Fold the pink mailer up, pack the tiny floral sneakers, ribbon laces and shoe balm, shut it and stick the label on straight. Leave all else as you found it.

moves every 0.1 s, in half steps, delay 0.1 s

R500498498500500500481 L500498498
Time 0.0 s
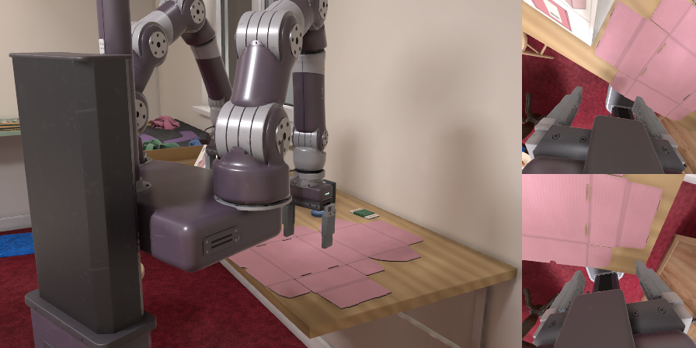C515 R522608524500600499576500435094e515483508 L469598605500600499576500435094e450483570

R499496512502478500500
R496494534502442500473
R496494548502422500500
R497492552504416500481
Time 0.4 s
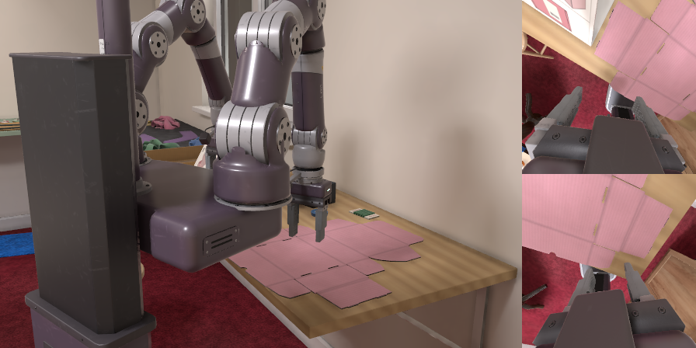C515 R522607529500600500591500459055e514483509 L470598604499600499576500435094e450483570

R497490550504414500500
R495490550504414500480
R495492550504416500500
R495492550504416500484
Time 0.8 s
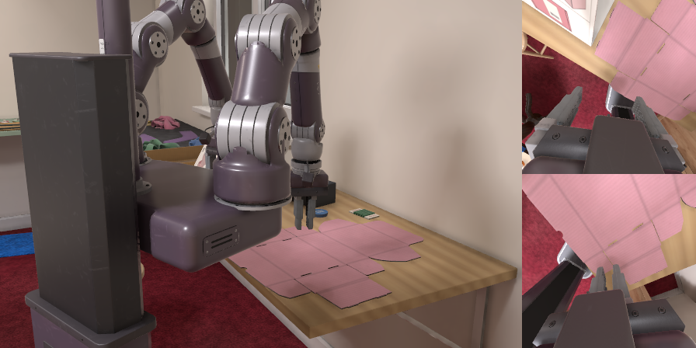C515 R521606541498600502597501523016e512484512 L470598605499600499576500435094e450483570

R496492548504420500500
R496492544504426498500
R498494530504446498500
R499496512502476500500
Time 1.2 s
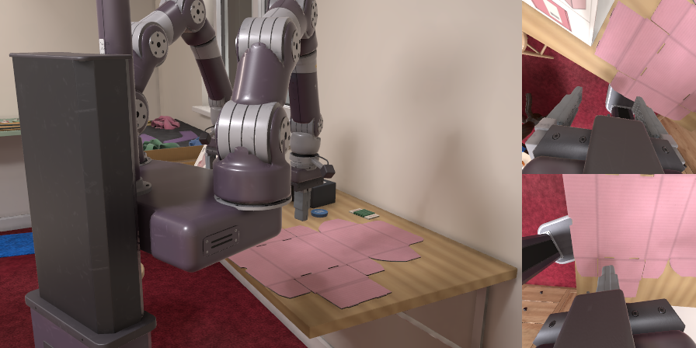C515 R520604551497600503569500572000e511487515 L470598605499600499576500435094e450483570

hold
hold
hold
hold
R500498496
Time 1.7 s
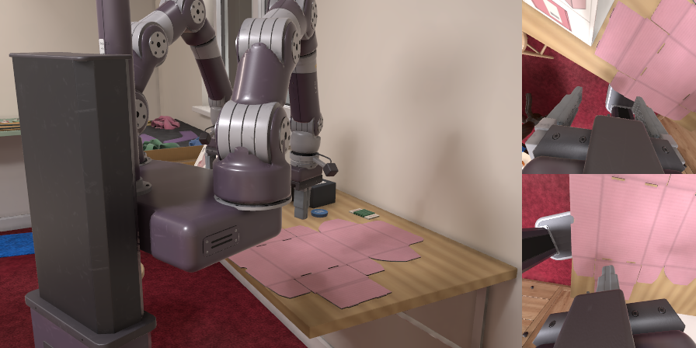C515 R520604552497600503565500576000e511487515 L469598605499600499576500435094e450483570

hold
hold
hold
B498504496
B492513484
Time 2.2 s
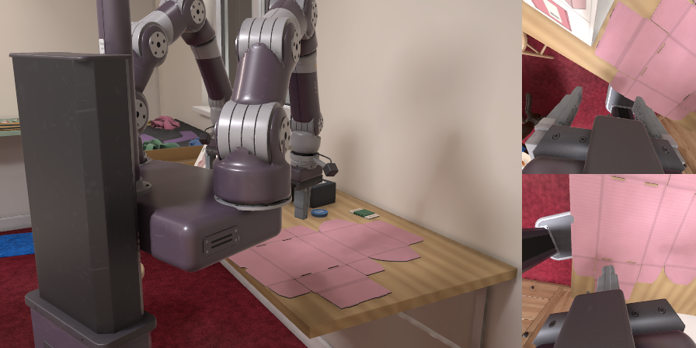C515 R521604552497600503565500576000e511487515 L470598605499600499576500435094e450483570

B485526469
B480538457
B476546448
B473550443
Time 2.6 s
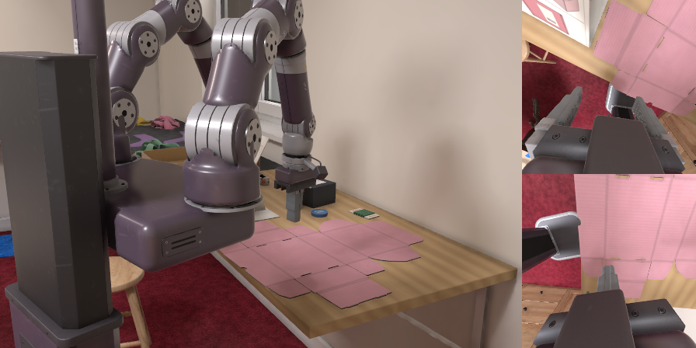C515 R514604546497600503573500569000e502487512 L468598604499600499569500427094e446483572

B473551442
R502500498 B476547446
B479539455
B484528467
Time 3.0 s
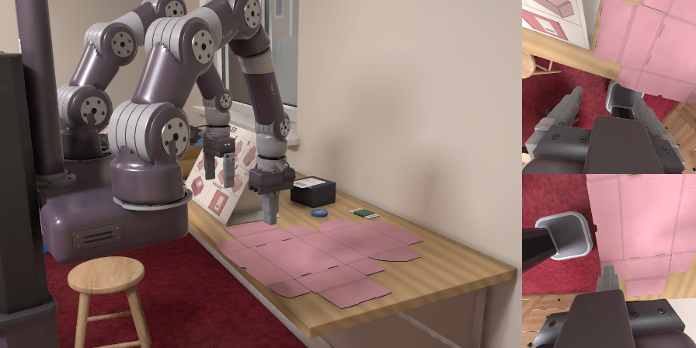C515 R500604541498600504583500556000e484487509 L465598606499600499556500417094e439483577

B491515482
hold
hold
hold
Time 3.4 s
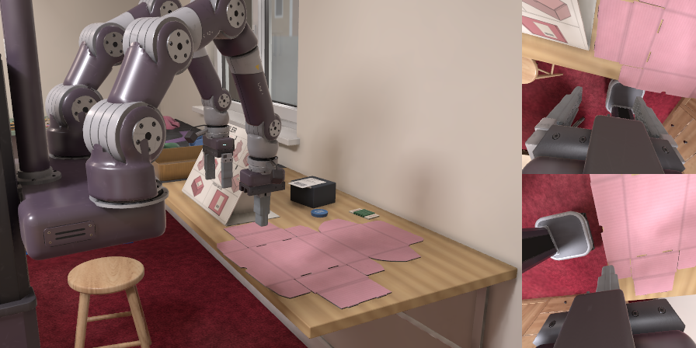C515 R497604539498600504586500552000e477487508 L465598606499600499552500414094e436483579

hold
hold
hold
hold
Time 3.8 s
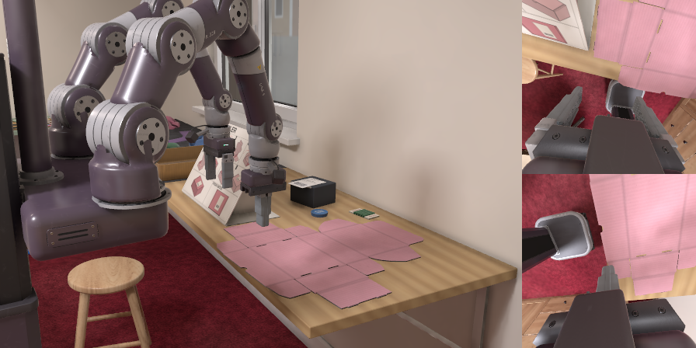C515 R497604540498600504586500552000e477487508 L465598606499600499552500414094e436483579

hold
L535502482499534490490
L570506465497570482478
L586508456495586478500
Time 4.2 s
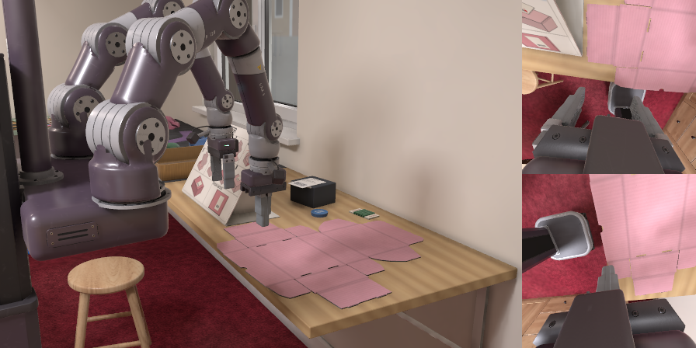C515 R497604539498600504586500552000e477487508 L470598604504600498536497407073e437484579

L592510455493592474489
L594510455493594472500
L593508453495592474489
L589506452495590474500
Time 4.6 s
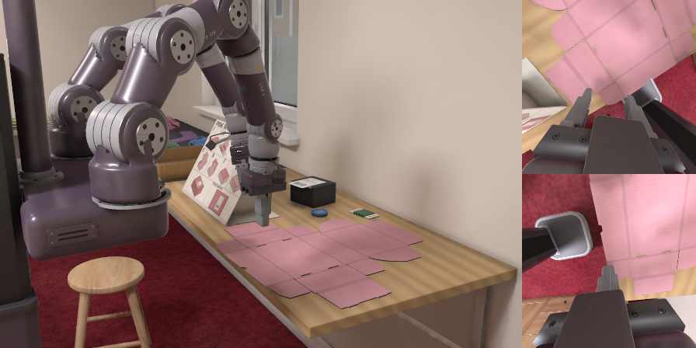C515 R497604539498600504586500552000e477487508 L490601594516598486468492406050e444490577

L582506454493588474494
L570506461493574478500
L554504471495554482500
L529500481499530488500
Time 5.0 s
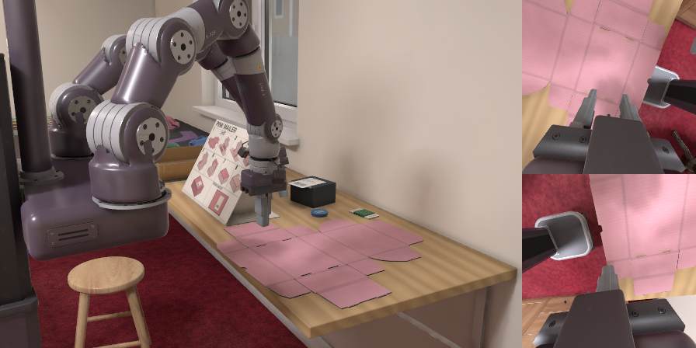C515 R497604539498600504586500552000e477487508 L507603586519594470420497441044e452500577

hold
hold
hold
hold
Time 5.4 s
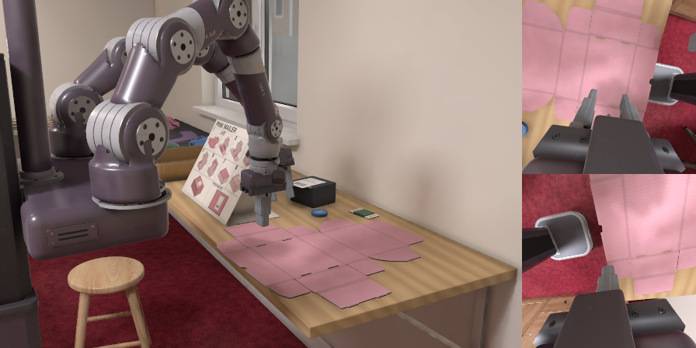C515 R497604539498600504586500552000e477487508 L509603584520593469415500448044e454502577

hold
R492528510 L520526493
R483558521 L545554486
R481580527 L559574485500502500500
R481588529 L561582485
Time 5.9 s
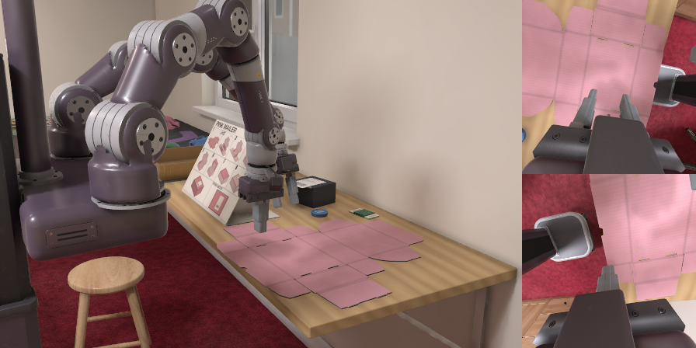C515 R495610542498600503586500552000e477492512 L514609583519593469415500448044e458509576

R483586521 L549586484
R487578513 L533582488
R492564506 L518570493
R496550502 L508556496
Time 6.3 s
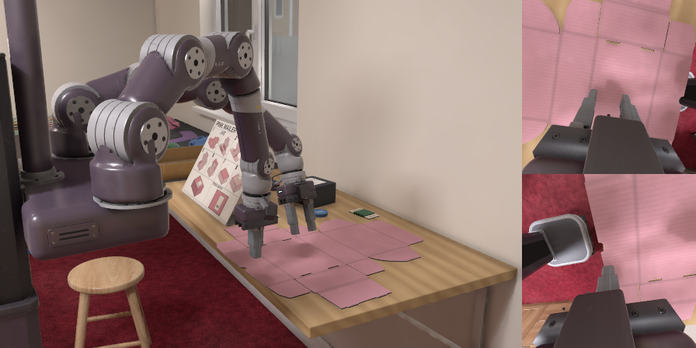C515 R492629547497600503586501552000e479508521 L525627581518593468414499449044e464531575

R498534500 L502538498
R500520498 L500524498
R498514498 L498516498
R498512498 L498512498
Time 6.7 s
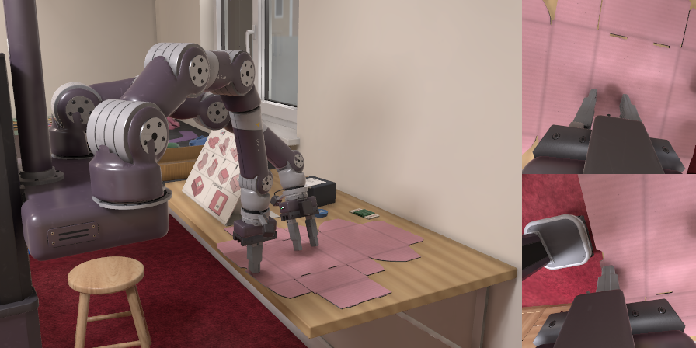C515 R492638547498600503585500552000e480515523 L526637581519593468414500448044e465542575

R498508500 L498508498
hold
hold
R496500498 L500512498
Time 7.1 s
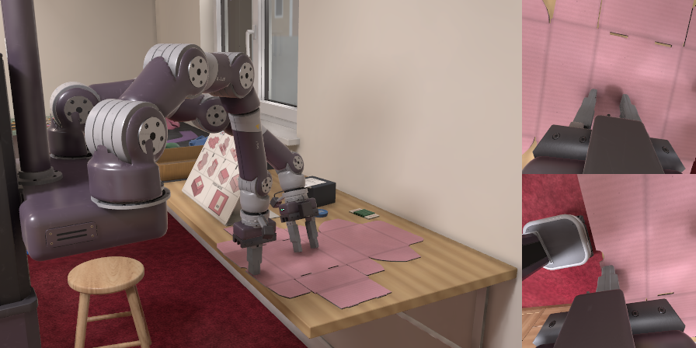C515 R492638547498600504586500552000e480516523 L526637581519593468414500448044e465543575

R488492493 L502514498
R475492485
R467496480
R475506485
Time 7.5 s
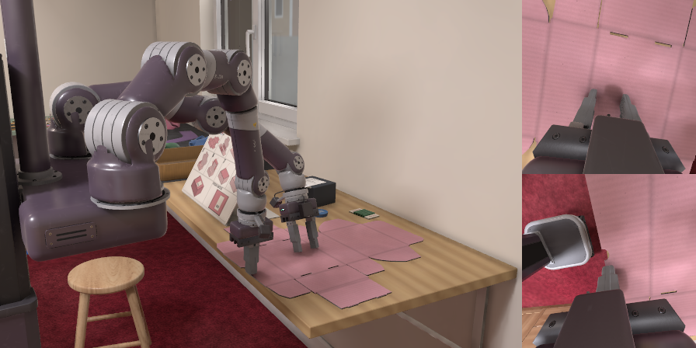C515 R489637545498600504586500552000e478515523 L526637581519593468414500448044e465544575

R488514491
R502514500
R508508504
R512502507
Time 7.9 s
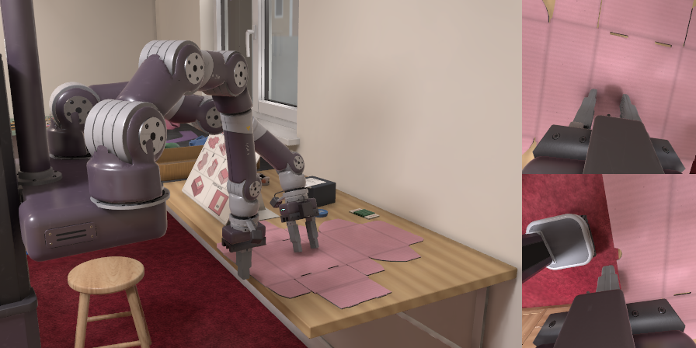C515 R486640543498600504586500552000e477516523 L526637581519593468414500448044e465544575

R514498507
R510496505
R506492504
L498514496
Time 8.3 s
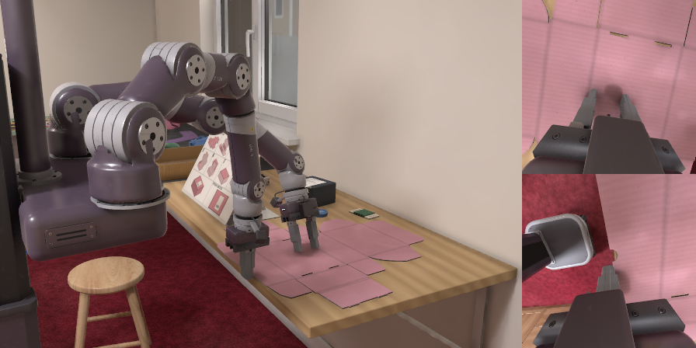C515 R488640544497600503585500552000e478517523 L527637581519593468414500448044e465544575

R504494502
R504492504
R504490504
R506486504
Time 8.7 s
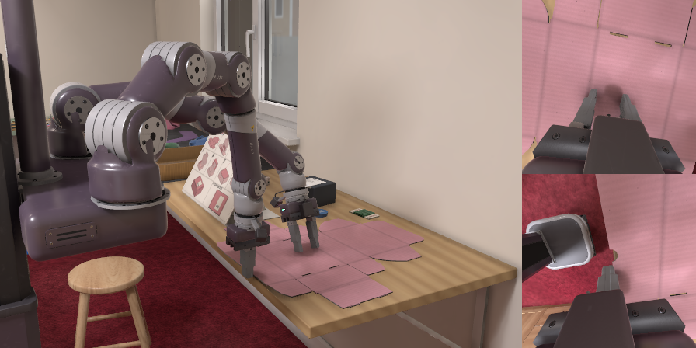C515 R488639544497600503586501552000e478516523 L527637581519593468414500448044e465544575

R506482504
R508476506
R510470506
R514466509
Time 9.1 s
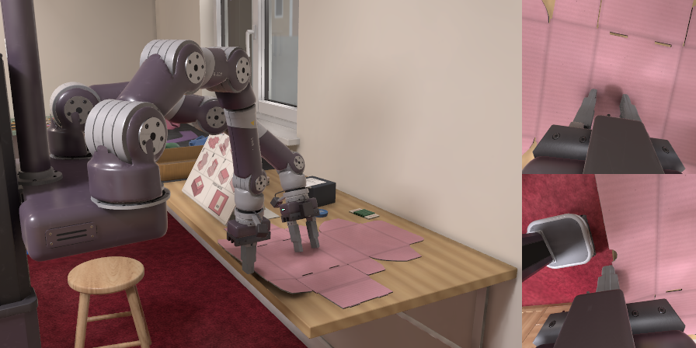C515 R488636545497600503585501552000e478513522 L527637581519593468414500448044e465544575

R515464511
R519462515
R515464513
R490484497506500500500
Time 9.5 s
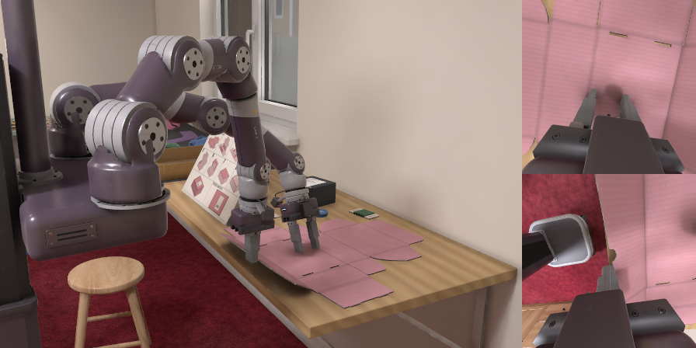C515 R491629546497600503585501552000e478508521 L527637581519593468414500448044e465544575

R463510480508500502500
R465542478
R485560489
R504540500
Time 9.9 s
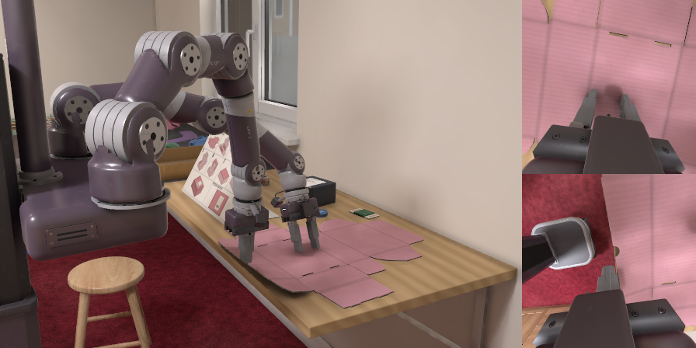C515 R486631544496600506585500552000e477508520 L527637581519593468414500448044e465544575

R514508507
R517480511
R519462513
R525458513
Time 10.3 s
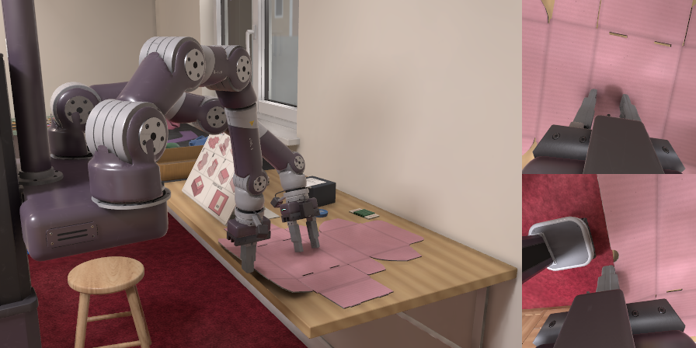C515 R488635545496600506585500552000e478512521 L527637581519593468414500448044e465544575

R531464518
R535470522
R539476526
R545482530510502501500
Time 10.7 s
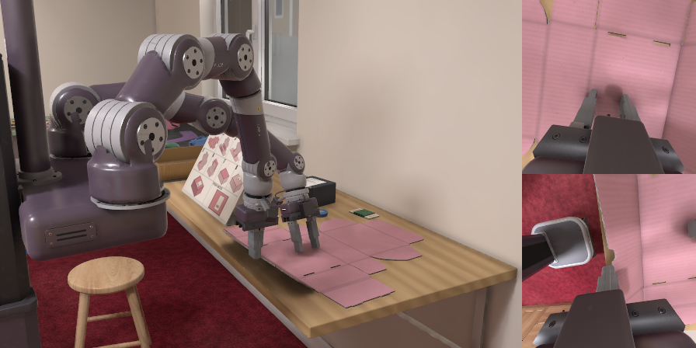C515 R493627547495600505585502552000e480507519 L527637581520593469414501448043e465545575

R550486533518502507500
R556490535522502509500
R555500531522502509500
R551502529520502507500
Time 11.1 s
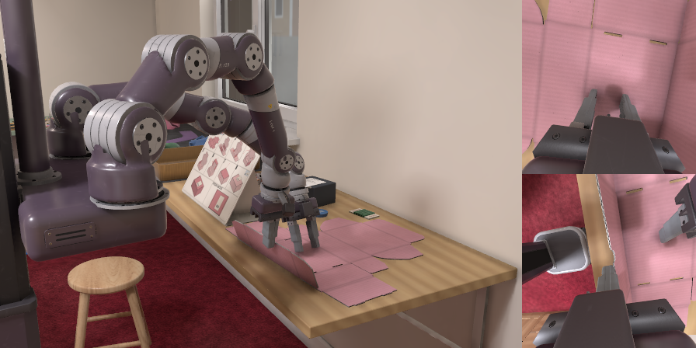C515 R502623553489598515585502553000e486507516 L527637581520593469414501448044e465545575

R549506527518502507500
R545516524516502507500
R543526522514500505500
R535534518510500503500
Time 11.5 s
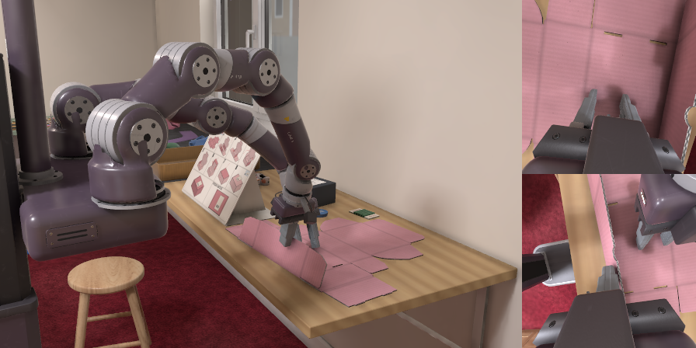C515 R512624560482594528585501552000e493515513 L527637581519593469414500448044e465544575

R527536513
R520534509502502500500
R516534507
R514532505 L496516494
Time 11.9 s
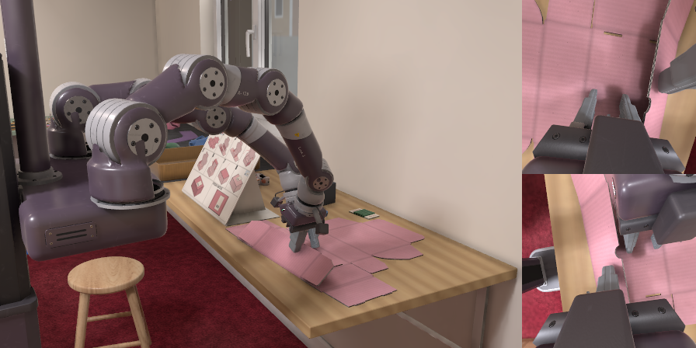C515 R517629563480593532585501552000e497524513 L527637581520593469414501448043e465545575

R512530503
R510530503
R504502502500500500510 L504504502500500500500
R504500500500500500505
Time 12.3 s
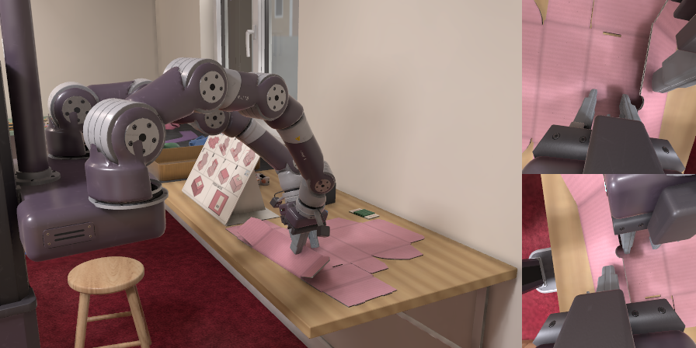C515 R518631563480592532585501552000e497526513 L527637581520593469414501448043e465545575

L502504500
hold
hold
hold
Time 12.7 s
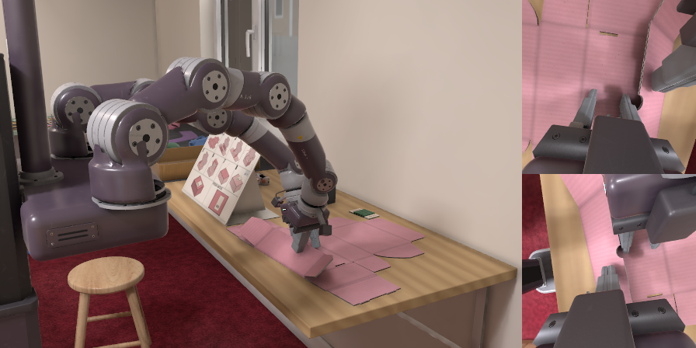C515 R519630564479592533585501552000e497525513 L527637581520593469414501448044e465544575

hold
L504492502
L510482506500498500500
L511480511500494500500
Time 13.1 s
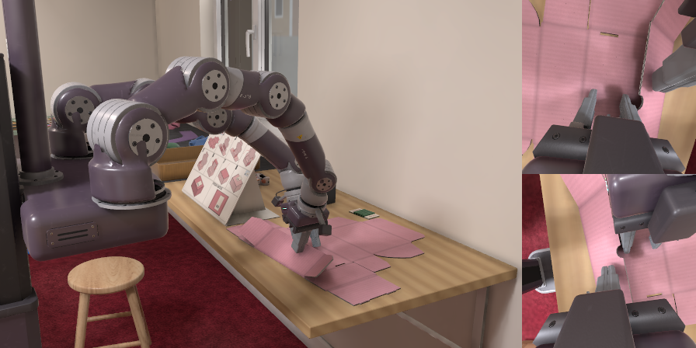C515 R519630564480592533585500552000e497525513 L528636582520593469414501448044e465544575

L506486508498492500500
L502492504498494500500
hold
hold
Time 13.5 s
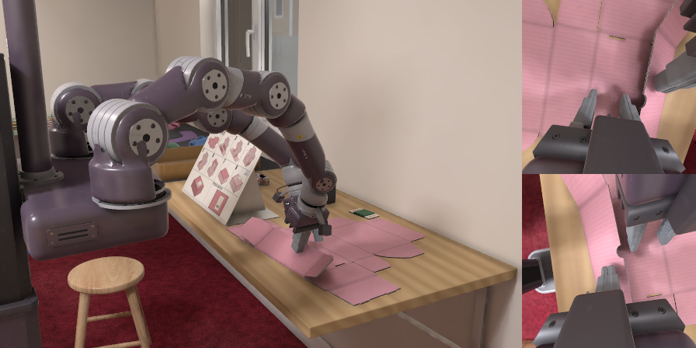C515 R519630564480592533585500552000e497525513 L530634584521593469417500444044e465544576

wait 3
L496498498
hold
hold
L498498498
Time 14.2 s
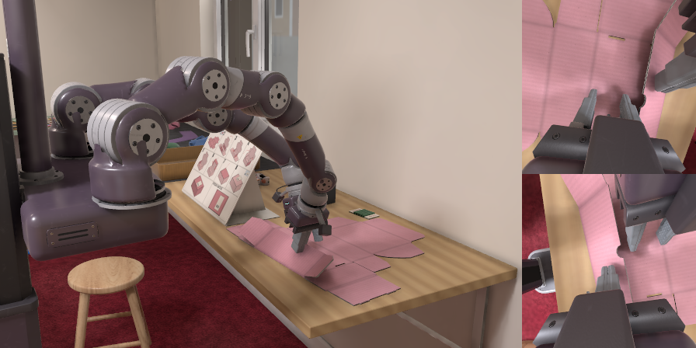C515 R519630564480592533585500552000e497525513 L529634583521593469417500444044e464543576

hold
L498500498
L498508498
R496508498 L500518500
R502510500498496500500 L500522500
R506512502496492500500 L498520500
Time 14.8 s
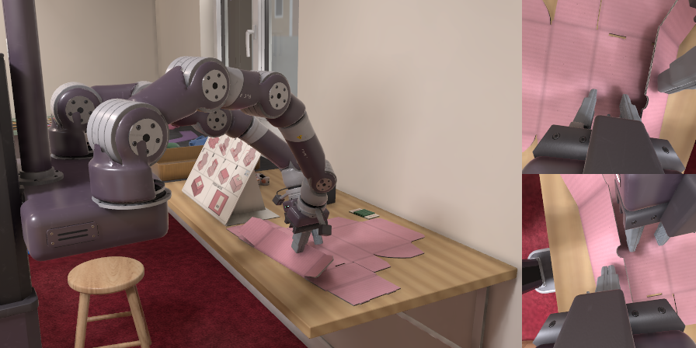C515 R519630564480592533585500552000e497525513 L529637583521593469417500445044e464546576

R510518505498494500500 L498512500
R512524507
R514528509 L498510500500498502500
R516530509500500498500
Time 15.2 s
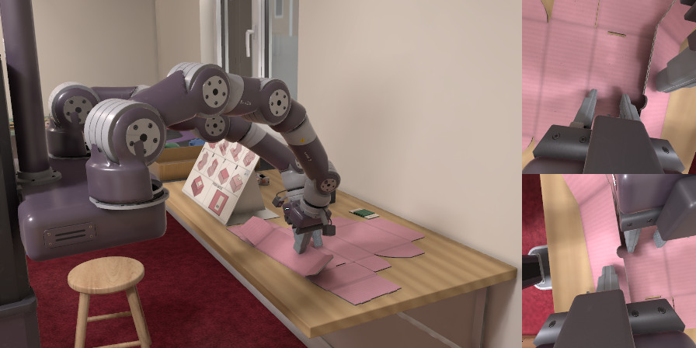C515 R520631564478593531583501556000e498528513 L529637583522593469417501444043e464550576

R500502500500500500500 L504502502500500500500
hold
hold
hold
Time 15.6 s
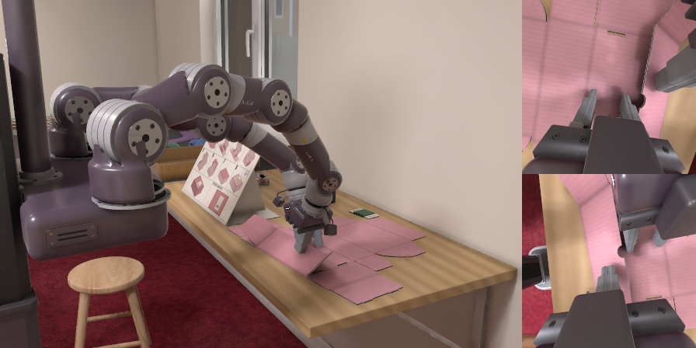C515 R521631565478593531583502556000e498528513 L530637584521593469417500444044e464549576

hold
hold
R494494498496498498500 L498510498
R486484495492498494500 L498516498
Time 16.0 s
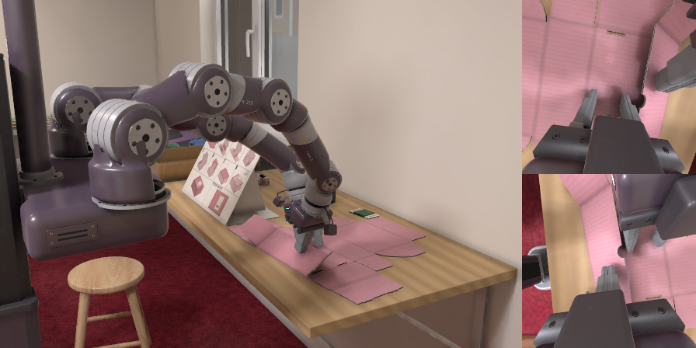C515 R521630565478593530583501556000e498528513 L530637584521593469417500444044e464549576

R478474491489500489500 L498518498
R469470482485500487500
R457476474481498487500
R446484465481498489500
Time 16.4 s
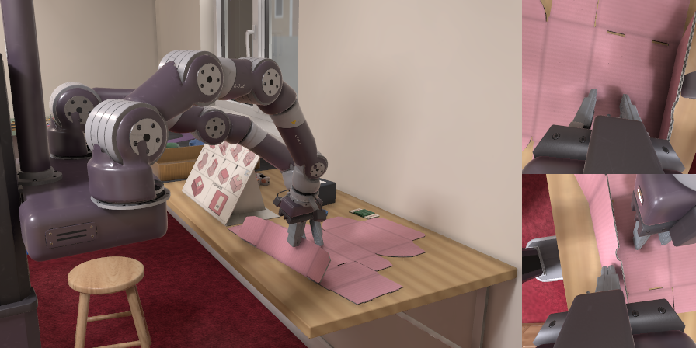C515 R515625561486597521583499556000e493519515 L530637584521593469417500444044e464551576

R444498463481500489500
R450512457481500487512
R477520437484500491500
R504522414488500493514
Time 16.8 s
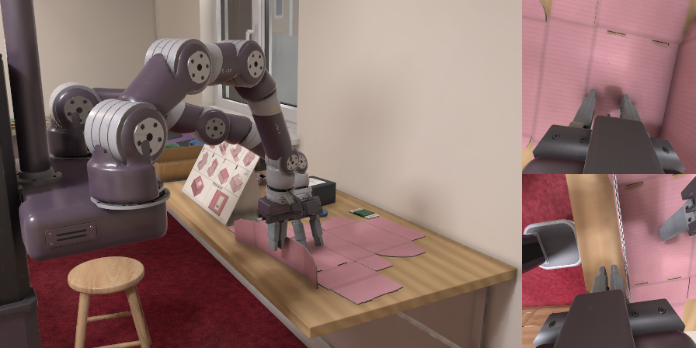C515 R505625552495600508583499556012e485510517 L530637584521593469417500444044e464551576

R519522405490500495500
R521520407492500496507
R518516421492500496500
R513512439
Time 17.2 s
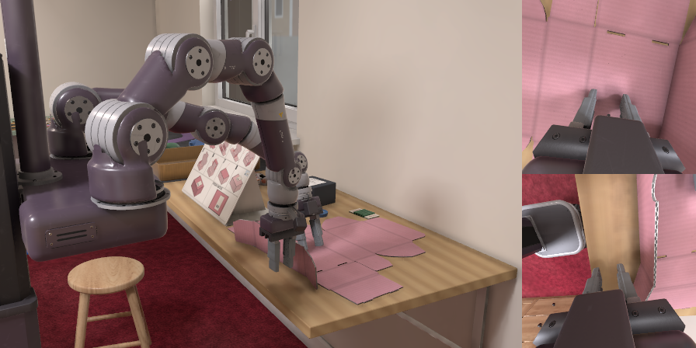C515 R508630533499600502583500556030e489509512 L530637584521593469417500444044e464551576

R508508466496500498500
hold
hold
hold
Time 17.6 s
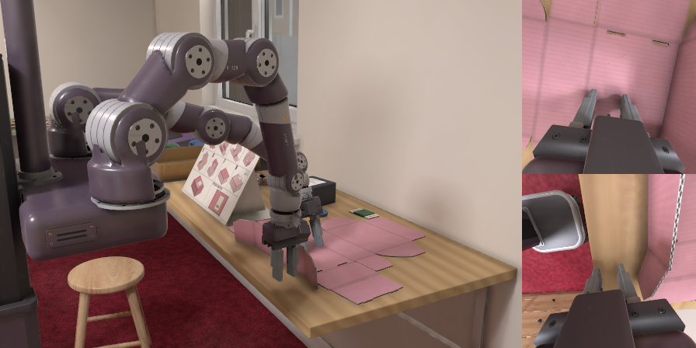C515 R510631527500600500583500556030e491509509 L530637584521593469417500444044e464551576

hold
hold
hold
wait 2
R528514493500500500510
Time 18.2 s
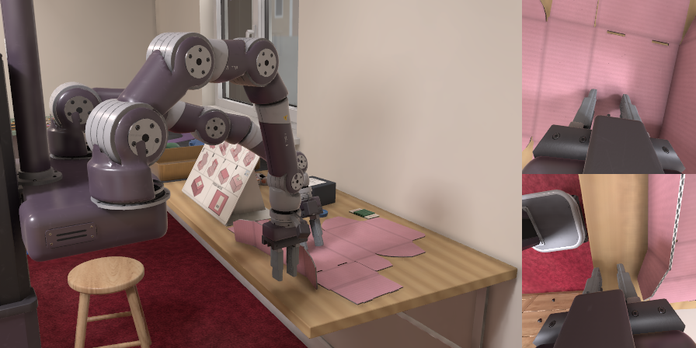C515 R510631527500600500583500556030e491509509 L530637584521593469417500444044e464551576

R557526485500500500520
R569524487
R566516497500500500510
R554510509
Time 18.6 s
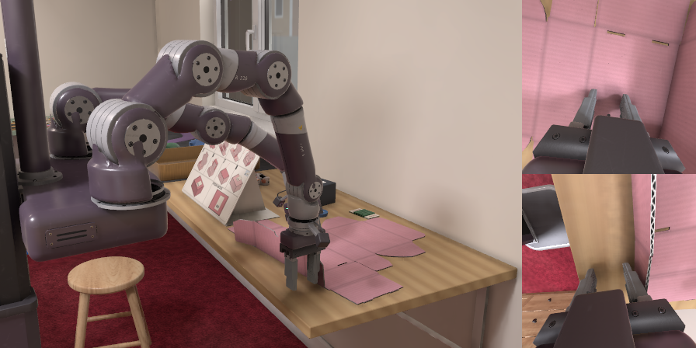C515 R521636525499600500583501556060e497515506 L530637584521593469417500444044e464551576

R541502522500500498508
R528494533
R516486543500500498506
R503474550
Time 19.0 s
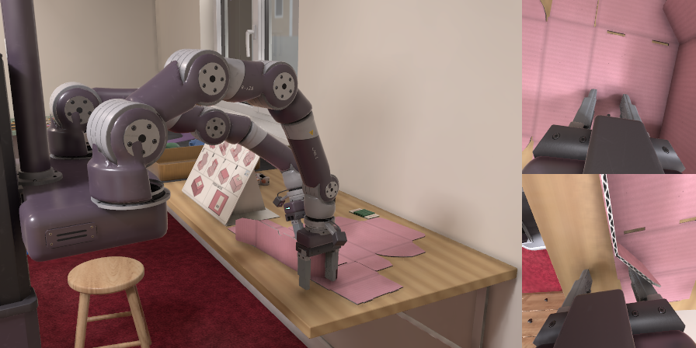C515 R529636530500600500583500556074e500520506 L530637584521593469417500444044e464551576

R491464554500500500500
R483462553
R479464551
R472472549
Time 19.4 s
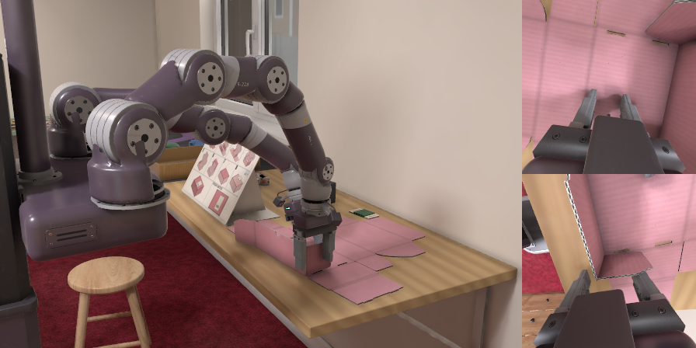C515 R527628541500600500583500556074e497517511 L530637584521593469417500444044e464551576

R462480546500500500474
R456492544
R456502540500500502460
R468504530502500502474
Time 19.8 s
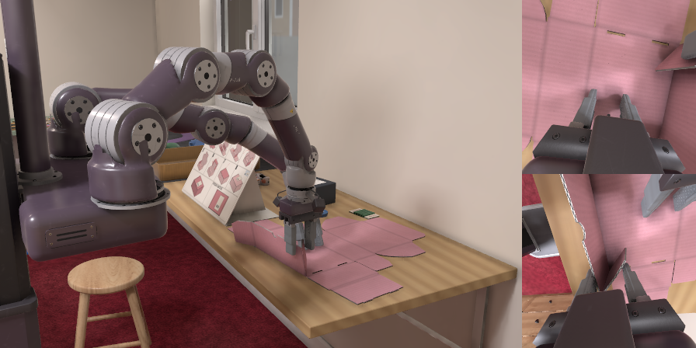C515 R519625551500600499583500556033e491515516 L530637584521593469417500444044e464551576

R481504523502500500484
hold
R494504508500498502500
R494504506
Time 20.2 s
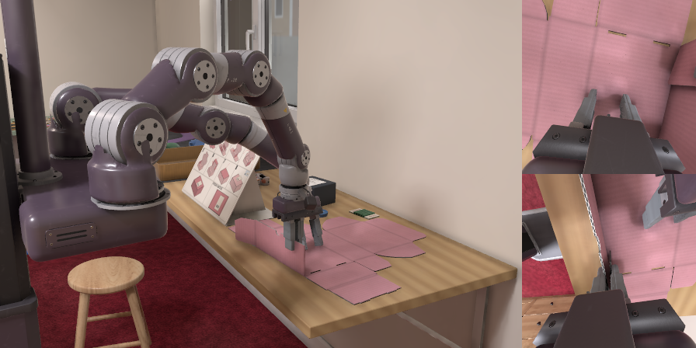C515 R516625554501600500583499555012e488515519 L530637584521593469417500444044e464551576

R494504506500498502497
R494504506502496502497
R494504504502496502497
R494504504500496502504
hold
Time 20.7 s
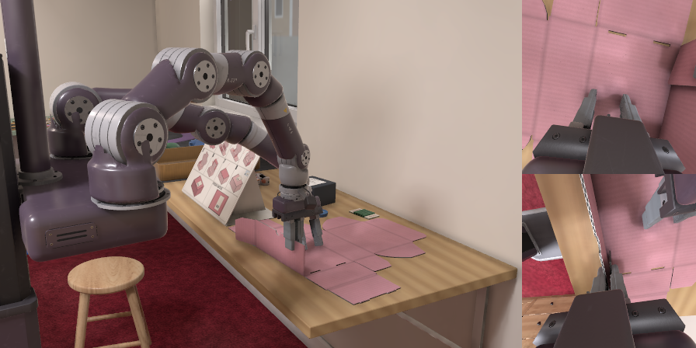C515 R516625554501600500583499555012e488515519 L530638584520593469417500445044e464551576

hold
R496504508500498504508 L500516496
R501504512500500504523 L500514496
R511504517 L500514496
R519502513502498500521
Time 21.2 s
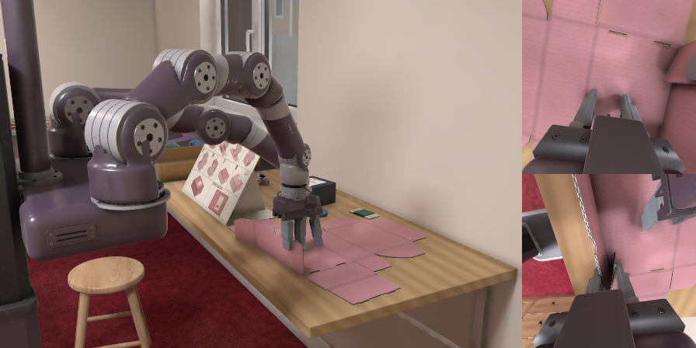C515 R516625556500600499584501555035e488516520 L530637584520593469417500444044e464551576

R520496509
R518484505502500500504
R514458499
R516434493500504500488
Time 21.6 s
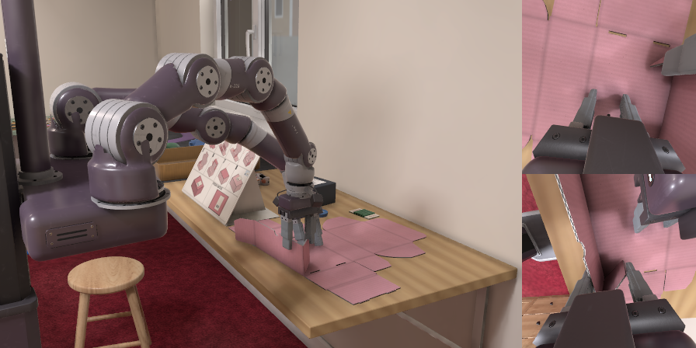C515 R520624558500600500583500555060e489518520 L530637585521593469417500444044e464551576

R547438482498520500500
R581460474500538500486
R596478465500550500500 L498514496
R594488459500558500490
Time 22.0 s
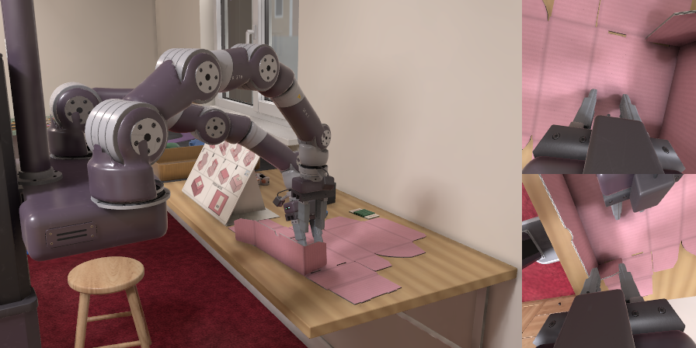C515 R530612555500600500591500542035e493512515 L530637585521593469417500444044e464551576

R580500456504572498500
R566512453508584496490
R559522449508588494500
R555528447508588494493
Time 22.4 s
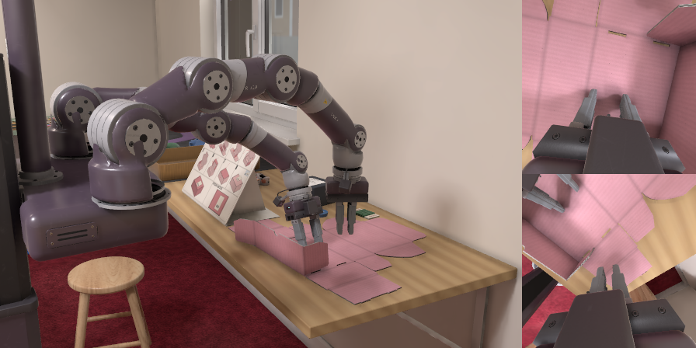C515 R548612546501600503599499490015e502517508 L530637585521593469417500444044e464551576

R553530445508588496500
R551528447508584496495
R542522454506570496500
R532516466504554496500
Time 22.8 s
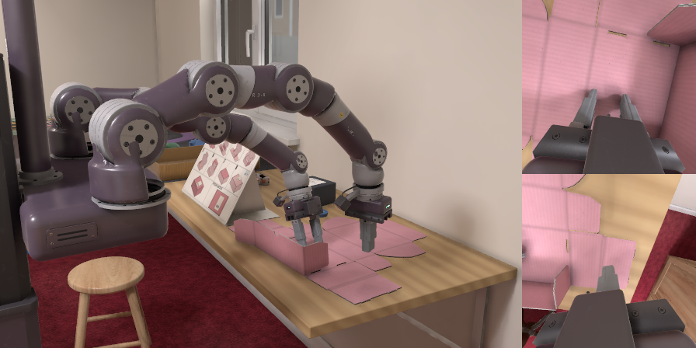C515 R560619534507600506572499431000e508521501 L530637585521593469417500444044e464551576

R519508483502530496500
hold
R500500500500500500500
R498500500
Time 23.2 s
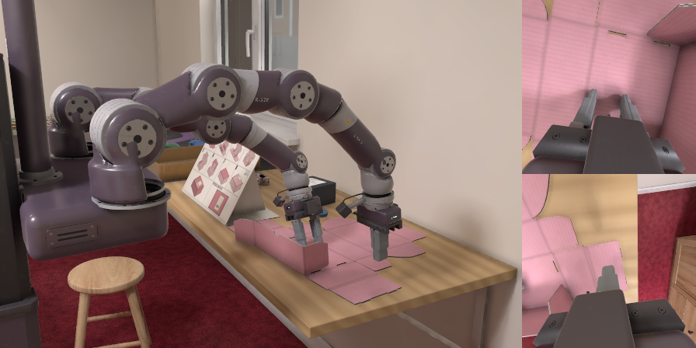C515 R565621529510599506552500415000e510523498 L530637585521593469417500444044e464551576

hold
hold
L496514494 B501500500
L493514488 B503501501
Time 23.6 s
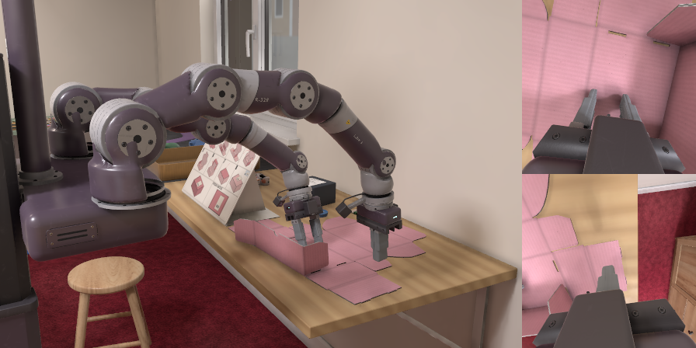C515 R565621529510599506552500415000e510523498 L530637585521593469417500444044e464551576

L491514484500502498500 B506501502
L487514479 B508502502
L485514475 B510502503
L483514471 B512503503
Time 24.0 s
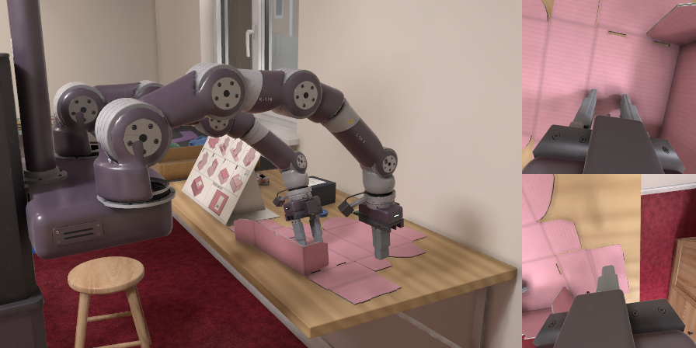C515 R566621532510599506553500415000e511523500 L530637585521593469417501444044e466546577

L482514469500502500500 B514503504
L480514467 B514503504
L480514467500502500500 B514503504
L480514467 B515503504
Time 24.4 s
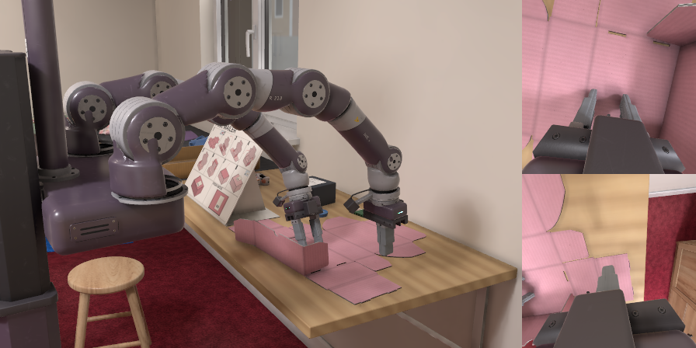C515 R570621538510599506554500416000e516523506 L530637585521593469417500444044e469540580

L480514467 B515503504
L482514469500502500500 B514503504
L483514471 B512503503
L485514475 B511503503
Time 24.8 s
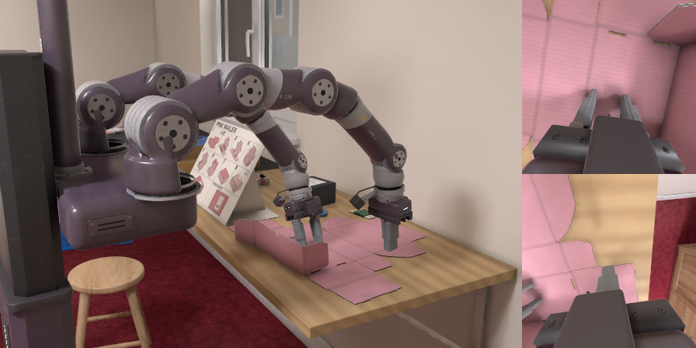C515 R574621544510599506555500416000e520523511 L530637585521593469417500444044e473534583

L487514477500502498500 B509502503
L489514483 B507501502
L493516488 B504501501
hold
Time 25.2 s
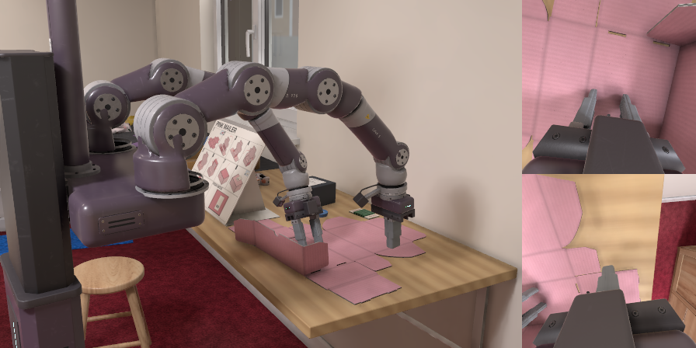C515 R577621548510599507555500417000e523523515 L530637585521593469417500444044e476532584

L496514494
hold
hold
R498536502 L500508500500500500500
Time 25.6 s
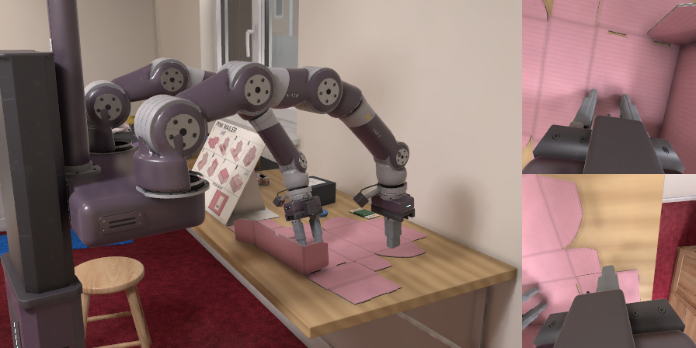C515 R577621548510599507555500417000e523523516 L530637584521593469417500444044e476532584

R496570504 L500514500
R496574504 L500516500
R498562504
R498542504
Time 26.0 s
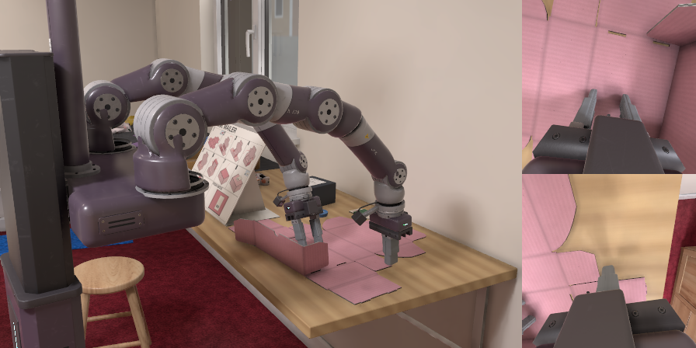C515 R576634549510599506555500417000e524533517 L530637584521593469417500444044e476532585

R500522502
R502510502
R500510500
hold
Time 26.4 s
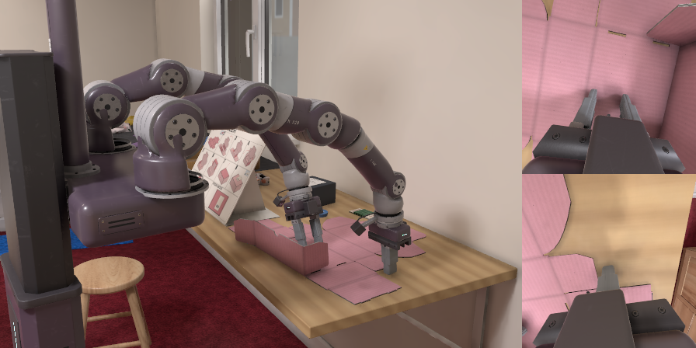C515 R576639549510599507555500417000e524539517 L530637585521593469417500444044e476532585

hold
R493504512
R487502523500502500500
R485502525
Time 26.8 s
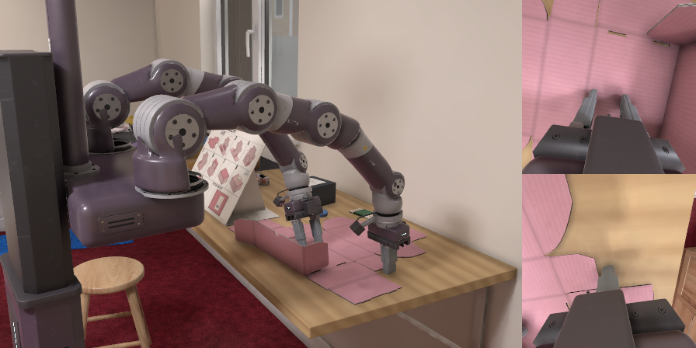C515 R575639550510599506555500417000e524540517 L530637585521593469417500444044e476532585

R489500519
R493500512
R494496510
R494490508
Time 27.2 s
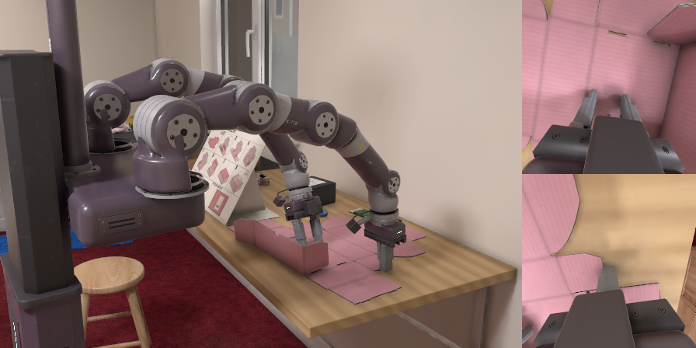C515 R574639553511599506555499416000e522540519 L530637585520593469417500444044e476532585

R492482510
R489474511
R487468515
R485464519
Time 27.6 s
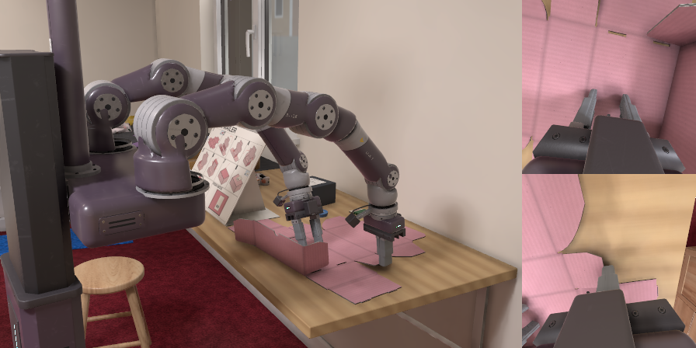C515 R574634554511599506555499416000e522536520 L530637585520593469417500444044e476532585

R481464525
R474466535
R470472543
R466484548
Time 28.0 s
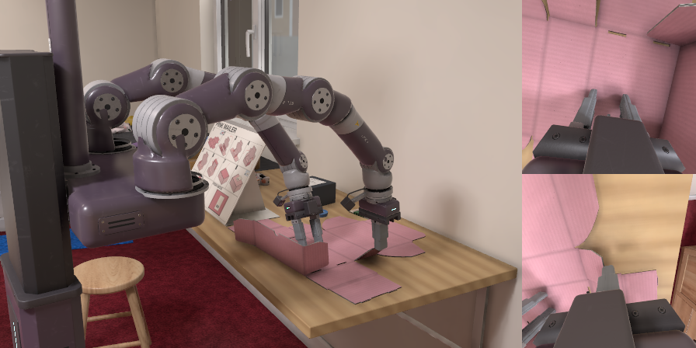C515 R571625558511599506555499416000e520528522 L530637585521593469417500444044e476532585

R465496550
R469498551506500502500 L498516498
R470506547508500504500
R472518541510500506500
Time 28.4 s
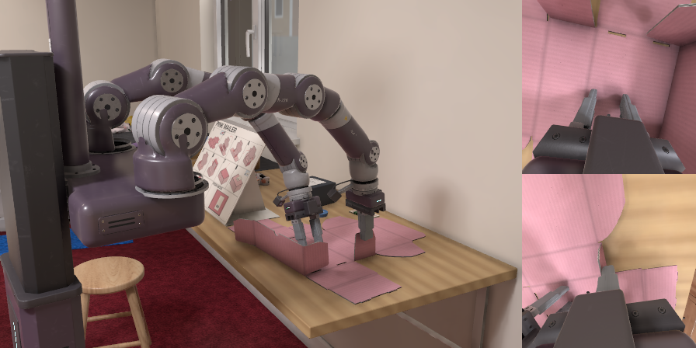C515 R564624569510599508555501416000e516527527 L530637585521593469417500444044e476532585

R474526539512500509500
R478532533514500509500
R485536523512500507500
R491534516510500505500
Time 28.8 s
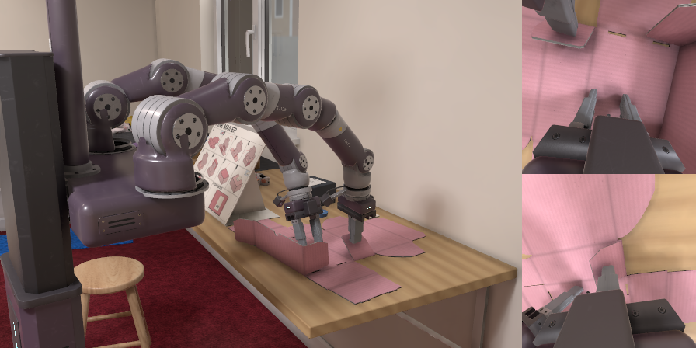C515 R558630577504599516554511417000e515533529 L530637585521593469417500444044e476532585

R494528510
R496522504504500502500
R498514502
R500508500
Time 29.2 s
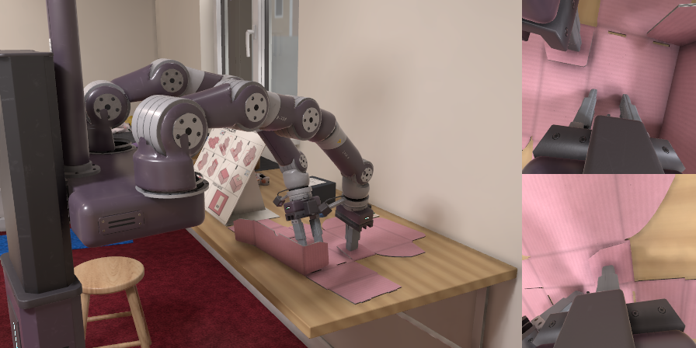C515 R557636579502598520554516417000e515539529 L530637585521593469417500444044e476532585

hold
hold
hold
R504480496498500498500
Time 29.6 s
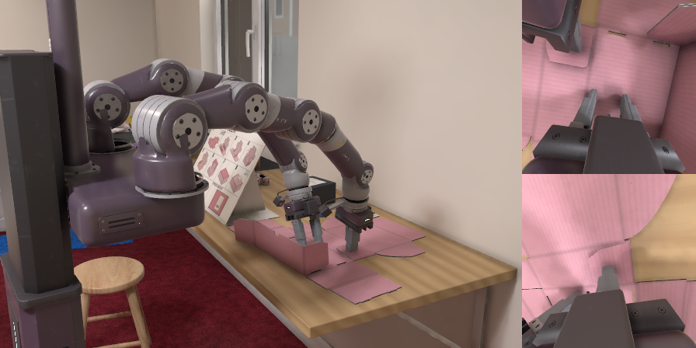C515 R557636579501598520554516417000e515540529 L530637585521593469417500444044e476532585

R506462490496500496500
R515454477490500494500
R524456463486500493500
R532466452484500491500
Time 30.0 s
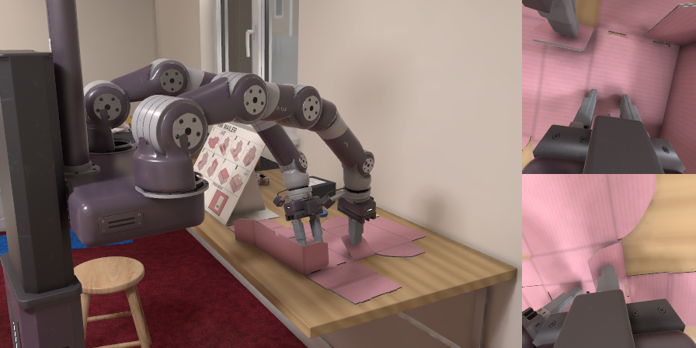C515 R559629575505599515554510417000e515533529 L530637585521593469417500444044e476532585

R533480440484500491510
R518494419490500497500
R503500400496500506514
R496502390497500510500
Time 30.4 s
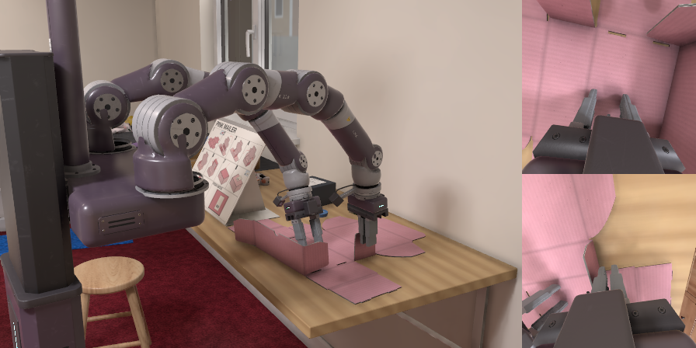C515 R564625560508599508555502416021e517525524 L530637585521593469417500444044e476532585

R494504388497500512510
R492504385499498512500
R492506387499498510509
R491520399497500510500
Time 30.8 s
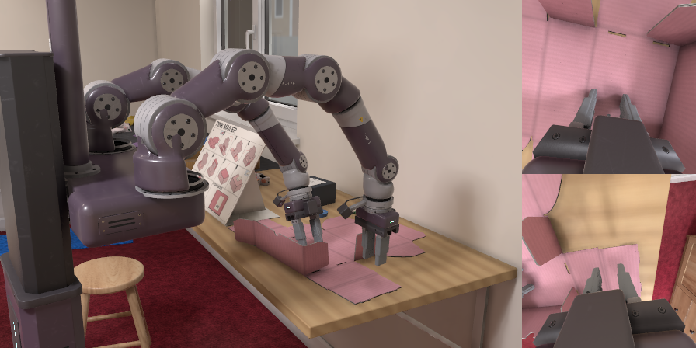C515 R563626535501600508555506417040e522517512 L530637585521593469417500444044e476532585

R492534417497500510500
R493546450
R495550482
R498536498
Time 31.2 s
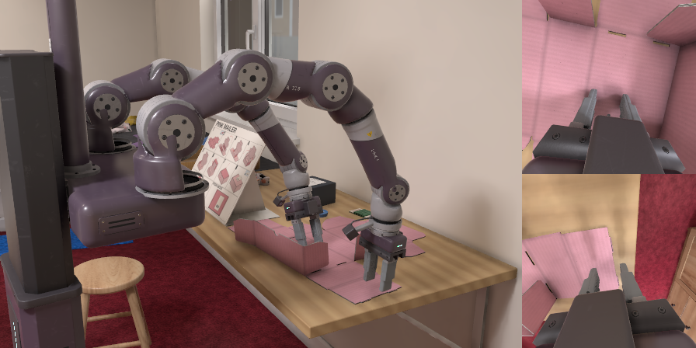C515 R561634521495600508555509417040e526519502 L530637585521593469417500444044e476532585

R498518500
R498510500
R500510500
hold
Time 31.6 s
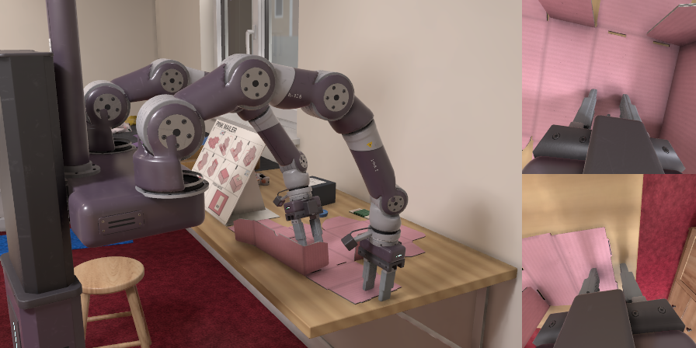C515 R561638520495600507555508417040e527524502 L530637585521593469417500444044e476532585

hold
R494504510
R489504517 L500516500
R487504519
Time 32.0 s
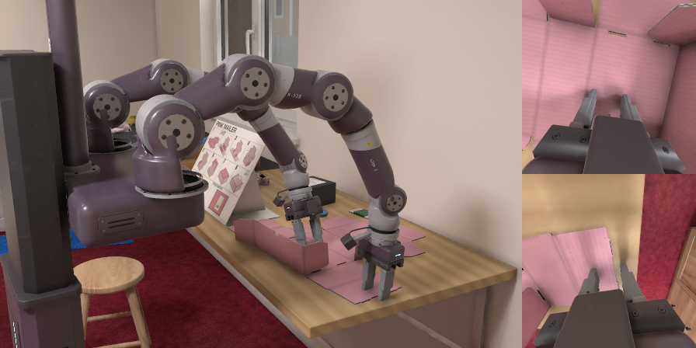C515 R561638521496600506555508417041e527524503 L530637585521593469417500444044e476532585

R489502517
R493502514
hold
R498498506
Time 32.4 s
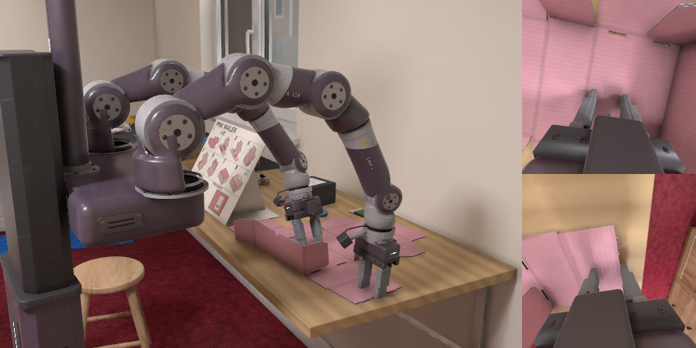C515 R559638523496600506555507417041e526524505 L530637585521593469417500444044e476532585

R498494506
R496486508
R496478508
R494472510
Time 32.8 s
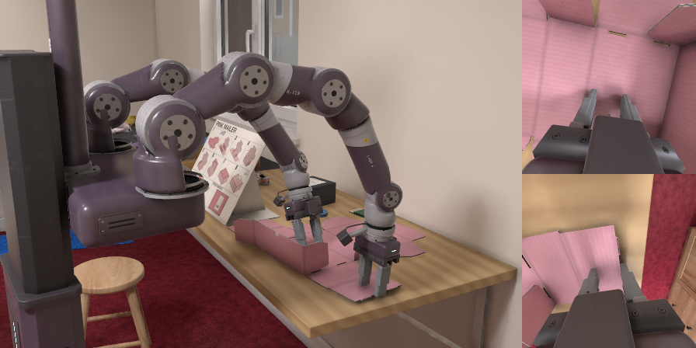C515 R559637523496600506555507417041e526522505 L530637585520593469417500444044e476532585

R491466514
R489462517
R487462521
R485464525
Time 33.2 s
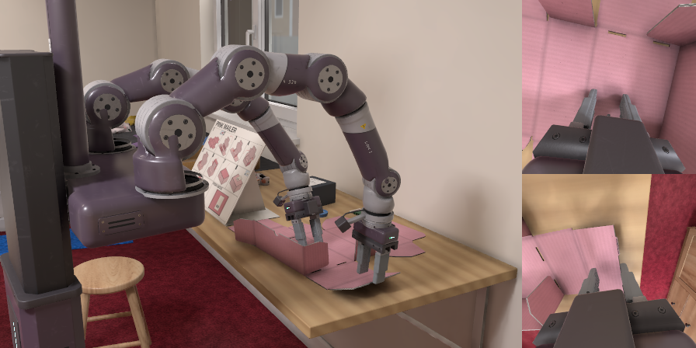C515 R558629525496600506555507417041e524516505 L530637585521593469417500444044e476532585

R483464529
R480468533
R478472535
R474472543504500502500
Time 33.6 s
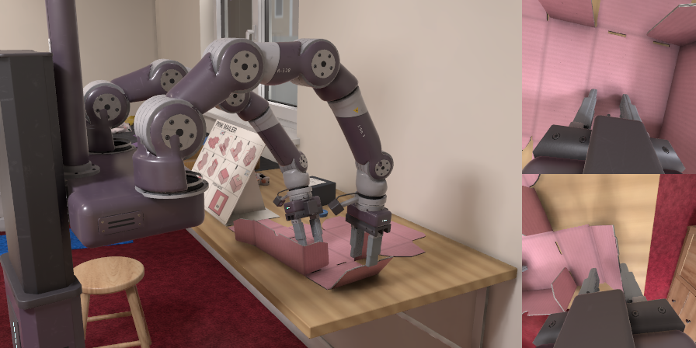C515 R555621531496600506555507417040e520509508 L530637585521593469417500444044e476532585

R467470550506500504500
R465472554506500504500
R465476554
R467480552504500504500
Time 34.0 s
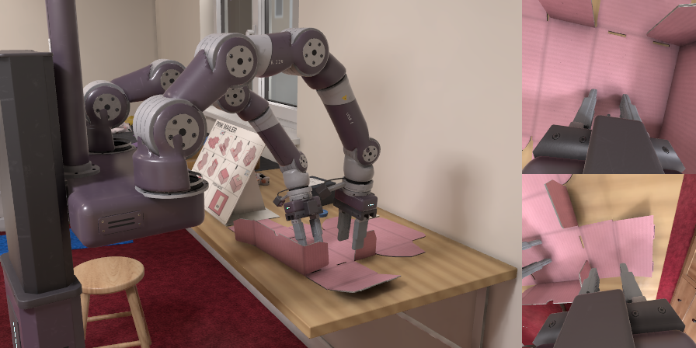C515 R548615541494599509555511417040e516504512 L530637585521593469417500444044e476532585

R467482550506500504500
R470486549506500502500
R472484543506500502500
R487460519506496504500
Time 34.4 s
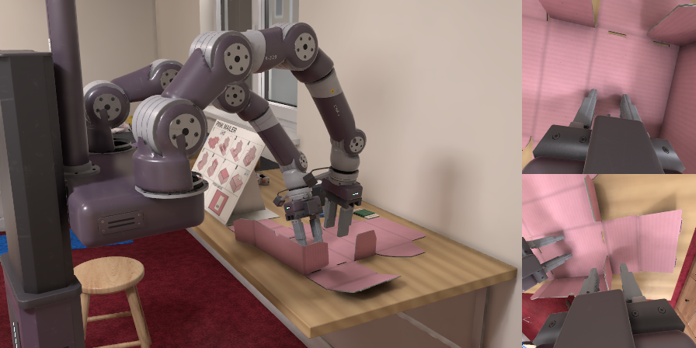C515 R541612552493599512554514417040e511502517 L530637585521593469417500444044e476532585

R502438498506488502510 L498510500
R502456502508456494500 L496480504
R489484517511422489509 L492442508
R479500527513408487500 L489408511
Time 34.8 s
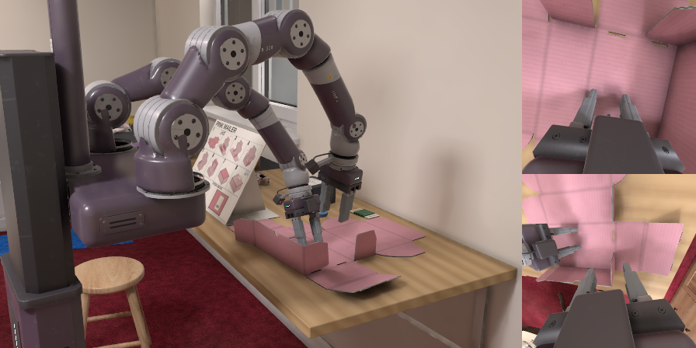C515 R540603554491598516573517433059e508496515 L530634585521593469417500444044e475531585

R474504531513406485509 L483398513502500500497
R476508531515406485500 L461408510506500504500
R477510529515406485509 L440424507513502511495
R481514525515406485500 L418456504521502517500
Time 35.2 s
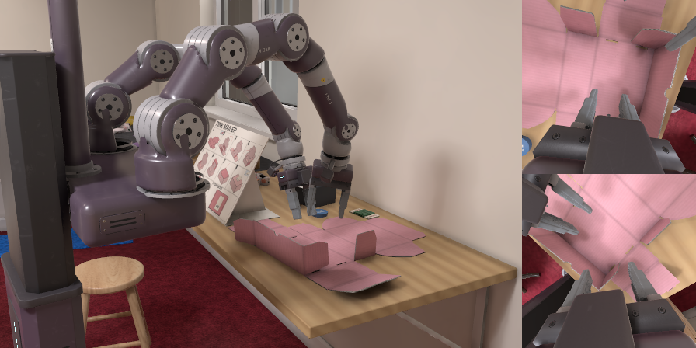C515 R535605561489598519599512500076e506497518 L524615588520594472417501444036e471511585

R481522523513412485500 L400482499527502519496
R481550525509440488500 L390494496529502521500
R481580527506470494500 L388496494527502521500
R485598521502488498500 L393502485521500517500
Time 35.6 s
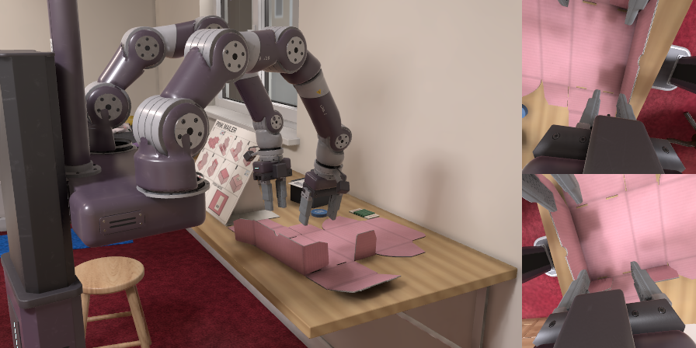C515 R531613567487597520585501552077e505503522 L502611588507599491417501445032e464496579

R491600512 L397506473513500511500
R494586506 L402510463
R496566504502502498500 L406518459502500504497
R498542502 L423544474502500502497
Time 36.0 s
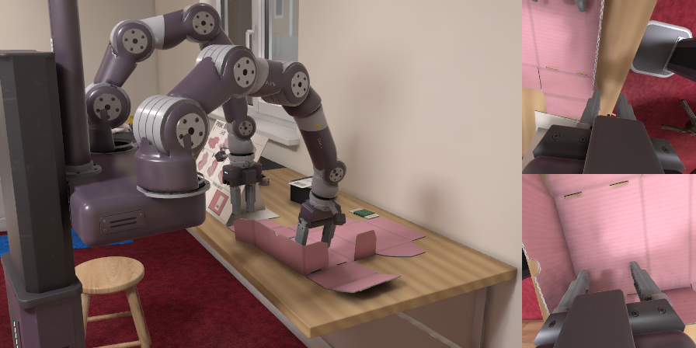C515 R529633569486597519583501555077e508521527 L481612582501600500416501445032e458489574

R498524500 L446568493
R500516500 L472574509
R502514500 L489566515
R502516500 L497538512
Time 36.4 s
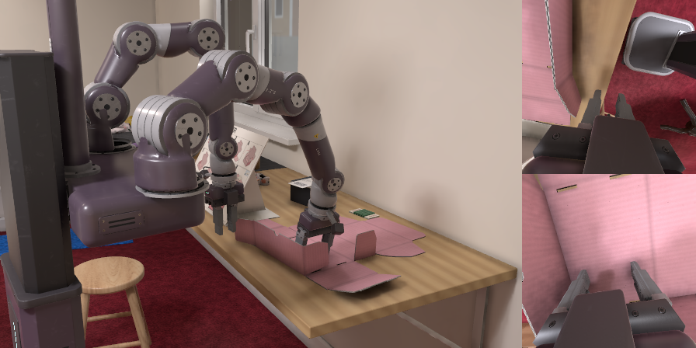C515 R529638570487597520584500555077e508526528 L471627581500600500416500445029e461498577

hold
L502500500
L502500500
hold
hold
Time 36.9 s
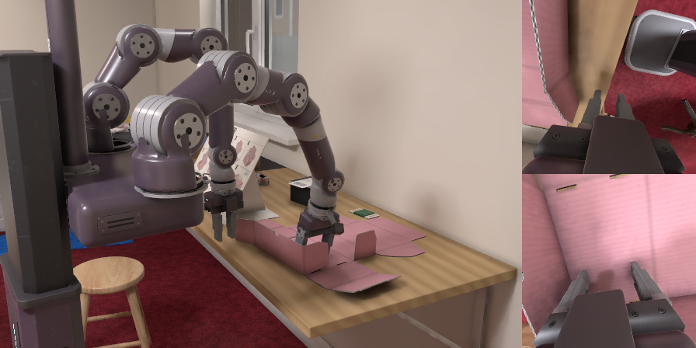C515 R529638570487597519584500555077e508526528 L471630582500600500416500445029e463503579

hold
L504500502
L506500502
hold
hold
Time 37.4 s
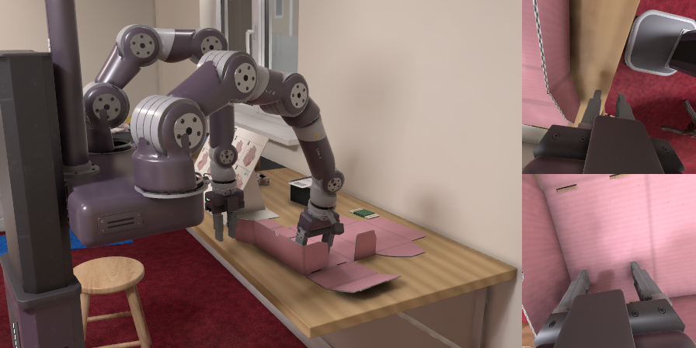C515 R529638570487597519584501555077e508526528 L471630583501600500416501445029e463503579

L504502506500500502511
L510518533
R502518500 L519534559500500500521
L523532567
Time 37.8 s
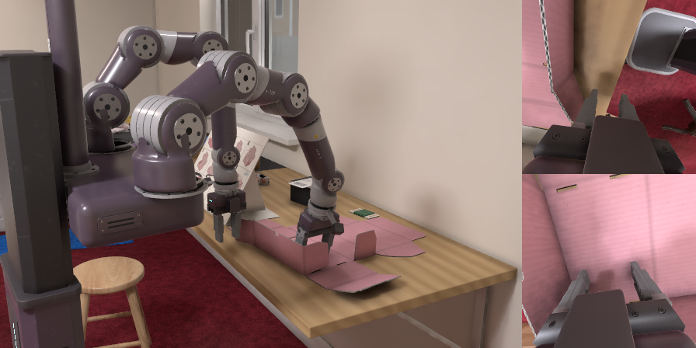C515 R529638570487597520584500555077e508526528 L473633587500600500416500445050e463505581

L527520563500500500510
L532508548
L537500530502500498508
L541494512
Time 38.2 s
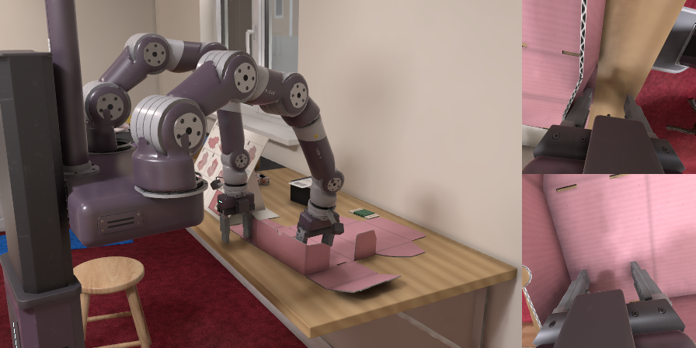C515 R529638570487597519584500555077e508526528 L478637599500600499416499445068e464512590

L548486500500500500506
L549476484
L547464472
L546460464
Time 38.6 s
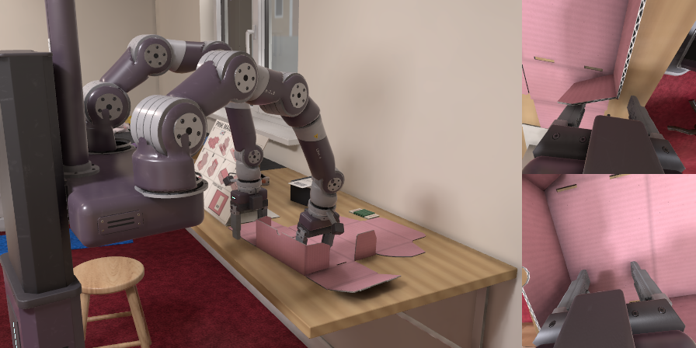C515 R529638570487597519584501555077e508526528 L488633598500600500416500445074e466511587

L542464460
L534472454
L529480447500500500474
L523492443
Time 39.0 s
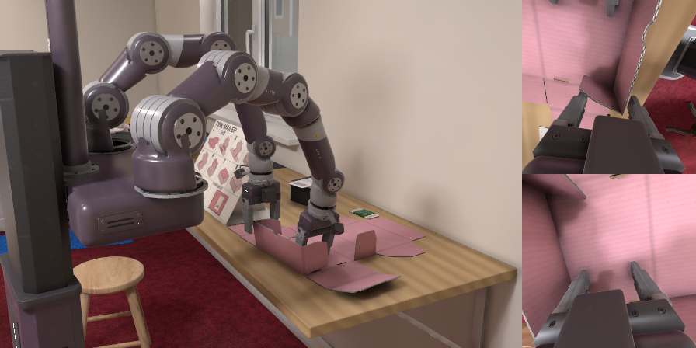C515 R529638570487597519584501555077e508526528 L496625588500600500416500445074e469506579

L521502445498500500460
L518506459498500500474
L515502475
L511504487498500500487
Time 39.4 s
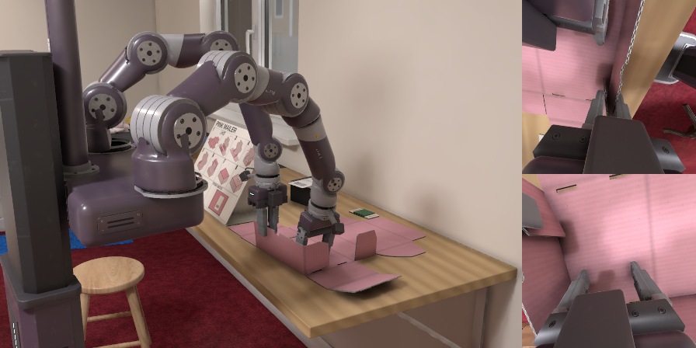C515 R529638570487597519583500555077e508526528 L500625579500600500417500445022e471505571

hold
hold
hold
L500504496498502500495
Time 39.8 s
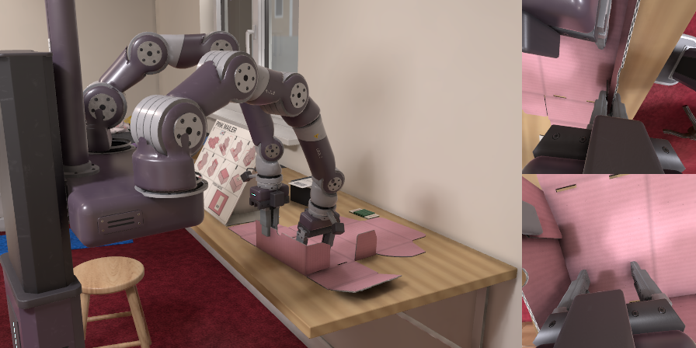C515 R529638570487597519583500555077e508526528 L501625578500600501417500444013e471505570

L500504496498502500504
hold
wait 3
L506504498498504502506
R500516500 L512504503498504502522
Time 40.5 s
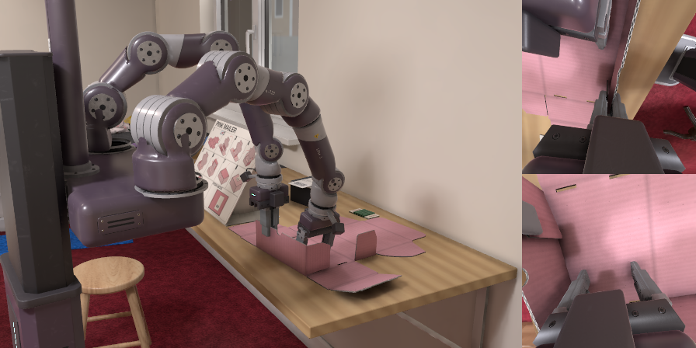C515 R529638570487597519583500555077e508526528 L501625578501600501417501444012e471505570

L520504509
L521502515500502500522
L519496515
L513484515500500498503
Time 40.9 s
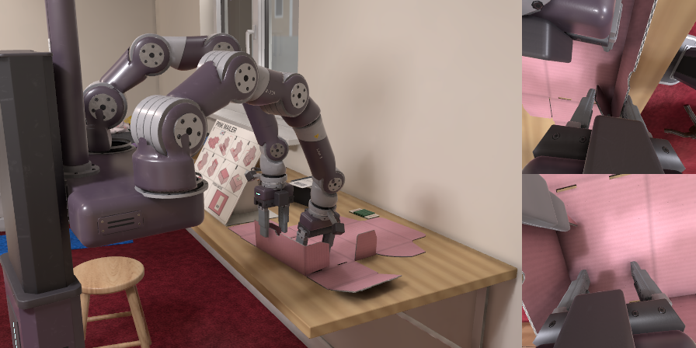C515 R529638570487597519583500555077e508526528 L504625580499600500416500445057e472507571

L503458512
R500516500 L499436518500496500488
L503440550500480500500
L510460585500462502487
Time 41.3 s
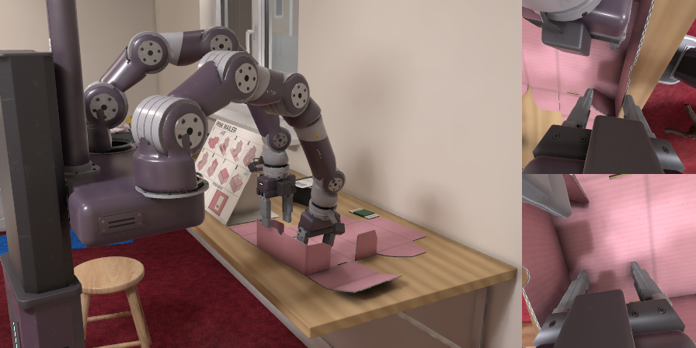C515 R529638570487597520584500555077e508526528 L506617583500600500417501444048e470501572

L517478601498450502500
L521490603500444498490
L523506597500432496500
L526522587500418492490
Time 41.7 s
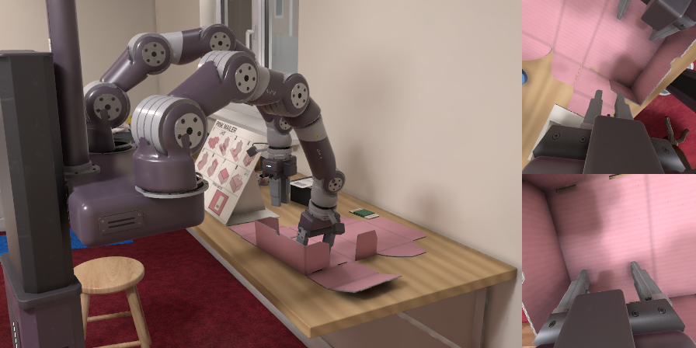C515 R529638570487597519584500555077e508526528 L509611603501600499441500419025e467502583

L526534581501412490500
L528540580501412490492
L530544580501412490500
L526548575501414490495
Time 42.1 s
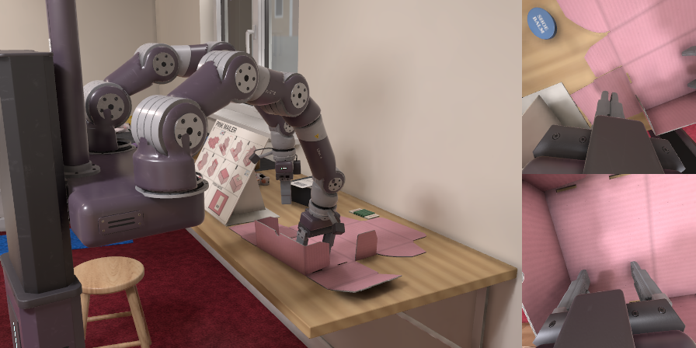C515 R529638570487597519584500555077e508526528 L515618621506600501500501400004e468513593

L521556561502428492500
L518562543502448492500
L511562525502472494500
L505556510
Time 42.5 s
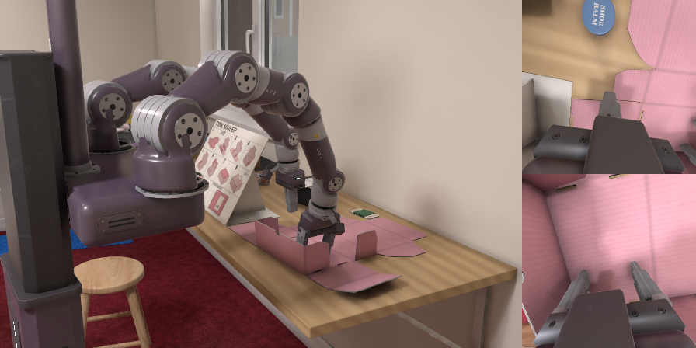C515 R529638570487597519584500555077e508526528 L519630635509599505551500414000e469531599

L504538502
L502520500
L502512500
L500510500500500500500
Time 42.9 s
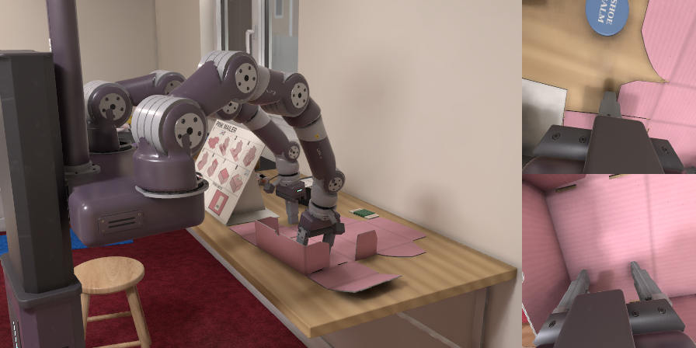C515 R529638570487597519584500555077e508526528 L520638636510599507555500416000e469540600

hold
hold
L503504490
L505502482500498500500
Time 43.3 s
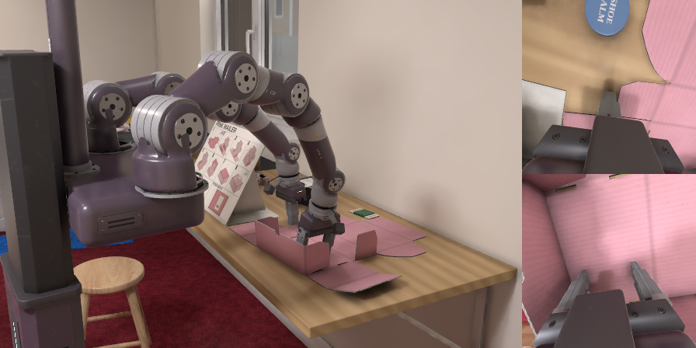C515 R529638570487597519584500555077e508527528 L520639636510599506555500416000e469541600

L507502478
L509500482
hold
L505496488
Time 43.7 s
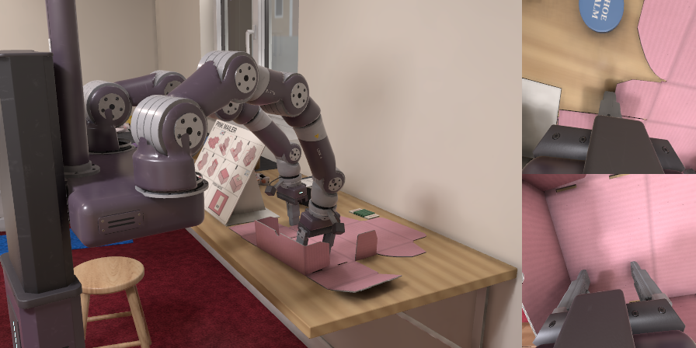C515 R530638570487597519584500555077e508526528 L521639634510599507555501417000e470540598

L505490488
L505482486
L507476484
L509470480
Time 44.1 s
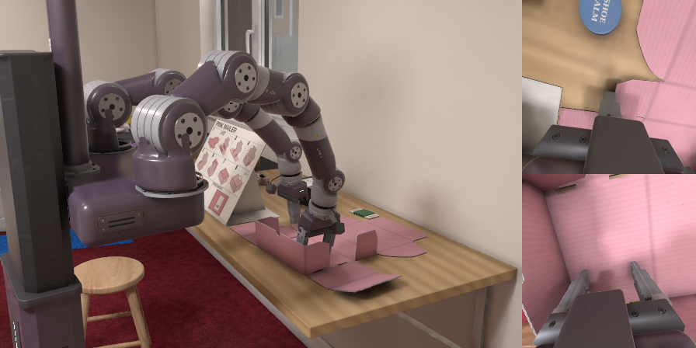C515 R530638570487597519584500554077e508526528 L522637634510599508555501417000e471537598

L511466475
L516464469
L520468461
L524474453
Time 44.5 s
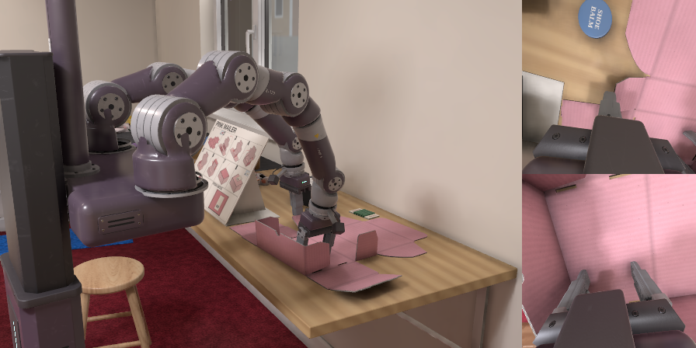C515 R530638570487597519584500554077e508526528 L523629631510599508555501417000e471530596

L529486447
L533496448
L532496452496500496500
L530506453492500496500
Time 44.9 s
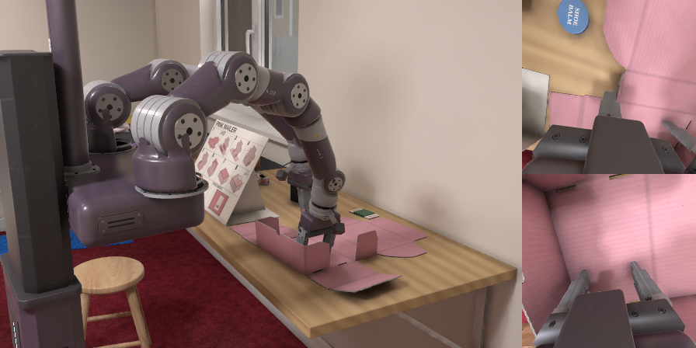C515 R530638570487597519584500554077e508526528 L529624621510599507555501417000e474527590

L528518457488500493500
L526526461488500491500
L522532469488500491500
L515536475488500491500
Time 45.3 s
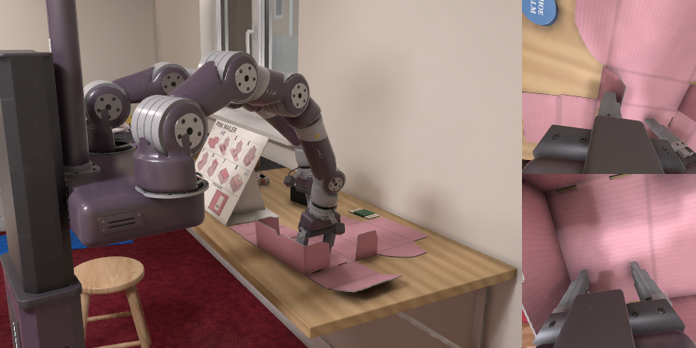C515 R530638570487597519584500554077e508526528 L536628612514599501555492417000e476531587

L509534482490500494500
L506530490
L504522496498500498500
L502514498
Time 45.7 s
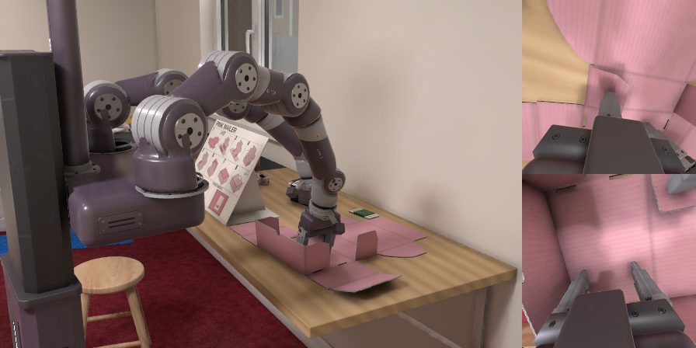C515 R530638570487597519584500554077e508526528 L538635608518598494555485418000e477538587

L500506500
hold
hold
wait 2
L498502500
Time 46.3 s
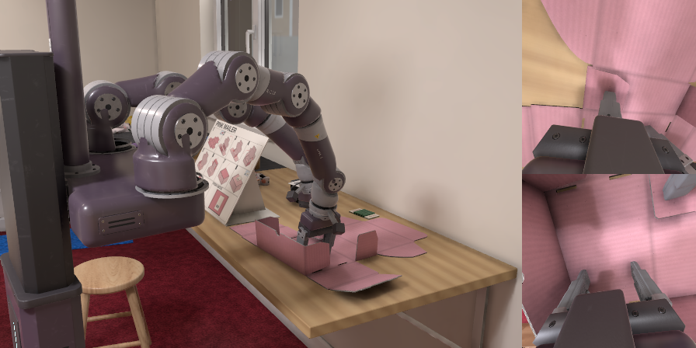C515 R530638570487597519584500554077e508526528 L538637607519598494555484418000e477540587

hold
L498500500
L498500500
hold
hold
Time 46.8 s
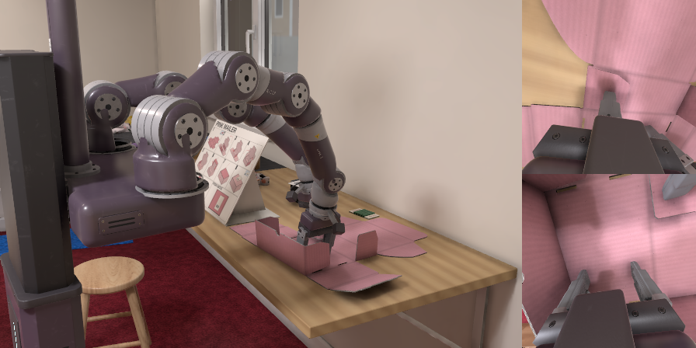C515 R530638570487597519584500554077e508526528 L538637607519598494555484418000e477540587

hold
L496478504504500502500
L494456508506500504500
L487444517510500508500
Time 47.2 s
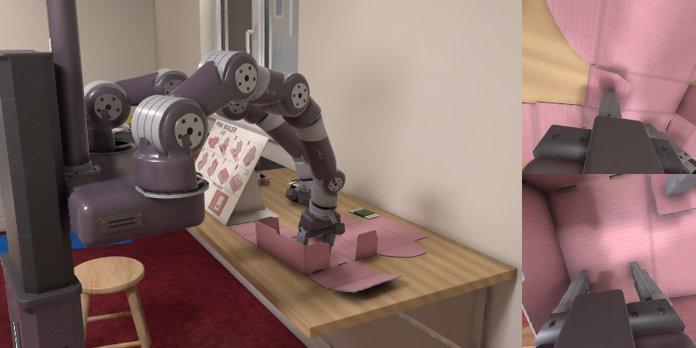C515 R530638570487597519584500554077e508526528 L538633608518598496555486418000e477537587

L481440529513500511500
L476442537514500509500
L480446541514500507530
L504452542512500501500
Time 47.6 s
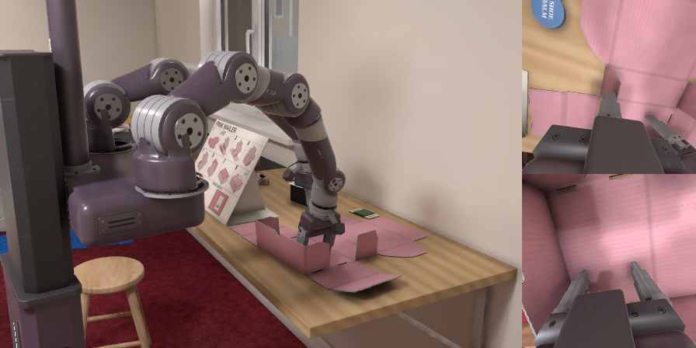C515 R530638570487597519584500554077e508526528 L533621614512599505555497417000e476525587

L528462537510500493540
L529486519506500492527
L518508505502500496510
L506536498
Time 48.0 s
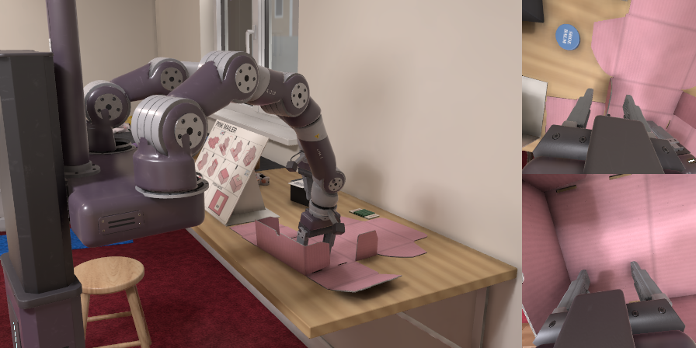C515 R530638570487597519584500554077e508526528 L538616620516598510555500417054e475523588

L502556498500500500493
L502556500
L500542500500500498493
L498524500
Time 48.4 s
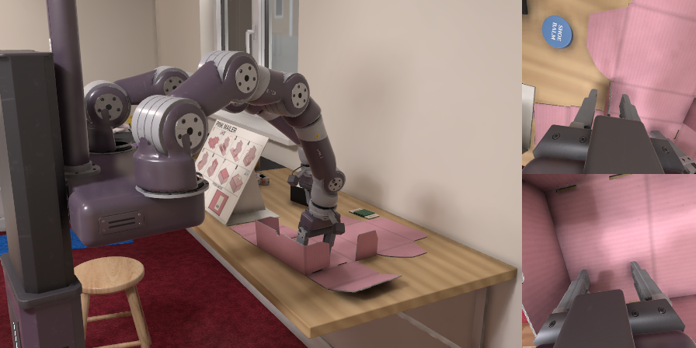C515 R530638570487597519584500554077e508526528 L538627620516598510555500417036e476533588

L500508500500500500493
L500500500
L500498500500500500493
hold
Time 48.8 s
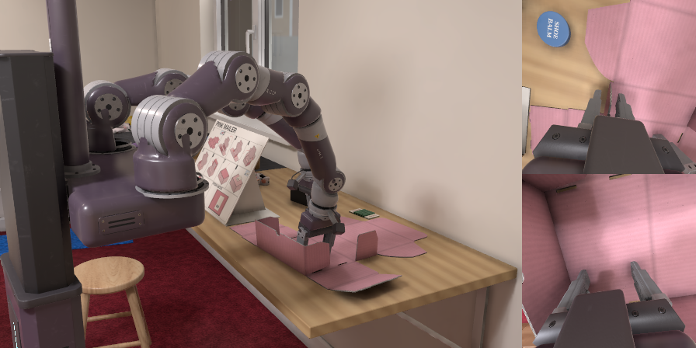C515 R530638570487597519584500554077e508526528 L538629620516598510555500417022e476535588

L500500500500500500493
hold
L500500500500500500494
hold
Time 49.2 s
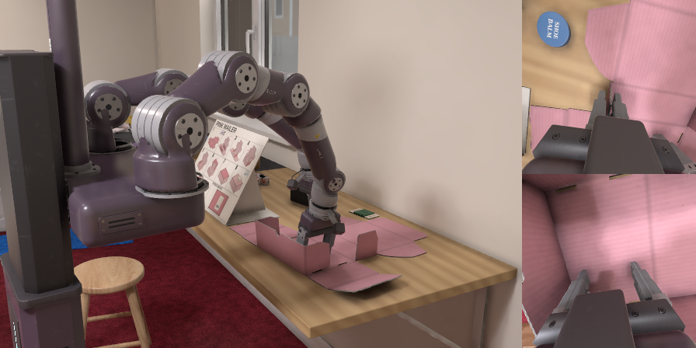C515 R530638570487597519584500554077e508526528 L538629620516598510555500417008e476535588

L500498500500500500497
hold
hold
L496492498
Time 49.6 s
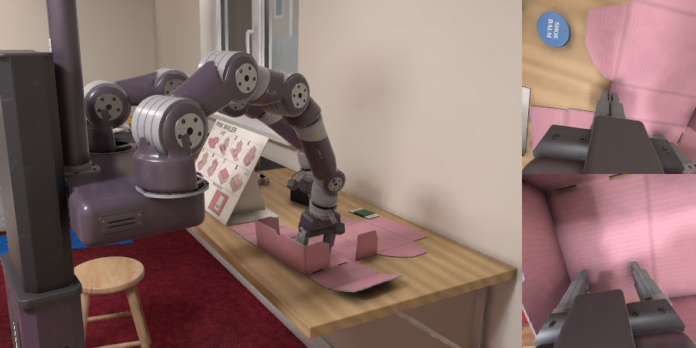C515 R530638570487597519584500554077e508526528 L538629620516598510555500416007e476535588

L490484494500500500497
L483476487500500500504
L475472483
L469472480
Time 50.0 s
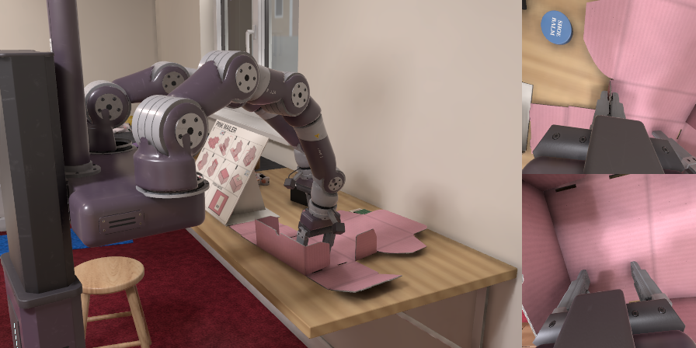C515 R530637570487597519584500555077e508526528 L536626619518598511555500417007e476530588

L465474476
L461478474
L459482472498500504504
L457490470
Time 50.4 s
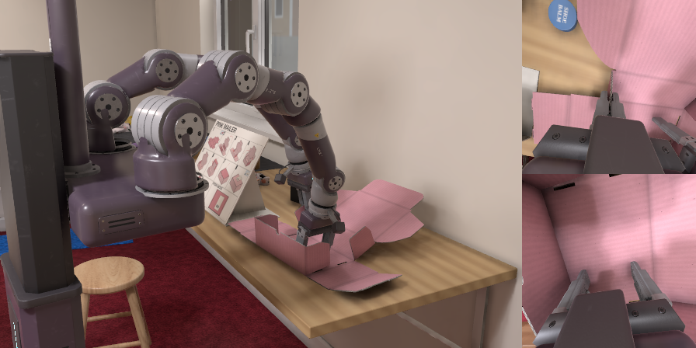C515 R529637570486597519583501556077e508526528 L529622614518598511555500416008e474519586

L457494470
L463500474
L467504476500500502504
L469508478
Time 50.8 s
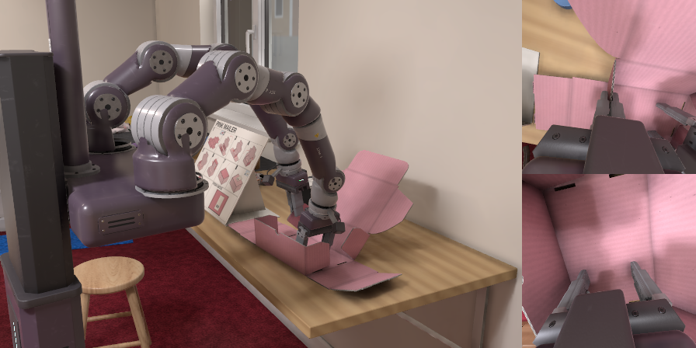C515 R529637570486597519583501556077e508526528 L521622609517598511555500417006e471512584

L475508483
L485504487
L492498494
hold
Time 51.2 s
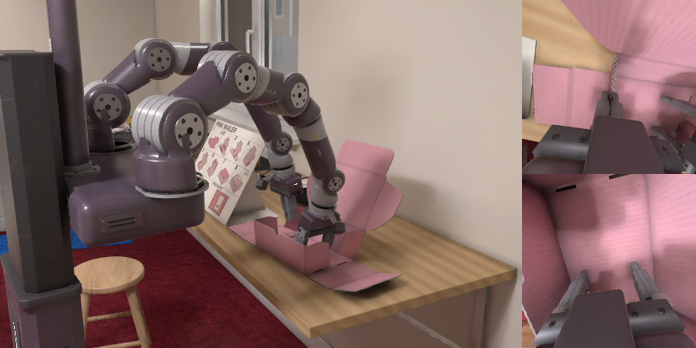C515 R529637570486597519583501556077e508526528 L517624606516598511555500416006e470511583

hold
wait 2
L486508491504500496500
L477518487506500490500
R502516500 L477522485507500488500
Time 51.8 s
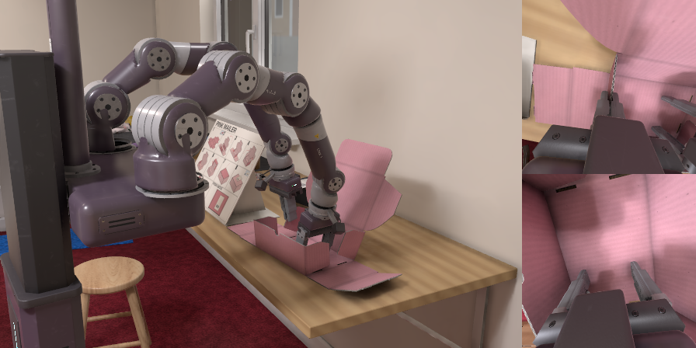C515 R529638570486597519583501556077e508526528 L516625606517598512555500417006e470511583

L479524485506500490500
L485526487506500492500
L487526489504500494500
hold
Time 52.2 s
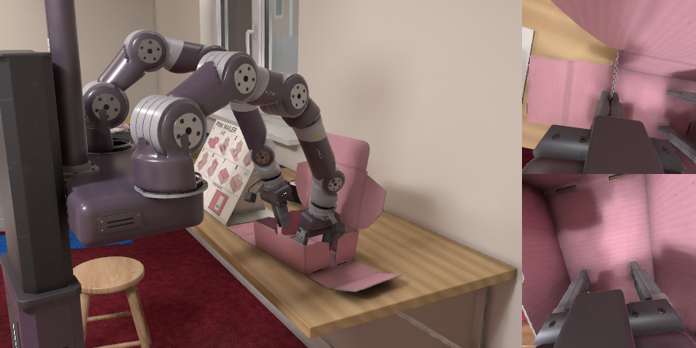C515 R529638570486597519583500556077e508527529 L512629603526595517555500417006e465514579

hold
hold
R502516500 L498512500
R506516502 L502512502 B498500500
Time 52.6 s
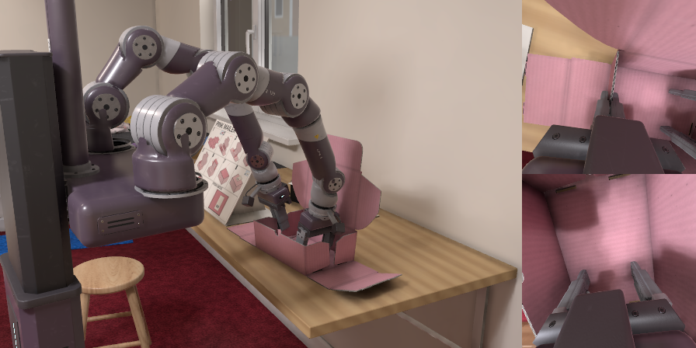C515 R529638570486597519583500556077e508527529 L511630602528594518555500417006e463516578

R510516505 L506512504 B496500500
R514516509 L510512508 B493500501
R517516511 L513512511 B491500501
R521516513 L517512511 B490500501
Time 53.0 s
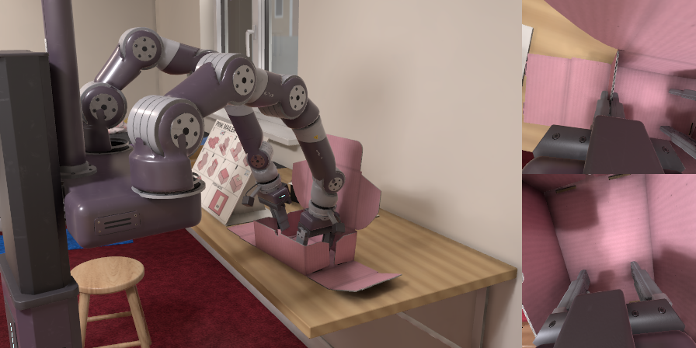C515 R529638570486597519583501556077e507528528 L511630602528594518555500417006e463516578

R523516515 L519512513 B488499500
R525516517 L523512515 B486499501
R529516516 L525512517 B485500501
R529516517 L525512517 B485500501
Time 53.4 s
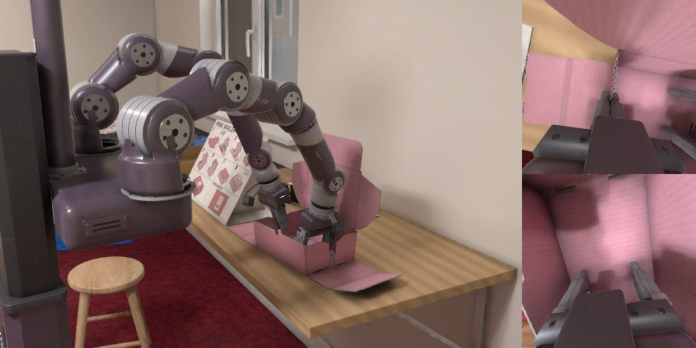C515 R529638570486597519583501556076e505531525 L511630602527594518555500417006e462516577

R529516517 L525512519 B485499501
R529516517502504500503 L525512517 B485499501
R529516517502504500503 L527512517 B485500501
R527516515 L525512517 B486500501
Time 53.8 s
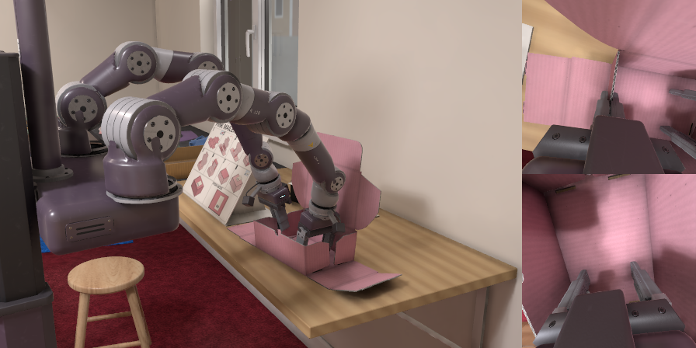C515 R529638570486597519583501556078e501537522 L511630602527595518556500417006e460518576

R525516515 L521510517500502500500 B487500501
R523516515 L519510515 B488500500
R519516513 L517510513 B490499500
R516516509 L514510509 B492499501
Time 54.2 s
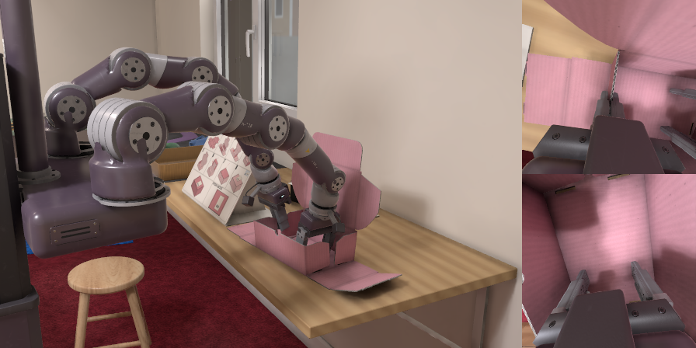C515 R529638570486597519583501555078e497543519 L511630602527594518555500417006e457521574

R514516507 L512510507 B494500501
L506510504 B496500500
R504516502 L502510504
R502516500
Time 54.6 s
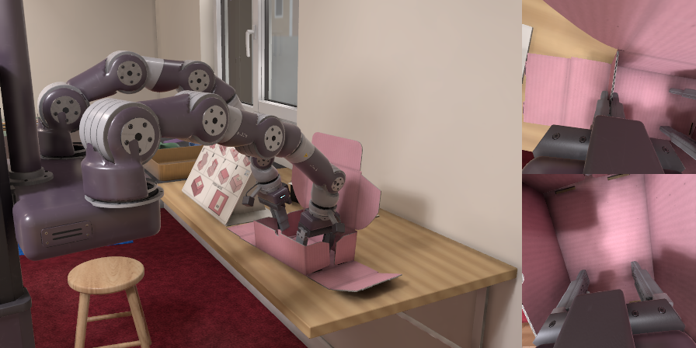C515 R529638570486597520583500555079e495547517 L511630602527594518555500417006e455522573

R502516500
hold
hold
R502460500500500500481 L502502500500500500490
R504416498500500500460
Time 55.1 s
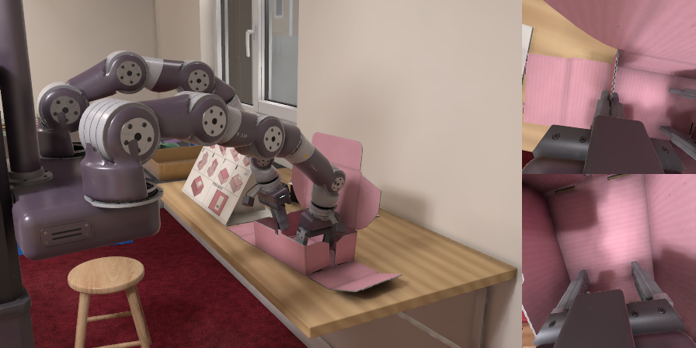C515 R529637570486597519583501555073e495547517 L511630602528594518555500417006e455523573

R506384492500500500473
R507378480500506500486
R520404465498538502500
R533444450496572506495
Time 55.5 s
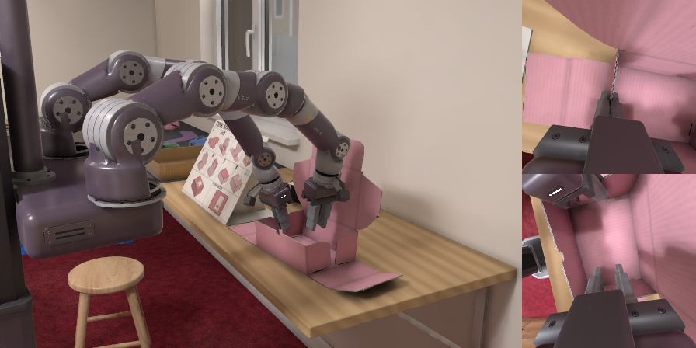C515 R532614568488597521586500551025e495525516 L512630603528594518555500417006e455522573

R543474438496588508500
R550488430496596506494
R550492428496598506500
R550492428496596506495
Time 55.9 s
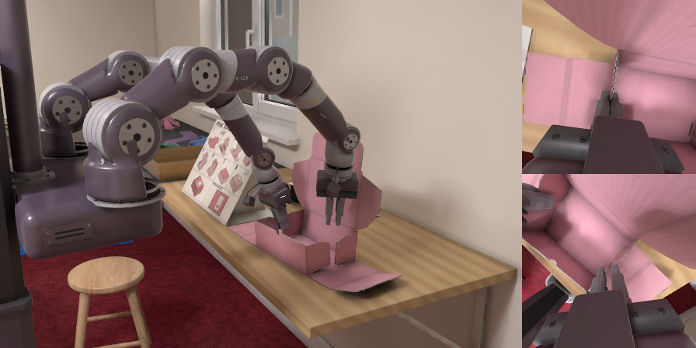C515 R542609554499597523599505485014e497512508 L512630603527594518555500417006e455522573

R550494426496596506500
R550498424496592506500
R552510417496568504500
R557526407494542502493
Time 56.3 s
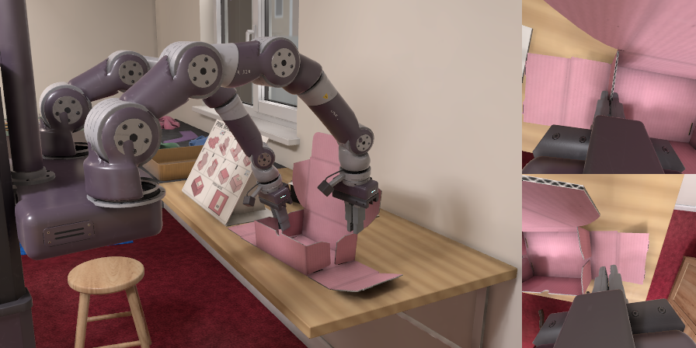C515 R553608538509598518567508426007e500508501 L512630603528594518555500417006e455522573

R557544403494520500500
R551562406
R533582434496500500500
R514592465
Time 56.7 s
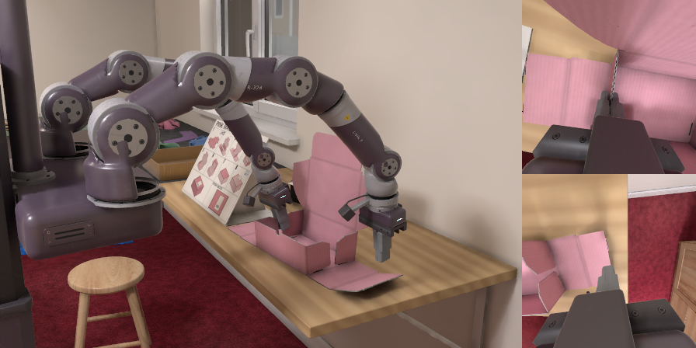C515 R565620519510599514556506417000e508516492 L512630602528594518555500417006e455522573

R501584486
R492566500e512548505 Le500506500
R488534509
R485504517
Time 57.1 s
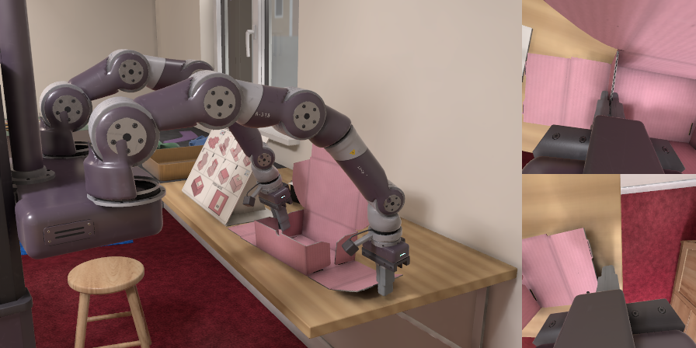C515 R565636516509599513556506417000e512531490 L512630602528594518555500417006e455522573

R485478521
R485462521
R481460525
R479466529
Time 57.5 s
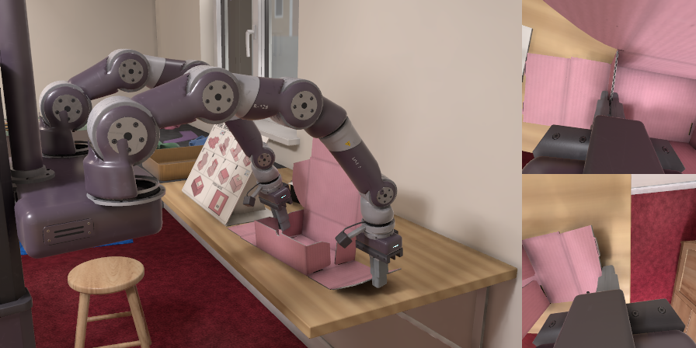C515 R562631520510599513556505417000e511526493 L512630602527594518555500417006e455522573

R476472531
R474480533502500502500
R472494539513500511500
R470508539525500517500
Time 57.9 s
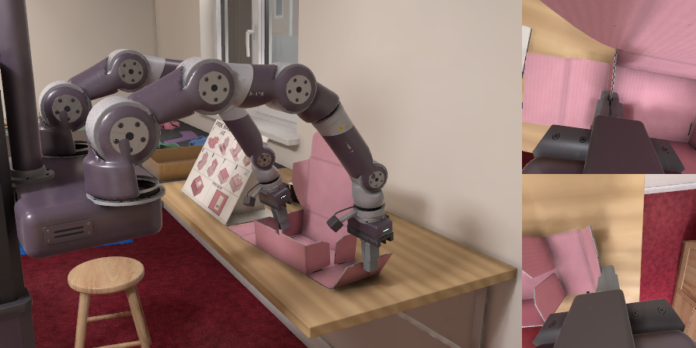C515 R558625527509599514556507417000e508520496 L512630602527594518555500417006e455522573

R476516531529498519500
R483518521527498517500
R485508515517500511500
R485494513506500504510
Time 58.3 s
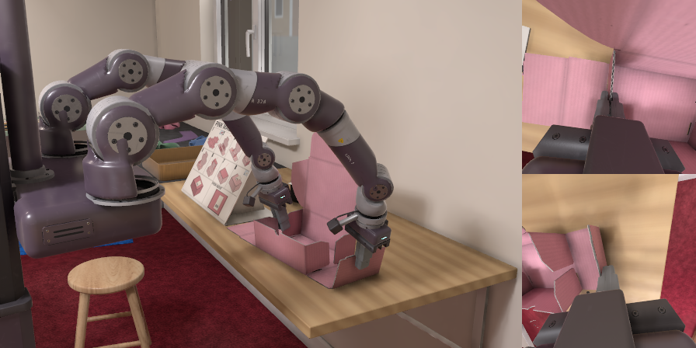C515 R555627532497594533554529421000e510524494 L512630602527594518555500417006e455522573

R485480517502498502509 L498500500
R485468521502500500514
R483466521
R483470523500500500524 L498500498
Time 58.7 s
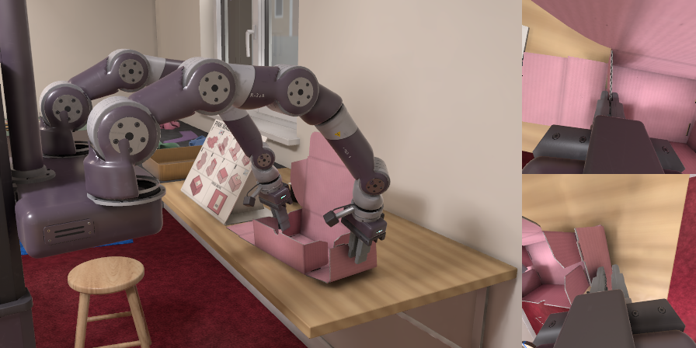C515 R552622536496594534553531421023e509521495 L512630603527594519555501417006e455522573

R493476526502500500500
R501482528506500500513
R494490532512500503500
R482496533516502505510
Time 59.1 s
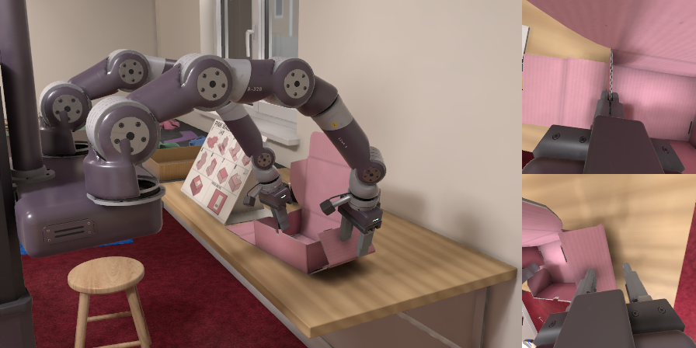C515 R551618541496593536553533422050e507517497 L512630603527594519556501417006e455522573

R476502537518502505500
R472506539514502503504
R472508541508502500500
R470508543500502496500
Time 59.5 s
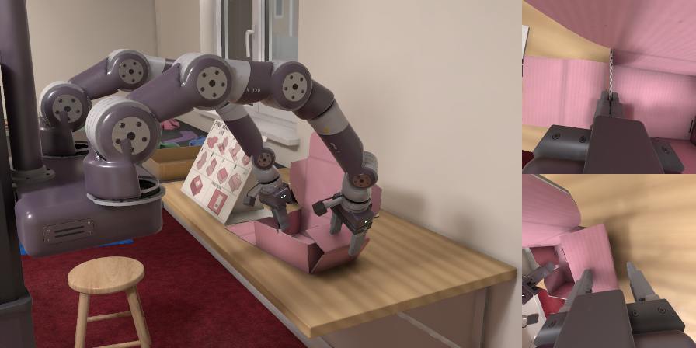C515 R546619549494588546551543425064e506519498 L512630603527594519556501417006e455522573

R470504543493502490500
R472498539489502485500
R483498523
R494498508496500498500
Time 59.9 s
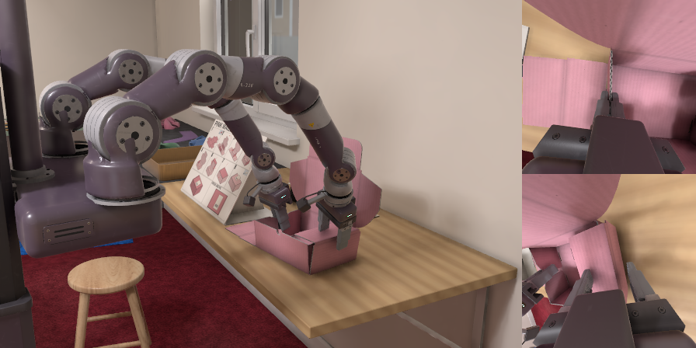C515 R540619558501591542553535423064e501517505 L512630603527594519555501417006e455522573

hold
hold
R497500514492498492500
R494500530483496483505
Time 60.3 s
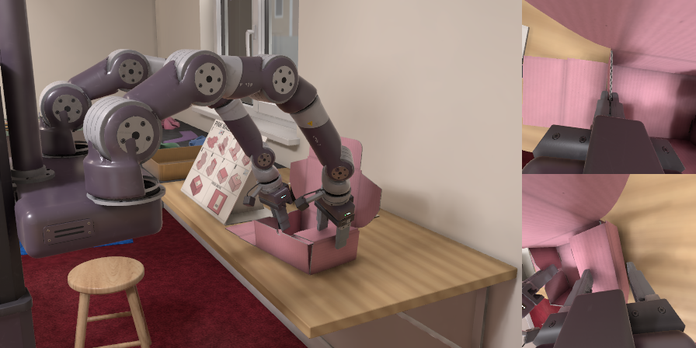C515 R540619559501592540553533422064e500516506 L512630603527594519556501417006e455522573

R495508526483496481500
R495518514487500483504
R498524504493502486500
R500526498497502486497
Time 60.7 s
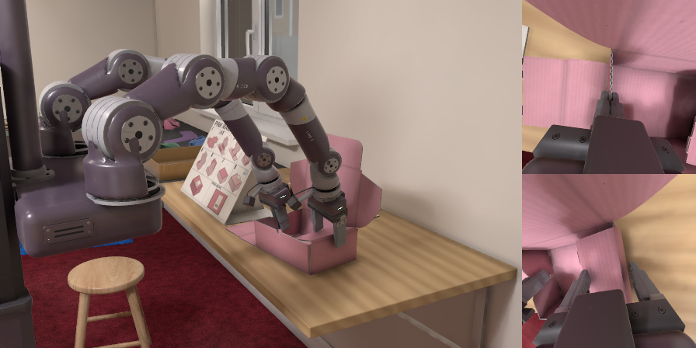C515 R539622564512595530558518420073e496517513 L511630603527594518555500417006e455522573

R502522494497500488500
R502518494495500490495
R502518494496500492500
R504516494498500492494
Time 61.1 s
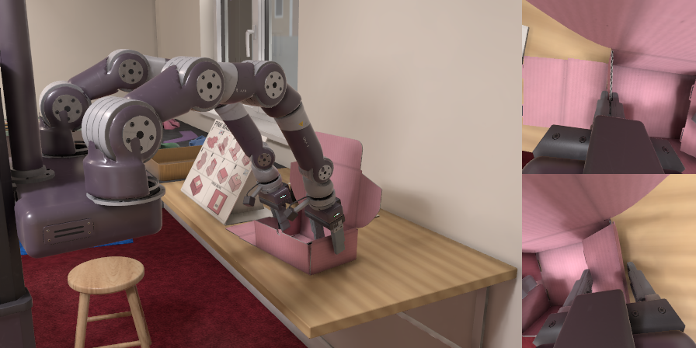C515 R540627563520594527558511419065e495520515 L512630603527594518555500417006e455522573

R504514492499502490500
R504512494497502488493
R504516494497500490500
R504518496497500490493
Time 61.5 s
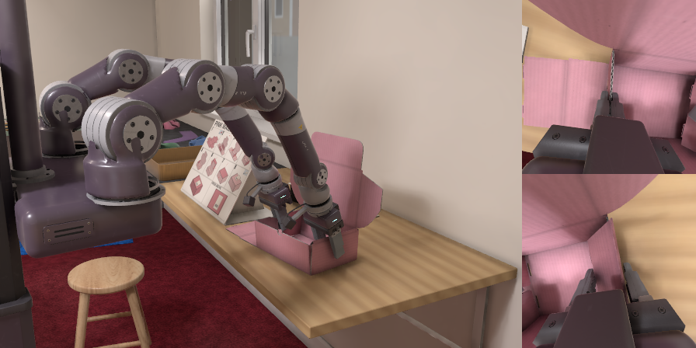C515 R541630562528593525558505419052e494522517 L512630603527594518555500417006e455522573

R504518492494500494500
R505518490496500496500
R502520492
R500520496
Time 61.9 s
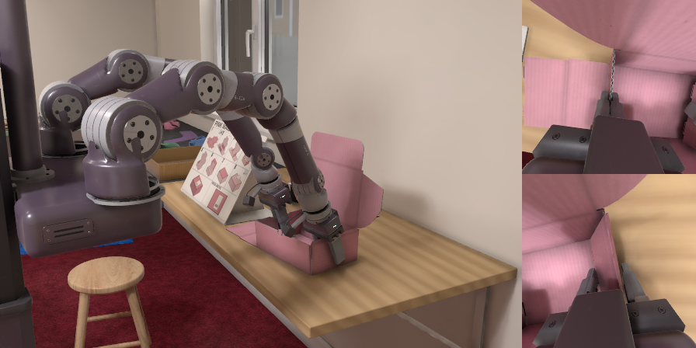C515 R542634561531592523559501419046e494526517 L512630603528594518555500417006e455522573

R498526500
R496528502
R496526504500500500503
R496524504500500498493
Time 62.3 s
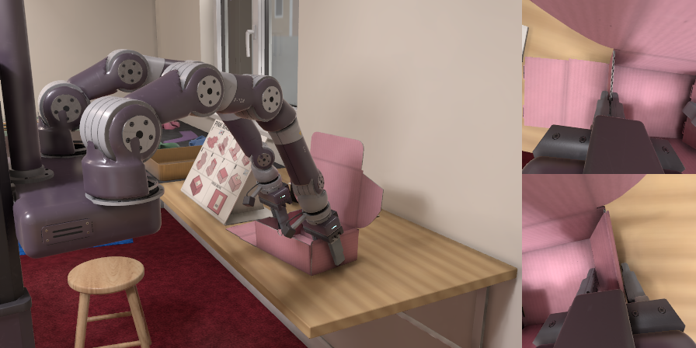C515 R542635561530593522559500419045e494527518 L512630603528594519555500417006e455522573

R502514498502502496493
R506502492
R511500487
R513502487504502496504
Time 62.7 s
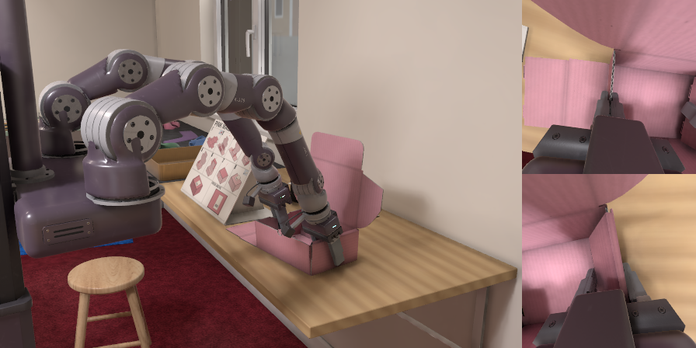C515 R542635561530593522559500419045e494527518 L512630603528594518555500417006e455522573

R511504489502500498493
R510504491
R506504494502500498493
R502506498502500498493
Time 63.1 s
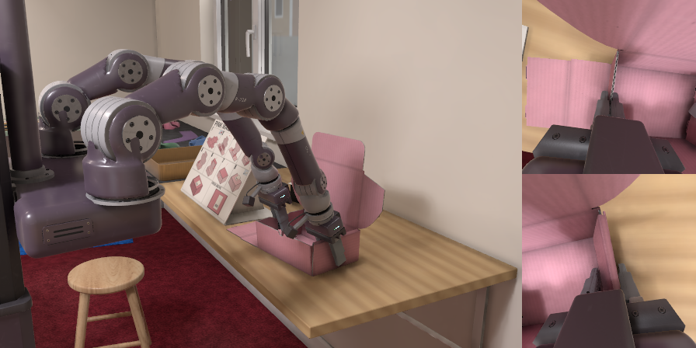C515 R543635559531593521558499419033e495526517 L511630603528594518555500417006e455522573

R502506500502500498493
R500508500502498498493
hold
R500508502502500498493
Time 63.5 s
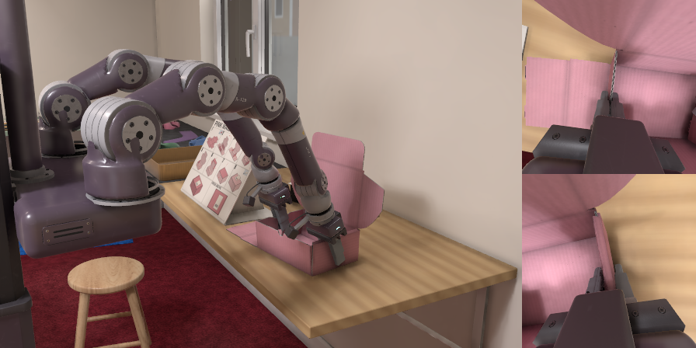C515 R544635558531593522559500419023e495526516 L512630602527594518555500417006e455522573

hold
R500508502502500498493
hold
R500508502500500498494
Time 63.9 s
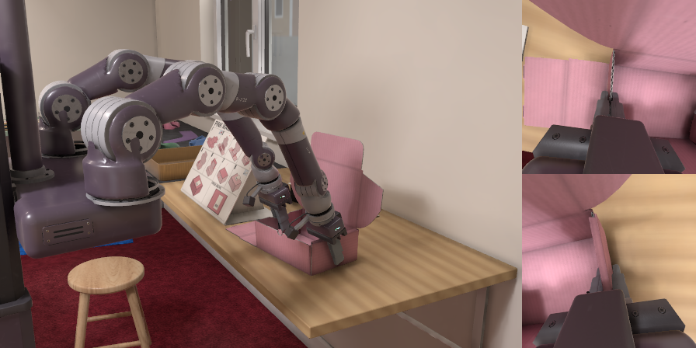C515 R544635558531592523559500419015e495526516 L512630602527594518555500417006e455522573

hold
hold
hold
R500514502
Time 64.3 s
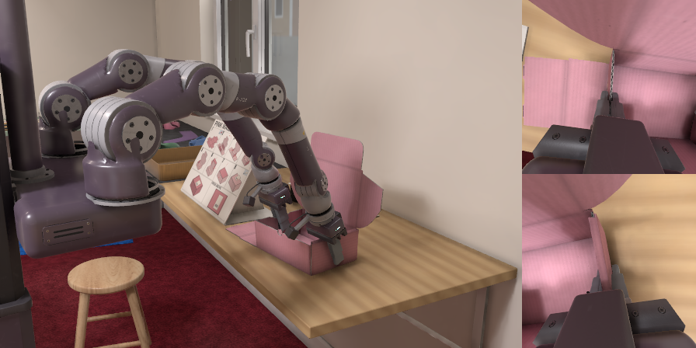C515 R544635558531592522559500419013e495526516 L512630602527594518555500417006e455522573

R498522502502502498509
R498526502
R498530502
R500528502500502498509
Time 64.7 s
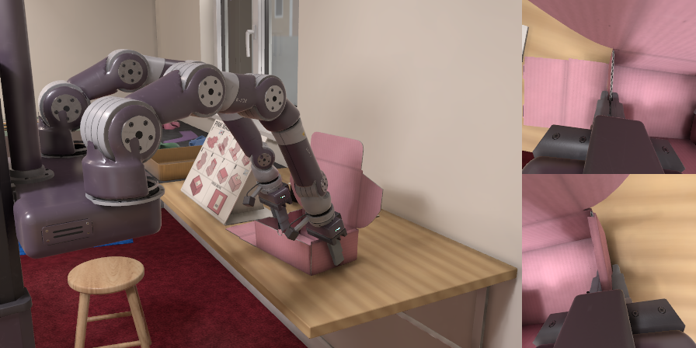C515 R543635558531592523559500419015e495526516 L512630602527594518555500417006e455522573

R500528502
hold
R500526502500500498510
R502526502500500496507
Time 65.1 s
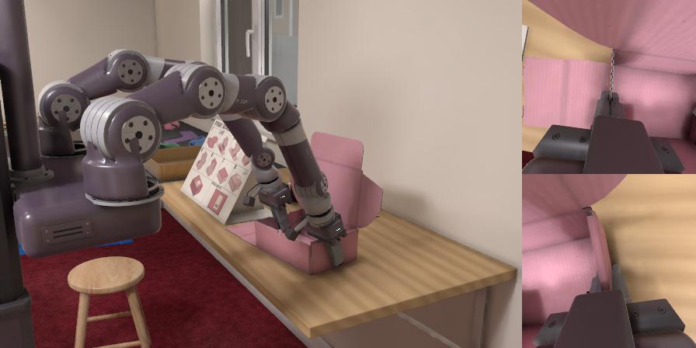C515 R543636558530593523559501419025e495527516 L512630602527594518555500417006e455523573

hold
hold
R504522502500502496500
hold
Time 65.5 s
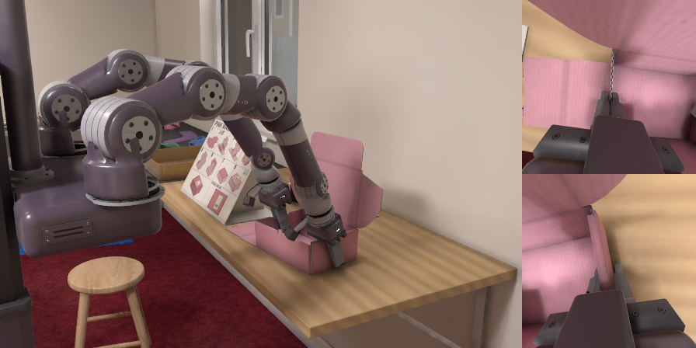C515 R543636558529593523559501419022e496527517 L511630602527594519555500417006e455522573

R506520502500502494504
R506508502
R506496502500500494510
R510494503
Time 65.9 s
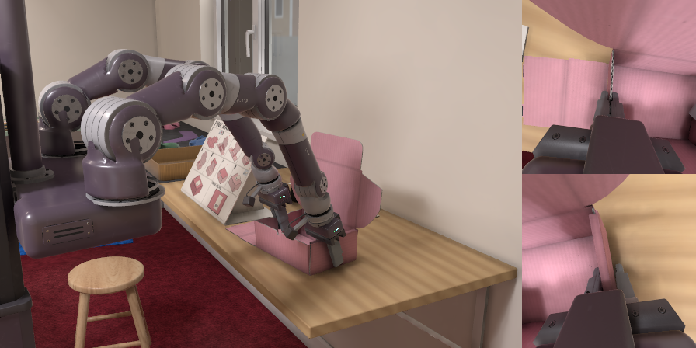C515 R542636558529593522559501419034e495526517 L511630603527594518555500417006e455522573

R510494503502502494500
hold
hold
hold
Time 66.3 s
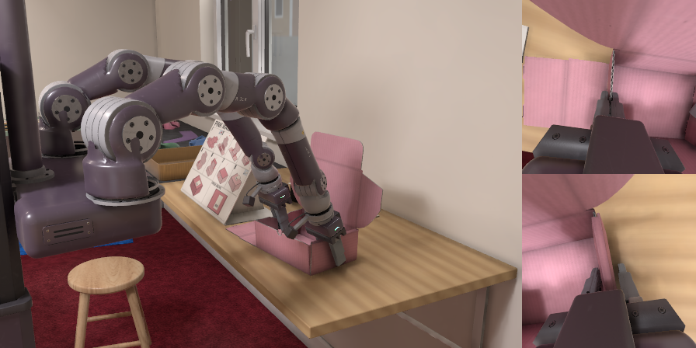C515 R543635559531592523559500419034e495526516 L511630603527594518555500417006e455522573

hold
R502500496500500498493
R504502496
R504504496500498500493
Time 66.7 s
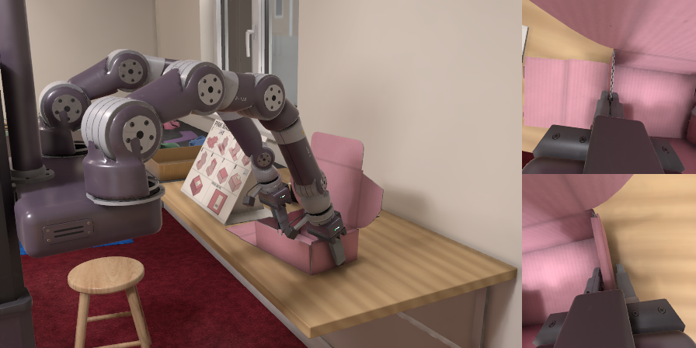C515 R544635559532592522559500419027e495526516 L512630603527594518555500417006e455522573

hold
R500502496502500500493
R500502498
R498504500500500498494
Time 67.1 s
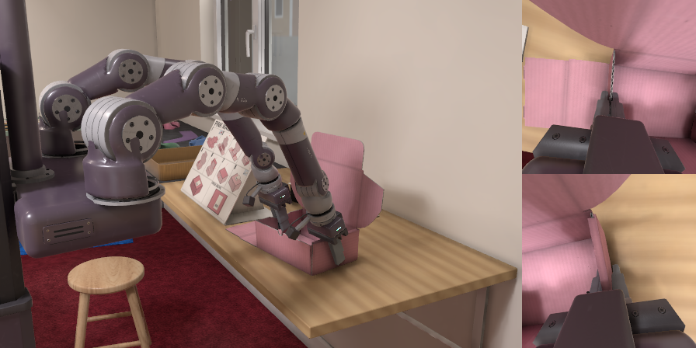C515 R544635558531592523559500419015e495526516 L511630603527594518555500417006e455522573

hold
R500504500
hold
R500506500500500500495
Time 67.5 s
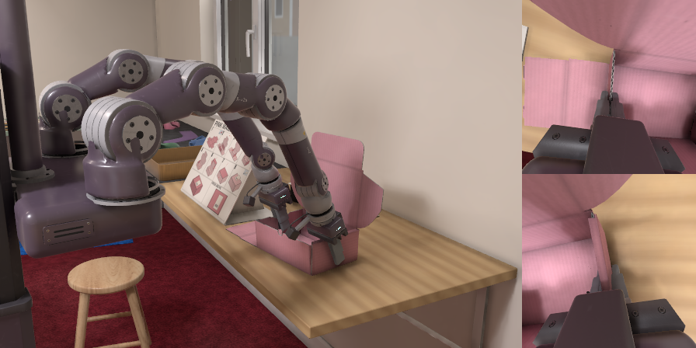C515 R544635558531592523559500420013e495526516 L512630603527594518555500417006e455522573

R500506500500500500504
hold
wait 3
R500514500500502500506
R500520500
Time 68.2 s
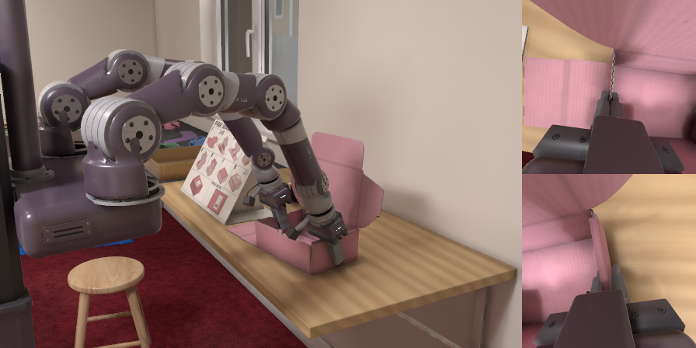C515 R544635558531592523560500420013e495526516 L512630603527594518555500417006e455522573

R500524500
R500530500
hold
R500530498500502500500
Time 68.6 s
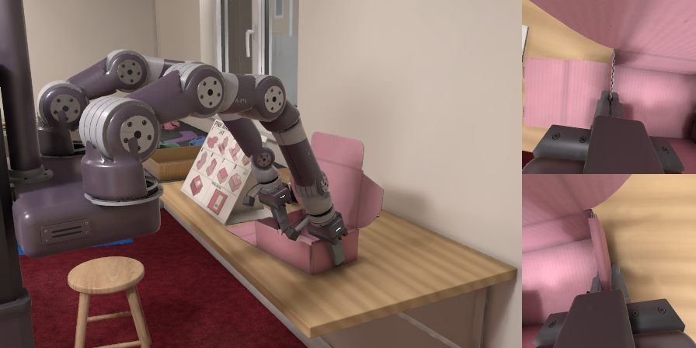C515 R544635558531592523560500420014e496527516 L511630603527594518555500417006e455523573

R500530498
hold
hold
hold
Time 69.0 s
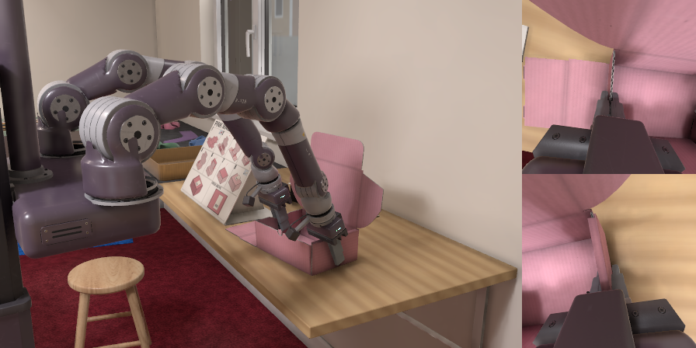C515 R544635558531592523560500420013e496527516 L511630603527594518555500417006e455523573

hold
hold
hold
hold
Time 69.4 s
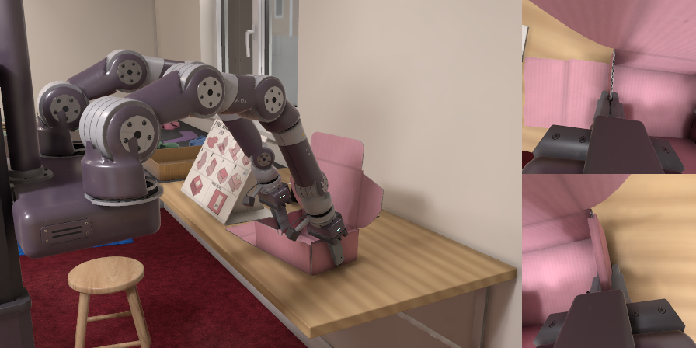C515 R544635558531592523559500420014e496527516 L511630603527594518555500417006e455523573

hold
hold
hold
R500528498500502500508
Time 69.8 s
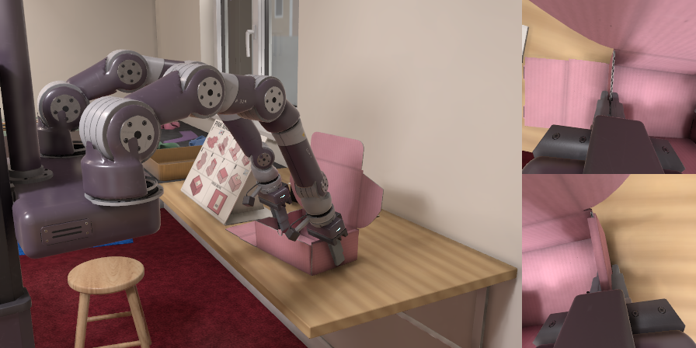C515 R544635558531592523559500420014e496527516 L511630603527594518555500417006e455523573

hold
R500528500500500500508
hold
hold
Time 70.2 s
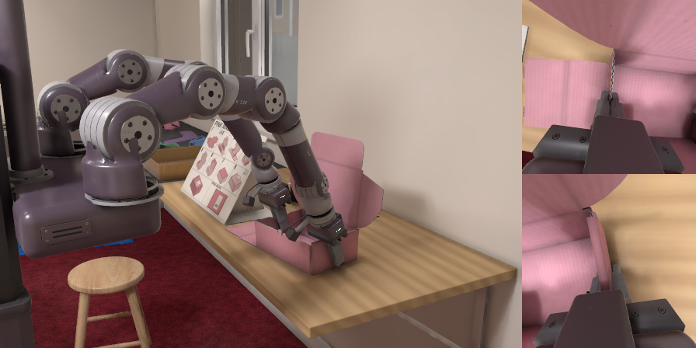C515 R544636558531593522560500420014e496528516 L511630603527594518555500417006e455523573

hold
hold
R502528500502502498490
hold
R502530500
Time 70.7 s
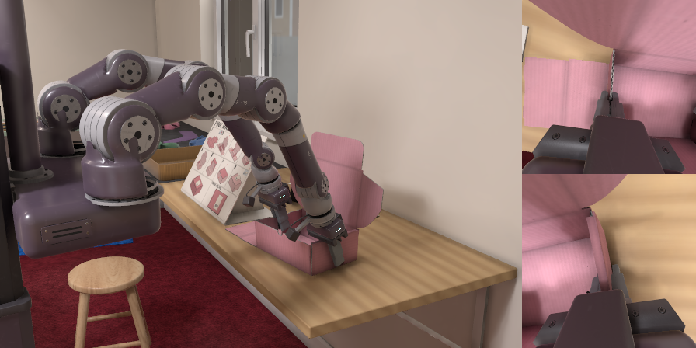C515 R544636558530593522559500420014e496528516 L511630602527594518555500417006e455523573

hold
hold
hold
R502502500500500500500
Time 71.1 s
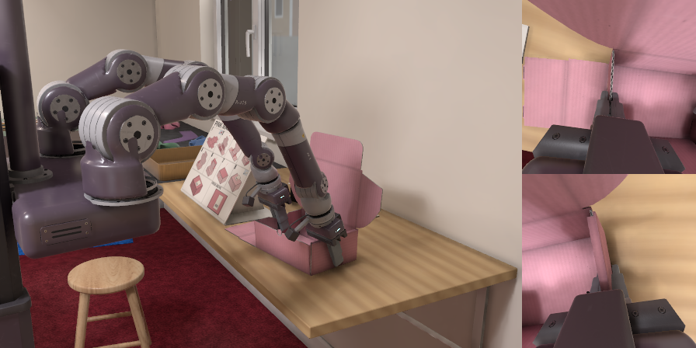C515 R543636558530593522560500420013e496528517 L511630602527594518555500417006e455523573

hold
hold
hold
hold
R500506496502502498508
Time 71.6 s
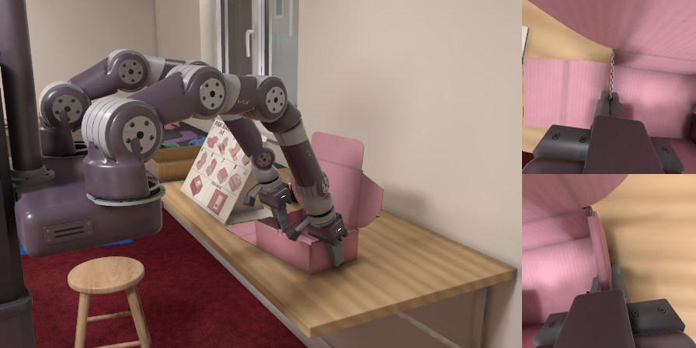C515 R544636558530593522560500420013e496527516 L512630603527594518555500417006e455522573

R498510496502504496510
R498510496504504496509
R498512494
hold
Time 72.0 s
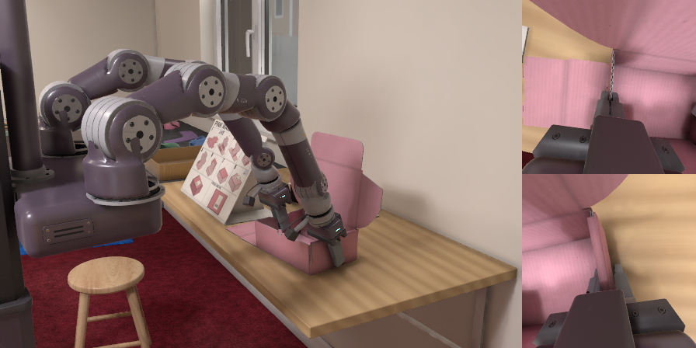C515 R543636558531592523559500419022e495527516 L512630603528594518555500417006e455522573

hold
hold
R502510496500500496504
R502502496
R500494498502500498508
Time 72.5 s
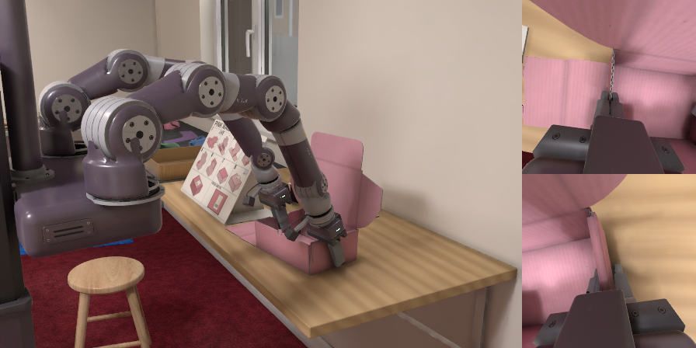C515 R543636558531592522559500419026e495527516 L512630603528594518555500417006e455522573

R502492498
R504492500
hold
hold
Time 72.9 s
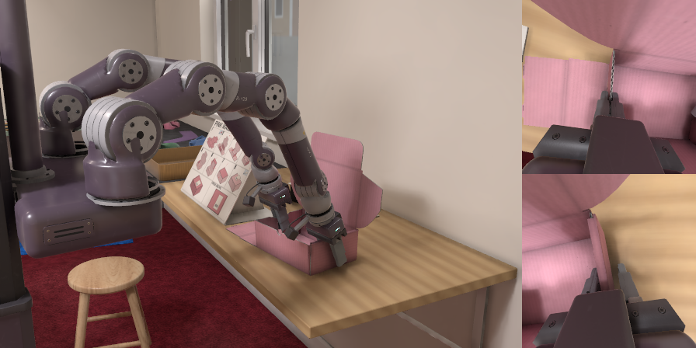C515 R544635558531592523559500419034e495526516 L512630603528594518555500417006e455522573

hold
hold
R498498498
R496498498
hold
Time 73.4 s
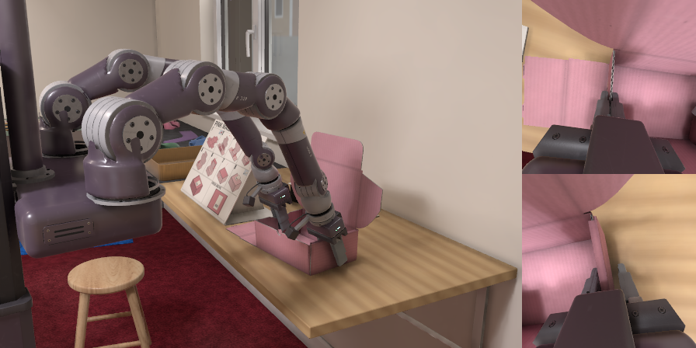C515 R544634558532592523559500419034e495525516 L512630603528594518555500417006e455522573

hold
hold
R498500500500500500497 L498500500500500500520
R498502500
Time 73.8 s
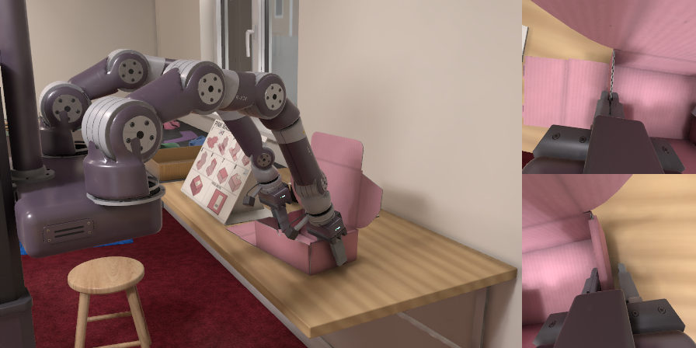C515 R544634558532592523559500419032e495525516 L512630603527594518555500417007e455522573

R498502500500500500497 L500500500
hold
R496498498500500498497
hold
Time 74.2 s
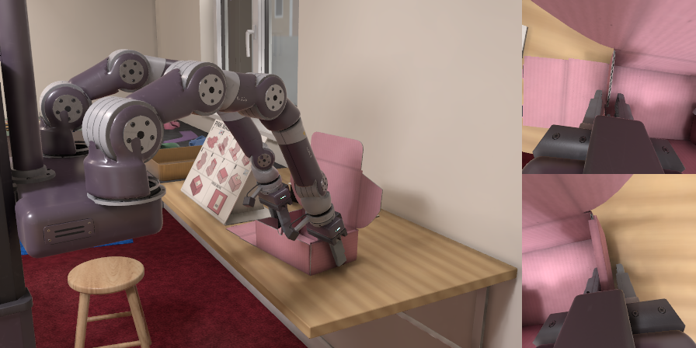C515 R544635558532592523559500419025e495526516 L512630603527594518555500417026e455522573

R498498498500500500497
hold
R498498500500500500497
hold
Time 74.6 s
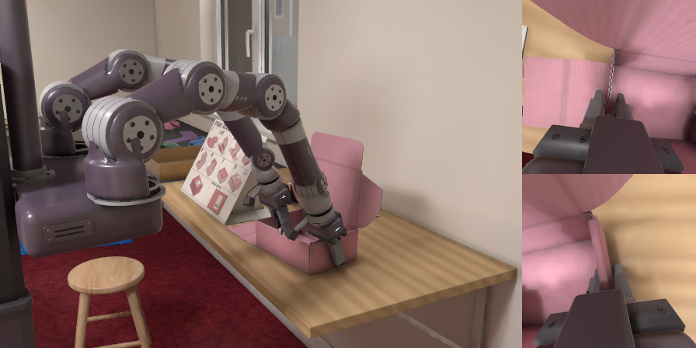C515 R544635558532592523559500419019e495526516 L512630603527594518555500417026e455522573

R496498498500500500497
hold
R498498498500500500497
hold
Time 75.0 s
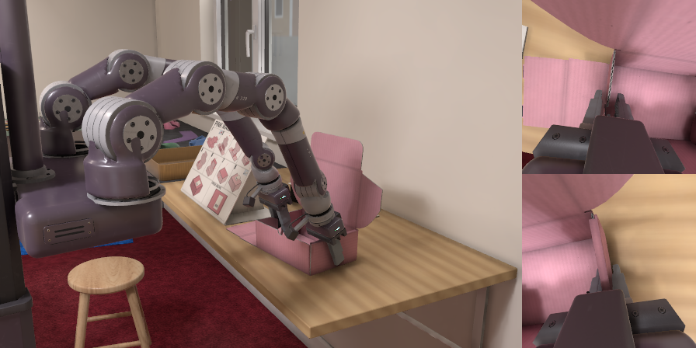C515 R544635558532592523559500419014e495526516 L512630603527594518555500417026e455522573

R498498498500500500497
hold
L496492498
L494484496
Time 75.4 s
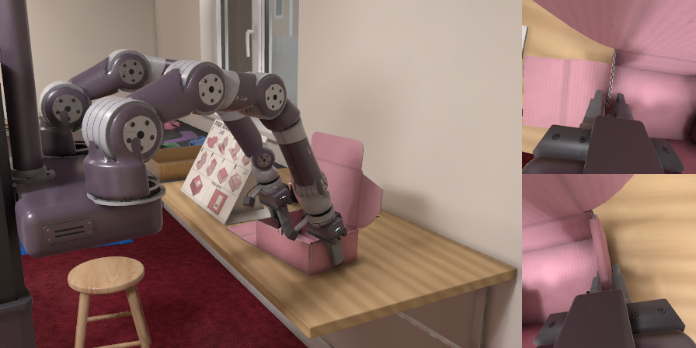C515 R544635558531592523559500419014e495526516 L512630603527594518555500417026e455522573

L492476494
L490470494
L488466493
L488462493
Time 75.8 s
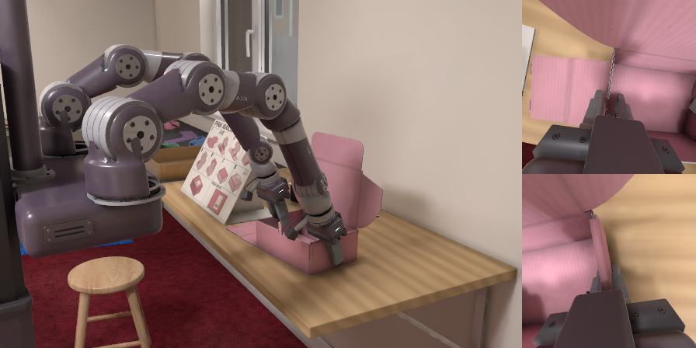C515 R544635558531592523559500419014e495526516 L510625602528594518555500417026e454517572

R504498492 L488460495
R513498477 L484462501
R522498463 L482464509496498504504
R530498455 L479468513490498507500
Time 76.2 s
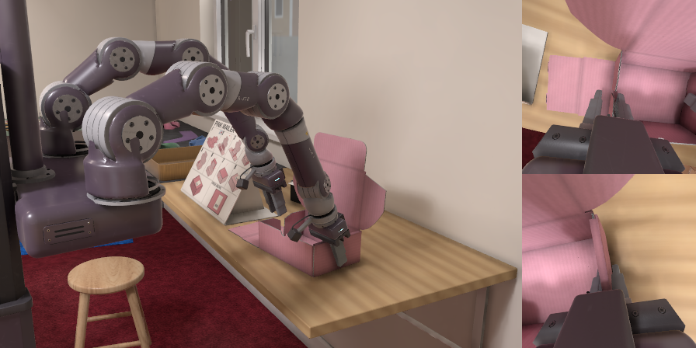C515 R546635555531592523559500419014e496525515 L507617602527594518555500417026e451509571

R534498454 L479472519488498507509
R532498454 L479478525486496507500
R528498459 L479484527486496509505
R522498469500500498500 L477494529484498509500
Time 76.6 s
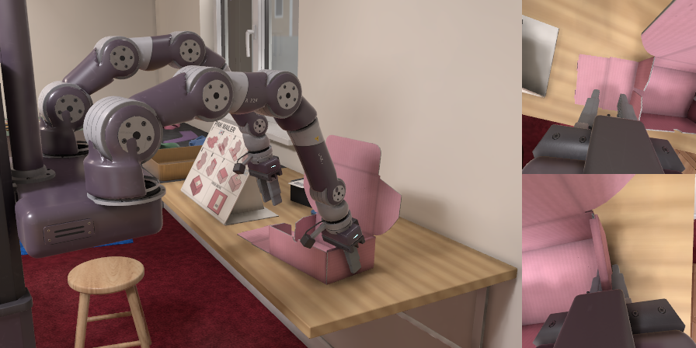C515 R553635545531592523559500419014e502524509 L503611606522597509558495418040e448505576

R513498479 L477504529486498507500
L481516527
R500498496500500500516 L483528521
L487534515
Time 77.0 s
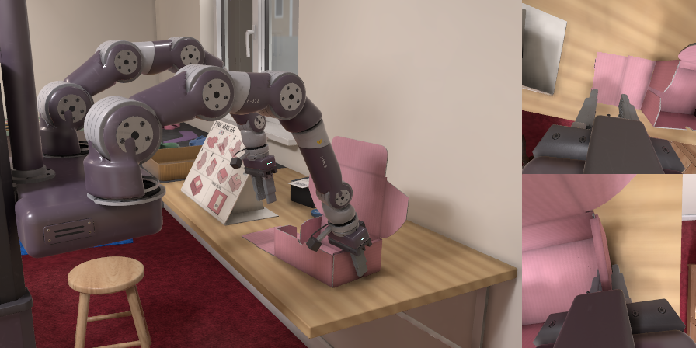C515 R555635542532592523559500419014e504524506 L499614613518598502559491420040e447508582

R498498496 L489534511
L489536511
R498478498498500502503 L490536509
R496440498494500508500 L494534506
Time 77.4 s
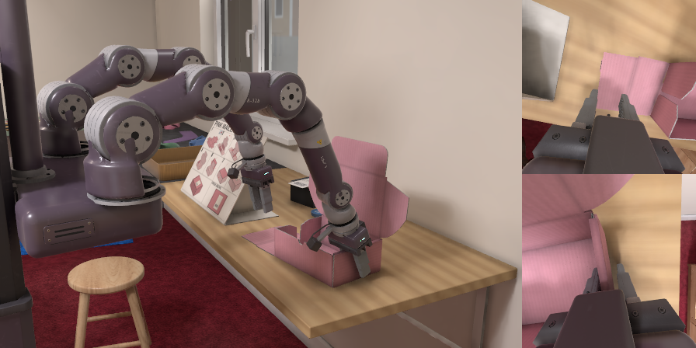C515 R555634542531592523559500419033e504524506 L496622615517598502559491420040e447514585

R490410499491500514505 L494532502
R482396507489500515500 L496530502
R467426524489500513506 L498528502
R450484546 L498526500
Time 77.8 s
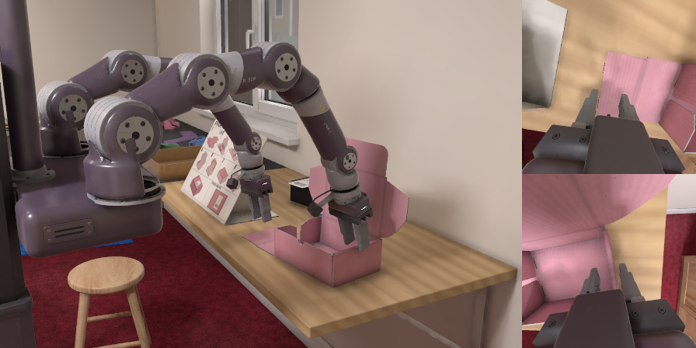C515 R553616543523596517559500419044e501511506 L496629616517598502559491420040e448521587

R454542546 L498524500
R475582525 L498522498
R492590506 L500518496
R498574496 L500514496
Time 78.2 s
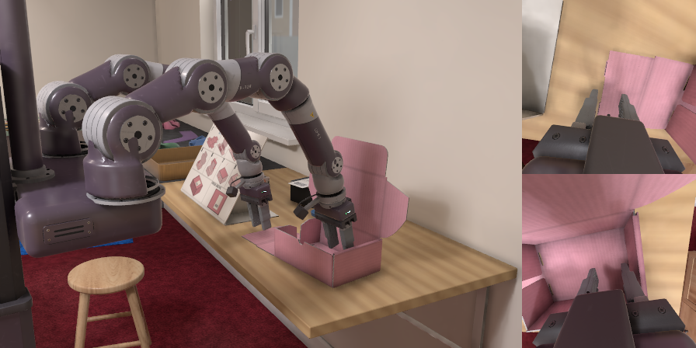C515 R545627551521597514559499419044e498516512 L496635616517598502559491420040e448526587

R500550496 L498512498
R498530498 L498510498
R498518498 L498508500
R498514498 L498510498
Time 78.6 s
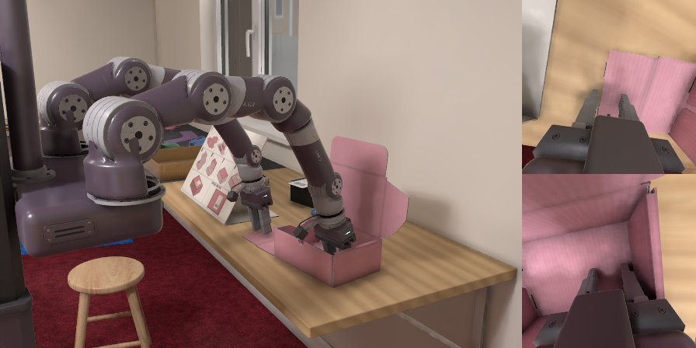C515 R546637550521597515559500419044e500527514 L496638616518598502559491420040e449529587

R500512498 L498508498
hold
hold
R498514500 L506506494
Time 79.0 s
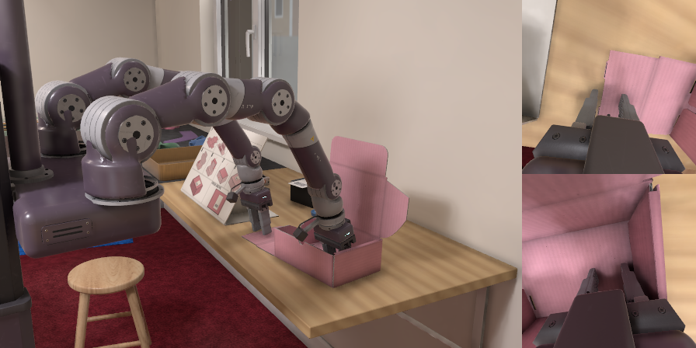C515 R546638550522597515559499419044e500528514 L496638616518598503559492420040e449530587

L515504489
L517504485
L515504485
hold
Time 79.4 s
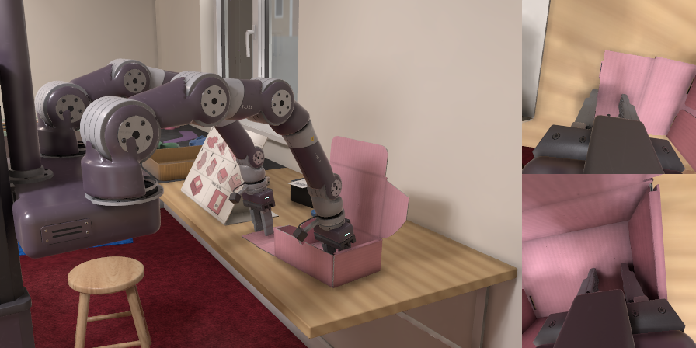C515 R546638550522597515559499419043e500528514 L498638615517599503559492420041e450531586

L508502492
L508500492
L506496492
L506488492
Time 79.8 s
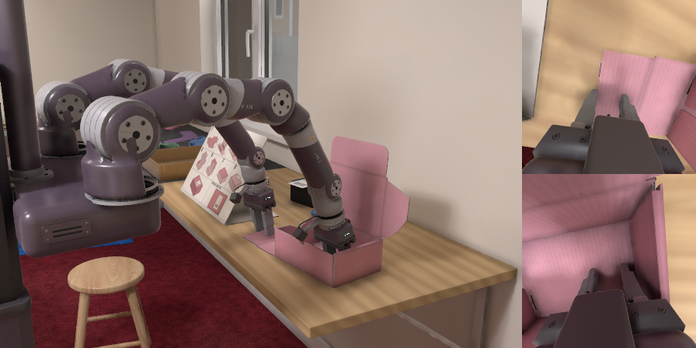C515 R546638551521597515559499419043e500528514 L498638615517599503559493420041e450531585

L506478492
L508470490
L511464487
R496514498 L513460483
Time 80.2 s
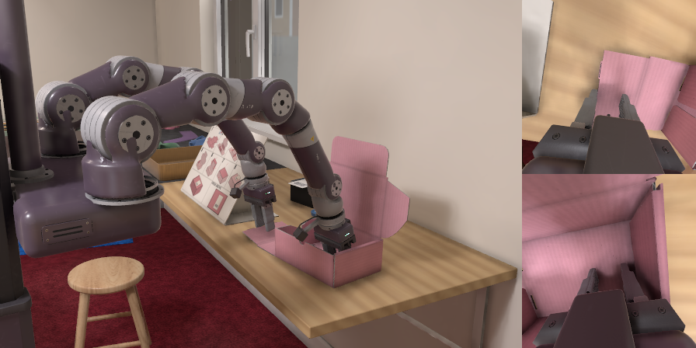C515 R546638551521597515559499419043e500528514 L498634614517599503559492419041e450527585

L515460479
L517462475
L519464471
L522470467
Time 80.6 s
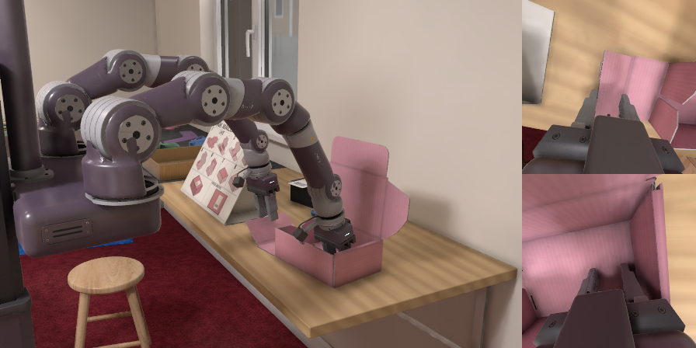C515 R546638551522596515559499419043e500528514 L501625611517599503559492419041e450520583

L519476473498500500481
L494484506502500502500
L470490541504500502460
L468504548
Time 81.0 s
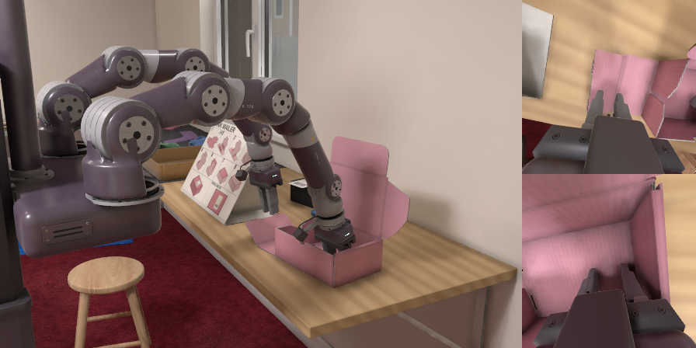C515 R546638551522596515559500419043e500528514 L501620610516599504559494419007e451515580

L472518541
L472536537
L474542535502500500500
L483528521
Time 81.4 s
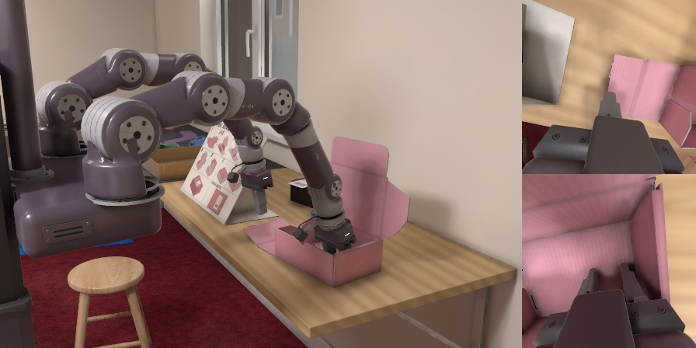C515 R546638551521596515559500419043e500528514 L495626619515599504559494419000e448518586

L494508508
L498500500
hold
hold
hold
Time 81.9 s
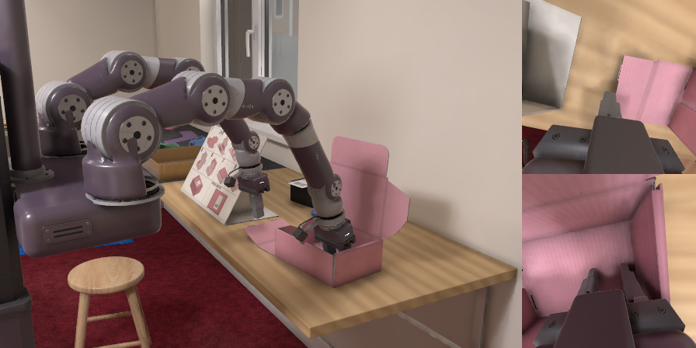C515 R546638551522596515559500419043e500528514 L493628621515599505559495419000e447521588

L500498498
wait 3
L498534502
L496562504
L502544496
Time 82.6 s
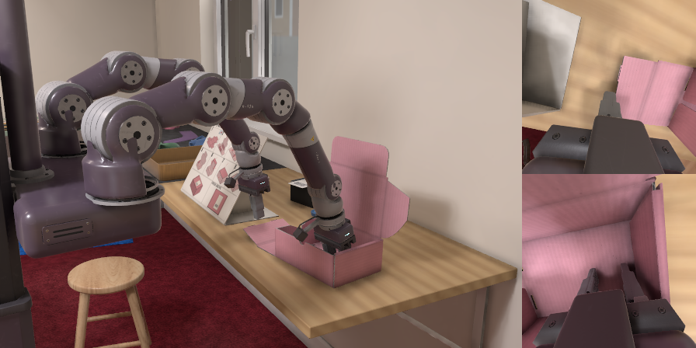C515 R546638551522596515559500419043e500528514 L493631621515599505559495419000e447524588

L511506487
L513478481
L513464479
L515462475
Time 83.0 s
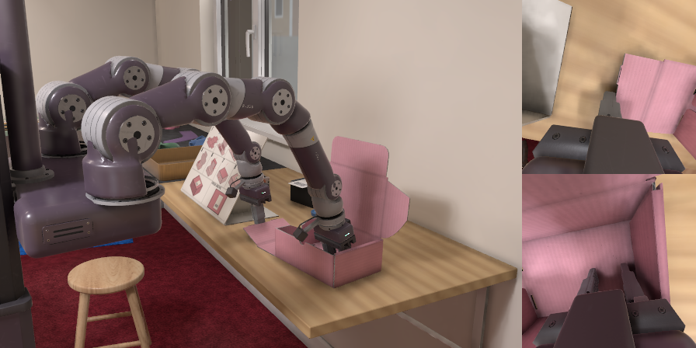C515 R546638551522596515559500419043e500528514 L495634619516599505559495419000e448527587

L519468471
L522474467
L522482465496500500500
L526498459486500491500
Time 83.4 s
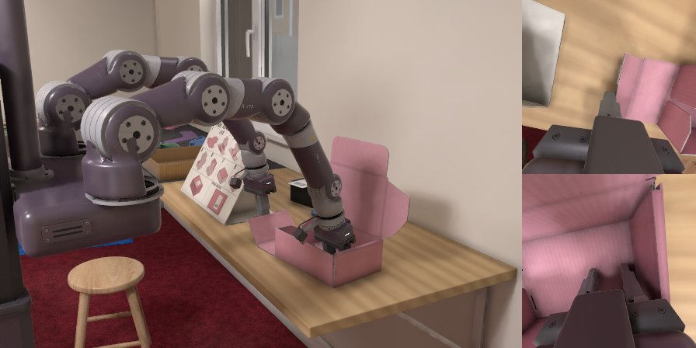C515 R546638551522596515559500419043e500528514 L498626614516599506559495419000e450520583

L526508459475500483500
L522516469471500481500
L515518479473500481500
L511508485483502487500
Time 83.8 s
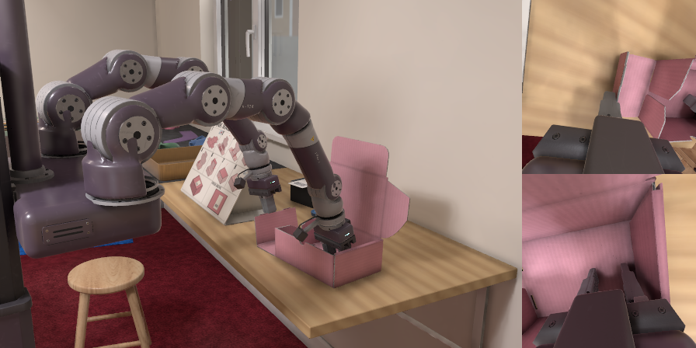C515 R546638551522596515559500419043e500528514 L504627607525596492558478421000e449521584

L509496486494502496510
L513476487500500498509
R496514498 L513466483500498498515
L515466481
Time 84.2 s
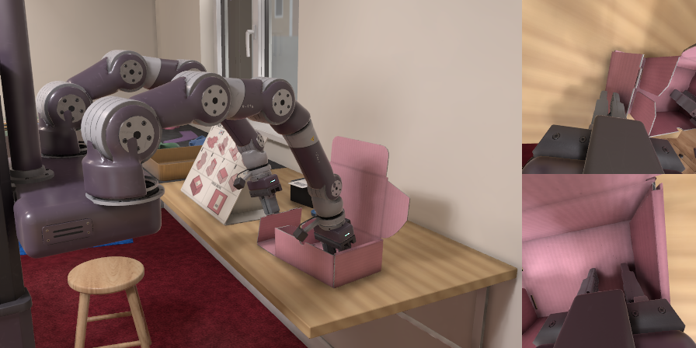C515 R546638551521596515559500419043e500528514 L506625604530594485556470423008e449521585

L517470479500500500521
L523478485498500498500
L526484493498500494512
L527490487495498490500
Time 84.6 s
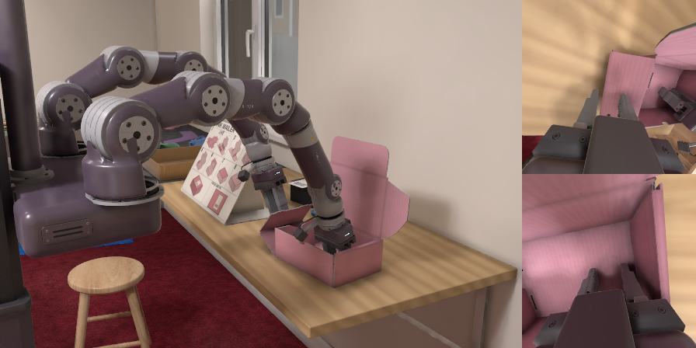C515 R546638551522596515559500419043e500528514 L509619600531594484556469423038e450517582

L527494473491498488511
L528502465489498487500
L528508461491498488504
L528510459496498492500
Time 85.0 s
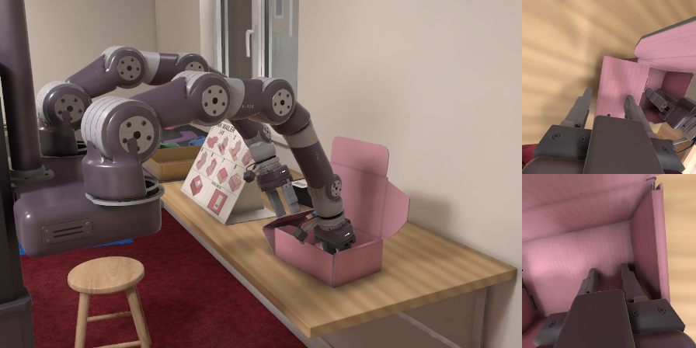C515 R546638551522596515559500419043e500528514 L515618595538590479554460426060e450519580

L530508459504498498500
L530504459512498505500
L528500461516498507500
L517498477512500505500
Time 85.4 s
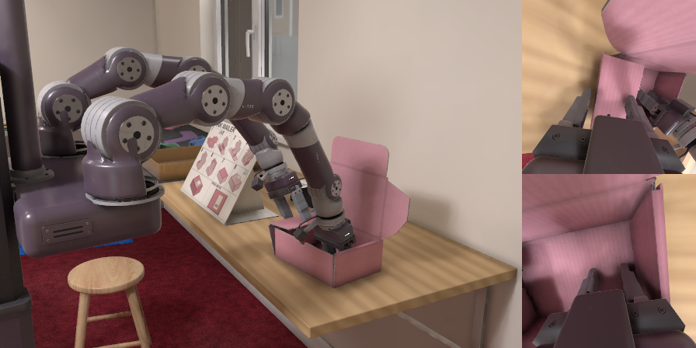C515 R546638551522596515559500419043e500528514 L522620587540590482554461426064e454520575

L504500492
hold
hold
L504500492510500505500
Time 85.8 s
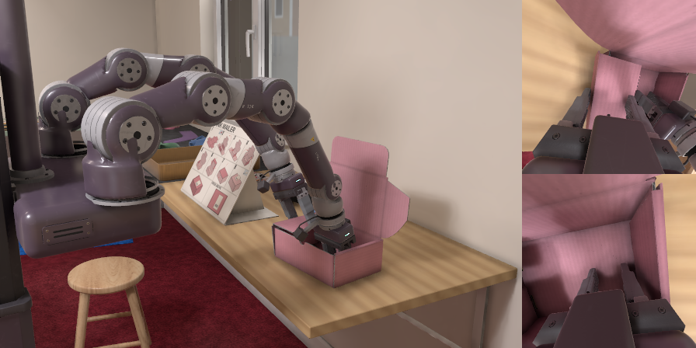C515 R546638551521596515559500419043e500528514 L524619584539591487555466424064e456519571

L511500485521498511505
L513508485523498511500
L508518490520498507505
L502526498516498503500
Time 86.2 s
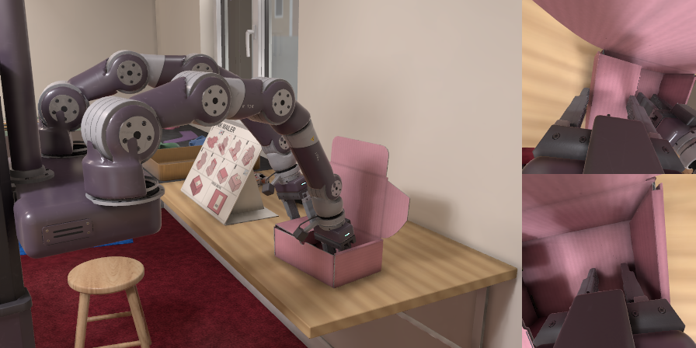C515 R546638551522596515559500419043e500528514 L526620581533594498557478421069e459518566

L500526502514498501497
L498524506512500501500
L498520506510500501493
L498516506508500500494
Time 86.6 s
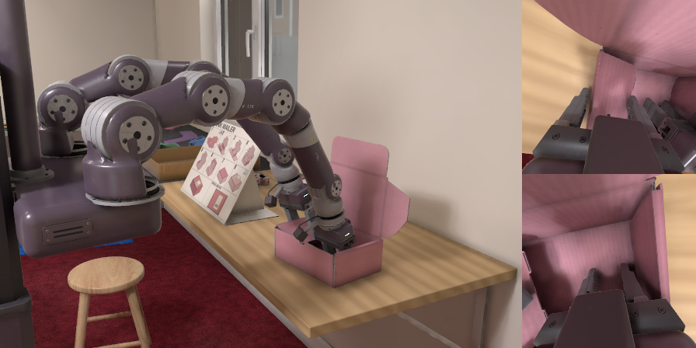C515 R546638551521596515559500419043e500528514 L526626582532594509558488420071e461522563

L496516506508500498492
L496516506510498499500
L496514506512498499493
L498516506512500501500
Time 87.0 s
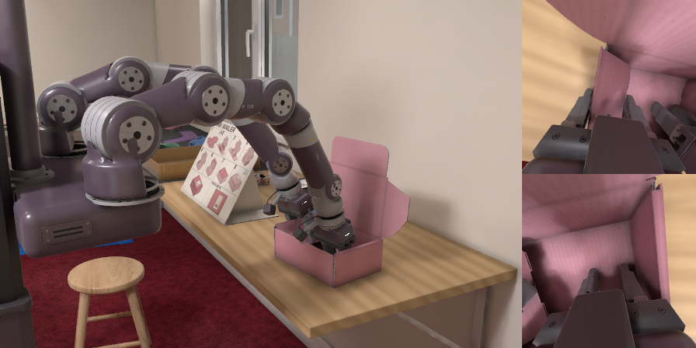C515 R546638551521596515559500419043e500528514 L526629583532593515559492419059e461525561

L498520506510500501493
L496520508508500502500
L494520508506500502500
L494520506
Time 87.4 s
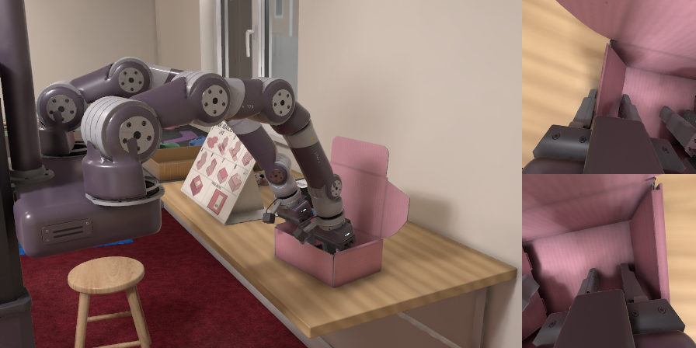C515 R546638551522596515559500419043e500528514 L525633584532592522559499419045e461529560

L498520502
L498524498
L502528496500500500503
L502528494
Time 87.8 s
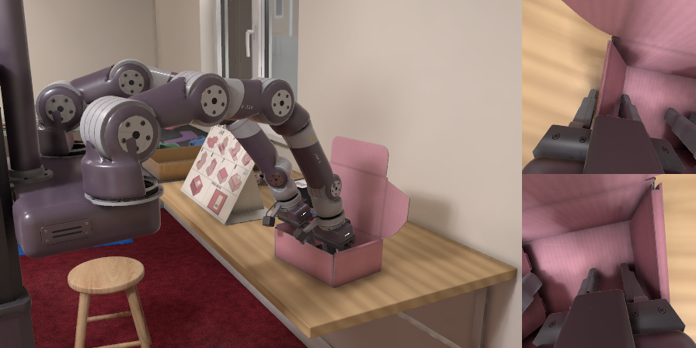C515 R546638551522596515559500419043e500528514 L525635584531592523559500419045e462531560

L504524496502498498493
L500514502
L496504508
L493502512502498496493
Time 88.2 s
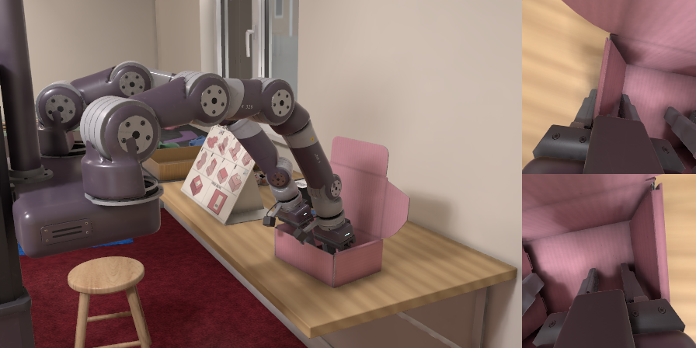C515 R546638551522596515559500419043e500528514 L525635584530593522558500419042e462531560

L493504516
L493504516502500494493
L493506516
L493506512502502496493
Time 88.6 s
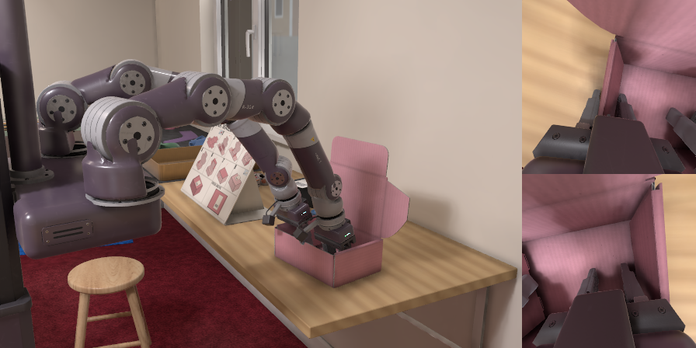C515 R546638551521596516559500419043e500528514 L524635585530593522559500419032e462530560

L495508512
L498508508502502496493
L498508508
L498508506502500498493
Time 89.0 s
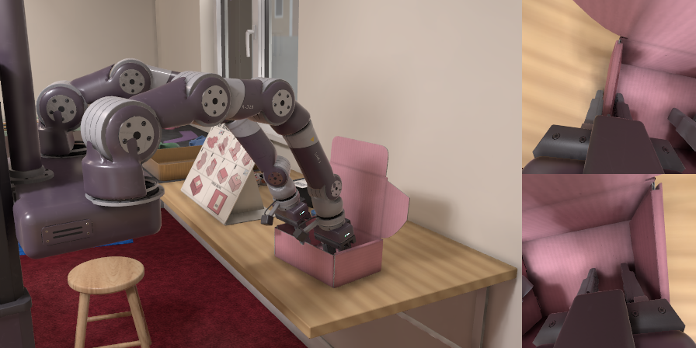C515 R546638551522596516559500419043e500528514 L523635586530593522559500419022e461530561

hold
L500508504502502498493
hold
hold
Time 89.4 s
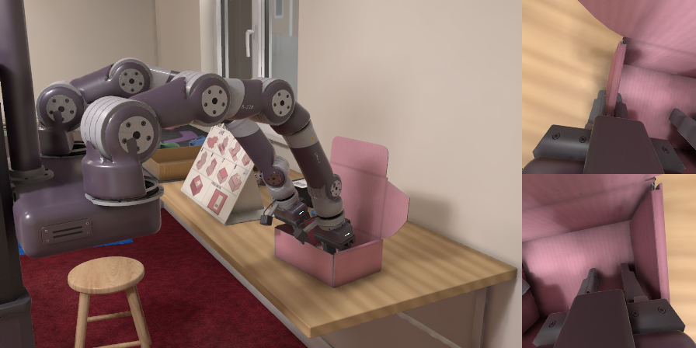C515 R546638551522596515559500419043e500528514 L523635587531592523559500419016e461530561

hold
L502508500500500500494
hold
hold
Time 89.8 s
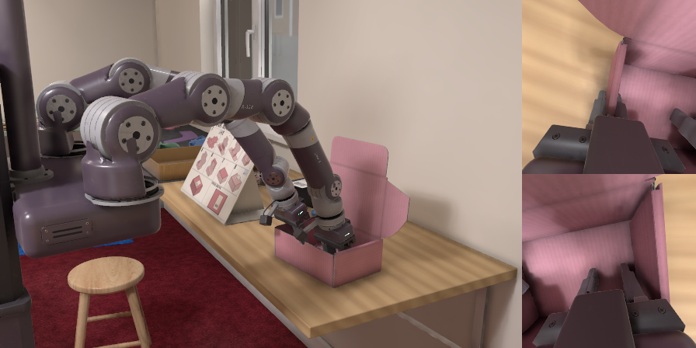C515 R546638551522596515559500419043e500528514 L523635587531592523559500419015e461530561

hold
L502506500500502498504
hold
hold
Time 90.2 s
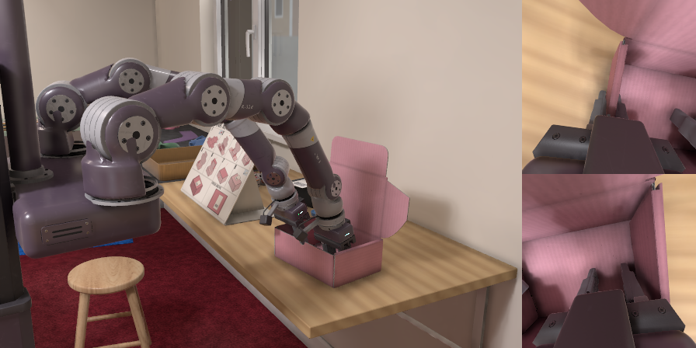C515 R546638551522596515559500419043e500528514 L523635587531592523559500419013e461530561

L504506500500500498504
hold
hold
L504506498
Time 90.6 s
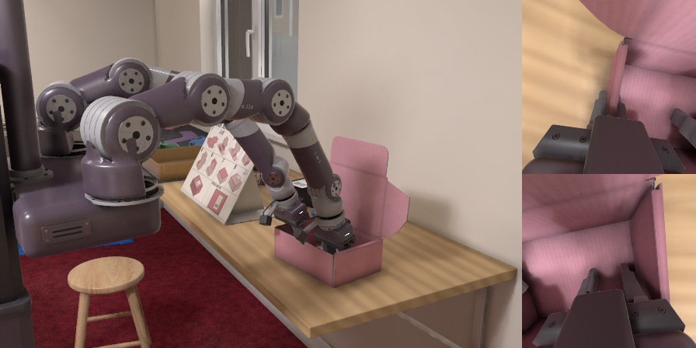C515 R546638551522596515559500419043e500528514 L523635587531592523559500419013e461530561

hold
L504508498500500498506
L504514498
L504518498
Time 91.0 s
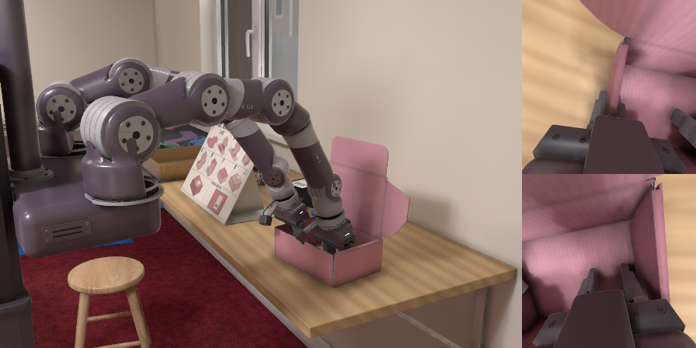C515 R546638551522596515559500419043e500528514 L523635587531592523559500419013e461530561

L504522498
L504526498
hold
hold
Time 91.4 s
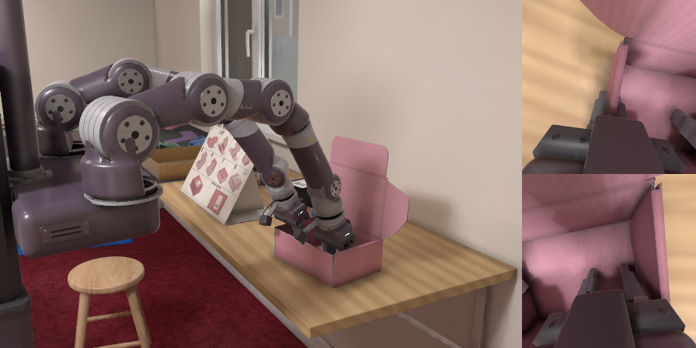C515 R546638551522596516559500419043e500529514 L523635587531592523559500419013e461531561

hold
L502528498500502500508
hold
L504526498500500500508
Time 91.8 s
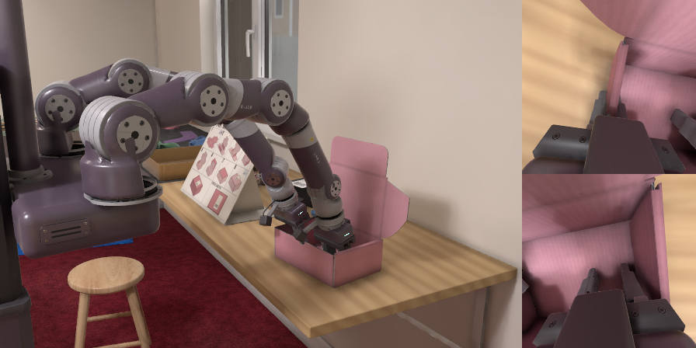C515 R546638551522596516559500419043e500529514 L523635587531592523559500419014e461531561

L504526498
hold
hold
hold
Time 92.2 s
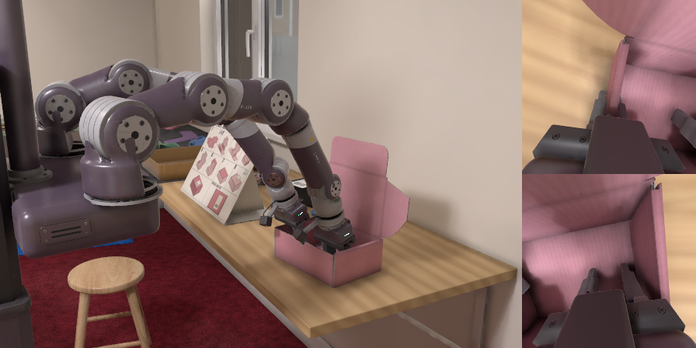C515 R546638551522596516559500419043e500529514 L523636587530593523559500419014e461531561

hold
hold
hold
hold
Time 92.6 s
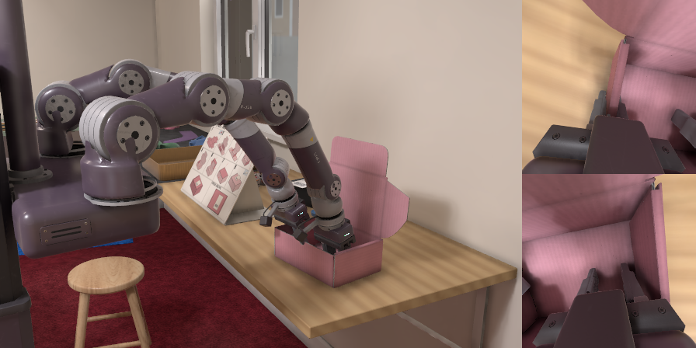C515 R546638551522596516559500419043e500529514 L523636587530593523559500420014e461531561

hold
hold
hold
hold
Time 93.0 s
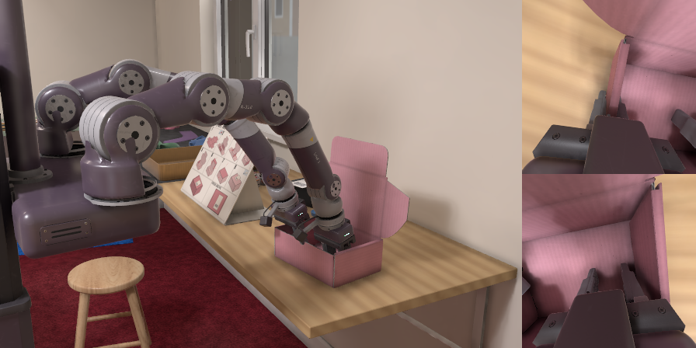C515 R546638551522596516559500419043e500529514 L523636587530593523559500420014e461531561

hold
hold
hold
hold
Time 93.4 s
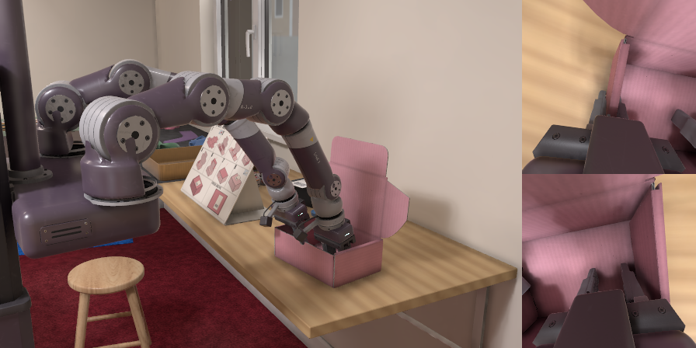C515 R546638551522596516559500419043e500529514 L523636587530593523559500420014e461531561

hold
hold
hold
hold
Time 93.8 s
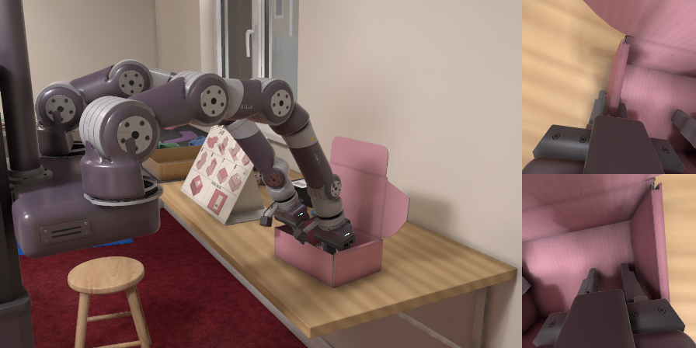C515 R546638551522596516559500419043e500529514 L523636587530593523559500420014e461531561

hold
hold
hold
L504522500502502498509
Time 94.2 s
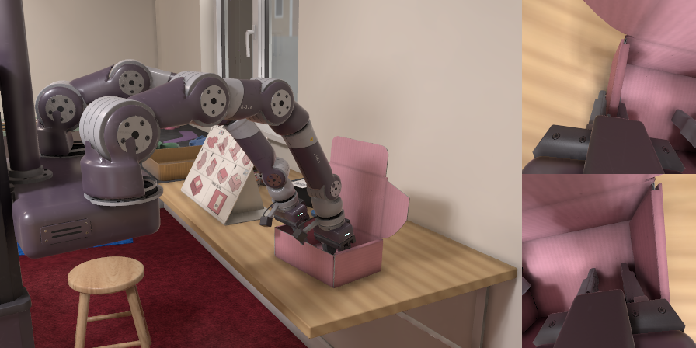C515 R546638551522596516559500419043e500529514 L523636587530593523559500420014e461531561

L504524500
hold
hold
hold
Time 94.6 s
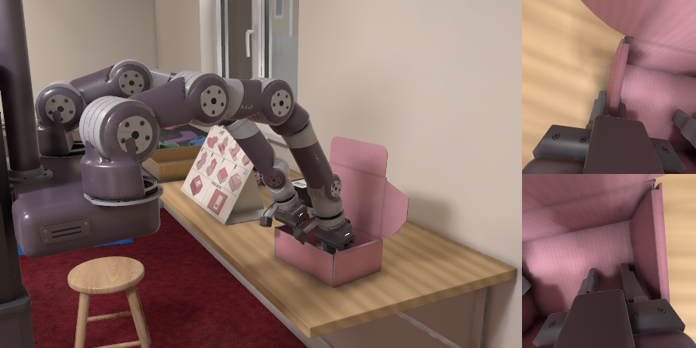C515 R546638551522596516559500419043e500529514 L523636587530593523559500419014e461532561

L504524500
hold
hold
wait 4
L504524500502500498510
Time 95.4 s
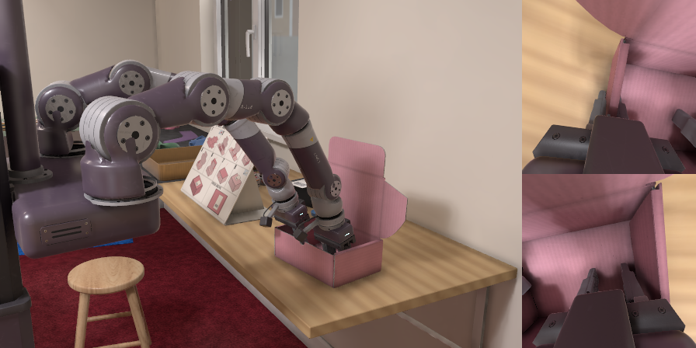C515 R546638551522596516559500419043e500529514 L523636587530593522559500419014e461532561

L504524500502500496508
hold
L502524500502500498500
hold
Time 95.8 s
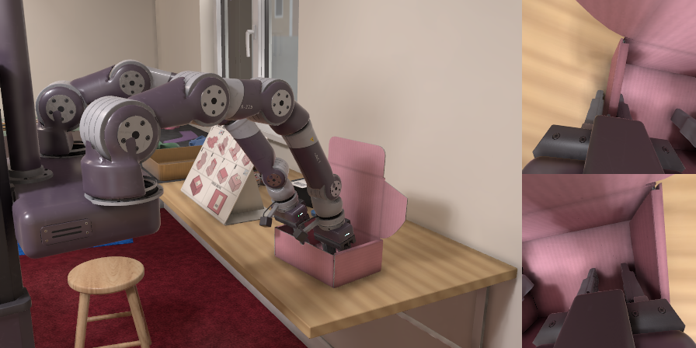C515 R546638551522596515559500419043e500528514 L523636586531593521559499419022e461531562

L502524502
hold
hold
L502520504506498498504
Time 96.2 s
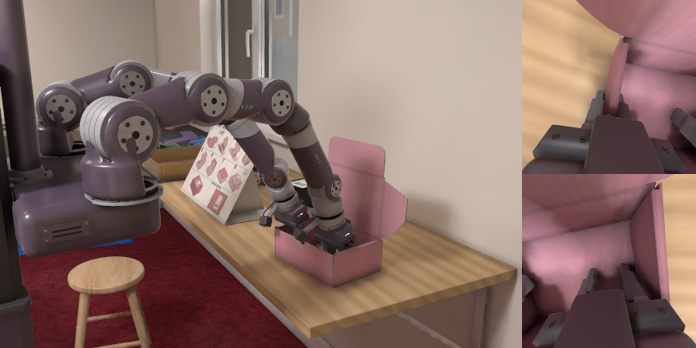C515 R546638551522596515559500419043e500528514 L523636586531593520558499419022e461531562

L502506504
L504494502506498496508
L504490502504500496500
L504490502
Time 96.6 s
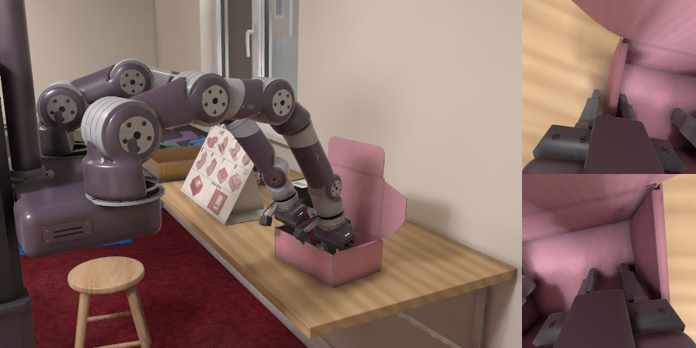C515 R546638551521596515559500419043e500528514 L523636586530593522559500419034e461530561

hold
hold
hold
R496510498 L500494500
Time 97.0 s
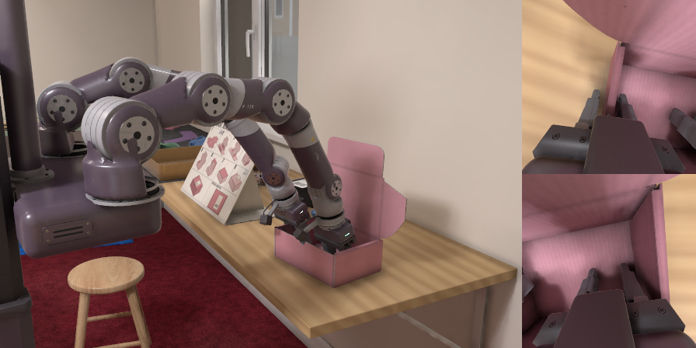C515 R546638551521596515559500419043e500528514 L523635587531592522558500419034e461530561

R496498498e506494504 L500482500e504482500
R496480498e506476504 L498466500e504466500
R498458500e502460500 L498452500e502456500
R496444498e500452500 L496446498e502452500
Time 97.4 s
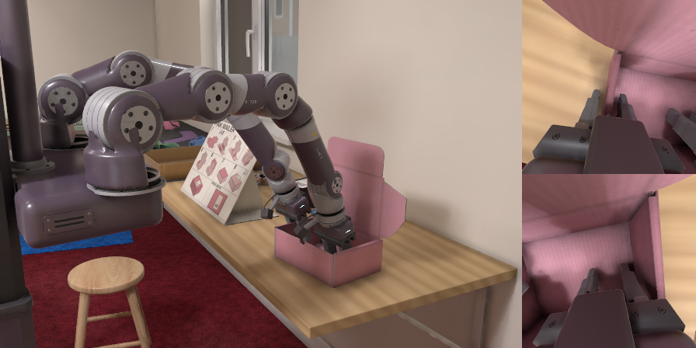C515 R546635551521597515559500419044e500525514 L524629587531592523559500419034e461525561

R496440498e500448500 L496442498e502448500
R498448498e502456500 L496448498e502454500
R500454500e502460500 L498454500e500460500
R500456500e500462500 L498456500e502462500
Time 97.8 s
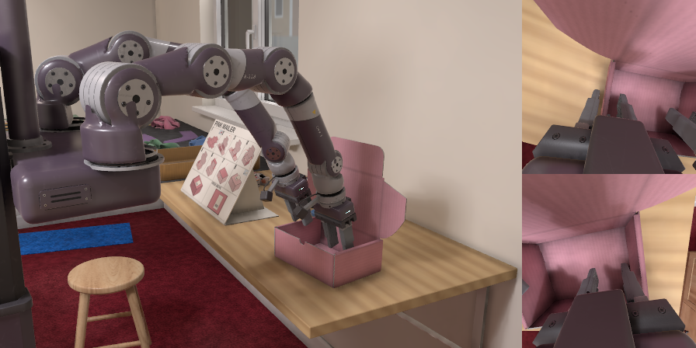C515 R545623550521597515559500419044e500513514 L524618587531592523559500419034e461513561

R498460500e500466500 L498460500e502466500
R496466500e502472500 L496468500e502472502
R498478500e502484500 L496480500e504482502
Le504496500
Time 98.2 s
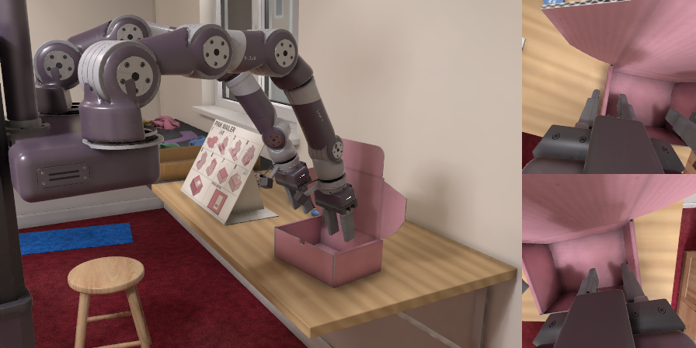C515 R545615551521597515559500419044e500505514 L524610587531592523559500419034e461505561

R498500498
hold
L498496498
hold
R497480490498500502500 L488490509496484502500
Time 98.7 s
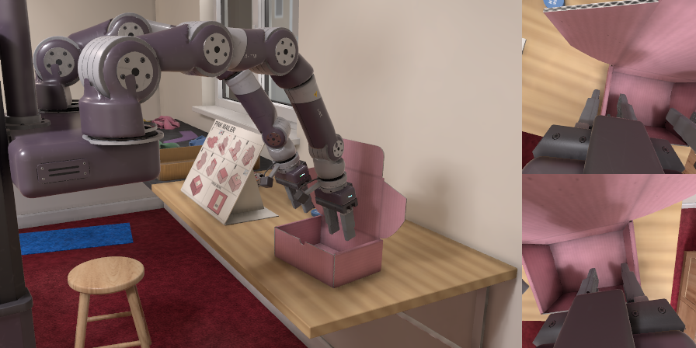C515 R546615551521597515559500419044e500504514 L524610587531592523559500419034e461504561

R496446470496500506500 L470476531486450503500
R494412452496502508500 L458464546480426503500
R493392440494502510500 L453460550476416503500
R491384431491502512500 L451458552474412503500
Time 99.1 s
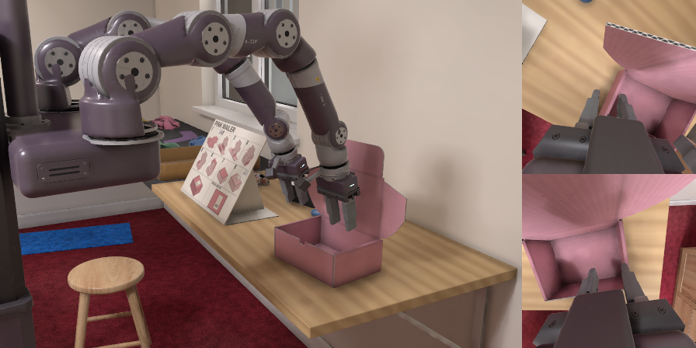C515 R545604545518597513558500419044e501492511 L519605593522595523581495442034e460500564

R493382432491502514500 L451458552474412505500
R493380434489502513500 L451458550474412505500
R493380432489502513500 L453458550476412505500
R493386434491502514500 L458460546478418505500
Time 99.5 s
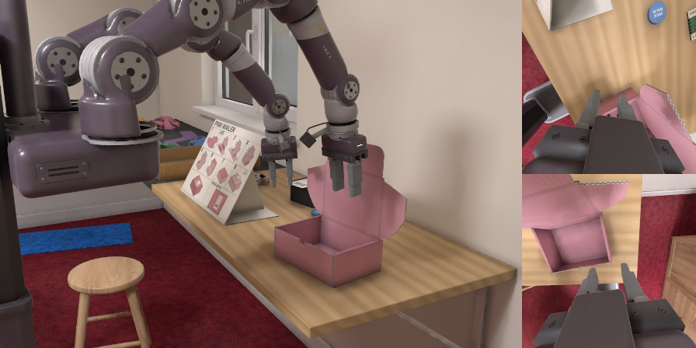C515 R544579530510599507557500418044e498471500 L509597604507599514599492506034e456494573

R493396442491502512500 L464466538480432505500
R493412450492502510500 L475476527486452503500
R494432460494502510500 L487490511494478502500
R495454474
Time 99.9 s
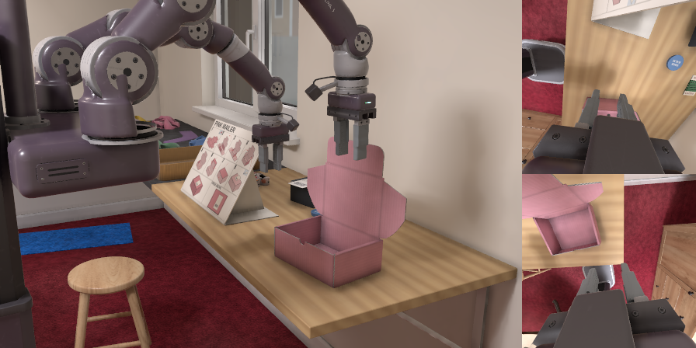C515 R543557518503600502556500417044e492457491 L501590612500600501583499555034e452493581

R499478486 L498498500500500500500
R498494496498500502500
R498498500
hold
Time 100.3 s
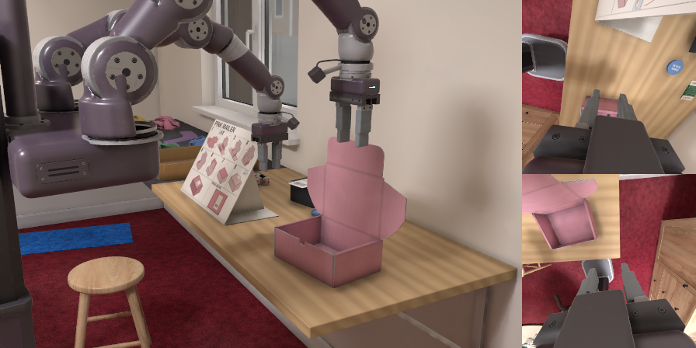C515 R543551514500600500556500417044e491454488 L501589612500600500582500557034e452493582

hold
hold
L496498498
L494498498
hold
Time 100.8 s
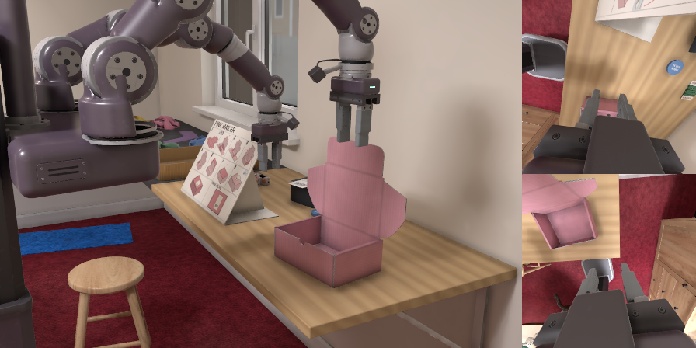C515 R543551514500600500556500417044e491454488 L501589612500600500582500557034e452493582

hold
hold
B501501500
B506503500
B514505501
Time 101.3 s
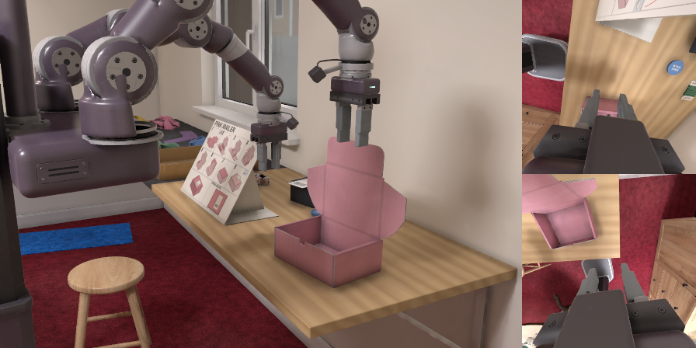C515 R543551514500600500556500417044e491454489 L501589612500600501582500557034e452492582

B522508502
B529512502
B536515502
B541517503
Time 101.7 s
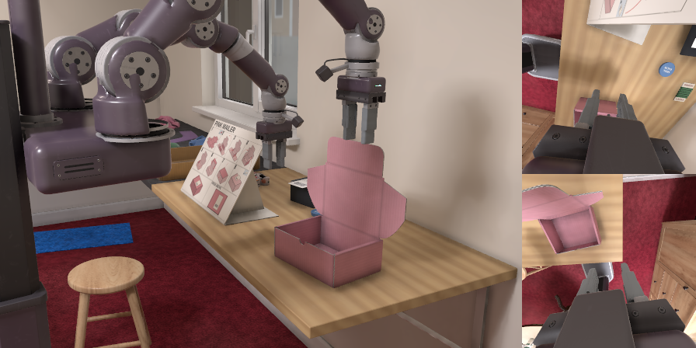C515 R548551522500600500556500417044e497455497 L506589620500600501582500557034e457493590

B546519503
B551521503
B555523504
B557524504
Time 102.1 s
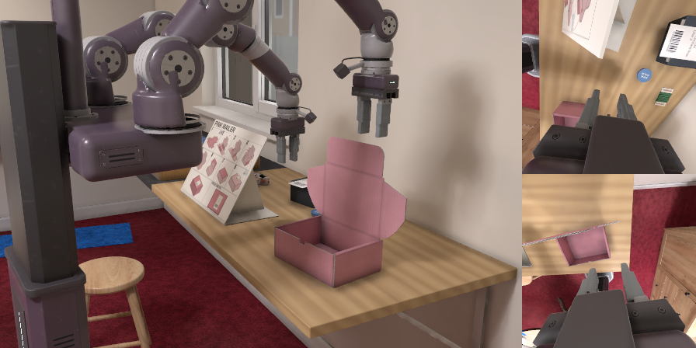C515 R560551542500600500557500418044e509455516 L516589640500600501582500558034e468493608

B558524504
B559524504
B559524504
B557523504
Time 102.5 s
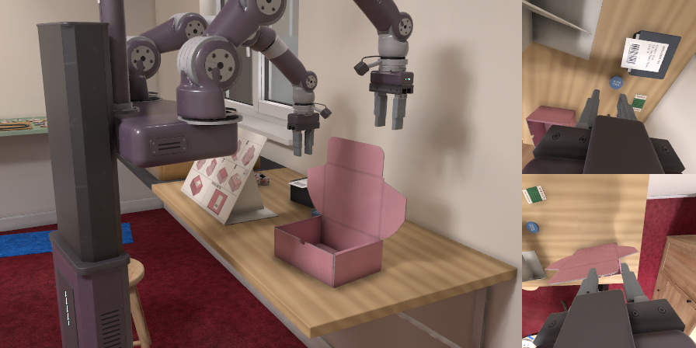C515 R575551568500600500558500418044e523455540 L530590664500600500581500559034e482492632

B554522504
B550521503
B545519503
B540516503
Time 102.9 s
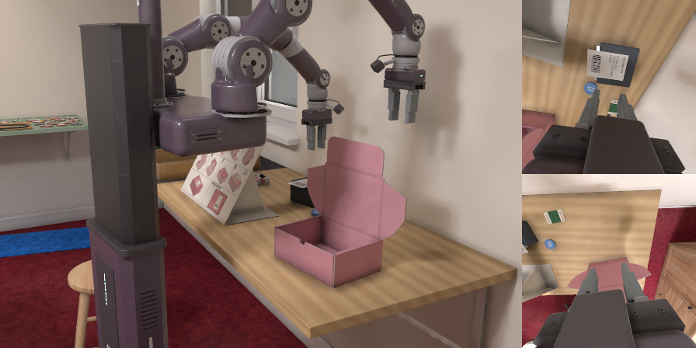C515 R588551591500600500559500419044e537454563 L543590687500600500580500560034e495492655

B534514502
B527511502
B520508502
B513505501
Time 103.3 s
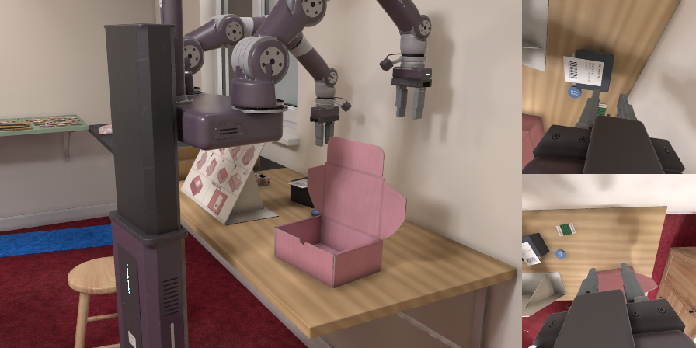C515 R597551606500600500559500419044e545454578 L550590702500600500580500560034e503492669

hold
hold
hold
L465510518
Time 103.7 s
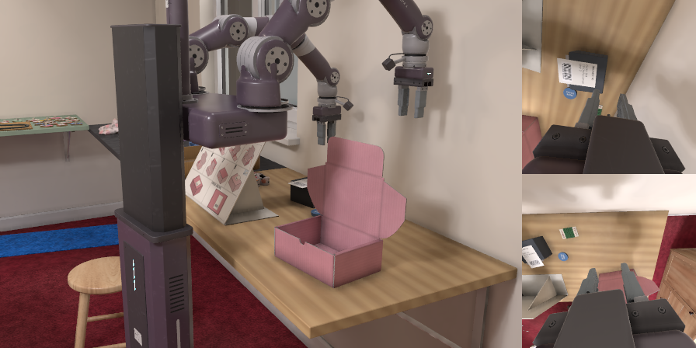C515 R598551609500600500559500420044e547454581 L552590705500600500580500561034e504492672

L432524545
L411532562
L399534565
L393534565
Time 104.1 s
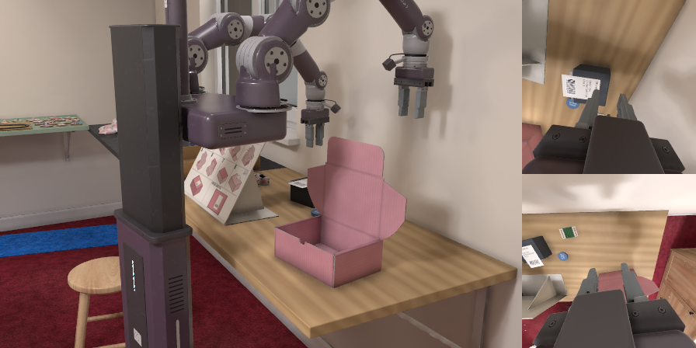C515 R599551609499600500559500420044e548455581 L539594713500600500580500561034e499491678

L391534565
L393532565
L397534563
L405532559
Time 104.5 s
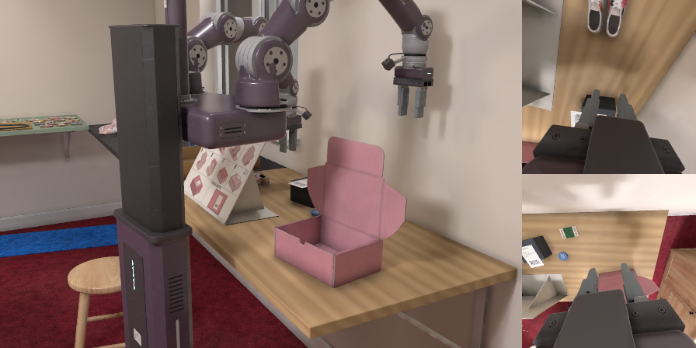C515 R598551609500600500559500420044e548454581 L516602727500600500580500561034e487493689

L417526550
L434520539
L453512528
L475506513
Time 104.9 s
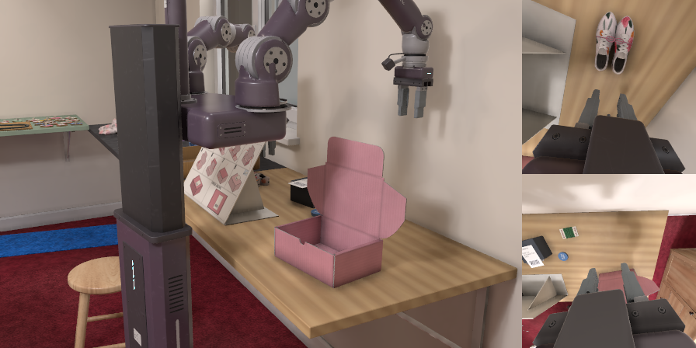C515 R598551609500600500559500420044e548455581 L498608739501600500580500561034e477499697

L492500504
hold
hold
hold
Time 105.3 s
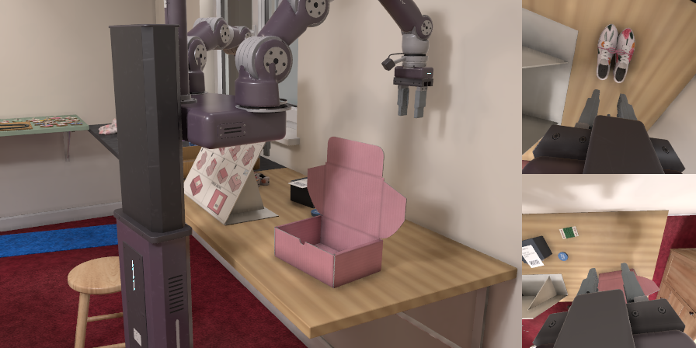C515 R598551609500600500559500420044e548455581 L495609741500600500580500561034e475500698

hold
L502496498
hold
hold
L500498498
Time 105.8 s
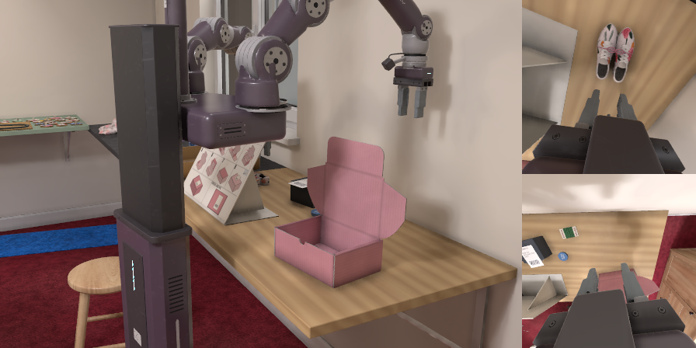C515 R598551609500600500559500420044e548455581 L496609741500600500580500561034e475500698

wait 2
L492522508
L485546519
L483550521
L485540519
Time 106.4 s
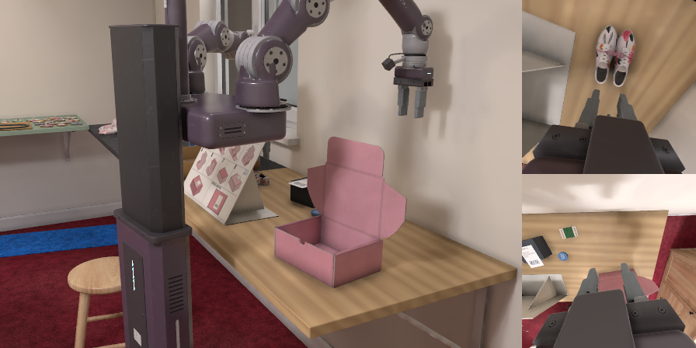C515 R598551609500600500559500420044e548455581 L494614743500600500580500560034e474506699

L492522510
L498506502
hold
hold
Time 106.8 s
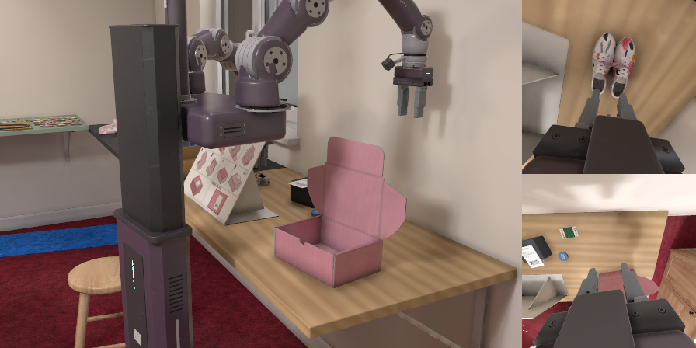C515 R598551609500600500559500420044e548454581 L492620746500600500580500561034e473513700

L498514498
L498530498
L498536498
L500532498
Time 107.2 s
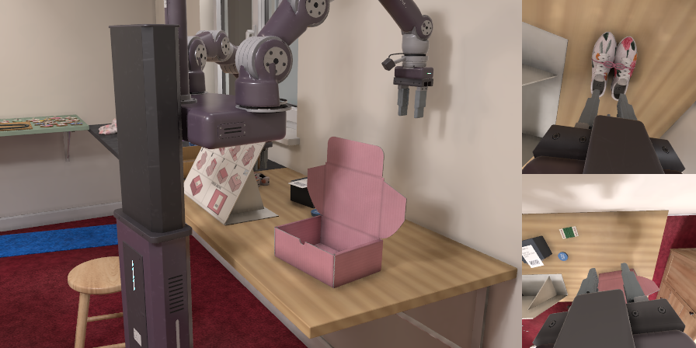C515 R598551609500600500559500420044e548455581 L492624745500600500580500561034e473517700

L500532498
L500532498
L498532498
L498528496
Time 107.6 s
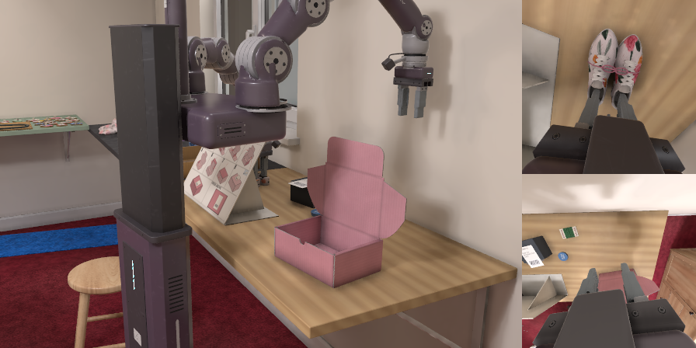C515 R598551609500600500559500420044e548454581 L493631746500600500580500561034e472526700

L500514498
L500502498502500500466
hold
hold
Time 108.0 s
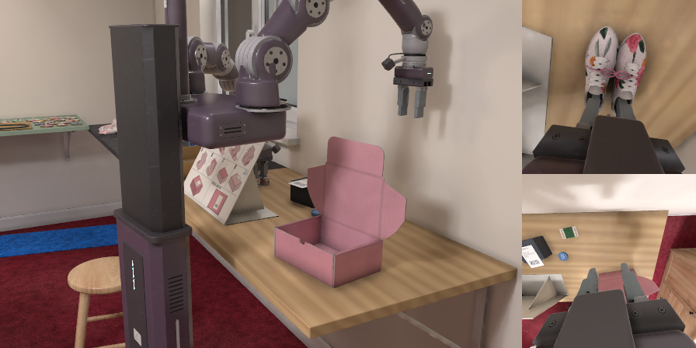C515 R598551609500600500559500420044e548454581 L492636746500600500580500561027e472531699

hold
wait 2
L498492498
L498458498
L500418498
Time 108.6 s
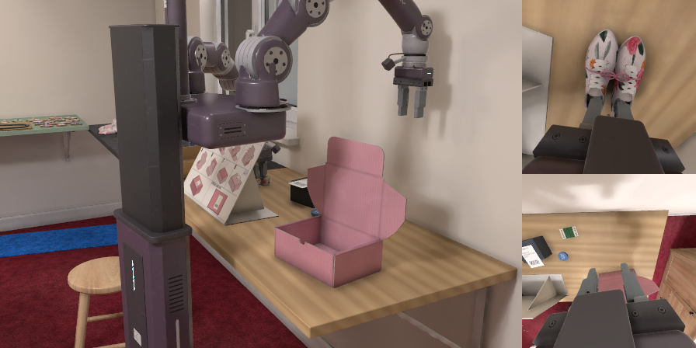C515 R598551609500600500559500420044e548455581 L492635745500600500580500561026e472530699

L503392490
L505386480498504500500
L510388466498526500500
L514392453498550502500
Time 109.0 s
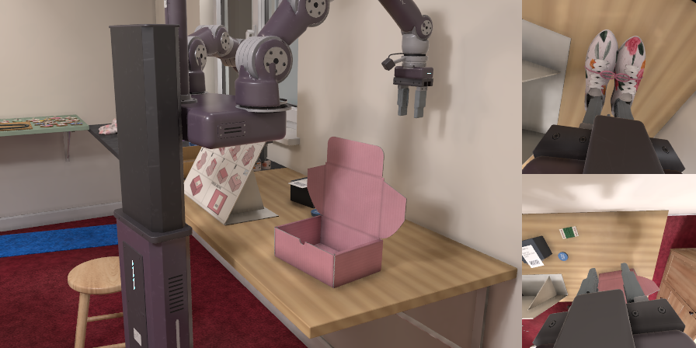C515 R598551609500600500559500420044e548454581 L493615744501600501580499560026e473507700

L519398441500562502500
L522406431500566502500
L522408427498566502500
L522408427498566502500
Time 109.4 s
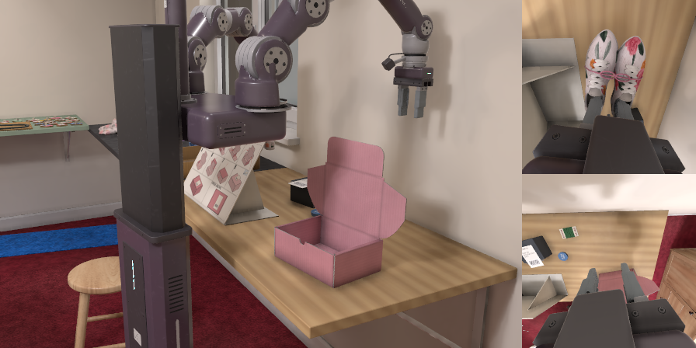C515 R598551609500600500559500420044e548455581 L497594732501600501598499521026e475483692

L522410427498566502500
L522410427498568502500
L522410429498568502500
L522410429500566500500
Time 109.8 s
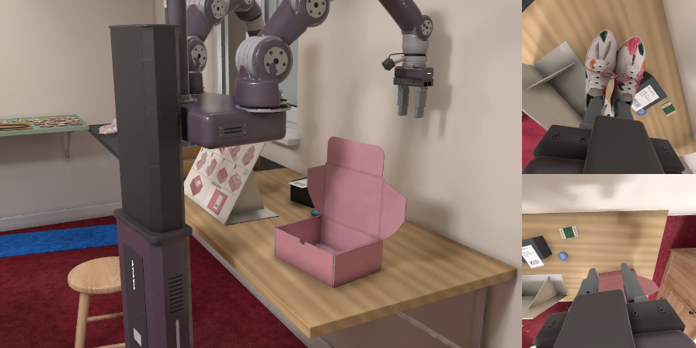C515 R598551609500600500559500420044e548455581 L502575716500600501596500471026e476464679

L520414431500562500500
L519420437498558500500
L515434449498548502500
L510452462500534502500
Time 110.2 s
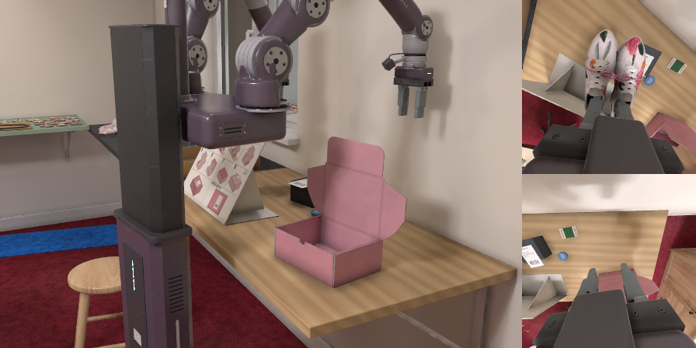C515 R598551609500600500559500420044e548455581 L506557702501600501572500430026e473451664

L505474480500518500500
hold
L500496498
hold
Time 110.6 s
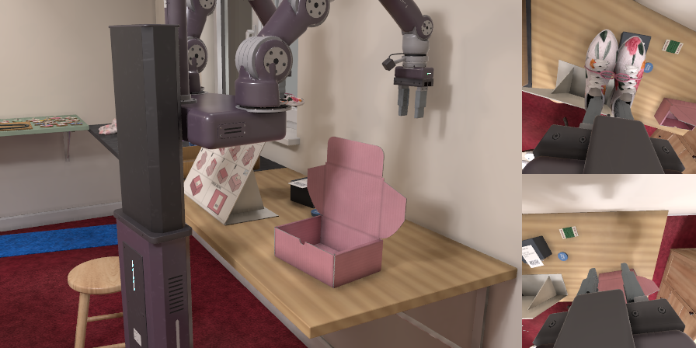C515 R598551609500600500559500420044e548455581 L508551697500600500560500420026e472447660

L498496498
B497497500
B490490500
B482483500
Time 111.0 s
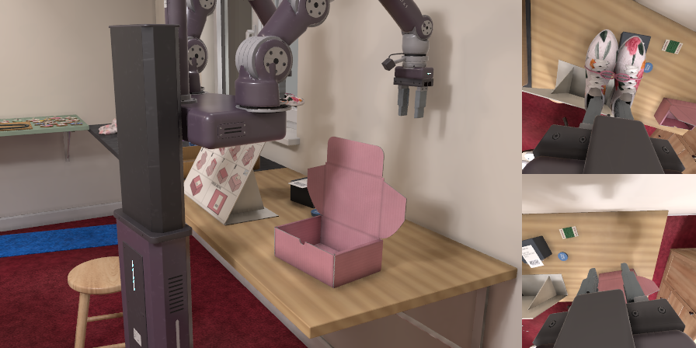C515 R598551609500600500559500420044e548455580 L508551697500600500560500420026e472447659

B475476500
B468470500
B463465500
B459461500
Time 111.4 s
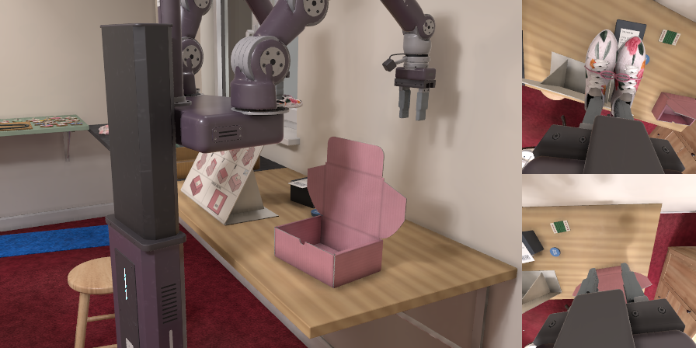C515 R596551595500600500559500420044e545454566 L505551682500600500560500420026e469447644

B455457500
L500498500 B452455500
B451454500
B451454500
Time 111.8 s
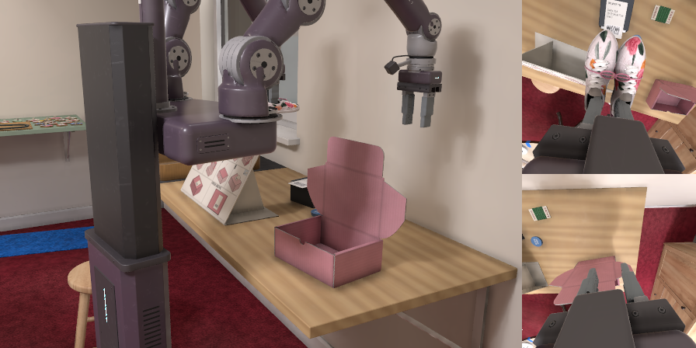C515 R591551568500600500559500420044e540454540 L501551656500600500560500420026e464447618

B453455500
B455457500
B458461500
B463465500
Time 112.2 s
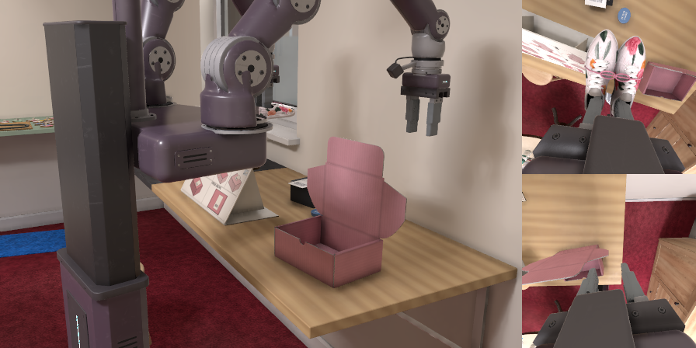C515 R586551539500600500559500420044e536455512 L496551627500600501560500420026e459447590

B469470500
B475476500
B482483500
B489490500
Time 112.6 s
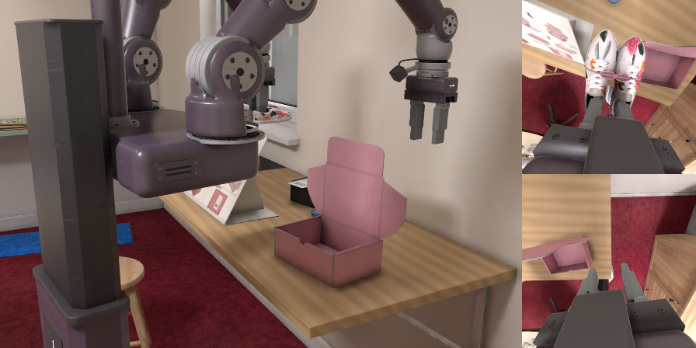C515 R583551520500600500559501420044e532455492 L493551608500600501560501420026e456447571

hold
hold
hold
hold
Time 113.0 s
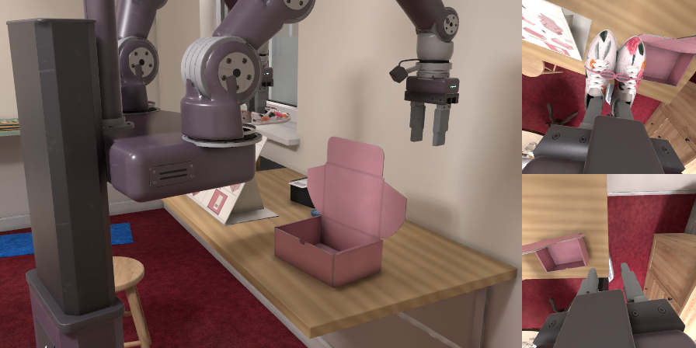C515 R582551517500600500559500420044e532455489 L492551605500600500560500420026e455447568

hold
L513526475
L532558456
L543576448
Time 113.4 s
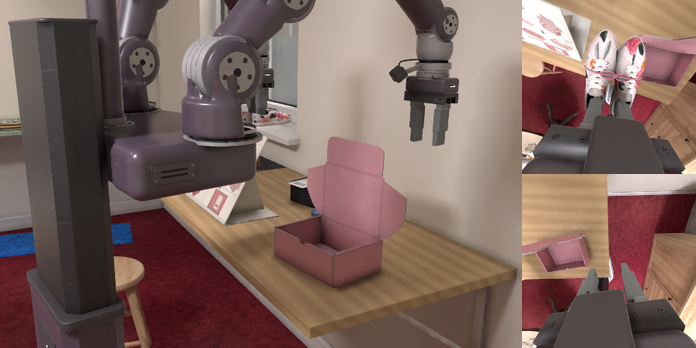C515 R582551517500600500559500420044e531454489 L493553603500600500560500420026e457448568

L547582444
L547584440
L545582440
L543582440
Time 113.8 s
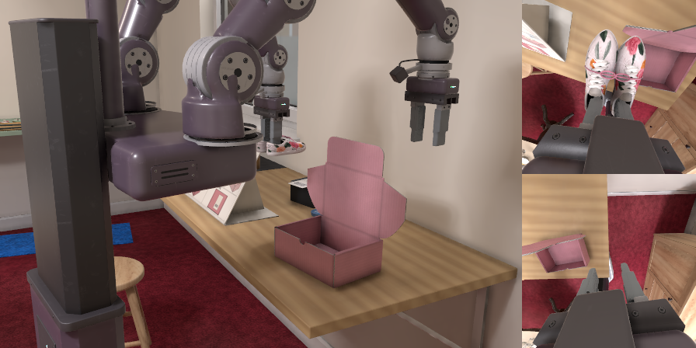C515 R582551517500600500559500420044e531455489 L503571592499600501560501420026e469458567

L545584440
L547584440
L545584440
L543578444
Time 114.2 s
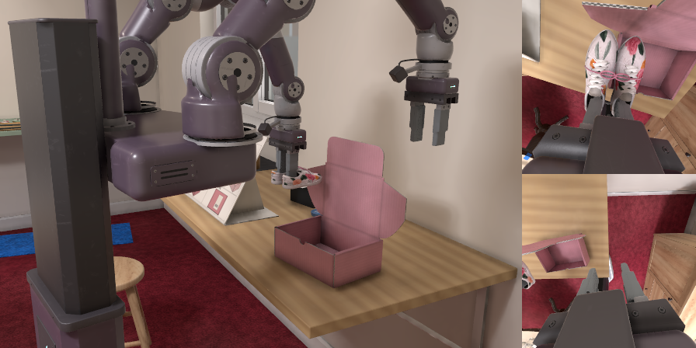C515 R582551517500600500559500420044e531455489 L513590579499600501560501420026e483472564

L539572448
L530558457498500496500
L522542467
L511520483
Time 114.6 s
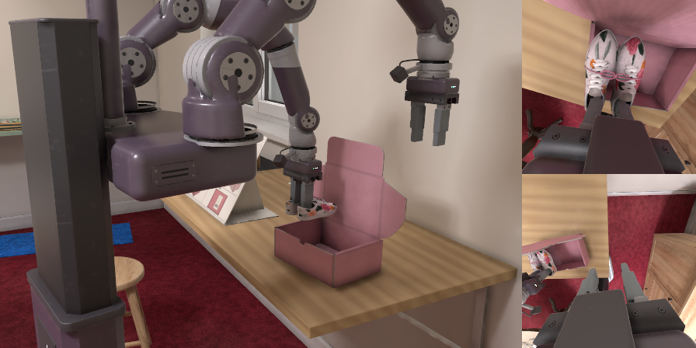C515 R582551517500600500559500420044e531454489 L522606569499600501560501420026e492486558

L502506494
hold
hold
hold
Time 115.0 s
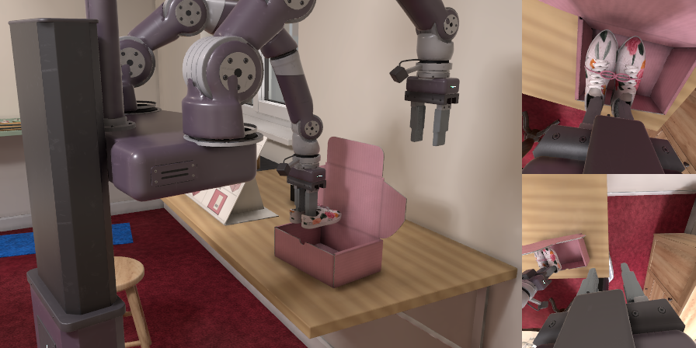C515 R582551517500600500559500420044e531455489 L524609566500600500560500420026e493489557

hold
hold
L496498500
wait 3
L498528496
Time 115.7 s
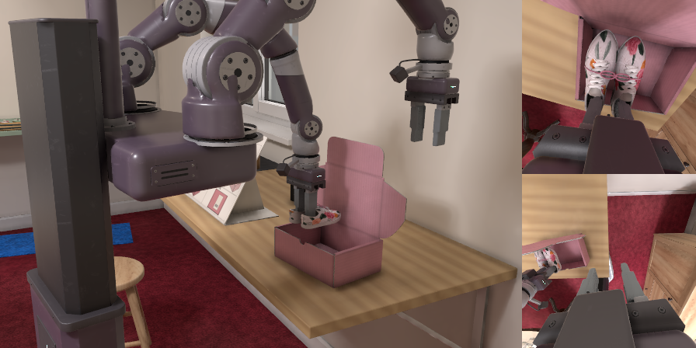C515 R582551517500600500559500420044e531455489 L523609566500600500560500420026e493489557

L498558492500498500500
L498572494
L498574498
L496566500
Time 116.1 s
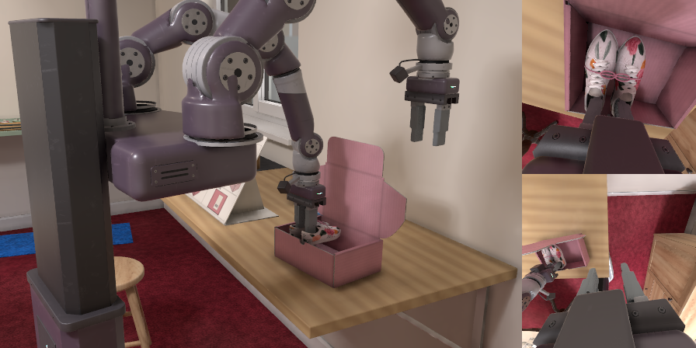C515 R582551517500600500559500420044e531455489 L524622565499600500561500420026e496499557

L496554500
R496498500 L498536500
L498520500
L500512500
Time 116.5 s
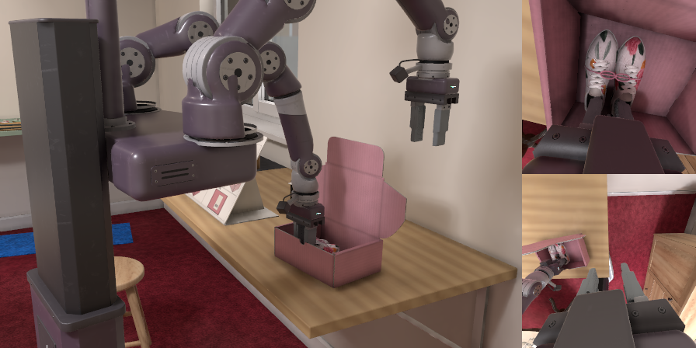C515 R582551517500600500559500420044e531454489 L523633565500600500561500420026e497511557

L498512500
hold
L496502500500500500510
hold
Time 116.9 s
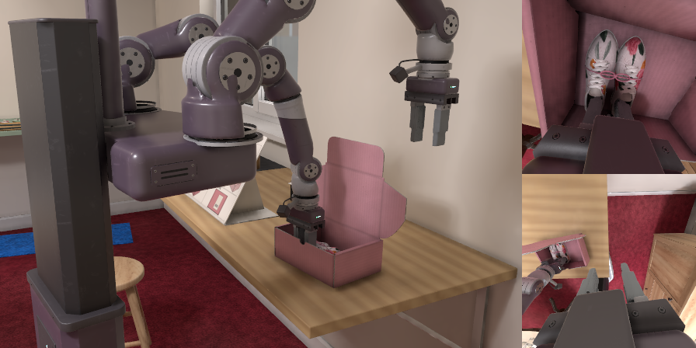C515 R582551517500600500559500420044e531455489 L523635565500600500561500420028e497513557

L498500500
hold
hold
hold
L498492500
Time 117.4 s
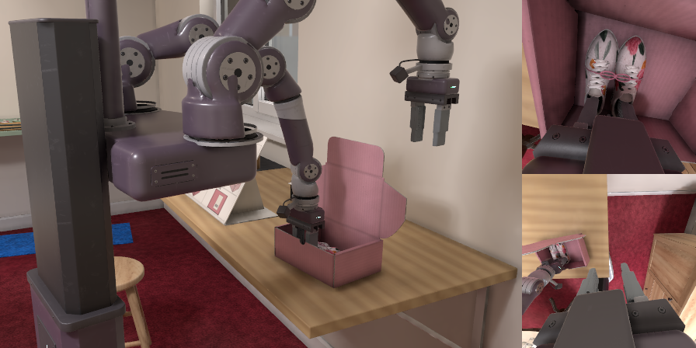C515 R582551517500600500559500420044e531455489 L523635565500600500561500420036e497513557

L498462500
L498426502
L493400512
L485392523500506502510
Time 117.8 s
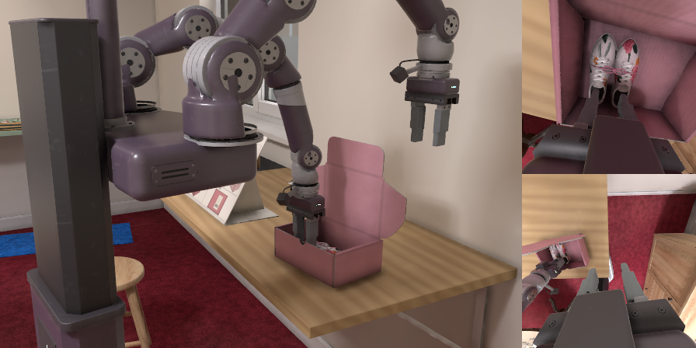C515 R582551517500600500559500420044e531455489 L523624566500600500560500420036e496505557

L478406537500538502500
L475426551502570502510
L469442566502586502500
L464450576500590502510
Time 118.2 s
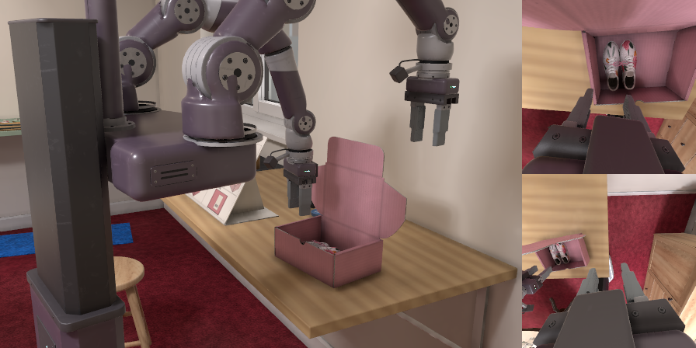C515 R582551517500600500559500420044e531455489 L519606575500600500529500404056e491487562

L460454580500590502500
L460456580502590502509
L460456576502586502500
L464458572502578500505
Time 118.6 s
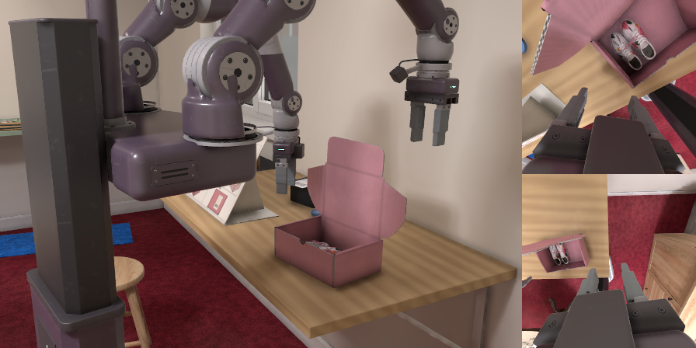C515 R582551517500600500559500420044e531455489 L511596592500600500463500407075e483479572

L469468559502564500500
L478476543502548502500
L487486523502526502500
L496494508
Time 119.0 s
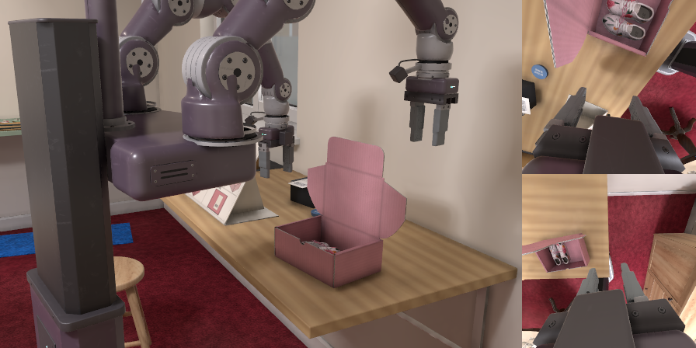C515 R582551517500600500559500420044e531455489 L506590603500600500427500431080e476474578

hold
hold
hold
hold
B502501499
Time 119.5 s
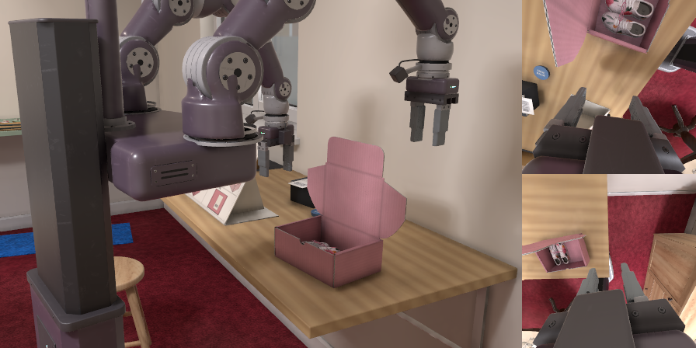C515 R582551517500600500559500420044e531455489 L505590604500600500427500432080e476474579

B509502498
B518505496
B528507494
B537509492
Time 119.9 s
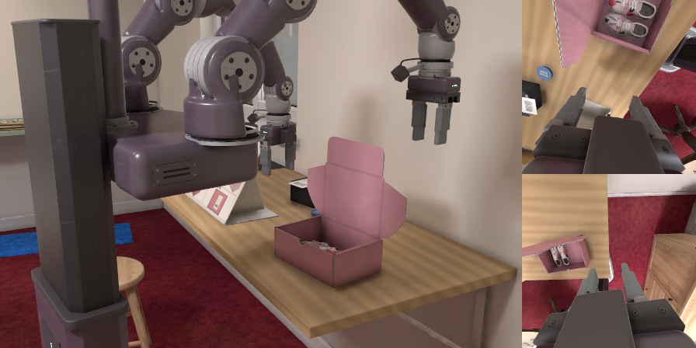C515 R584550518500600500559500419044e534455492 L508589606500600500426500433080e479474582

B544512490
B550513488
B554514488
B557515487
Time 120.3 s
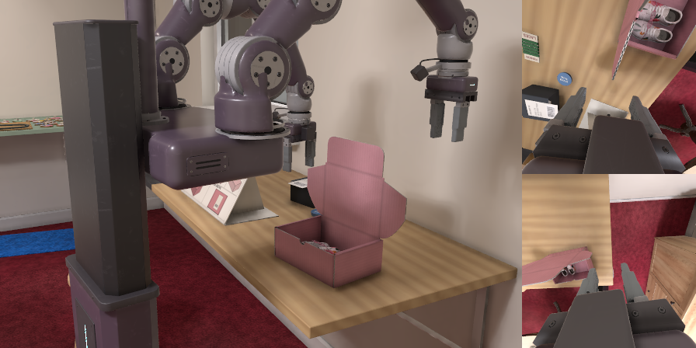C515 R598551530500600500556500417044e546455504 L524590619500600500424500435080e494475595

B558515487
B557514487
B554514488
B550513489
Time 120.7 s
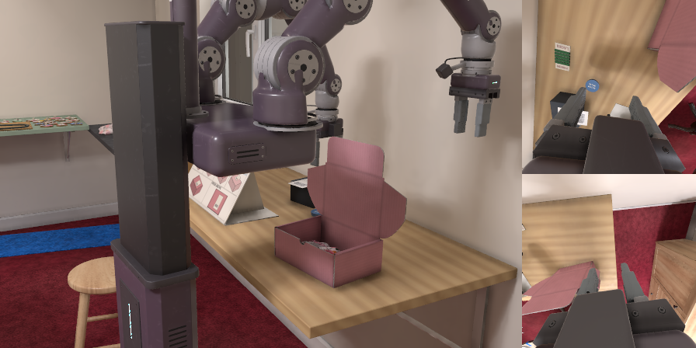C515 R616551544500600500553500415044e563455519 L546590636500600500422500438080e514474613

B544512490
B537510491
B529507493
B520505496
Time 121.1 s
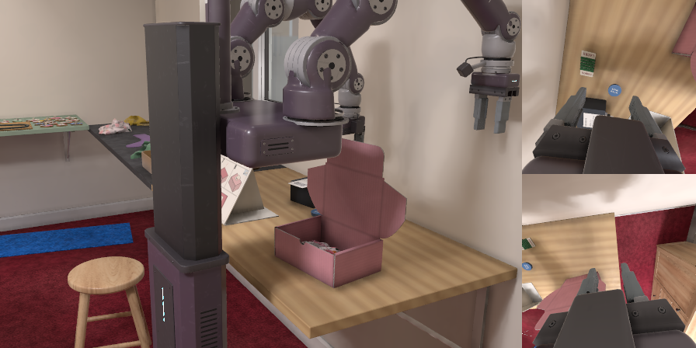C515 R630551554500600500550500414044e576454531 L563590649500600500420500440080e531474626

B510503498
hold
hold
hold
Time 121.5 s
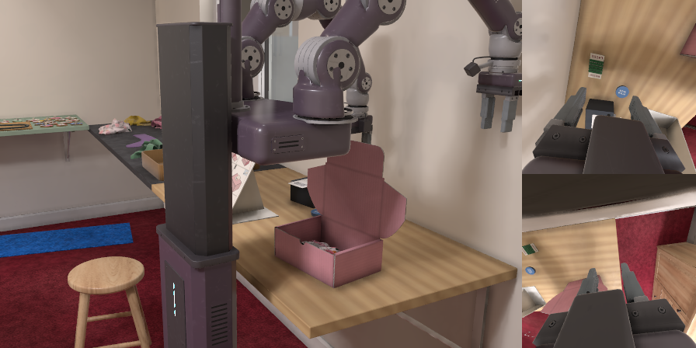C515 R634551557500600500550500413044e580454534 L568590652500600500419500441080e535474630

hold
hold
hold
hold
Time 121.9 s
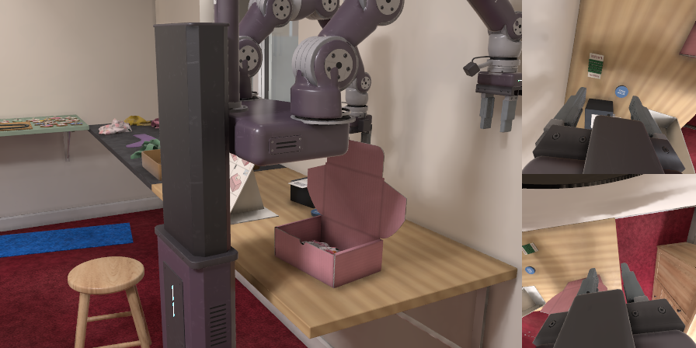C515 R634551557500600500550500413044e581455535 L568590652500600500419500441080e536474630

hold
L505526522
L514556547
L515570555
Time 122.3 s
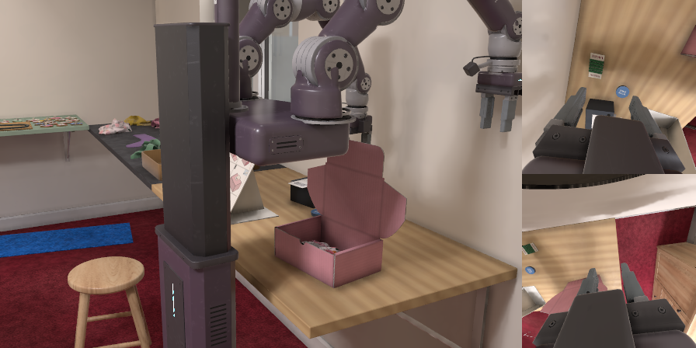C515 R634551556500600500550500413044e581455534 L569592653500600500419500441080e536477632

L515568555
L512556545
L508538532502500496500
L503518516
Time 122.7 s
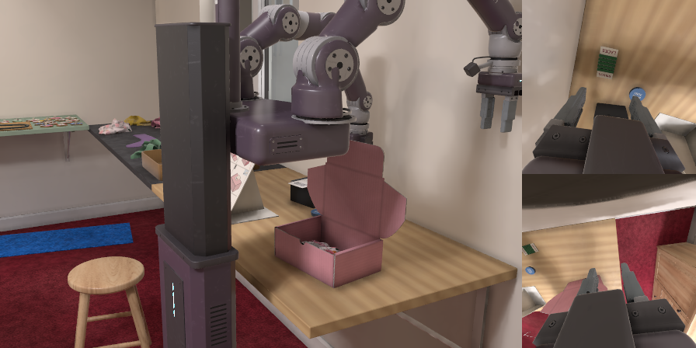C515 R634551557500600500550500413044e581455534 L572607665499600499419499441080e539493639

L500504504
hold
hold
L509520488
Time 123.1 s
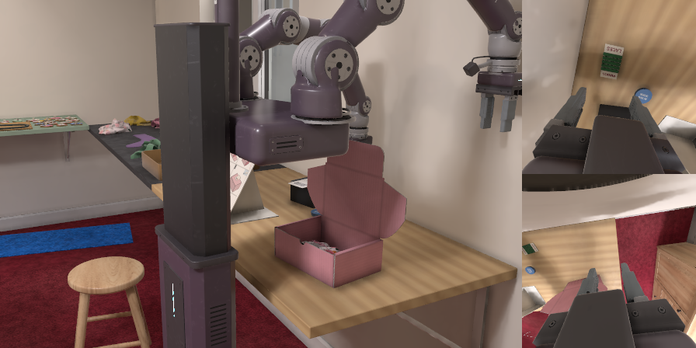C515 R634551557500600500550500413044e581455534 L573609667500600500419500441080e539496641

L517540475500502500500
L522548469
L519548471
L517542475
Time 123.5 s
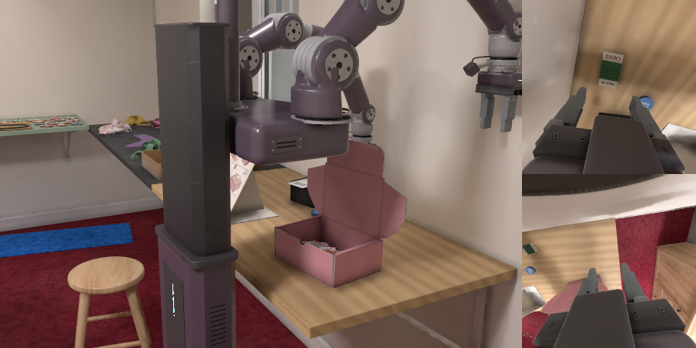C515 R634551557500600500550500413044e581455534 L576617663500600500419500442080e542503638

L513532479
L507516486500502498500
L500504496
hold
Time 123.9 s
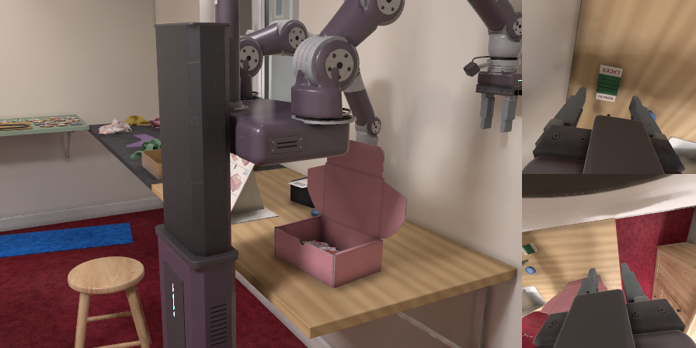C515 R634551557500600500550500413044e581454534 L579624659500600500418500442080e545510636

hold
L498522500
L498546500
L498552498
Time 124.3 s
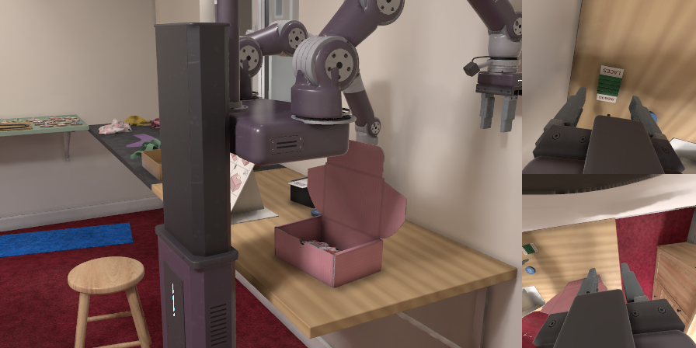C515 R634551557500600500550500413044e581455534 L579626659501600500418500443080e545512636

L498544500
L498534498
L498524498
L498516500
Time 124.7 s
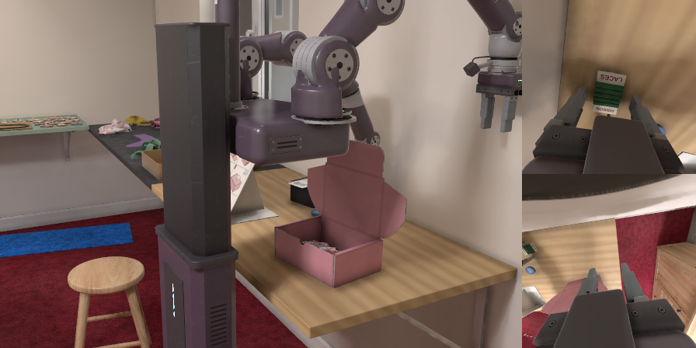C515 R634551557500600500550500413044e581455534 L579636659500600500418500442080e544523636

L498512500
L498506500
L498502498500500500460
L498500500500500500460
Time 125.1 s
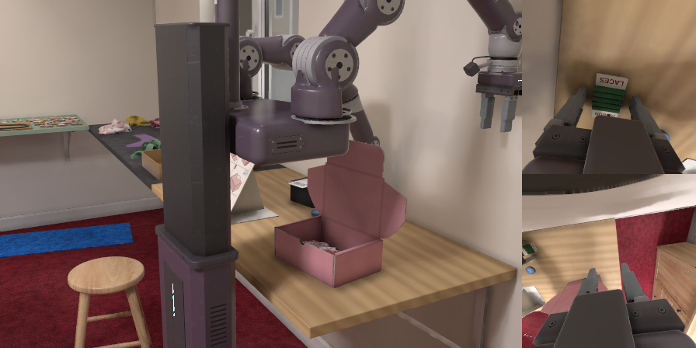C515 R634551557500600500550500413044e581455534 L579639659500600500418500442080e544526636

L502500502502500498460
L498500500502500498490
L498500500500500500490
L498500500500500500490
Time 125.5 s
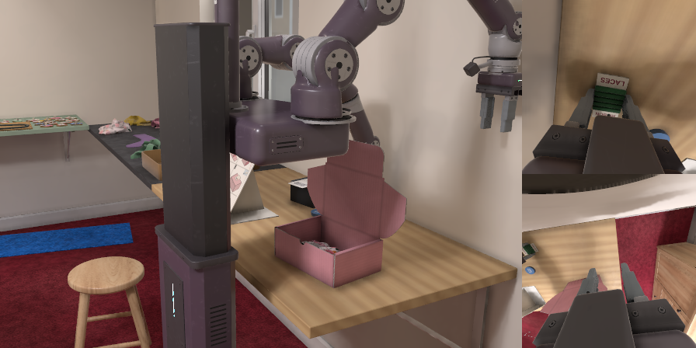C515 R634551557500600500550500413044e581455534 L579639659500600500418500442052e544526636

L498494500
L498458500
L498418500
L494394498
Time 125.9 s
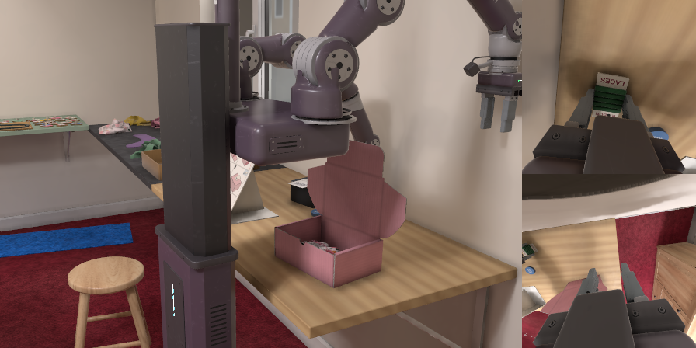C515 R634551557500600500550500413044e581455534 L579636659501600500418501442052e544522636

L486384497
L472382499498504502500
L458388498498506502500
L448400499500508502500
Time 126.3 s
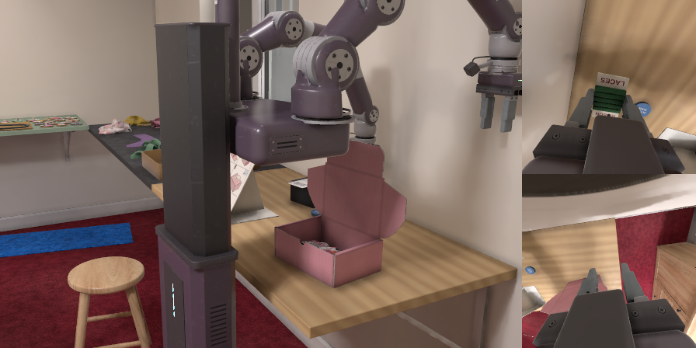C515 R634551557500600500550500413044e581455534 L577612659502600501418502443052e542497636

L442412499500510504500
L448430499498510504500
L460448498498506502500
L478472499
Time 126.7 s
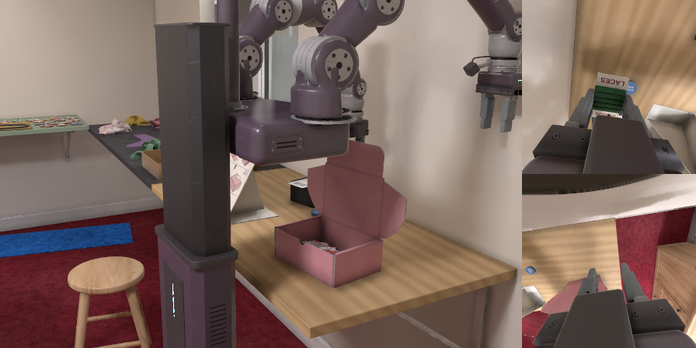C515 R634551557500600500550500413044e581455534 L566593659501600500414501449052e534478635

L490490499500502502500
hold
hold
hold
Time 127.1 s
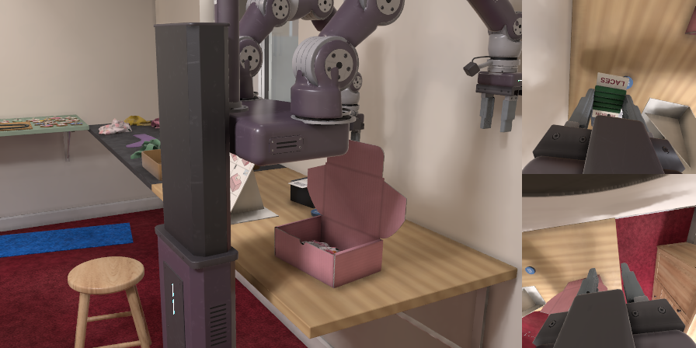C515 R634551557500600500550500413044e581455534 L563590659500600500413500450052e532474634

B494498501
B484496504
B473493506
B463489508
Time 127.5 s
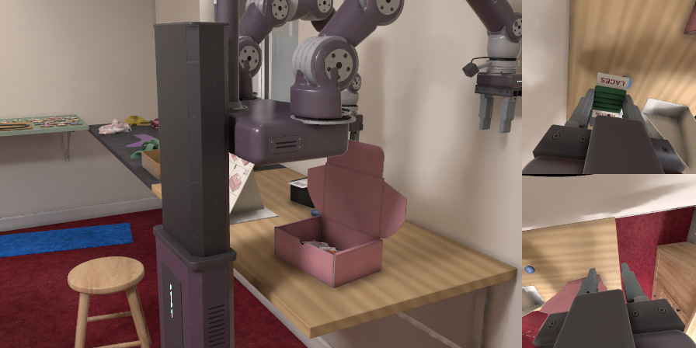C515 R633551556499600500550500414044e578454533 L561590658500600500413500450052e529474632

B453487510
B446485512
B441483513
B439482514
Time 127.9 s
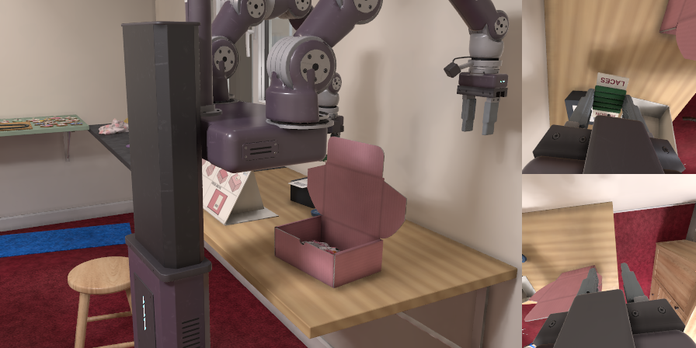C515 R617551545500600500553500415044e564454520 L542590644500600500415500447052e512474619

B438482514
B439483514
B442484513
L500498500 B448485512
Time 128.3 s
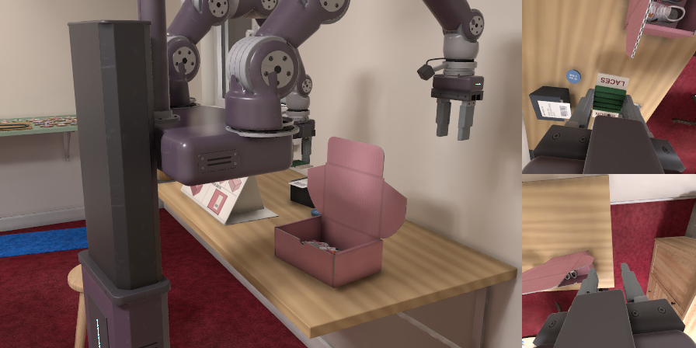C515 R598551530500600500556500417044e546455504 L519590626500600500417500444052e490474599

B455487510
B464490508
B475493506
B486496503
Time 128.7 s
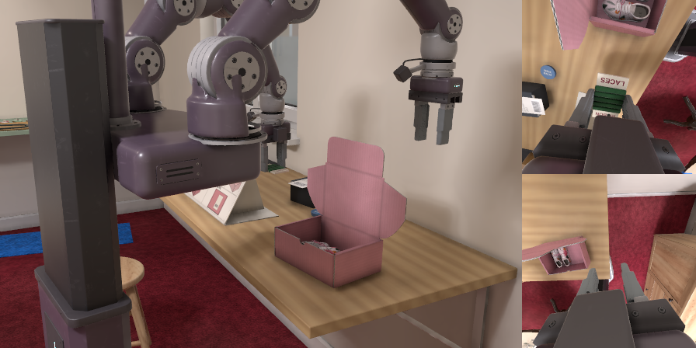C515 R584551518500600500559500419044e533455490 L502589611500600500419500441052e474475584

hold
hold
hold
hold
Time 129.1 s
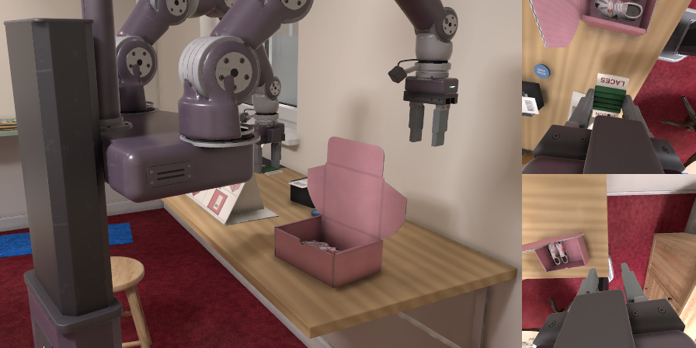C515 R582551516500600500559500420044e531455488 L499590609500600500419500441052e471475582

hold
L516508463
L540522432
L554530417
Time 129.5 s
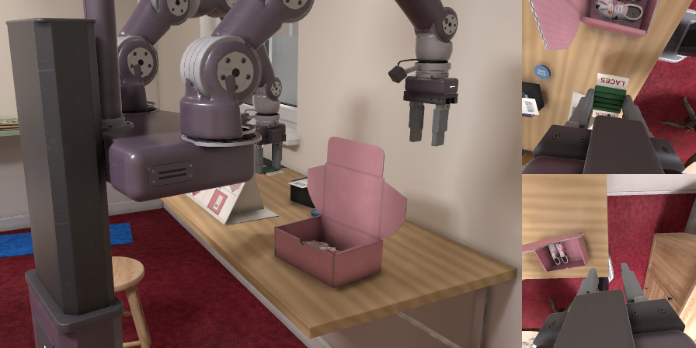C515 R581551516500600500559500419044e531454488 L501591607500600500419500441052e473475580

L559532409
L559532405
L557530405498498498500
L555532405
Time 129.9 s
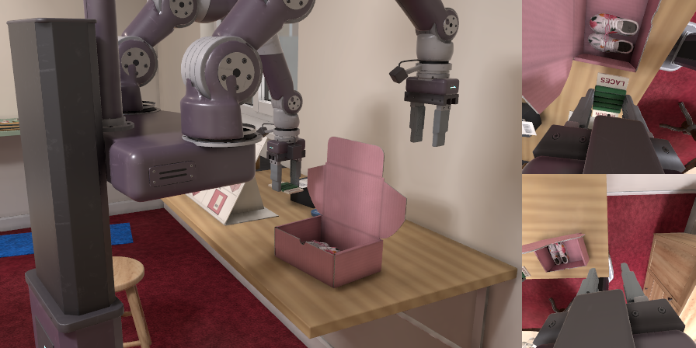C515 R582551516500600500559500419044e531455488 L513598588499600501419500441052e483480569

L557532405
L559532407
L557532407
L555530411
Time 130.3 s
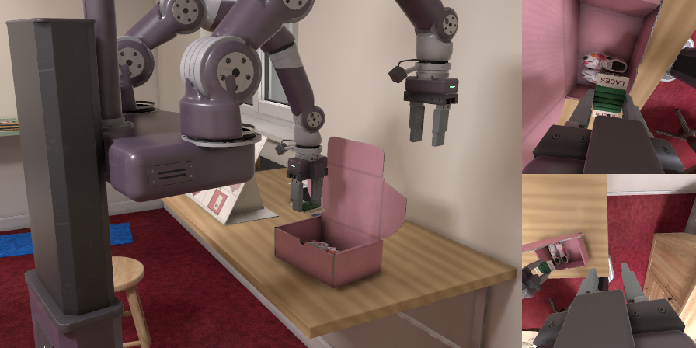C515 R582551516500600500559500419044e531455488 L526605568499600501420500440052e492487556

L550526418
L540522432
L528516451498498498500
L513508475
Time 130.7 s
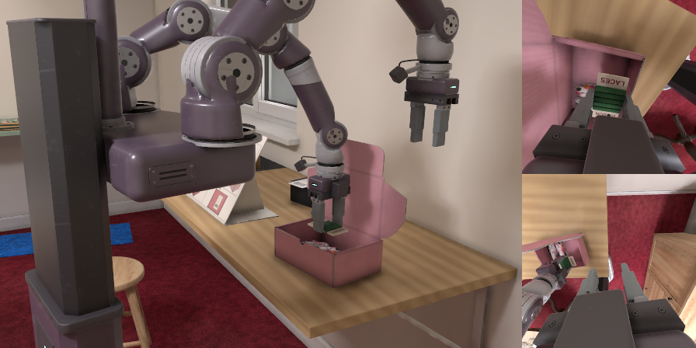C515 R582551516500600500559500419044e531455488 L537611550499600501420500440052e498496545

hold
L498498500
hold
L498502500
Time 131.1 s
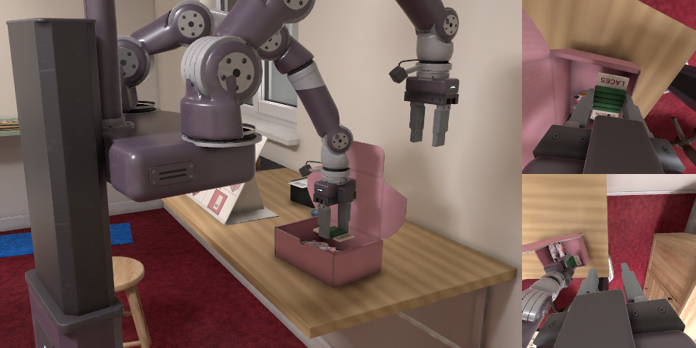C515 R582551516500600500559500419044e531455488 L539613547500600500421500439052e499498543

L500528502500502498500
L502558504500504498500
L500574504
L500576502
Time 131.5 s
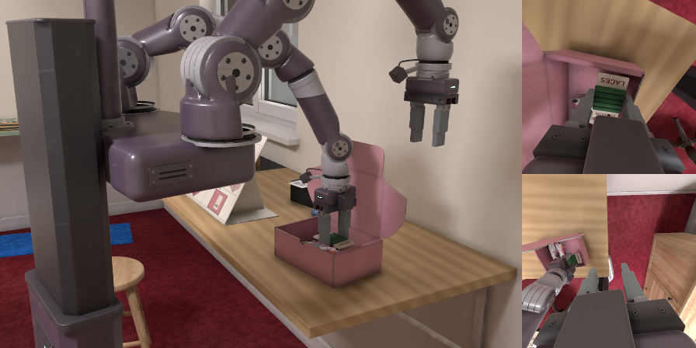C515 R582551516500600500559500419044e531455488 L540619547500600500420500440052e500504543

L498566502
L496554500
R496498500 L498538500
L498522500
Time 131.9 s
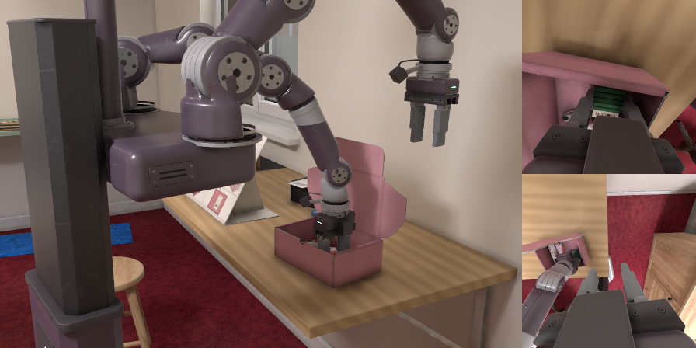C515 R582551516500600500559500419044e531455488 L540634547500600500420500441052e500519543

L498514500
L498512500
hold
L498502502500500500510
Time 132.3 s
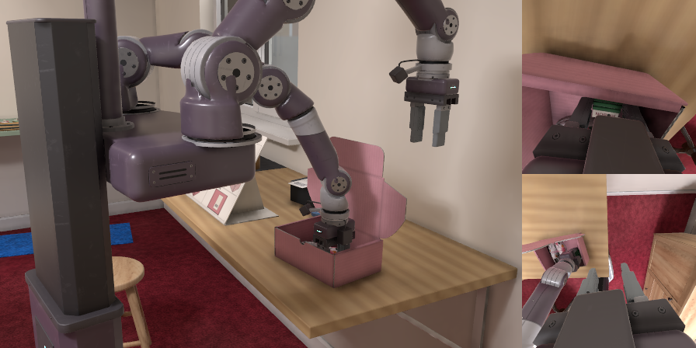C515 R582551516500600500559500419044e531455488 L540638547500600500420500441052e500524543

L498502502500500500508
hold
hold
L498494500
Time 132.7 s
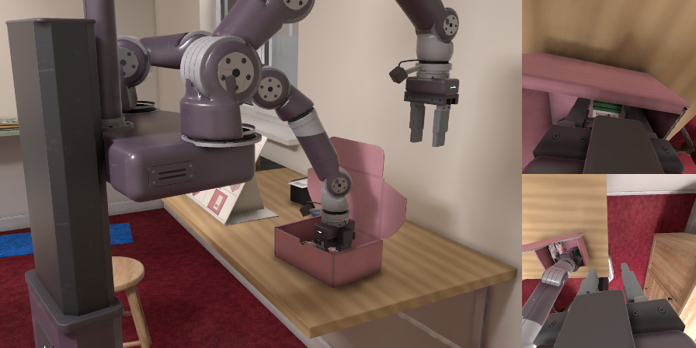C515 R582551516500600500559500419044e531455488 L540638547500600500420500441060e500524543

L498462500
L496422502
L492394508
L483384515500496500503
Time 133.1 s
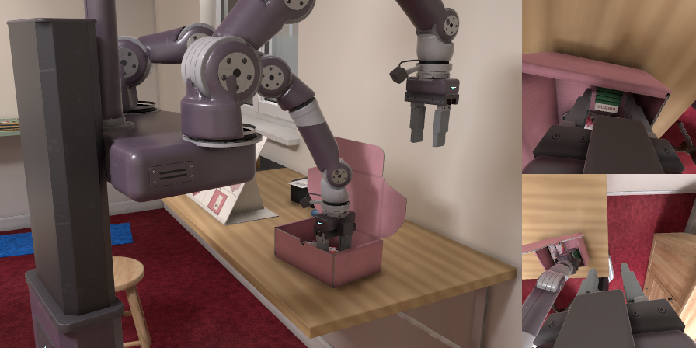C515 R582551516500600500559500419044e531455488 L540630548500600500420500441060e500515543

L475402527500468500500
L466430538498438502500
L457450550498418502500
L451462556498410502504
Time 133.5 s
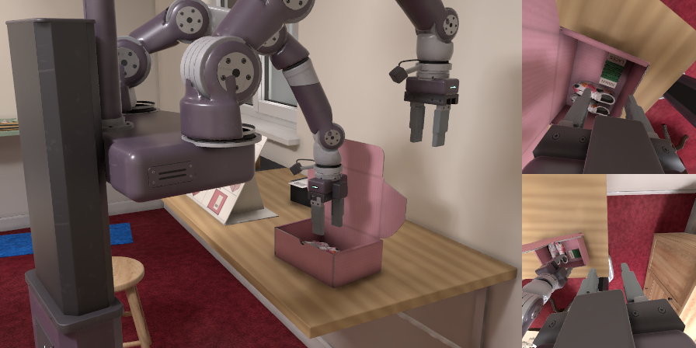C515 R582551516500600500559500419044e531455488 L535610553501600500436501423063e497494547

L449470559498406502500
L445472561498406502503
L445472563500406502500
L443474563500406502503
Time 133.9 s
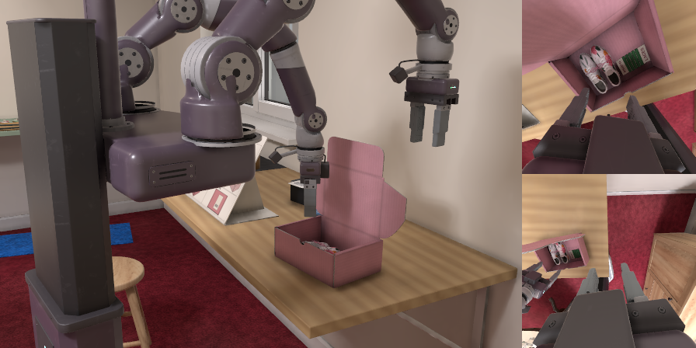C515 R582551516500600500559500419044e531455488 L525603566501600500500500400070e491485556

L445474563500408502500
L445474563498408502500
L443474563498406500500
L445472563500406500505
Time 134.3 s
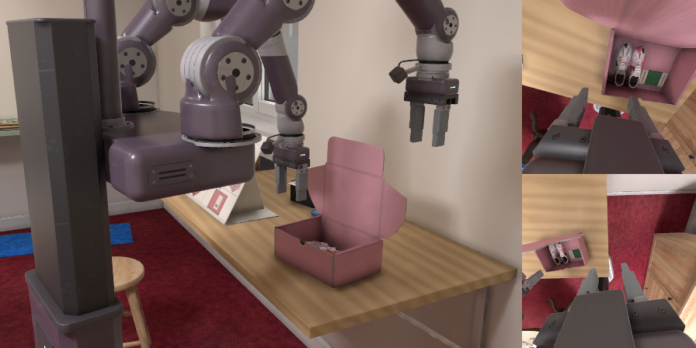C515 R582551516500600500559500419044e531455488 L513598579501600499564499424073e484478565

L445472563500408502500
L447474561500410502500
L455478552500424502500
L464482540500442500500
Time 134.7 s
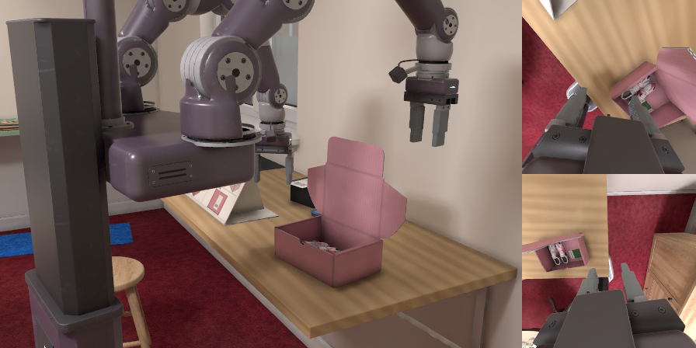C515 R582551516500600500559500419044e531455488 L502592593501600500599499483078e475473573

L479488521500466500500
L492496506
hold
hold
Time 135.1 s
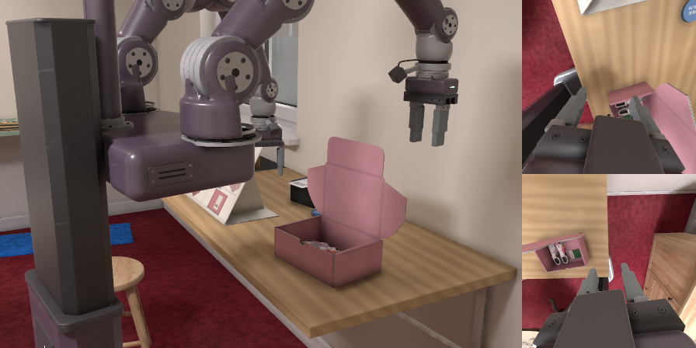C515 R581551516500600500559500419044e531455488 L497590598501600499599499511078e472471576

hold
hold
B503501500
B512504500
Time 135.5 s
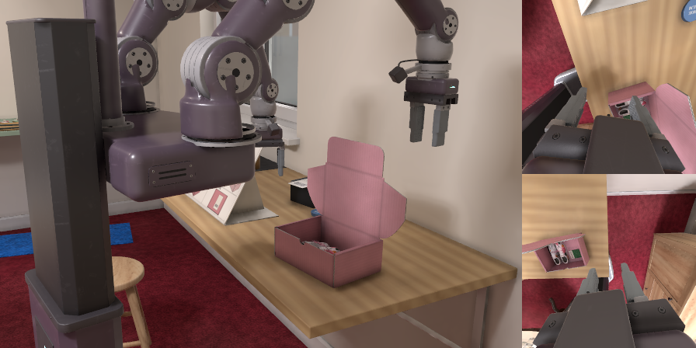C515 R582551516500600500559500419044e531455488 L497590598501600500599499511078e472471576

B524509500
B536513500
B545516500
B550518501
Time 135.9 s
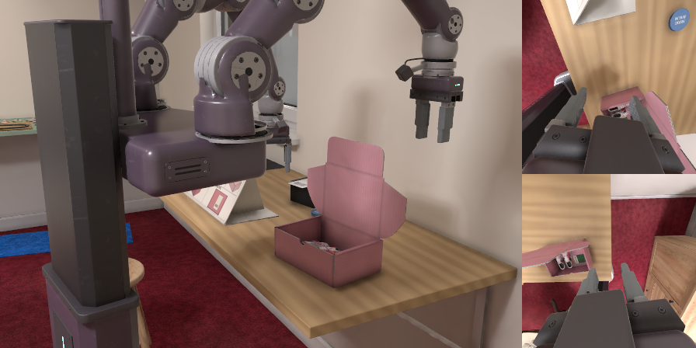C515 R588550526500600501559500419044e537455497 L504590608501600500599499511078e477471585

B551518501
B549517500
B544515500
B536513500
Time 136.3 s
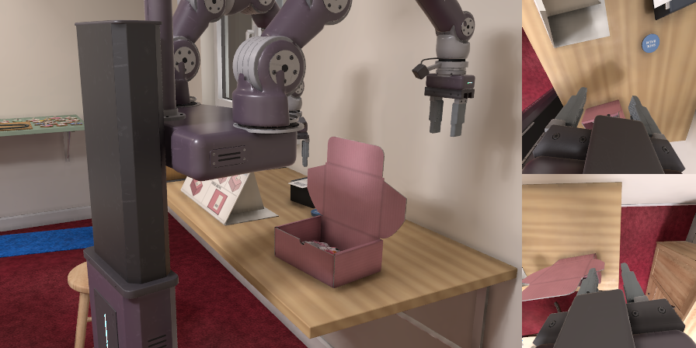C515 R602551547500600500559500420044e550455516 L518590629501600499599500511078e490471604

B524509500
B511504500
hold
hold
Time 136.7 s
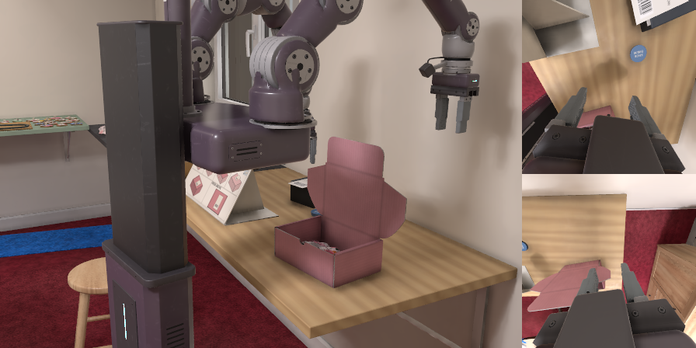C515 R607551555500600500559500420044e556454525 L522591637500600499599500511078e496471614

hold
hold
hold
hold
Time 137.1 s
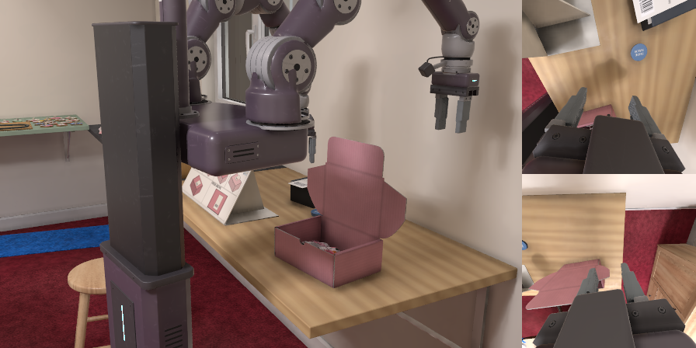C515 R607551553500600500559500420044e556455526 L522590635501600500599499511078e497471614

hold
hold
hold
L519518511
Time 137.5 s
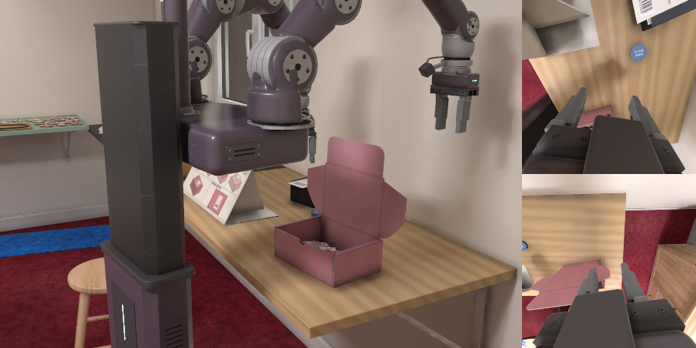C515 R607551554500600500559500420044e556455525 L522590636501600500599499511078e497471614

L543538524
L557552531
L562556535
L557552531
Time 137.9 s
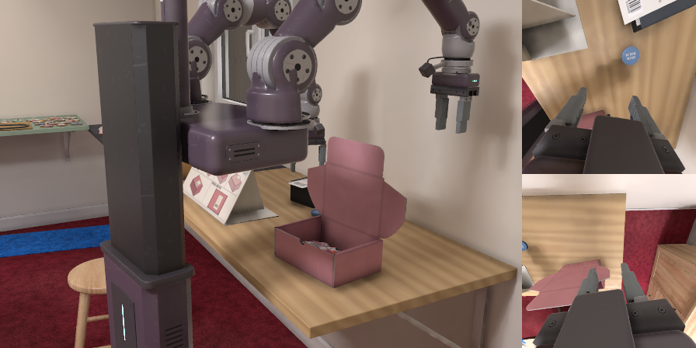C515 R607551554500600500559500420044e556455526 L532599641500600499599500511078e502480617

L549542525
L539532520502498498500
L527524515
L516512509502500498500
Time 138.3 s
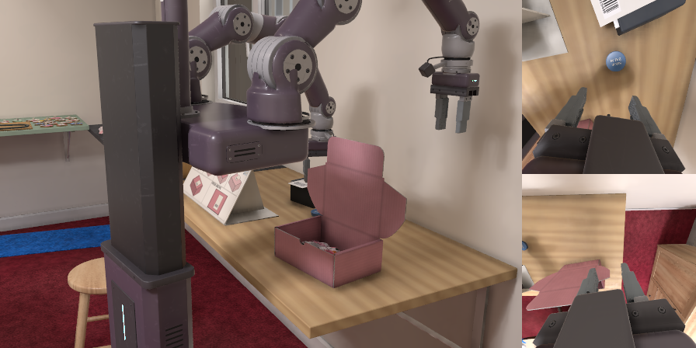C515 R607551554500600500559500420044e556454525 L542608647500600499599500512078e508495619

hold
hold
hold
L499520514
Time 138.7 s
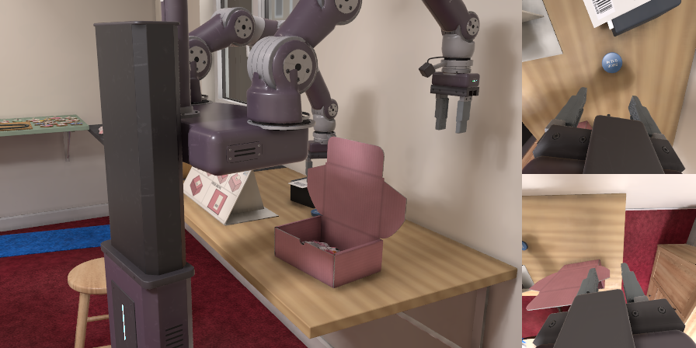C515 R607551554500600500559500420044e556455525 L543609647500600500599500511078e509498620

L502540530
L502550538
L502548538
L500540532
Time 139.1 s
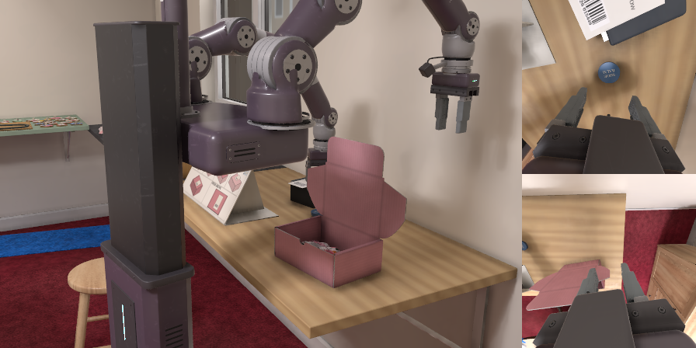C515 R607551554500600500559500420044e556455525 L544618654500600500599500511078e508507623

L501530522
L499516512
hold
hold
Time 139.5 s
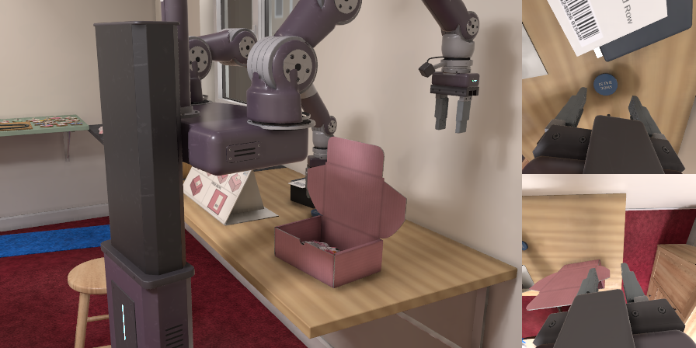C515 R607551554500600500559500420044e556454525 L544624658500600500599500511078e507517625

hold
L498524498
L498548498
L498552500
L498544500
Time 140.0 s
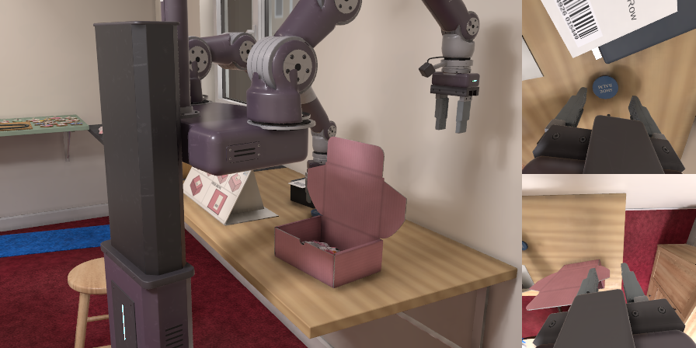C515 R607551554500600500559500420044e556455525 L544629658500600500599500511078e507523624

L498534498
L498524498
L498518498
L498514498
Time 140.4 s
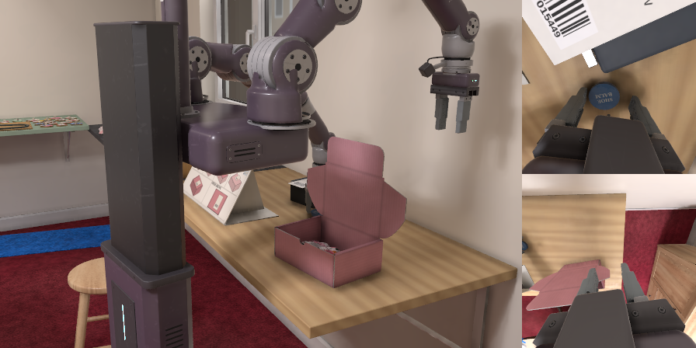C515 R607551554500600500559500420044e556455525 L545637658500600500599500511078e506533623

hold
L498500500500500500460
L498498500500500500460
L500498498502500498460
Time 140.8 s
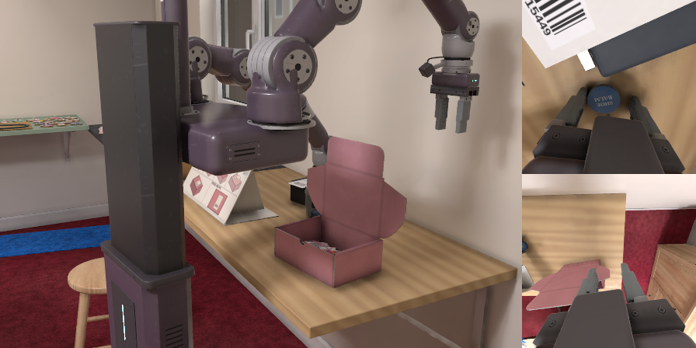C515 R607551554500600500559500420044e556455525 L544639658500600500599500511067e505536623

L498498498500500500490
L498498498500500500490
L498498498500500500490
L498492498
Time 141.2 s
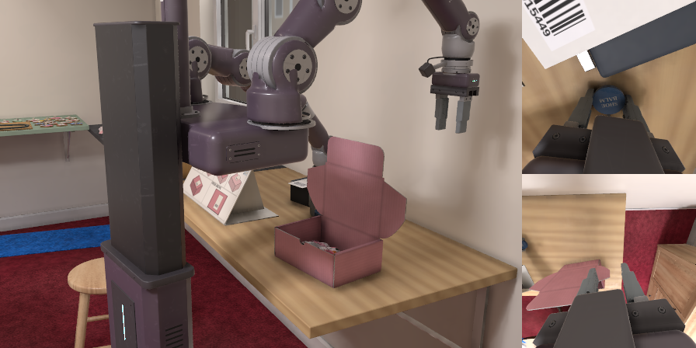C515 R607551554500600500559500420044e556455525 L545639658500600500599500511054e505536623

L498462498
L498426498
L494402496500500500500
L490396492500502500500
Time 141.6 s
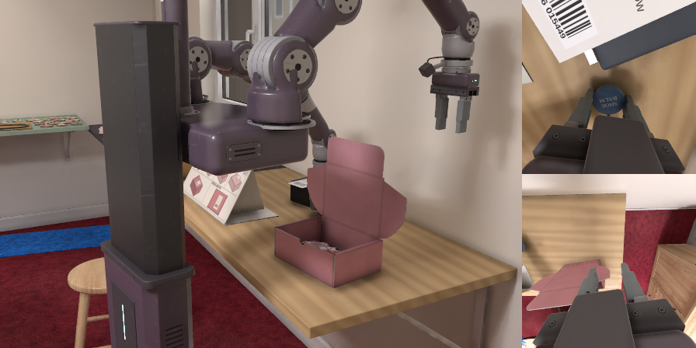C515 R607551554500600500559500420044e556455525 L545632658500600500599499511054e507526624

L485402483498512502500
L481414477498528502500
L477428473500546502500
L474440469500558502500
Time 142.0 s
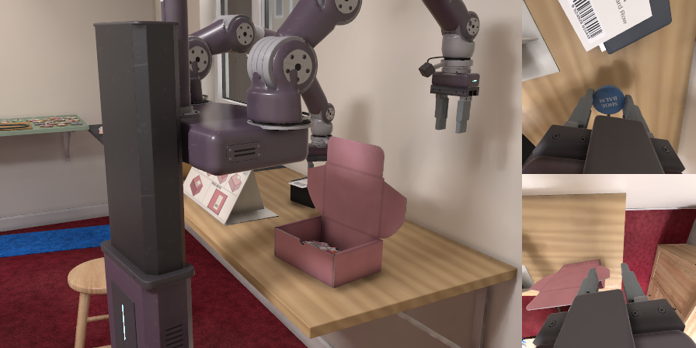C515 R607551554500600500559500420044e556455525 L542611655501600501600499501054e507502624

L470446462500564502500
L468450460500566504500
L466452458500566504500
L468452458498564502500
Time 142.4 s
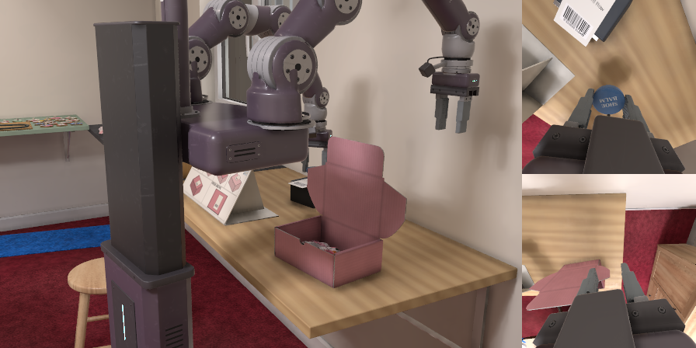C515 R607551554500600500559500420044e556455525 L536599648501600501590500456054e504486620

L470456462498558502500
L475466471500548502500
L485480483500528502500
hold
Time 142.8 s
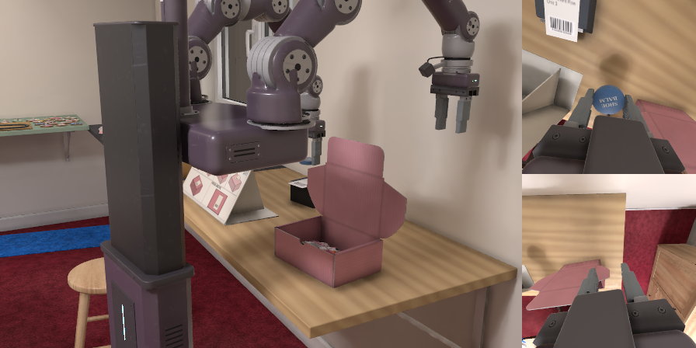C515 R607551554500600500559500420044e556455526 L530591640501600501563500423054e500475615

hold
hold
hold
B493497500
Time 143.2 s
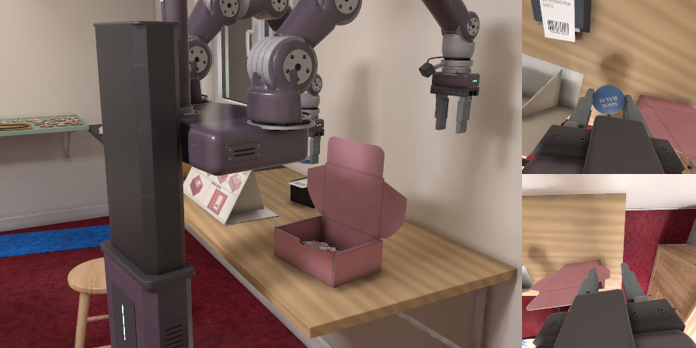C515 R607551554500600500559500420044e556455526 L530590640500600500560500420054e500475615

B480493500
B466488500
B455484499
B448482499
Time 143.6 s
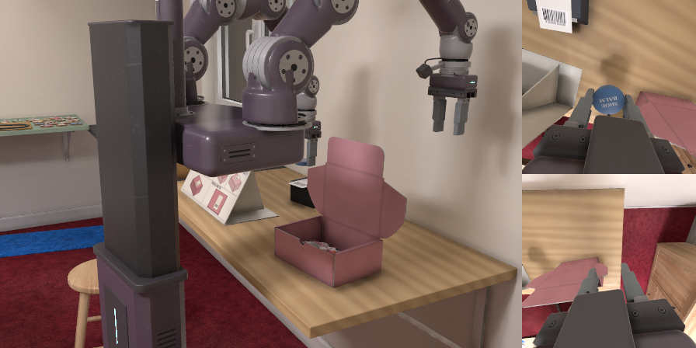C515 R603551548499600499559500420044e551454518 L526591634499600500560500420054e495474607

B446481499
B447482500
L504502504 B453484500
B463487500
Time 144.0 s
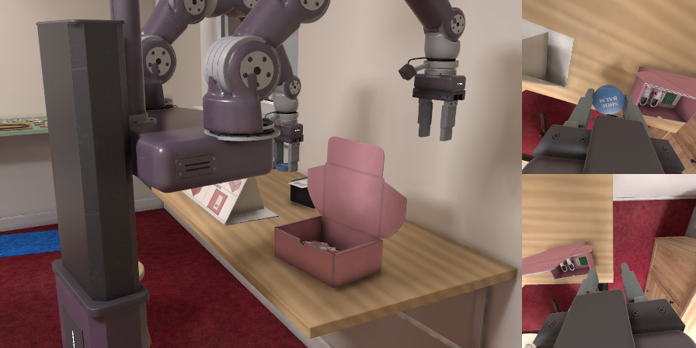C515 R588550525500600500559500419044e538455498 L511589612500600501560500420054e481475587

B475491500
B488496500
hold
hold
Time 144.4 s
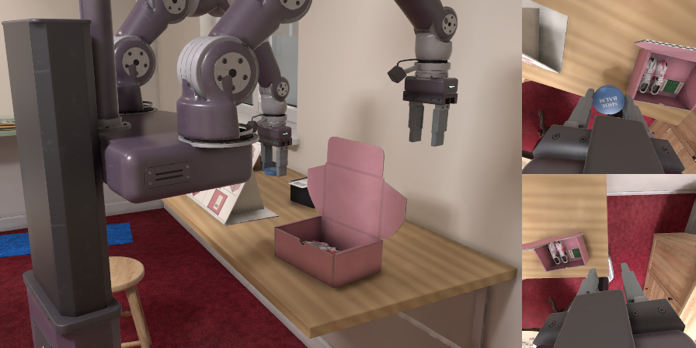C515 R581550515500600501559500419044e531455488 L504589601500600501560501420054e474475577

hold
hold
hold
hold
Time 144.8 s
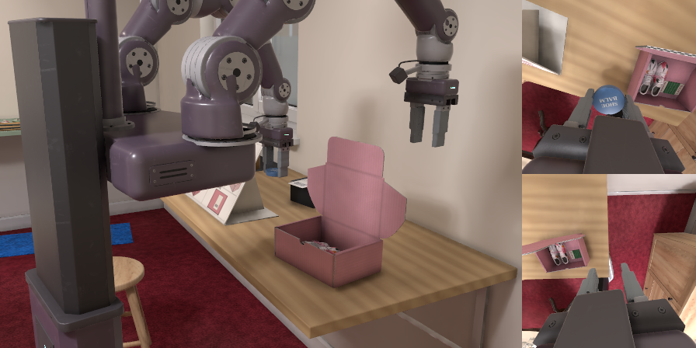C515 R582551517500600500559500419044e531455488 L505590603500600500560500420054e474474577

hold
hold
hold
L521510475
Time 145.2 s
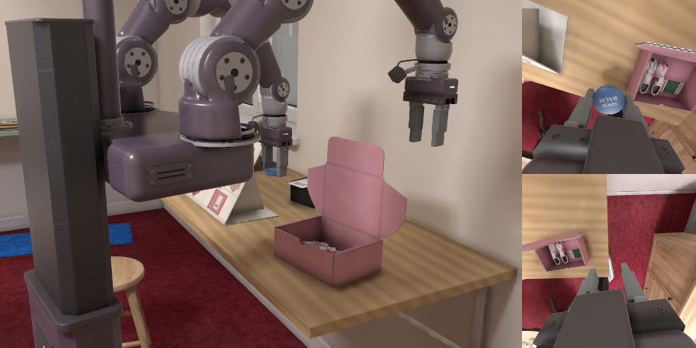C515 R581551516500600500559500419044e531455488 L505590602500600500560500420054e474475577

L547520448
L561528433
L566530427
L568532425
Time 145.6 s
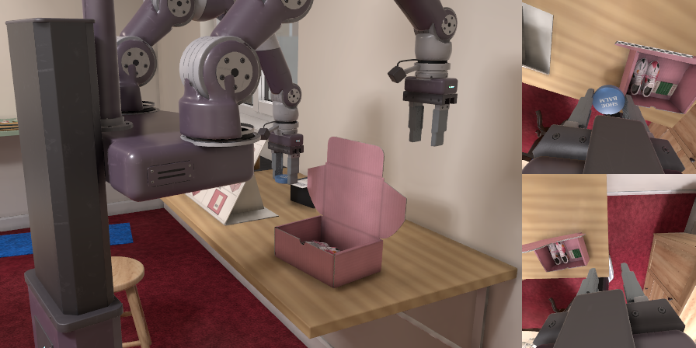C515 R581551516500600500559500419044e531455488 L513594593499600501560501420054e481479572

L570532427
L570532427
L568532427
L568530427
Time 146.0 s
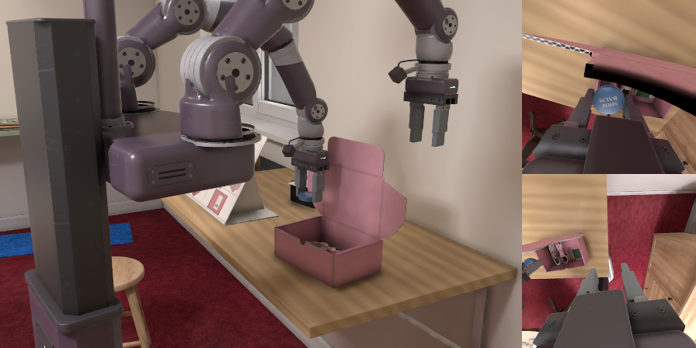C515 R581551516500600500559500419044e531455488 L528602578499600501560502420054e491488562

L568530427
L564530431
L557526439498502496500
L545520450
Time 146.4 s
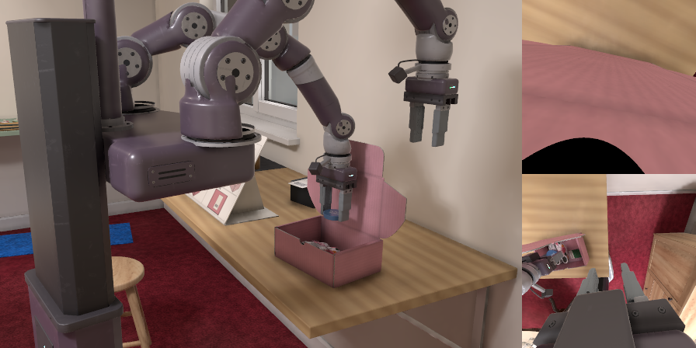C515 R582551516500600500559500419044e531455488 L543609563499600501560502420054e498500552

L532514464498500498500
L517506481
L504500494
hold
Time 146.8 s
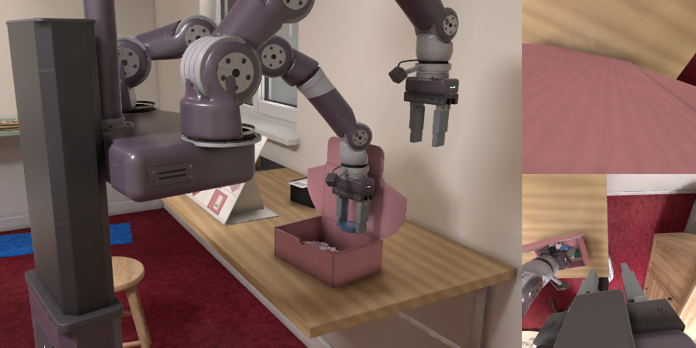C515 R582551516500600500559500419044e531455488 L551612555499600500560501420054e501507547

hold
R501532514508500502491 L500528502500502500500
R507570526516502507480 L500560502500504500500
R512590535520502509500 L500576502
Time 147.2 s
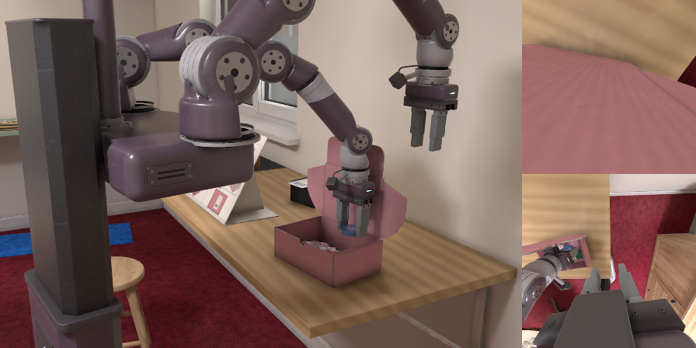C515 R582556518498600504559504419024e532456488 L551617555499600500559500419054e501510547

R514594537522502509488 L500576500
R512594537524502509500 L498568500
R508592536524502507495 L496554500
R506584532520502507500 L496536500
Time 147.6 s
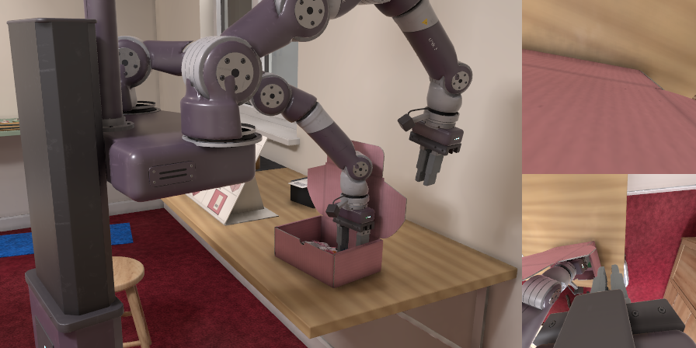C515 R585577526490598519557522421003e543472491 L552633555499600500558500419054e500528547

R507572526518502505495 L496522500
R505552520514502503500 L496514500
R503534514510502503500 L496512500
R500516508
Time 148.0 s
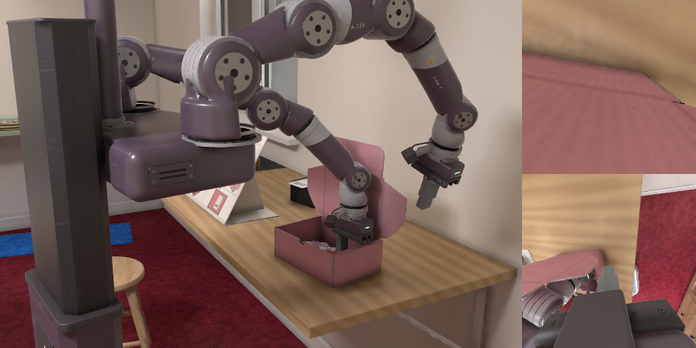C515 R587591531486594530555532423000e549487493 L552638555500600500558500419054e498536546

L494500500500500500510
hold
L496498500
hold
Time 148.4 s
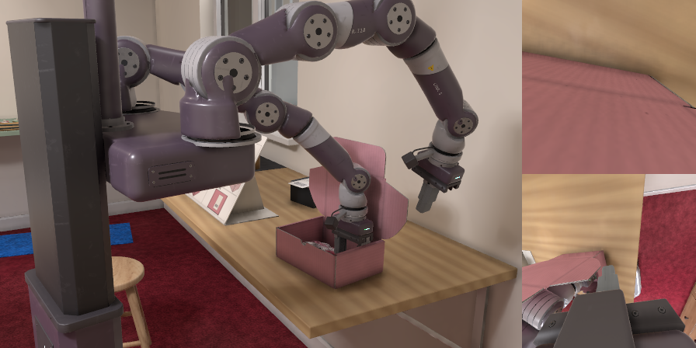C515 R587592532486594531554534423000e550489493 L552638555500600500558500419064e498538546

hold
hold
L496492500
L496460500
L498422500
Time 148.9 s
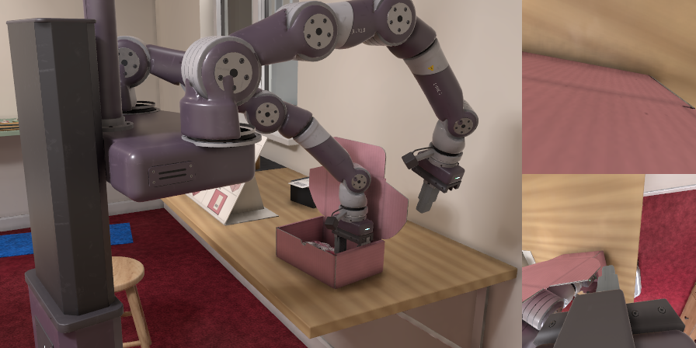C515 R587592532486594531554534423000e550489493 L552638555500600500558500419064e498538546

L496398502
L492390504500500500494
L485388513500500498500
L479390523502500498489
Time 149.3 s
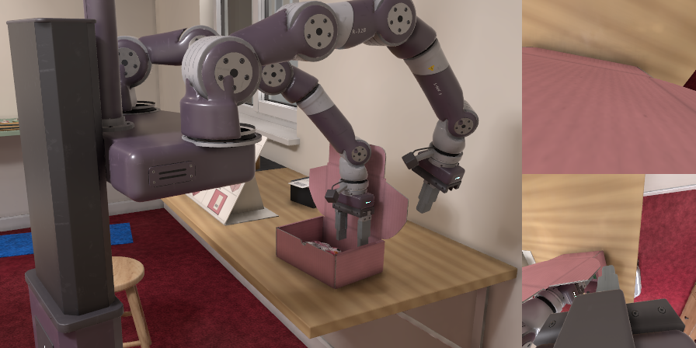C515 R587592532486594531554534423000e550489492 L552619555501600500558500419058e501513547

L470396535504500498500
L466400544504500496490
L462404548504500496500
L460404548506500494489
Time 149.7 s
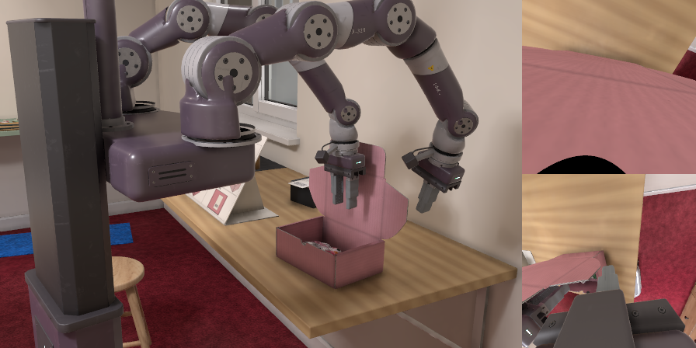C515 R587592532486594531554534423000e550489493 L546596562505600503558499418037e495489550

L460404548506500494500
L464404548504500496487
L478400547504498496500
L494400546504498498487
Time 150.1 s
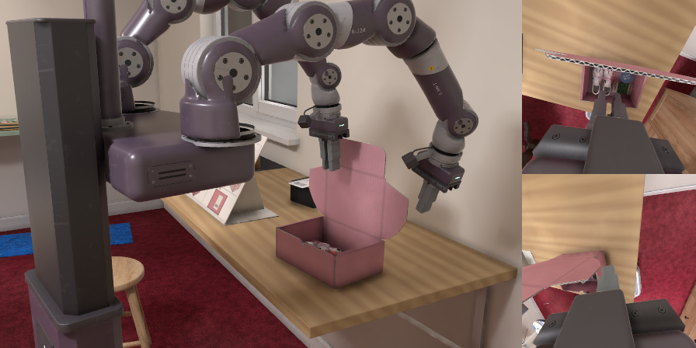C515 R587592532486594531554534423000e550490492 L539576572510599506558499418013e485470554

L518412541502500500500
L538428538
L544460534
L539486530
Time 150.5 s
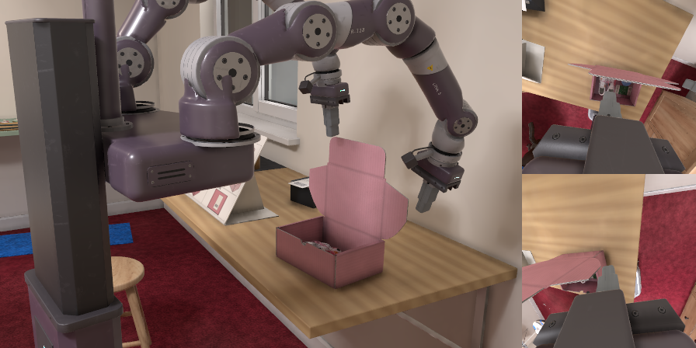C515 R587592532486594531554534423000e550490493 L542557581512599508558499418000e480463556

L521498519
hold
hold
hold
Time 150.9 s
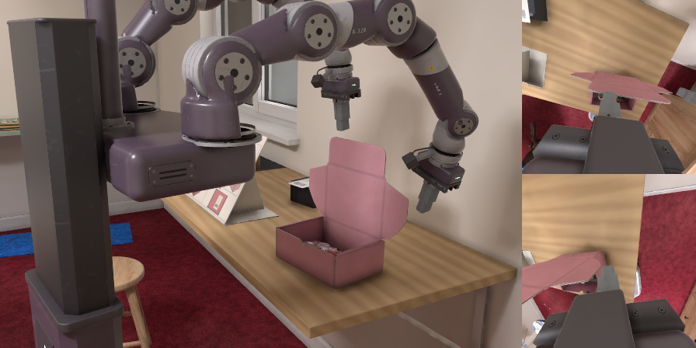C515 R587592532486594531554534423000e550489493 L548556585511599508558500419000e484466558

hold
hold
L498514502
L496528500
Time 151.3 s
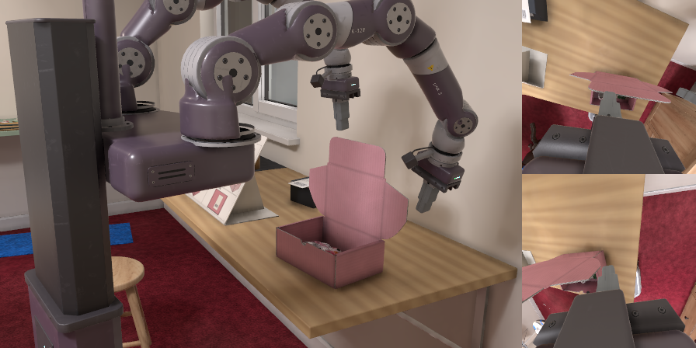C515 R587592532486594531554534423000e550489493 L548556585511599508558500419000e484466558

L494528500
L492520498
L486516491
L479512485
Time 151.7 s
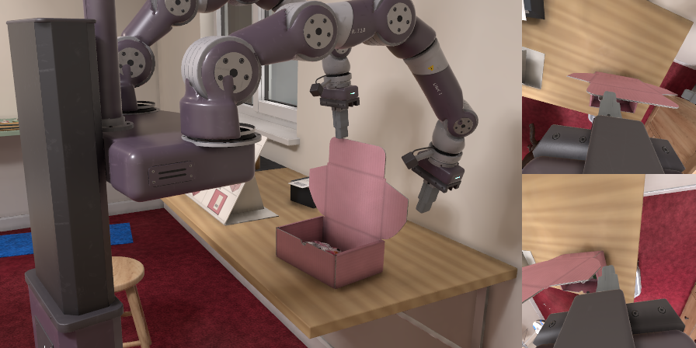C515 R587592532486594531554534423000e550489493 L547561585511599508558500419000e485469559

L473518483
L473522483
L473528483
L473534483
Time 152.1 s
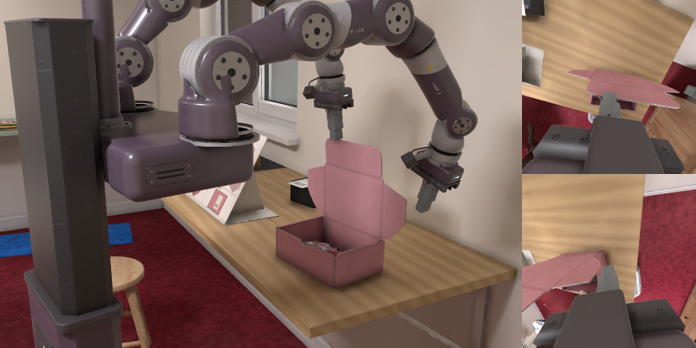C515 R587592532486594532554534423000e550490493 L543562582513599509558500418000e482466557

L471536481
L471532481
L471526481
L471526481
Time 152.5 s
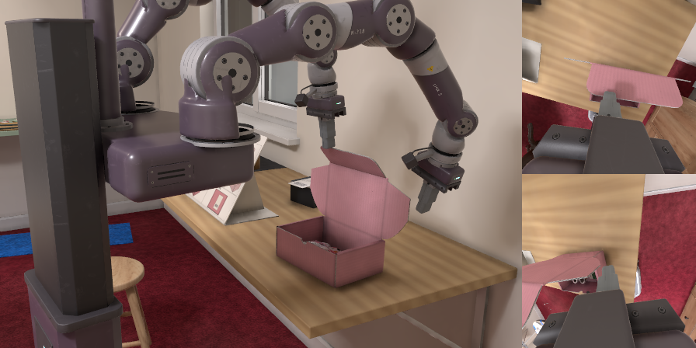C515 R587592532486594531554534423000e550490493 L538567578512599508558500418000e481465556

L475530483
L481536487
L486538491
L490542495
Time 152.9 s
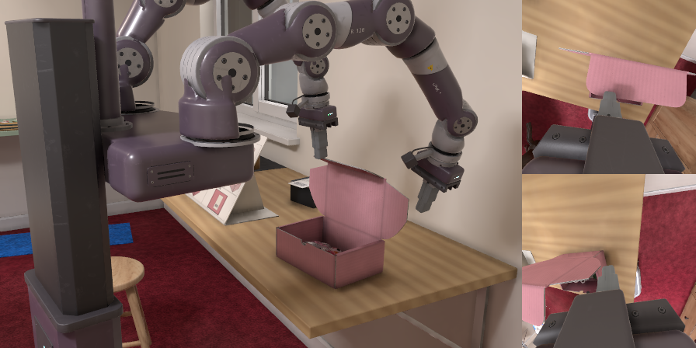C515 R587592532486594531554534423000e550490493 L533573575512599508558500418000e481466555

L496544498500498500500
L498544500
L502542504
L508538508
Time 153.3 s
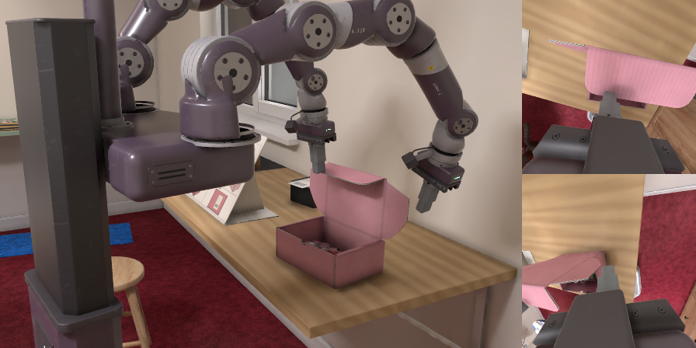C515 R587592532486594531554534423000e550490493 L532582574511599508558500419000e484471555

L511532511
L511526511
L510520508
L506512506
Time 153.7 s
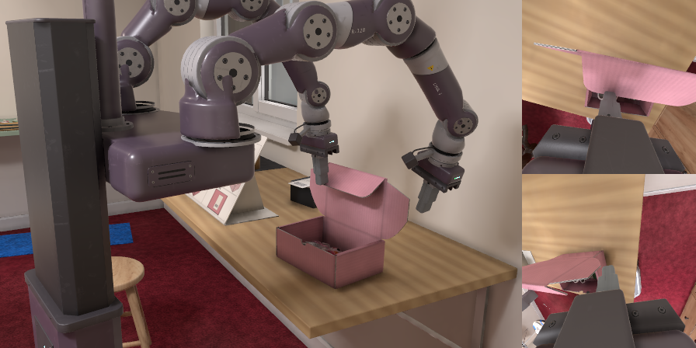C515 R587592532486594531554534423000e550490493 L535590576511599508559500419000e487478557

L502504504
L498500500
L488490493
L479476487
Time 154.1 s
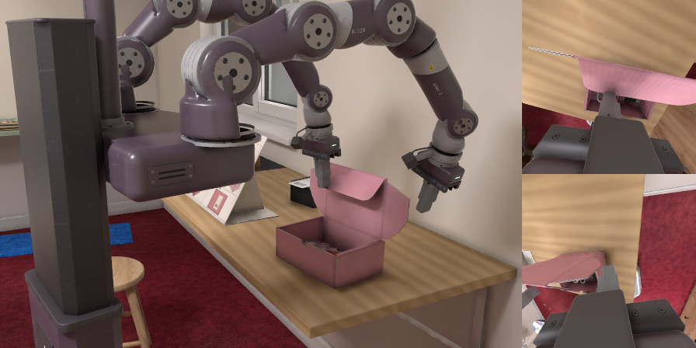C515 R587592532486594531554534423000e550489493 L536591577511599508559500419000e488480558

L469462480
L463456482498500500500
L449464509490500497500
L436478543480500495500
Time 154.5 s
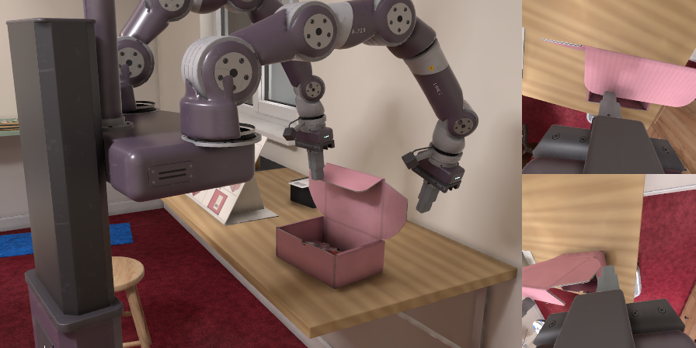C515 R587592532486594531554534423000e550489492 L530584573512599508558499419000e483471555

L440490569478502495500
L454498582480502495500
L466504586482502497500
L476508587484502497500
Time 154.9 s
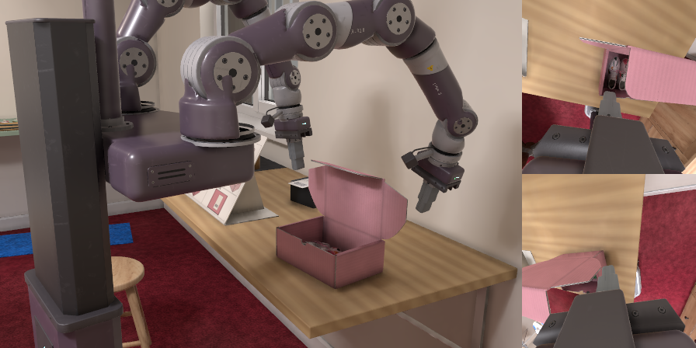C515 R587592532486594531554534423000e550490493 L519582586516598493557485420000e475468568

L490514586484500495500
L504522584484500495500
L526530573488500493500
L543534556495498490500
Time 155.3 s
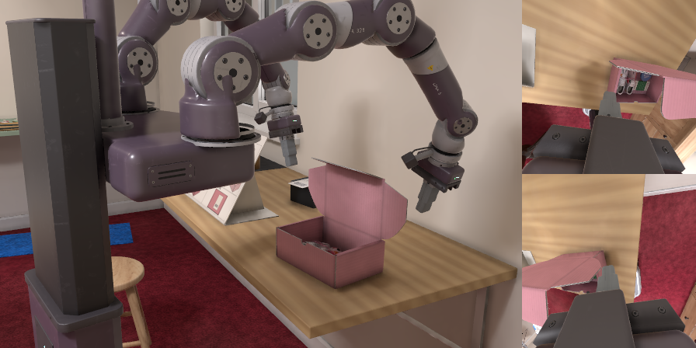C515 R587592532486594531554534423000e550489492 L517585605519596480556472422000e472479583

L548532538499498490500
L541524524498498492500
L523512511
hold
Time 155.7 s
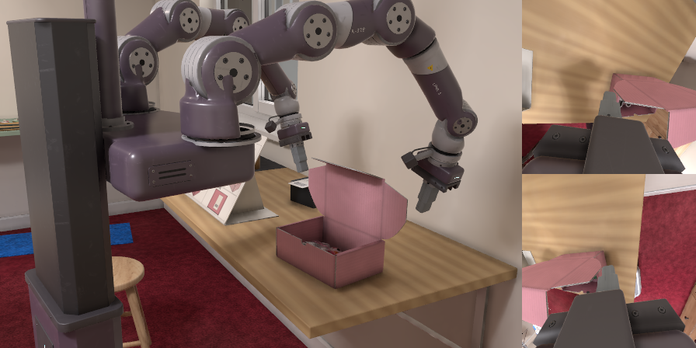C515 R587592532486594531554534423000e550489492 L526592615525594475555466424000e475493590

hold
hold
L500498498
hold
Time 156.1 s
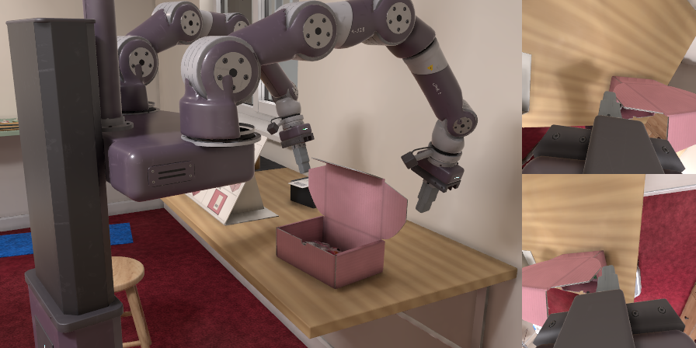C515 R587592532486594531554534423000e550489492 L527592615526594476555465424000e475494590

L500498498
L500498498
L500498498
hold
hold
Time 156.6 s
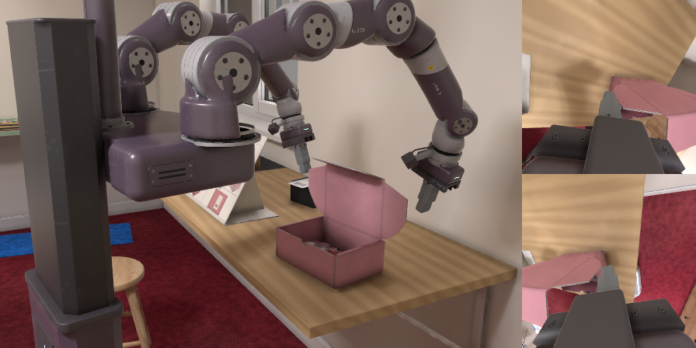C515 R587592532486594531554534423000e550489492 L528592615526594476555466424000e476494590

R487498511 L505498488
R477498521 L511498479
R473498515 L505498476500502500500
R474498503 L493498476
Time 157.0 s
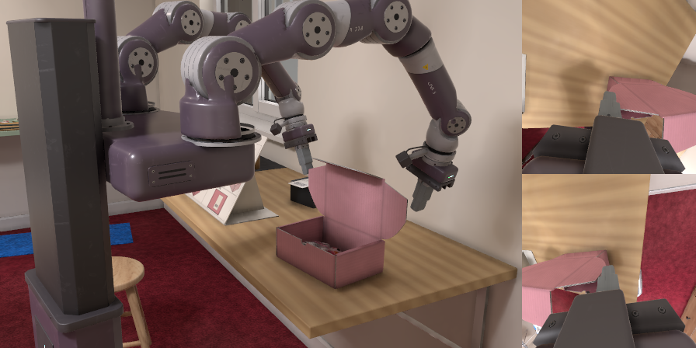C515 R584592535486594531554534423000e549489494 L530593612525594476555466424000e477494589

R476498497 L487498477
R474498495 L485498477
R470498492 L483498473
R466498492 L482498469
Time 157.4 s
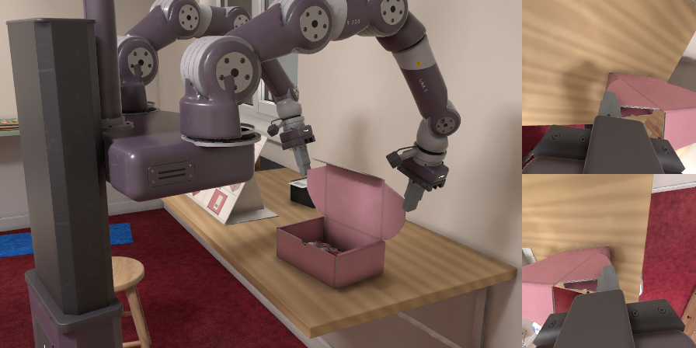C515 R579592534487594531554533423000e547485495 L527592608525594477554466423000e476491587

R460498494 L482498463
R456498496 L482498459
R454498500 L484500459
R458500504 L488500459
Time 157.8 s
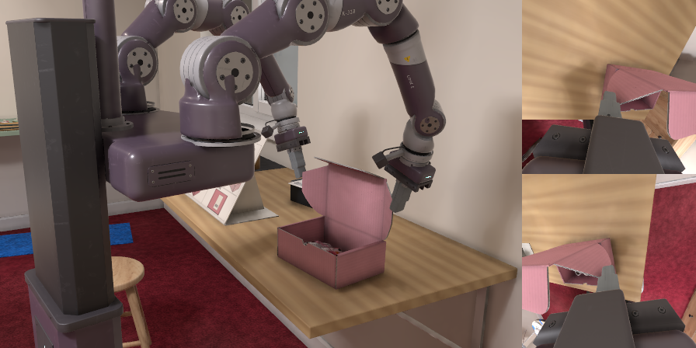C515 R571592533487594531554533423000e545481495 L523592601525594477554466423000e475486584

R462500508 L494500460
R463498512 L500498460
R465498518 L506498462
R471498525 L512498467
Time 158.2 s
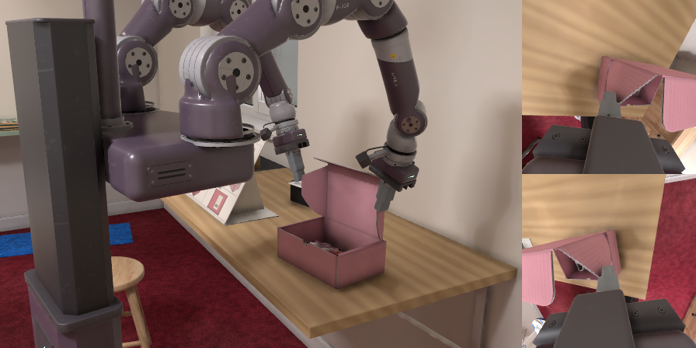C515 R563592535487594531554533423000e541478497 L522592593525594476554466423000e475483580

R477498525 L517500471
R483498527 L521500475
R489500523 L519498481
R495500514 L510498491
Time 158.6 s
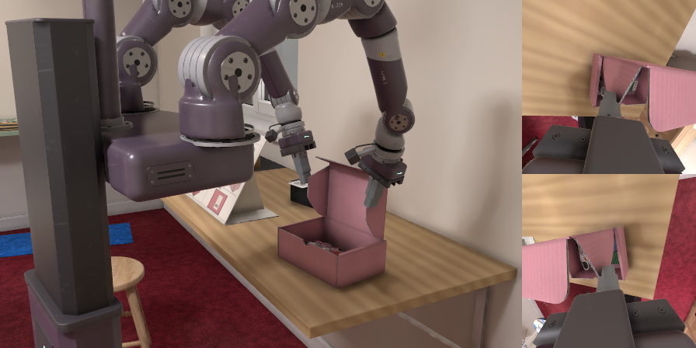C515 R559592541486594531554533423000e538478501 L526592587525594476554466423000e478483576

R509498488 L491498512
R522498463 L472498533
R534498454 L468498548
R544498454 L471498557
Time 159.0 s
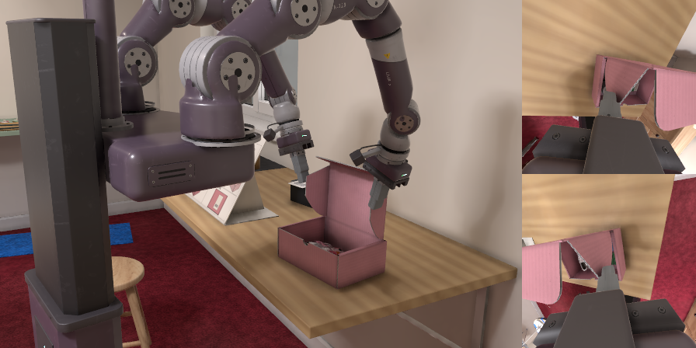C515 R562592537486594531554534423000e540478500 L524592591525594476554466423000e477483578

R548498458 L475500559
R546494466500500500524 L483496555502500500524
R530476494496498500500 L504476532502500504500
R515454525492496502540 L530452508502502508535
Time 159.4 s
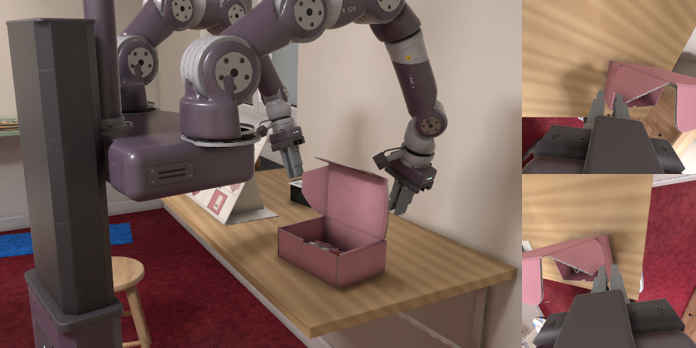C515 R573591529485594531554534423023e545480493 L520592603525594476554466423024e473485585

R508442546490498503530 L546442492501502512500
R503444556490498501529 L553444483501502512525
R491460564494498502500 L556460469500502506500
R479478565498498502513 L554478457498502502514
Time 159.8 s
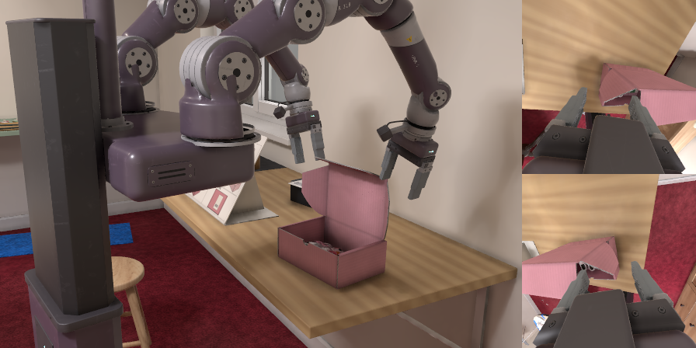C515 R574580540484596524555529422079e542477498 L530580601517596477556471422078e478481581

R475488557500500500500 L546488460
R480492543 L534492468500500498500
R487496521 L517494481
hold
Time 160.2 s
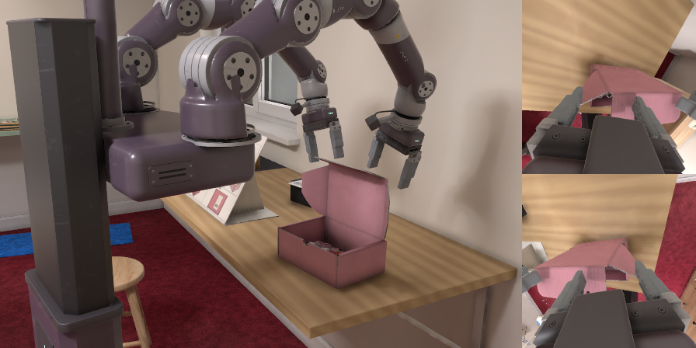C515 R570578551483596523555529422092e538478504 L540578594517596476555471422092e483482576

R498498500 L498498498
hold
R498498498
hold
L496498500
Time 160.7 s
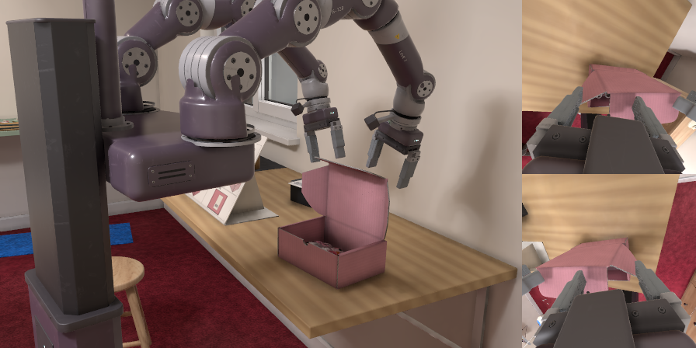C515 R570578551483596524555529422092e538478505 L540578594517596476555470422092e483482576

hold
hold
hold
R497512512 L508510492
R497524524500498500500 L521522485500498500500
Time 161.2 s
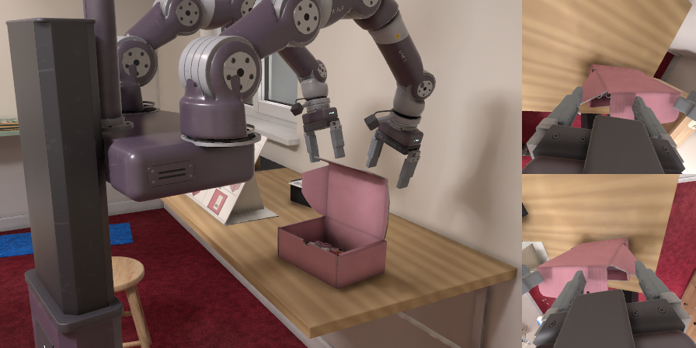C515 R570578551483596524555529422092e538478505 L540578594517596476555470422092e483482576

R497524518 L517524487
R498518508 L506520492
R496514502 L500512496
R496510500502502500500 L496508498500498498500
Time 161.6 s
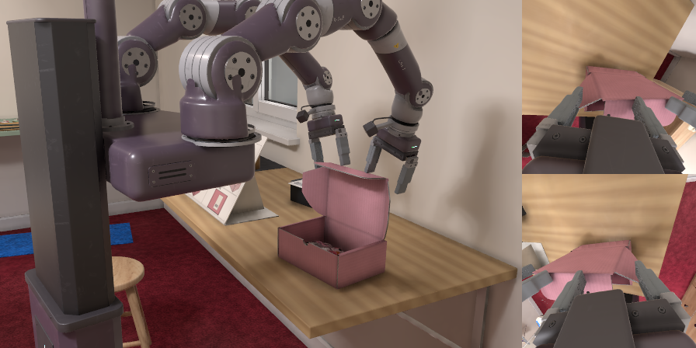C515 R570583555483596523556529422092e538483507 L543583592517596476556471423092e486487575

R492512498508516504500 L492510494492484494500
R486514495516530509500 L491514490485470489500
R484516495519536511500 L491514488483466485500
R482516495521538511500 L491516488483464483500
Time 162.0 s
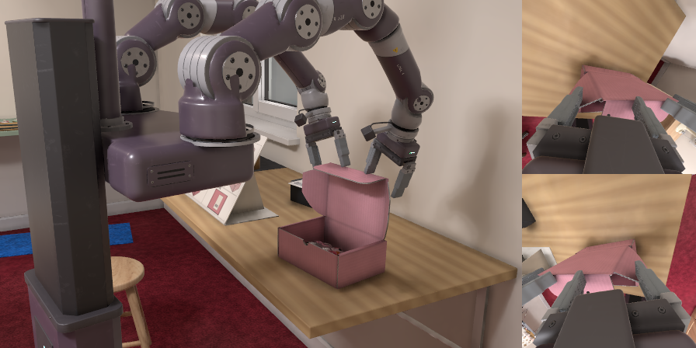C515 R569584555482593533546537419092e539482505 L543584590525593473562463431092e484486576

R482518497524538509500 L491516486483464479500
R482518499526538507500 L493516486483462477500
R484518501528538505500 L495516484483460475500
R484518499526536503497e500512492 L495516484487462475497
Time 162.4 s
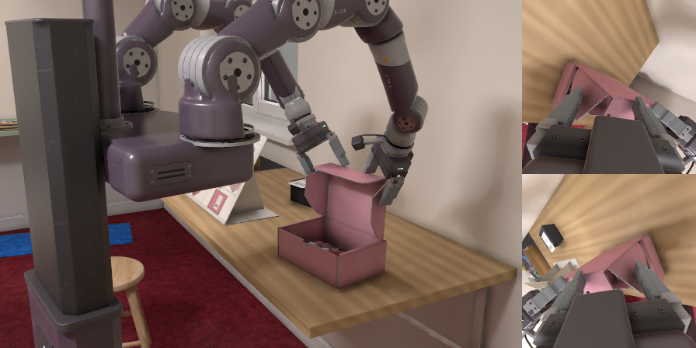C515 R565586555487582556519557420092e540482500 L542586588548582470570443456092e478486578

R482514493516520499500e502506496 L489512485495480484500
R479510487504500494496 L481508483502502494496
R479510483500490492500 L479508485508512494500
R477510483503486490500 L477510483508514494500
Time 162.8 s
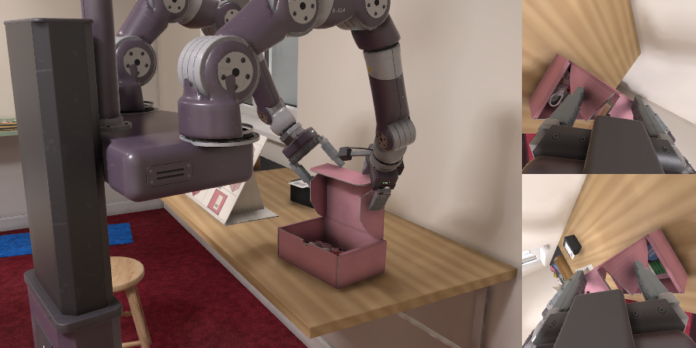C515 R562587554496572569509569429089e541483498 L540588585564572474565431469089e473488576

R477512483503484488496 L477510483510516495496
R477512483501482488492 L477510483510518493490
R475516483501480488500 L477514481510520493496
R477520481501478488497 L475520483512522497490
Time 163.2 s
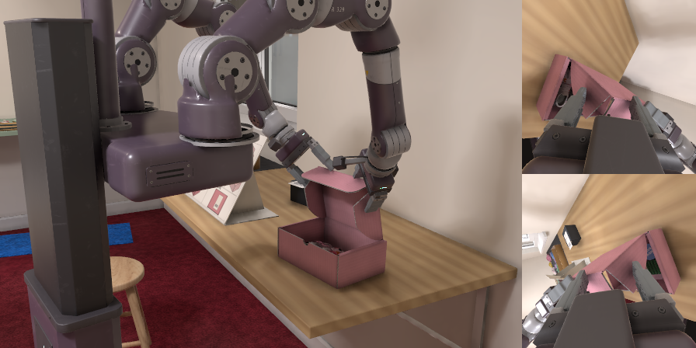C515 R557588551493569572523571434082e541484496 L535588581566569471555429457080e470489575

R475524481497472490500 L475522481510530501496
R475526481490464494493 L473526481508536506500
R473526483486460499500 L475526479503540510497
R471532483484464505500 L475528479499538516491
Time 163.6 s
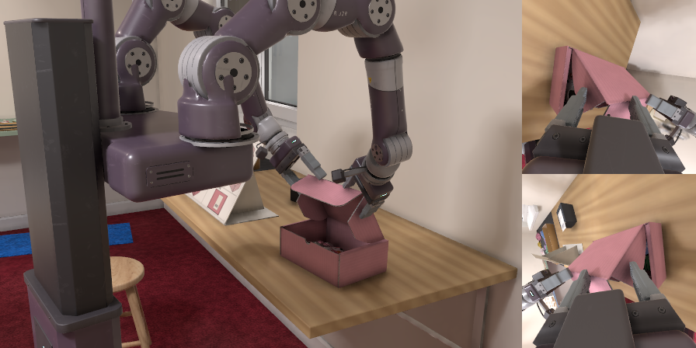C515 R552592547482570570542569442073e543486495 L529593577560570461542431441078e469492577

R473532483486478509500 L473530479495522518500
R475528483485492511500 L475528481493508518500
R481518483480500507500 L479518487501500520503
R489508483472502499506 L482508493509498524508
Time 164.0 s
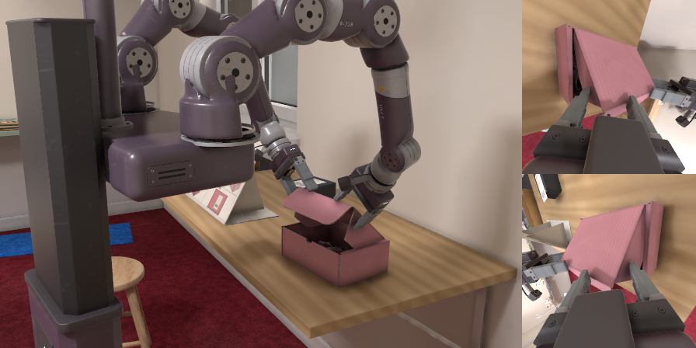C515 R546599543466574558548566443073e545491497 L524599574544574450539434436070e473495580

R497498488469502488500 L488498497519498525500
R500492492471500483500 L494492502525500521500
R500492496483500487500 L496492502517500513500
hold
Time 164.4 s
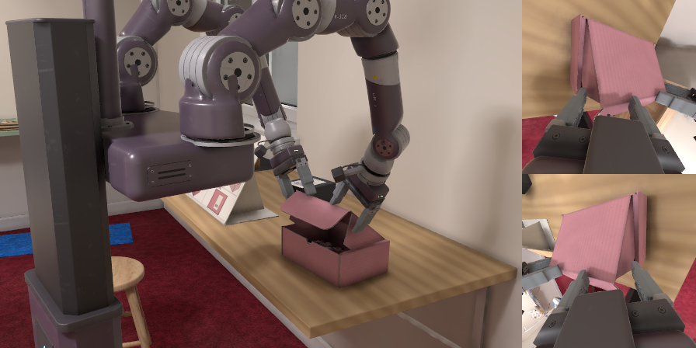C515 R546599540472587541551550430079e540485501 L522599573531586460550450429078e476489575

L500498498
R500498500
hold
L500498502502504502514
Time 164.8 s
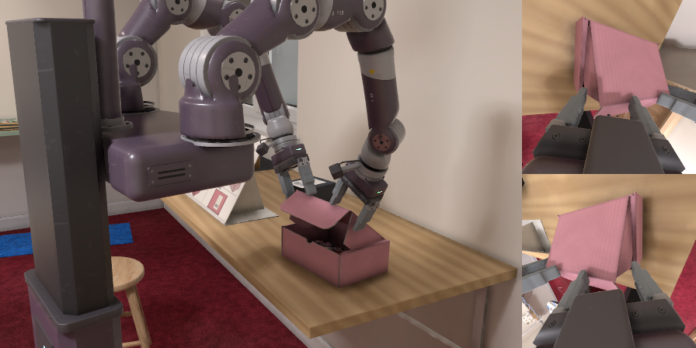C515 R546599540473588539552547429079e539483502 L522599573529588462551453428078e476488574

L517496523512518509500
L534498544519528515500
L534514542515520511500
R498498498496500498495 L527528529506508504500
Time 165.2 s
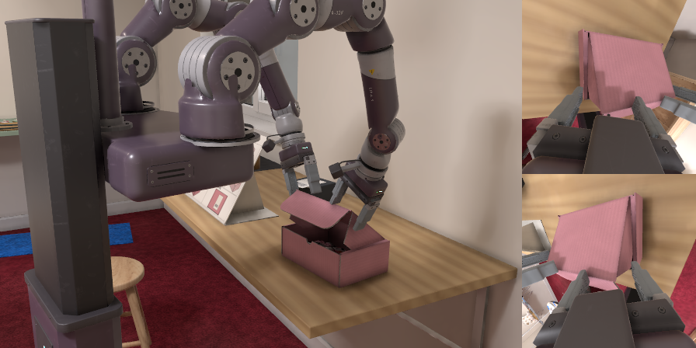C515 R546598540474588539552547429079e539483502 L526598578519592466544461419092e481489575

R492482496481502489500 L513524517
R484466493463504478476 L502514506
R470460494459502474500
R462464500461500474478 L496502498
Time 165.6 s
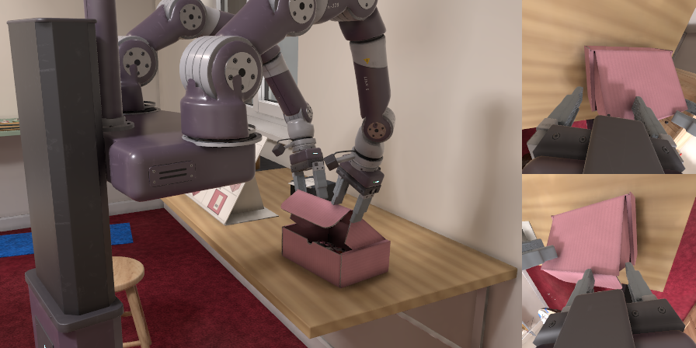C515 R545595539481595526554532422053e534476506 L530603583516593467542464417092e483496576

R451480510477502471500
R437502519502504466479
R435512519514502469500
R445514509513500475500
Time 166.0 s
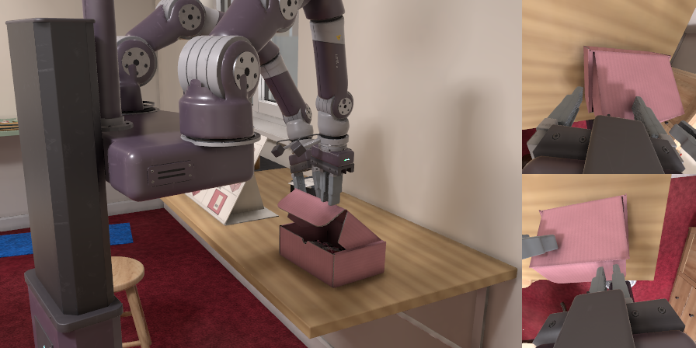C515 R534591542504599512557508418009e518468515 L529604583516593467542463417092e483496576

R453514510515500479500
R457518512515502483491
R461528516511502487500
R475536515506500492500
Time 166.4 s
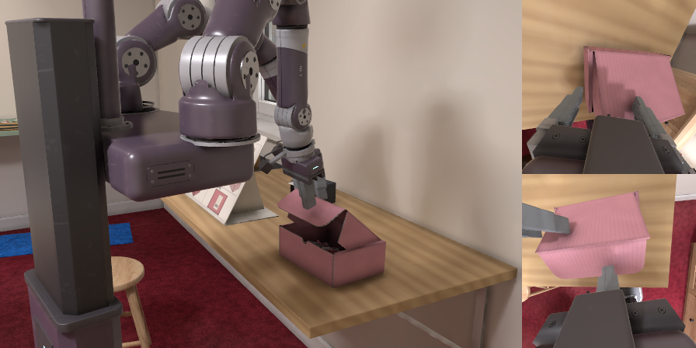C515 R524595545521595522557507418000e506472520 L529604583516593467542464417092e483496576

R495536512
R510536508
R514534509500500500500
R516530509
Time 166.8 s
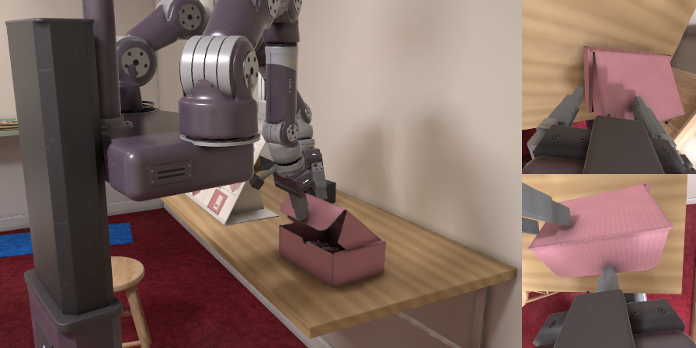C515 R522603548524594525557507418000e504480525 L529604583516593467542464417092e483496576

R517524511
R519522511
R519518511 L498500498
R516514509 L496502498
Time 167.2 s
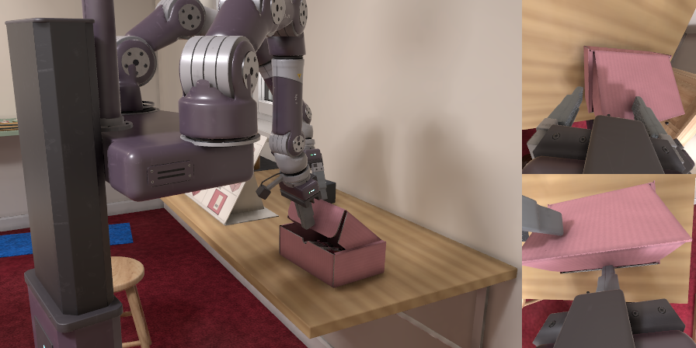C515 R526609550524594524557507418000e507486527 L529604583516593468542464417092e483496576

R508508504 L496504496
R504502502 L496504496
hold
hold
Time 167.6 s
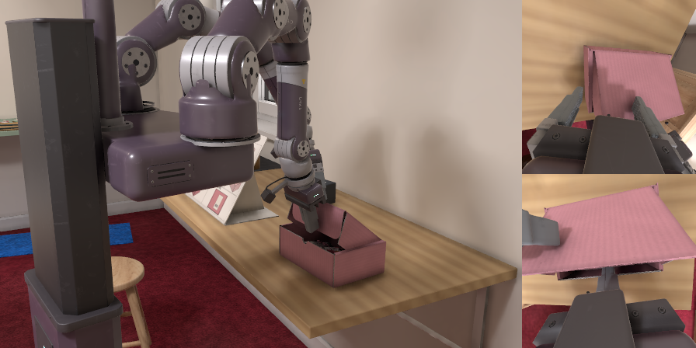C515 R528612552524594525557507418000e509489527 L529604582516593467542463417092e483497576

R492500504500504500500 L498504496502506500500
R486504507500510500500 L498506496502510500500
R486510503 L494510494
R492514498 L490514494
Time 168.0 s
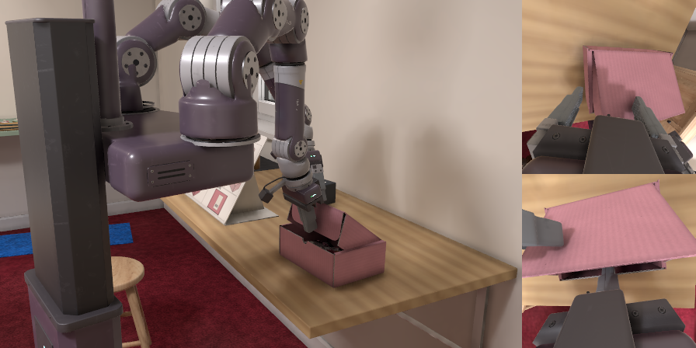C515 R526612553525594524554507416000e507489528 L529605582515593467539464415092e484497576

R494514496 L488518491
R496512496 L490516494
R496506496 L492516494
R494498494 L492516494
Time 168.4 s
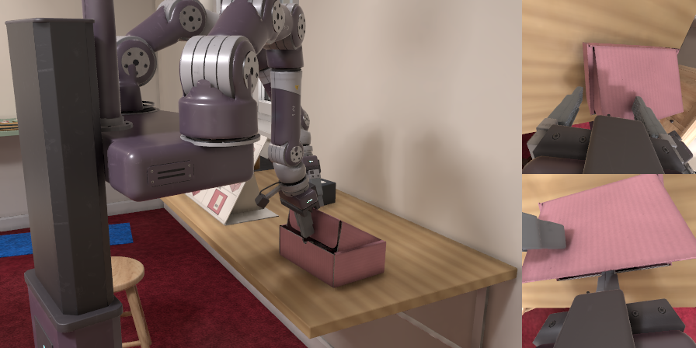C515 R525615552525594523553507416000e506492529 L527608581515593467539464415092e484499576

R487486481 L492518494506502502500
R484474463 L492520494512506505500
R499462444 L492524494514506507500
R518454429 L492526494514506507500
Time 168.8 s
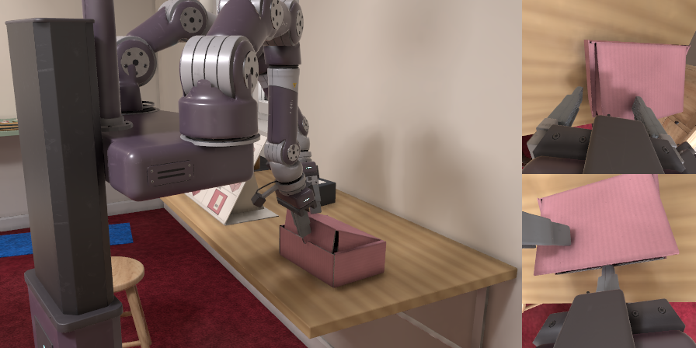C515 R523613549525594524554507416000e505489528 L526612580513595470538467413092e484501575

R526452423 L496524496514504505500
R526454423 L498522496512504503500
R523460433 L498524496
R519468445 L498524498
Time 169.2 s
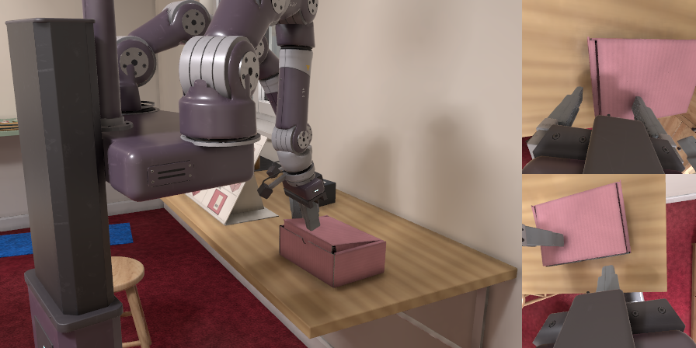C515 R527603533525594524554507416000e512479519 L525618580508597479536477409091e487504573

R514476459 L498518498
R509482472 L498510498
R503490484
L498504498502500502500
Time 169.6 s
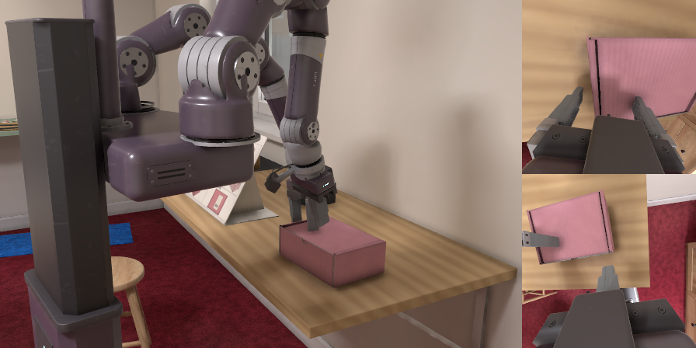C515 R531597524525594524554507416000e517474512 L525622580509597479535477409092e487507573

hold
R500500500
hold
hold
hold
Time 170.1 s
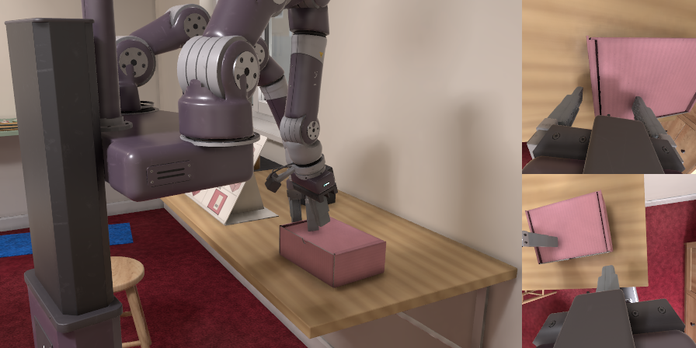C515 R531597524525594524553507416000e517473512 L525622580508597479535477409092e487507573

hold
R512492535516500499510 L493464512
R526484573530502500508 L486424529
R525478593538502504500 L483406559508492504500
R521474603546500506503 L480412587512484507500
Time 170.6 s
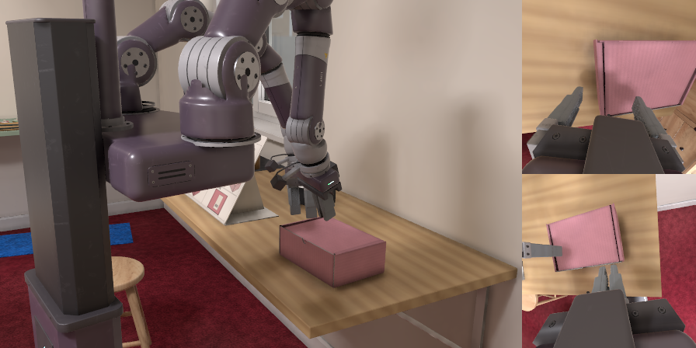C515 R534595534525590536553519417006e518474511 L523612584508598480536479409092e485500574

R511476607549498513500 L478424609516480509500
R501480606551496521505 L478438619517478511500
R489488600553492529500 L480448613515478511500
R478496587550488535504 L481456599514480509500
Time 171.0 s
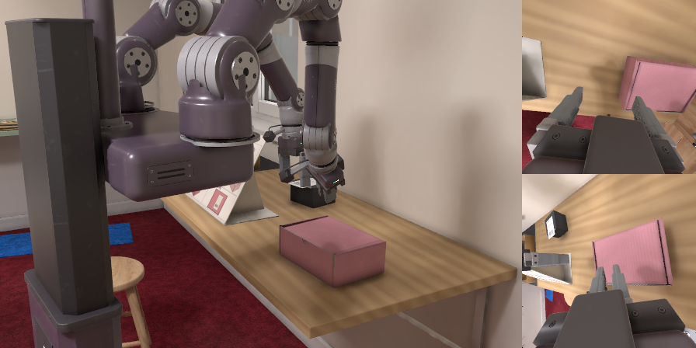C515 R536591558515573566549552431015e522478512 L519597608504600492550491414092e480489580

R464508568546486540500 L484464579512484507500
R453518552540482544504 L487470557510490505500
R448526531534478546500 L492482530506494504500
R445532515526478545503 L498492508504498502500
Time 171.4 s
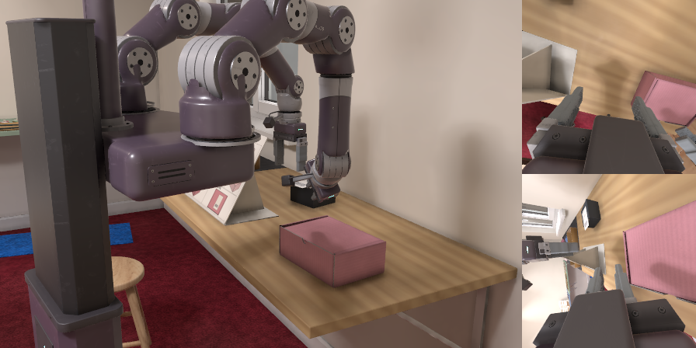C515 R528594573488550586534583456023e528494515 L516590623501600499559499419092e477488586

R450534501520478543500
R456532492514478537500 L498498498
R472520491507486522500
L498498498
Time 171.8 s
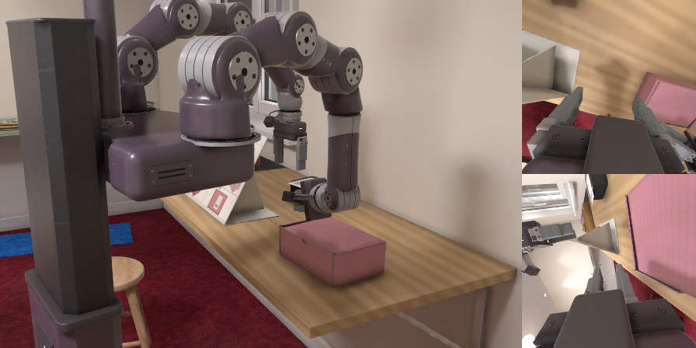C515 R519601573462532587514595471026e533513515 L516590624500600500559500419092e477488586

R496498498
hold
hold
hold
R500500496 L500498498
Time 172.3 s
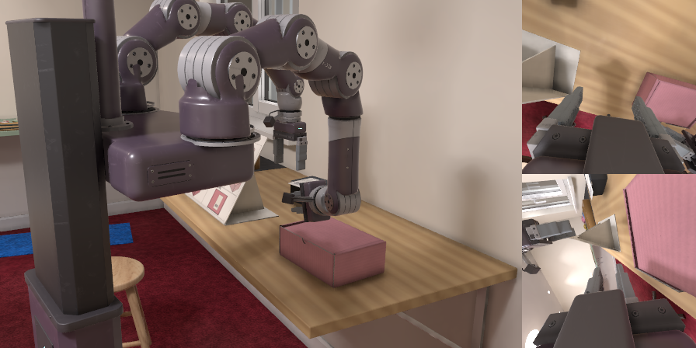C515 R518601573461531587513595472026e533515514 L516590624500600500559500419092e477488586

L500498496
L500498496
hold
hold
B502502500
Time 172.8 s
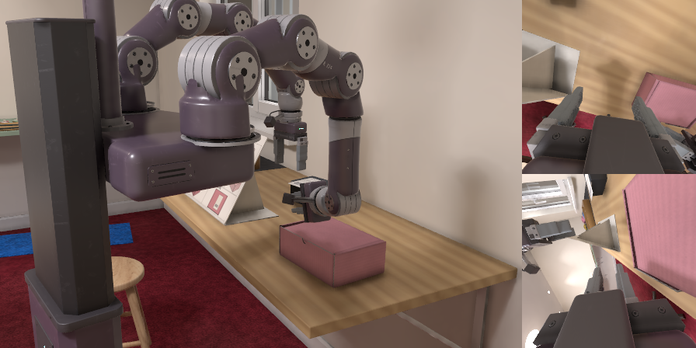C515 R518601573461531587513595472026e533515514 L516590624500600500559500419092e477488586

B507507500
B515513500
B523520501
B530527501
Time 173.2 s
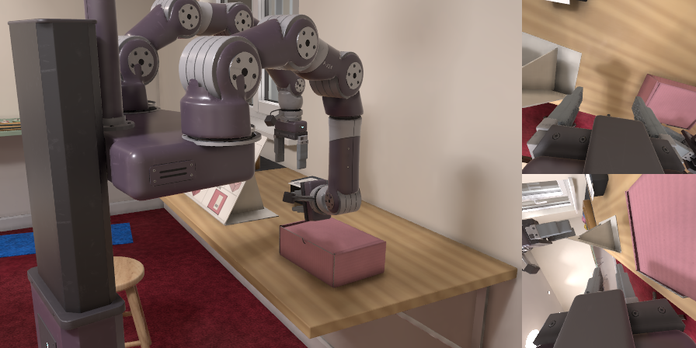C515 R519601576461531587513595472026e534515519 L517589627500600501559500419092e478489590

B536533501
B541538501
B544541501
B547543501
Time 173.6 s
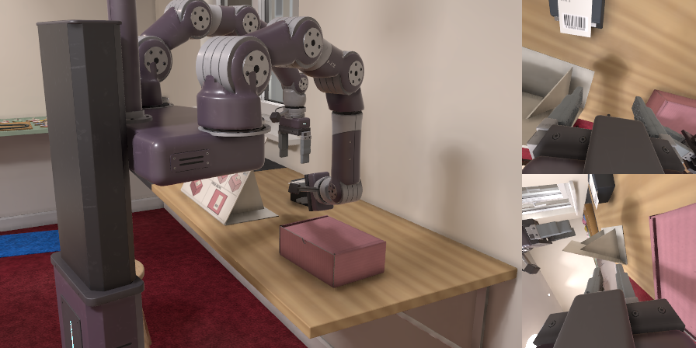C515 R523601598461531587513595472026e538515539 L521590648500600500559500420092e482489611

B549545501
B549545501
B548543501
B545541501
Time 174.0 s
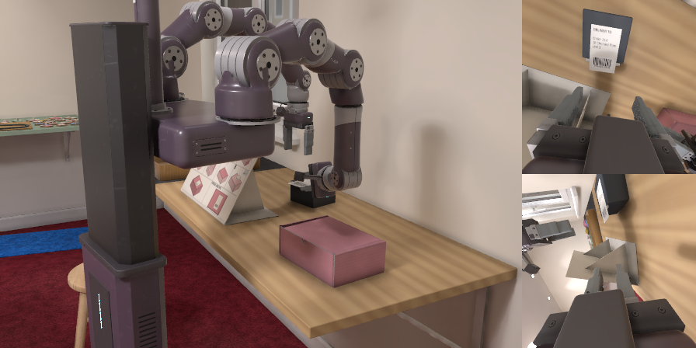C515 R528601626461531587513595472026e543515567 L525590677500600500560500420092e487489639

B541538501
R498496494 B536533501
B529527501
B522521500
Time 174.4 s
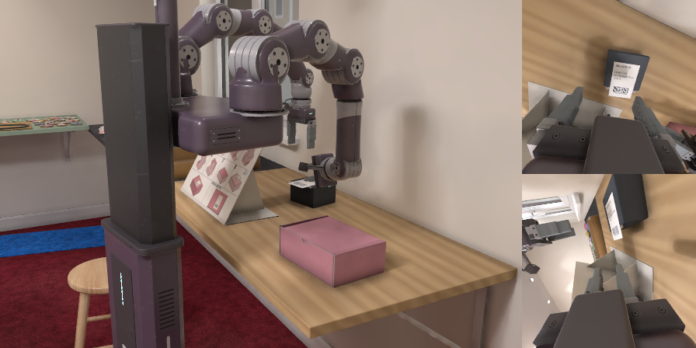C515 R532602651461531586513595471026e548515592 L530590702500600500560500420092e491488663

B515514500
B508506500
hold
hold
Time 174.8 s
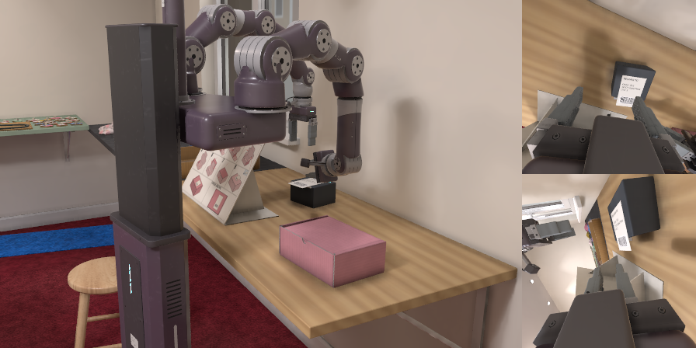C515 R534601661460531586513595471026e550515601 L531590711500600500560500420092e492488672

hold
hold
hold
hold
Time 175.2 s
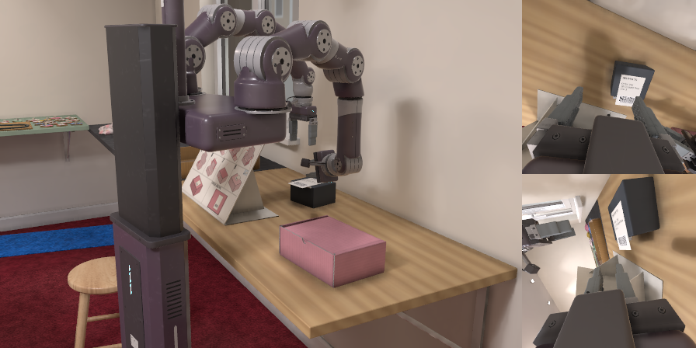C515 R534601660461531586513595472026e550515601 L531590710500600500560500420092e493488672

hold
hold
hold
Re496504496
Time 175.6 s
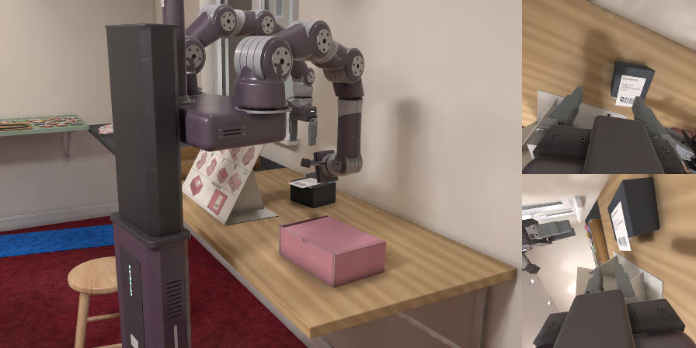C515 R534601660461531586513595472026e550515601 L531590711500600500560500420092e493488672

Re491504490 Le502504502
Re487504485 Le502506500
R498504500502500500500
R494528508510504505500e484556493 Le500502500
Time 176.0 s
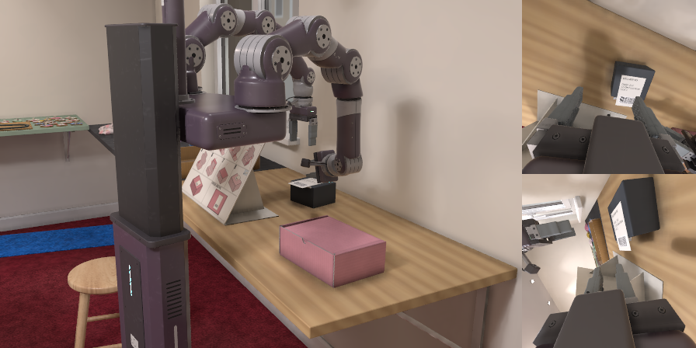C515 R534601660461531586513595472026e548516599 L531590711500600500560500420092e493489672

R491556518520510507500
R489570525526514509500
R486570529528514509500
R483554529524510509500
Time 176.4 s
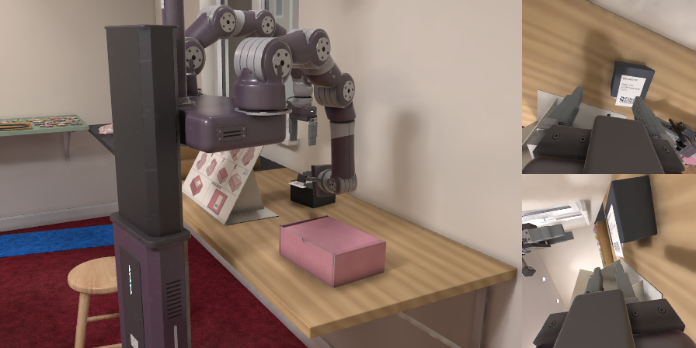C515 R532612664464518592507598483026e543535598 L531590711500600500560500420092e493488672

R482534531518506507500
R486516529512502505500
R491506524508502502500
R493500520506502500500
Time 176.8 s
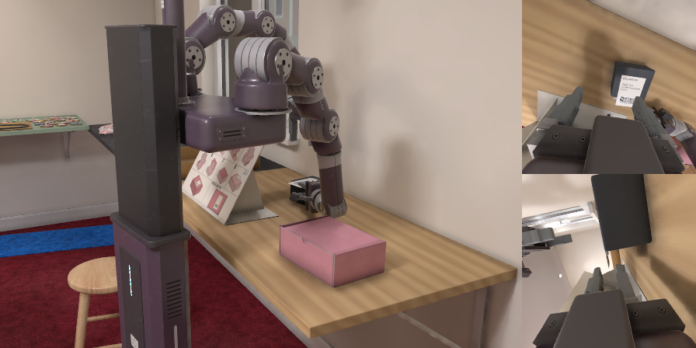C515 R529621672467503594501600497026e534555596 L531590711500600500560500420092e493488672

R493498516504502500500
R495498510
hold
hold
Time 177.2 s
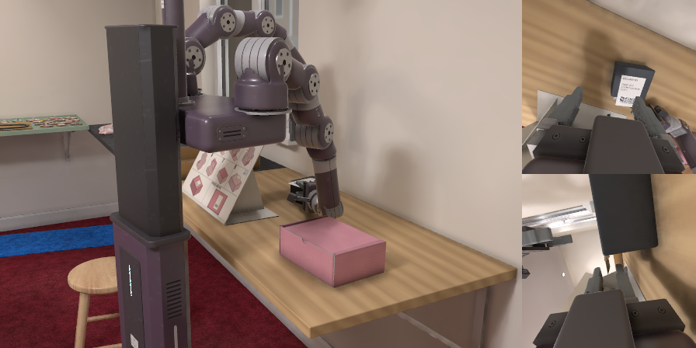C515 R528621675467500595500600500026e531558597 L531590711500600500560500420092e493489672

R500496498500500500474
hold
hold
hold
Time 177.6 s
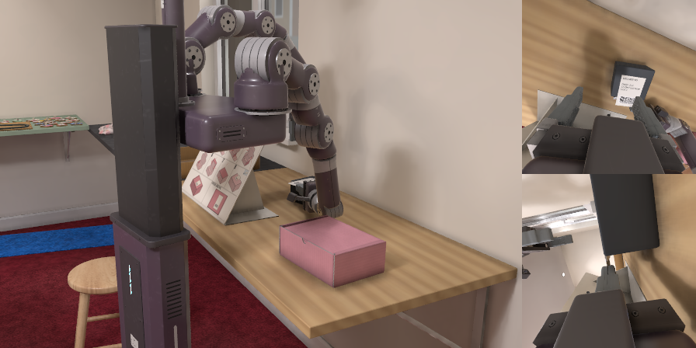C515 R528621676467500595500600500000e531558597 L531590711500600500560500420092e493489672

hold
hold
R500498496
R500476492
R503448486
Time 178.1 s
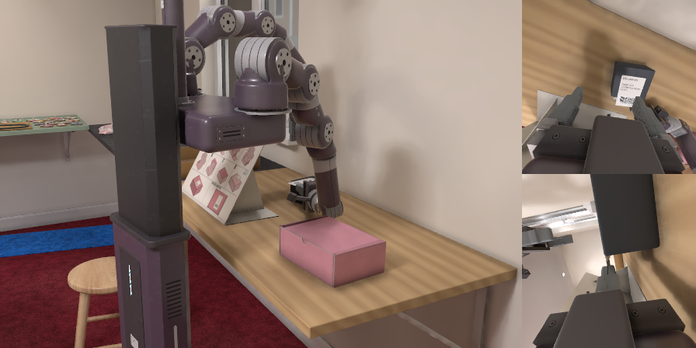C515 R528620675467500595500600500000e531558597 L531590711500600500560500420092e493489672

R507434476492500498500
R510428466484500495500
R512430459478498493500
R514436453478498491500
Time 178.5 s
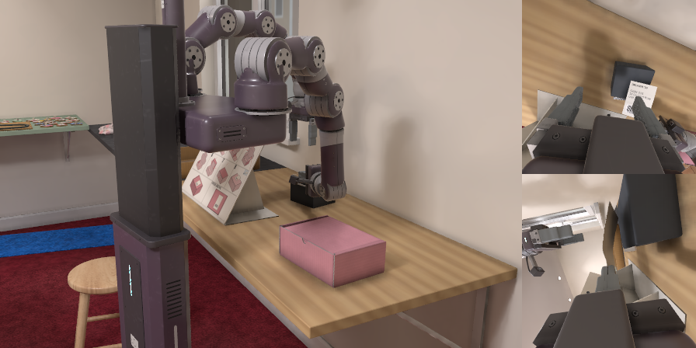C515 R530606670469509595503600491000e538538601 L531590711500600500560500420092e493489672

R512448457480498493500
R510460466484498495500
R505476480490498497500
R500490492
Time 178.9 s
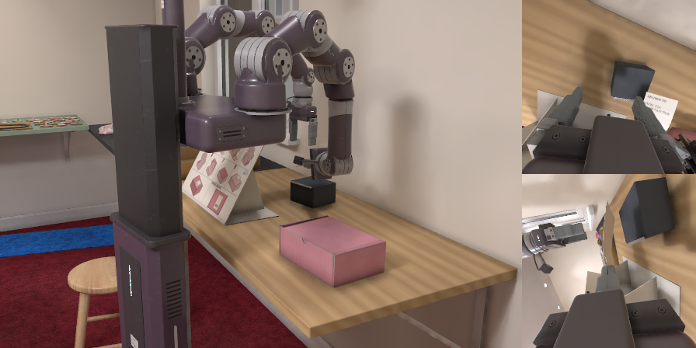C515 R533596662469524592508597478000e543516599 L531590711500600500560500420092e493489672

hold
hold
hold
B499500500
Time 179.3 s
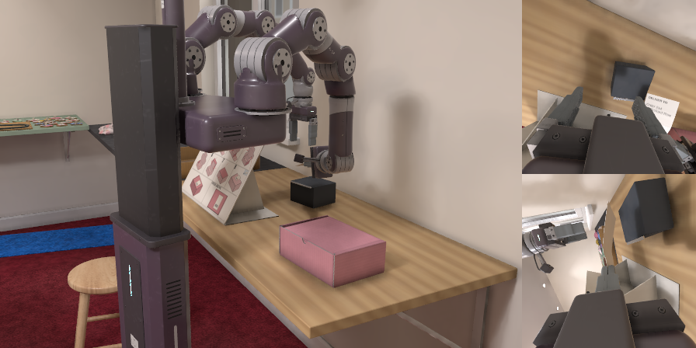C515 R533596661469524592508597477000e544514599 L531590711500600500560500420092e493489672

B491500497
B477499492
B463498486
B452498483
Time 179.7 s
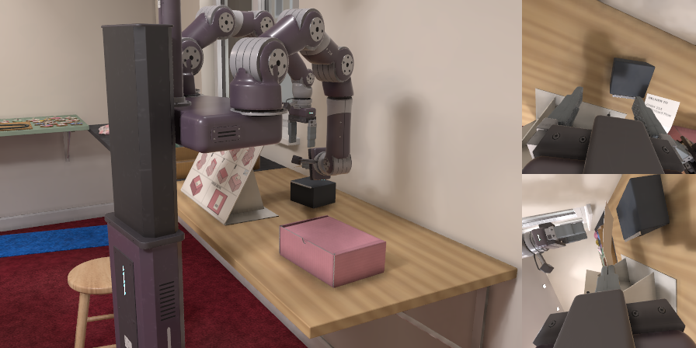C515 R530597657470525592507597476000e540514595 L529591706500600500559500419092e490488669

B446498481
B447498481
B454498483
B465498488
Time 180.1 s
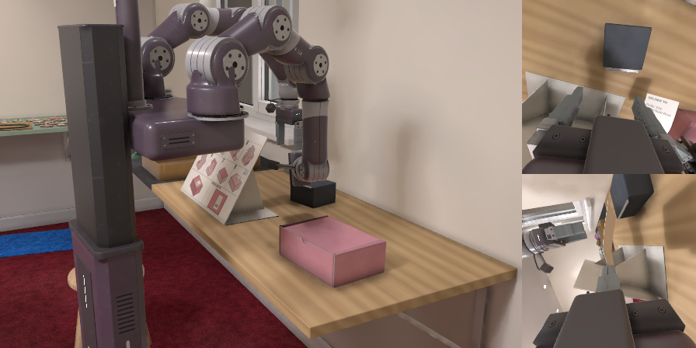C515 R515595637475524594506597477000e524514577 L517589686500600501554500416092e478488653

B481499493
hold
hold
hold
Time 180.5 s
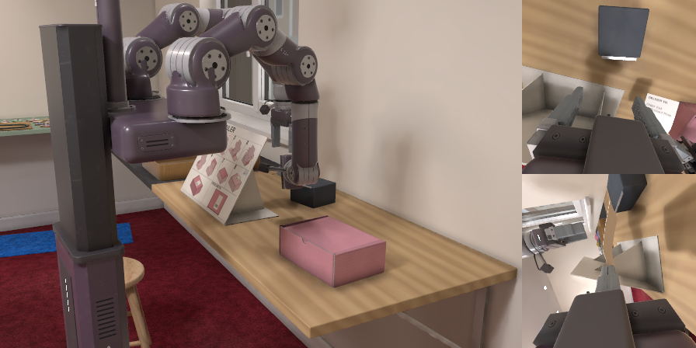C515 R511596631477524594506597477000e517514569 L514590681500600500552500415092e473489647

hold
hold
R504496458 L502494456498500498492
R518500423498502498500 L514498419496500498480
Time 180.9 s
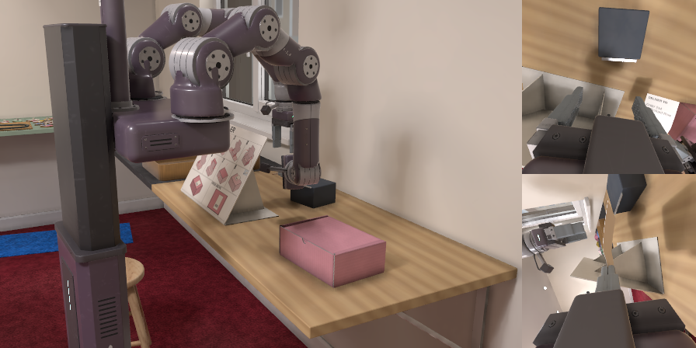C515 R511596631477524594506597476000e517514569 L515590680500600500552500415092e472488647

R525500405496502498500 L523496393496500498500
R525500397496500500500 L526494379494500498488
R525500395496500500500 L524494373492500496500
R523502397494502500500 L522494373492500496489
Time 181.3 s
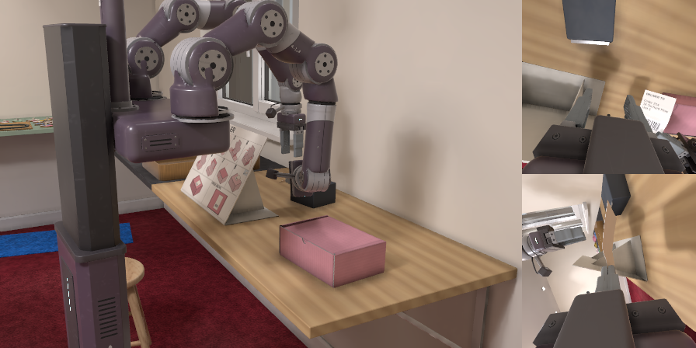C515 R517596610479527594506596474000e525512556 L520589657502600497552496415060e475483636

R521502399 L520494375492500496500
R523500397496500498500 L520494375492500496488
R523500397494500498500 L522494375492500496500
R523500397 L522494373492502496488
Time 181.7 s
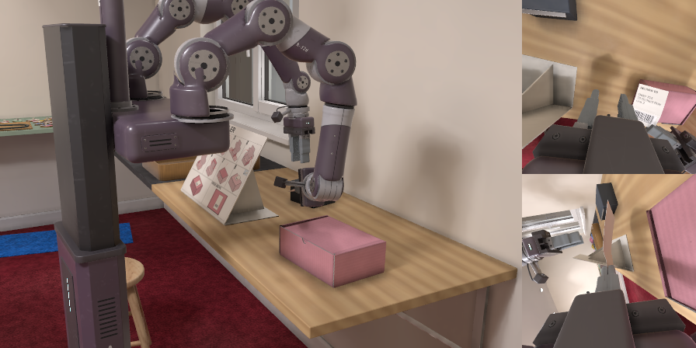C515 R522596588480530593507595471000e533510535 L525588630505600493552491415037e478478622

R523502399496500500500 L524494375492502496500
R523502399494502498500 L522494375492500496489
R521502403494502498500 L522494377490500495500
R519500411494500500500 L520494379490500495494
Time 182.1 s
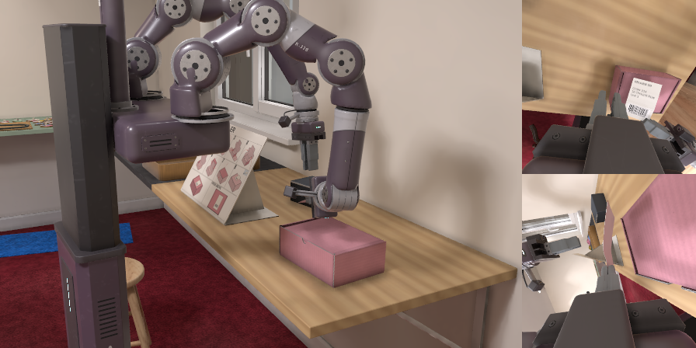C515 R528597565482533593507594468000e535509514 L530588603508599489552486416014e481477608

R516500427 L520494391492500496500
R511500444496500500500 L517496407494500496495
R506500470 L512496427494500498500
L509496446
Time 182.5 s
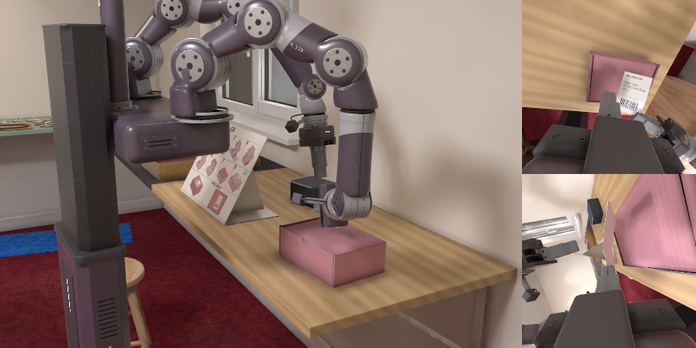C515 R531597550483535592507594465000e533508500 L535587580510598485552482416000e482478595

L504496470496500498500
hold
hold
hold
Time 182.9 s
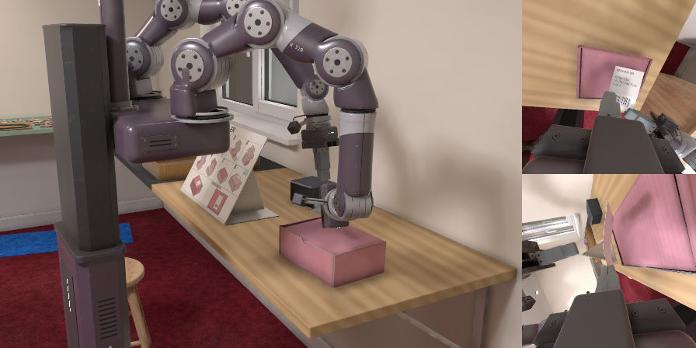C515 R531597550482536592507593465000e533508499 L536587575511598483552480417000e482479592

hold
hold
R498498504 L498498504
hold
hold
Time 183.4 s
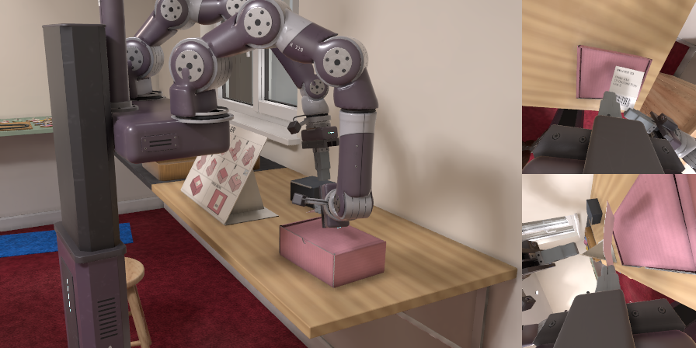C515 R531597550482536592507593465000e533508499 L536587575511598483552479417000e482479592

hold
R496514500504498492500 L515524489502502502500
R496532502509494486500 L535550476504502502500
R498540502509494484500 L548562470506500502500
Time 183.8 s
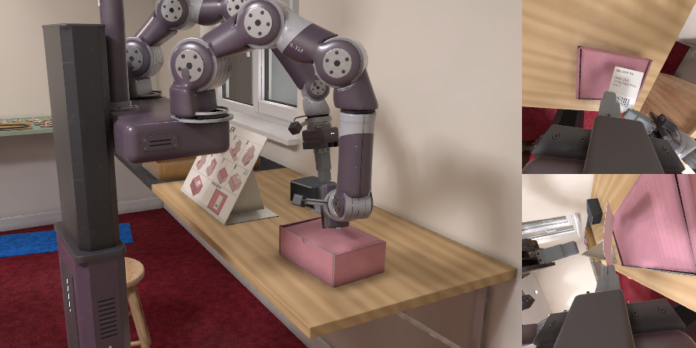C515 R531598551483535592509594466000e533510499 L537589574510598483551480416000e484482591

R498540502507496486500 L550566468506500502500
R496540502504498492500 L541566472506500502500
R496540502 L529562475
R496534502496504506500 L517554483
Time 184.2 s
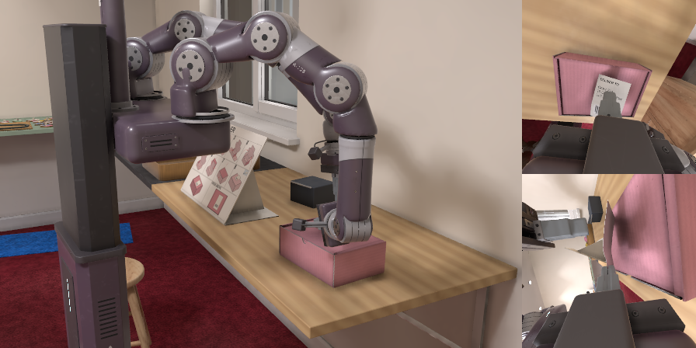C515 R531608551482531593519594473000e533521499 L548603568507599488552486415000e491502586

R496526500489506513500 L509542488500500498500
R496514500492504510500 L502522494
R498504500
hold
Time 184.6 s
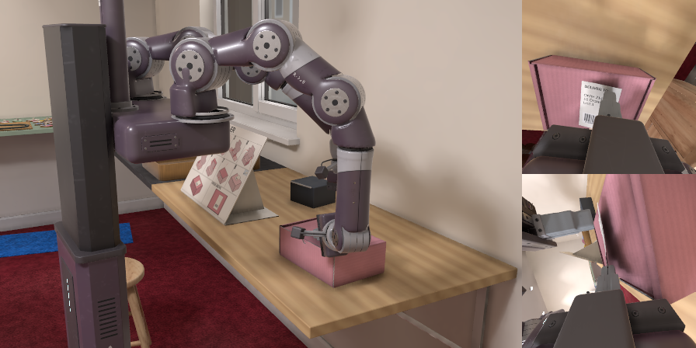C515 R531614551482534592512594468000e533526499 L551613565507599489552487415000e492514584

hold
L496510500
R498498502 L496522500
L496524500
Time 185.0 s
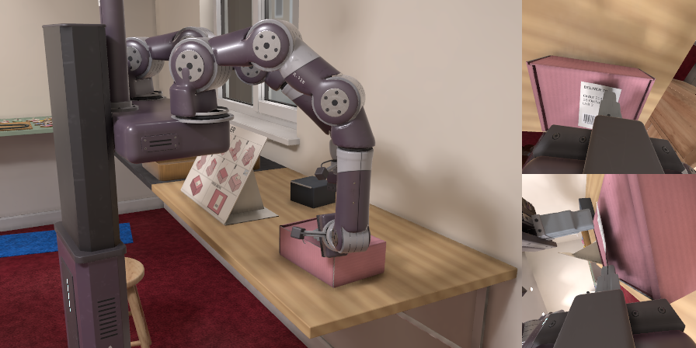C515 R531614551482534592512594468000e533526499 L551614565507599488551486415000e492515584

L496518500
L498514500
L498512500
hold
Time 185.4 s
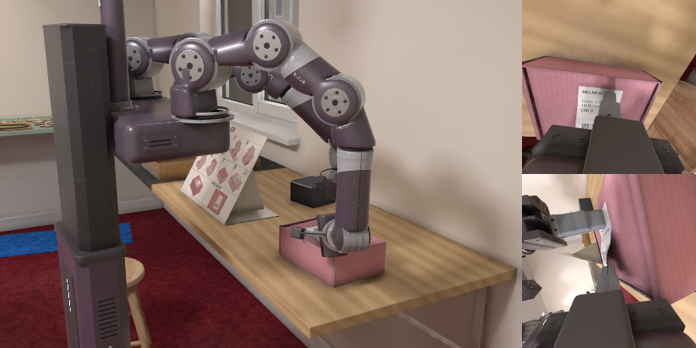C515 R531614551483534592512594468000e533526500 L551618565507599488551487415000e492520584

R496498500500500502516
R496496500
R496492500
R492494496
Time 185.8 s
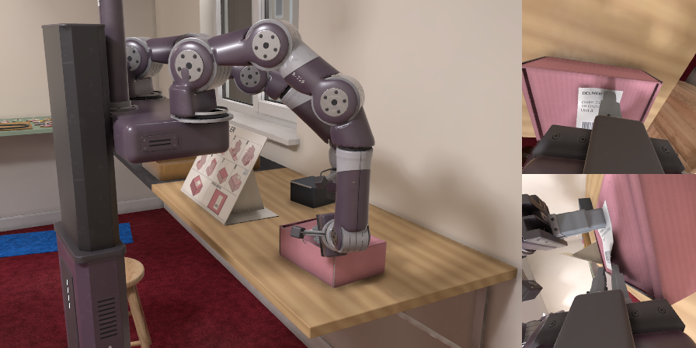C515 R531614551482534592511594467016e533526500 L551618565507599489551486415000e492521584

R484496491 L496508502
R479498487
R475498485
R471498484
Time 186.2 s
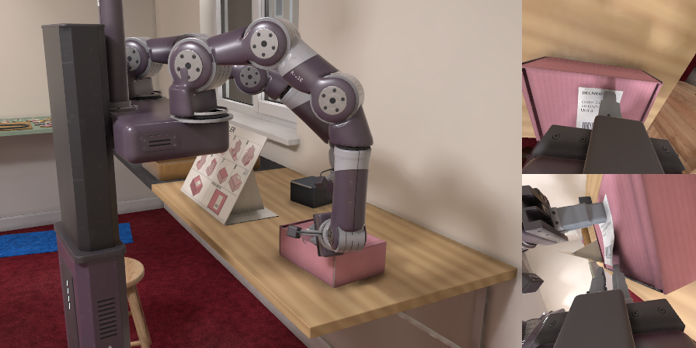C515 R528613549483534592512594468016e532525497 L551618565507599489551486415000e492521584

R475498481500500500503 L496506502
R496488462 L492494502
R519476441500500500514 L484482499
R534462430 L464478496
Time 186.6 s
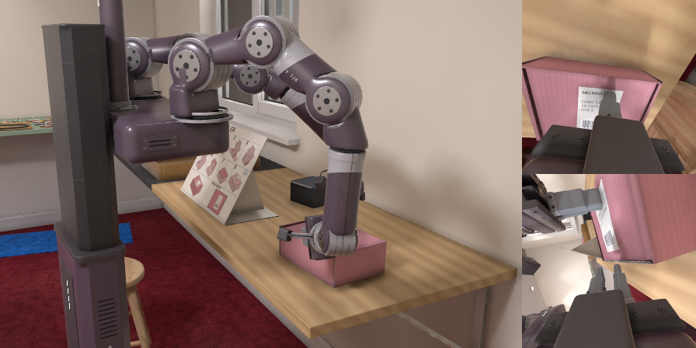C515 R525612543483534593511594468019e530524491 L550618565507599489551486415000e492520584

R540450432500498500512 L446484495
R543444440 L450500495
R542444452500498500507 L470514496
R536452462 L486520497
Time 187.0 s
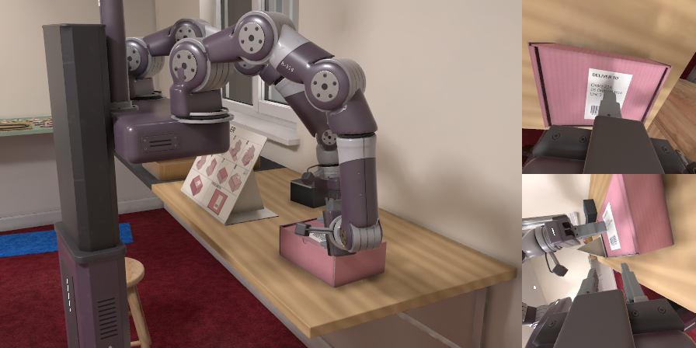C515 R533603529483534592512594468044e529516484 L542616564508599488551486415000e490509583

R527464473 L496518500
R515478487
R504492496 L496504500
L492494498
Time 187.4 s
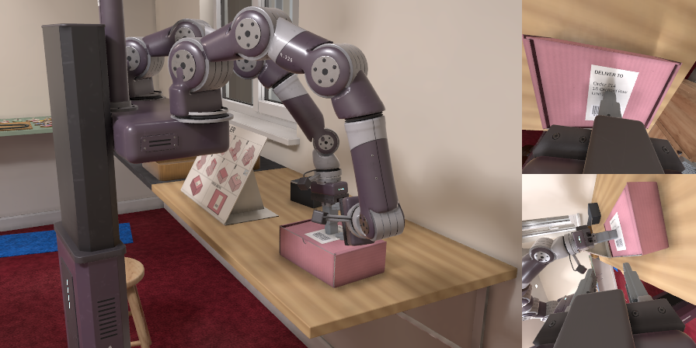C515 R539595523482534592512594467051e529511482 L540619564507599489551486415000e490511582

L484482493
L469480484
L455488476
L461504480
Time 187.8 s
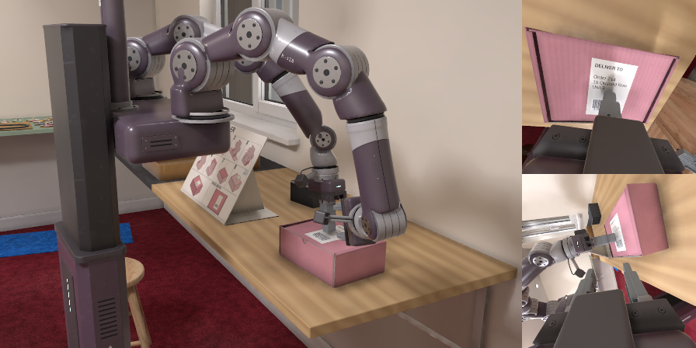C515 R540595523482534592511594468051e529511482 L537616562507599489551486415000e489507581

L475514487
L488518495
L496516500
L498510502
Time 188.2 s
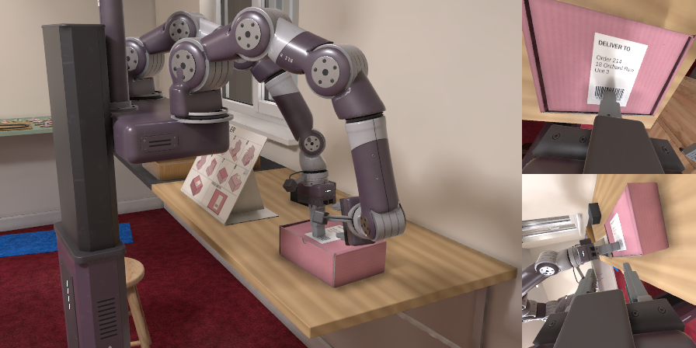C515 R540595522482534592512594468051e529511482 L532619558507599489551487415000e487506578

hold
hold
hold
hold
L495470510500500500510
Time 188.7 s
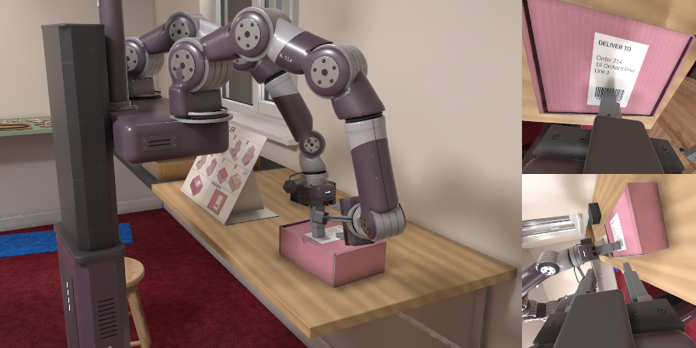C515 R539595522482534592512594468051e529511482 L532619558508599489551486415000e487507578

L493432520500500500528
L490410538
L481410555500500500521
L479412561
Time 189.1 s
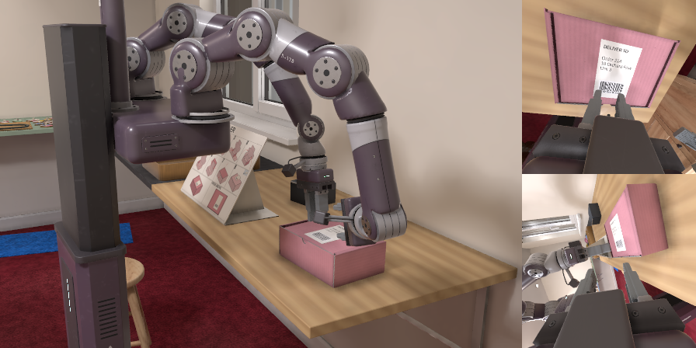C515 R540595522482534592511594468051e529511482 L531607563508599489551486415028e485495581

L481420559500500502511
L483434549
L488450537
L491472522
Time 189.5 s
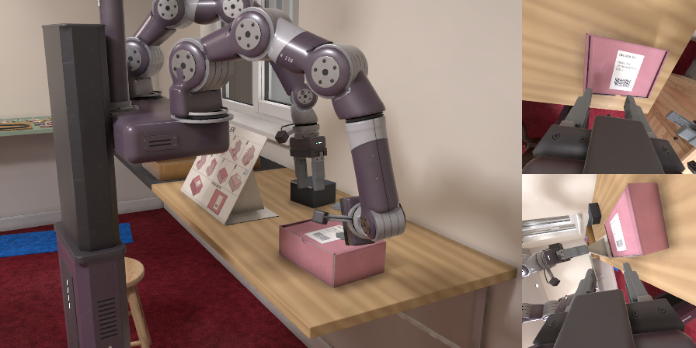C515 R540595523482534592512594468051e529511482 L527591575508599488551485416060e480478589

hold
hold
hold
hold
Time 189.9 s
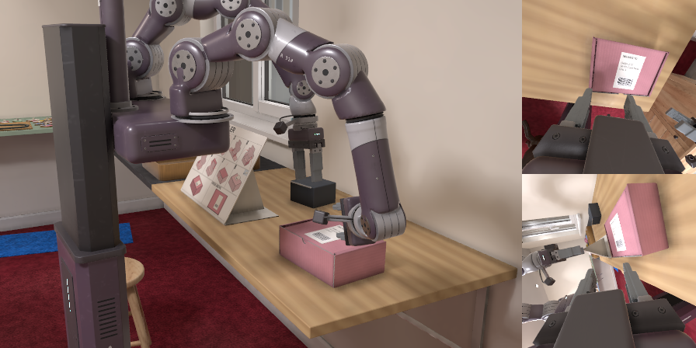C515 R540595523482534592512594468051e529511482 L526587577507599488552486415060e479476591

hold
hold
hold
hold
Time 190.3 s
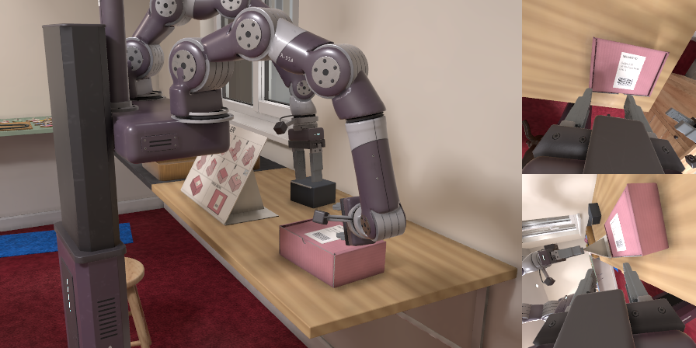C515 R540595523482534592512594468051e529511482 L526587577507599488552486415060e479476591

hold
hold
hold
hold
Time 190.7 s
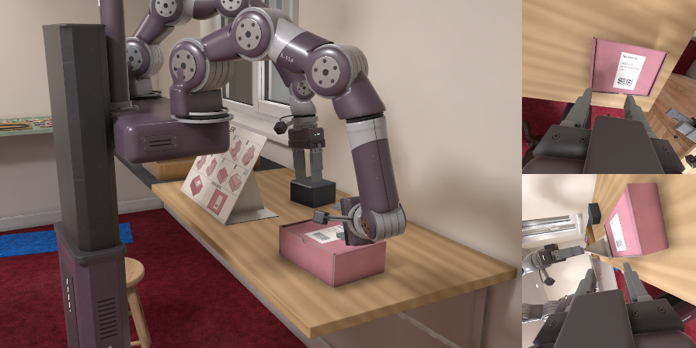C515 R540595523482534592512594468051e529511482 L526587577507599488552486415060e479476591

done
